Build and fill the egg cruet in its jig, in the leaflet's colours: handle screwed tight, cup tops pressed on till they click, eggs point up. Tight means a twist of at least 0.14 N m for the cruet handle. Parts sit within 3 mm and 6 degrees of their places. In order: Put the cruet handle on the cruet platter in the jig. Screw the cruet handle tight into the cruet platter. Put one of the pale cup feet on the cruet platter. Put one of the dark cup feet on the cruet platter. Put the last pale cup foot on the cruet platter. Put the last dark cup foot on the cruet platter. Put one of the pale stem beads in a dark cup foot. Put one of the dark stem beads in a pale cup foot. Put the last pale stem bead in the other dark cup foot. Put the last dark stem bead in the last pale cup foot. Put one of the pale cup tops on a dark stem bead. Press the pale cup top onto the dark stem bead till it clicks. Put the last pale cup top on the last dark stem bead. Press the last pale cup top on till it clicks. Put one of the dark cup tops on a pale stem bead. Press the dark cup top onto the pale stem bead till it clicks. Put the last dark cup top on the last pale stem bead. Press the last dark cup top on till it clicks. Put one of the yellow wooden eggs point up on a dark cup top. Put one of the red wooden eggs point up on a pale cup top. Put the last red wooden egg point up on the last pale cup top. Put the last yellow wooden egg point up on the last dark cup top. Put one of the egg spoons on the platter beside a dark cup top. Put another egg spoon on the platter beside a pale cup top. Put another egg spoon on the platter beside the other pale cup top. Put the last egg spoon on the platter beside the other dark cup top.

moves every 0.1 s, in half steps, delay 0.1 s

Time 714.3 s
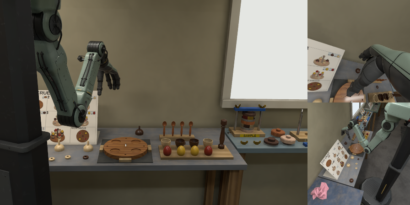C517 R442602633500600500533500594115t519487648i527625649m505626650r484626645e419607547

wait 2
Ri501500500m501500500r500488501
Ri502500500m502500500r500451492
Ri503500500m502500500r502429465
Rm502500500r503438437
Rr503470443
hold
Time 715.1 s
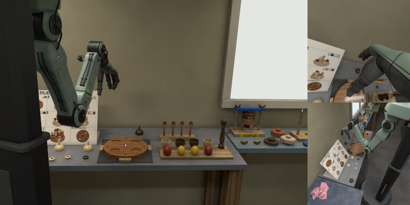C517 R442602633500600500533500594115t519487647i530625649m508626650r486549599e419607547

Rr500500491
Ri500499500r500500498
R492498506500496500500t500504501i500494501m500496500
R479496512500488500500t500507501i500491501m500493500
R466494521500480500500t500510501i500489500m500490500
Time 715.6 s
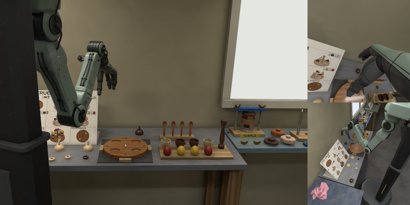C517 R441601634500600500531500595114t520489648i530621650m508624650r486548580e419607548

R455492529500472500500t500510500i500489500m500489500
R445490534500466500500t500511500i500489500m500489500
R440488537500464500500t500511500i501490500m500489500
R437488539501462502500t500511500i501489500m500489500
R437486539501462502500t500511500i500489500m500489500
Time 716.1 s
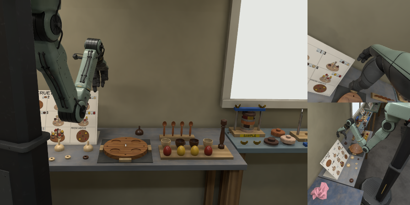C517 R427599643501600500501500600081t520505649i531604650m508607650r486548580e418603556

R439486538501462502500t500511500i500489500m500489500
R439488538501462502500t500510500i500494500m500489500
R443490537501466502500t500510500i500495500m500495500
R450490533501470502500t500502500i500496500m500495500
R460490526501476502500t500502500m500496500
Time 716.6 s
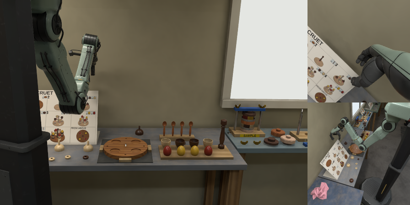C517 R410596654501600500467500594052t520521649i531591650m508593650r486548580e416597567

R471494518501482502500t500499500i500499500m500499500
R482496510501490502500t500509499i499496499m500496499r500500498
Rt500501500i500499500m500499500r501500500
Rt500503500i500499500m500498500
R500500500500500500500t500498500i500502500m500501500r500500501
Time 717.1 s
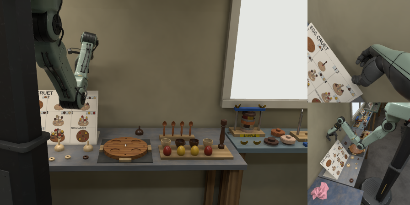C517 R404595657500600500456500590044t520525648i530587650m508588650r487548579e415595569

R500500500i500501500
B500500498
B500500493
B500500487
B500500480
R503500500 B500500473
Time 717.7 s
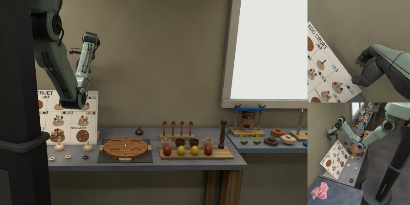C517 R409595657500600500458500591046t520523648i531588650m508589649r487548580e418595569

B500500467
B500500462
R502498499 B500500456
B500500451
R502500499 B500500447
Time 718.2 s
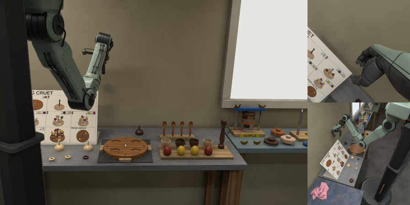C517 R433595654500600500472500596046t520523648i531588650m508589649r487548580e430595565

B500500443
B500500440
B500500438
B500500436
B500500434
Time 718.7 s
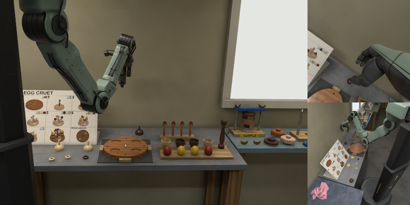C517 R470595642500600500495500600046t520523648i531588650m508589649r487548580e447595557

B500500432
B500500432
B500500433
B500500435
B500500436
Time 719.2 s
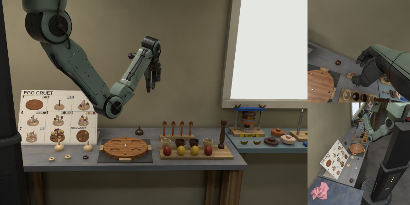C517 R507595619500600500521500598046t520523648i531588650m508589649r487548580e462595542

B500500439
B500500442
B500500445
B500500449
B500500455
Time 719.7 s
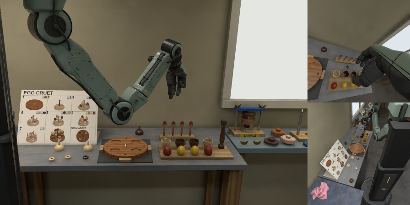C517 R534595592500600500542500591046t520523648i531588650m508589649r487548580e472595528

B500500460
B500500465
B500500471
B500500477
R498500501 B500500484
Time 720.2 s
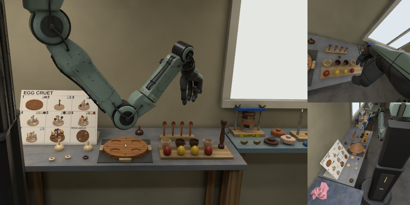C517 R546595573500600500554500584046t520523648i531588650m508589649r487548580e476595518

R498500504 B500500490
B501500496
B510500500
B524500501
B535500501
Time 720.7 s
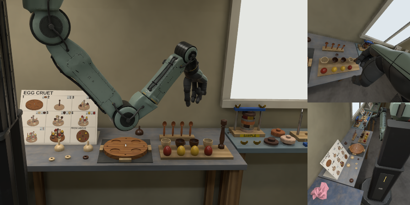C517 R550594570501600500557500583046t520523648i531588650m508589649r487548580e482595518

B541500501
B539500501
B531500501
B517500501
hold
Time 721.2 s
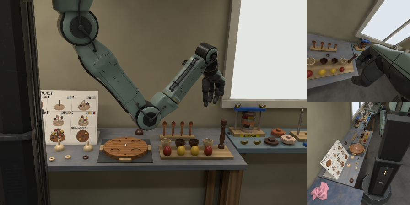C517 R571595574499600500556500583046t520523648i531588650m508589649r487548580e499595521

hold
hold
hold
hold
hold
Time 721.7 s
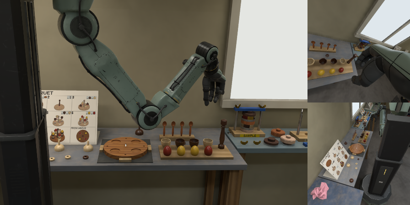C517 R570595574500600500556500583046t520523648i531588650m508589649r487548580e499595521

hold
hold
hold
hold
hold
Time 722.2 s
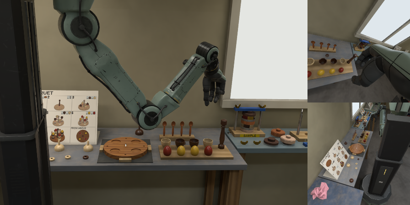C517 R570595574500600500556500583046t520523648i531588650m508589649r487548580e499595521

hold
hold
R513514518
R526528538
R539542556
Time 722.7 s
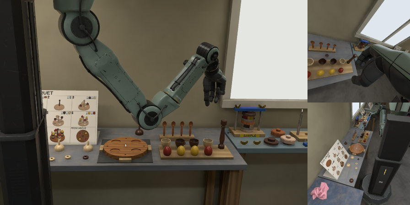C517 R572597577500600500556500583046t520523648i531588650m508589649r487548580e499595523

R548550569
R552556574
R552556574
R551556572502498496500
R549552570
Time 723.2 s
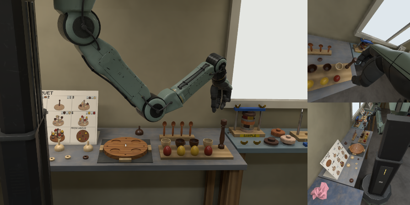C517 R585611596499600499556501583046t520523648i531588650m508589649r487548580e505587532

R546548565
R543544561
R535538553
R530530543
R520520528
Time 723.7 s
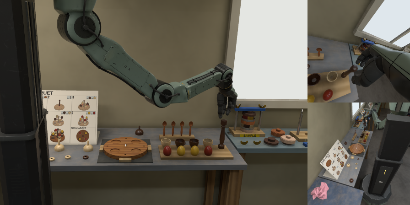C517 R597624612499600499555501583046t520523648i531588650m508589649r487548580e512575540

R509510513502500499500
hold
hold
hold
hold
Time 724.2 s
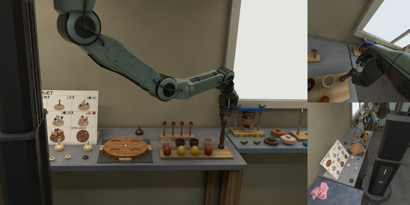C517 R599625615500600500555500583046t520523648i531588650m508589649r487548580e513573541

hold
hold
R499512498
R499524498
R500530500
R501530502t500501500i500499500m500499500
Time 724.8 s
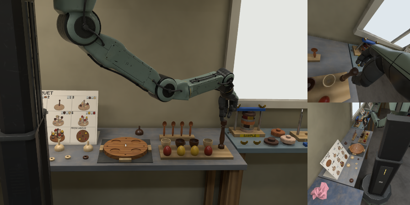C517 R599629615500600500555500583046t520523648i531588650m508589649r487548580e513573541

R500524500t500504500i500496500m500496500
R499514498t500503500i500499500m500499500r500500499
R499506498t500500501r500501500
Rt500502500i500499500m500498500r500501500
Ri500498500m500498500r500500499
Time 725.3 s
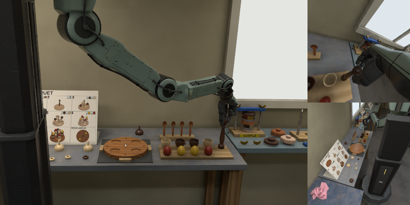C517 R598634615500600500555500583041t520526649i531586650m508586649r487549580e513573541

Rt500502500i500499500m500500501r500499500
Rt500504500i500497500m500498500
R500500500t500504500i500495500m500496500r500500501
Rt500504500m500495500
Rt500504500i500495500m500495500
Rt500504500i500495500m500495500
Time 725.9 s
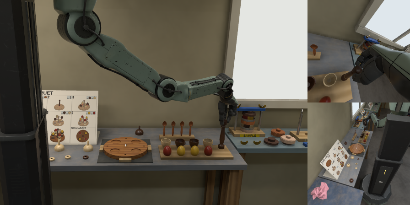C517 R599634615500600500555500583030t520532649i531580650m508581650r487548580e513573541

Rt499504500i500495500m500495500
Rt499499500i500499500m500495500
Rt500499500i500501500m500495500
Rt501504499i500498499m500499499r500500499
Rt501510498i500496499m500499499r500500497
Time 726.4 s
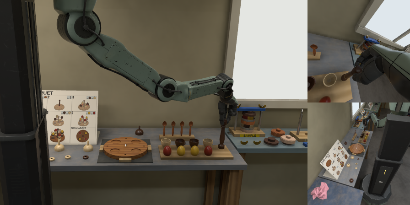C517 R599634615500600500555500583026t520531649i531578650m508576650r487548580e513573541

Rt501509498m500500499r500500496
Rt500506499i499497500
Rt500506499i499496499m500498499r500500496
Rt500507499m500497499
Rr500500497
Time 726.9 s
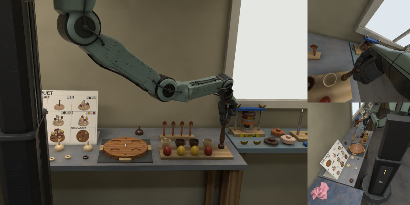C517 R599634615500600500555500583024t519534649i531577650m508577650r487549574e513573541

Rt501507498r500501497
Ri499496499r500501497
R500492500t501508498i499495499r500501497e500494500
R500478500r500501497e500478500
R500462500m500497499e500466500
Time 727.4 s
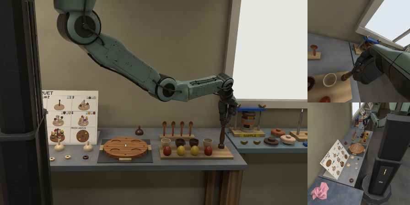C517 R599632615500600500555500583024t519534648i531577650m508577650r487550570e513571541

R500450500r500501498e500462500
R499454498t502508498r500502498e497464500
R500458500e499462498
R500464500e500462500
R500464500e500462500
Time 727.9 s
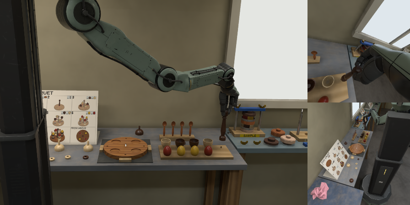C517 R599619615500600500555500583024t520534648i531577650m508577650r486552567e513561541

R498464501m500496498e500462500
R500460500e500462500
R500462500e500464500
R500468500t501509498i499494498m500497499e499466498
R500478500e499466498
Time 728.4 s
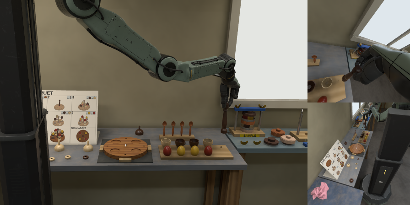C517 R599609615500600500555500583024t520534648i531577650m508577649r486552567e513551541

Re499478498
Rt501510498
hold
R500498500
hold
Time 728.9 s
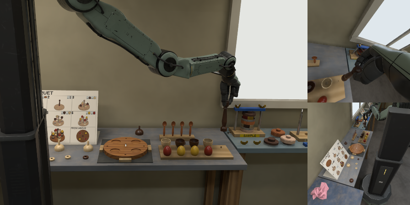C517 R599608615500600500555500583024t520534648i531577650m508577649r486552567e513548541

R492500499500498500500
R469502497500490500500
R443504496500480500500
R419504493500470500500
R401506491500464500500
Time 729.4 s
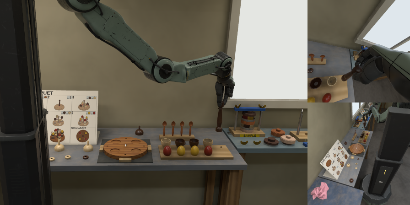C517 R590609614500600500546500589024t520534649i531577650m508577649r486552567e509554539

R394510492500462500500
R392510493500462503500
R393510494500462503500
R395510493500462503500
R394510492500462503500
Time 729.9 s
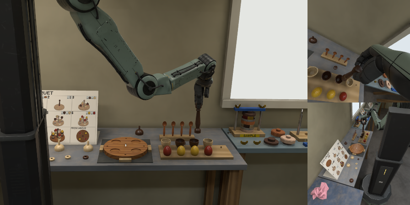C517 R558612612501600501508499600024t520534649i531577650m508577649r486552567e491571532

R392508493500460503500
R394508492498460504500
R394510492498462504500
R392510493500462503500
R392508493500462503500
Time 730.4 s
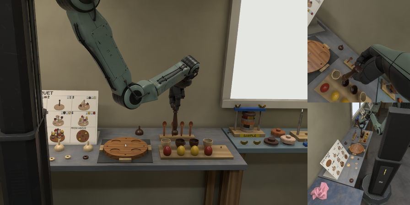C517 R528614610501600501472500596024t520534649i531577650m508577649r486552567e478579528

R392508493500462503500
R394510492500462503500
R394510492500460503500
R393508494500460503500
R393508494498462501500
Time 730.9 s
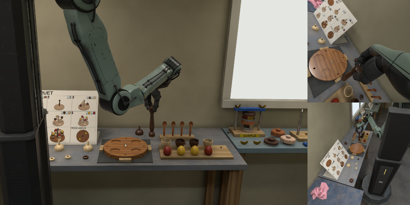C517 R498617608501600501439500579024t520534649i531577650m508577649r486552567e466584524

R395510493498462501500
R397514492500462503500
R408518494500468503500
R436526496500478503500
R466528497500486503500
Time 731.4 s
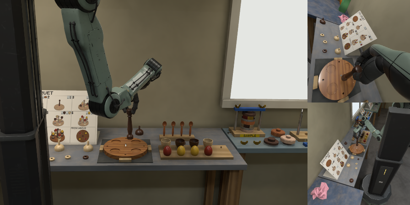C517 R473622606501600500418501557024t520534649i531577650m508577649r486552567e458586522

R486518498
hold
hold
hold
hold
hold
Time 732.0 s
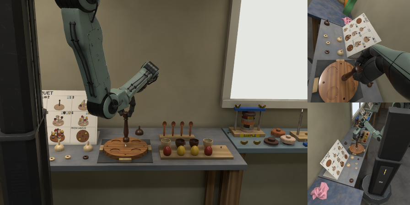C517 R472624606500600500416500555024t520534649i531577650m508577649r486552567e457586521

hold
hold
R500500500
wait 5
R499504498
R498510497
R498514497
R499514498
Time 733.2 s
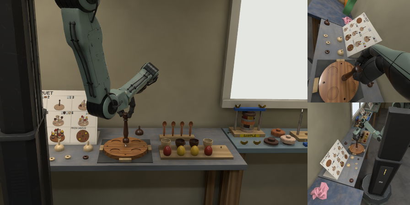C517 R471626605500600500416500555024t520534649i531577650m508577649r486552567e457587521

R500514500
R500512500
R500510500
R500508500
hold
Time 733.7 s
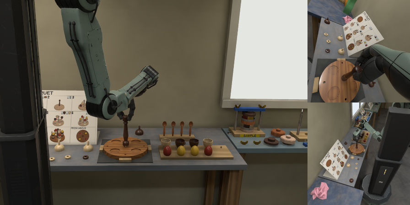C517 R471629605500600500416500555024t520534649i531577650m508577649r486552567e456587520

hold
R499500498
hold
hold
R500502500
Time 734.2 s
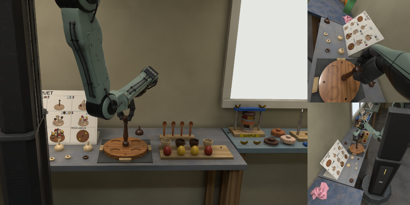C517 R471630606500600500416500555023t519535648i530577650m508577650r486552567e456587520

R501504502500504500500
R501502502500522500500
R500502500500542500500
R500504500500560500500
R500504500502572499500
R500502500502574499500
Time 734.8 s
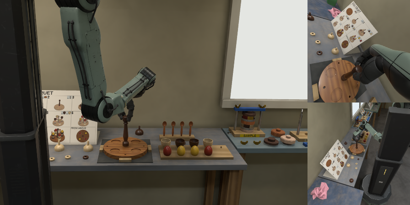C517 R471630606499600500441500581023t519535648i531577650m508577649r486552567e450589510

R500502500502572499500
R501504502500566497500
R500504500502562499500
R500502500502560499500
R503502500500558500500
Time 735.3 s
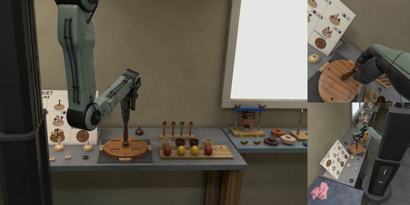C517 R471630606500600500502500600023t519535648i531577650m508577649r486552567e443590497

R501504502500556500500
R500504500500556497500
R502502499500558497500
R503504500500558500500
R501504502500558500500
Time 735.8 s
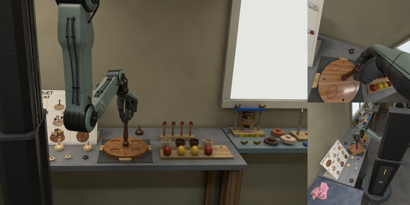C517 R471630606500600500553500585023t520534649i531577650m508577649r486552567e442590495

R500502500499560498500
R503504500499562498500
R503504500499568498500
R501504502497574500500
R501504502498576501500
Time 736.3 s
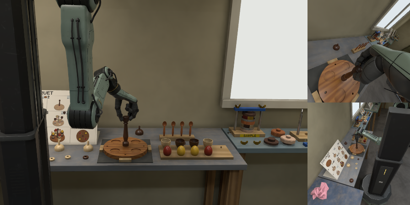C517 R471630606500600501592499538023t519534649i531576649m508577649r486552567e443590507

R503502500498574501500
R502502499497564500500
R500502500497550500500
R502502499497528500500
hold
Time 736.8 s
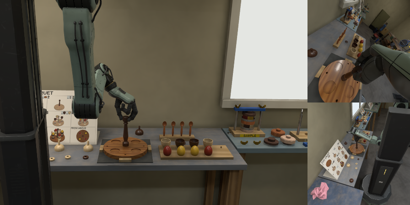C517 R471630606500600501598500481023t519534649i531576649m508577649r486552567e442587523

R502502499
hold
R502502499500498500500t502507499i500496500m500498500
R500502497500496500500t500502500i500499500m500499500
R499500498500488500500t500499500i500501500m500501500
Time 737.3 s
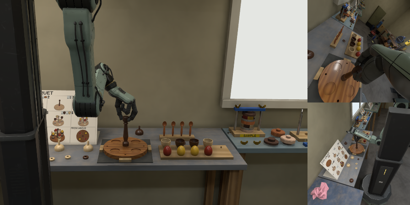C517 R471630606500600500598500481024t519534649i531576650m508577650r486552567e442587522

R499500498500470500500
R499502498500452500500t499499500i500501500m500501500
R499500498500438500500i500501500m500501500
R500500500500426500500t500497500i500503500m500504500
R500500500501424502500
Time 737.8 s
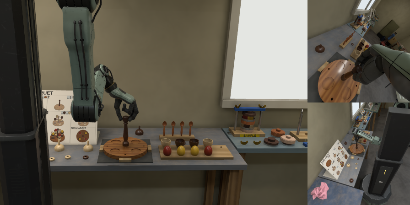C517 R471630606500600499597500522028t519532649i531579650m508579650r486552567e443590509

R502500499503428500500r500499501
R502498499503434500500i500501500r500498506
R500498500503438500500i500501500
R500500500503440500500r500499506
R500500500501442502500m500501500r500499506
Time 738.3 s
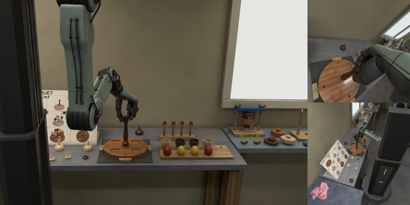C517 R471630606500600500563500577034t519529649i531582650m508582650r487550572e442590496

R500498500501442502500r500499506
R500500500503444500500r500499505
R502500499502446499500r500499503
R502500499500444500500
R500500500501442502500
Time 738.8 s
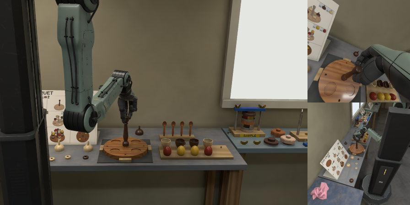C517 R471630605501600500514500599034t519529649i531582650m508583650r487549580e442590497

R501500502501440502500
R501500502498436501500
R501500502498432501500
R503500500500428500500t500503500i500498500m500498500
R503500500498424501500t500506500i500495500m500496500
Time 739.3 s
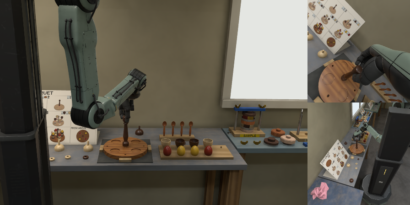C517 R471630606500600501453499588034t519529649i531582650m508583650r487548580e449589509

R500498500498424501500m500496500
R500498500498434501500t500505500i500495500m500496500
R500500500497454500500t500500499i500495500m500496500
R500500500497498500500t500502499i500499500m501500500
R500500500498538501500t500506498i499498499m500499499r500500499
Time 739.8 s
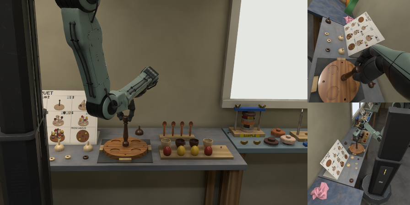C517 R471630606500600501414500551026t520532649i531577650m508578650r487548580e456587520

R499500498498562501500t500511498i499497499m500498499r500500496
R499500498500574500500t501512498i499495499m500496499
R499500498502578499500t502511498i499495499r500500496
R497500500502578499500r500500497
R498500501500570500500i499494498m500495498r500500497
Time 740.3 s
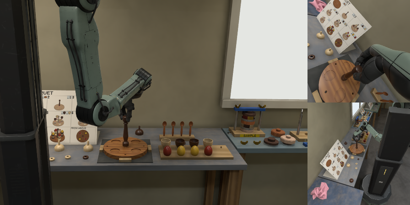C517 R471630605499600500461500592024t518535649i531577650m508578650r487548575e446590504

R500500500500564500500t503510498r500500497
R500500500500562497500r500501497
R500500500500558497500
R498500501502556499500m499496499r500501497
R498500501502554499500
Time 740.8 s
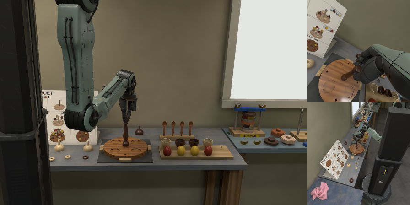C517 R471630606500600500520500598023t519535649i531577650m509578649r487549571e442590495

R500500500500554500500
R500500500499554498500r500501498
R500500500499556498500
R500500500500560500500
R500500500500562500500r500501499
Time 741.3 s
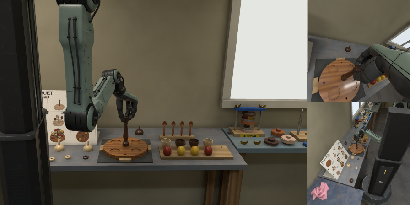C517 R471630606500600500567500574023t519535649i531577650m508578650r487550568e443590497

R500500500500566500500
R500500500499570498500
R500500500497574500500
R501500502498576501500
R500500500498568501500
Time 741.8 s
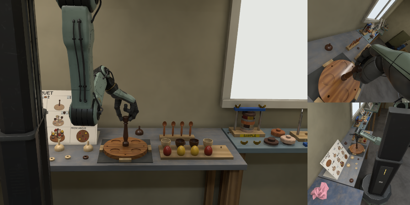C517 R471630606500600501599500516023t520535649i531577650m508577650r487551567e443589514

R500500500498556501500
R500500500497536500500
hold
hold
R502500499500496500500t501508498m500497499
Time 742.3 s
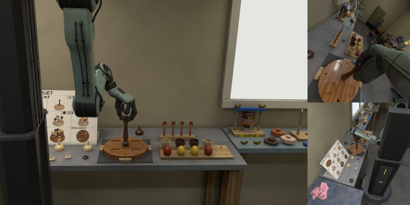C517 R471630606501600500598499480023t520535649i531577650m508577650r487551567e442587523

R502500499501488502500t500503499i500498499m500499499
R502500499501472502500t499500500i500501500m500501500
R500500500500456500500t499500500
R499500498500438500500t500499500i500501500m500501500
R499500498502426499500i500501500m500501500
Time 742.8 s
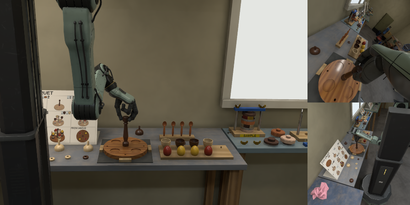C517 R471630606500600499600500507026t520533649i531579650m508578650r487551567e443589513

R502500499502424499500t500498500i500502500m500503500
R502500499503428500500t500496500i500504500m500505500
R500500500503432500500t500497500m500503500
R498500501503436500500r500499502
R500500500501440502500r500499506
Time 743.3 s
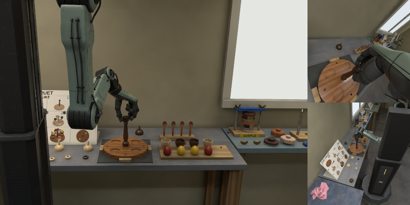C517 R471630606500600499573500569034t519529649i531583650m508583650r487551567e443590497

R499500498501442502500r500499508
R500498500503444500500r500499507
R500498500503444500500m501500500r500499506
R500500500500444500500r500499505
R500500500500444500500
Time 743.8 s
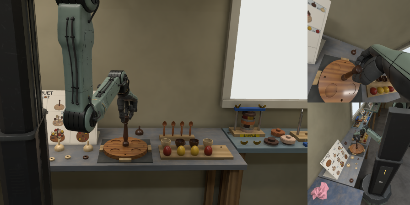C517 R471630606500600500525500597034t520529649i531583650m508583650r487549577e442590495

R501500502501442502500r500499502
R503500500501440502500i499499500
R502500499500438500500
R500500500498432501500
R501500502498426501500t500503500i500498500m500499500
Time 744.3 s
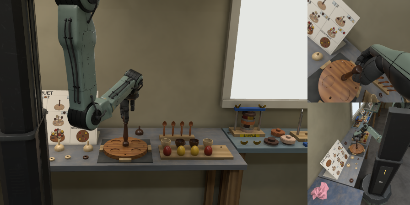C517 R471630605500600501468500595034t520529649i530582650m509583650r487548580e447590505

R501500502498424501500t500506500i500495500m500496500
R501500502498424501500i500495500
R500500500498434501500t500501500i500494500m500496500
R500498500498452501500i500494500m500496501
R500498500497492500500i500499499m500499500
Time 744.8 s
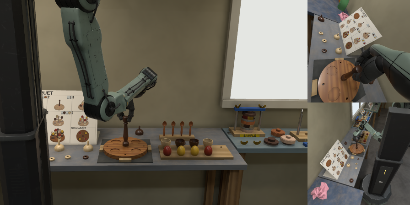C517 R471630606500600501416499554026t520532649i531577650m509578650r487548580e457586521

R500500500497534500500t500506498i500498499r500500499
R499500498500562500500t500511498i499497499m499499499r500500497
R499500496500574500500m499498499r500500496
R499500498500578500500t502510498i499496499m500497499
R498500501500576500500t503510498i499494498m500496498r500500496
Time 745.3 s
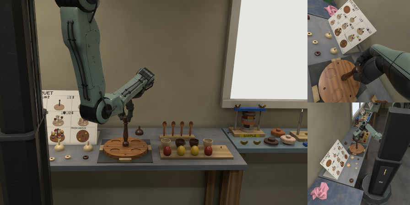C517 R471630606500600500446500584024t518535649i531577650m508578650r487548577e449589508

R498500501502572499500
R499500498502566499500r500500497
R499500498502560499500r500501497
R498500501500558497500
R498500501500556497500r500501497
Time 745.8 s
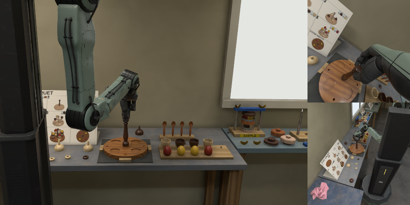C517 R471630606499600500507500600024t519535649i531577650m508578649r487549572e442590496

R500500500502556499500
R500500500500556500500t503510498r500501497
R500500500500554500500
R500500500499556498500
R498500501499558498500r500502499
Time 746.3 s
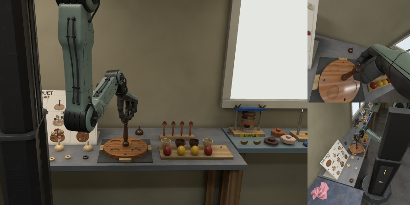C517 R471630606499600500557500582023t519535649i531577650m508578649r487550568e443590496

R498500501500560500500
R500500500500566500500
R500500500499570498500
R498500501497574500500
R500500500498576501500
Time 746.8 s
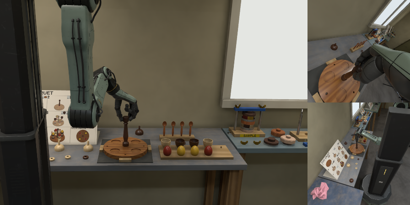C517 R471630606500600501595499532023t520535649i531577650m508578649r487552567e443590509

R500500500498570501500
R500500500497560500500
R500500500497538500500
hold
hold
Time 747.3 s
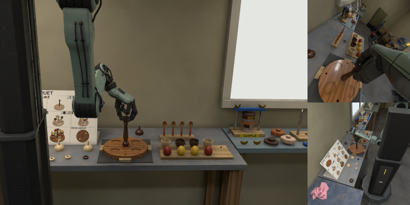C517 R471630606501600500598499480023t520535649i531577650m508578649r487552567e442587522

R502500499498496501500t502509497m500497499
R500500500500490500500t501504499i500497499m500499500
R500500500500472500500t499500500i500501500m500501500
R500500500500454500500t499500500
R500500497501438502500t499499500i500501500m500501500
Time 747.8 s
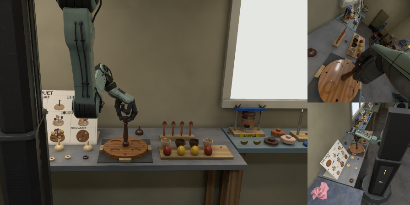C517 R471630606500600500600500496025t520534649i531578650m508578649r487552567e442588517

R500500497501428502500t500499500i500501500m500501500
R499500498502426499500t500498500i500502500m500502500
R500500500502426499500t500496500i500504500m500504500
R500500500503432500500t500497500i500503500m500503500
R500500500503438500500m500501500r500498504
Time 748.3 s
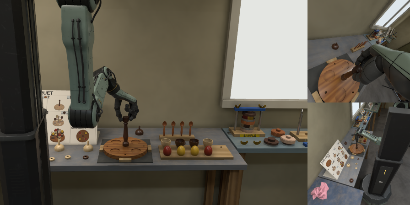C517 R471630606500600499584500554030t520531649i531581650m508581649r487552567e443590502

R500500500501440502500r500497507
R500500500501442502500r500497508
R500500500503442500500m500501501r500498507
R500500500503444500500r500499505
R502500499501444502500r500500504
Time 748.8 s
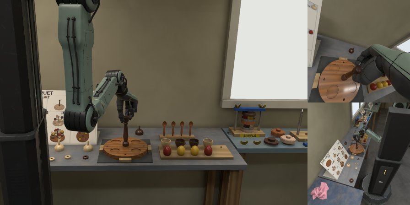C517 R471630606500600500535500594034t520529649i531583650m508583650r487548577e442590495

R502500499500444500500
R500500500500444500500
R500500500500440500500
R500500500498436501500
R501500502498432501500
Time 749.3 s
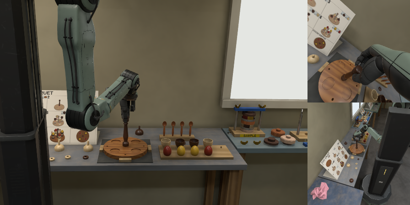C517 R471630606501600500480500598034t520529649i531583650m508583650r487548580e445590502

R503500500498428501500t500503500i500497500m500497500
R503500500498424501500t500506500i500494500m500494500
R501500502498424501500
R500498500498434501500t499502500i500494500m500494500
R500498500498450501500t499500500i500494500m500497500
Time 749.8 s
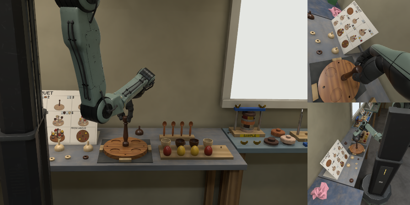C517 R471630606500600501421500562026t520533649i531578650m508578650r487548580e456587519

R500500500498492501500t499503499i499498499m500498499
R499500498498534501500t500508498i499498499m500498499r500500499
R500500497497562500500t501513497i499497498m500497498r500500496
R499500498500574500500m500496498
R499500498500578500500t503511497i499494498m500495498r500500496
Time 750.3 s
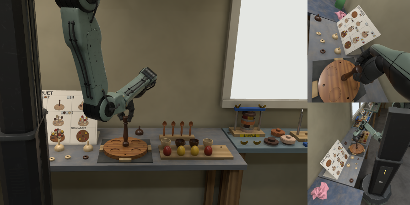C517 R471630606500600500429500570024t518534649i531577650m508577650r487549578e453588515

R497498500500578500500r500500497
R497500500502572499500r500500497
R499498498502564499500r500500497
R499498498500560497500r500501497
R497498500500558497500
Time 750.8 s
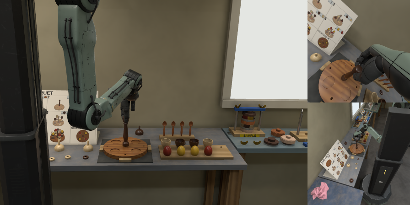C517 R471630606499600500496500600023t519534648i531576650m508577650r487549572e443590498

R497498500502556499500r500501497
R497498500500556500500
R497498500500556500500
R497500500502554499500t503511498r500501498
R497498500499556498500
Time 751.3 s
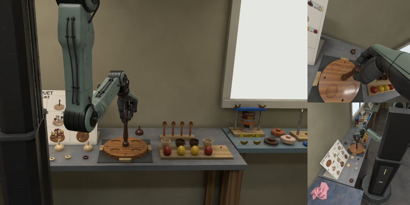C517 R471631606499600500548500588023t519534648i531576650m508577650r487550569e442590494

R498498501499560498500
R498500501499562498500
R498500501500566500500
R498500501500570500500
R498500501497576500500
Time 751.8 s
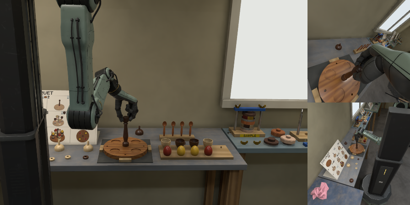C517 R471631606500600501589500546023t520534649i531577650m508577650r487551567e443590505

R498500501497578500500
R498500501499572498500
R498498501497560500500
R500498500497538500500
hold
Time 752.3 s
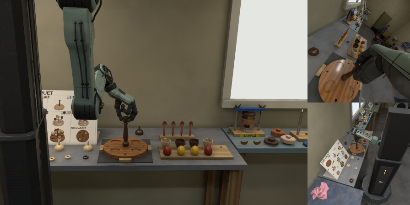C517 R471631606500600500599500484023t520535649i531577650m508577650r487551567e442587522

R500498500500504500500
hold
Rt502509498i499494499r500501500
R500498500500498500500t501504499i500497499m500498499
R498500501500492500500t499500500i500501500m500501500r500499500
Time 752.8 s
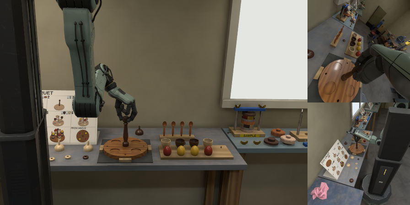C517 R471630606500600500598500481023t520534649i531577650m508577650r487551567e442587522

R500500500500478500500t500499500r500499500
R500498500500460500500m500501500
R500500500500444500500t500499500i500501500m500501500
R500500500500430500500t500498500i500502500m500502500
R499500498500424500500t500496500i500504500m500504500
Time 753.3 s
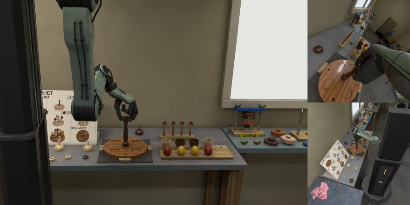C517 R471630606500600499599500517028t520532649i531579650m508579650r487550567e443589510

R500500497503426500500
R500500497503432500500t500498500r500499503
R499500498503436500500r500499506
R500502500501438502500r500497508
R500502500501442502500r500499507
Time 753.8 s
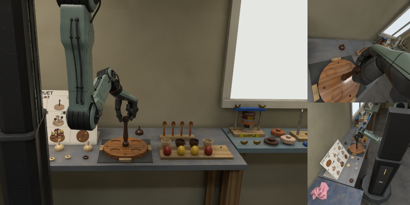C517 R471630606500600500571500571035t520529649i531583650m508583650r487549570e443590498

R500500500503444500500t499501500r500500506
R502500499503444500500
R500500497500446500500r500500503
R500500500500446500500
R500500500501444502500
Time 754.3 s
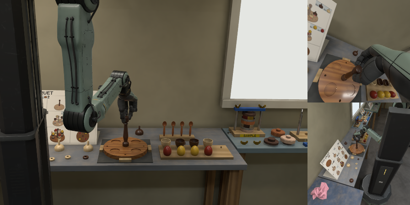C517 R471630606501600500518500598034t519530649i531583650m508583650r487548579e442590496

R502500499498440501500
R503500500498438501500
R501502502498434501500
R500500500500428500500t500502500i500499500m500498500
R500500500498424501500t500505500i500495500m500495500
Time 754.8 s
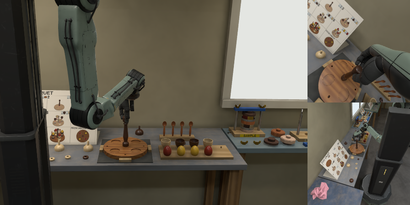C517 R471631606501600500458500591034t519530649i531583650m508583650r487548580e448590507

R500500500498422501500t500506500i500494500m500494500
R501500502498430501500t500501500i500494500m500494500
R501500502498444501500i500494500m500494500
R500500500498480501500i500497500m500499500
R499500498498522501500t500507498i499498499m500499499r500500499
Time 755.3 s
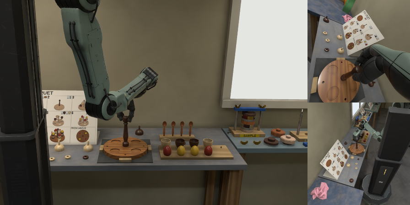C517 R471630606500600501414499550026t520531649i531576651m508575651r487548580e457587521

R500500497497554500500t500512497i499497498m500498498r500500497
R499500496498572501500t501514497i499496498m500496498r500500496
R499500498500576500500m500495498
R497498500500576500500t503511498i499495499r500500496
R497498500502572499500m500494498
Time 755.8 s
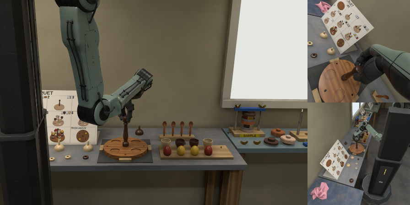C517 R471631606499600499455500589023t518534649i531576650m508577650r487548576e447590506

R497500500502566499500t504511498r500500497
R497500500502562499500r500501497
R497500500500558497500
R497500500499556498500r500501497
R497500500500556500500
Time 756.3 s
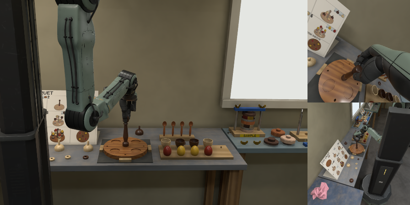C517 R471631606500600500514500599023t519534649i531576650m508577650r487549571e442590496

R498500501502556499500r500501497
R497500500502554499500
R497500500500556500500
R498500501499558498500i499494498r500502499
R498500501499560498500
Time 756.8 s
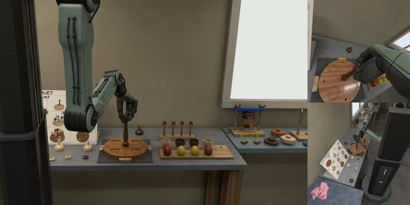C517 R471631606499600501563500578023t519534649i531577650m508577650r487550568e443590496

R498500501500564500500
R498500501500570500500
R498500501497574500500
R498500501497576500500
R497500502497574500500
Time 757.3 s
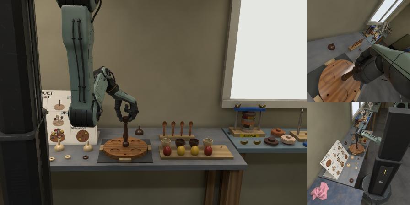C517 R471631606500600501597500524023t519534649i531577650m508577650r487552567e443589511

R498500501497566500500
R498498501497548500500
R498498501499524498500
hold
hold
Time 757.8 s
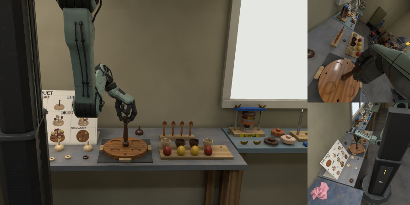C517 R471631606501600500598499481023t519534649i531577650m508577650r487552567e442587522

R500500500498496501500t503509498i499494499m500495498
R500500500498490501500t501504499i499498499m500498499
R500498500500474500500t499500500i500501500m500501500
R498500501500454500500t499499500
R500500500501438502500m500501500
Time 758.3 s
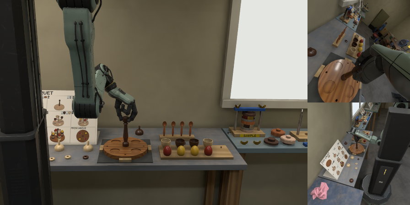C517 R471631606500600499600500491025t520534649i531578650m508577650r487552567e442588520

R500500500503428500500t500499500i500501500m500501500
R499500498502426499500t500498500i500502500m500502500
R500500497502426499500t500495500i500505500m500505500r500499502
R500500500503432500500t500496500i500504500r500497507
R499500498501438502500t500498500m500502500r500497508
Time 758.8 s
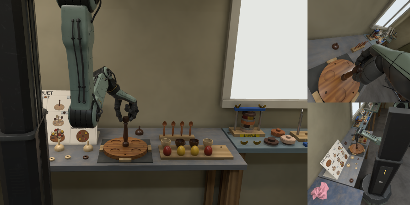C517 R471631606500600499584500554031t519531649i531581650m508581650r487552568e443590502

R500500497501440502500r500497508
R502502499503442500500t500501500r500499506
R500502500503444500500
R500500500500444500500
R502500499500444500500r500500501
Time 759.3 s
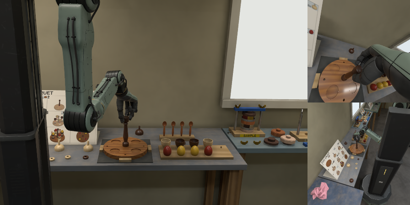C517 R471631606500600500535500594035t519529649i531583650m508583650r487548579e442590495

R502500499501446502500i499499500
R500500500501444502500
R500500500500440500500
R500500500498436501500
R501502502498432501500
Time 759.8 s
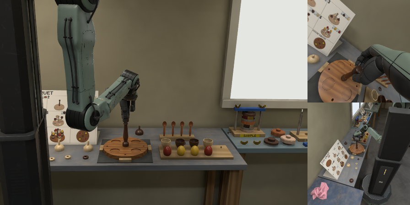C517 R471631606500600501480499598034t519529649i530582650m508583650r487548579e445590502

R503502500498426501500t500503500i500498500m500497500
R502500499498424501500t500507500i500495500m500494500
R500498500498424501500i500495500m500494500
R500500500498434501500t500501500i500494500m500494500
R501500502498450501500i500494500m500498499
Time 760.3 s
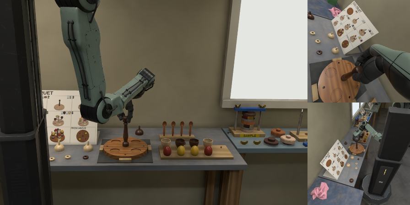C517 R471631606500600501425499567027t520532650i530578650m508578651r487548579e454588516

R500500500497492500500t499504499i500499500m500498499
R500500500497534500500t500510498i500498499m500497499r500500499
R499500498498562501500t501514497i499497498m500496498r500500496
R498500497500574500500t502512497
R499500498502576499500t503512497r500500496
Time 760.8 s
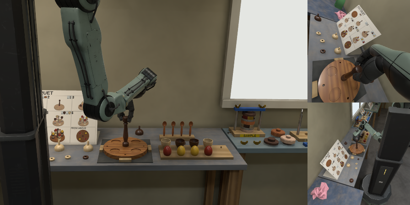C517 R471631606499600500434500576024t518534649i531577650m508576650r487548577e451589512

R497498500502574499500t503512497i499494498m500494498r500500497
R497498500500570500500r500500497
R497498500500564500500r500500497
R497498500502560499500t503512497r500501497
R497498500502558499500
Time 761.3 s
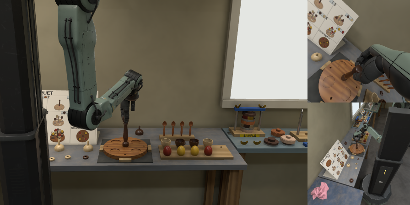C517 R471631606499600500495500600023t519534649i530577650m508576650r487548572e443590498

R497498500500558497500r500501497
R497498500500556497500
R498498501502554499500
R498498501500554500500r500502499
R497498502500556500500
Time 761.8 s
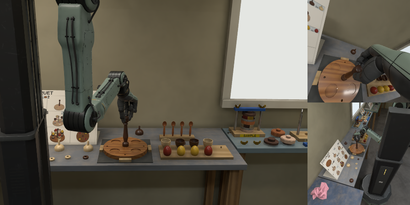C517 R471631606500600500547500588023t519534649i530577650m508576650r487549569e442590495

R497498502500560500500
R498498501499562498500
R497498502499566498500
R497500502500570500500
R498500501500574500500
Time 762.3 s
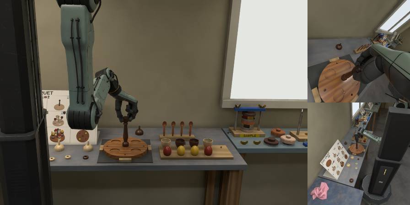C517 R471631606500600501588500547023t519534649i531577650m508576650r487551568e443590504

R500498503497578500500
R498498504497572500500
R498498504499562498500
R500498503499540498500t504512497r499501499
R500498503498518501500
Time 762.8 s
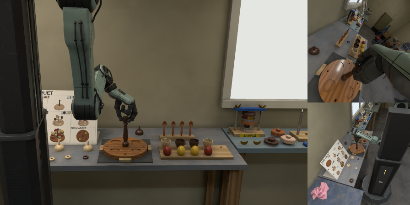C517 R471631606501600501599500485023t519534649i531577650m508576650r487551568e442587521

hold
R500498503500500500500
Rt503511498
R500498503500498500500t501505499i500497499m500498499
R498498501500494500500t499500500i500501500m500501500
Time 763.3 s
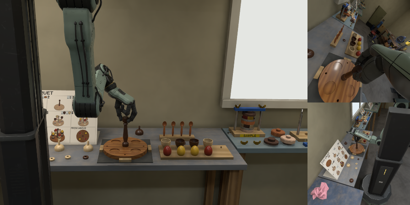C517 R471631606500600500598500481024t520534649i531577650m508576650r486552567e442587522

R498498501500480500500t500499500
R498498501500462500500m500501500
R500500500500444500500t500499500i500501500
R500500500502430499500t500498500m500501500
R499500498503426500500t500495500i500504500m500503500
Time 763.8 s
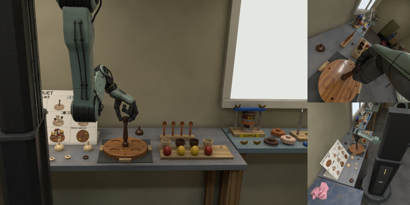C517 R471631606500600499597500523028t520532649i531580650m508579650r486552567e443589510

R499500498501426502500i500503500m500504500
R500500500502430499500t500498500i500502500
R502500499502436499500r500500501
R500500497501440502500r500498505
R500500500501442502500r501497508
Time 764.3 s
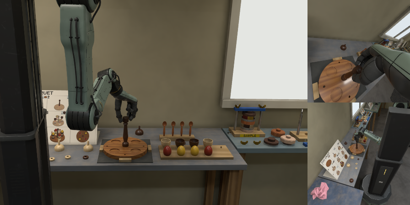C517 R471631606500600499563501578035t520529649i531582650m508583650r486552569e443590496

R500500500503444500500t499501500r501497508
R502502499503446500500r501498507
R502502499501446502500
R500500500500446500500r500500503
R500500500500444500500
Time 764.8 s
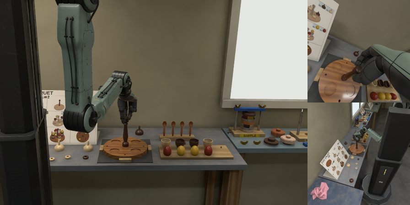C517 R471631606500600500515500599034t519530649i531582650m508583650r487548579e442590496

R500502500500442500500
R502500499500440500500
R502500499498436501500
R501500502498430501500
R501500502498426501500t500504500i500497500m500496500
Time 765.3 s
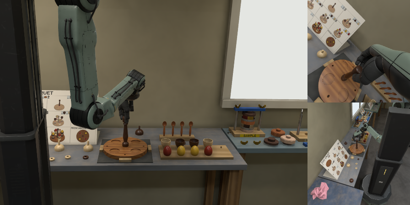C517 R471631606501600501455500589034t519530649i531582650m508583650r487549579e448590507

R503500500498424501500t500506500i500495500m500494500
R500500500498428501500t500506500i500495500m500494500
R500498500498438501500t500501499i500495500m500494499
R500498500498466501500i500495500m500494499
R498500501497510500500i500498500m500499499
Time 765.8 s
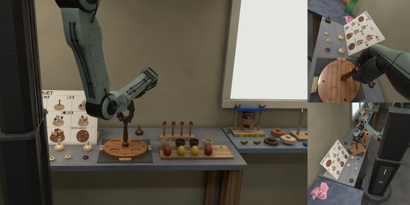C517 R471631606500600501414499551026t520532649i531577650m508577650r487549579e456587520

R499500498497546500500t500508499m500499499
R500500497498568501500t500512498i499499499m500498499r500500497
R500500497500576500500t502515497i499497498m499496498
R499500498502576499500t502512497i499496498m499495498r500500496
R497500500502574499500i499495499m499494498r500500497
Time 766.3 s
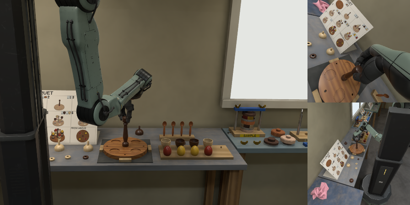C517 R471631606500600500457500590023t519534649i531577650m508577650r487549576e448590507

R497500500500568500500t502511498m500494498r500500497
R497500500500564500500r500500497
R498500501502560499500r500500497
R497500500500558497500r500501497
R497500500500556497500r500501497
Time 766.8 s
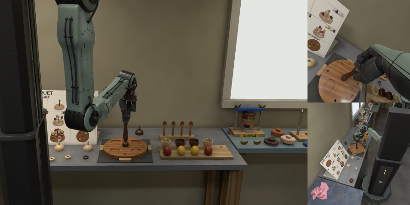C517 R471631606499600500511500599023t519534649i530576650m508576650r487549572e443590497

R498500501502554499500
R497500500500556500500t503511497r500501497
R497500500500556500500
R498500501499558498500
R498500501499560498500r499501499
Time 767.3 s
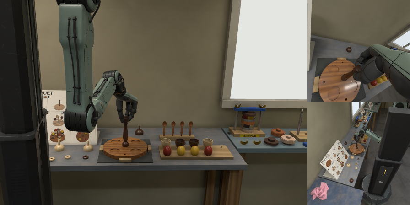C517 R471631606500600500564500577023t519534649i530577650m508577650r487551568e443590496

R498500501499562498500
R498500501500568500500
R498500501500572500500
R498500501497576500500
R498500501497578500500
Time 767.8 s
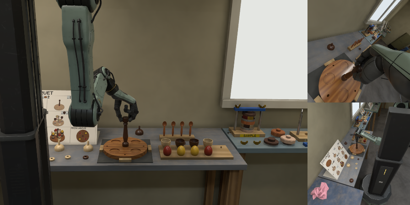C517 R471631606500600501596500529023t520534649i531577650m508577650r486551567e443590505

R498500501497568500500
R498500501497554500500
R498500501498532501500
hold
Rt502510498i499494498
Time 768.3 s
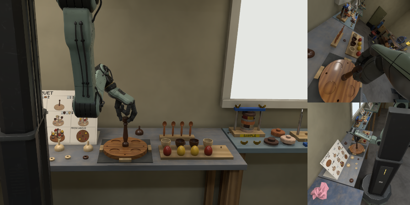C517 R471631606500600500598500481023t520534649i531577650m508577650r486551567e442587522

hold
Rt501508499i499495499m500496499
R498500501500496500500t500503500i500498500m500498500
R498500501500490500500t500499500i500501500m500501500
R499500498500474500500
R500500500500454500500i500501500
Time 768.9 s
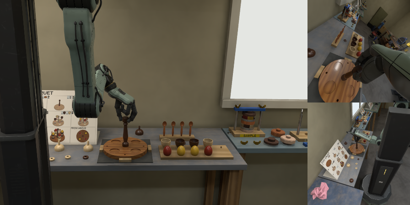C517 R471631606500600500599500487026t520533649i531578650m508578650r486551567e442588519

R500500500500438500500t500499500m500501500
R499500498502428499500t500497500i500503500m500503500
R499500498502426499500t500495500i500503500m500504500
R499500498501428502500t500496500
R500500500503432500500t500499500i500502500r500499503
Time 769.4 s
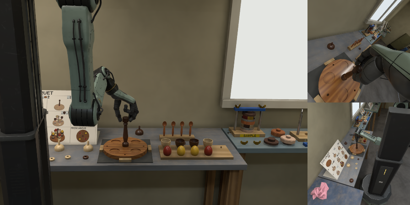C517 R470631606500600499588500548033t520529649i531582650m508582650r486551567e443590502

R502500499503436500500r501498507
R502500499503440500500r501497508
R502500499503444500500r501498508
R500500500500446500500r500499506
R499500498500446500500
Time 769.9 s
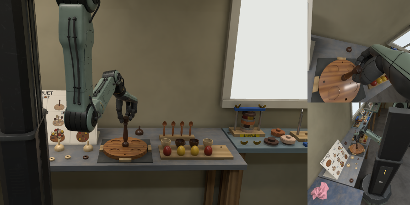C517 R471631606500600500546500589035t520529649i531583650m508583650r487548577e442590494

R500500500501444502500
R502502499501444502500
R502500499500444500500
R500500500500442500500
R501500502500440500500
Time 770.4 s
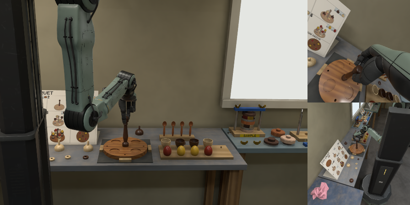C517 R470631606500600500493500600035t520529649i531583650m508583650r487548579e444590499

R501500502498434501500
R502500499498428501500t499502500i500497500m500498500
R502500499498424501500t499505500i500494500m500494500
R500500500498424501500t500506500i500493500
R501500502498432501500t500501500i500493500m500494500
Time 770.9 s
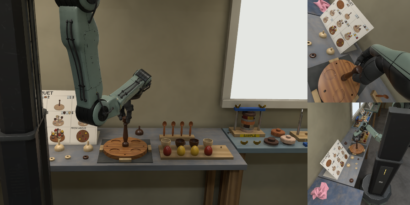C517 R471631606500600501432499573029t519531649i531579650m508580650r487548579e453588515

R501500502498446501500i500493499m500494499
R500500500497484500500t500502499i500498499m500499499
R500500500497526500500t500508498i499497499m500499499
R500500497498556501500t500512498i499496499m500498499r500501497
R499500496500574500500t501514497i499495498m500495498r500500496
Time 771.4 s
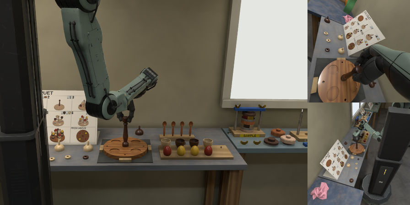C517 R471631606500600500422500563025t519532649i531575650m508576650r487548579e454588516

R499500498500578500500t503512497i499494498
R497500500500574500500r500500497
R497500500502570499500r500500497
R497498500502566499500r500500497
R496498498500562497500r500501497
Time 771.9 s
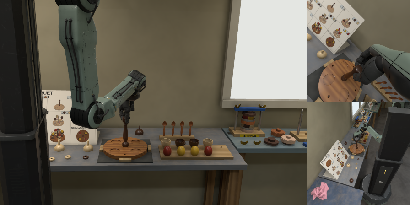C517 R471631606499600500481500598023t518533648i531575650m508576649r487549573e444590500

R497500500499558498500t504511498r500501497
R497498500500556500500
R497498500502556499500r500501497
R497500500502554499500
R496500501500554500500
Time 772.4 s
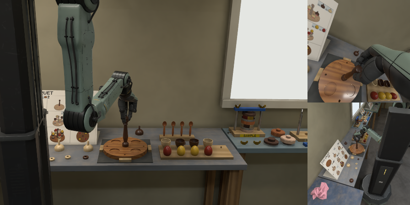C517 R471631606500600500535500594023t519533649i531575650m508576649r487550569e442590494

R496500501499556498500r500502499
R496500501499560498500
R496500501499560498500
R497500502499564498500
R497500502500570500500
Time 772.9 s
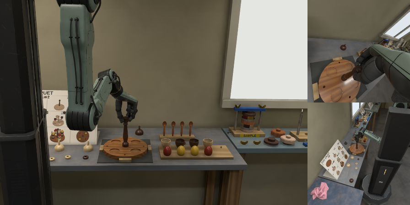C517 R471631606500600500580500560023t519534649i531576650m508576650r487552568e443590500

R497500502500574500500
R497500502497576500500
R497500502497574500500
R497498502497564500500
R497498502498546501500t505511498i499493498m500494498
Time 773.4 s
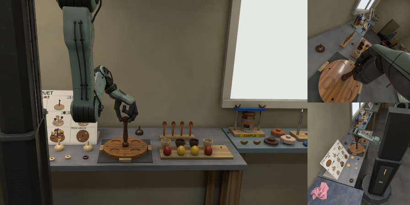C517 R471631606500600501600500502023t519534649i531576650m508576650r487552568e442589515

hold
R497498502499504498500
hold
hold
R498500504500496500500t501505499i499495499m500496499
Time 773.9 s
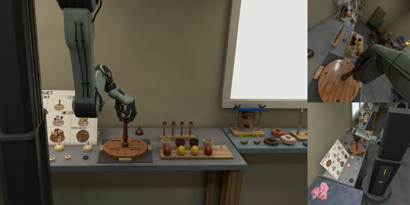C517 R471631605501600500598499481023t521534649i531577650m508576650r487552568e442587522

R498500504500490500500t500501500i500499500m500499500
R498498501500474500500t500499500i500501500m500501500
R498500501501454502500t500499500
R500500503501438502500t500499500i500501500m500501500
R498500501500428500500t500498500
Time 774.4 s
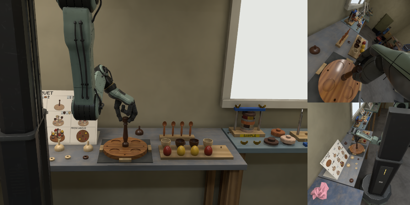C517 R471631606500600500600500508026t520533649i532578650m508578650r487552568e443589512

R497500500500426500500t500495500i500504500m500504500
R499500498502428499500i500505500m500505499r500498505
R500500500503432500500t499498500r500497508
R502500499503436500500i499501500m500502500r500497508
R502500499503440500500m500499500r500499506
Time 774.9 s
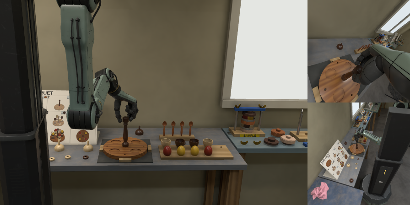C517 R470631606500600499572500569036t520528649i532583651m508584650r487549574e443590497

R500500497500442500500m500499500r500499504
R499500498500446500500t500501500r500500503
R500502500501448502500
R500500500501446502500r500500501
R502500499500446500500
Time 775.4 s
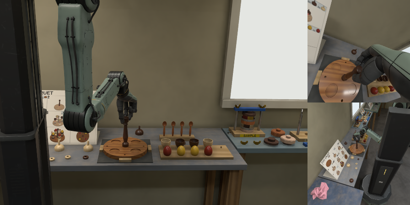C517 R470631606500600500526500597034t520529649i531582651m508583650r487549579e442590495

R502502499500446500500
R500500500501442502500
R501498502500440500500
R503500500498434501500
R500502500498430501500t500502499i500497499
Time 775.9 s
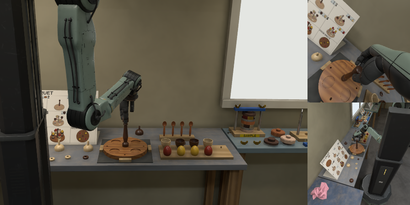C517 R470631606501600500471500596034t520530649i531582651m508583650r487548579e446590504

R500500500498426501500t500506499i500494499m500496500
R502500499498422501500t500506500i500494500m500495500
R503500500498430501500t499500500i500496500
R501498502498442501500t499499500i500496500m500495500
R500500503497478500500i500499500m500495500
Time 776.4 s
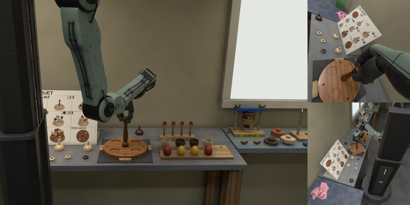C517 R471631606500600501417499556027t520531649i531577650m508578650r487548579e457587521

R498500501497524500500m500495500
R498500497498556501500m500495500
R499500496500572500500t500503500i500499500m500499500
R500500497500576500500t501507499i500497499m500498499r500500499
R499502498500576500500t501511498i499495499m500496498r500500497
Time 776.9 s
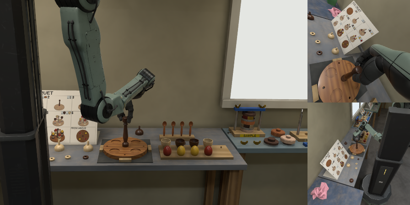C517 R471631606499600500442500582027t519530649i531576650m508575651r487548579e449589509

R499502498500572497500t502512497i499494498m499493496r500500496
R499500498500566497500m499493497
R499500498502562499500t502512498m499492497r500500497
R499500498502560499500r500500497
R499500498502556499500t502511498r500500497
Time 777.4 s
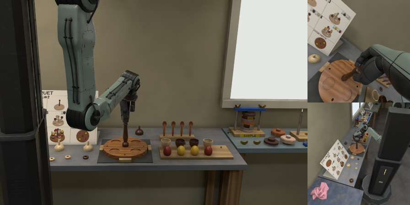C517 R471631606499600500503500600024t519532649i531574650m508576650r487548575e442590497

R499500498500556500500r500501497
R499500498499556498500i499494499m500491497r500501497
R499500498499556498500
R497500500500556500500r500501497
R497502500499558498500
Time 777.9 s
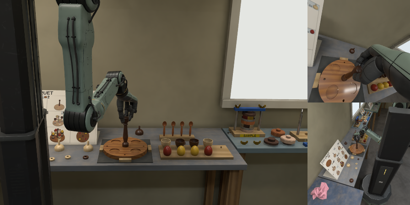C517 R471631606499600500553500584024t519532649i531574650m508576651r487549570e442590495

R496502498499560498500
R496502498499564498500r500502498
R497502500499568498500
R497502500498574501500
R497502500498578501500
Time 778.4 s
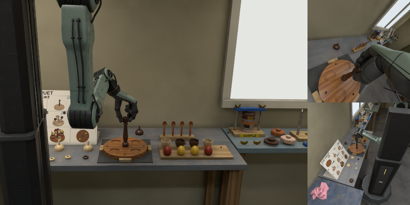C517 R471631606500600501589499545024t519532649i531575650m508576651r487552567e443590503

R496502501497576500500
R496500501497564500500
R496500501497546500500
R496500501497524500500
hold
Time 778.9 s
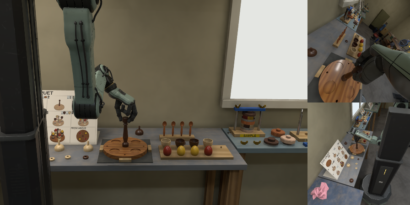C517 R471631606501600500598500482024t520532649i531575650m508576651r487552567e442587522

hold
R496500501500496500500t500506499i499496499m500495498
R496502501500490500500t500501500i500499500m500499500
R496500501500474500500t500499500i500501500m500501500
R496500501501454502500
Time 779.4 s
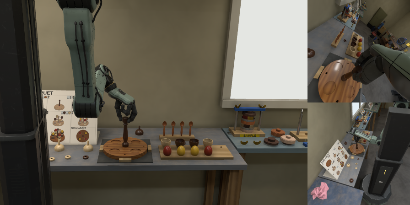C517 R471631606501600500599499487025t520532649i531576651m508577651r487552567e442588519

R497502500501438502500t500498500i500500499m500500499
R499500498500426500500i500500499m500500499
R497500500502424499500t500495500i500503500m500503500
R497500500503426500500t500496500i499507500m500506500r500498505
R499498498503432500500t500498500m500506499r500498506
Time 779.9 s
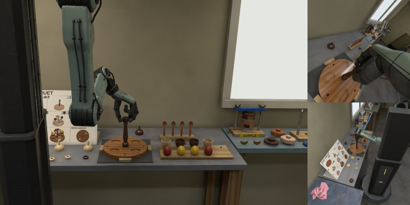C517 R470632606500600499587501549032t520529649i531579650m508580651r487552567e443590501

R500498500502438499500t500502500i500503500m500503499r500499506
R500500500502440499500m500500499r500499507
R502500499503442500500m500498500r500499506
R502498499503444500500r500498505
R502500499500446500500r500499503
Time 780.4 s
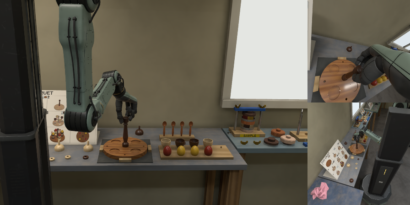C517 R470631606500600500545500589035t520530649i531583650m508584650r487549578e442590494

R500500500500446500500
R501500502501446502500
R500500500501446502500
R500500500500442500500
R502500499500440500500
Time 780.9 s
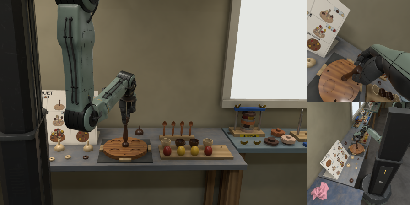C517 R470631606500600500494500600034t520530649i531583650m508583650r487548580e444590499

R502500499500436500500
R501500502498430501500t500501500i500497500m500499500
R501500502498424501500t500505500i500494500m500496500
R503500500498422501500t500501500i500493500m500495500
R501500502498430501500i500493500m500495500
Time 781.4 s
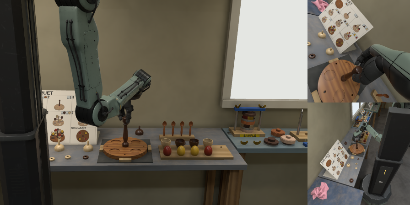C517 R471631606500600501433499574030t520531649i531579651m508581650r487548580e453588515

R501500502498444501500i500493500m500495500
R500500500497480500500i500498499m500495500
R499500498497524500500m500495500
R499500498497554500500i499499499m500495500
R499500496500572500500t500506499i499495499m500499499
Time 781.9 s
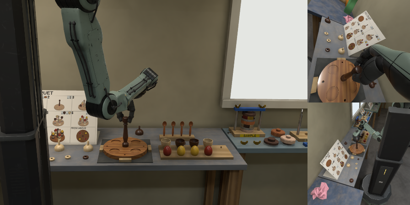C517 R471632606500600500422500562026t519529649i531575650m508574650r487548580e454588516

R500500497500578500500t501510498i499494499m500498498r500500498
R499500498500576500500t501513497i499493498m500495497r500500496
R499500498502570499500
R499500498500566497500r500500496
R499500498500562497500i499494499r500500497
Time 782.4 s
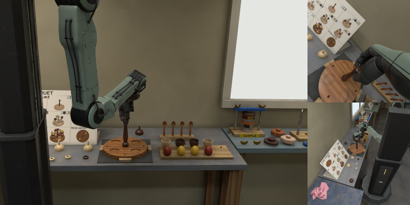C517 R471632606499600500479500598023t518532649i531573650m508575650r487548576e444590500

R499500498502560499500t503510498m500493497r500500497
R499500498502558499500r500501497
R499500498499556498500
R499500498499554498500r500501497
R496500498500554500500
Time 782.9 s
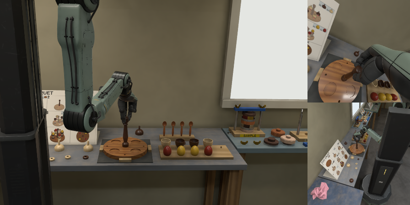C517 R471631606500600500534500594023t519532649i531573650m508575650r487549572e442590494

R496500498500556500500m499493497r500501497
R496500498499560498500
R496500498499562498500
R497502500499564498500t503510498r500501499
R497502500497568500500
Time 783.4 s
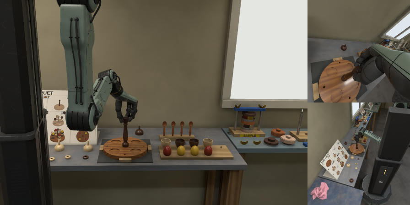C517 R471632606500600501579500561023t518532649i531573651m508576650r487550568e443590500

R496500498497572500500
R496500498497578500500
R498502497497576500500
R497502495497566500500
R497500492497550500500
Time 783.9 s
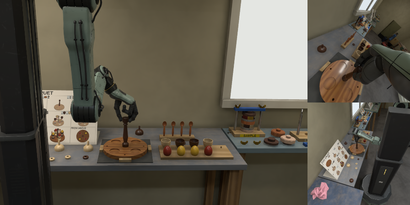C517 R471632607500600501600500498021t521535648i531570650m508579651r487551568e442588519

R496500491497526500500
Rt500506499i499498499m500488496
R495500493498502501500
hold
Rm499490496
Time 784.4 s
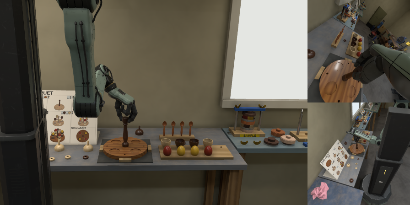C517 R471631607500600501598500481021t522535649i531572650m509578651r487551568e442587522

Rt499504499i499497499m499494498
R494500492500496500500t500501500i500499500m500499500
R494502492500486500500t500499500i500501500m500501500
R494502492497468500500
R495502493497450500500t499499500i499500500m500500499
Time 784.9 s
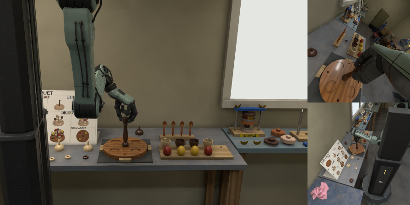C517 R470632606500600500600500494025t522534649i532576651m508581651r487551568e442588518

R497500495500434500500t500498500i499499499m500500499
R498500497501424502500t500496500i499501499m500504500
R498500497503424500500t499495500i499504498m500505499r500498505
R499500498502428499500t498497500i499506498m500503499r500499506
R499500498502434499500t498499500m500500499r500499508
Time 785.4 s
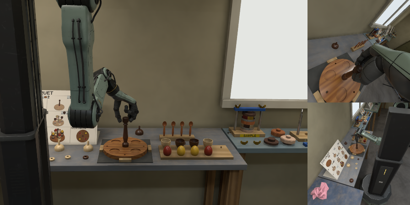C517 R470632605500600499582501558035t521529649i531581649m508585650r487550572e443590500

R500500500503438500500i500503500m500498500r500499507
R500498500503440500500i500500501
R502498499502442499500i500499501r500499503
R502500499502446499500
R500500500501446502500i500499500r500500501
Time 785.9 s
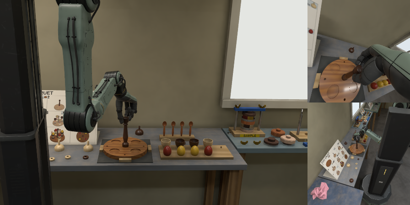C517 R470632605501600500538500593035t520529649i531583650m508583650r487549579e442590494

R500500500501446502500r500500501
R501500502500446500500
R500500500500444500500
R502500499500442500500
R502500499500440500500
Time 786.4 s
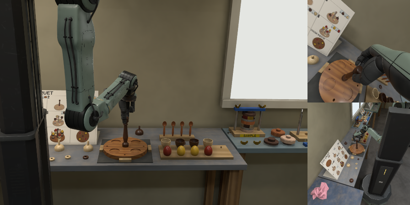C517 R470632605501600500484500599034t520529649i531583650m508583650r487549580e444590499

R501500502498434501500
R501500502498428501500t500502500i500499500m500498500
R501500502498424501500t500505500i500495500m500495500
R500500500498424501500m500495500
R500500500498432501500t499500500i500495500m500495500
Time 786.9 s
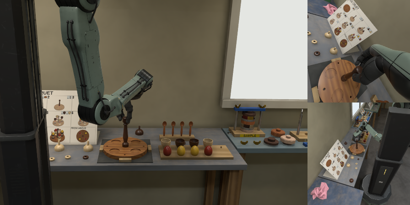C517 R470632605500600501425500566029t521531649i531579650m508579650r487549580e453588515

R501498502498452501500i500495500m500495500
R501498502498494501500i500495500m500495500
R500500500497536500500i500495500m500498500
R498502497497566500500i500495500m500501500
R498500497500580500500t501506499i500499500m500497499
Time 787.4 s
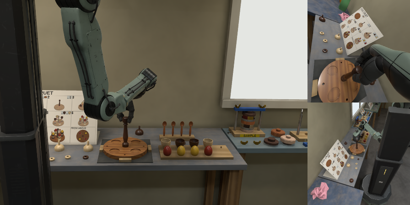C517 R470632606500600500430500572026t519529649i531573650m508576651r487549580e453588514

R500500497502578499500t502510498i499499499m499494498r500500497
R502502499502574499500t502512498i499498499m499491497r500500496
R500502500500568500500i499496498
R500500500499562498500r500500497
R502500499500560497500t501509498i500498499r500500497
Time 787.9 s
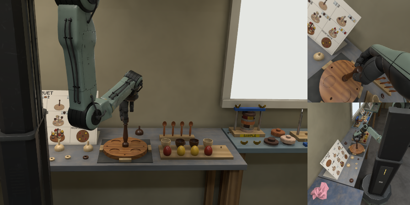C517 R470632606499600499490501600023t519533649i530572649m508577651r487549576e444590499

R502500496502560499500t502509498m500492497r500500497
R502500496502558499500m500490496r500500497
R500500497500556497500r500501497
R499502496499554498500
R499502496499556498500t501506499m499490496r500501497
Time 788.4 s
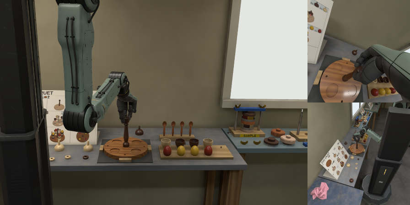C517 R470631606499600501543500590022t519535648i531571649m509579651r487549571e442590494

R499502496499556498500
R501502494497558500500r500501498
R501502492497564500500i499499500r500501498
R500502493499566498500r500502499
R499502496497562500500m499488496
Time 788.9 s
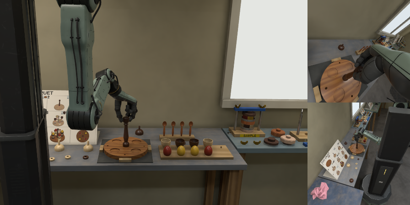C517 R470631606500600501582500558021t520535648i530572649m509580651r487551568e443590499

R499504496497556500500
R498504494497536500500
Rm499488496
R500500493
Ri500498499
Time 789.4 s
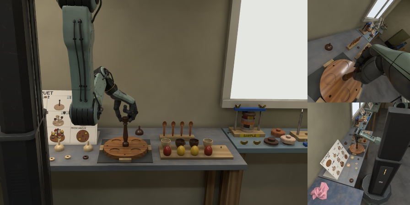C517 R470631606500600501596500528021t521534648i530571649m509578651r487552568e443590508

hold
Rt500514496i499494498m498483493r500499501
Rt501525492i498489496m498478490
R498502494500506500500t501529490i498487496m498476489
R499502491500514500500t501530489i498487495m499475488r500500499
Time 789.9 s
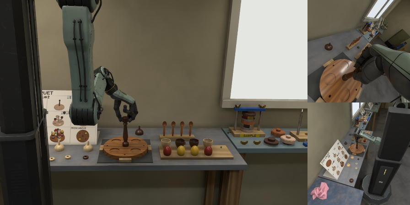C517 R470631606500600501596500527019t520535648i530569649m508577651r487551569e443590508

R498502490497522500500
R497502492497528500500
R498504494498534501500t503530489i498489496
R498504494498536501500
R498504494497538500500
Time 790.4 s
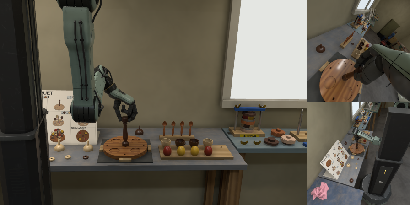C517 R470631606500600501600500501019t516535648i530567648m511578651r487551568e442589516

R497504492497538500500t508531489i499491496r499501500
R497504492497528500500
R497504492497514500500
R497504492498506501500i498494497m495473487
hold
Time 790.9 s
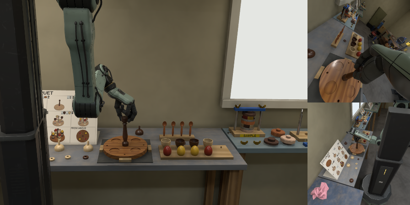C517 R471631606501600501598499482015t521537648i530565647m511578650r486552568e442587522

hold
Rt500513496i500498500m500486495
Rt498498500i501501500m501499500
Rt494492502i501503501m502502501
Rt494492502i501503501m501502501
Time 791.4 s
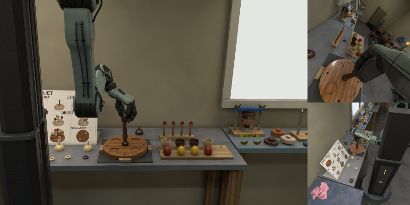C517 R471631606500600501598500481012t527540647i530564646m509578651r486552568e442587522

Ri500503501m501501500
Rt497498500m501500499
Rt498495500i500506500m501504499r500500501
Rt497490500i501515502m500507499r500498505
Ri501520502m499507499r500499506
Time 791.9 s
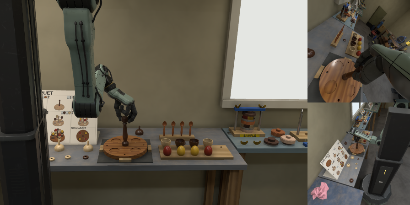C517 R470632606500600500598500481029t521531648i531574648m510584650r486551569e442587522

Rt499495500i500518501m498503499r500499506
Ri498510501m498500500r501499506
Ri499500500m499498500r501498505
Ri500495500r501498505
hold
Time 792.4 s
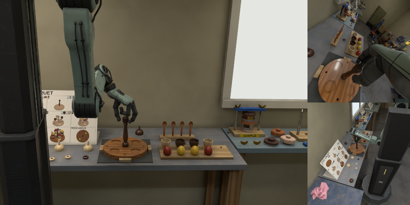C517 R470632605500600500598500481042t520526648i531588650m508586650r487549578e442587522

Ri500497500
hold
hold
R502500503500484500500t500502500i500498500m500498500
R503500505500466500500t500503500i500499500r500500499
R502500503500454500500t501512498i499495499m500494498r500500497
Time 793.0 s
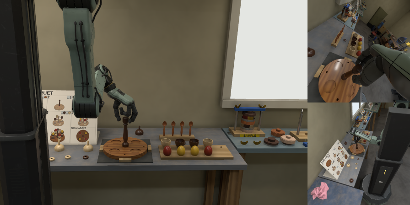C517 R470632606500600500599500490039t520527648i531585650m508585650r487548580e442588518

R502500499500448500500t499500500i500499500m500499500r499500500
R500500497500452500500t500504500i500498500m500497500r499500500
R499500498502462499500t499495501i501502501m500502501r500500502
R500500500503480500500
R500502500501494502500
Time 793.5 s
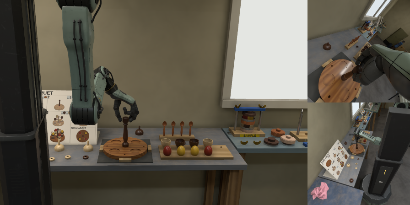C517 R470632606500600500595500530032t520531648i531583650m508582649r486548579e443590508

hold
hold
Rt500501500i500498500m500499500
Rt500504500i500495500m500495500
Ri500495500
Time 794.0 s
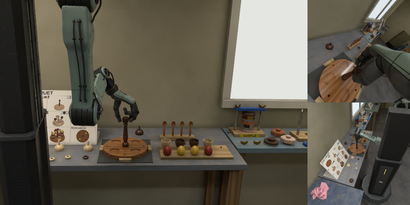C517 R470632606500600500595500531033t520530648i531582650m508582650r487548580e443590507

Rt500504500i500494500m500495500
Rt500503500i500494500m499500500
Rt500503501i500494500m500501500
Rt500504499i499497499m500497499
Rt501515496i498492497m500491497r500500497
Rt501517495m500490497r500500496
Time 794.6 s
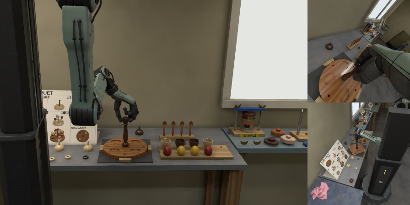C517 R471632606500600500595500531025t520534649i531576650m508579650r487548580e443590508

R499500498500508500500t502518495i498490497m500490497
R499498498500518500500t502522493i498488496m499489496r500500496
R500498500500526500500t503525491i498487495m499487495
R499498498500532500500t505528490i498485495m499485494r500500497
R499498498500538500500t507531488i497484494m499483493r500501497
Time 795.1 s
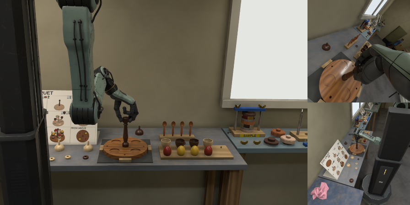C517 R470632606500600500599500516022t516536648i531575649m508579650r487548574e443589512

R499498498500540500500t509533487i497484494m499482492r500501497
R500498497498540501500m499481492r500501497
R499500496497536500500r500501497
R499500496497522500500
R499500496498510501500t512532487i497487495m498478491r500501498
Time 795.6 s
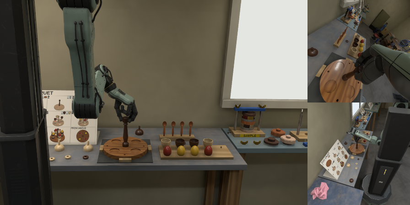C517 R470632607501600500599499484020t514537647i531572649m509581650r487550569e442587522

hold
Rt514532488r499502499
Rt511524492i498491497m500483494r500501499
Rt503508498i499497499m501494498r500500501
Rt499500500i499500500m501500500r501499501
Rt499499500i500501500m500501500
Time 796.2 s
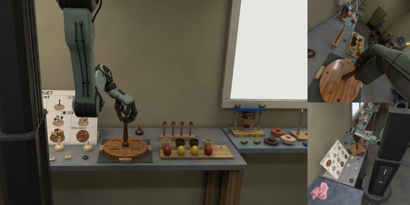C517 R471632607500600500598500482021t515537647i531572649m508581650r487551568e442587523

hold
Rt500499500i500501500m500501500
Rt500497499i499502499m500502499
Rt501492500i499508500m500506499r500499503
R499500496t503491501i499509500r499499506
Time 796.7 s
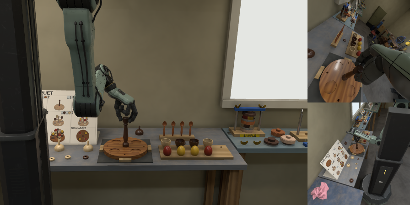C517 R471632606500600500598500481030t514532647i531579649m508585650r487550569e442587523

Rt504494501i499510500m500503500r499499506
Rt504498501i499505500m500499500r500499507
Ri500501500m500497500r500499506
hold
hold
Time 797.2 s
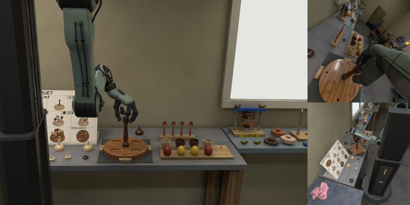C517 R470632606500600500598500481040t519527648i531586649m508586650r487549579e442587522

hold
R500490500
R500478500
R500468500
R500464500500498500500
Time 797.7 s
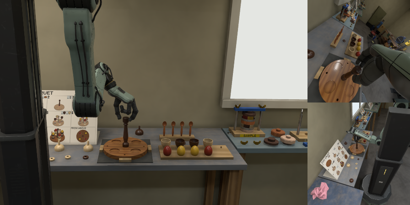C517 R470627606500600500598500481040t519527649i531586649m508586650r486549579e442587523

R500466500500490500500
R500472500500484500500
R499482498500480500500
R500492500500480500500
R500498500500488500500
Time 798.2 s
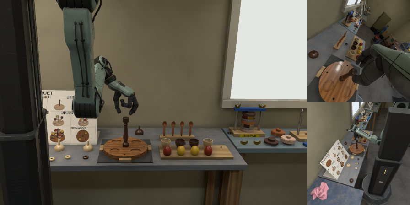C517 R470621606500600500600500496040t519527649i531586649m508586650r486549579e442588520

R502500499500496500500
hold
hold
hold
Rt500496501i499505502m500495498
Rt500484502i496518503m499480485
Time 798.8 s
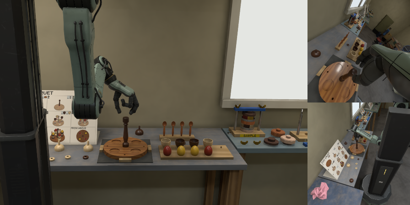C517 R471621606500600500600500497041t519526649i531587650m508585649r486549579e442588520

Rt501472501i493529501m499469463
Rt501468499i492531498m500472452
Rt501474497i493522496m501487462
Ri495511497m501497476
hold
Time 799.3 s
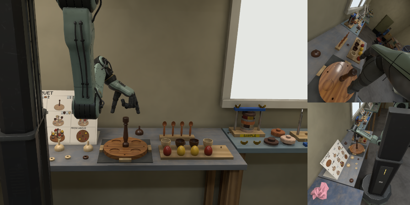C517 R471621606500600500600500497081t520489648i521625649m508552596r486549579e442588520

Rm500500494
R496498501500498500500t500501500i500498500
R477490499500494500500t500505501i500495501
R456484497500488500500t500508501i500492501
R432494497500480500500t500510501i500491501
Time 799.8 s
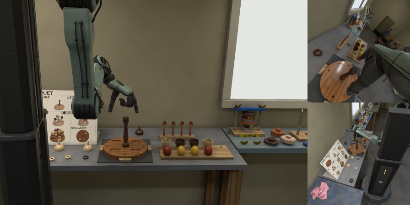C517 R466619606500600500600500502075t520492648i520620649m508552590r486549579e441588519

R413508495500474500500t500511500i500490501
R406518495500472500500t499511500i500490500
R407528497498472501500t499511500i500489500
R410540497500474503500t500511500i500489500
R416550495501474502500t500511500i500489500
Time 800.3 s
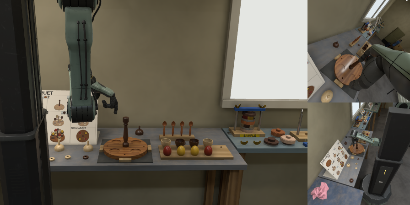C517 R443624605501600500597499525053t519507649i520605650m508552590r486549579e438589514

R426560496501476502500t500510500i500489500
R434570497500480503500t500510500i500489500
R448582500500486503500t500510500i500489500
R463588499500490503500t500509500i500489500
R477582499501492502500t500509500i501488500
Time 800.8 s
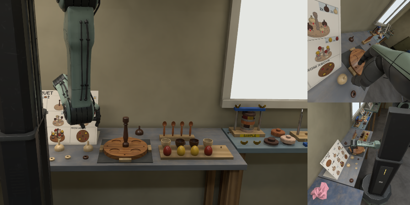C517 R424645604501600499590499543027t520524649i520587650m508552590r486549579e437589510

R487570499t500510500i500495500
R496550498t500509500i500495500
R499530498t500504500i500497500
R500514500t500500499i500498500
Rt500506498i501492498m500500499r500500499
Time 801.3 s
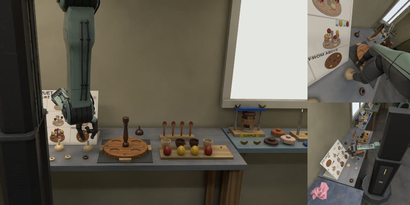C517 R423658604501600500589499545013t520533649i521579650m508552590r486549579e436589510

Rt500501500i500499500m500501500r500500501
Rt500504499i500496499r500500499
Rt501509498i501492498m500500497r500500497
Rt500499501i500502501m500500501r500500501
Ri499504501m500500501r500500501
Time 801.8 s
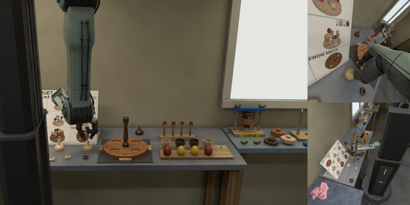C517 R423657604501600500589499545002t520541647i522571648m508552588r486549578e436589510

Rr500500502
hold
Rt500499500
hold
R501498502
R501498504
R500508503
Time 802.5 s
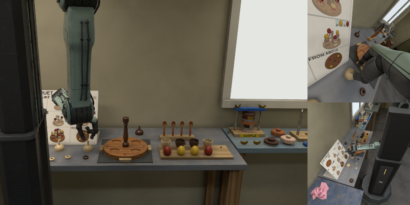C517 R423657604501600500589499545011t519535649i521577650m508553590r486549579e436589511

R500520500
R500528500
R500528500t500503500i500499500
R502522499t500502500i500501500
R500514500t500505499i500496499m500500498r500500499
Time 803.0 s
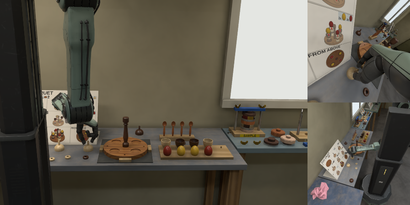C517 R423663604501600500589499545010t519536649i521577650m508553590r486549579e436589512

R500506500t500502500i500499500m500499500r500500501
Rt500501500i500501500
Rt500503499i500499500m500500499r500500499
Rt500501500i500500501m500501500r500500499
Rt500504500i500497500r500499500
Ri500496501m500500501r500500501
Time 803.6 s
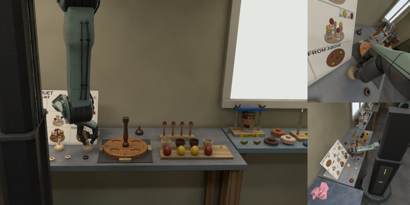C517 R423665604501600500589499545005t520540648i521575650m508553589r486549579e436589512

Rt500504500i501495500
Rt500504500i501495500
Rt500504500i501493500
Rt500499500i500496500
Rt500503499i500496498m500500499r500500499
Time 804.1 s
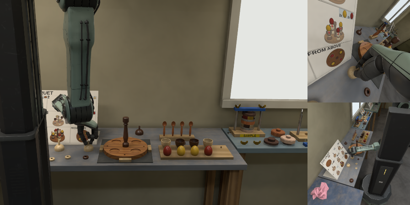C517 R423665604501600500589499545000t520544649i522570651m508553590r486548580e436589512

Rt501506498i501494497m500499496r500500496
Rt501508498
Rt501508498i501494499m500500496r500500496
Ri501494498m500500496r500500497
Ri501493498m500500496r500500497
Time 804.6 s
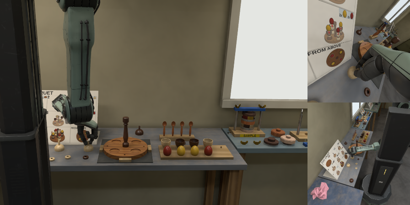C517 R423665604501600500589499545000t520544649i522569650m508552585r486549575e436589512

Rm500500496r500500497
Rm500500496r500501497
R500492500
R502482499m500501497r500501498
R515464490
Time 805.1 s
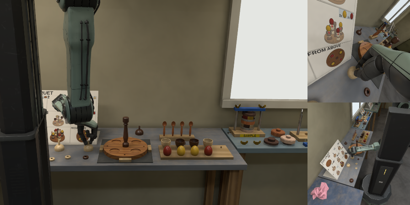C517 R423663604501600500589499545000t520544649i522569650m508552579r486550571e436589511

R531452478r500501498
R552458463
R571470452
R581482448500500500500
R581490448
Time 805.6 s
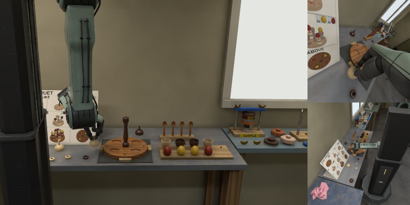C517 R436653595500600500589500545000t520544649i522569650m508554578r486551569e444590496

R582496450
R584496453
R588496462
R591496473
R591496497
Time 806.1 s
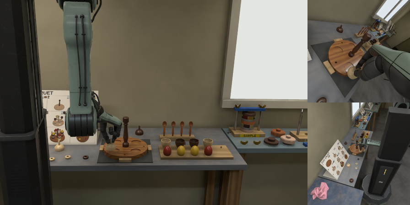C517 R460652583499600500589501545000t520544649i522569650m508554578r486551569e444588479

R587496522
R579500542
R567506553
R547518543
R526524526
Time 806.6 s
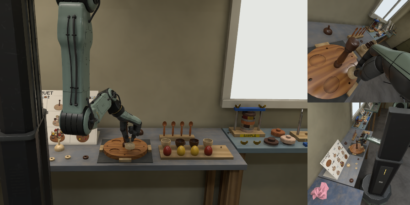C517 R481652591499600500589501545000t520544649i522569650m508554578r486551569e441590490

R510516510
hold
hold
hold
hold
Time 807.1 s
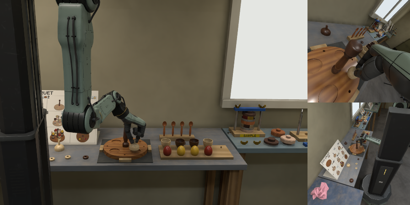C517 R483655593500600500589500545000t520544649i522569650m508554578r486551569e442590491

R500502500
hold
hold
hold
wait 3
R507500500
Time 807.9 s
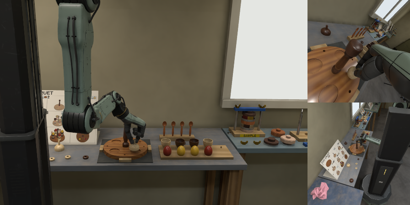C517 R483656593500600500589500545000t520544649i522569650m508554578r486551569e442590491

R513504498
R510506498
R504506499
R500506500
R500506500
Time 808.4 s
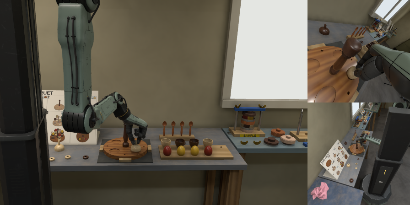C517 R485657593500600500589500545000t520544649i522569650m508554578r486551569e442590492

R500508500
R500508500
R500508500
R500508500
hold
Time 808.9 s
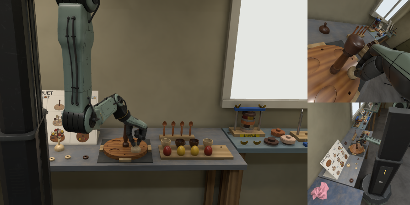C517 R485659593500600500589500545000t520544649i522569650m508554578r486551569e442590492

hold
R500502500t501505499i501495499
Rt500502500i500498500
Rt500499500i500501500
hold
Ri500501499
Rt500499500i500501500
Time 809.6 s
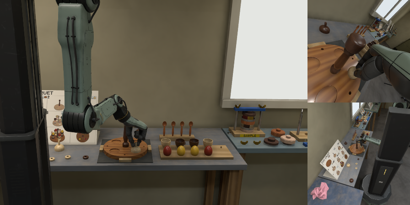C517 R485660593500600500589499545000t519543649i522570650m508553578r486551569e442590492

Rt500497500i499503500
Rt500493500i499507500m500500502r500499503
Rt500492500i499507500m500499506r500499506
Rt500495500m500499505r500499507
Rm500500503r500499507
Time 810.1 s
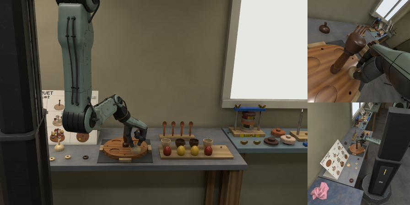C517 R485660593500600500589500545011t519535649i521577650m508552583r486549574e442590492

Rm500500503r500499505
R500498500
R500488500
R500478500m500500503
R500472500
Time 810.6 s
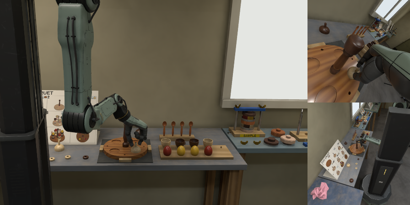C517 R485657593500600500589499545011t519535649i521578650m508552586r486548579e442590492

R502468503500498500500m500500503
R513466522500490500500m500500503
R527468545498480501500
R533480567498472501500
R534492583500466500500
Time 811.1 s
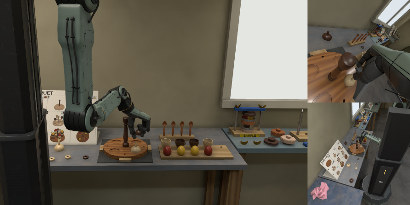C517 R490649602500600500582500557011t519535649i521578650m508552590r486548579e443590499

R524496593502462499500
R509496596502460499500
R497496597502458499500
R492498596503458500500
R487498597501460502500
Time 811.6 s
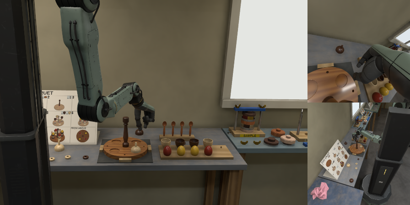C517 R492649629500600500554500584011t519535649i521578650m508552590r486548579e451587520

R485498596501460502500
R483500598503460500500
R482506593503460500500
R485512579503466500500
R489518564503474500500
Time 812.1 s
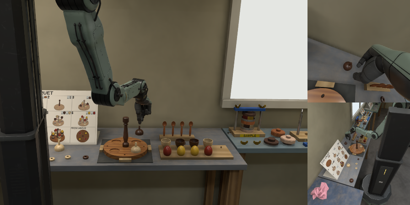C517 R488650654500600499520500598011t519535649i521578650m508552590r486548579e459578544

R490526551501478502500
R493532535501486502500
R494530516503494500500
R496516505
R497504500
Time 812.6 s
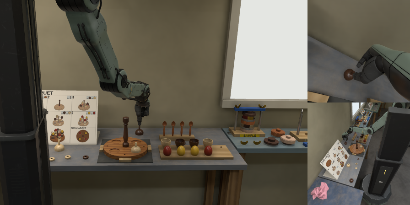C517 R487657663500600500509500600011t519535649i521578650m508552590r486548579e463570555

R499500498500500500500
hold
hold
hold
hold
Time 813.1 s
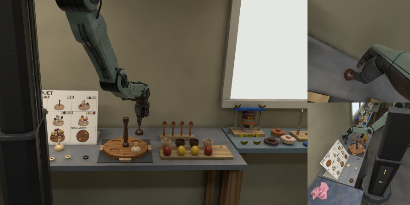C517 R487657662500600500509500600011t519535649i521578650m508552590r486548579e463570555

R498510497
R498522494
R499528498
R501528502t500503500i500497500
R500522500t500503499i500497499m500500499
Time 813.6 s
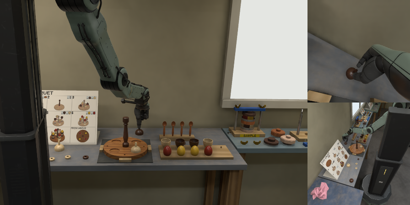C517 R487662662500600500509500600010t519535649i521577650m508552590r486548579e464568558

R499514498t501507498i501493498m500500497r500500498
R500506500t500501500i500499500m499500500r500500501
Rt500503500i500497500m500500499r500500499
Rt500503499i500496499m500500497r500501497
Rt500499500i500500501m500500501r500500501
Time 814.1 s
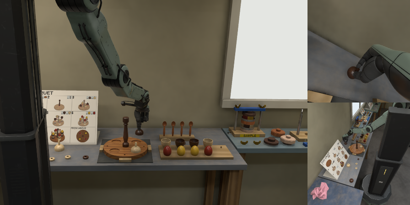C517 R487664662500600500509500600004t520540648i521573650m508552588r486548579e464566560

Rt500501501i500499501
Ri500499501
Rt500503501i501494500
Rt500505500i501494500
Rt500506500i501495500
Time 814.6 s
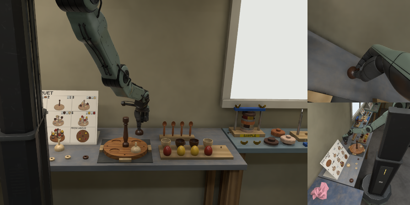C517 R487664662500600500509500600000t520542649i522568651m508552590r487548580e464566560

Rt500503499i500497499
Rt501507497i501494497m500500497r500500497
Ri501493497m500500496r500500496
Rt500509498i501492498
Rt500508498m500500496r500500496
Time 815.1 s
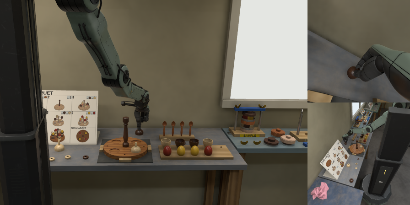C517 R487665662500600500509500600000t520543648i522568650m508552586r487548576e464566560

Ri501492498m500500496
Rt501508498r500500497
Rm500500496r500501497
R500492500
R500484497500498500500m500500497r500501497
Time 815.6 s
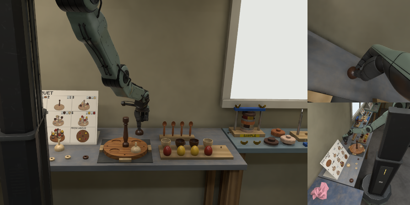C517 R487664662500600500509500600000t519543649i522567651m508552580r487549572e464567559

R498474487500496500500m500501497r500501498
R498466477500494500500
R498464470500494500500
R499466457500490500500
R497474436498482501500
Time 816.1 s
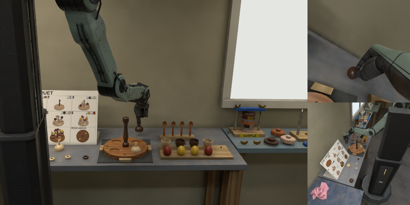C517 R486655655501600500503499600000t519543649i522567651m508553578r486550570e461576546

R494480419498478501500
R494486404500476503500
R492490395500474503500
R492496395498472501500
R494502401498474501500
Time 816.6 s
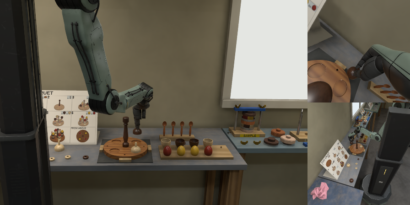C517 R484651632500600501482499598000t519543649i522567651m508553578r486550570e457585528

R497516429498482501500
R497526458498488501500
R499520481
hold
hold
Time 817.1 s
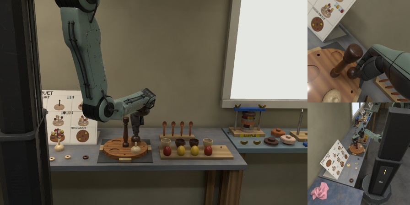C517 R484655618500600501470499595000t519543649i522567651m508553578r486550570e454588516

hold
hold
R500500500
hold
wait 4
R500502507
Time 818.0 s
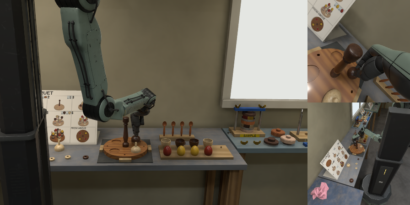C517 R484655618500600500470500595000t519543649i522567651m508553578r486550570e454588517

R502504513
R502506510
R502508503
R500508500
R500506500
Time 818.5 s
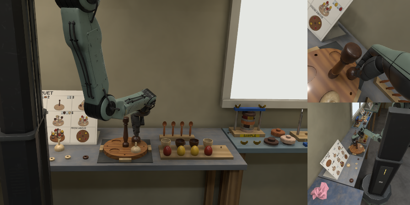C517 R484657620500600500470500595000t519543649i522567651m508553578r486550570e455587519

R500506500
R500508500
R500508500
R500508500
hold
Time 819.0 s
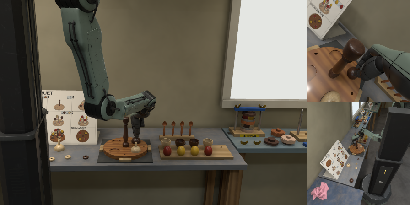C517 R484659620500600500470500595000t519543649i522567651m508553578r486550570e455587519

hold
R500502500t502506498i501494498
Rt500502499i500498499
Rt500499500i500501500
hold
Rt500499500i500501500
Rt500499500i500501500
Rt500497500i499503500
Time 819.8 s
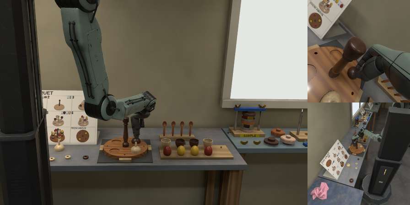C517 R484660620500600500470500595001t519541649i522569651m508553578r486550570e455587519

Rt500494500i499508500m500500502r500499503
Rt500493500i499509500m500501505r500499506
Rt500495500m500501506r500499507
Rt500498500m500501505r500499506
Rm500498506r500499504
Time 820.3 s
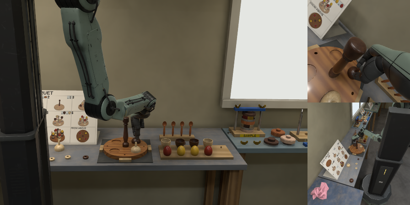C517 R484660620500600500470500595013t519534649i521578651m508554583r487549577e455587519

Rm500498505
Rm500499505
R500498500i500499499r500500501
R500490500
R500478500
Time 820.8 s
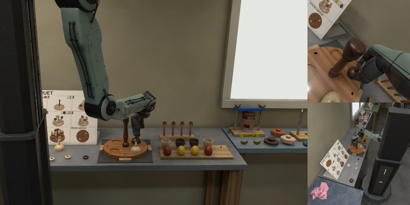C517 R484659620500600500470500595012t519534649i521577650m508553590r487548580e455587519

R500470500
R500462500
R499442498
R496420501
R490406502
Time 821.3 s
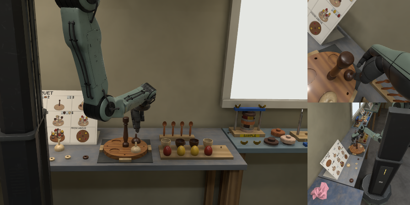C517 R484644620500600501470499595012t519534649i521577650m508553590r487548580e454588517

R479402505499502498500
R455416509
R432438511499504498500
R414480509499506496500
R403516505501506494500
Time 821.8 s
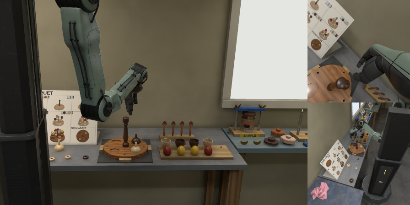C517 R469626622503600501473500596012t519534649i521577650m508553590r487548580e450588516

R399532495502506496500
R400536487502508496500
R403538480501508494500
R403536477504506495500
R402536476504506495500
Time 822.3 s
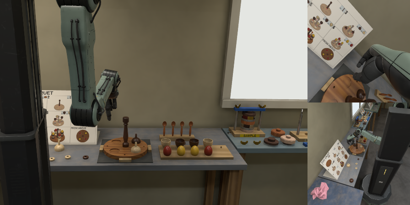C517 R442635619509600501480500598012t519534649i521577650m508553590r487548580e443590504

R402536476502508496500
R404536475502508496500
R403536473501506494500
R403536473499506496500
R404536472500506497500
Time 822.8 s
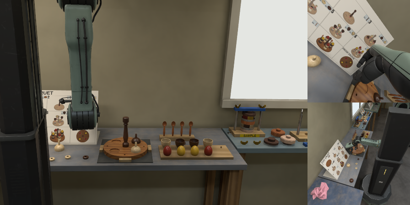C517 R415645611515599502488500599012t519534649i521577650m508553590r487548580e442590500

R404536472502506496500
R407534472501508494500
R419530476
R433524481499504498500
R455518485499504498500
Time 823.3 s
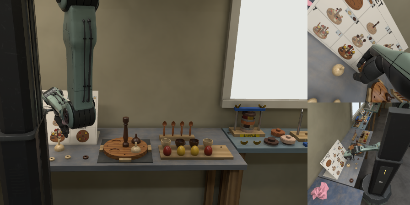C517 R392654604520598502494500600012t519534649i521577650m508553590r487548580e438590505

R470512489
R477510492500502500500
R478506493
R488504496
hold
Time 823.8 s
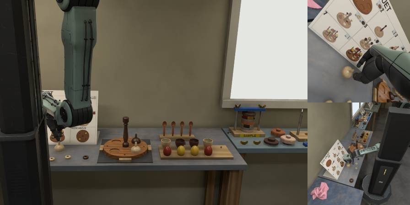C517 R385657602521598501495500600012t519534649i521577650m508553590r487548580e435589507

hold
hold
hold
hold
hold
R498512501
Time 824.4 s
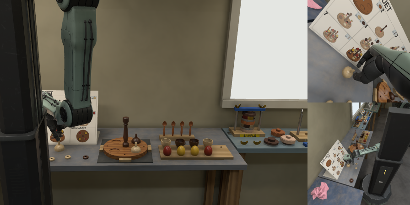C517 R385657602521598501495500600012t519534649i521577650m508553590r487548580e435589507

R500524503
R500528503
R500528500t501503499
R500522500t500504499i500497500
R500514500t500504500
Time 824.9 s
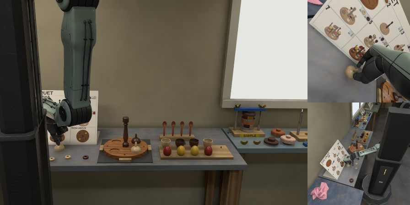C517 R385664603521598501495500600010t520536648i521577650m508553590r487548580e434589508

Rt500501500i500501500
Rt500504499i500497499m500500498r500500498
Rt500501500i500500501m500499500r500501500
Rt500504500i500497500
Ri500497501m500500501r500500501
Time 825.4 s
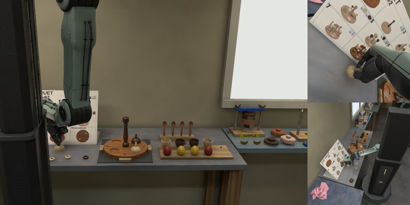C517 R385664603521598501495500600005t520540648i521575650m508552589r487549579e434589508

Rt500504500i501495500
Rt500504500i501495500
Rt500504500i501494500
Rt500501500i500495500
Rt500502499i500497499m500500499
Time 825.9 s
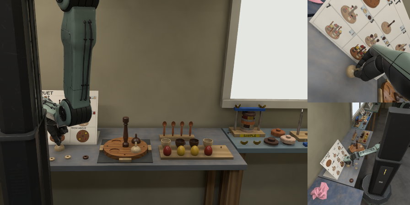C517 R385664603521598501495500600000t520543649i522569651m508553590r487548580e434589508

Rt501506498i501494497m500499496r500500497
Rr500500496
Rt501508498i501493498m500500496
Rm500500496r500500497
Rm500500496r500500497
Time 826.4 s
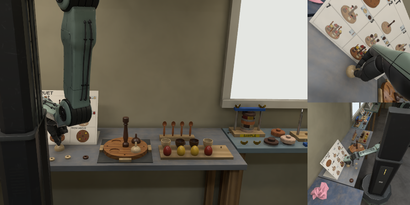C517 R385664603521598501495500600000t520544648i522568650m508552585r487548576e434589508

Rm500500496r500500497
R500496500m500500496r500501497
R500490500
R516478501m500501497r500501497
R545466508
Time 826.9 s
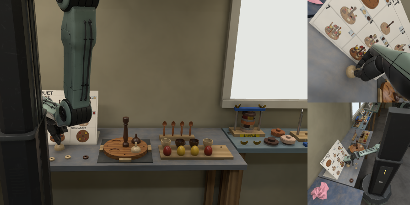C517 R386662603521598501495500600000t519544648i522568650m508553579r487549571e435589507

R575468513
R594478519r500501499
R605484521
R608486522
R607488523
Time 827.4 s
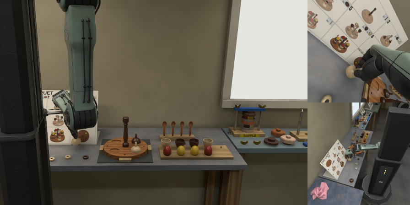C517 R412656608520598501495500600000t519544648i522568650m508553578r487551569e442590499

R607488523
R605486521
R607488520
R605490521
R604492522
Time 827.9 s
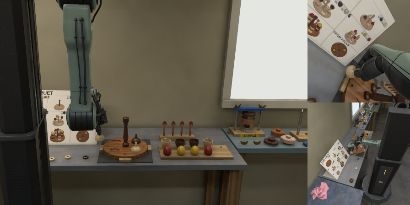C517 R442652614520598501495500600000t519544648i522568650m508553578r487551569e443590498

R586502518
R557518511
R529522506
hold
R502502499
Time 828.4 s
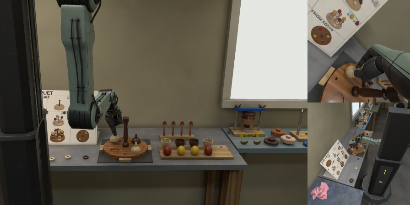C517 R456655617520598501495500600000t519544648i522568650m508553578r487551569e443590501

hold
hold
hold
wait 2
R505500507
R508504511
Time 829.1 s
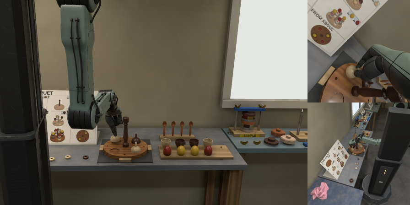C517 R456655617521598501495500600000t519544648i522568650m508553578r487551569e443590501

R507506510
R502506503
R500506500
R499506498
R500506500
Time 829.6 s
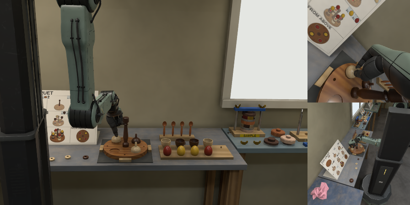C517 R457657619521598501495500600000t519544648i522568650m508553578r487551569e443590503

R500508500
R500510500
R500508500
R500504500
hold
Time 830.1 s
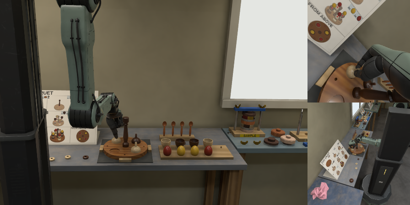C517 R457659619521598501495500600000t519544648i522568650m508553578r487551569e443590503

hold
Rt501505499i501495499
Rt500502500i500498500
Rt500500499i500501500
Rt500500499
Rt500499500i500501500
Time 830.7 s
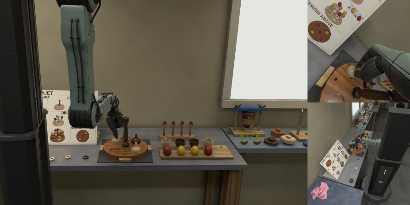C517 R457659618521598501495500600000t519543648i522569651m508553578r487551569e443590503

Ri500501500
Rt500497500i499503499
Rt501494500i499507500m500500502r500499503
Rt501493500i499508500m500499506r500499506
Rm500499505r500498507
Rm500500503r500499506
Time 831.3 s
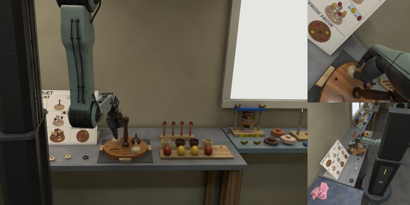C517 R457659619521598501495500600009t519536649i521576650m508553582r487549573e443590503

Rm500500503r500499505
R500498500
R500490500
R500480500m500500503
R500470500
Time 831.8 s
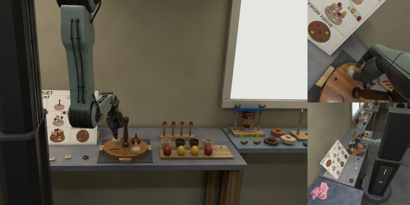C517 R457658619521598501495500600011t520535649i521578650m508552586r487548579e443590503

R496466498m500500503
R472468488498496501500m500500502
R447474476500492503500
R424486468500488503500
R410500463499484506500
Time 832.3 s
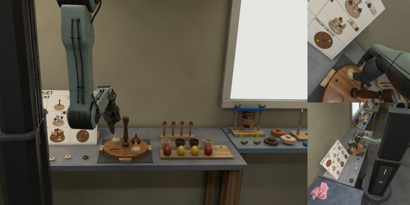C517 R451650616520598502492500600011t520535649i521578650m508552589r487548579e443590499

R405506459497484507500
R405506459499484506500
R404508460499484506500
R404508460497484507500
R406508461497486507500
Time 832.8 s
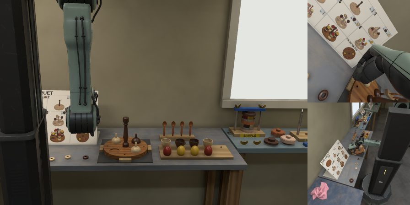C517 R422651604515599504476500597011t520534649i521578650m508552589r487548579e445590490

R405508462497486507500
R404508460497484507500
R404508460497484507500
R405508459496484508500
R406508461496484508500
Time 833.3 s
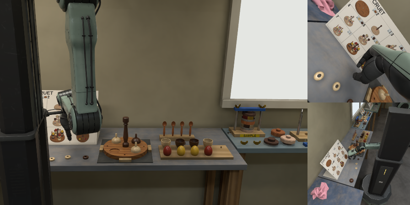C517 R398653594511599504464500593011t520534649i521578650m508552589r487548579e447590490

R405506462497484507500
R402506461497484507500
R402508461497484507500
R425506470497488507500
R465502485498494504500
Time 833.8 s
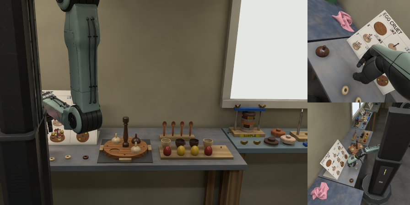C517 R369655583506600504450500586011t520534649i521578650m508552589r487548579e445590496

hold
hold
hold
R478498493496484505500
R454498483491468511500
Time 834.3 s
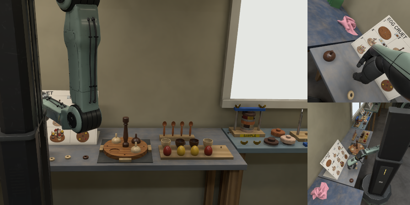C517 R366655581504600503447500585011t520534649i521578650m508552589r487548579e444590496

R438498478488456514500
R428496475486448515500
R423496474483444514500
R420500473480444514500
R436508479482456510500
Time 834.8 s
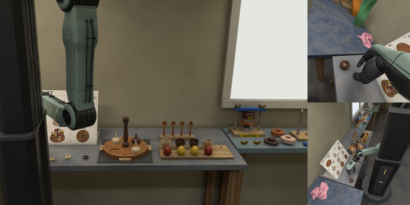C517 R347654574494599489415501552011t520534649i521578650m508552589r487548579e435589507

R456516487487470506500
R477512492492484506500
hold
hold
hold
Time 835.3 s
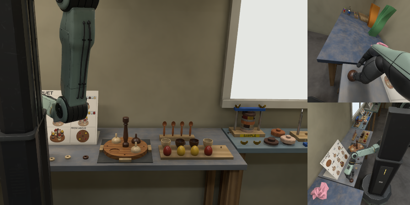C517 R339657571493598480406500534011t520534649i521578650m508552589r487548579e430588513

hold
hold
hold
R500500500
hold
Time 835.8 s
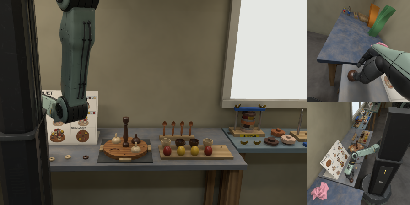C517 R339657571492598480406500535011t520534649i521578650m508552589r487548579e430588513

hold
R500512503
R500524503
R500528503
R500528503t500502500i500497500
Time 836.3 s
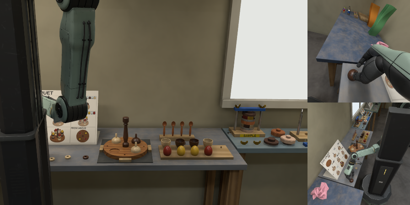C517 R339660571492598479406500534011t520534649i521578650m508552589r487548579e429588514

R500522500t500501500i500498500
R502516499t500505499i501494499m500500499r500500499
Rt500501500i501498500m499500501r500500501
Rt500501500i500498500
Rt500504499i500496499m500500499r500500499
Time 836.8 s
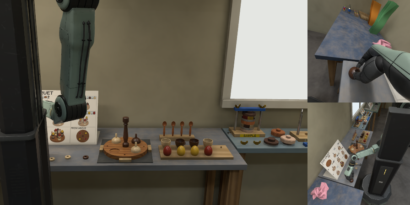C517 R339665571492598480406500535006t520537648i521574650m508552589r487548579e428588515

Rt500502500i500497500m500501500r500501500
Rt500504500i501495500r500501500
Ri500497501m500500501r500500501
Rt499503500i500495500
Rt499504500i500495500
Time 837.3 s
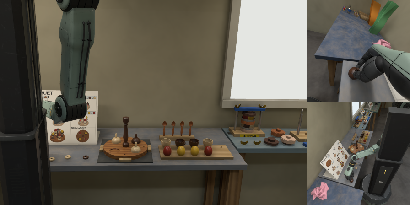C517 R339665571492598480406500535001t520541648i522569651m508553590r487549580e428588515

Rt500501500i501498500
Rt501503499i501496498m500500499r500500499
Rt501506498i501493497m500499496r500500496
hold
Rt501507498i501493498m500500496r500500496
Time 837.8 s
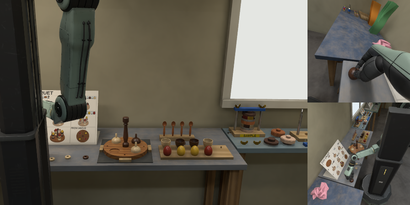C517 R339665571492598480406500535000t520542648i522567650m508552587r487549578e428588515

Rm500500496r500500497
Rm500500496r500500497
Rm500500496r500500497
R500496500m500500496r500501497
R500488500
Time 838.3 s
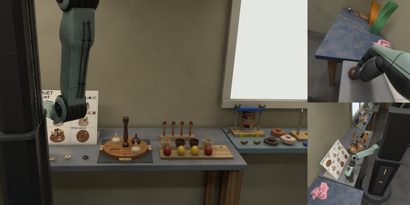C517 R339665571492598480406500535000t520542648i522567650m508552581r487549573e428588514

R516478501500508500500m500501497r500501498
R546470507500526500500
R576472510500542500500r500501498
R598482514500554500500
R606490516499560498500
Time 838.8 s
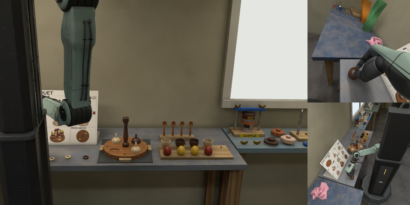C517 R351658573488598482417500556000t520542648i522567650m508553578r487550570e440590502

R608492517500562497500
R608494517502562499500
R609496516502562499500
R609494516500562497500
R608494517500562497500
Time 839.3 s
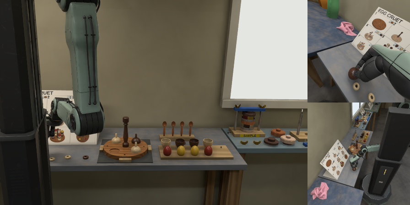C517 R381656578479597491462500593000t520542648i522567650m508553578r487551569e452588482

R608494517500562497500
R608494517500562497500
R608494517500562497500
R608494514500562497500
R608494517502562496500
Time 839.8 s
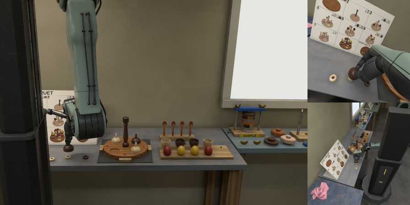C517 R410654583477597504520501598000t520542648i522567650m508553578r487551569e453586471

R608496517501562494500
R606494518499564496500
R606492518500564497500
R606494518500562497500
R603498518499560496500
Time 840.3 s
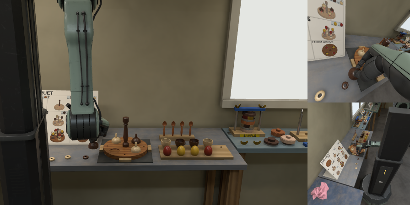C517 R440652588483597516571501570000t520542648i522567650m508553578r487551569e448587472

R585508513499550496500
R557524509498534497500
R531524505498520497500
R512512504500508497500
hold
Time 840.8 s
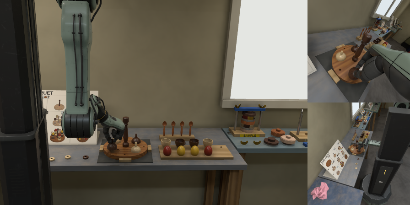C517 R457656591490598519591501542000t520542648i522567650m508553578r487551569e445588478

hold
hold
hold
hold
hold
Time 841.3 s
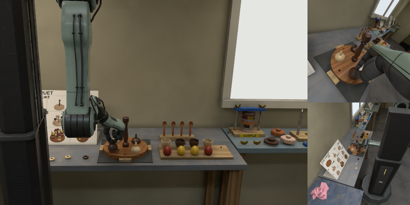C517 R457656591491598520591500542000t520542648i522567650m508553578r487551569e445588478

R507502500
R516504501
R511504502
R503506500
R500508500
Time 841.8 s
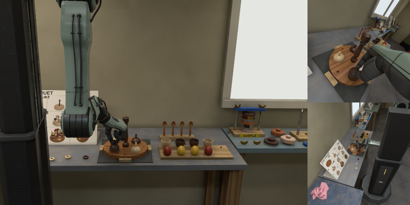C517 R459657591491598519591500542000t520542648i522567650m508553578r487551569e444588479

R500508500
R500506500
R500506500
R500508500
R500508500
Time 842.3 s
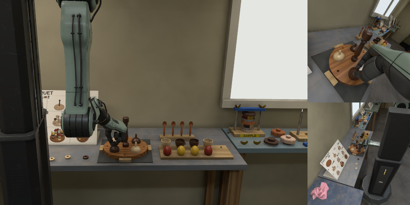C517 R459659591491598520591500542000t519543648i522567650m508553578r487551569e444588479

R500508500t503506498i501494498
R500504500
hold
hold
Rt501505499i500496499
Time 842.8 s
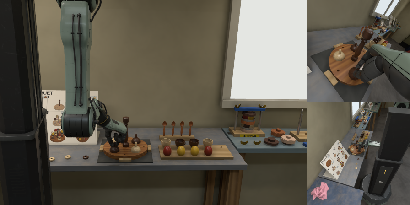C517 R459660591491598520591500542000t521542648i522566650m508553578r487551569e444588479

Rt500502500i500499500
Rt500499500i500501500
hold
Rt500499500i500501500
Rt500499500i500501500
Rt500497500i499503500
Rt500493500i499509500m500500502r500499503
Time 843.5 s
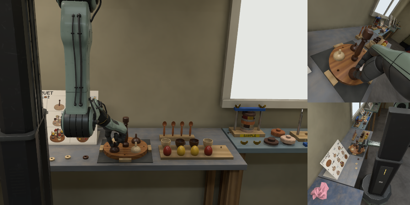C517 R459660591491598520591500542002t520540648i522569650m508553578r487551569e444588479

Rm500499506r500499506
Ri499507500m500499505r500498507
Rt499500500m500500503r500499506
Rm500500503r500499505
R500498500
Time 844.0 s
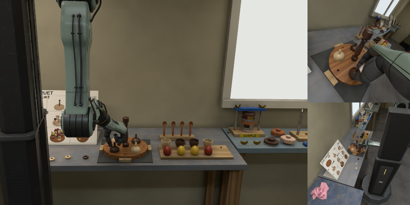C517 R459660591491598520591500542012t519534648i521578650m508552583r487548578e444588479

R500490500m500500503
R500480500m500500503
R500470500
R497466500500498500500m500500503
R482468495496488498500
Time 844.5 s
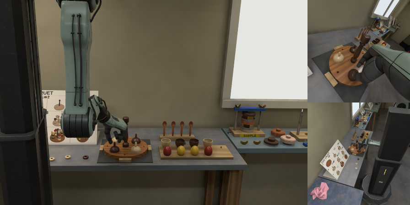C517 R459655591491598520591500542011t519535648i521578650m508552588r487548579e444588478

R464472494492474496500
R451482493491466494500
R445492492491462494500
R453496492492466496500
R467498494495476496500
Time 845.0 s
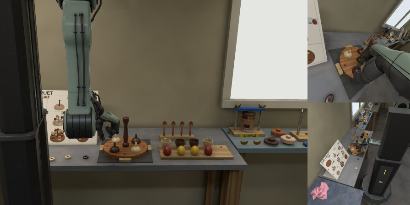C517 R447649589492599509574500567011t519535648i521578650m508552589r487548579e447588475

R482500498497488500500
hold
hold
hold
Rt500498500i500502500
Rt500489502i499514502
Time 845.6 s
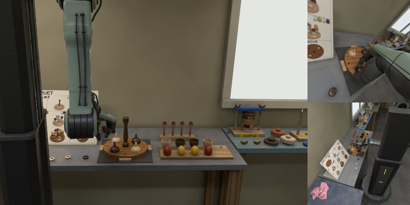C517 R444649589492599508570500571011t519535648i521578650m508552589r487548579e447587475

Rt500472503i499531502
Rt500460500i499537499
Rt501467498i500532496
Rt500477496i500519496
hold
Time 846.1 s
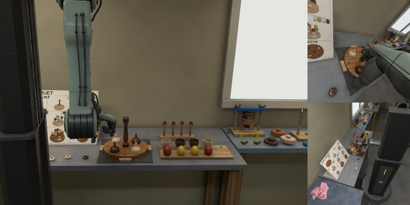C517 R444649589492599508570500571072t519495649i519620650m508552589r487548579e447587475

hold
hold
R488478496500490500500t500507501i500497501
R471456494499476498500t500511501i500493502
R447456491498460497500t500513501i500490502
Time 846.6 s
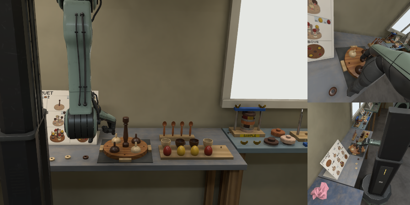C517 R442646588492599507566500575078t519491648i519624649m508552589r487548579e448587474

R428468487497446495500t500511500i500489501
R421480485497440495500t500511500i500490500
R421490485498440497500t500510499i500491499
R419502486498440497500t500510494i500491499
R418516484498438497500t501511486i500490494
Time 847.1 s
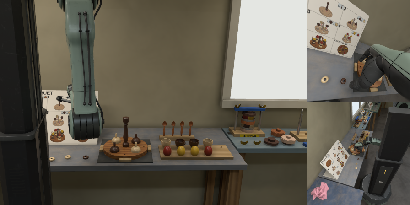C517 R423639584495600501520500598051t519509648i520607650m508552589r487548579e452586472

R424540485499442496500t502510483i501489489
R435564487500450497500i502490484
R451582490500464500500t501506492i502491486
R468590493501476502500t501508496i502491491
R481586494501486502500t501505498i500500502
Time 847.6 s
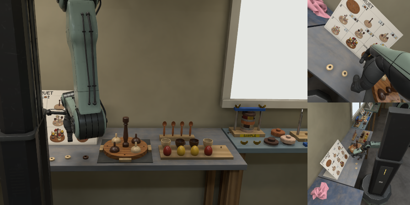C517 R405655581500600500475500597029t522523630i522589632m508552589r487548579e453587476

R490574497500494503500t501506498i500500502m500500497r500500497
R497554500t500497500i500497499m500500501r500500501
R500534500500498500500t500499500i500498496m500500501r500500501
Rt500500501
R500504500i500499499
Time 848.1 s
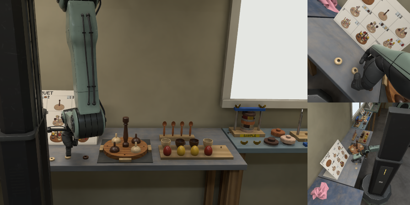C517 R403670580500600499470501595024t522526628i522586631m508552590r487548580e452588478

Rt500501500i501496500m500500499r500500499
Ri500499500m499500500r500501500
Rt500501500i500499500r500501500
Rr500500501
hold
Rm501500500
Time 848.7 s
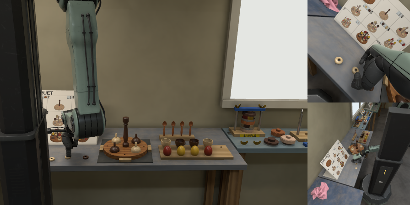C517 R403670580500600499470500595020t522529629i523584630m508552589r487548580e452588478

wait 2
R500508500
R501518502
R500522503
R498522501t500501500i500498500
R500518500i500499500r500500499
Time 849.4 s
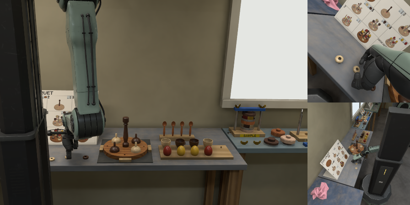C517 R403674581500600499470500595020t522529629i523584630m508552589r487548580e451588480

R502510499t500502499i500498499m500500497r500500497
R500504500t500502500i500498500m499500500r500500499
Rt500501499m500500499r500500499
R500500500t500500501i500500501m500500502r500500502
Rt500501500i500499500m500500501r500500501
Rt500502500i500498500m500500498r500500498
Ri500497500m500500501r500500501
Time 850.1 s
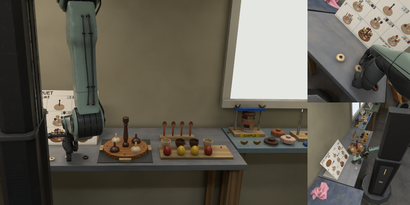C517 R403676581500600499470500595016t522531629i523581630m508552589r487548580e451588480

Rt500504500i501495500m500500501r500500501
Rt500504500i501495500
Ri501495500
Rt500498500i500499500
Rt500500499i500498499m500500498r500500498
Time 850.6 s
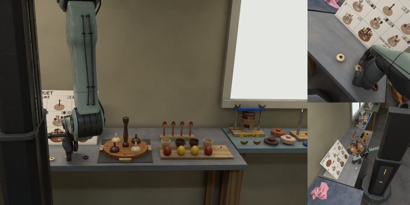C517 R403676581500600500470500595010t522535629i524576631m508552590r487548580e451588480

Ri500499499m500500496r500500496
Rt500503499i500498499
Rm500500496r500500496
Rm500500497r500501497
Rm500500497
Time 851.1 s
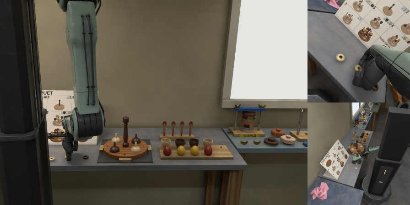C517 R403676581500600499470500595010t522535629i524576630m508552585r487549575e451588480

R500498500
R500488500r500500499
R501476502
R507452507
R519432516
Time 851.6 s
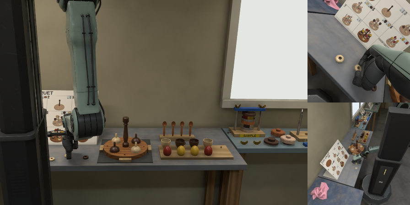C517 R404672581500600499470500595009t522535628i524576630m508552583r487549573e451588479

R534428530
R548430544
R558438555
R561446559
R565452562
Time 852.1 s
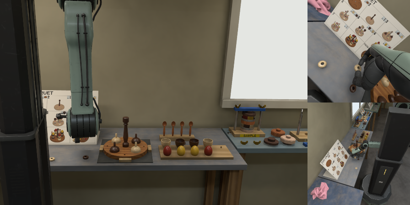C517 R416653592499600500470500595009t522535628i524576630m508552583r487549573e445589481

R568456562
R569460564
R571462563
R573464561
R573462559
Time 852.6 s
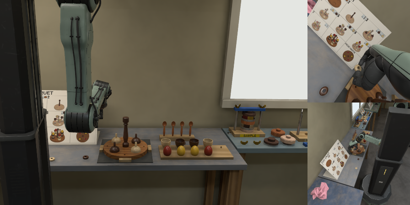C517 R435642609499600500470500595009t522535628i524576630m508552583r487549573e443590498

R577462554
R579462550
R583462542
R587462534
R590464517
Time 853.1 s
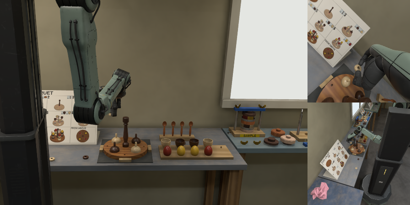C517 R455632622499600499470500595009t522535628i524576630m508552583r487549573e447589513

R593470500
R588500487
R579532481
R557566484
R535586490
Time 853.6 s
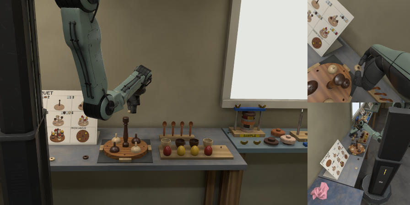C517 R481632621499600500470500595009t522535628i524576630m508552583r487549573e455587519

R515590494
R508584497
R503566498
R499544498
R499522498
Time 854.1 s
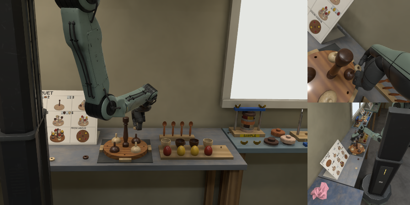C517 R485652620499600499470501595009t522535628i524576630m508552583r487549573e456587519

hold
hold
hold
hold
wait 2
R501504502
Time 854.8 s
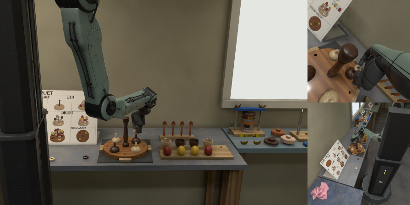C517 R485655620500600499470500595009t522535628i524576630m508552583r487549573e456587519

R503508500
R503510500
R501510502
R500510500
R500512500
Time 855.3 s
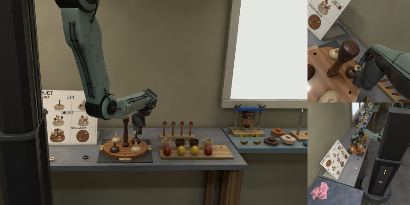C517 R485657620500600499470500595009t522535628i524576630m508552583r487549573e456587520

R500516500
R500518500
R500522500
R500520500
R499512498
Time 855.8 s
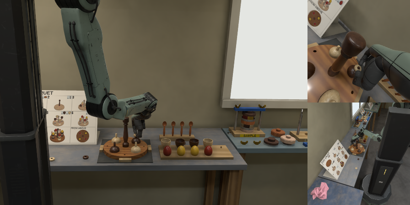C517 R485663620500600499470501595009t522535628i524576630m508552583r487549573e457587521

R500502500
hold
hold
hold
Rt500500501i500499500
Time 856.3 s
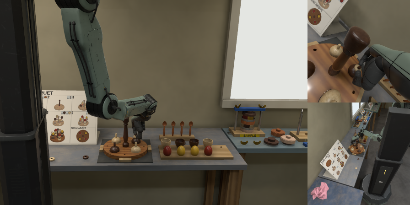C517 R485663620500600499470500595009t522535628i524576630m508552583r487549573e457587521

Rt500499500i500501500
hold
Rt500498499i500502500
Rt500498500i500502500
Rt500495500i499506500m500500503r500499503
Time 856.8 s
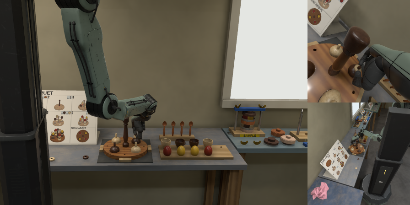C517 R485663620500600499470500595012t522533628i524577630m508552583r487549573e457587521

Rt500495500i499507500m500500505r500499504
Rm500500505r500499505
Rm500500504r500500504
R500490500
R500472500
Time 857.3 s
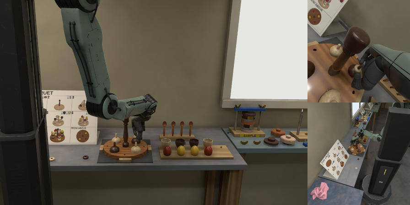C517 R485663620500600499470500595021t522528628i523584630m508552589r487548579e456587521

R500448500
R499426498
R498410497
R496402498
R493400497
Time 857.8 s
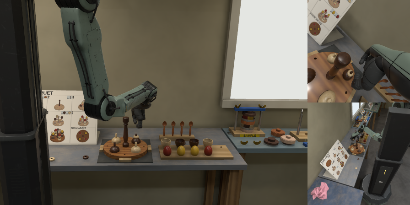C517 R485641620500600500470500595021t522528628i523584630m508552589r487548579e455587518

R491400494500502500500
R478408486
R460426474499504498500
R443464464499506496500
R430512456500510493500
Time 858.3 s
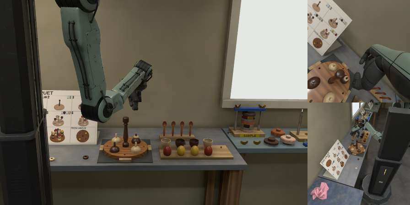C517 R476620614502600501474500596021t522528628i523584630m508552589r487548579e451589513

R424544451500514493500
R424554451501516494500
R424554451503518493500
R424552451503520493500
R428548453501520494500
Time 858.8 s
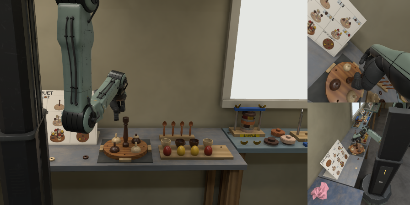C517 R456634601510600501490500600021t522528628i523584630m508552589r487548579e441590488

R433546457501518494500
R438546461501518494500
R442546463499518496500
R443548464499518496500
R444552466499516496500
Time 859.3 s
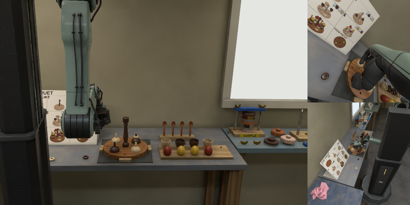C517 R439647590516599499508500600021t522528628i523584630m508552589r487548579e447588475

R443560464499516496500
R448568468499516496500
R457574474499514498500
R470570482499510498500
R483554490
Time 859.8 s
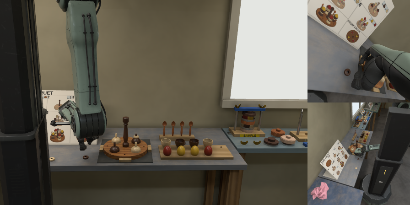C517 R426666582520598496522500598021t522528628i523584630m508552589r487548579e453588480

R493534497
R499514498
hold
hold
hold
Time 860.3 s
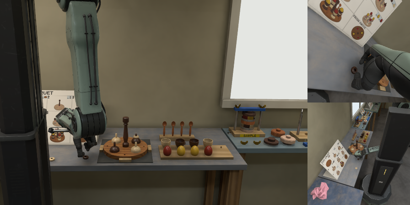C517 R425670581520598496522500598021t522528628i523584630m508552589r487548579e452588481

hold
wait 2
R502510499
R502518499
R500522500
R500522500t500501501i500498500
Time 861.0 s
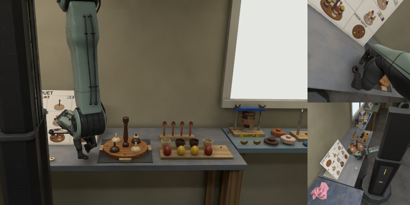C517 R425673581520598495522500598021t522528628i523584630m508552589r487548579e452589482

R500516500t500500501i500499500
R500510500t500502500i500498499m500500498r500500498
Rt500501500i500499500m500501501r500500501
R500502500r500500501
Rt500502500i500498500m500500499r500500499
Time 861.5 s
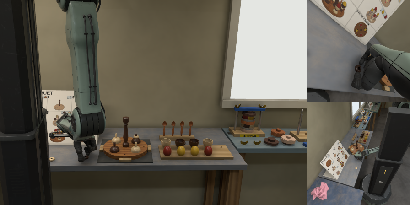C517 R425676581520598496522500598019t522530629i523582630m508553589r487548580e451589483

Rt500502500i500498500m500500501r500500501
Rt500504500i501495500r500500501
Rt500504500m500500501r500500501
Ri501495500
Rt500503500i500495500
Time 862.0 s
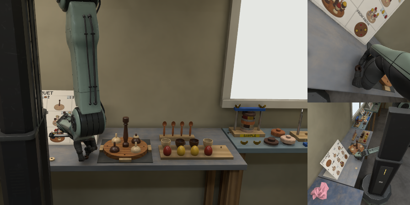C517 R425676581520598496522500598011t522534629i524577630m508552590r487548580e451589483

Ri500495500
Rt500498500i500499500
Rt500500499i500499499m500500498r500500498
Rm500500496r500500496
Rt500503499i500498499
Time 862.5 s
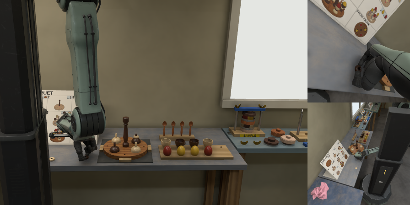C517 R425676581520598496522500598011t522534629i524575630m508552588r487548578e451589483

Rm500500496r500500497
Rm500500497r500501497
R500498500m500500497
R500488500
R502476503
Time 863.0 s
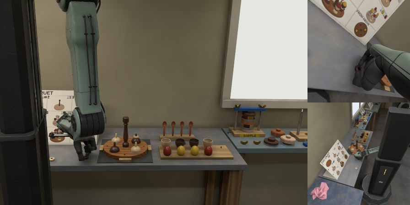C517 R425675581520598496522500598010t522535629i524575631m508552583r487549574e452589482

R515464518
R531454534
R546454551
R556460566
R559464571
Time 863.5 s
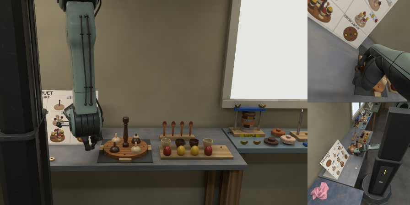C517 R433665590519598495522500598010t522535629i524575631m508552582r487549574e449589482

R561464569
R563464568
R563464568
R560468568
R557476563
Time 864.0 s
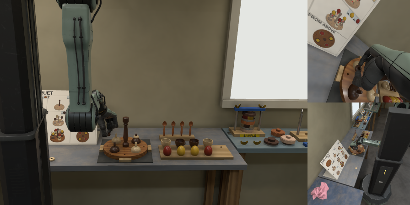C517 R452654611519598495522501598010t522535629i524575631m508552582r487549574e443590498

R539494546
R524512527
R511512512
hold
hold
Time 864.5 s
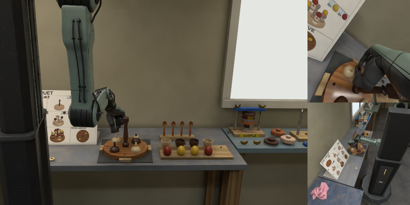C517 R459655619520598495522500598010t522535629i524575631m508552582r487549573e443590505

hold
hold
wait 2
R499504498
R499510498
R500512500
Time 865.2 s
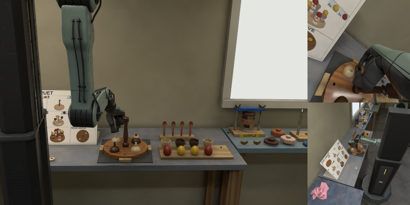C517 R459655618520598496522500598010t522535629i524575631m508552582r487549573e443590505

R498510501
R498510501
R500510500
R500514500
R500520500
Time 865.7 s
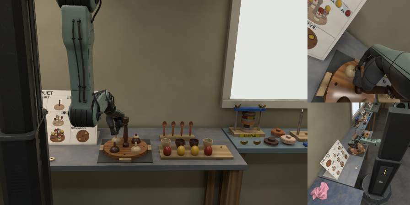C517 R458659618520598495522500598010t522535629i524575631m508552582r487549573e443590505

R500522500
R500520500
R500512500
hold
hold
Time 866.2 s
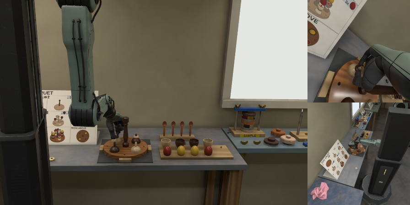C517 R458663619520598496522500598010t522535629i524575631m508552582r487549573e443590506

hold
Rt500501500i500499500
Rt500499500i500501500
hold
Rt500498500i500502500
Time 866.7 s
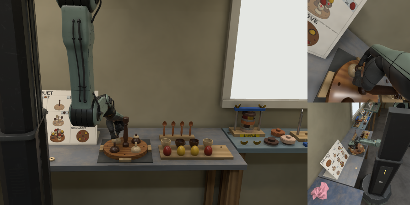C517 R458663618520598496522500598011t522534629i523576631m508552582r487549573e443590506

hold
Rt500497500i499504500m500500501r500500501
Rt500494501i499507500m500500504r500499503
Rt500496500m500500505r500499505
Rm500500505
R500496500r500500503
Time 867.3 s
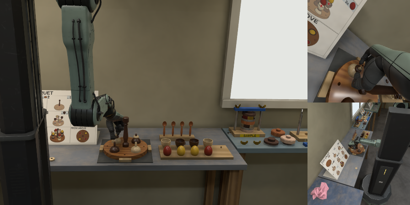C517 R458663618520598496522500598020t522528629i522584631m508552587r487548578e443590506

R500480500m500500502
R498464497r500500501
R482456488500494503500
R461458476501488504500
R439476462501482504500
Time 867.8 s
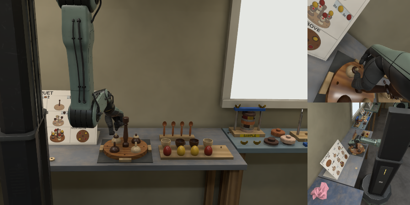C517 R454654616519598497517500598021t522529629i522584631m508552589r487548579e443590501

R424498451499476506500
R417514448500474507500
R417520448499474508500
R417524448499474508500
R418526450499474508500
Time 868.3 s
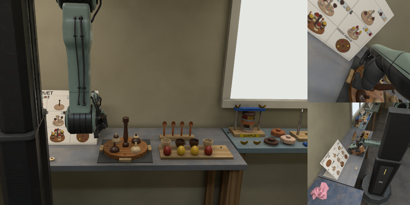C517 R432657602514599501494500600021t522529629i522584631m508552589r487548579e445590488

R418526450500474510500
R417524448498474511500
R417524448497474510500
R417524448499472508500
R417526448497474510500
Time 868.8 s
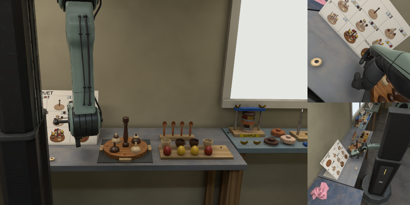C517 R409663588507600502469500595021t522529629i522584631m508552589r487548579e449589481

R418526450496474508500
R422524452496474508500
R426522454496476508500
R440518464496482508500
R458512476497488507500
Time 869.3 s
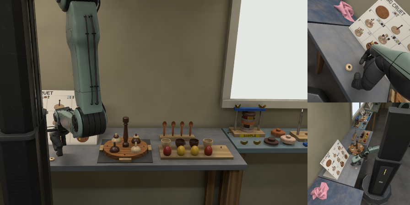C517 R388669576501600500449500586021t522529629i522584631m508552589r487548579e453589483

R479508488
R493502497500498503500
hold
hold
hold
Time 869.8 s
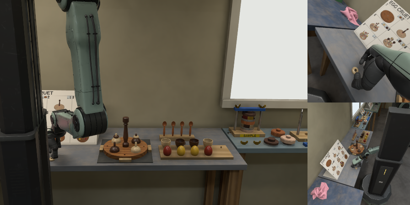C517 R386670574500600500447500585021t522529629i522584631m508552589r487548579e453589483

hold
hold
R500510500
R500518500
R500522500
R500522500t500502500i500498500
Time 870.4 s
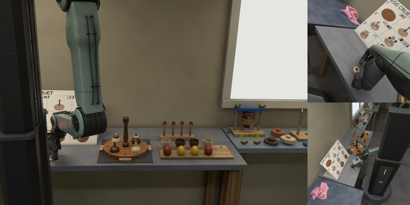C517 R386673574499600500447500585021t522529629i522584631m508552589r487548579e452589484

R499518498i500498499
R500512500t500503499i500497499m500500497r500500498
Rt500502500i500498500m500500501r500500501
Rt500501499i500498499m500500499r500500499
Rt500499500i500499500m500500502r500500501
Rt500502500i500497500
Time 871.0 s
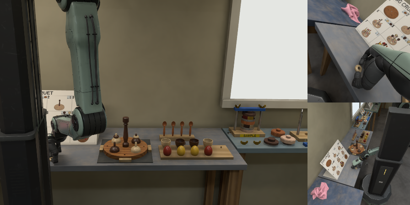C517 R386676574499600500447500585016t522531628i523581630m508552589r487548579e452589485

Rt500504501i500496501r500500501
Ri500496500
Rt500504500i501495500
Ri501495500
Rt500498499i500499500
Rt500500499i500499499m500500498r500500498
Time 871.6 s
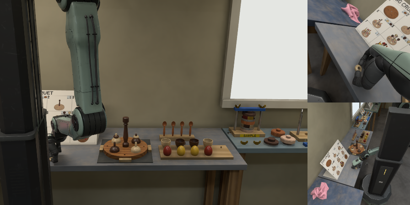C517 R386676574499600500447500585010t522535629i524575631m508552589r487548580e452589485

Rm500500496r500500496
Rt500502499i500497499
Rm500500496r500500497
Rm500500497r500501497
hold
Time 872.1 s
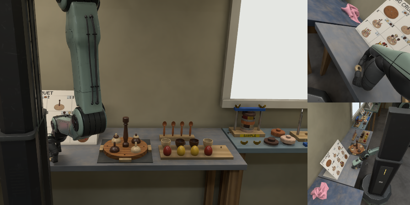C517 R386676574499600500447500585010t522535628i524575631m508552585r487549575e452589485

Rm500500498
R500494500
R500484500
R512470504500510500500
R536460506500526500500
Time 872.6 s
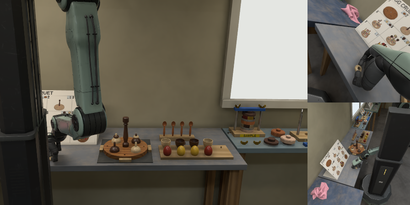C517 R386674575499600500448500585010t522535628i524575631m508552582r487550574e453589483

R558462513500544500500
R573470517499556498500
R580474520499562498500
R583478520500564497500
R583480520500564497500
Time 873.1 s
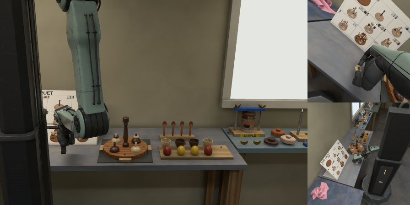C517 R404664578498600499493501600010t522535628i524575631m508552582r487550574e455587477

R583480520500564497500
R583478520500564497500
R583478520500564497500
R581478521500564497500
R581480521499564496500
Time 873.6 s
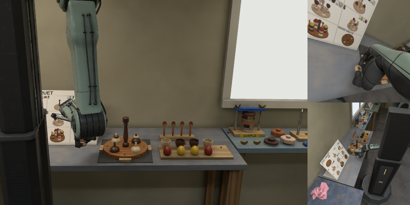C517 R427659584498600500551501586010t522535628i524575631m508552582r487550574e451588479

R583480520499562496500
R581478518499562496500
R581480521500564497500
R581484521499564498500
R570496517498554497500
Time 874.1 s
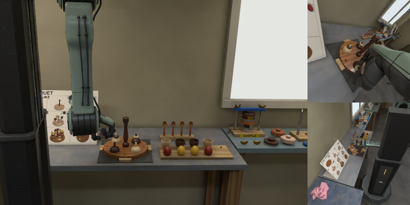C517 R450653589498600501591501541010t522535628i524575631m508552582r487550574e445590490

R548512513498538497500
R526518506500522497500
R511510502500508497500
hold
hold
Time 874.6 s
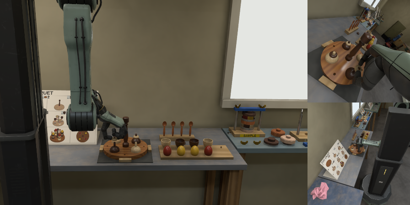C517 R459655591499600501599500517010t522535628i524575631m508552582r487550574e443590496

hold
hold
hold
hold
R497504500
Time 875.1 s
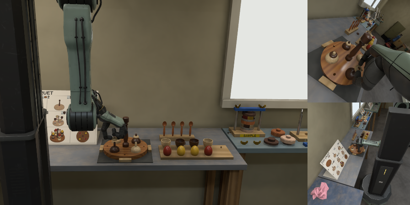C517 R459655591500600501598500517010t522535628i524575631m508552582r487550574e443590496

R497508500
R500508500
R500508500
R500510500
R500512500
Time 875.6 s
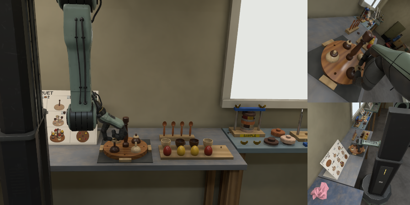C517 R459658591500600501598500517010t522535628i524575631m508552582r487550574e443590497

R500516500
R500520500
R500522500
R500520500
R500512497
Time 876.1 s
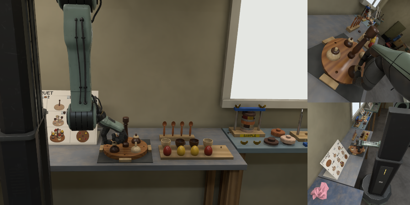C517 R459663591500600501598500517010t522535628i524575631m508552582r487550574e443590498

hold
R500500500
hold
R500500500t500501500i501498499
Ri500499500
Rt500499500i500501500
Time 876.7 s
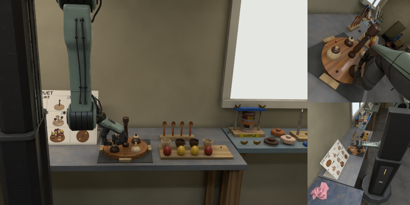C517 R459663591500600501598500517010t522535629i524575631m508552582r487550574e443590498

hold
Rt500498500i500501500
Rt500498500i500502500
Rt500495500i499506500m500500504r500499503
Rt500494500i499508499m500500505r500499504
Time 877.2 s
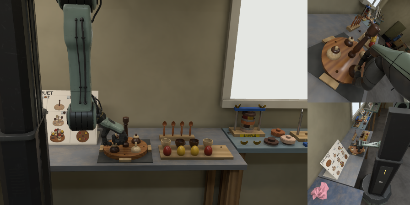C517 R459663591500600501598500517014t522532628i523578631m508552583r487549574e443590498

Rt500496500m500500506r500499505
Rt500499500i500503500
R500496500m500500502r500500502
R500480500
R503462498m500500501r500500501
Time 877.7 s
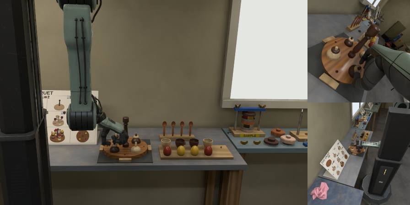C517 R459662591500600501598500517021t522528628i523584631m508552589r487548579e443590497

R518450490
R539448480
R563464465500498500500
R584486456
R592500460500498500500
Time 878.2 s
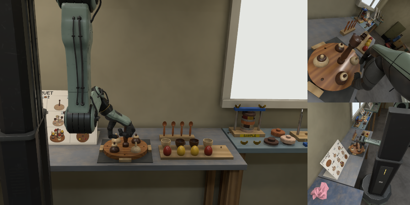C517 R472651584499600501598501518021t522528628i523584631m508552590r487548580e443590488

R594508473499496498500
R591514507500496497500
R584516543500496497500
R568514572500496497500
R553514590500496497500
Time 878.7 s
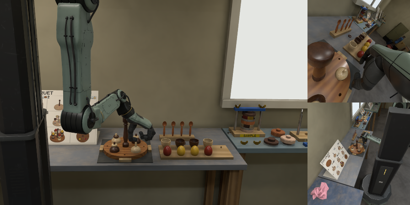C517 R495654589498600500597501522021t522528628i523584631m508552590r487548580e442590496

R542512598500496497500
R533512599500496497500
R529514597502496499500
R527516591502496499500
R521522568
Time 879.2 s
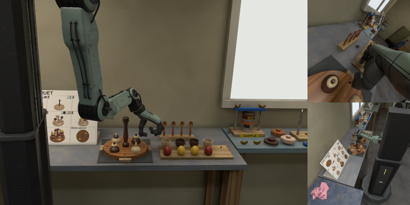C517 R504658613499600500597501526021t522528628i523584631m508552590r487548580e449588517

R512526545
R505516521
hold
R498500501
hold
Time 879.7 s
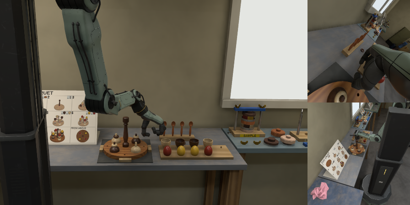C517 R507662621500600500597500526021t522528628i523584631m508552590r487548580e453585529

B501500500
B509500500
B522500500
B534500501
B540500501
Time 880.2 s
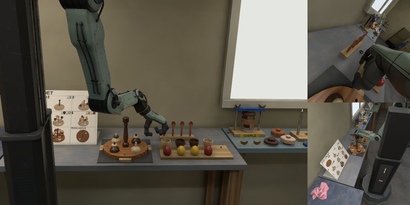C517 R515662622500600501597499526021t522528628i523584631m508552590r487548580e462585530

B540500501
B532500501
R494496499500498500500 B518500501
hold
hold
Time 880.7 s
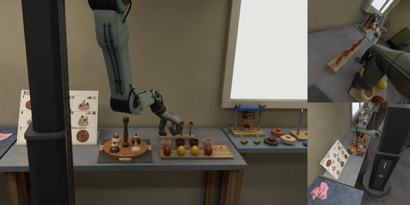C517 R529662625499600500596501527021t522528628i523584631m508552590r487548580e475585533

hold
hold
hold
R526510506 B500500500
R547518511500498500500
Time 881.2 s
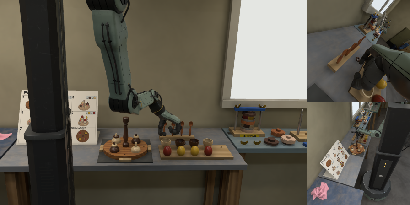C517 R531663625499600500596500527021t522528628i523584631m508552590r487548580e476584534

R569526518
R581532518500496500500
R573526517
R552518512
R525508504
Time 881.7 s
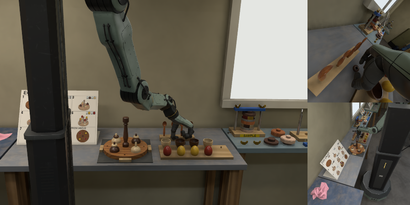C517 R549670630499600500596501529021t522528628i523584631m508552590r487548580e487577547

R504500499
hold
hold
hold
hold
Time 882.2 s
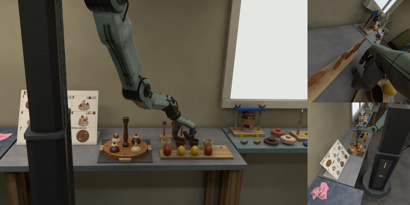C517 R550670630499600500596501529021t522528628i523584631m508552590r487548580e488577547

hold
hold
R501506502
R500516503
R500520503
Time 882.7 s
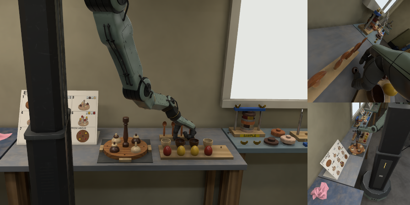C517 R550672630499600500596501529021t522528628i523584631m508552590r487548580e488576548

R500522500t500502500i500498500
R500516500t500501500
R500510500t500502500i500497499m500500497r500500498
R499506498t500502500i500498500m499500500r499500500
Rt500501500i500498500m500500499r500500499
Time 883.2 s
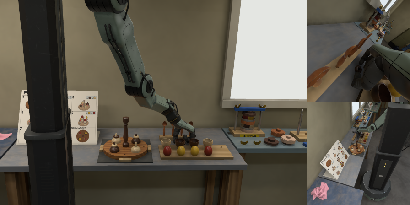C517 R550676630499600500596501529017t522530628i523581630m508552588r487548579e490574551

Ri500499500m500500502r500500501
Rm500500501
Rt500502499i500498499m500500498r500500498
Rt500502500i500497500m500501500r500500501
Rt500504500i501496500m500500501r500500501
Rt500504501i500496501m500500502
Ri501495500
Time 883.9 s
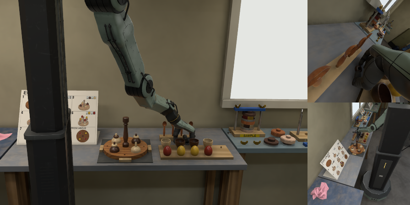C517 R550676630499600500596501529011t522534629i524577630m508552590r487548580e490574551

Rt500499500i500498500
Rt500500499i500498499m500500499r500500499
Rm500500497r500500497
Rt500503499i500498499m500500496r500500496
Rm500500496
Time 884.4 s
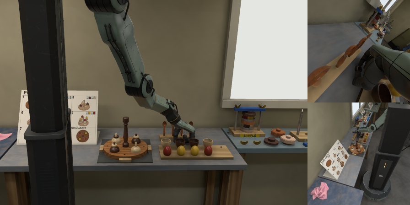C517 R550676630499600500596501529011t522534629i524576631m508552587r487548577e490574551

Rm500500496r500500497
Rt500502499r500501497
R500498500
R503488500
R500476500
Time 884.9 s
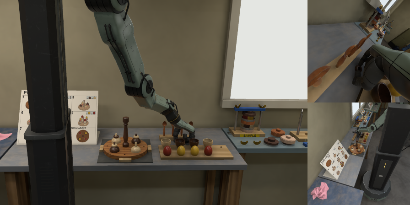C517 R550675630499600500596501529010t522535629i523576631m508552583r487549574e489574550

R491464494
R483454490
R478450486
R463454479
R448462471
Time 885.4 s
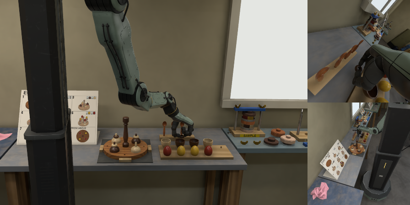C517 R544663627499600501596500529010t522535629i523576631m508552583r487549573e482582539

R437466463
R425468455
R415474449
R410482448
R410486448
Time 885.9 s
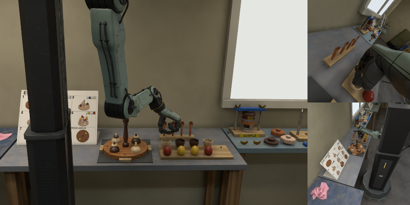C517 R523655615500600501596500529010t522535629i523576631m508552583r487549573e470588519

R412490447
R409492447
R409490447
R410490448
R413496449
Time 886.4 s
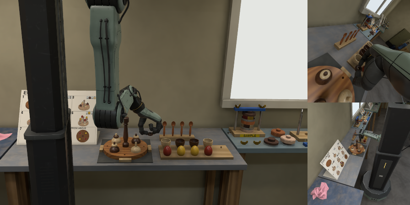C517 R498651600500600501596500529010t522535629i523576631m508552583r487549573e465590501

R425504455
R449518470
R471526484
R488516494
hold
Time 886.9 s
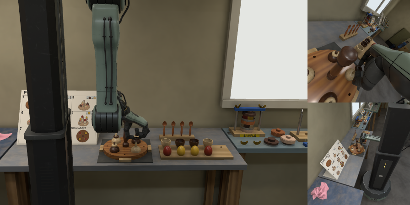C517 R486655593500600501596500529010t522535629i523576631m508552583r487549573e466590494

R498500501
hold
hold
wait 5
R499504498
R499508498
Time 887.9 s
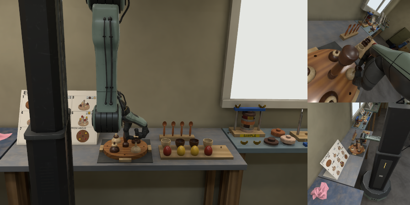C517 R486655593499600500596501529010t522535629i523576631m508552583r487549573e465590494

R499510498
R499510498
R500512500
R500512500
R500516500
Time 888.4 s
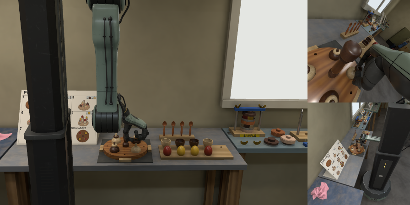C517 R485658592499600500596501529010t522535629i523576631m508552583r487549573e466590494

R500520500
R500522500
R500520500
R500512500
hold
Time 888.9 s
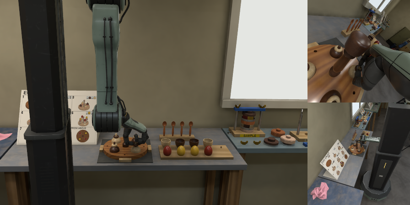C517 R485663592499600500596501529010t522535629i523576631m508552583r487549573e465590495

hold
hold
Rt499500500i501498499
Rt499500500i500499500
Rt500499500i500501500
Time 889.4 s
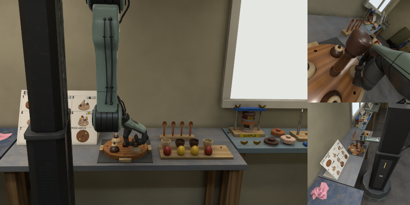C517 R485663593499600500596501529010t522535629i524576631m508552583r487549573e465590495

hold
Rt501498500i500502500
Rt500497500i499504500m500500501r500500501
Rt500494501i499507500m500500504r500499504
Rt500496500m500500505r500499505
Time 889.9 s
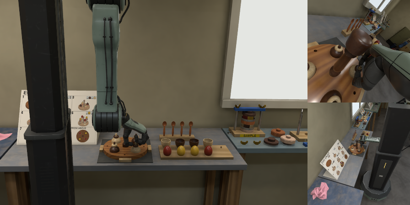C517 R485663593499600500596501529016t522531629i523581631m508552584r487549575e465590495

Rm500500505
Rr500500503
R500490500
R500472500
R500460500
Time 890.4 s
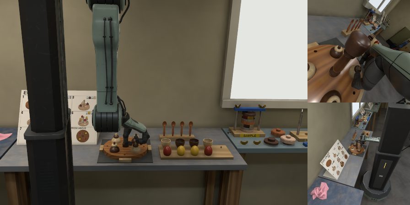C517 R485660593499600500596501529020t522529629i522584631m508552589r487548580e465590494

R499458498
R500462500
R500468500
R500480500
R500492500
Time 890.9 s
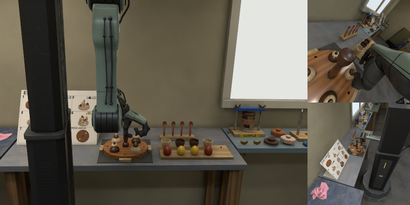C517 R485651592499600500596501529020t522529629i522584631m508552589r487548580e466590493

hold
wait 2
Rt500497505i500504506m500500505
Rt500487515i501517516m499502524
Rt500474520i505531519m498526550
Rt499465514i507534511m500564553
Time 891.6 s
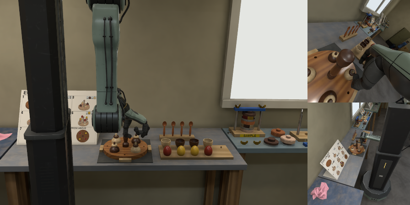C517 R485651592499600500596501529043t523516643i523602647m507555615r487548580e466590493

Rt499471504i506519503m501563535
Rt497483499i504506500m502547512
Ri502503499m501522500
hold
Ri501503499
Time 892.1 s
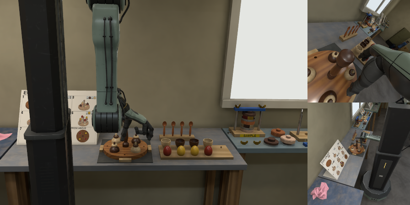C517 R485651592499600500596501529115t519487647i530624649m508625650r487548580e466590493

R503500500499498498500t500506501i501497500m500498500
R519500509500486500500t500510501i500493501m500494500
R540500518500472500500t500512501i500490501m500490501
R555500522500464500500t500511500i500490500m500489500
R562500525500460500500t500511500i500489500m500489500
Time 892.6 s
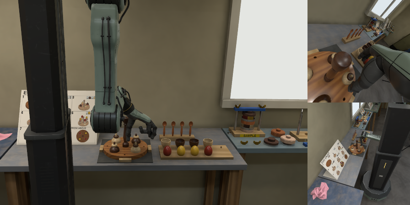C517 R493651596499600499589501546096t519500649i531614650m508616650r487548580e464590492

R563500527502458499500t500511500i500489500m500489500
R560500526502458499500t500511500i500489500m500489500
R557500526502462499500t500507500i500489500m500489500
R557500526503462498500t500504500i500496500m500495500
R558500523502462499500t500503500i500496500m500495500
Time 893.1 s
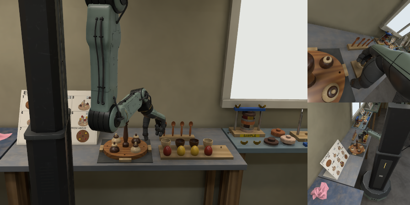C517 R509651603499600499564501577067t519513649i531598650m508600650r487548580e463590497

R558502523502462499500t500502500i500499500m500499500
R558504523502462499500t500499500i500499500
R549510522502468499500t500499500m500499500
R539518517502476499500t500503500i500498500m500498500r500500498
R523516508502486499500t500502500i500499500r500500501
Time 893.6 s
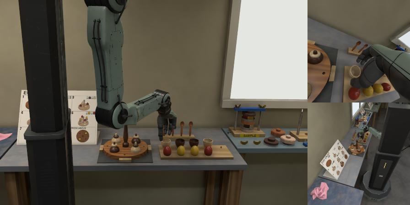C517 R523654609500600499536501593065t520514649i531597650m508598650r487548579e469590508

Rt500504500i500498500r500500499
Rt499500500i500501500r500500501
Rt500499500
Rt500499500i500501500
hold
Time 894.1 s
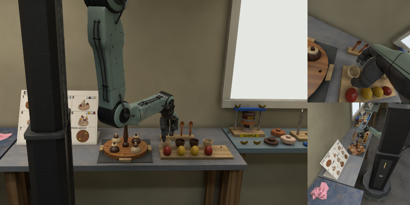C517 R524655609500600500535500594062t519516649i531597650m508597650r487548580e470590509

hold
R500510503
R498522504
R498526501
R500524500t500502500i500498500m500498500
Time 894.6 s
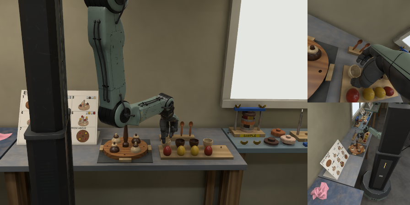C517 R524659610500600500535500594062t519516649i531597650m508597650r487548580e470590509

R500520500i500499500m500499500
R500512500t500506500i500497500m500497500r500500498
R499506498t500502500r500500501
Rt500503500r500500499
Rt500499500r500500501
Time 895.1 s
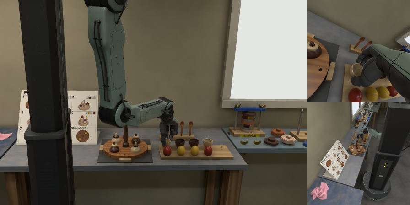C517 R524662610500600500535500594055t519520649i531594650m508594650r487548579e470590510

R500500500t500502500i500497500m500497500
Rt500504500i500495500m500495500
Ri500495500
Rt500504500i500495500m500495500
Rt500499500i500498500m501495500
Ri500499500m501495500
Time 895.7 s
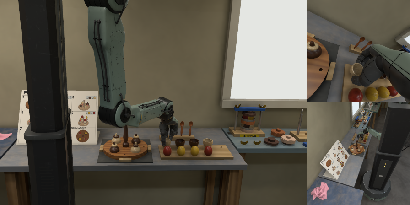C517 R524662610500600500535500594047t519522649i531589650m508588650r487548580e470590510

Rt500503500i500498500m500500499
Rt501509499i500496499m500500499r500500498
Rt501513498i500495499m499498499r500500496
Rm500496499
Ri499493499m500495499r500500496
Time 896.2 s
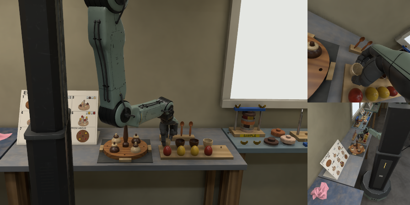C517 R524662610500600500535500594045t520524649i531588650m508587650r487549576e470590510

Rr500500497
Rr500500497
Rr500501497
hold
R500492500r500501497
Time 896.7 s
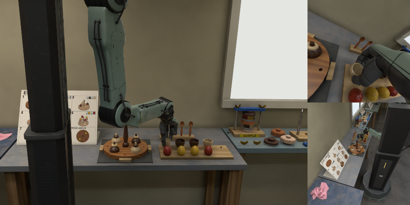C517 R524662610500600500535500594044t520524649i531588650m508587649r487549572e470590510

R500476500
R491460504r500501497
R475446513
R454446528
R431458541r500501499
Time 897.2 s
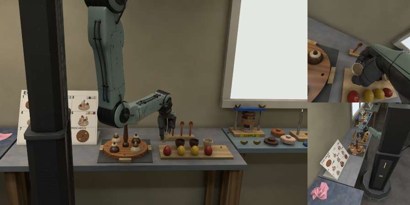C517 R518651613500600500535500594044t520524649i531588650m508587649r487551568e469590509

R417470546
R412478549
R411484548
R409486544
R406486537
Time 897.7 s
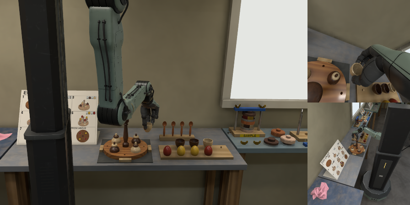C517 R494645626501600500535500594044t520524649i531588650m508587649r486551568e467590512

R404484531
R403486515
R402488493
R409490468
R422494448
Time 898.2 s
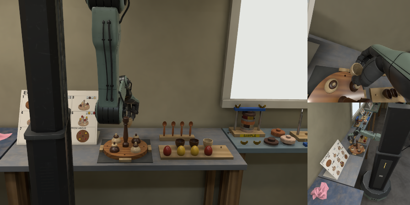C517 R467641627501600500535500594044t520524649i531588650m508587649r486551568e464590511

R440506447
R465522464
R483524483
R494514495
hold
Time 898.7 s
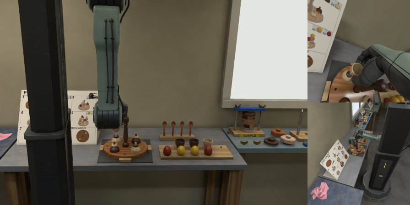C517 R458644618500600500535500594044t520524649i531588650m508587649r486551568e465590503

hold
hold
hold
hold
hold
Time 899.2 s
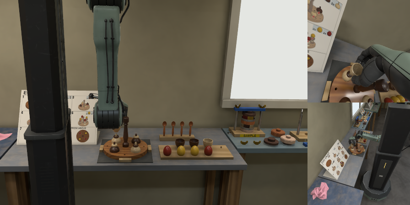C517 R458644618500600500535500594044t520524649i531588650m508587649r486551568e465590503

R500504500
R498508501
R499510498
R500510500
R500512500
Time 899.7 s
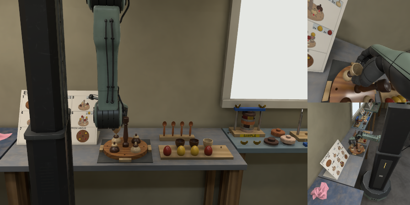C517 R458647618500600500535500594044t520524649i531588650m508587649r486551568e465590503

R500512500
R500512500
R500514500
R500510500
hold
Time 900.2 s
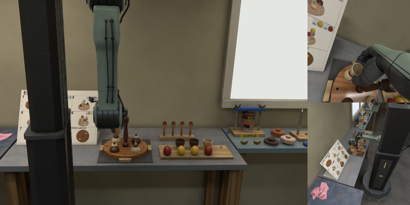C517 R458650619500600500535500594044t520523649i531587650m508587649r486551568e465590504

hold
Rt501508499i500496499m500497499
Rt500503500i500498500m500499500
Rt500499500i500501500m500501500
hold
Rt500499500i500501500m500501500
R500500500i500501500m500501500
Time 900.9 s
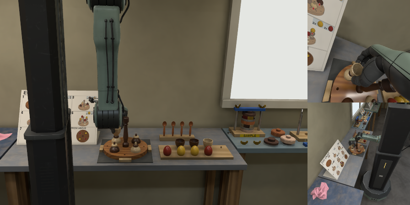C517 R458650618500600500535500594048t519521649i531589650m508588649r486551568e465590503

Rt500497500i500503500m500503500
Rt500496500i500504500m500504500
Ri500504500m500504500r500500501
Rt500499500m500503500r500498505
R500498500r500499506
R500490500r500499506
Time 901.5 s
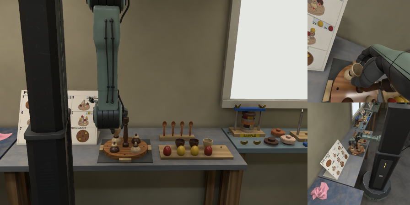C517 R458650618500600500535500594056t519518649i531593650m508593650r487550572e465590503

R500482500t500503500i500498500m500499500r500499508
R499476498t500506500i500494500m500495500
R499476498t500509500i500491500m500491500
R499484498t500511500i500489500m500489500
R500492500t500501500i500499500m499500500
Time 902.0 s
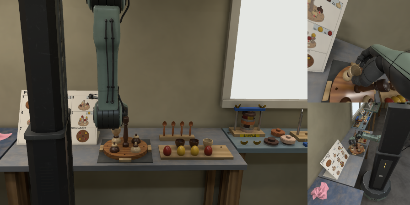C517 R457644618500600500535500594039t519527649i531585650m508585650r487549580e465590503

R500498500t501505499i499497499m500499499r500500499
R500504500t501500500i500497500m500498500r500499500
R500510500t500504500i500495500
R500514500t500503501r500500501
R500514500t500501500i500499500m500501500
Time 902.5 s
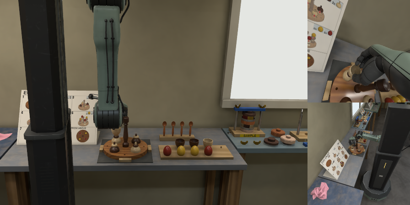C517 R458645619500600500535500594031t520530649i531580650m508581649r487548580e465590503

R499518498t500504499i500498499m500499500r500500499
R499522498t500509498i499495499m500496500r500500496
R500526497t501511498
Rr500500496
R499524496r500500497
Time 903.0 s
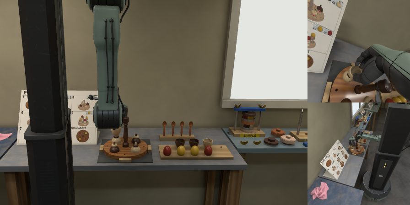C517 R458646619500600501535499594028t519532648i530578650m508579648r487548576e465590504

Rr500500497
Rr500500497
Rt501509498r500500497
R499516496t501506499i500499500m500499501r500501500
R499506496t501501500i500503500m500502501r500500505
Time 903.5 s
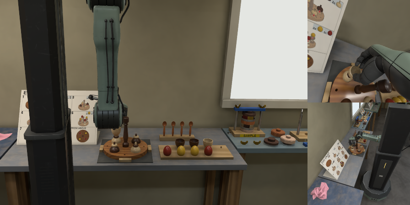C517 R457646619500600501535499594028t519532648i530578650m508579648r487549572e465590504

R499502496t500497500i500505500m500504501r500499507
R499498496t500496500i500506500m500504501r500500506
R500494497t500495500i500504500m500505501
R500490500t500498500
R500486500t500496500i500504500m500505500r500500501
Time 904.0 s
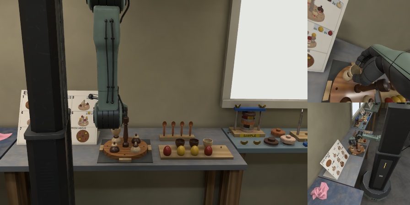C517 R457645618500600500535500594037t519528648i531584650m508585650r487549579e465590503

R501482502t500493500i500507500m500507500
R509460506t500490500i500510500m500509500
R521436512t500490500i500509500m500509500
R546438527498504501500
R570460541
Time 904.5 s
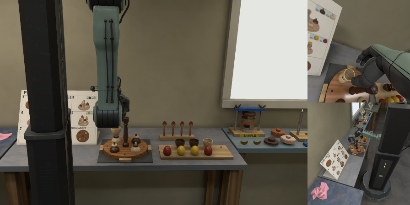C517 R463632621500600500536500593060t519517648i531595650m508596650r487548580e464590507

R585484548500504500500
R593502545500506500500
R596512533500506500500
R600514517500506497500
R604516505500508497500
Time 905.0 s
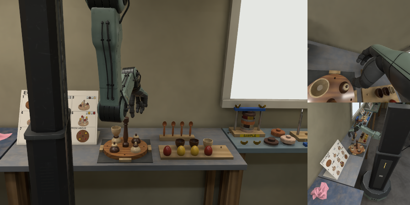C517 R489632631499600499540501592062t519516648i531596650m508597650r487548580e468589519

R604516498502508499500
R602516492502506499500
R601516487500506497500
R601516483500508497500
R601514480502506499500
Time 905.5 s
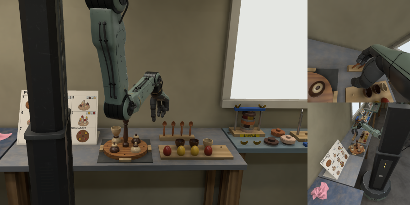C517 R514636630499600499545501589062t519516648i531596650m508597650r487548580e472588521

R600516476502506499500
R600516476500508497500
R599514474499508498500
R598514475499506498500
R599516474500506497500
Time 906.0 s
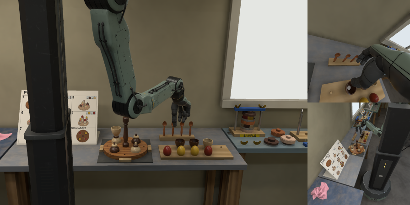C517 R545641622499600500551501586062t519516648i531596650m508597650r487548580e483586526

R598516473500506497500
R598516473500506500500
R598520475500506500500
R592530477500506497500
R578540479500506497500
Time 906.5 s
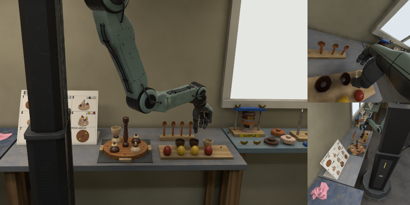C517 R570646616499600500555501583062t519516648i531596650m508597650r487548580e494582529

R551544486
R524538493
R508522497
R500506500
hold
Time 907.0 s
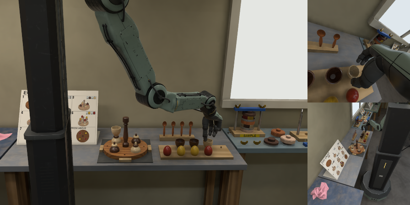C517 R580655613499600500557500582062t519516648i531596650m508597650r487548580e502578532

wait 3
R500500500
hold
hold
R501510502
R501520502
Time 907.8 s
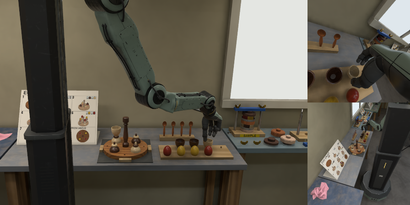C517 R580655613500600500557500582062t519516648i531596650m508597650r487548580e503578533

R500524503
R498524501500502500500t501503500i500498500m500499500
R500520500i500499500
R502512499t501506500i500498500m500498500r500500498
R502504499t500501500m500498500r500500499
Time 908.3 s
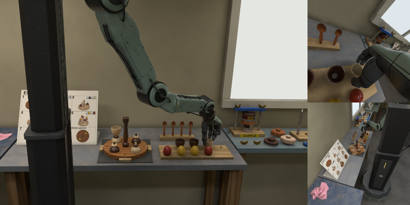C517 R580661614500600500558500582059t520518648i531595650m508596650r487548580e504576534

R500502500t500502500m500499500
Rt500505500i500496500m500497500r500500498
Rt500502500i500497500r500500501
Rt500503500i500495500m500495500
Rt499503500i500496500m500495500
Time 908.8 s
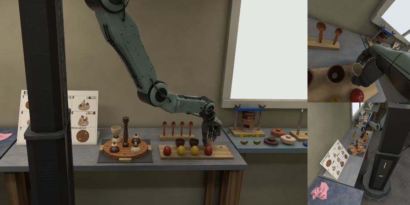C517 R580662614500600500558500582050t520523648i531591650m508593650r487548578e504576534

Ri500496500
Rt500498500i500501500m500495500
Rt501501500i500499500m500499500
Rt501506499i500498499m500498499r500500498
Rt501512498i500495499m500498499r500500496
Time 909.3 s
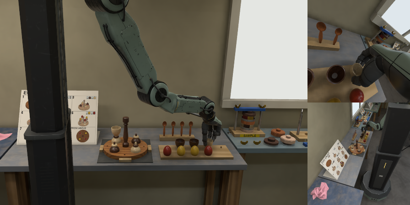C517 R580662614500600500558500582048t520522649i531589650m508588650r487548580e504576534

Rm500497499
Ri499495500m500496499r500500496
Rt500509499m500495499r500500497
Rr500500497
Rr500501497
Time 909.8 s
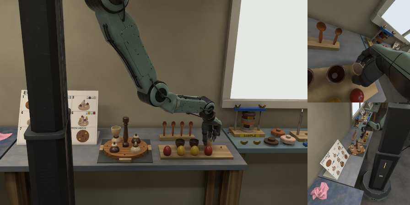C517 R580662614500600500558500582045t520524648i531589650m508589649r487549574e504576534

hold
R500496500m500496499r500501497
R500484500
R497468500r500501497
R490446497
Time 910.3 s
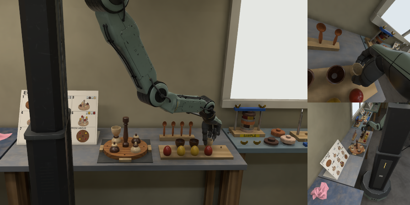C517 R580659614500600500558500582045t520524648i530588650m508589650r487550570e503577533

R479430495
R457430491r500501499
R436440486
R420454483
R407466480
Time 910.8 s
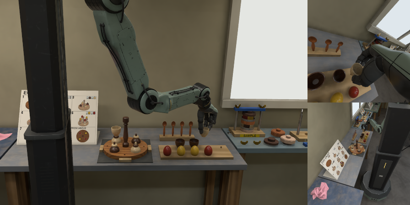C517 R569642611501600500558499582045t520524648i530588650m508589650r487551568e490584525

R399478478
R396488478
R396494478
R396500478
R395504479
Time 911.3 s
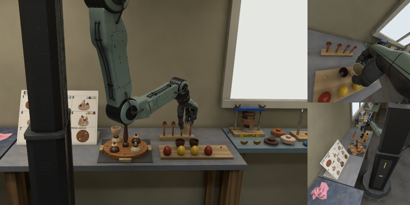C517 R541637605501600500558499582045t520524648i530588650m508589650r487551568e471590510

R393506477
R395506476
R395506476
R396506478
R396506478
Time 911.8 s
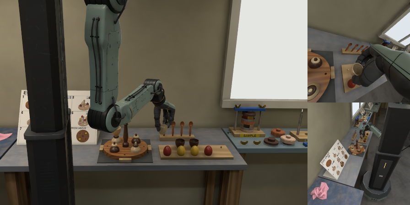C517 R512638599501600500558500582045t520524648i530588650m508589650r487551568e461590492

R396508478
R402512479
R422520484
R451530490
R475526496
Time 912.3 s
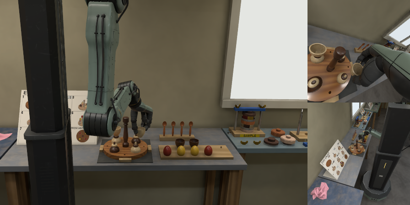C517 R487642593501600500558499582045t520524648i530588650m508589650r487551568e462588480

R492512499
hold
hold
R500500500
hold
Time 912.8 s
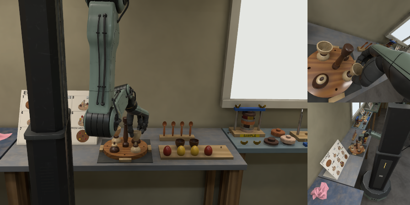C517 R485644593500600500558500582045t520524648i530588650m508589650r487551568e462588480

hold
R499506498
R499510498
R499512498
R499510498
R500510500
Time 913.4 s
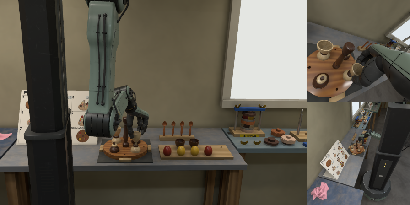C517 R485646593500600500558500582045t520524648i530588650m508589650r487551568e462588480

R500512500
R500514500
R500514500
R500508500
hold
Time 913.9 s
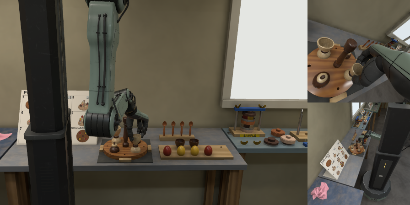C517 R485650593500600500558500582045t519524648i530588650m508588649r487551568e462588480

hold
hold
Rt500504500i500498500m500498500
Rt501500500i500499500m500499500
Rt500499500i500501500m500501500
R500502500m500501500
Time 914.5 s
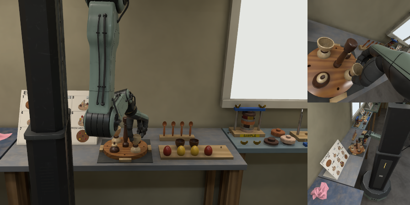C517 R485650593500600500558500582047t520523649i531588650m508589650r487551568e462588480

Rt500500499i500502500m500502500
Rt500499500i500502500m500502500
Rt500496500i500504500m500504500
Rt500497500m500503500
hold
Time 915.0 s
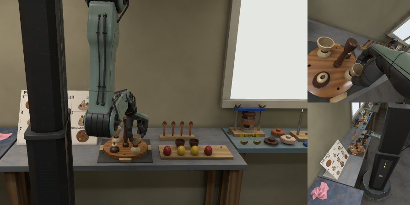C517 R485650593500600500558500582053t520520648i531592650m508592650r487551568e462588480

Rt500499500r500498505
R500494500r500497508
R500486500r500497508
R500478500t500504500i500496500m500497500r500499508
R499476498t500508500i500493500m500493500
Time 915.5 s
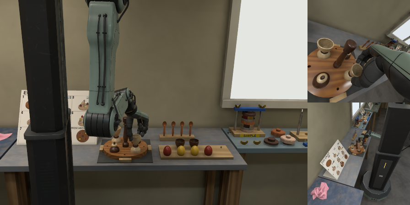C517 R485647593500600500558500582055t519519648i531593650m508593650r487548577e462588480

R499480498t500511500i500490500m500490500
R500488500t500511500i500489500m500489500
Ri500495500m500495500
R500502500t500502500i500496500m500495500
R500506500t500502500i500498500
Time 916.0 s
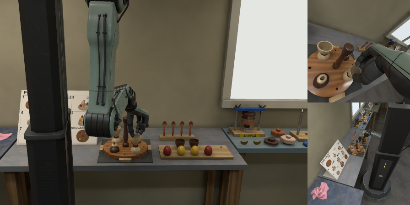C517 R485644593500600500558500582030t520532648i531581650m508581650r487548580e462588480

R500512500i500497500r500500499
R500514500t500499500i500499500r500500501
R499518498t500499500i500499500r500500501
R499522496t500501500i501500500r500500501
R499524496t500500501
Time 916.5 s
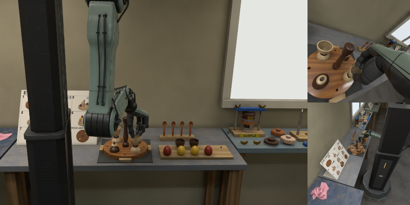C517 R485646593500600501558499582027t519532648i531578650m508578649r487548580e462588480

R499526496t500504500i500498500m500499500r500500498
Rt501508498i500497499m500497499r500500496
Rt501509498i499496499
Rt501508498i500497499r500500496
Rr500500497
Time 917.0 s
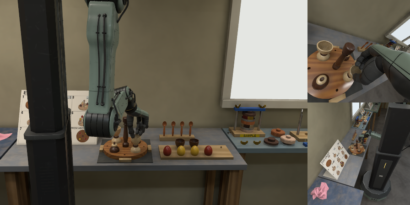C517 R485646593500600502558499582026t519532648i530578649m508575648r487548576e462588480

R499520496t501507499i500497500m500501501
R499512496t501503500i500500501m500504501r500500501
R499504496t501499500i500503500m500507501r500500505
R498500497t500497500i500504500m500507501
R499496498t500496500i500505500r500500504
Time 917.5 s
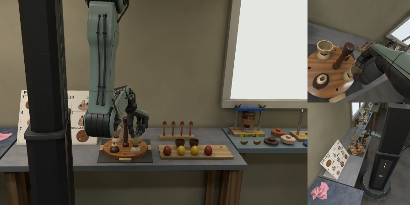C517 R485646593500600501558500582030t520532648i531581649m508581649r487548578e462588479

R502492499
R502490499t500496500i500503500m500503500
R500488500t500494500i500505500m500506500
R513486505500494500500t500491500i500508500m500509500
R542484512500482500500t500489500i500510500m500511500
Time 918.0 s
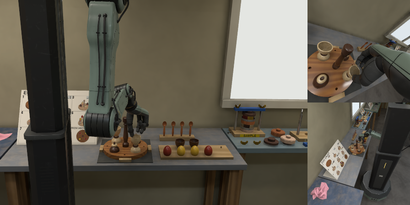C517 R486643593500600500556500583045t519524648i531588650m508588650r487548580e462588480

R563490517500474500500i500509500
R571502518500472500500i500505500m500505500
R574512519500472500500
R575514520500472500500
R578516521499470498500
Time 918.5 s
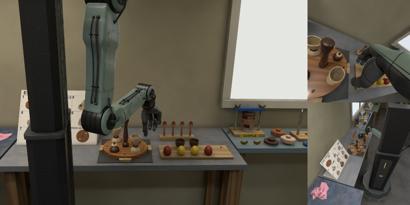C517 R505643598499600500532501595061t519516648i531596650m508597650r487548580e460590493

R584518522500468497500
R591518522502466499500
R597518523502462499500
R598520524499462498500
R595518524499464498500
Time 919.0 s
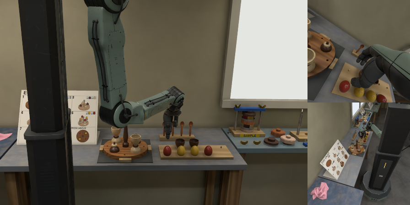C517 R531649604499600500498500600061t519516648i531596650m508597650r487548580e476589513

R584516522500468500500
R577516519500470500500
R570514517500472497500
R562510515500476497500
R556510514500478500500
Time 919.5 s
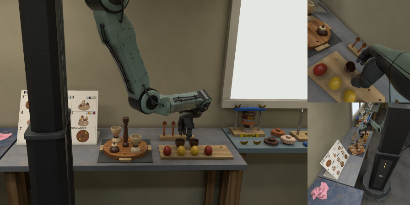C517 R552653610500600500470500595061t519516648i531596650m508597650r487548580e500580530

R551510513500480500500
R545508512499484498500
R526504506499490498500
R508500501
R499500498502500499500
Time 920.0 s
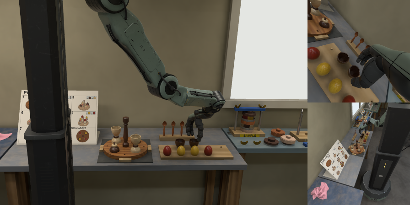C517 R561655612500600499458501591061t519516648i531596650m508597650r487548580e514570538

hold
hold
hold
hold
hold
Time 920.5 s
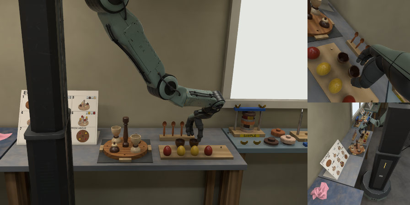C517 R561655612500600500458500591061t519516648i531596650m508597650r487548580e514570538

R498508501
R500518503
R501524502
R501526502t500502500i500498500m500498500
R500520500t500504500i500499500m500499500
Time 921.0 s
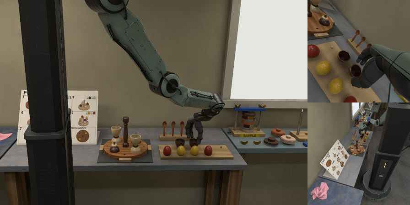C517 R561660612500600500458500591061t519516648i531596650m508596650r487548580e516568540

R500510500t501508500i500497500m500497500r500500498
R500506500t500500501i500500501m501500500r500500499
Rt500503500i500498500m500498500
Rt500497500i500499500m500499500r500500501
Rt500501500i500498500m500498500
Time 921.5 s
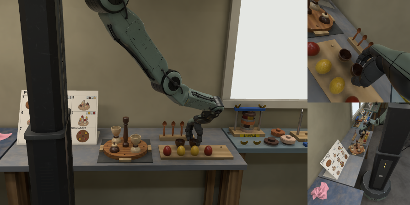C517 R561662613500600500458500591054t520521649i531594650m508594650r487548579e517566541

Rt500504500i500496500m500496500
Ri500495500m500495500
Ri500495500m500495500
Rt500499500i500495500m500495500
Rt500502500i500499500m500499500
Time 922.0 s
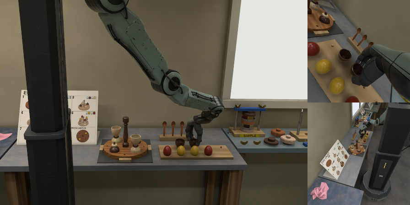C517 R561662612500600500458500591047t520523649i531589650m508589650r487548580e517567541

Rt500507499i500498499m500499499r500500498
Rt501512498i499498499m500498499r500500496
Ri499496499m500497499
Rt501510498i499495499m500495499r500500496
Rr500500497
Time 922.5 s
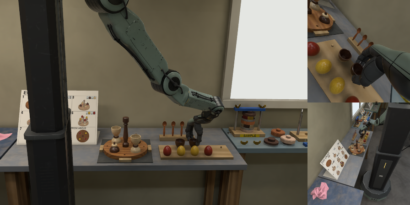C517 R561662612500600500458500591045t520525648i531589650m508589650r487548575e517567541

Rr500500497
Rr500501497
R500496500
R500484500r500501497
R497470500
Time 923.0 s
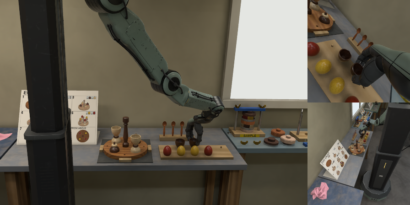C517 R561660613500600500458500591045t520525648i531589650m508589650r487549571e516568540

R488456501r500501497
R477446502
R465446503
R445456505r500502499
R429464506
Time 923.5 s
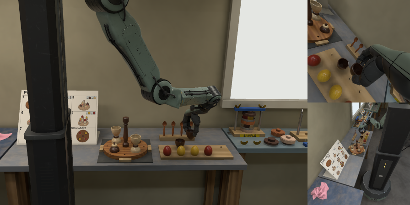C517 R553647613501600500458500591045t520525648i531589650m508589650r487551568e504576534

R413472508
R399478510
R394486509
R394490509
R394494509
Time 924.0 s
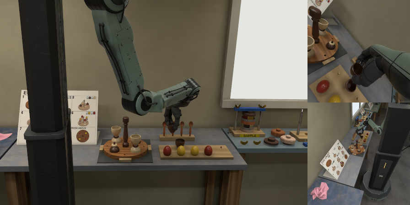C517 R529641615501600500458501591045t520525648i531589650m508589650r487552568e490584528

R392496510
R395496510
R395496510
R396500509
R401502509
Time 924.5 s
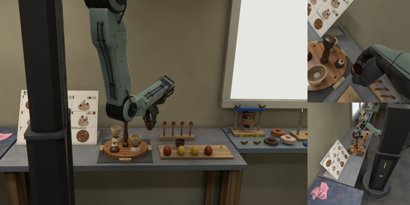C517 R499640618501600500458501591045t520525648i531589650m508589650r487552568e475588519

R423514505
R453526503
R480522502
hold
hold
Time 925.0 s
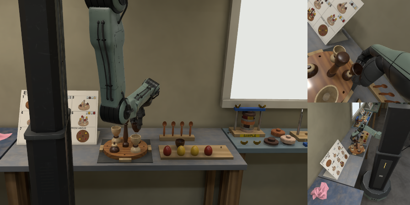C517 R485644619500600500458501591045t520525648i531589650m508589650r487552568e470589514

hold
hold
hold
hold
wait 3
R497504500
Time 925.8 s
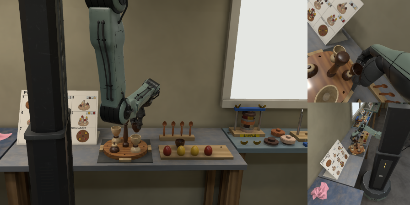C517 R485644619500600500458500591045t520525648i531589650m508589650r487552568e470589514

R496508501
R497510500
R500512500
R500512500
R500510500
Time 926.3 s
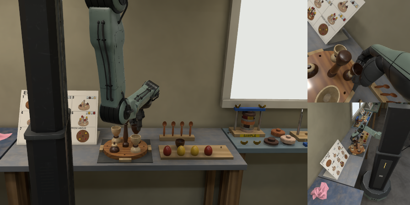C517 R484647619500600500458500591045t520525648i531589650m508589650r487552568e470589514

R500512500
R500514500
R499510498
hold
hold
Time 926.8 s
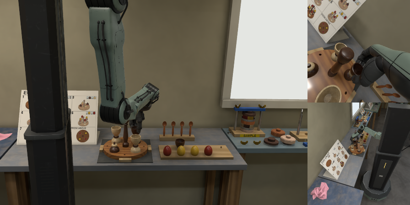C517 R484650619500600500458500591045t520525648i531589650m508589650r487552568e470589514

hold
Rt500505500i500497500m500497500
Rt500501500i500499500m500499500
Rt500499500i500501500m500501500
hold
Rt500499500i500502500m500502500
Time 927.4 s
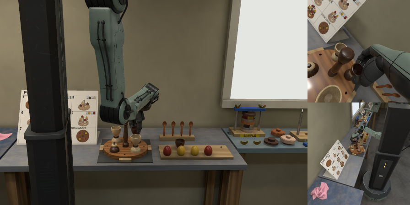C517 R484650619500600500458500591048t519523649i531590650m508589650r487552568e470589514

Rm500502500
Rt500497500i500503500m500503500
hold
Ri500501500
Rt500498500i500501500m500501500r500498505
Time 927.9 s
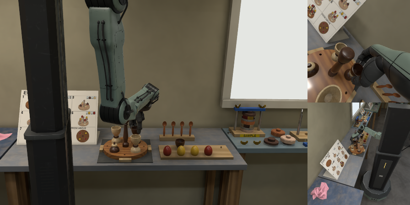C517 R484650619500600500458500591054t519520648i531593650m508593650r487552568e470589514

R500494500r500499506
R500486500r500499506
R502478499t500504500i500497500m500496500r500498508
R502476499t500508500i500493500m500493500
R500480500t500511500i500490500m500490500r500498505
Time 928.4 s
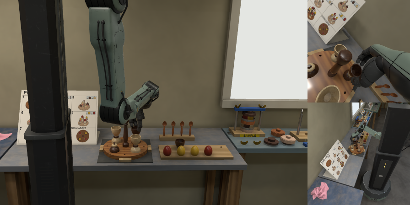C517 R484646619500600500458500591049t519522649i531590650m508590650r487549578e470589514

R498488501t500511500i500489500m500489500
Rt500501500i500499500m500499500
R500502500t501505499i500498500m500497499r500500497
R500508500t500499500i500499500m500498500r500501500
R500512500t500503500i500496500m500496500r500500501
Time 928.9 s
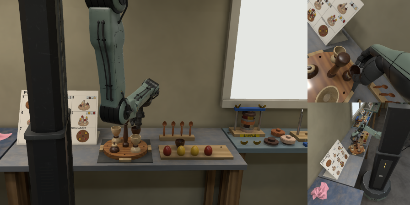C517 R484645619500600500458500591031t520531648i531582650m508582649r487548578e470589514

R500512500t500499500i499500500m500500501r500500502
R500516497t500505499i500498500m500499500r500500499
R500520497t501509498i499496499m500497499r500500496
R499524496t501510498
R499524496r500500496
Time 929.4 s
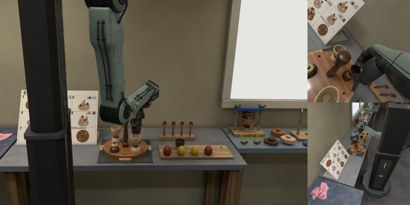C517 R484646620500600501458499591028t519532648i530580650m508578648r487549577e470589514

Rr500500497
Rr500500497
Rr500500497
hold
R500522497r500501497
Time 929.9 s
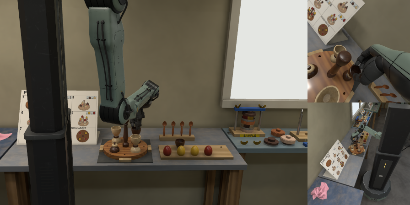C517 R484646620500600501458499591027t519532648i530580649m508577648r487549572e470589514

R500514497t501506499i500498500m500501501r500501500
R500506497t501500500i500501500m500505501r500500505
R500500497t500496501i500504501m500507502r500499507
R499496498t500494501i500504500m500508502r500499507
R499492498t500494501i500504500m500507502
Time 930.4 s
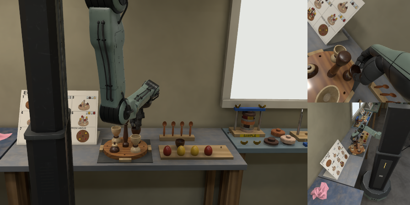C517 R484646619500600500458500591034t519530649i530584650m508582649r487548577e470589514

R500490500t500497500i500501500
R500488500t500497500i500503500m500504500r500500501
R503486500t500494500i500506500m500505500
R525484497500498500500t500491500i500509500m500508500
R551480493500494500500t500490500i500509500m500508500
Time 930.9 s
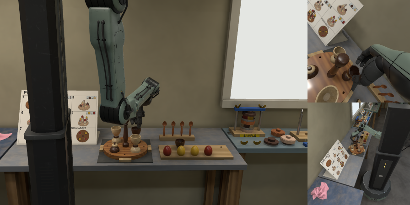C517 R486642619500600500458500591049t519522649i531591650m508591650r487548580e470589514

R574488490498490501500m500506500
R587502488498488501500
R593512486500488500500
R593514486499488498500
R594512488499488498500
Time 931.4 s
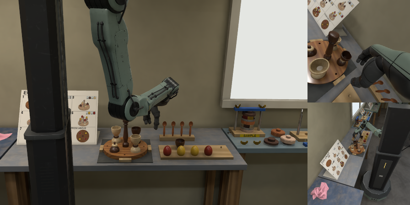C517 R510642615500600500448500585061t519516649i531596650m508597650r487548580e480587522

R592510489499488498500
R591514487499488498500
R591520487499488498500
R582528488499490498500
R571536489499492498500
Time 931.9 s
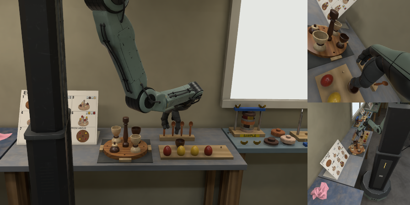C517 R535648612500600500438500579062t519516649i531596650m508597650r487548580e496580532

R549538493499494498500
R524534496
R506522498
hold
hold
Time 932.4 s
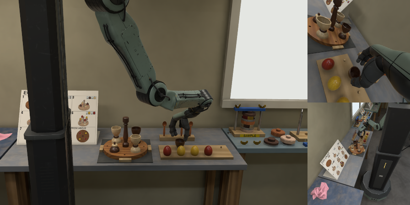C517 R541655611500600499436500577062t519516649i531596650m508597650r487548580e503577536

R500500500
hold
hold
hold
hold
R504510499
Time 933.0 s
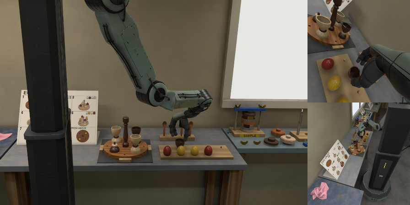C517 R542655611500600499436501577062t519516649i531596650m508597650r487548580e503577535

R507520500
R506524501
R503524500t500503500i500498500m500498500
R500518500t501505500i500499500
R500512500t501509499i500497500m500497499r500500498
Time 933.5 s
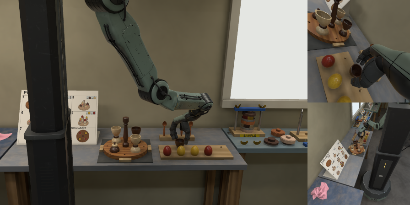C517 R543661611500600499436501577060t519517649i530595650m508596650r487548580e505575538

Rt500501500i500499500m500499500r499500500
R500502500i500499500m500499500r500500501
Rt499499500i500499500m500499500r500500501
Rt500504500i500495500m500495500
Rm500495500
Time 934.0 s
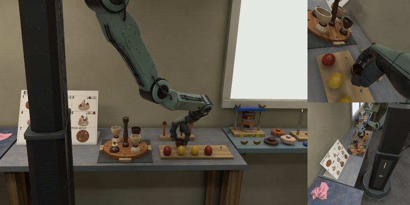C517 R543662611500600499436501577054t519520649i530594650m508593650r487548580e506574538

Rt500504500i500495500m500495500
Rt500499500i500499500m500495500
Rm500495500
Rt500501500i500499500m500499500
Rt500507499i500497499r500500499
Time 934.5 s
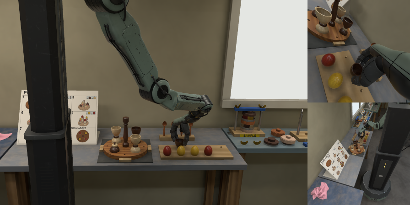C517 R543662611500600499436501577048t519521649i531589650m508586650r487548580e506574538

Rt501511499i500496500m500499499r500500496
Rt501511498i500495499m500497498
Rt501510499m500495499r500500496
Ri499493499m500494499r500500497
Rr500500497
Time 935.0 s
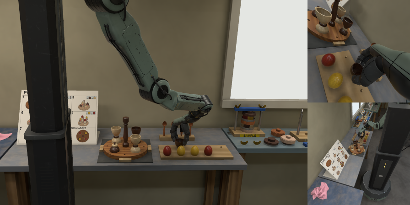C517 R543662611500600499436501577044t520524648i531589650m508587650r487548575e506574538

Rm500495499r500500497
Rt501511498i499495499m500496499r500501497
R500498500
R500484500r500501497
R496468498
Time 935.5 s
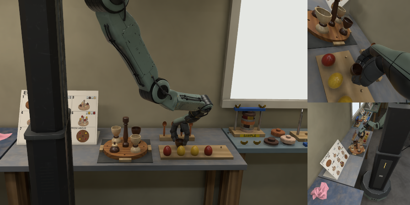C517 R543661611500600499436501577044t520524649i530588650m508587650r487549571e505575537

R484456492
R474448484r500501498
R457450474
R440458464
R428466457r500501499
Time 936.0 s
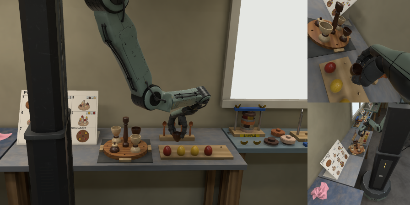C517 R535648607501600500436501577044t520524649i530589650m508587650r487550568e493583528

R418472453
R409476451
R407476451
R407476451
R406478454
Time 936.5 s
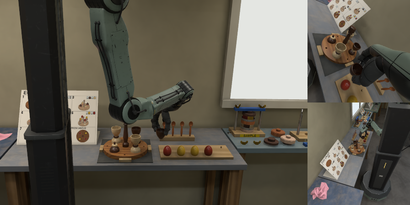C517 R514641595501600500436501577044t520524649i530589650m508587650r487551567e477589514

R404478457
R401476464
R400476470
R399476481
R400478497
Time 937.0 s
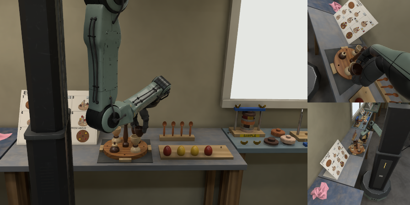C517 R485634584501600499436501577044t520524649i530589650m508587650r487551567e459590492

R405486521
R412500538
R427532539
R447558532
R471560518
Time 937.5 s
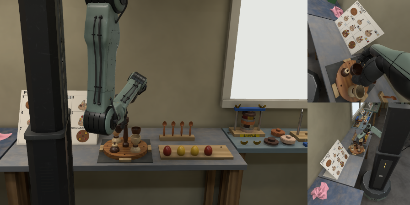C517 R461636590501600498436502577044t520524649i530589650m508587650r487551567e461589489

R489546505
R500526500
hold
hold
hold
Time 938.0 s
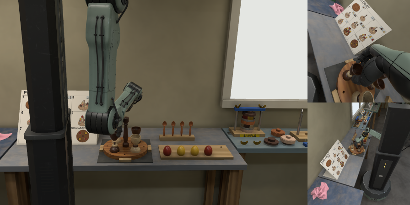C517 R459644592500600499436501577044t520524649i530589650m508587650r487551567e462589489

hold
hold
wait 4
R498504501
R498510501
R498512501
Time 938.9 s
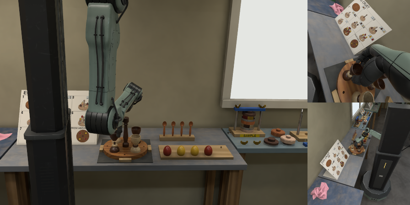C517 R459645592500600499436501577044t520524649i530589650m508587650r487551567e462589489

R498512501
R500510500
R500510500
R499514498
R500516500
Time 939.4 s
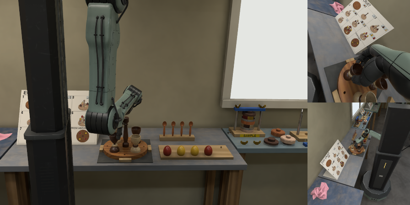C517 R459649592500600499436501577044t520524649i530589650m508587650r487551567e462589489

hold
R500502500
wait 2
Rt500508499i500496500m500497499
Rt500503500i500499500m500499500
Rt500499500i500501500m500501500
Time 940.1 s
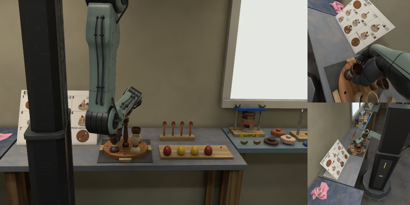C517 R459650592500600500436500577045t520524649i531589650m508587650r487551567e462589489

hold
Rt500499500i500501500m500501500
Ri500501500m500501500
Rt500497500i500503500m500503500
Rt500496500i500504500m500504500
Ri500503500
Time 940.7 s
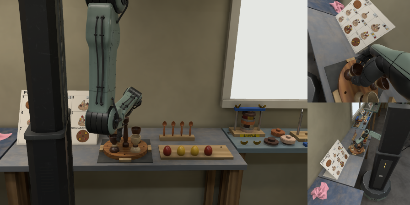C517 R459650592500600499436501577052t519520649i531592650m508591650r487551567e462589489

Ri500501500m500503500r500498505
R500498500r500498506
R500490500r500499506
R500482500t500503500i500499500m500498500r500499509
R500478497t500507500i500495500m500494500
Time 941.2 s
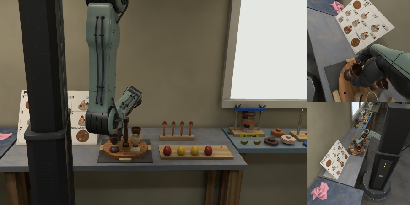C517 R459648592500600499436501577056t519519649i531593650m508593650r487549574e462589489

R500476497t500510500i500492500m500491500
R500484500t500511500i500489500m500489500
R500492500t500509500i500490500m500495500
R500500500t500503500i500495500m500495500
R500504500i501500500m500499500
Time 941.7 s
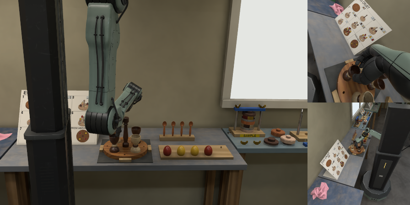C517 R459644592500600499436501577031t519531649i531580650m508582650r487549580e462589488

R500510500t500503499i500499500m500496499r500500499
R500514500t500501500m500498500r500499500
R500516500t500501500i499499500m500499500r500499500
R500518497t500504499i500498499m500498500r500500499
R500522497t501509498i499496499m500497499r500500496
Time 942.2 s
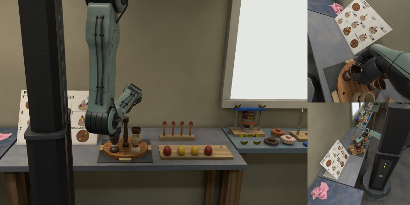C517 R458646592500600500436500577028t519532648i531580650m508578649r487548579e462589488

R500526497t501510498m500496499
Rr500500496
Rr500500497
Rr500500497
Rr500501497
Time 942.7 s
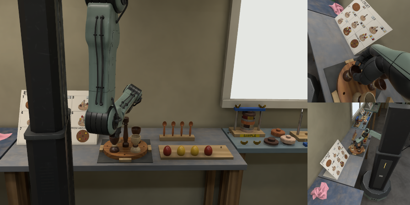C517 R458646592500600500436500577025t519533648i530580649m508575648r487548574e462589489

Rr500501497
R502514496t501506499i500498500m500502501r500501500
R502506496t501500500i500501500m500506502r500499505
R502502499t500495500i500503500m500508502r500499507
R500498500t500494501m500508502r500500507
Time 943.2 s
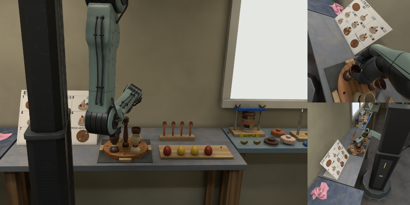C517 R459646592500600500436500577026t519534648i531581649m508577648r487548576e462589488

R499494498t500494501m500508502
R499490498m500507502
R500488500t500496500i500504500m500506500
R501482502t500493500i500507501m500506500
R501450502t500492499i500509500m500506499
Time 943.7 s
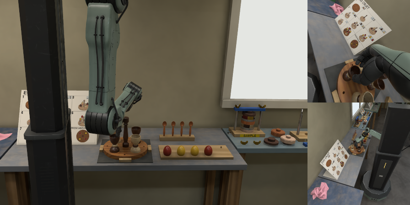C517 R459643592500600499436501577040t519527649i531585650m508587650r487549580e462589488

R503416500t500494500i500506500
R506400501
R510396503m500501500
R516394508
R526400513
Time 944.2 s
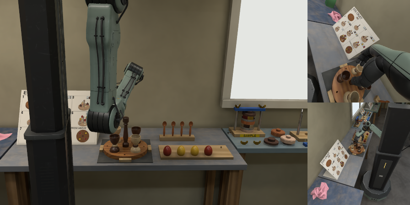C517 R461616593500600500436500577054t519520649i531593650m508593650r487549580e463590495

R552428522
R575462530
R588504528
R595536521
R596548511
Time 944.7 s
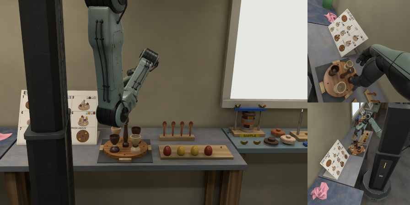C517 R481610599500600499436500577054t519520649i531593650m508593650r487549580e469590510

R595550506
R596550501
R598550497
R598552497
R596552494
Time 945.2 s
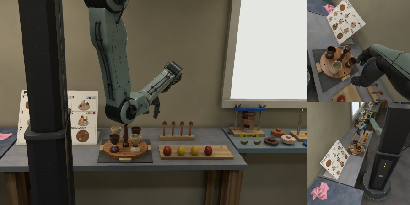C517 R508624599499600499436500577054t519520649i531593650m508593650r487549580e478588516

R596550491
R598550490
R597550488
R595548489
R596548491
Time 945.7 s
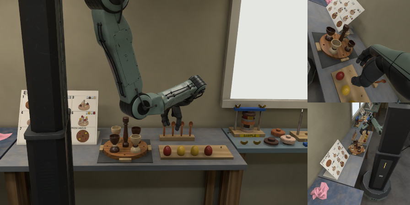C517 R535638596499600499436500577054t519520649i531593650m508593650r487549580e492584523

R594550490
R586548491
R578544489500500497500
R562542491
R544540496
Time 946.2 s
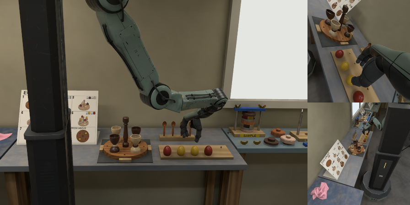C517 R556650594499600500436500577054t519520649i531593650m508593650r487549580e507577529

R523528498
R507512500
hold
hold
hold
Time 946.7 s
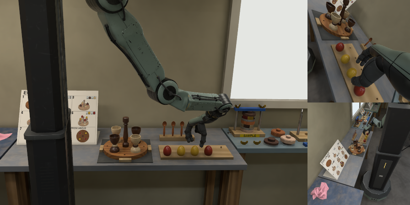C517 R560655594500600500436500577054t519520649i531593650m508593650r487549580e513573531

hold
hold
R500514500
R499528498
R499534498
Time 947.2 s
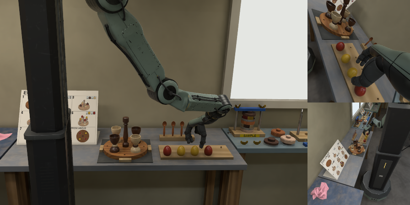C517 R560658594500600499436500577054t519520649i531593650m508593650r487549580e514572532

R500534500t500502500i500499500m500499500
R500526500t500504500i500496500m500496500
R500516500t501505500i500498500m500498500r500500499
R500508500t500501500r500499500
hold
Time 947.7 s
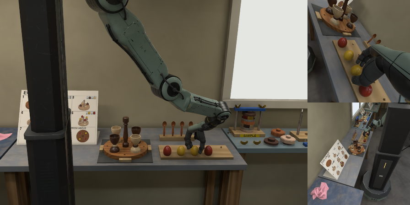C517 R560664594500600500436500577047t519524649i531590650m508590650r487549579e517570533

Rt500503499i500498500m500498500r500500499
Rt500501500i500499500m500499500r500501500
Rt500505500i500496500m500496500
Ri500496500m500495500r500500501
Rt500504500i500495500
Rt500504500i500496500m500495500
Rt500504500i500496500m500496500
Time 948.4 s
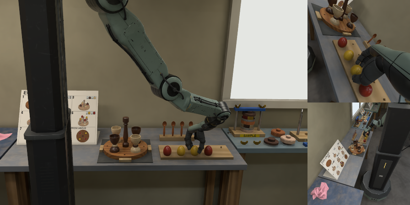C517 R560664594500600500436501577038t520528649i531585650m508584650r487549580e517570533

Rt500501500i500496500m500496500
Rt500499500i501500500m500495500
Rt500503499i500499500m500499500
Rt501507499r500500497
Rt500506499r500500496
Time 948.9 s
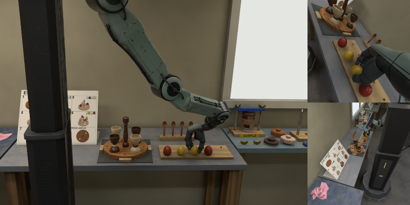C517 R560664594500600500436501577034t519528649i531583650m508581650r487549580e517570533

Ri499498499m500499499
Rm500498499r500500497
Rr500501497
hold
R500498500
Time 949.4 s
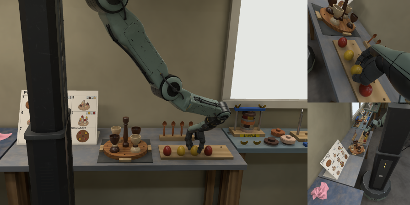C517 R560664594500600500436501577033t519530649i530583650m508582650r487549574e517570533

R500486500
R497472500
R493454500
R488440504
R476436507t500505499i500497500r500500499
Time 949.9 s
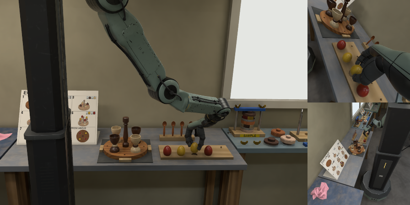C517 R559656594501600500436501577033t519530649i530583650m508582650r487550573e511574530

R459438514
R443440520
R427448525
R413458529
R405470532
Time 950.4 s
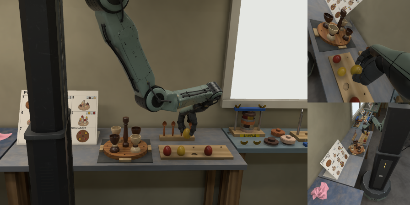C517 R545640599501600500436501577033t519530649i531583650m508582650r487550573e497582527

R404478534
R403484532
R403488532
R401492533
R402494535
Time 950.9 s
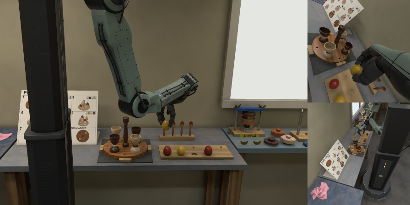C517 R518635608501600499436501577033t519530649i531583650m508582650r487550573e483586523

R404494534
R405494532
R407496531
R415502528
R439516518
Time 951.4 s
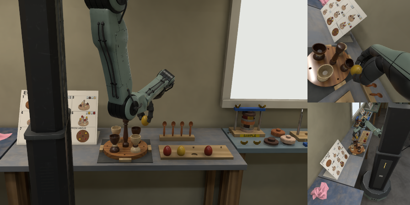C517 R491633617501600499436501577033t519530649i531583650m508582650r487550573e475588522

R465526510
R486518505
hold
hold
hold
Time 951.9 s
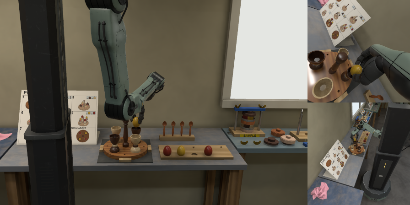C517 R484637619500600499436501577033t519530649i531583650m508582650r487550573e473588521

hold
hold
hold
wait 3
R498506501
R498516504
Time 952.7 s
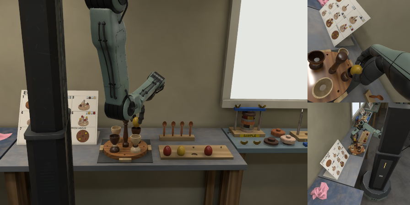C517 R484637619500600500436500577033t519530649i531583650m508582650r487550573e473588521

R500526503
R500532500
R500528500
R499518498
R499508498
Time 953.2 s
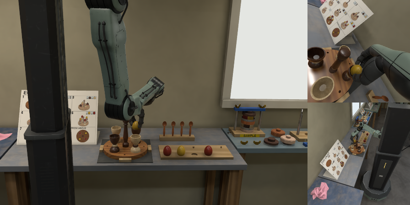C517 R484645620500600499436501577033t519530649i531583650m508582650r487550573e473588521

hold
hold
Rt501503500i500498500
Rt500501500i500499500m500499500
Rt500499500i500501500m500501500
hold
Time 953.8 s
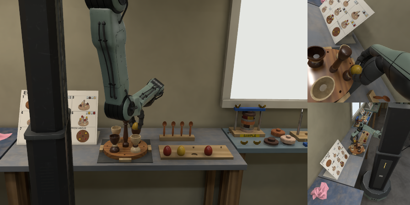C517 R484645620500600500436500577034t519529649i531583650m508582650r487550573e473588521

Rt500499500i500501500m500502500
Rt500499500i500502500
Rt500497500i500503500m500503500
Rt500494500i500506500m500507500r500499502
Rt500492500i500507500m500509500r500499504
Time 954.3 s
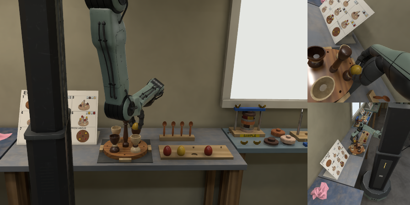C517 R484645619500600500436500577041t519526649i531587650m508586650r487549573e473588521

Rr500499505
Rr500500505
hold
hold
Rr500500501
R500498500
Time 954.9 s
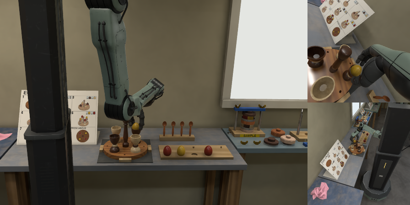C517 R484645619500600500436500577053t519520649i531592650m508593650r487549579e473588521

R500486500
R500474500
R500464500
R503458498
R521456485500508500500
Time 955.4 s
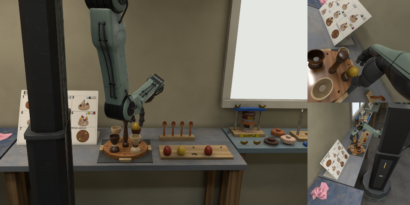C517 R484637619501600500436500577054t519520649i531592650m508593650r487549580e473588521

R543462470498520501500
R564486455498530501500
R579512445500536500500
R583528441500538500500
R582536442499538498500
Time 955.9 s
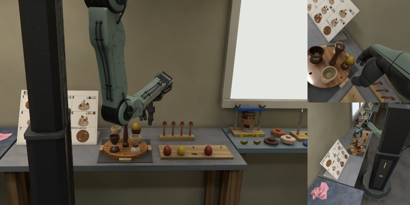C517 R502635607499600500460499592054t519520649i531592650m508593650r487549580e471590511

R582542442499536498500
R579546445499536498500
R573552451499534498500
R562558456499528498500
R543554470499520498500
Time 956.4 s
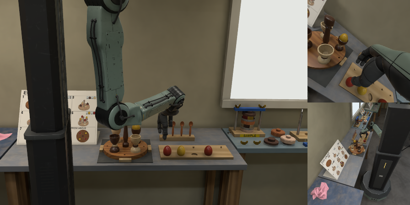C517 R522648593499600500491500600054t519520649i531592650m508593650r487549580e468590505

R521546485498510497500
R508528494
R502508499500502497500
R499500498
hold
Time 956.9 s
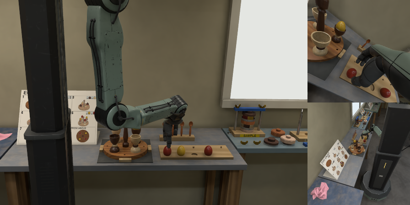C517 R525655591500600500497500600054t519520649i531592650m508593650r487549580e467590504

hold
hold
hold
R500514500
R500530500
R500536500
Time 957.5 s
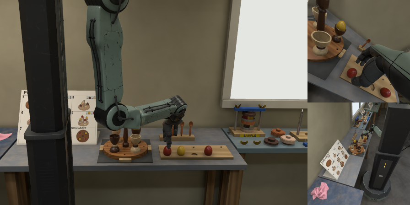C517 R525657591500600500496500600054t519520649i531592650m508593650r487549580e468590504

R500534500t500502500i500497500m500498500
R500526500t500501500i500499500m500499500
R501516502t501505500i500497500m500498500r500500499
R500508500t500501500i500498500r500499500
Rt500501500r500499500
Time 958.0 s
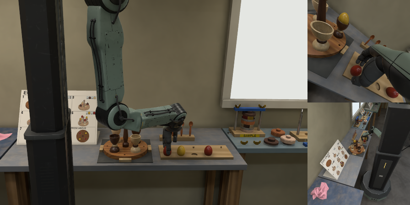C517 R525664591500600500496500600049t519522649i531590650m508591650r487549579e468590505

Rt500504499i500497499m500497499r500500499
Rt500501500i500498500m500499500r500501500
Rt500504500i500495500m500496500
Rt500503500i500496500m500496500r500500501
Rt500504500i500495500m500495500
Rt500504500i500495500m500495500
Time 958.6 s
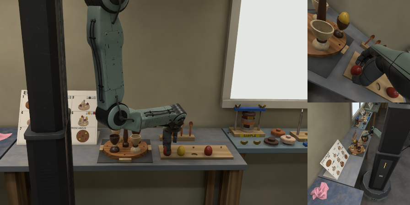C517 R525664591500600500496500600039t520527649i531584650m508586650r487549580e468590505

Ri500495500m500496500
Rt500499500i500499500m500496500
Rm500496500
Ri500501500m500495500
Rt500504500i499497500m500499500r500500499
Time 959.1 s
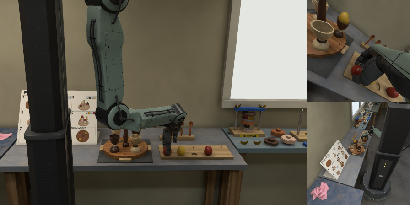C517 R525664591500600500496500600035t519527649i531582650m508581650r487548580e468590505

Rt500506499i499496499r500500497
Rm500499499r500500496
Ri500496499m500498499
Rr500500497
Rr500501497
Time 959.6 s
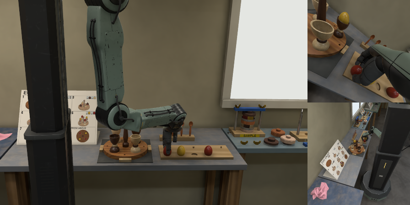C517 R525664591500600500496500600033t519528648i531581650m508581650r487548576e468590505

R500498500
R502486499
R500470500
R496446501
R488426501
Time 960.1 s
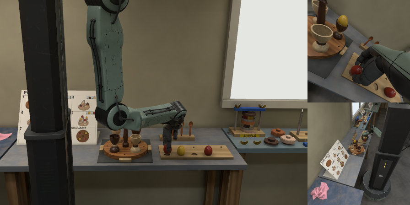C517 R525657591500600500497500600034t519528648i531580650m508581650r487549573e467590504

R474418501
R458418503
R438428502t501505499
R421446502r500500499
R407464504
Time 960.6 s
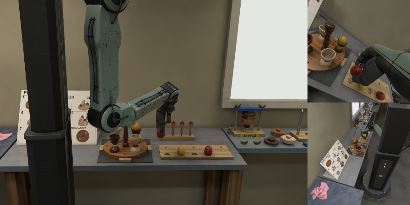C517 R511637591501600500497500600033t519528648i531580650m508581650r487549573e461590497

R401478506
R404490506
R412498503
R438510502
R464520501
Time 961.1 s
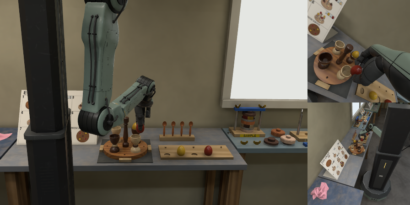C517 R488635593501600500497500600033t519528648i531580650m508581650r487549572e457589485

R484518502
hold
hold
hold
hold
hold
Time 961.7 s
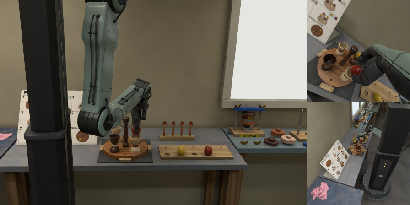C517 R486637593500600500496500600033t519528648i531580650m508581650r487549572e457588484

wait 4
R497508500
R496516501
R497526502
R498532501
R500528500
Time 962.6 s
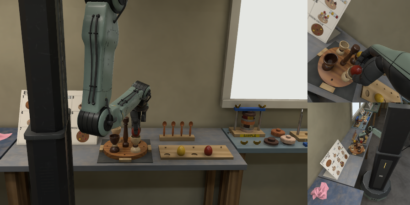C517 R485642593500600500496500600033t519528648i531580650m508581650r487549572e457588484

R500518500
hold
hold
Rt502505500r500500501
hold
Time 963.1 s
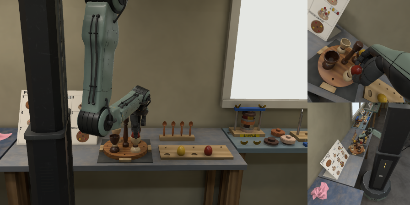C517 R485645593500600500496500600033t519528648i531580650m508581650r487549572e457588484

Rt501504500i499497500
Rt500501500i500499500m500499500r500500499
Rt499500499i500501500m500501500r500500499
Rt499499499
Ri500501500m500502500
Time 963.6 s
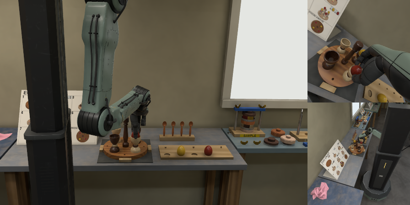C517 R485645593500600500496500600035t519527648i531581650m508581650r487549572e457588484

Rt500499500i500501500m500502500
Rt500497500i500503500m500504500
Rt500493500i500509500m500508500r500500502
Rt500492500i500510499m500509500r500499505
Rt500495500r500499506
Ri500504500
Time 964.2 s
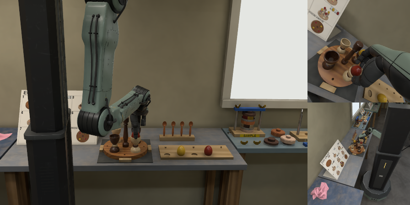C517 R485645593500600500496500600052t519520648i531590650m508591650r487549575e457588484

Rr500500503
R500498500
R500488500
R500474500
R502464499
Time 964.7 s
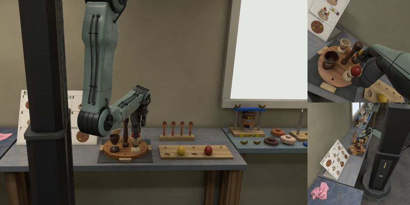C517 R485643593500600500496500600055t519519648i531593650m508592650r487548579e457588484

R506460498
R530468501
R560482502
R586502503
R600516503
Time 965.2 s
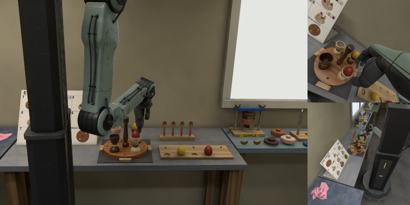C517 R494636593500600500496500600055t519519648i531593650m508592650r487548579e458589491

R604522502
R603524501
R602524502499500498500
R602524502
R603522504
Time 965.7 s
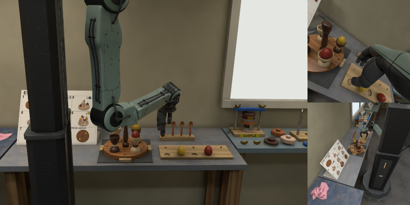C517 R523642594499600500496500600055t519519648i531593650m508592650r487548579e469590506

R603522504
R603524501
R603524501
R602522502
R602522502
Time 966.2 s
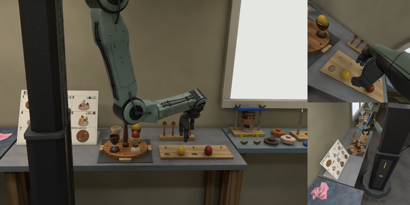C517 R552649594499600500496500600055t519519648i531593650m508592650r487548579e489586518

R599522501
R592520502
R573514503
R550510502
R524504500
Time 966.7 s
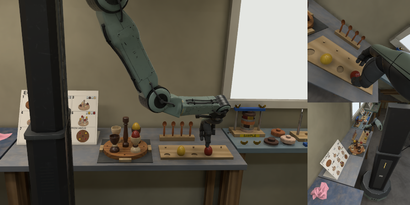C517 R576654595499600500496500600055t519519648i531593650m508592650r487548579e510577525

hold
hold
hold
hold
hold
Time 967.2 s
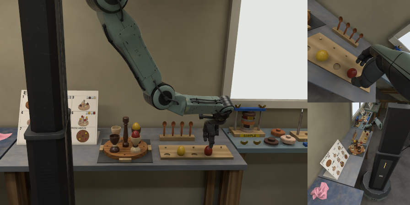C517 R578655595500600500496500600055t519519648i531593650m508592650r487548579e510576526

hold
R500500500
hold
hold
R500514500
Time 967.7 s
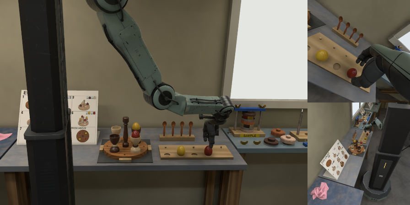C517 R578655595500600500496500600055t519519648i531593650m508592650r487548579e510576526

R500528500
R500534500
R500534500t500502501i500498500m500498500
R500528500t500505501i500495500m500496500
R500518500t500504500i499498500m500498500r500500499
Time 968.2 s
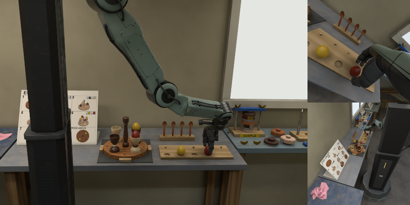C517 R578663595500600500496500600051t519521649i531591650m508591650r487548579e513574527

Rt500501500i500498500m500499500r500500501
Rt500501500i500499500
Rt500504499i500497499m500498499r500500499
Rt500501500i500498500m500499500r500500499
Rt500504500i500495500m500495500r500500499
Rt500503500r500500501
Rt500504500i500495500m500495500
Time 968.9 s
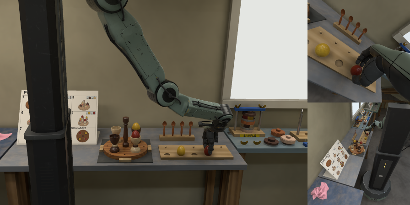C517 R578664595500600500496500600042t519525649i531586650m508587650r487548579e514574527

Rt500504500i500495500m500495500
Rt500504500i500495500m500495500
Rt500499500i500499500m500495500
Rt500502500i500498500m500500499
Rt500505499i499497499m500499499r500500498
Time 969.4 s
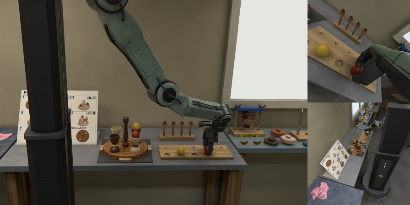C517 R578664595500600500496500600035t519527649i531581650m508581650r487548580e514574527

Rm500500499r500500496
Rt501506499m500498500
Rr500500496
Rr500500497
Rr500501497
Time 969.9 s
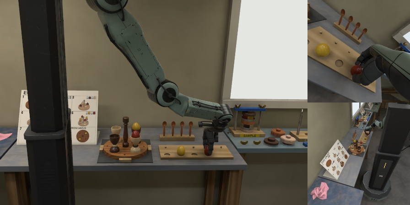C517 R578664595500600500496500600033t519529649i531581650m508581650r487549575e514574527

R500498500
R500488500
R497472502
R479454512
R458444524
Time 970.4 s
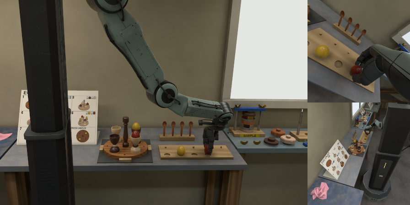C517 R577660595500600500496500600033t520528649i531581650m508581650r487549573e510577526

R438442537
R425444546
R419446548
R416448547
R415450545
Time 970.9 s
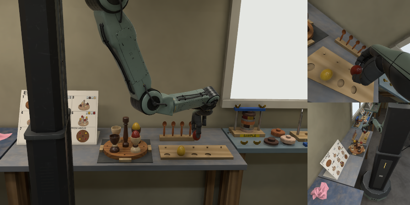C517 R558644606501600500496500600033t520529649i531581650m508581650r487549573e494583524

R412452542
R410454539
R408456536
R405458532
R403460529
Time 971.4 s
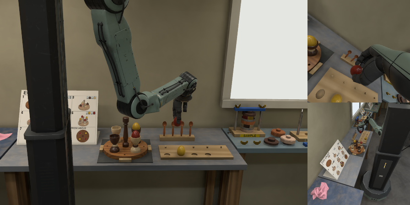C517 R533631617501600500497500600033t520529649i531581650m508581650r487549573e482586523

R400466524
R398470518
R396476515
R395480510
R393484504
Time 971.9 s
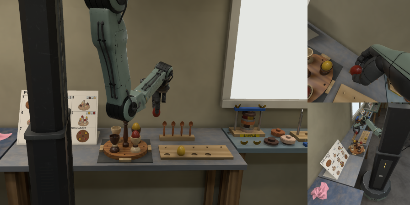C517 R504622623501600500497500600033t520529649i531581650m508581650r487549573e473588518

R394488499
R393492494
R393500490t499505499r500500499
R394510484
R400520483
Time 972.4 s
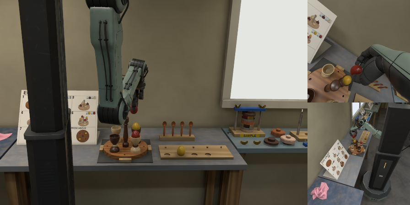C517 R474621622501600500497500600033t519529649i531581650m508581650r487549572e466590510

R420546483
R443568489
R470568492
R490552497
R500530500
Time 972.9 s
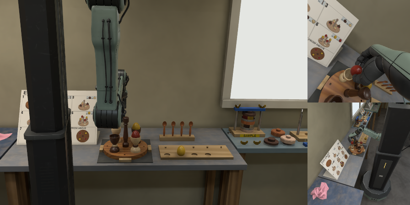C517 R458635618501600499496501600033t518529649i531581650m508581650r487549572e465590503

hold
hold
Rt502505499
hold
hold
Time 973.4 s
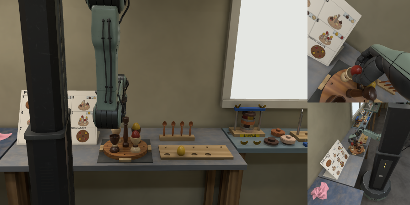C517 R458637618500600500496500600033t519529649i531581650m508581650r487549572e465590503

hold
R500508500
R497516500
R497526500
R500534500
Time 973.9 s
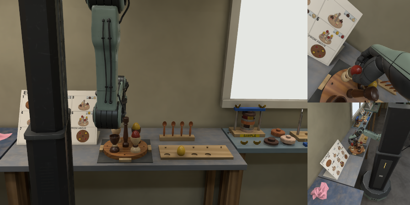C517 R457641619500600500496500600033t520529649i531581650m508581650r487549572e465590503

R500528500
R500518500
hold
hold
R500500500
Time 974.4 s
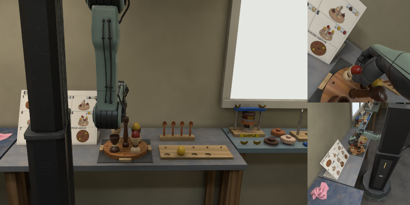C517 R457645619500600500496500600033t520529649i531581650m508581650r487549572e465590503

hold
Rt500504500i500498500
Rt500501500i500499500m500499500
Rt500499500i500501500m500501500
hold
Rt500499500i500501500m500502500
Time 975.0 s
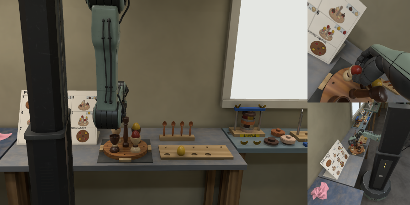C517 R457645619500600500496500600036t519527649i531582650m508582650r487549572e465590503

Rt500499500i500501500
Rt500497500i500503500m500503500
Rt500494500i500508500m500507500r500500502
Rt500492500i500509500m500509500r500499505
Rt500495500i500507500r500499506
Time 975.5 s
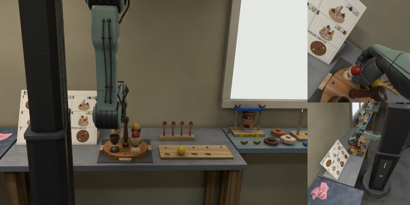C517 R457645619500600500496500600048t519522649i531589650m508589650r487549574e465590503

Rr500499505
Rr500500503
R500498500
R500486500r500500501
R500472500
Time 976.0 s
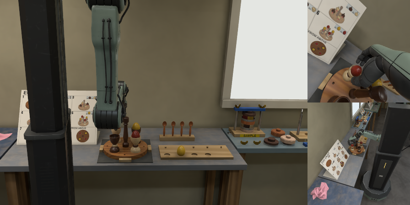C517 R457645619500600500496500600054t519520649i531592650m508593650r487548579e465590503

R500464500
R500454500
R504434499
R511418502500498500500
R533418506500492500500
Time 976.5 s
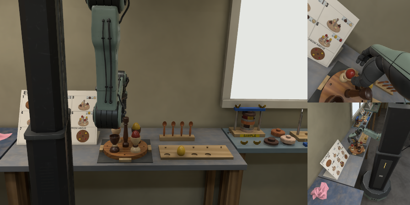C517 R459628619500600501496499600054t519520649i531592650m508593650r487548579e465590505

R561432506498486501500
R583476503497480500500
R597520498497476500500
R600542486498476501500
R598544475500476500500
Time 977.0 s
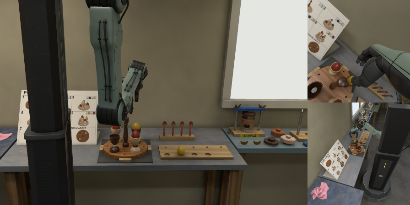C517 R481624618499600500477500597054t519520649i531592650m508593650r487548579e468590511

R595546468502476499500
R595546465499476498500
R594544463499474498500
R594544463499474498500
R593546462499476498500
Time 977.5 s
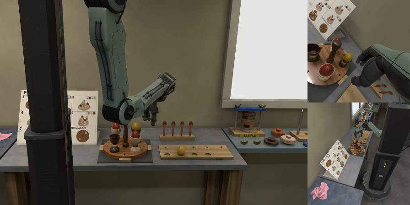C517 R507637608499600500453500588054t519520649i531592650m508593650r487548579e475589515

R592546460499476498500
R590544461499476498500
R590542461499476498500
R584540460499476498500
R575536464499478498500
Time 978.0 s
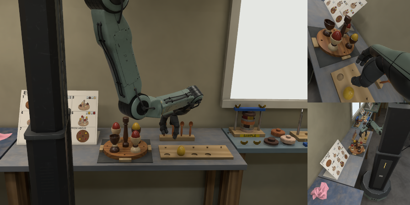C517 R532650597499600500434499575054t519520649i531592650m508593650r487548579e491584523

R553526475499486498500
R531514485499492498500
R522510489498494497500
R519508489499494498500
R511506495
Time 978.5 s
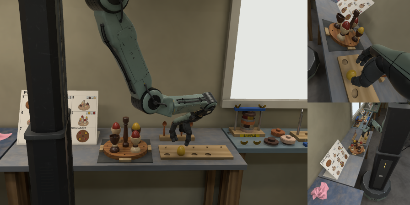C517 R542654592500600500427500568054t519520649i531592650m508593650r487548579e500581526

R504502499
R500500500
hold
hold
hold
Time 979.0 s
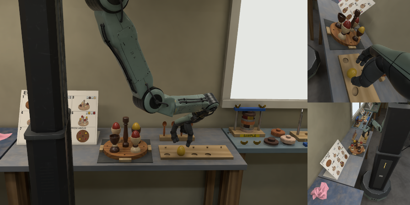C517 R543655592500600500427500568054t519520649i531592650m508593650r487548579e500581527

hold
R500514500
R498530501
R498536501
R500534500t500502500i500498500m500498500
R500526500t500501500i500499500m500499500
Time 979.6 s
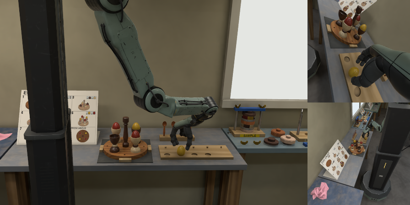C517 R542661592499600500427500568054t519520649i531592650m508593650r487548579e502580528

R500516500t500505499i500497499m500498499r500500499
Rt500501500i500498500m500499500r500500501
R500502500i500499500
Rt500503500i500498500m500498500r500500499
Rt500501500i500499500m500499500r500501500
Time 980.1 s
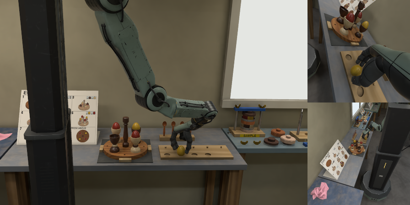C517 R543664592500600500427500568049t519522649i531590650m508590650r487548580e503579528

Rt500504500i500495500m500496500r500501500
Rt500504500m500495500r500500501
Ri500495500
Rt500504500i500495500m500495500
Rt500504500i500495500m500495500
Ri500495500m500495500
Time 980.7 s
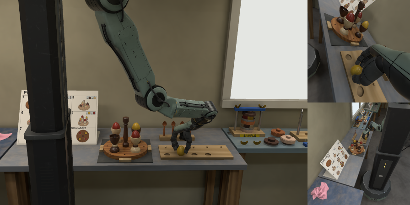C517 R543664592500600500427500568036t520528649i531582650m508583650r487549580e503579528

Rt500499500i500500499m500495500
Rt500501500i500499500m501500500
Rt500505499i500497499m500499499r500500498
Rm500500499r500500496
hold
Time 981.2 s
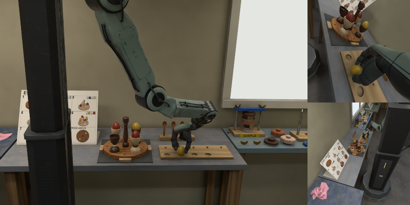C517 R543664592500600500427500568033t519528649i531581650m508581650r487549579e503579528

Rm500499500r500500496
Rr500501497
hold
hold
R500486500
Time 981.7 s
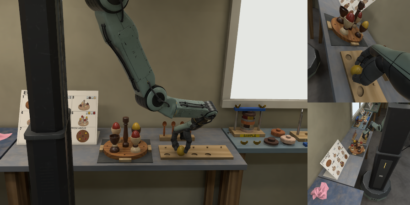C517 R543664592500600500427500568033t519529649i531581650m508581650r487549574e503579528

R497470500
R487450495
R474434491
R455436485t501505499m500498499r500500499
R436446479
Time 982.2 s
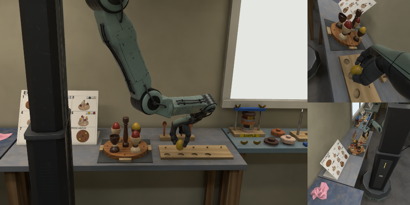C517 R539652591500600500427500568033t519529649i531581650m508581650r487550574e494584523

R421458475t502505499
R414466472i499497500r500500499
R408474470498500501500
R405480469
R406484471
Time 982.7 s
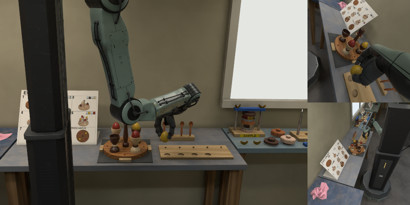C517 R516641584501600500427501568033t520529648i531581650m508580649r487550572e474589510

R404486472
R403486477
R402486483
R403486490t499504500
R402486500
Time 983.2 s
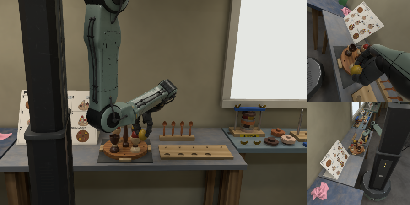C517 R489637578501600499427501568032t520529648i531581650m508580649r487550572e459590494

R407486517
R413486537
R422492552
R431498561
R449510548
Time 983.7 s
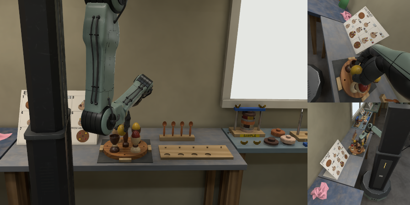C517 R465634586501600499427502568033t519529649i531581650m508580649r487550572e461590491

R469520529
R488518514
R498508504
hold
hold
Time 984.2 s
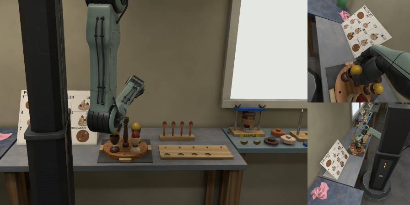C517 R459637592500600499427501568033t519529649i531581650m508580649r487550572e462590493

R500500503
hold
Rt501505499m500499500
hold
hold
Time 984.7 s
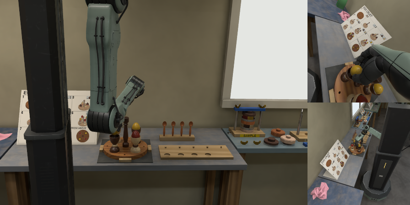C517 R459637592500600500427500568033t519529649i531581650m508580650r487550572e462590493

R500508500
R500516500
R500526500
R500532500
R500526500
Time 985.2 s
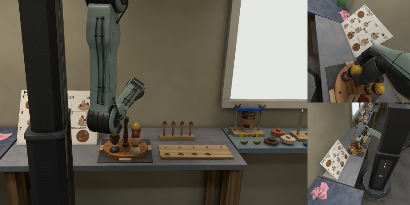C517 R459642592500600499427500568033t520529649i531581650m508581650r487550572e462590492

R500518500
R500508500
hold
hold
R500500500t500502500i500498500m500499500
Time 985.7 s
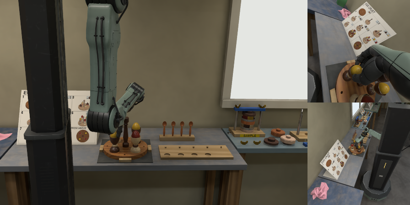C517 R459645592500600500427500568033t520529649i531581650m508581650r487550572e462590492

Rt500499500i500499500m500499500
Ri500501500m500501500
hold
Rt500499500i500502500m500502500
Ri500502500m500502500
Rt500495500i500505500m500505500
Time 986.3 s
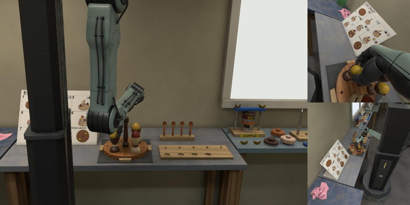C517 R459645592500600500427500568036t519527649i531582651m508582650r487550572e462590492

Rt500493500i500509500m500508500r500499504
Rt500492500i500509500m500509500r500499505
Rt500496500i500506499r500499506
hold
Rr500500502
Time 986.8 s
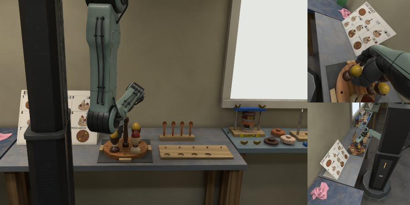C517 R459645592500600500427500568054t519519649i531592650m508592650r487548578e462590492

Rr500500501
Rr500500501
R500494500
R500480500
R500468500
R500460500
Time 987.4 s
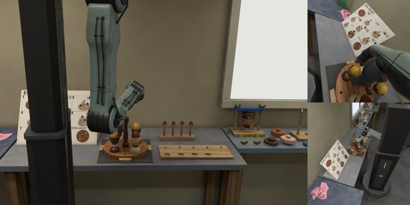C517 R459641592500600500427500568054t519519649i531593650m508592650r487548580e462590492

R499458498
R500462500
R500474500
hold
hold
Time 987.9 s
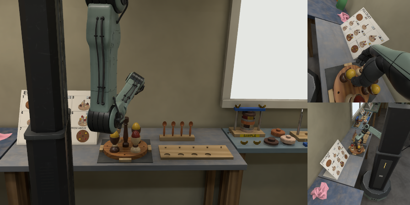C517 R458633592500600500427500568054t519519649i531593650m508592650r487548580e462590493

R500500500
hold
Rt500499500i499502501m500499500
Rt500492501i497510502m499490496
Rt500481501i494520502m498470476
Rt500473499i494527499m499462452
Rt500475497i493519497m500474452
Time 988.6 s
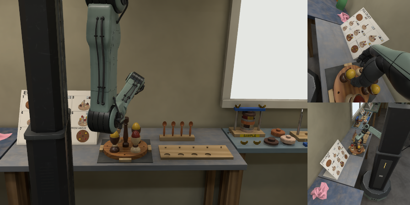C517 R458633592500600500427500568063t519507650i527608652m507571636r487548580e463590493

Ri494512496m501489468
Ri496504498m501499486
Rm501499493
Rm500500495
hold
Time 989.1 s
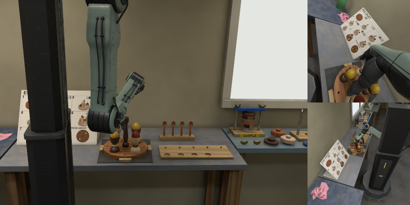C517 R458633592500600500427500568080t519487647i520621650m508553591r487548580e463590493

R503498505t500508501i499499500m500500499
R519488521502506499500t500511501i499495500
R538482540502512499500t500513501i499492500
R557490557503516500500t500512501i500493499
R574502567503520500500t500511500
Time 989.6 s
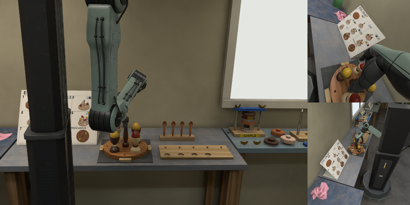C517 R464631598500600501431500572064t519499648i519612652m508553590r487548580e464590500

R585508565504524499500t500512500i500496499
R590510559503524498500t500511500i500493500
R593510552503524498500t500511500i500491500
R596510550505524497500t500511500i500489500
R597510547505524497500t500510500i500489500
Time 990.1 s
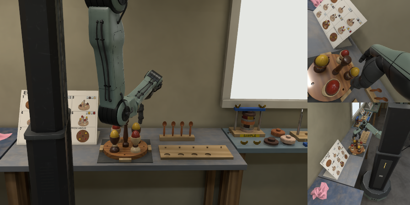C517 R489633615500600503449497586042t519516649i519602650m508553590r487548580e472589515

R598510546505524497500t500509500i500489500
R598512546505524497500t500508500i500489500
R599510543504524495500t500508500i500489500
R598510541504524495500t500509500i501488500
R598510541504526495500t500509500i501488500
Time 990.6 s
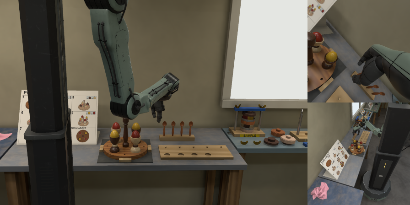C517 R516636628503600506469495595020t519529649i520585650m508553590r487548580e482585527

R600510542504526495500t501501499i501496499m500500499
R600510542505524497500t501503499i501495499m500500496r500500497
R599510540504524495500t500501500i500498500m500499500r500500501
R595510538504522495500m500500501r500500501
R579508532504520495500t500502501
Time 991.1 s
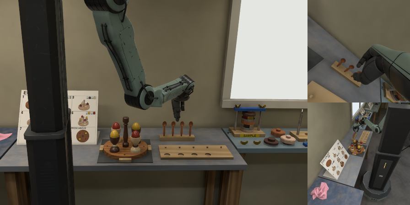C517 R544639639507600507492493599009t520535648i521575650m508552588r487548579e495578539

R562506525504516495500t500502500i500497500r500500499
R543504516502510496500t501504499i501495499m500500497r500500497
R530502511502508496500t500501500i500499500m500500501r499500500
R521502509502506496500i500502500m500500501r500500501
R520502508502506499500
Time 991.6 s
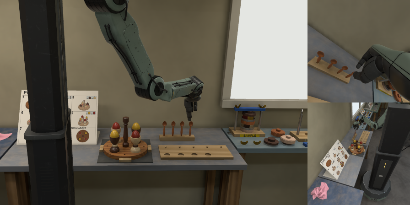C517 R558641645510599508503491600005t520538648i521572650m508552589r486548579e502573545

R513500505
hold
hold
hold
hold
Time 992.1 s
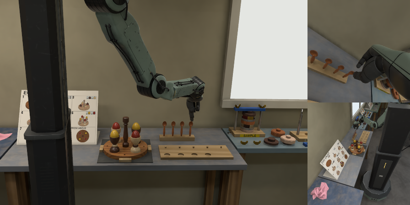C517 R560641646510599508505491599007t520538649i521575650m508553590r487548580e503572546

hold
hold
R500514500
R499528498
R499534498
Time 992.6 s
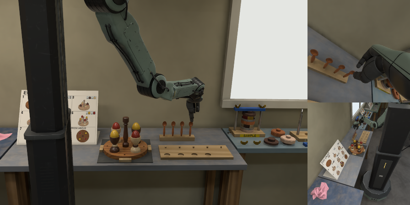C517 R560644646510599508505491599007t520538649i521575650m508553590r487548580e503572546

R500532500t500502500i500499500
R500526500t500501500
R500518500t500505499i500496499m500500499r500500499
R499508498t500501500i500499500m500499500r499500500
Rt500502500i500499500r499500500
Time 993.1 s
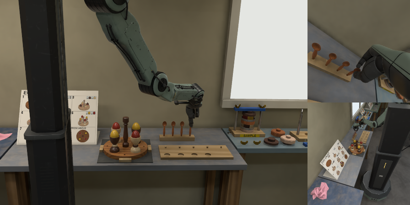C517 R560650646510599508505491599003t520540648i521572650m508553589r487548579e504570548

Rt500506499i501495499m500500498r500500499
Rt499500500i500500501m500501500r501500500
Rt500502500i500498500
Rt500502501i500498501m500500501r500500501
Ri500495500
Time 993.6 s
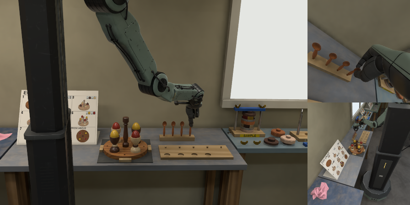C517 R560650646510599508505491599000t520543648i521570650m508553589r487548579e504570548

Rt500504500
Rt500505500i501494500
Rt500504499i501496499
Rt501509497i502490496m500500497r500500497
Rt502515494i503485493m500500496r500500496
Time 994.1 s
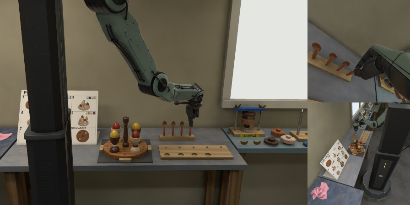C517 R560650646510599508505491599000t519546649i522567651m508553589r486548579e504570548

Rt502515494
Rt501515495i502485495m500500496r500500496
Rm500500496
Rt502514495m500500496r500500497
Rm500500496r500501497
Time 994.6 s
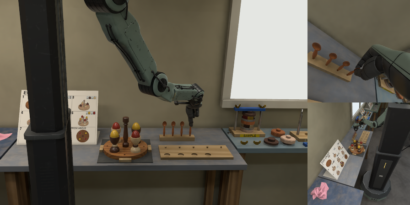C517 R560650646510599508505491599000t519547648i522566650m508553582r487548573e504570548

hold
R500498500i503485494m500500496r500501497
R500490500
R500482500m500501497r500501497
R500474500
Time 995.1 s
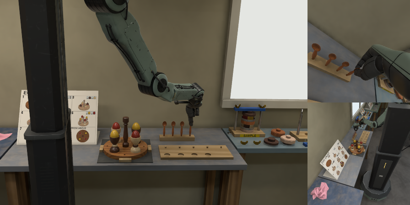C517 R560648646510599509505491599000t520547648i523566650m508553577r486550569e504571547

R498468497
R485462486r500502499
R470456472
R456460458
R445464450
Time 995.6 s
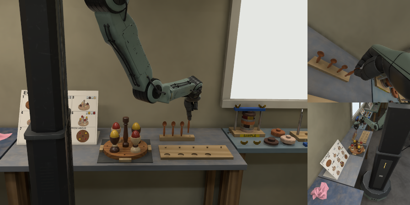C517 R554637640511599509505491599000t520547648i523566650m508554576r486552567e496578539

R438468443
R433466440
R430466435498502501500
R427464434
R427464434t503515495m500500499
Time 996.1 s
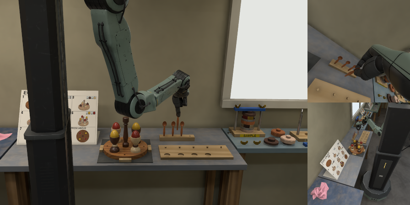C517 R536627623511599509507490599000t520547648i523566650m508554576r486552567e480587521

R427464434498500501500
R425466435
R426466437
R425464438498500501500
R423464436
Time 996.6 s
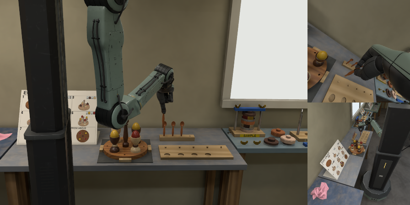C517 R517618607512599509507490599000t520547648i523566650m508554575r486552567e468590506

R422464438
R421464440
R421464443
R419464447498502501500
R416472454
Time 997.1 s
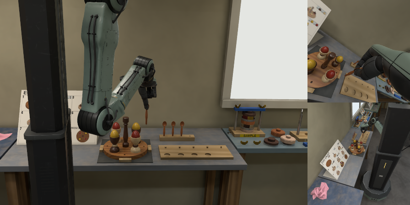C517 R493606589512599509508490599000t520547648i523566650m508554575r486552567e456588483

R420488466
R427506476
R442534484
R461556490
R475564493
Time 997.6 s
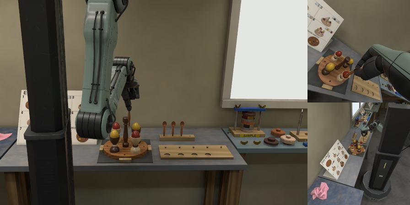C517 R476611582512599508508491599000t520547648i523566650m508554575r486552567e460584467

R484562494t504515495
R489558495
R493556497
R494552499
R496548498
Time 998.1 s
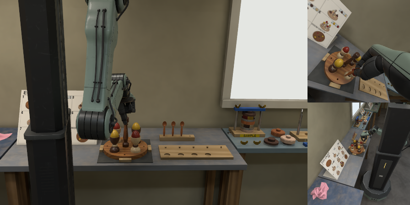C517 R473627582511599508508491599000t520547648i523566650m508554575r486552567e461582461

R497546500
R497546500
R499542498
R499540498
R500538500
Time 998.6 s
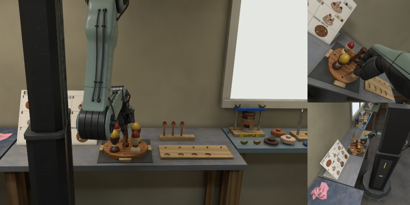C517 R472639581511599508508491599000t520547648i523566650m508554575r486552567e462581461

R500532500
R500518500
hold
hold
hold
hold
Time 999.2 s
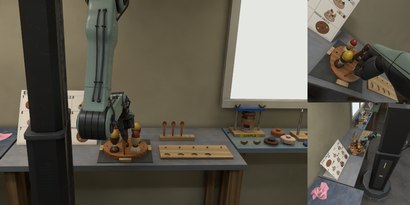C517 R472644581511599508508491599000t520547648i523566650m508554575r486552567e462582461

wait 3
R501500502
R501502502
R501506502
R500506500
R500506500
R500506500
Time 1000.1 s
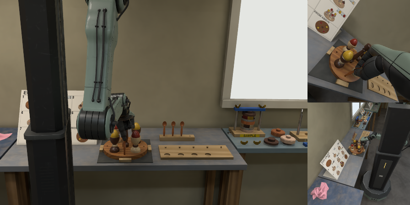C517 R472646582511599508508491599000t520547648i523566650m508554575r486552567e462582461

hold
hold
hold
R499508498
R499514498
R499516498
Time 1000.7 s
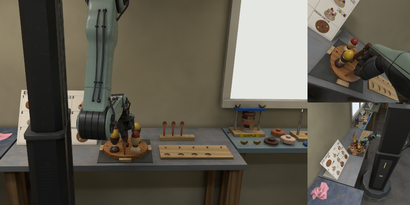C517 R472647581511599508508491599000t520547648i523566650m508554575r486552567e462582461

R500516500
R500510500
Rt503512496i501489496
Rt501504499i500496499
Rt500499500i500501500
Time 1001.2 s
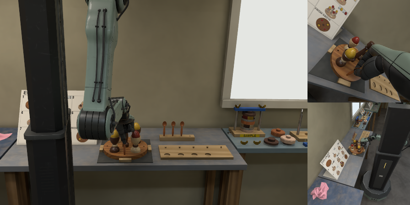C517 R472649581511599508508491599000t520547648i523566650m508554575r486552567e462582462

hold
Rt500499500
Rt500499500i500501500
Rt501497500i500503500
Rt500493500i499507500m500499503r500498503
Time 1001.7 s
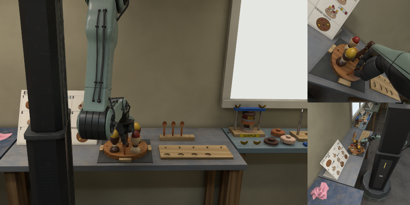C517 R472650581511599508508491599000t520544649i523569650m508554575r486552567e462582461

Rm500499505r500497507
Rm500497507r500497508
Ri499501500m500499508r500498508
Ri499500500m500501506r500499506
R500498500m500500504
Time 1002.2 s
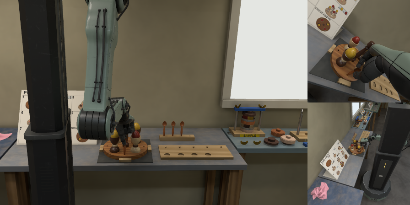C517 R472650581511599508508491599006t520538649i521575650m508552585r487548578e462582461

R500488500m500500503
R500476500m500500503
R500468500
R501460502m500501502
R511448512500500503500
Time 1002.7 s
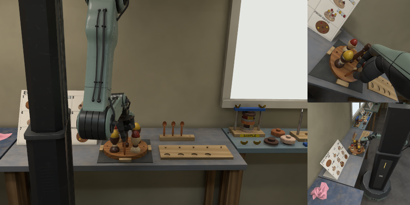C517 R472643582511599508508491599007t520538649i521575650m508552589r487548579e462582461

R526440526501500504500
R545450544500500507500
R561468559499498508500
R571484570499498508500
R576496574501498509500
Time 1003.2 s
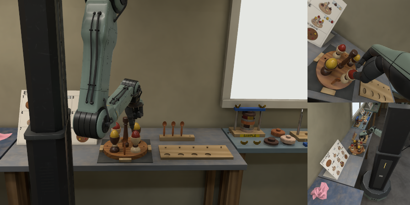C517 R485632594504600508508491599007t520538649i521575650m508553589r487548579e457587479

R576504574502498510500
R575508572501498509500
R575512572501500509500
R575514572500500510500
R575516572501498509500
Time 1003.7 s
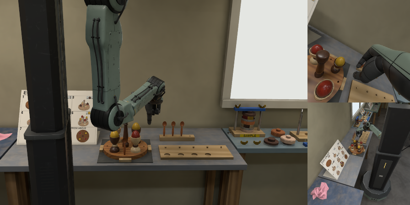C517 R506635615494599509507492599007t520538649i521575650m508553590r487548579e468590507

R576516574501498509500
R575514572501500509500
R574514570501500509500
R569514567501498509500
R564512563503500508500
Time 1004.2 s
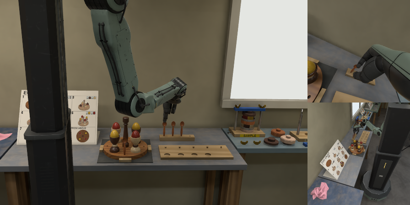C517 R526639635483598509505492600007t520538649i521575650m508553590r487548579e487583531

R554510552502500506500
R542508539501500504500
R524506524
R510502510
hold
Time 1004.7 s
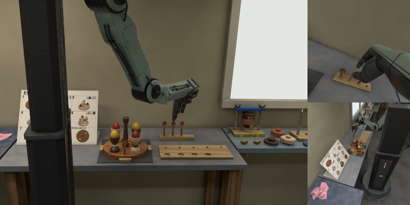C517 R536641644479597509505492600007t520538649i521575650m508553590r487548579e498576542

hold
hold
hold
hold
hold
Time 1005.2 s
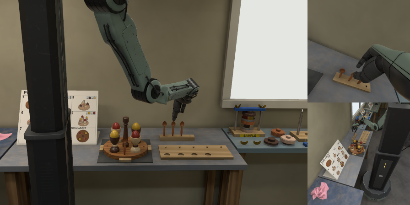C517 R536641644480597510505491599007t520538649i521575650m508553590r487548579e497576542

R500514497
R499528496
R500534497
R502534499t499502500i500497500
R500526500t500502499i501497499
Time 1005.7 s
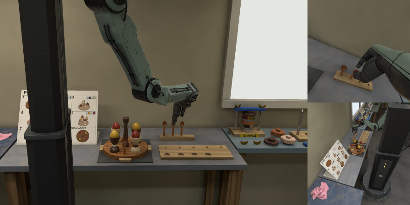C517 R536648644479597509505491599006t520538649i521574650m508553590r487548579e498575543

R500516500t500507498i501492498m500500498r500500499
Rt500501500i500499500m499500500r500500501
R500502500t500504499i500495499m500500499r500500499
Rt500497501i500503501m500500501r500500501
Rt500501501i500498501m500500501
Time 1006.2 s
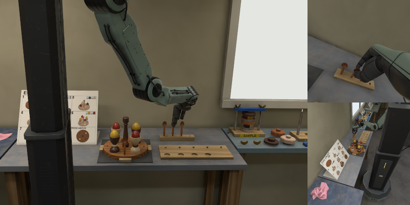C517 R536650644480597510505491599000t520542648i522568649m508553589r487548579e499575544

Rt500501501i500498501
Rt500504500
Rt500505500i501494500
Rt500505500i501495500
Rt500502499i501496498
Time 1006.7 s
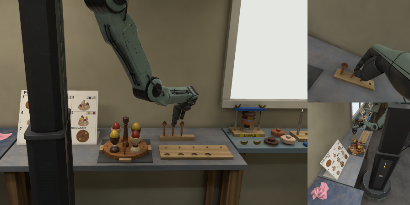C517 R536650644480597510505491599000t520544649i522566651m508553590r487548580e499575544

Rt500507497i501491496m500500497r500501497
Rt501513495i502486494m500499496r500500496
Rt502515495
Ri502486495m500500496r500500497
Rm500500496r500500497
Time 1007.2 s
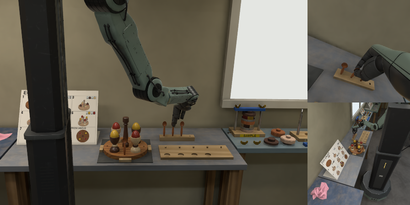C517 R536650644480597510505491599000t519545648i522565650m508552585r487548576e499575544

Rm500500496r500500497
Rm500500496r500501497
Rm500500496r500501497
R500498500
R500490500m500500497r500501497
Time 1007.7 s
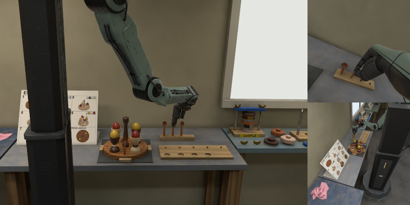C517 R536650644480597510505491599000t519545648i522564650m508552580r487549571e499575544

R500480500
R499474498m500501498r500501497
R499466498
R497442500
R493420497500502500500m500501499r500501499
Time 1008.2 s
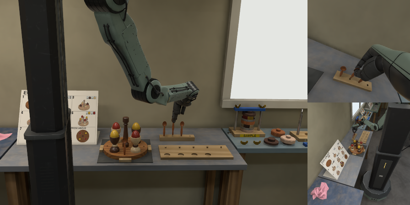C517 R536640644480597510506491599000t519545648i522564650m508553577r486551568e497577541

R485408493500508500500
R478406489498512501500
R465414485500516503500
R456424479500522503500
R446434475498528501500
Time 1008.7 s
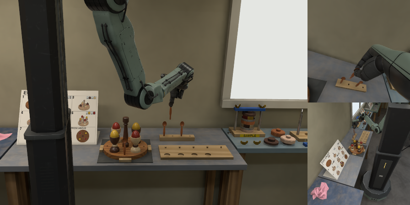C517 R528616640481597513520491598000t519545648i522564650m508554576r486552567e488582534

R433442471500532500500
R420456466500538500500
R411468460498544501500
R408480460498546501500
R409492461498544501500
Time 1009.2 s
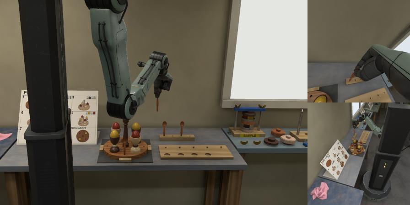C517 R507605631488597519555491583000t519545648i522564650m508554576r486552567e472588519

R415500462498542501500t503515495
R419506464498540501500
R420510466498540501500
R420514466500540500500
R420518466500540500500
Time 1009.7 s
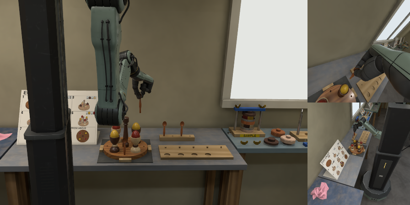C517 R485606621496597523583490555000t520545648i522564650m508554576r486552567e465590509

R420522466498538501500
R423526466497538502500
R427532469496538501500
R429536472497534500500
R436538474498530501500
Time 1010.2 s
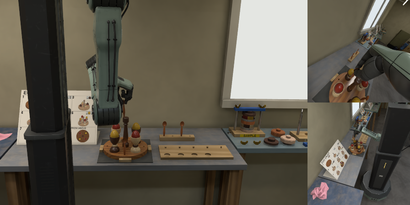C517 R464613612505597523597490522000t520545648i522564650m508554576r486552567e461590511

R441542475498528501500
R451546478497526502500
R459548483497522502500
R464548486498516501500
R470548489498512501500
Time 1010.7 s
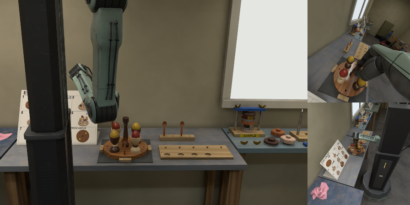C517 R451626606510597522600490499000t520545648i522564650m508554576r486552567e457589516

R479548491498510501500
R484546492498508501500
R488544494498506501500
R492542496500504503500
R496540498
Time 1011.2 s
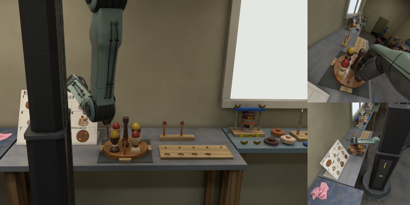C517 R447638604511597520599491492000t520545648i522564650m508554576r486552567e455588517

R499538498t504514495
R497526500500500500500
R500510500
R500502500
hold
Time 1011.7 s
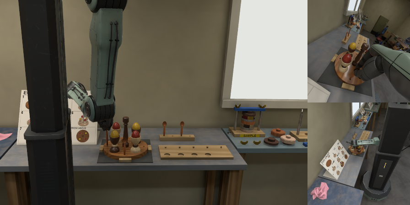C517 R447644604511597520599491492000t520545648i522564650m508554576r486552567e455588518

hold
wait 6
R500500497
hold
R500500497
hold
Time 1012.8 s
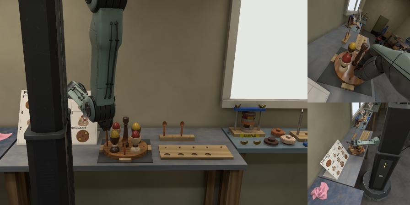C517 R447644604510597520599491492000t520545648i522564650m508554576r486552567e455589517

hold
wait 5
R503502500
R503504500
R500506500
R500506500
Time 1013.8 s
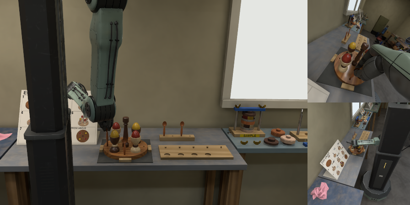C517 R447645604510597520599491492000t520545648i522564650m508554576r486552567e455589517

R500506500
hold
R499502498
R499502498
hold
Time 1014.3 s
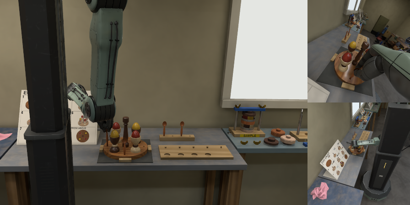C517 R447646604510597520599491492000t520545648i522564650m508554576r486552567e455589517

hold
R500508500
R500514503
R500516503
R498514501
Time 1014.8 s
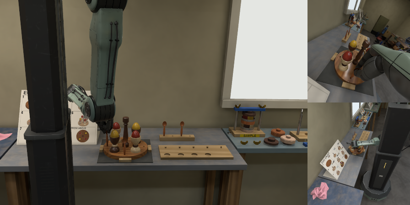C517 R447648604511597520599491492000t520545648i522564650m508554576r486552567e455588518

R500510500
Rt503511497i502490496
Rt501503499i501496499
Rt500499500i500501500
hold
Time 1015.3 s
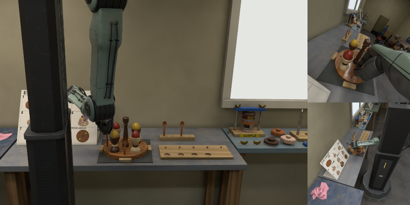C517 R447650604510597520599491492000t520544648i522566650m508554576r486552567e455588518

Rt500499500
Rt500499500i500501500
Rt500497500i499503500
Rt500493500i499509500m500499503r500499504
Rm500498505r500498506
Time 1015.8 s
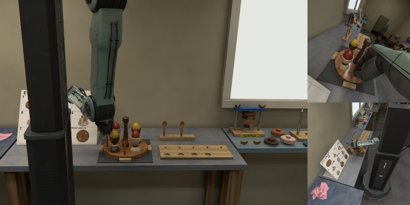C517 R447650604510597520599491492002t520540648i522569650m508554576r486551568e455588518

Rt499496500m500499509r500499507
Rt499500500m500501506r500499507
Rt500501500m500500504r500499506
R500496500m500500503r500499505
R500488500m500500503r500499503
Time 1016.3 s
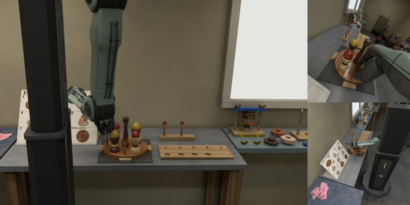C517 R447650604510597520599491492008t519537648i521575650m508553585r487549578e455588518

R500478500
R500468500m500500503
R500458500
R506442505500498500500
R516430516497492500500
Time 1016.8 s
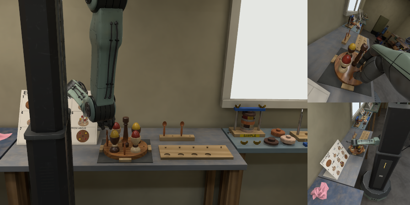C517 R448639604510597520599491492007t520537648i521575650m508553589r487548580e455589517

R540436536494480499500
R562454554494470499500
R578480562494462499500
R585500562493458497500
R592506555493456497500
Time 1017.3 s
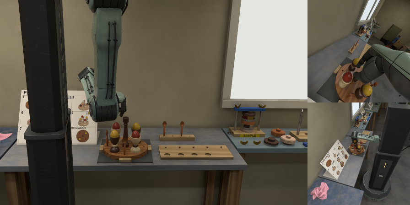C517 R464630618505599515597492522007t520537648i521575650m508553589r487548580e460589517

R595508548495456496500
R599510540495456493500
R600510537495456493500
R600508535497456495500
R598508531497458495500
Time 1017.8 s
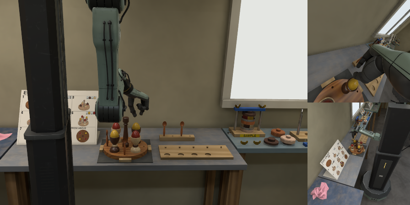C517 R491632629502600509579492561007t520537648i521575650m508553589r487548580e465589517

R597508530497460492500
R594508529497460492500
R592510526498460494500
R591508524500462493500
R591508524499462491500
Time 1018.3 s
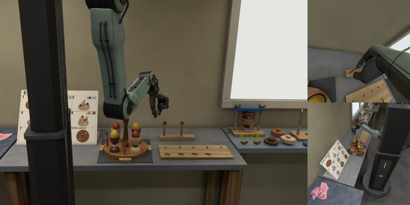C517 R517634637505600507549492587007t520537648i521575650m508553589r487548580e473587524

R591508524499462491500
R591508524500462493500
R591512524500462493500
R588514524500464493500
R568520516501472494500
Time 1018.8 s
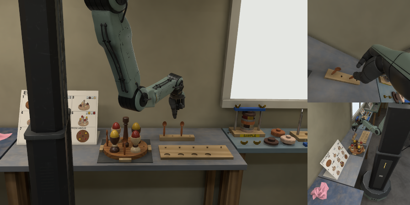C517 R542637644510599507514491599007t520537648i521575650m508553589r487548580e489581537

R544524511500482497500
R520516503500492497500
R506504501
hold
hold
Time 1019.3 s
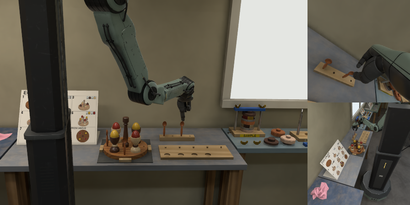C517 R548641645511599509505491599007t520537648i521575650m508553589r487548580e494578541

hold
hold
hold
hold
hold
R500514497
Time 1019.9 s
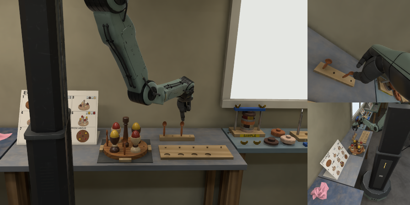C517 R548641645511599509506491599007t520537648i521575650m508553589r487548580e494578541

R500528497
R500532497
R499532498t500501500i500498500
R500526500t500499500
R500516500t500504499i500494498m500500499r500500499
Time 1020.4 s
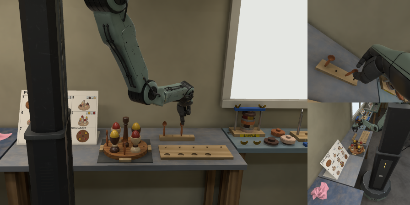C517 R548648645511599508506491599007t520538648i521575650m508553589r487548580e495577542

Rt500500501i500498500m500500501r500500501
R500502500t500499500i500499500r500500501
R500500500t500503499i500496499m500500499r500500499
Rt500501500i500499500m499500500r500500499
Rt500504500i501497500
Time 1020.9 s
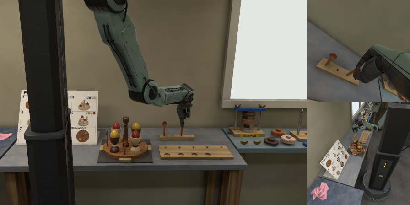C517 R548650645511599509506491599003t520539648i522570649m508553589r487548579e495577542

Ri500499501m500500501r500500501
Rt499504500i500497500
Rt500504500i500496500
Ri501496500
Rt500504500i500496500
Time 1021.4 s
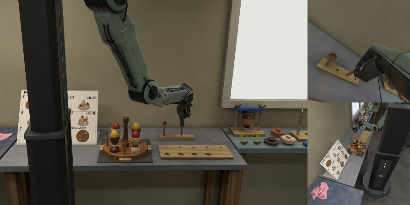C517 R548650645511599509506491599000t519544648i522567650m508553590r487548580e495577542

Rt500503499i500496499m500500499r500500499
Rt501509497i501491496m500500496r500500497
Rt502514495i503486494r500500496
Rm500500496
Rt502514495i503486495m500500496r500500496
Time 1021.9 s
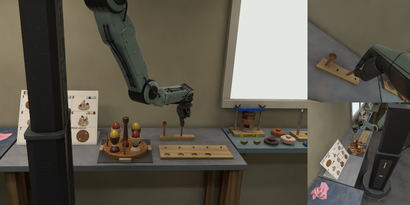C517 R548650645511599509506491599000t519545648i522565650m508553586r487548577e495577542

Ri502486495m500500496
Rm500500496r500500497
Rm500500496r500501497
hold
R500498500m500500497r500501497
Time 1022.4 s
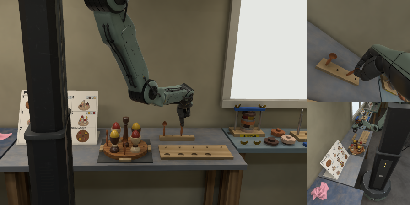C517 R548650645511599509506491599000t520546648i523565650m508553580r487549572e495577542

R500490500m500500497r500501497
R500482500
R499474498m500501498r500501498
R495470496498496501500
R475468481498478501500
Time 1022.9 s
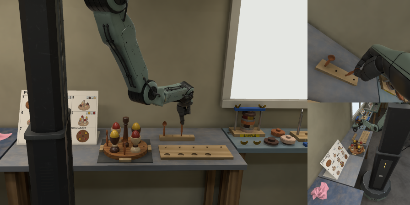C517 R548645645511599509505491599000t520546648i523565650m508553576r487551568e494578541

R453468465500460500500
R437480452500446500500
R427492441500436503500
R423500439500432503500
R423500442500430503500
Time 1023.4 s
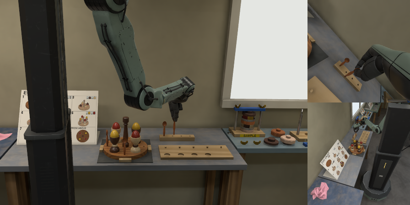C517 R532640633507599513460491591000t520546648i523565650m508554576r487551568e490582533

R423500442498432501500
R423500442498432501500
R423500442497430502500
R424500444498432504500
R425504445497434502500
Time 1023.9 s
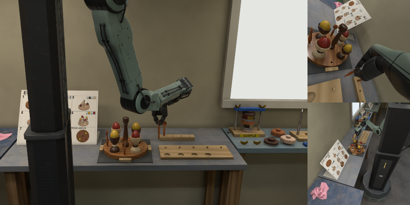C517 R510639617499599515413492548000t520546648i523565650m508554576r487551568e487584530

R430508449497440502500
R449518462497456502500
R471528479497474502500t503513496r500501499
R486520490497486502500
hold
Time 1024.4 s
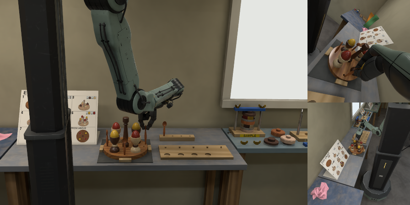C517 R496644607492599511401491509000t520546648i523565650m508554576r487551567e484584531

hold
hold
hold
hold
hold
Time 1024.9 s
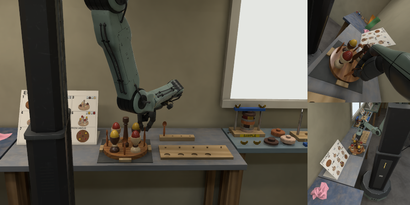C517 R495644607492599510401491508000t520545648i523565650m508554576r487552567e484584531

hold
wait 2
R497500502
R495500503
R498500504
hold
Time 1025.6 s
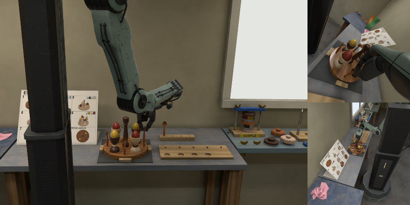C517 R495644607492599510401491508000t520545648i523565650m508554576r487552567e484584532

R500500500
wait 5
R497502500
R497504500
R499504498t504514496
R500506500
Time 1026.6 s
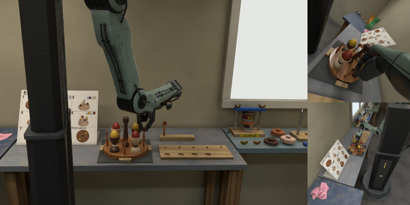C517 R494645607492599510401491508000t520545648i523565650m508554576r487552567e484584532

R500506500
R500504500
R500504500
hold
hold
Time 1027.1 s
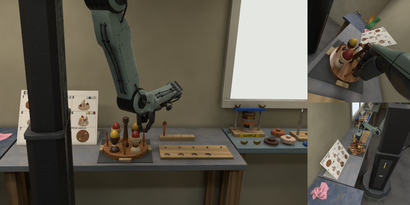C517 R494646607492599510401491508000t520546648i523565650m508554576r487552567e484584532

hold
R502506499
R502514496
R502516496
R503516498
R502510499
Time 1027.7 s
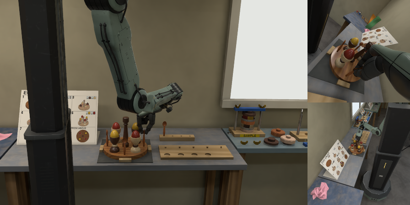C517 R495649607492599510401491508000t520546648i523565650m508554576r487552567e484584532

Rt503510497i501489496
Rt501503499i500496499
Rt500499500i500501500
hold
Rt500499500i500501500
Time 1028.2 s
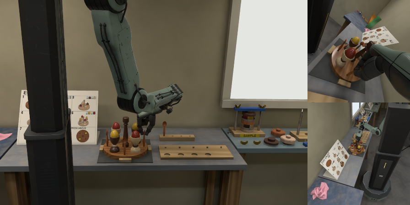C517 R495650607492599510401491508000t520544649i523567650m508554576r487552567e484584532

hold
Rt500497500i500503500
Rt500493500i499508500m500499503r500499504
Rm500497505r500498506
Rt500496500m500499509r500499507
Ri499502500m500500505r500499507
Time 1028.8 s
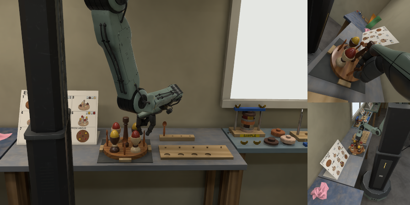C517 R495650607492599510401491508006t520538649i522574650m508552580r487550571e484584532

Rm500500503r500499506
R500498500m500500503r500498505
R500488500r500499503
R500476500m500500503
R500468500m500500503
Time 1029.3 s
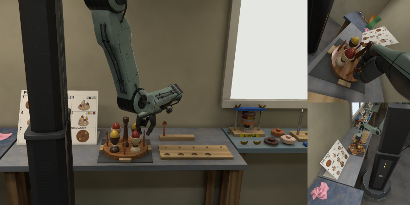C517 R495649607492599510401491508007t520537649i521575650m508552586r487548579e484584532

R501464502500504500500
R513466515500522500500m500501502
R526472533498542501500
R534484545497552502500
R537496550497558502500
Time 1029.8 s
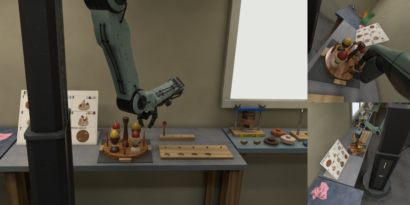C517 R499639612494599511405491530008t520537649i521575650m508552589r487548580e485584530

R538502551497560502500
R538504551498562501500
R538502551498562501500
R537502550498560501500
R538504551498560501500
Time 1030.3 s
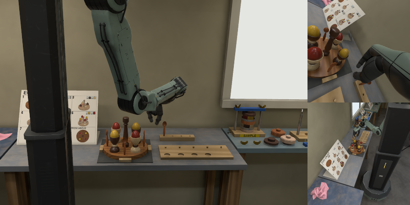C517 R510640626497600509437491577008t520537649i521575650m508553589r487548580e485584530

R538504551501562502500
R537504552501562502500
R537504550501560502500
R533502543501552502500
R524502534502542499500
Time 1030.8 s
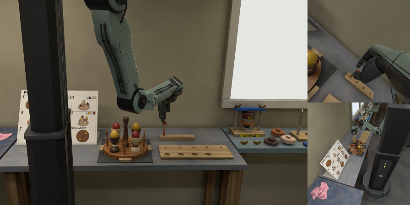C517 R520641640499600508490492599008t520537649i521575650m508553589r487548580e484583533

R514500520502524499500
R505500507502508499500
hold
hold
hold
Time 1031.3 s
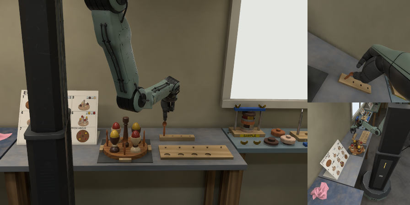C517 R523641644500600509505491599008t520537649i521575650m508553589r487548580e483583534

hold
hold
R500514497
R501528494
R499534496
R499532498t499502500i500497500
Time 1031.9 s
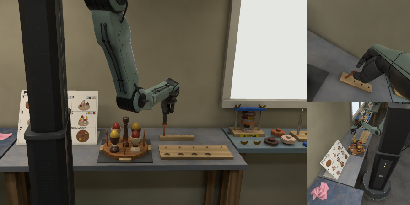C517 R523645643500600509505491599008t520537649i521575650m508553589r487548580e483583533

R500526500t500501500
R500518500t500506499i501493498m500500499r500500499
Rt500502500i500499500m499500500r500500501
Rt500504499i501495499r500500499
Rt500499501i500502501m500500501r500500501
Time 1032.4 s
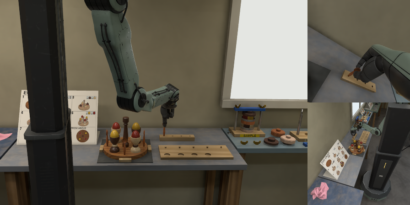C517 R523650643500600509505491599001t520541648i521571650m508553589r487548580e484583534

Rt500502500i500498500
Rt500503501i500497501
Rt500505500
Rt500505500i501495500
Rt500506500i501494500
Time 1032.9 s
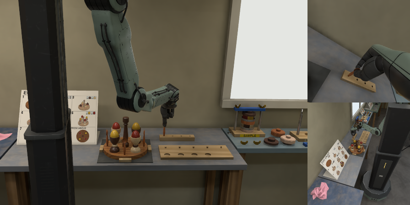C517 R523650643500600509505491599000t520544649i522567651m508553590r487548580e484583534

Rt500505498i501493497m500500499r500500499
Rt501510496i502487495m500500496r500500496
Rt502515494i503483493
Ri503485494m500500496r500500496
Rm500500496r500500497
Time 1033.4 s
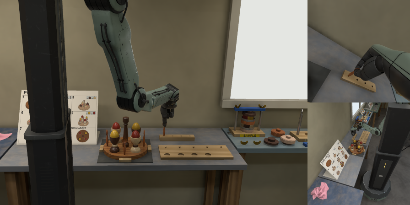C517 R523650643500600509505491599000t520546648i522565650m508553586r487548576e483583534

Ri502485494m500500496r500500497
Rm500500496r500500497
Rm500500496r500501497
R500500500500490500500
R503498500500472500500t502515495m500500496r500501497
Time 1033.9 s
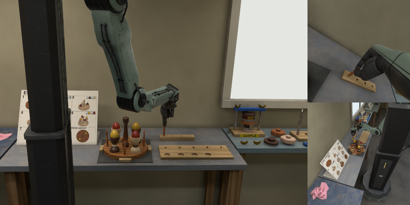C517 R523650643500600509504491600000t520546648i522565650m508553580r487549572e484583534

R503498500500456500500
R503498500500444500500m500501497r500501497
R503500500498438501500
R502498503498444501500
R501498502500456500500r500501499
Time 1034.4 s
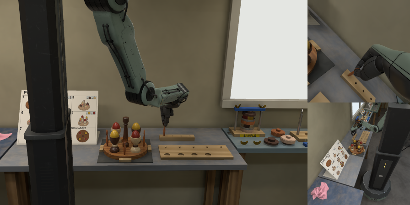C517 R523650643497600508463491592000t520546648i522565650m508554576r487550568e493577543

R500500500500462500500
R500500500498464501500
R503500500498464501500
R503500500500474503500
Ri502486495
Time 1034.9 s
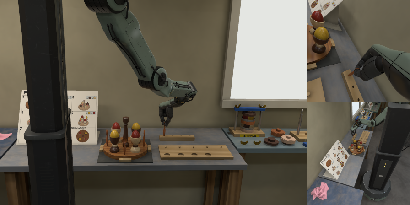C517 R523650643494600507429491570000t520546648i522565650m508554576r487551567e506562558

R499498498500498500500t501507498i501493498
Rt500499500i500500499
Ri500500499
Rt500499500i500501500
R501502502i500501500
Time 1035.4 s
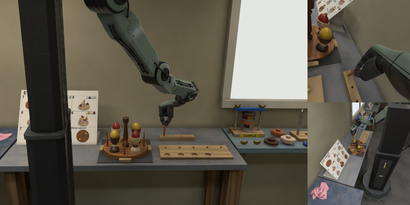C517 R523650643493600506427491568000t519544649i522566650m508554576r487551567e506562559

Rt500499500i500501500
Rt500495500i499506500m500500501r500499501
Rt501492500i499509500m500498504r500498506
Rt500494500i499507500m500499509r500497508
Rt500498500m500499506r500498509
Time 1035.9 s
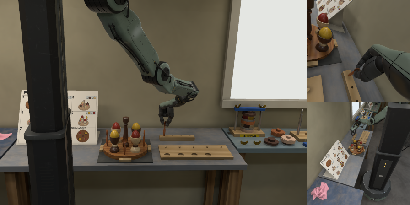C517 R523650643493600506427491568006t520538649i521573650m508553579r487550571e507562559

Rr500499506
Rm500500503r500500504
R500492500
R500480500
R499472498m500500503r500500501
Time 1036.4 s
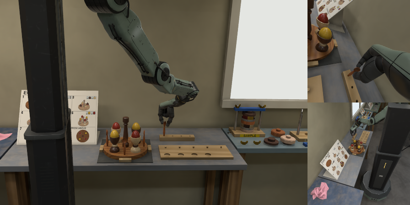C517 R524649643493600506427491568007t519537649i521575650m508552586r487548579e506563558

R499466498
R500466500498512501500m500500503
R499476498498530501500
R499482498498542501500
R499488498498552501500
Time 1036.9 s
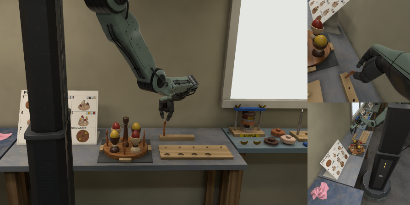C517 R523641643494600506438491578007t519537649i521575650m508552589r487548580e499572549

R497494500500560503500
R497500500501562502500
R497500500501562502500
R497502500501560502500
R500502500500558500500
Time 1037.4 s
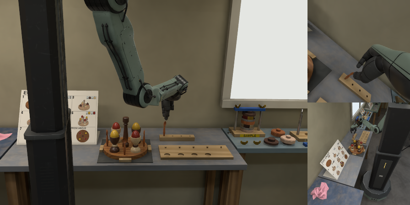C517 R523639643496600509491491599007t519537649i521575650m508552589r487548580e486582535

R500502500500554500500
R498502501501552502500
R497504500501550502500
R499504498500548500500
R498502501500548500500
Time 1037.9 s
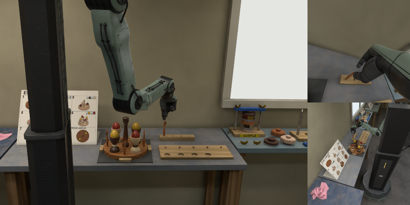C517 R523640643498599510540491591007t519537649i521575650m508552589r487548580e478585530

R498502501500548500500
R498502501500550500500
R497502500500550500500
R497504500502552499500
R498504501500554500500
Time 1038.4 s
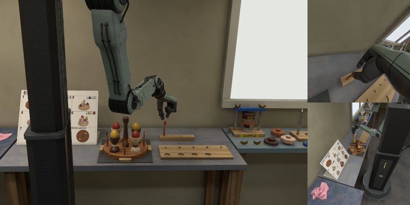C517 R523640643502599511578491562007t519537649i521575650m508552589r487548580e474585533

R498502501500558500500
R498502501500562500500
R498504501500562500500
R498502501500562500500
R498502501500562500500
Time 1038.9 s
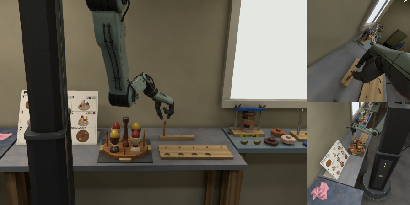C517 R523641643508599511599491509007t519537649i521575650m508552589r487548580e473579547

R498502501500560500500
R497502500497552500500
R497500500497542500500
R498498501498524501500
hold
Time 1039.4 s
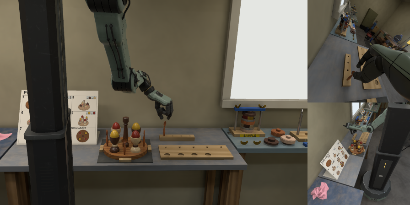C517 R523641643513599507592491462007t519537649i521575650m508552589r487548580e474568564

R500500497
R500500497500500500500
R500500500
hold
hold
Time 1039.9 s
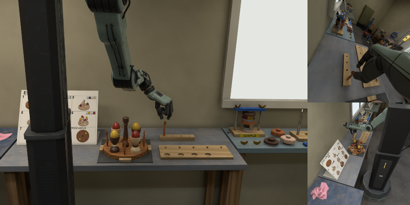C517 R523641643513599506592491461007t519537649i521575650m508552589r487548580e474568564

hold
R497512500
R496526501
R497534502
R500532503t500502500i500499500
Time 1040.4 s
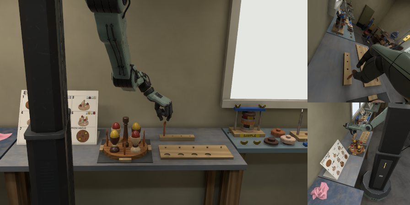C517 R522645643513599506592491461007t519537649i521575650m508552589r487548580e474566567

R500526500t500501500
R500516497t501505499i501495499m500500499r500500499
Rt500501500i500499500m500501500r500501500
Rt500501500r500501500
R500500500t500505499i500496499m500500499r500500499
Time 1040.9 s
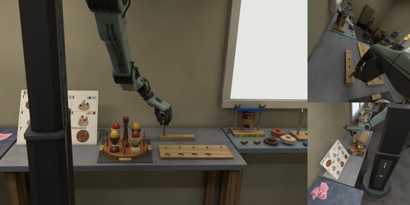C517 R522650643513599506592491461003t520540648i521572650m508552589r487549579e474565568

Rt499500500i500500501m500500501r500499500
Rt500503500i501497500
Rt500502501i500498501r500500501
Ri500495500
Rt500504500i500495500
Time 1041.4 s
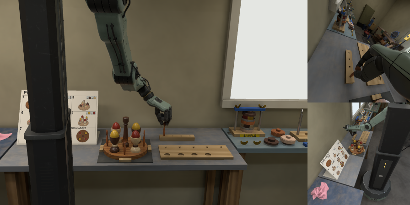C517 R522650643512599506592491461000t520544649i522570650m508553590r487548580e474565569

Rt500505500i501494500
Rt500502499i500498499
Rt501507497i502492497m500500498r500500498
Rt501513495i502487494m500499496r500500496
Rt502516494i503485494
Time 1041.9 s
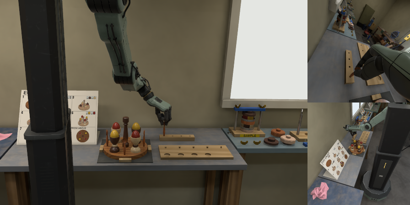C517 R522650643512599506592491461000t519546648i522566650m508553589r487548579e474565568

Rt502515495m500500496r500500496
Rm500500496r500500497
Rm500500496r500500497
Rm500500496r500501497
R500498500
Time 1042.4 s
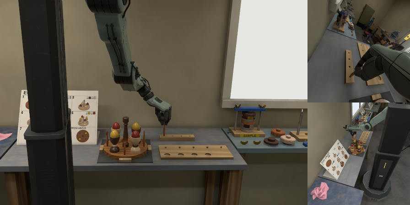C517 R522650643512599506592491461000t519546648i523566650m508552583r487549573e474565568

R500490500m500500496r500501497
R499482498
R500474500m500500497r500501497
R498470501500498500500
R488474496500486500500t503514495m500501498r500501498
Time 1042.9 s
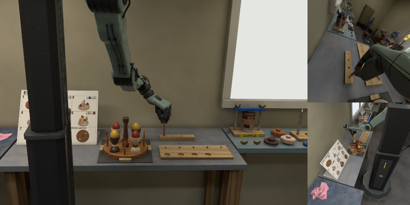C517 R522645644512599507592491461000t519546648i523566650m508552578r487550569e474567566

R474480491500474500500
R469482487500468500500
R464486486500460500500
R454494486500448500500
R446498482500440500500
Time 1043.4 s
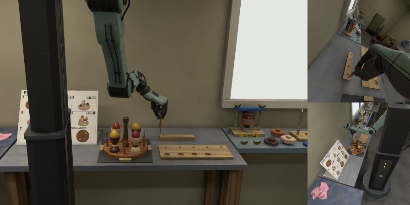C517 R514640641510599509599491490000t520547648i523566650m508553576r487551568e469580546

R442498480502436499500
R437500480503434500500
R437500480501432502500
R439500482501432502500
R439500482501432502500
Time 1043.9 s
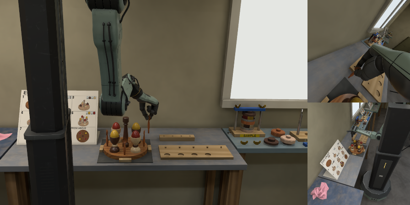C517 R497640636503599513586491550000t520547648i523566650m508553576r487551568e466588522

R439500482501434502500
R441500483501436502500
R442502484501436502500t504514496m500501499r500501499
R445504485501438502500
R448506485501442502500
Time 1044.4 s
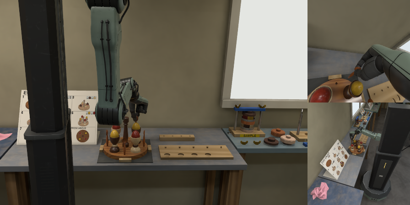C517 R480640631495599512541491591000t520546648i523566650m508554576r487551567e466590509

R456516489502452503500
R468526493501466504500
R482522495500480503500
hold
hold
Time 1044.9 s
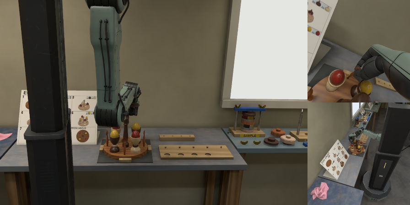C517 R471644629491599510508491599000t520547648i523566650m508554575r486552567e466590508

hold
hold
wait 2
R502504499
R500504497
R500504497
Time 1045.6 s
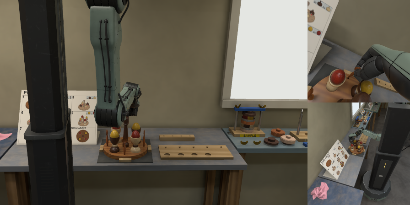C517 R471645629490599510509491599000t520547648i523566650m508554575r486552567e466590507

R502504499
R500506500
R500506500
R500506500
Rt504514495
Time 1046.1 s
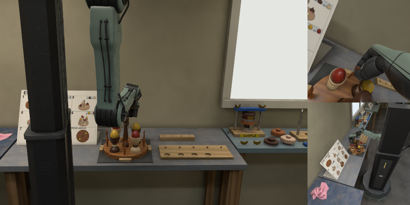C517 R471646628490599510509491599000t520547648i523566650m508554575r486552567e466590507

R500502500
hold
hold
hold
R500506500
R498514501
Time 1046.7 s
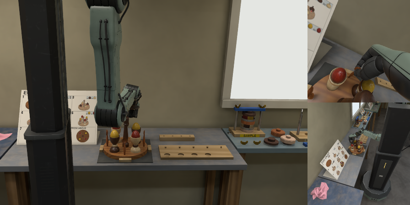C517 R471646628490599510509491599000t520547648i523566650m508554575r486552567e466590507

R498516504
R500514503
R500510500
R500504500t504511496i501490496
Rt501503499i500496499
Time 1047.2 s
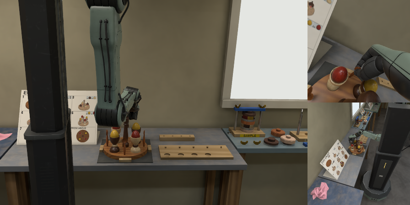C517 R471650629490599510509491599000t520547648i523566650m508554575r487552567e466590508

Rt500499500i500500499
Ri500501500
Rt500499500
Rt500499500i500501500
Rt500497500i500502500
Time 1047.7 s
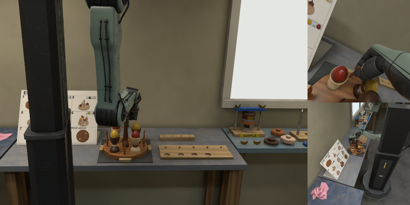C517 R471650629490599510509491599000t520545648i523568650m508554575r486552567e466590508

Rt500493500i499507500m500498503r500498504
Rm500499505r500497507
Rm500499510r500497509
Ri499501500r500499507
Ri499500500m500500504r500500506
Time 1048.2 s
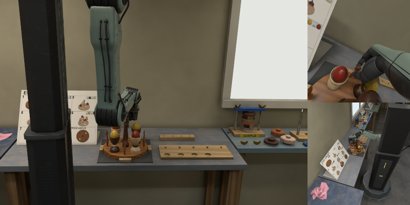C517 R471650629490599510509491599007t520538648i522575650m508553583r487548575e466590508

R500498500m500500503
R500488500
R500476500m499500503
R500468500t499500500m499500503
R503462500499498498500
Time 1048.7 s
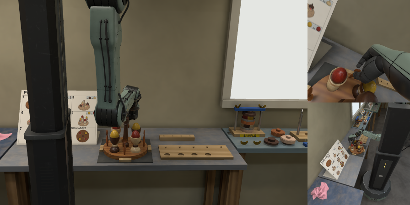C517 R471647629490599510509491599007t520538648i521575650m508552587r487549579e466590508

R516454501498486497500
R531450505495472496500t500498500i500502500
R543454509494458495500t500494500i499506500
R551456510493450493500t500491500i499509500
R555458508493448490500t500489500i498511500
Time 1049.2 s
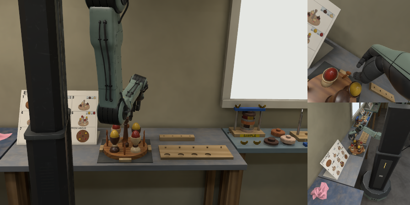C517 R478634630493600505484494598012t519534648i521578650m508553590r487549579e470589518

R553462506495448489500t500489500i499511500
R543470506497458492500t500488500i499511500
R532478504497470495500t500491500i500509500
R517486503498482497500
R506494501
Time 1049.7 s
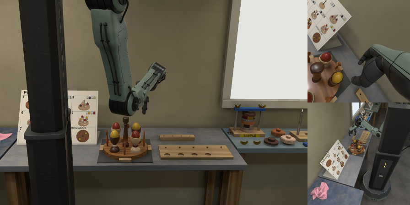C517 R490626631500600500448500585036t519518648i520594650m507553589r487549579e477585531

hold
hold
hold
hold
hold
R483504497500516503500t501505500i500496500
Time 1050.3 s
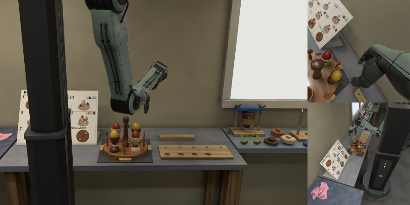C517 R490626631500600500447500585038t519517648i520595650m507553589r487549579e478585531

R467510494502534506500t501509500i500493500
R456526489504546509500t500511500i500490500
R449542487505550511500t499511500i500489500
R448550488506552508500t500509500i501488500
R450548488507548507500t500509500i501489500
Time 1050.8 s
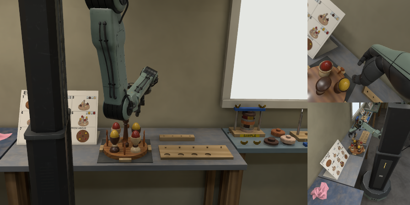C517 R480633629493600503481496598020t519529649i520585650m507552589r487549579e469589515

R461538490507538507500t500502500i500494500
R473526492506528505500t500503500i500496500
R485514496504514502500t500499500
Rt500504499i501494498m500500499
Rt500501500i500499500m500500501
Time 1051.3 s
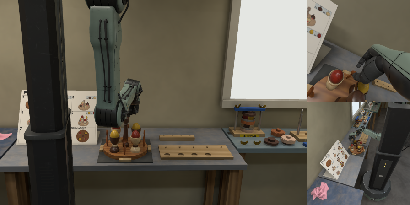C517 R472640628490599510508491599010t520535649i521575650m507552589r487549579e466590507

R500502500500500500500i500499500
Rt500504499i500496499m500500499r500500499
Rt500500501i500501500m501500500r500500501
R500498500t500501500
Rm500500501
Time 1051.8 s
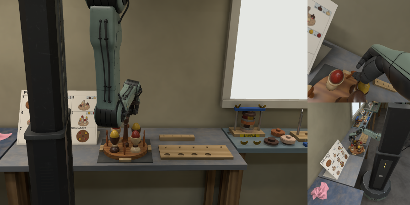C517 R472640628490599510508491599006t520538648i521572649m508552589r487549579e466590507

hold
hold
R500514500
R498528501
R498534501
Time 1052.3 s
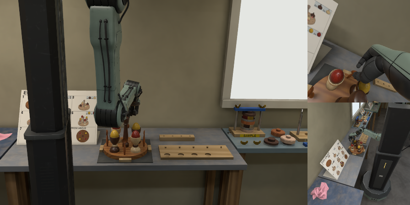C517 R471643628490599510508491599007t520538648i521575650m508552590r487549580e466590507

R500532500t500501500i500499500
R502526499
R502516499t500505499i500495499m500500499r500500498
R500508500t500501500i500499500m500500499r500499500
Rm500500499
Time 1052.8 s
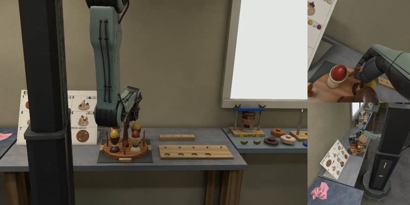C517 R472649628490599510508491599002t520540648i521571650m508552589r487549579e466590507

Rt501505499i501495499m500500499r500500499
Rt500499500i500500501m500500501r500501500
Rt500502501i500497501m500500501
Rt499501501i500498501r500500501
Ri501494500
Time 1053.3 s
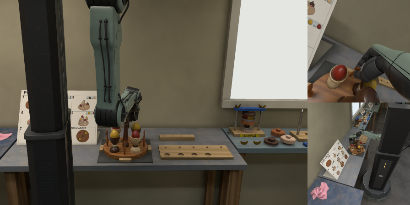C517 R472649628490599510508491599000t520541649i521570651m508552590r487549580e466590507

Rt500505500i501493500
Rt500505500i501494500
Rt500501500i500497499
Rt501506498i501492497m500500499r500500499
Rt502512495i502488495m500499496r500500496
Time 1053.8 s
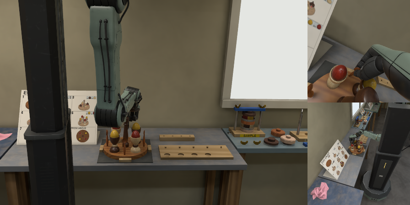C517 R472649628490599510508491599000t519543649i522564651m508552590r487549580e466590507

Rt502517494i503486494
Rt502518494i502488495m500500496r500500496
Ri502489495m500500496r500500497
Rt502517494i501489495m500500496r500500497
Rm500500496r500500497
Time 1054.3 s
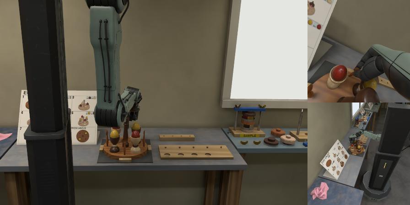C517 R471649628490599510508491599000t519543649i523561650m508552583r487549574e466590507

Ri501489495m500500496r500501497
hold
R498498501i502489495m500500496r500501497
R496496505
R497498507i502490495m500501498r500501497
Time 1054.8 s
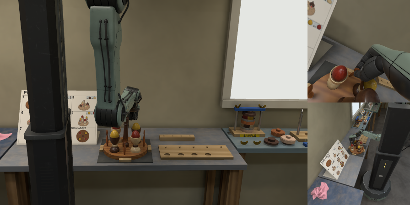C517 R471649629490599510508491599000t519542649i523561650m508552577r487550570e466590508

R498504504
Rm500502499r500501498
Rt502512496i502490496m500501499
Rt501503499i501495499m500499500r500500501
Rt500498500i500498500
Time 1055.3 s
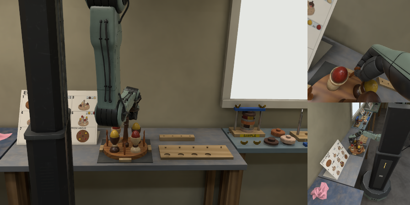C517 R471650629490599510508491599000t519545648i523565650m508554576r487551567e466590508

Rt500497501i500499500
hold
Rt500499500i500500499
Rt500497500i499503500
Rt501493499i499509499m500500502r500499503
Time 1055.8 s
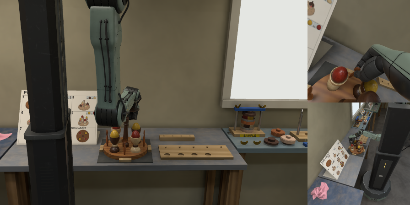C517 R471650629490599510508491599000t519541648i522565650m508552577r487551569e466590508

Rt501492500i498511500m500499505r500499506
Rt501496500i499508500m500500510r500499507
R500498500r500499507
R502488499t500502500r500499505
R502476499t500503500i500499500m500500503
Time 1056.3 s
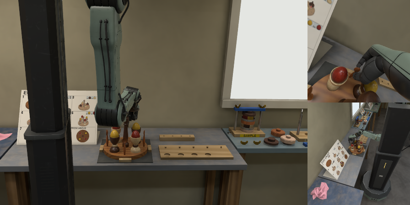C517 R471649629490599510508491599009t520535648i521575650m508552586r487549578e466590508

R500468500m500500503r500500502
R503462500500498500500r500500501
R514456502498486497500
R529452506494472495500t500498500i500502500m500501501
R543452509493460493500t500494501i499506500
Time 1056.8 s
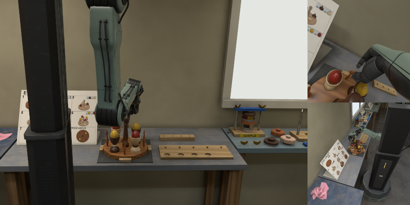C517 R474637629492599507497492600007t520537648i521575650m508552589r487549580e467590511

R551456510494450492500t500491501i499509500
R556460510494446492500t500489500i499511500
R552464508494448492500t500488500i499511500
R543470506496458491500t500488500i499512500
R532478504497468492500t500491500i500509500
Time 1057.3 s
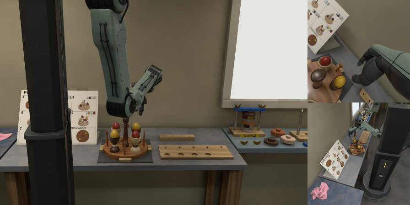C517 R487628631498600501456498590027t520524649i520588650m508553590r487549580e474587525

R517488503498482497500i500506500
hold
hold
Rt500499500
hold
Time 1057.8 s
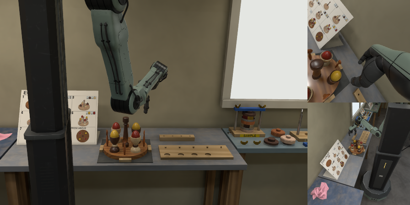C517 R490626632500600500446500584038t519517649i520596650m508553590r487549580e478585531

hold
hold
hold
hold
hold
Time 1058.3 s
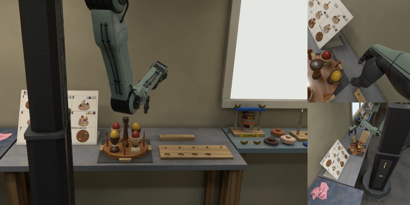C517 R490626632500600500446500584039t520516649i520596650m508553590r487549580e478585531

done
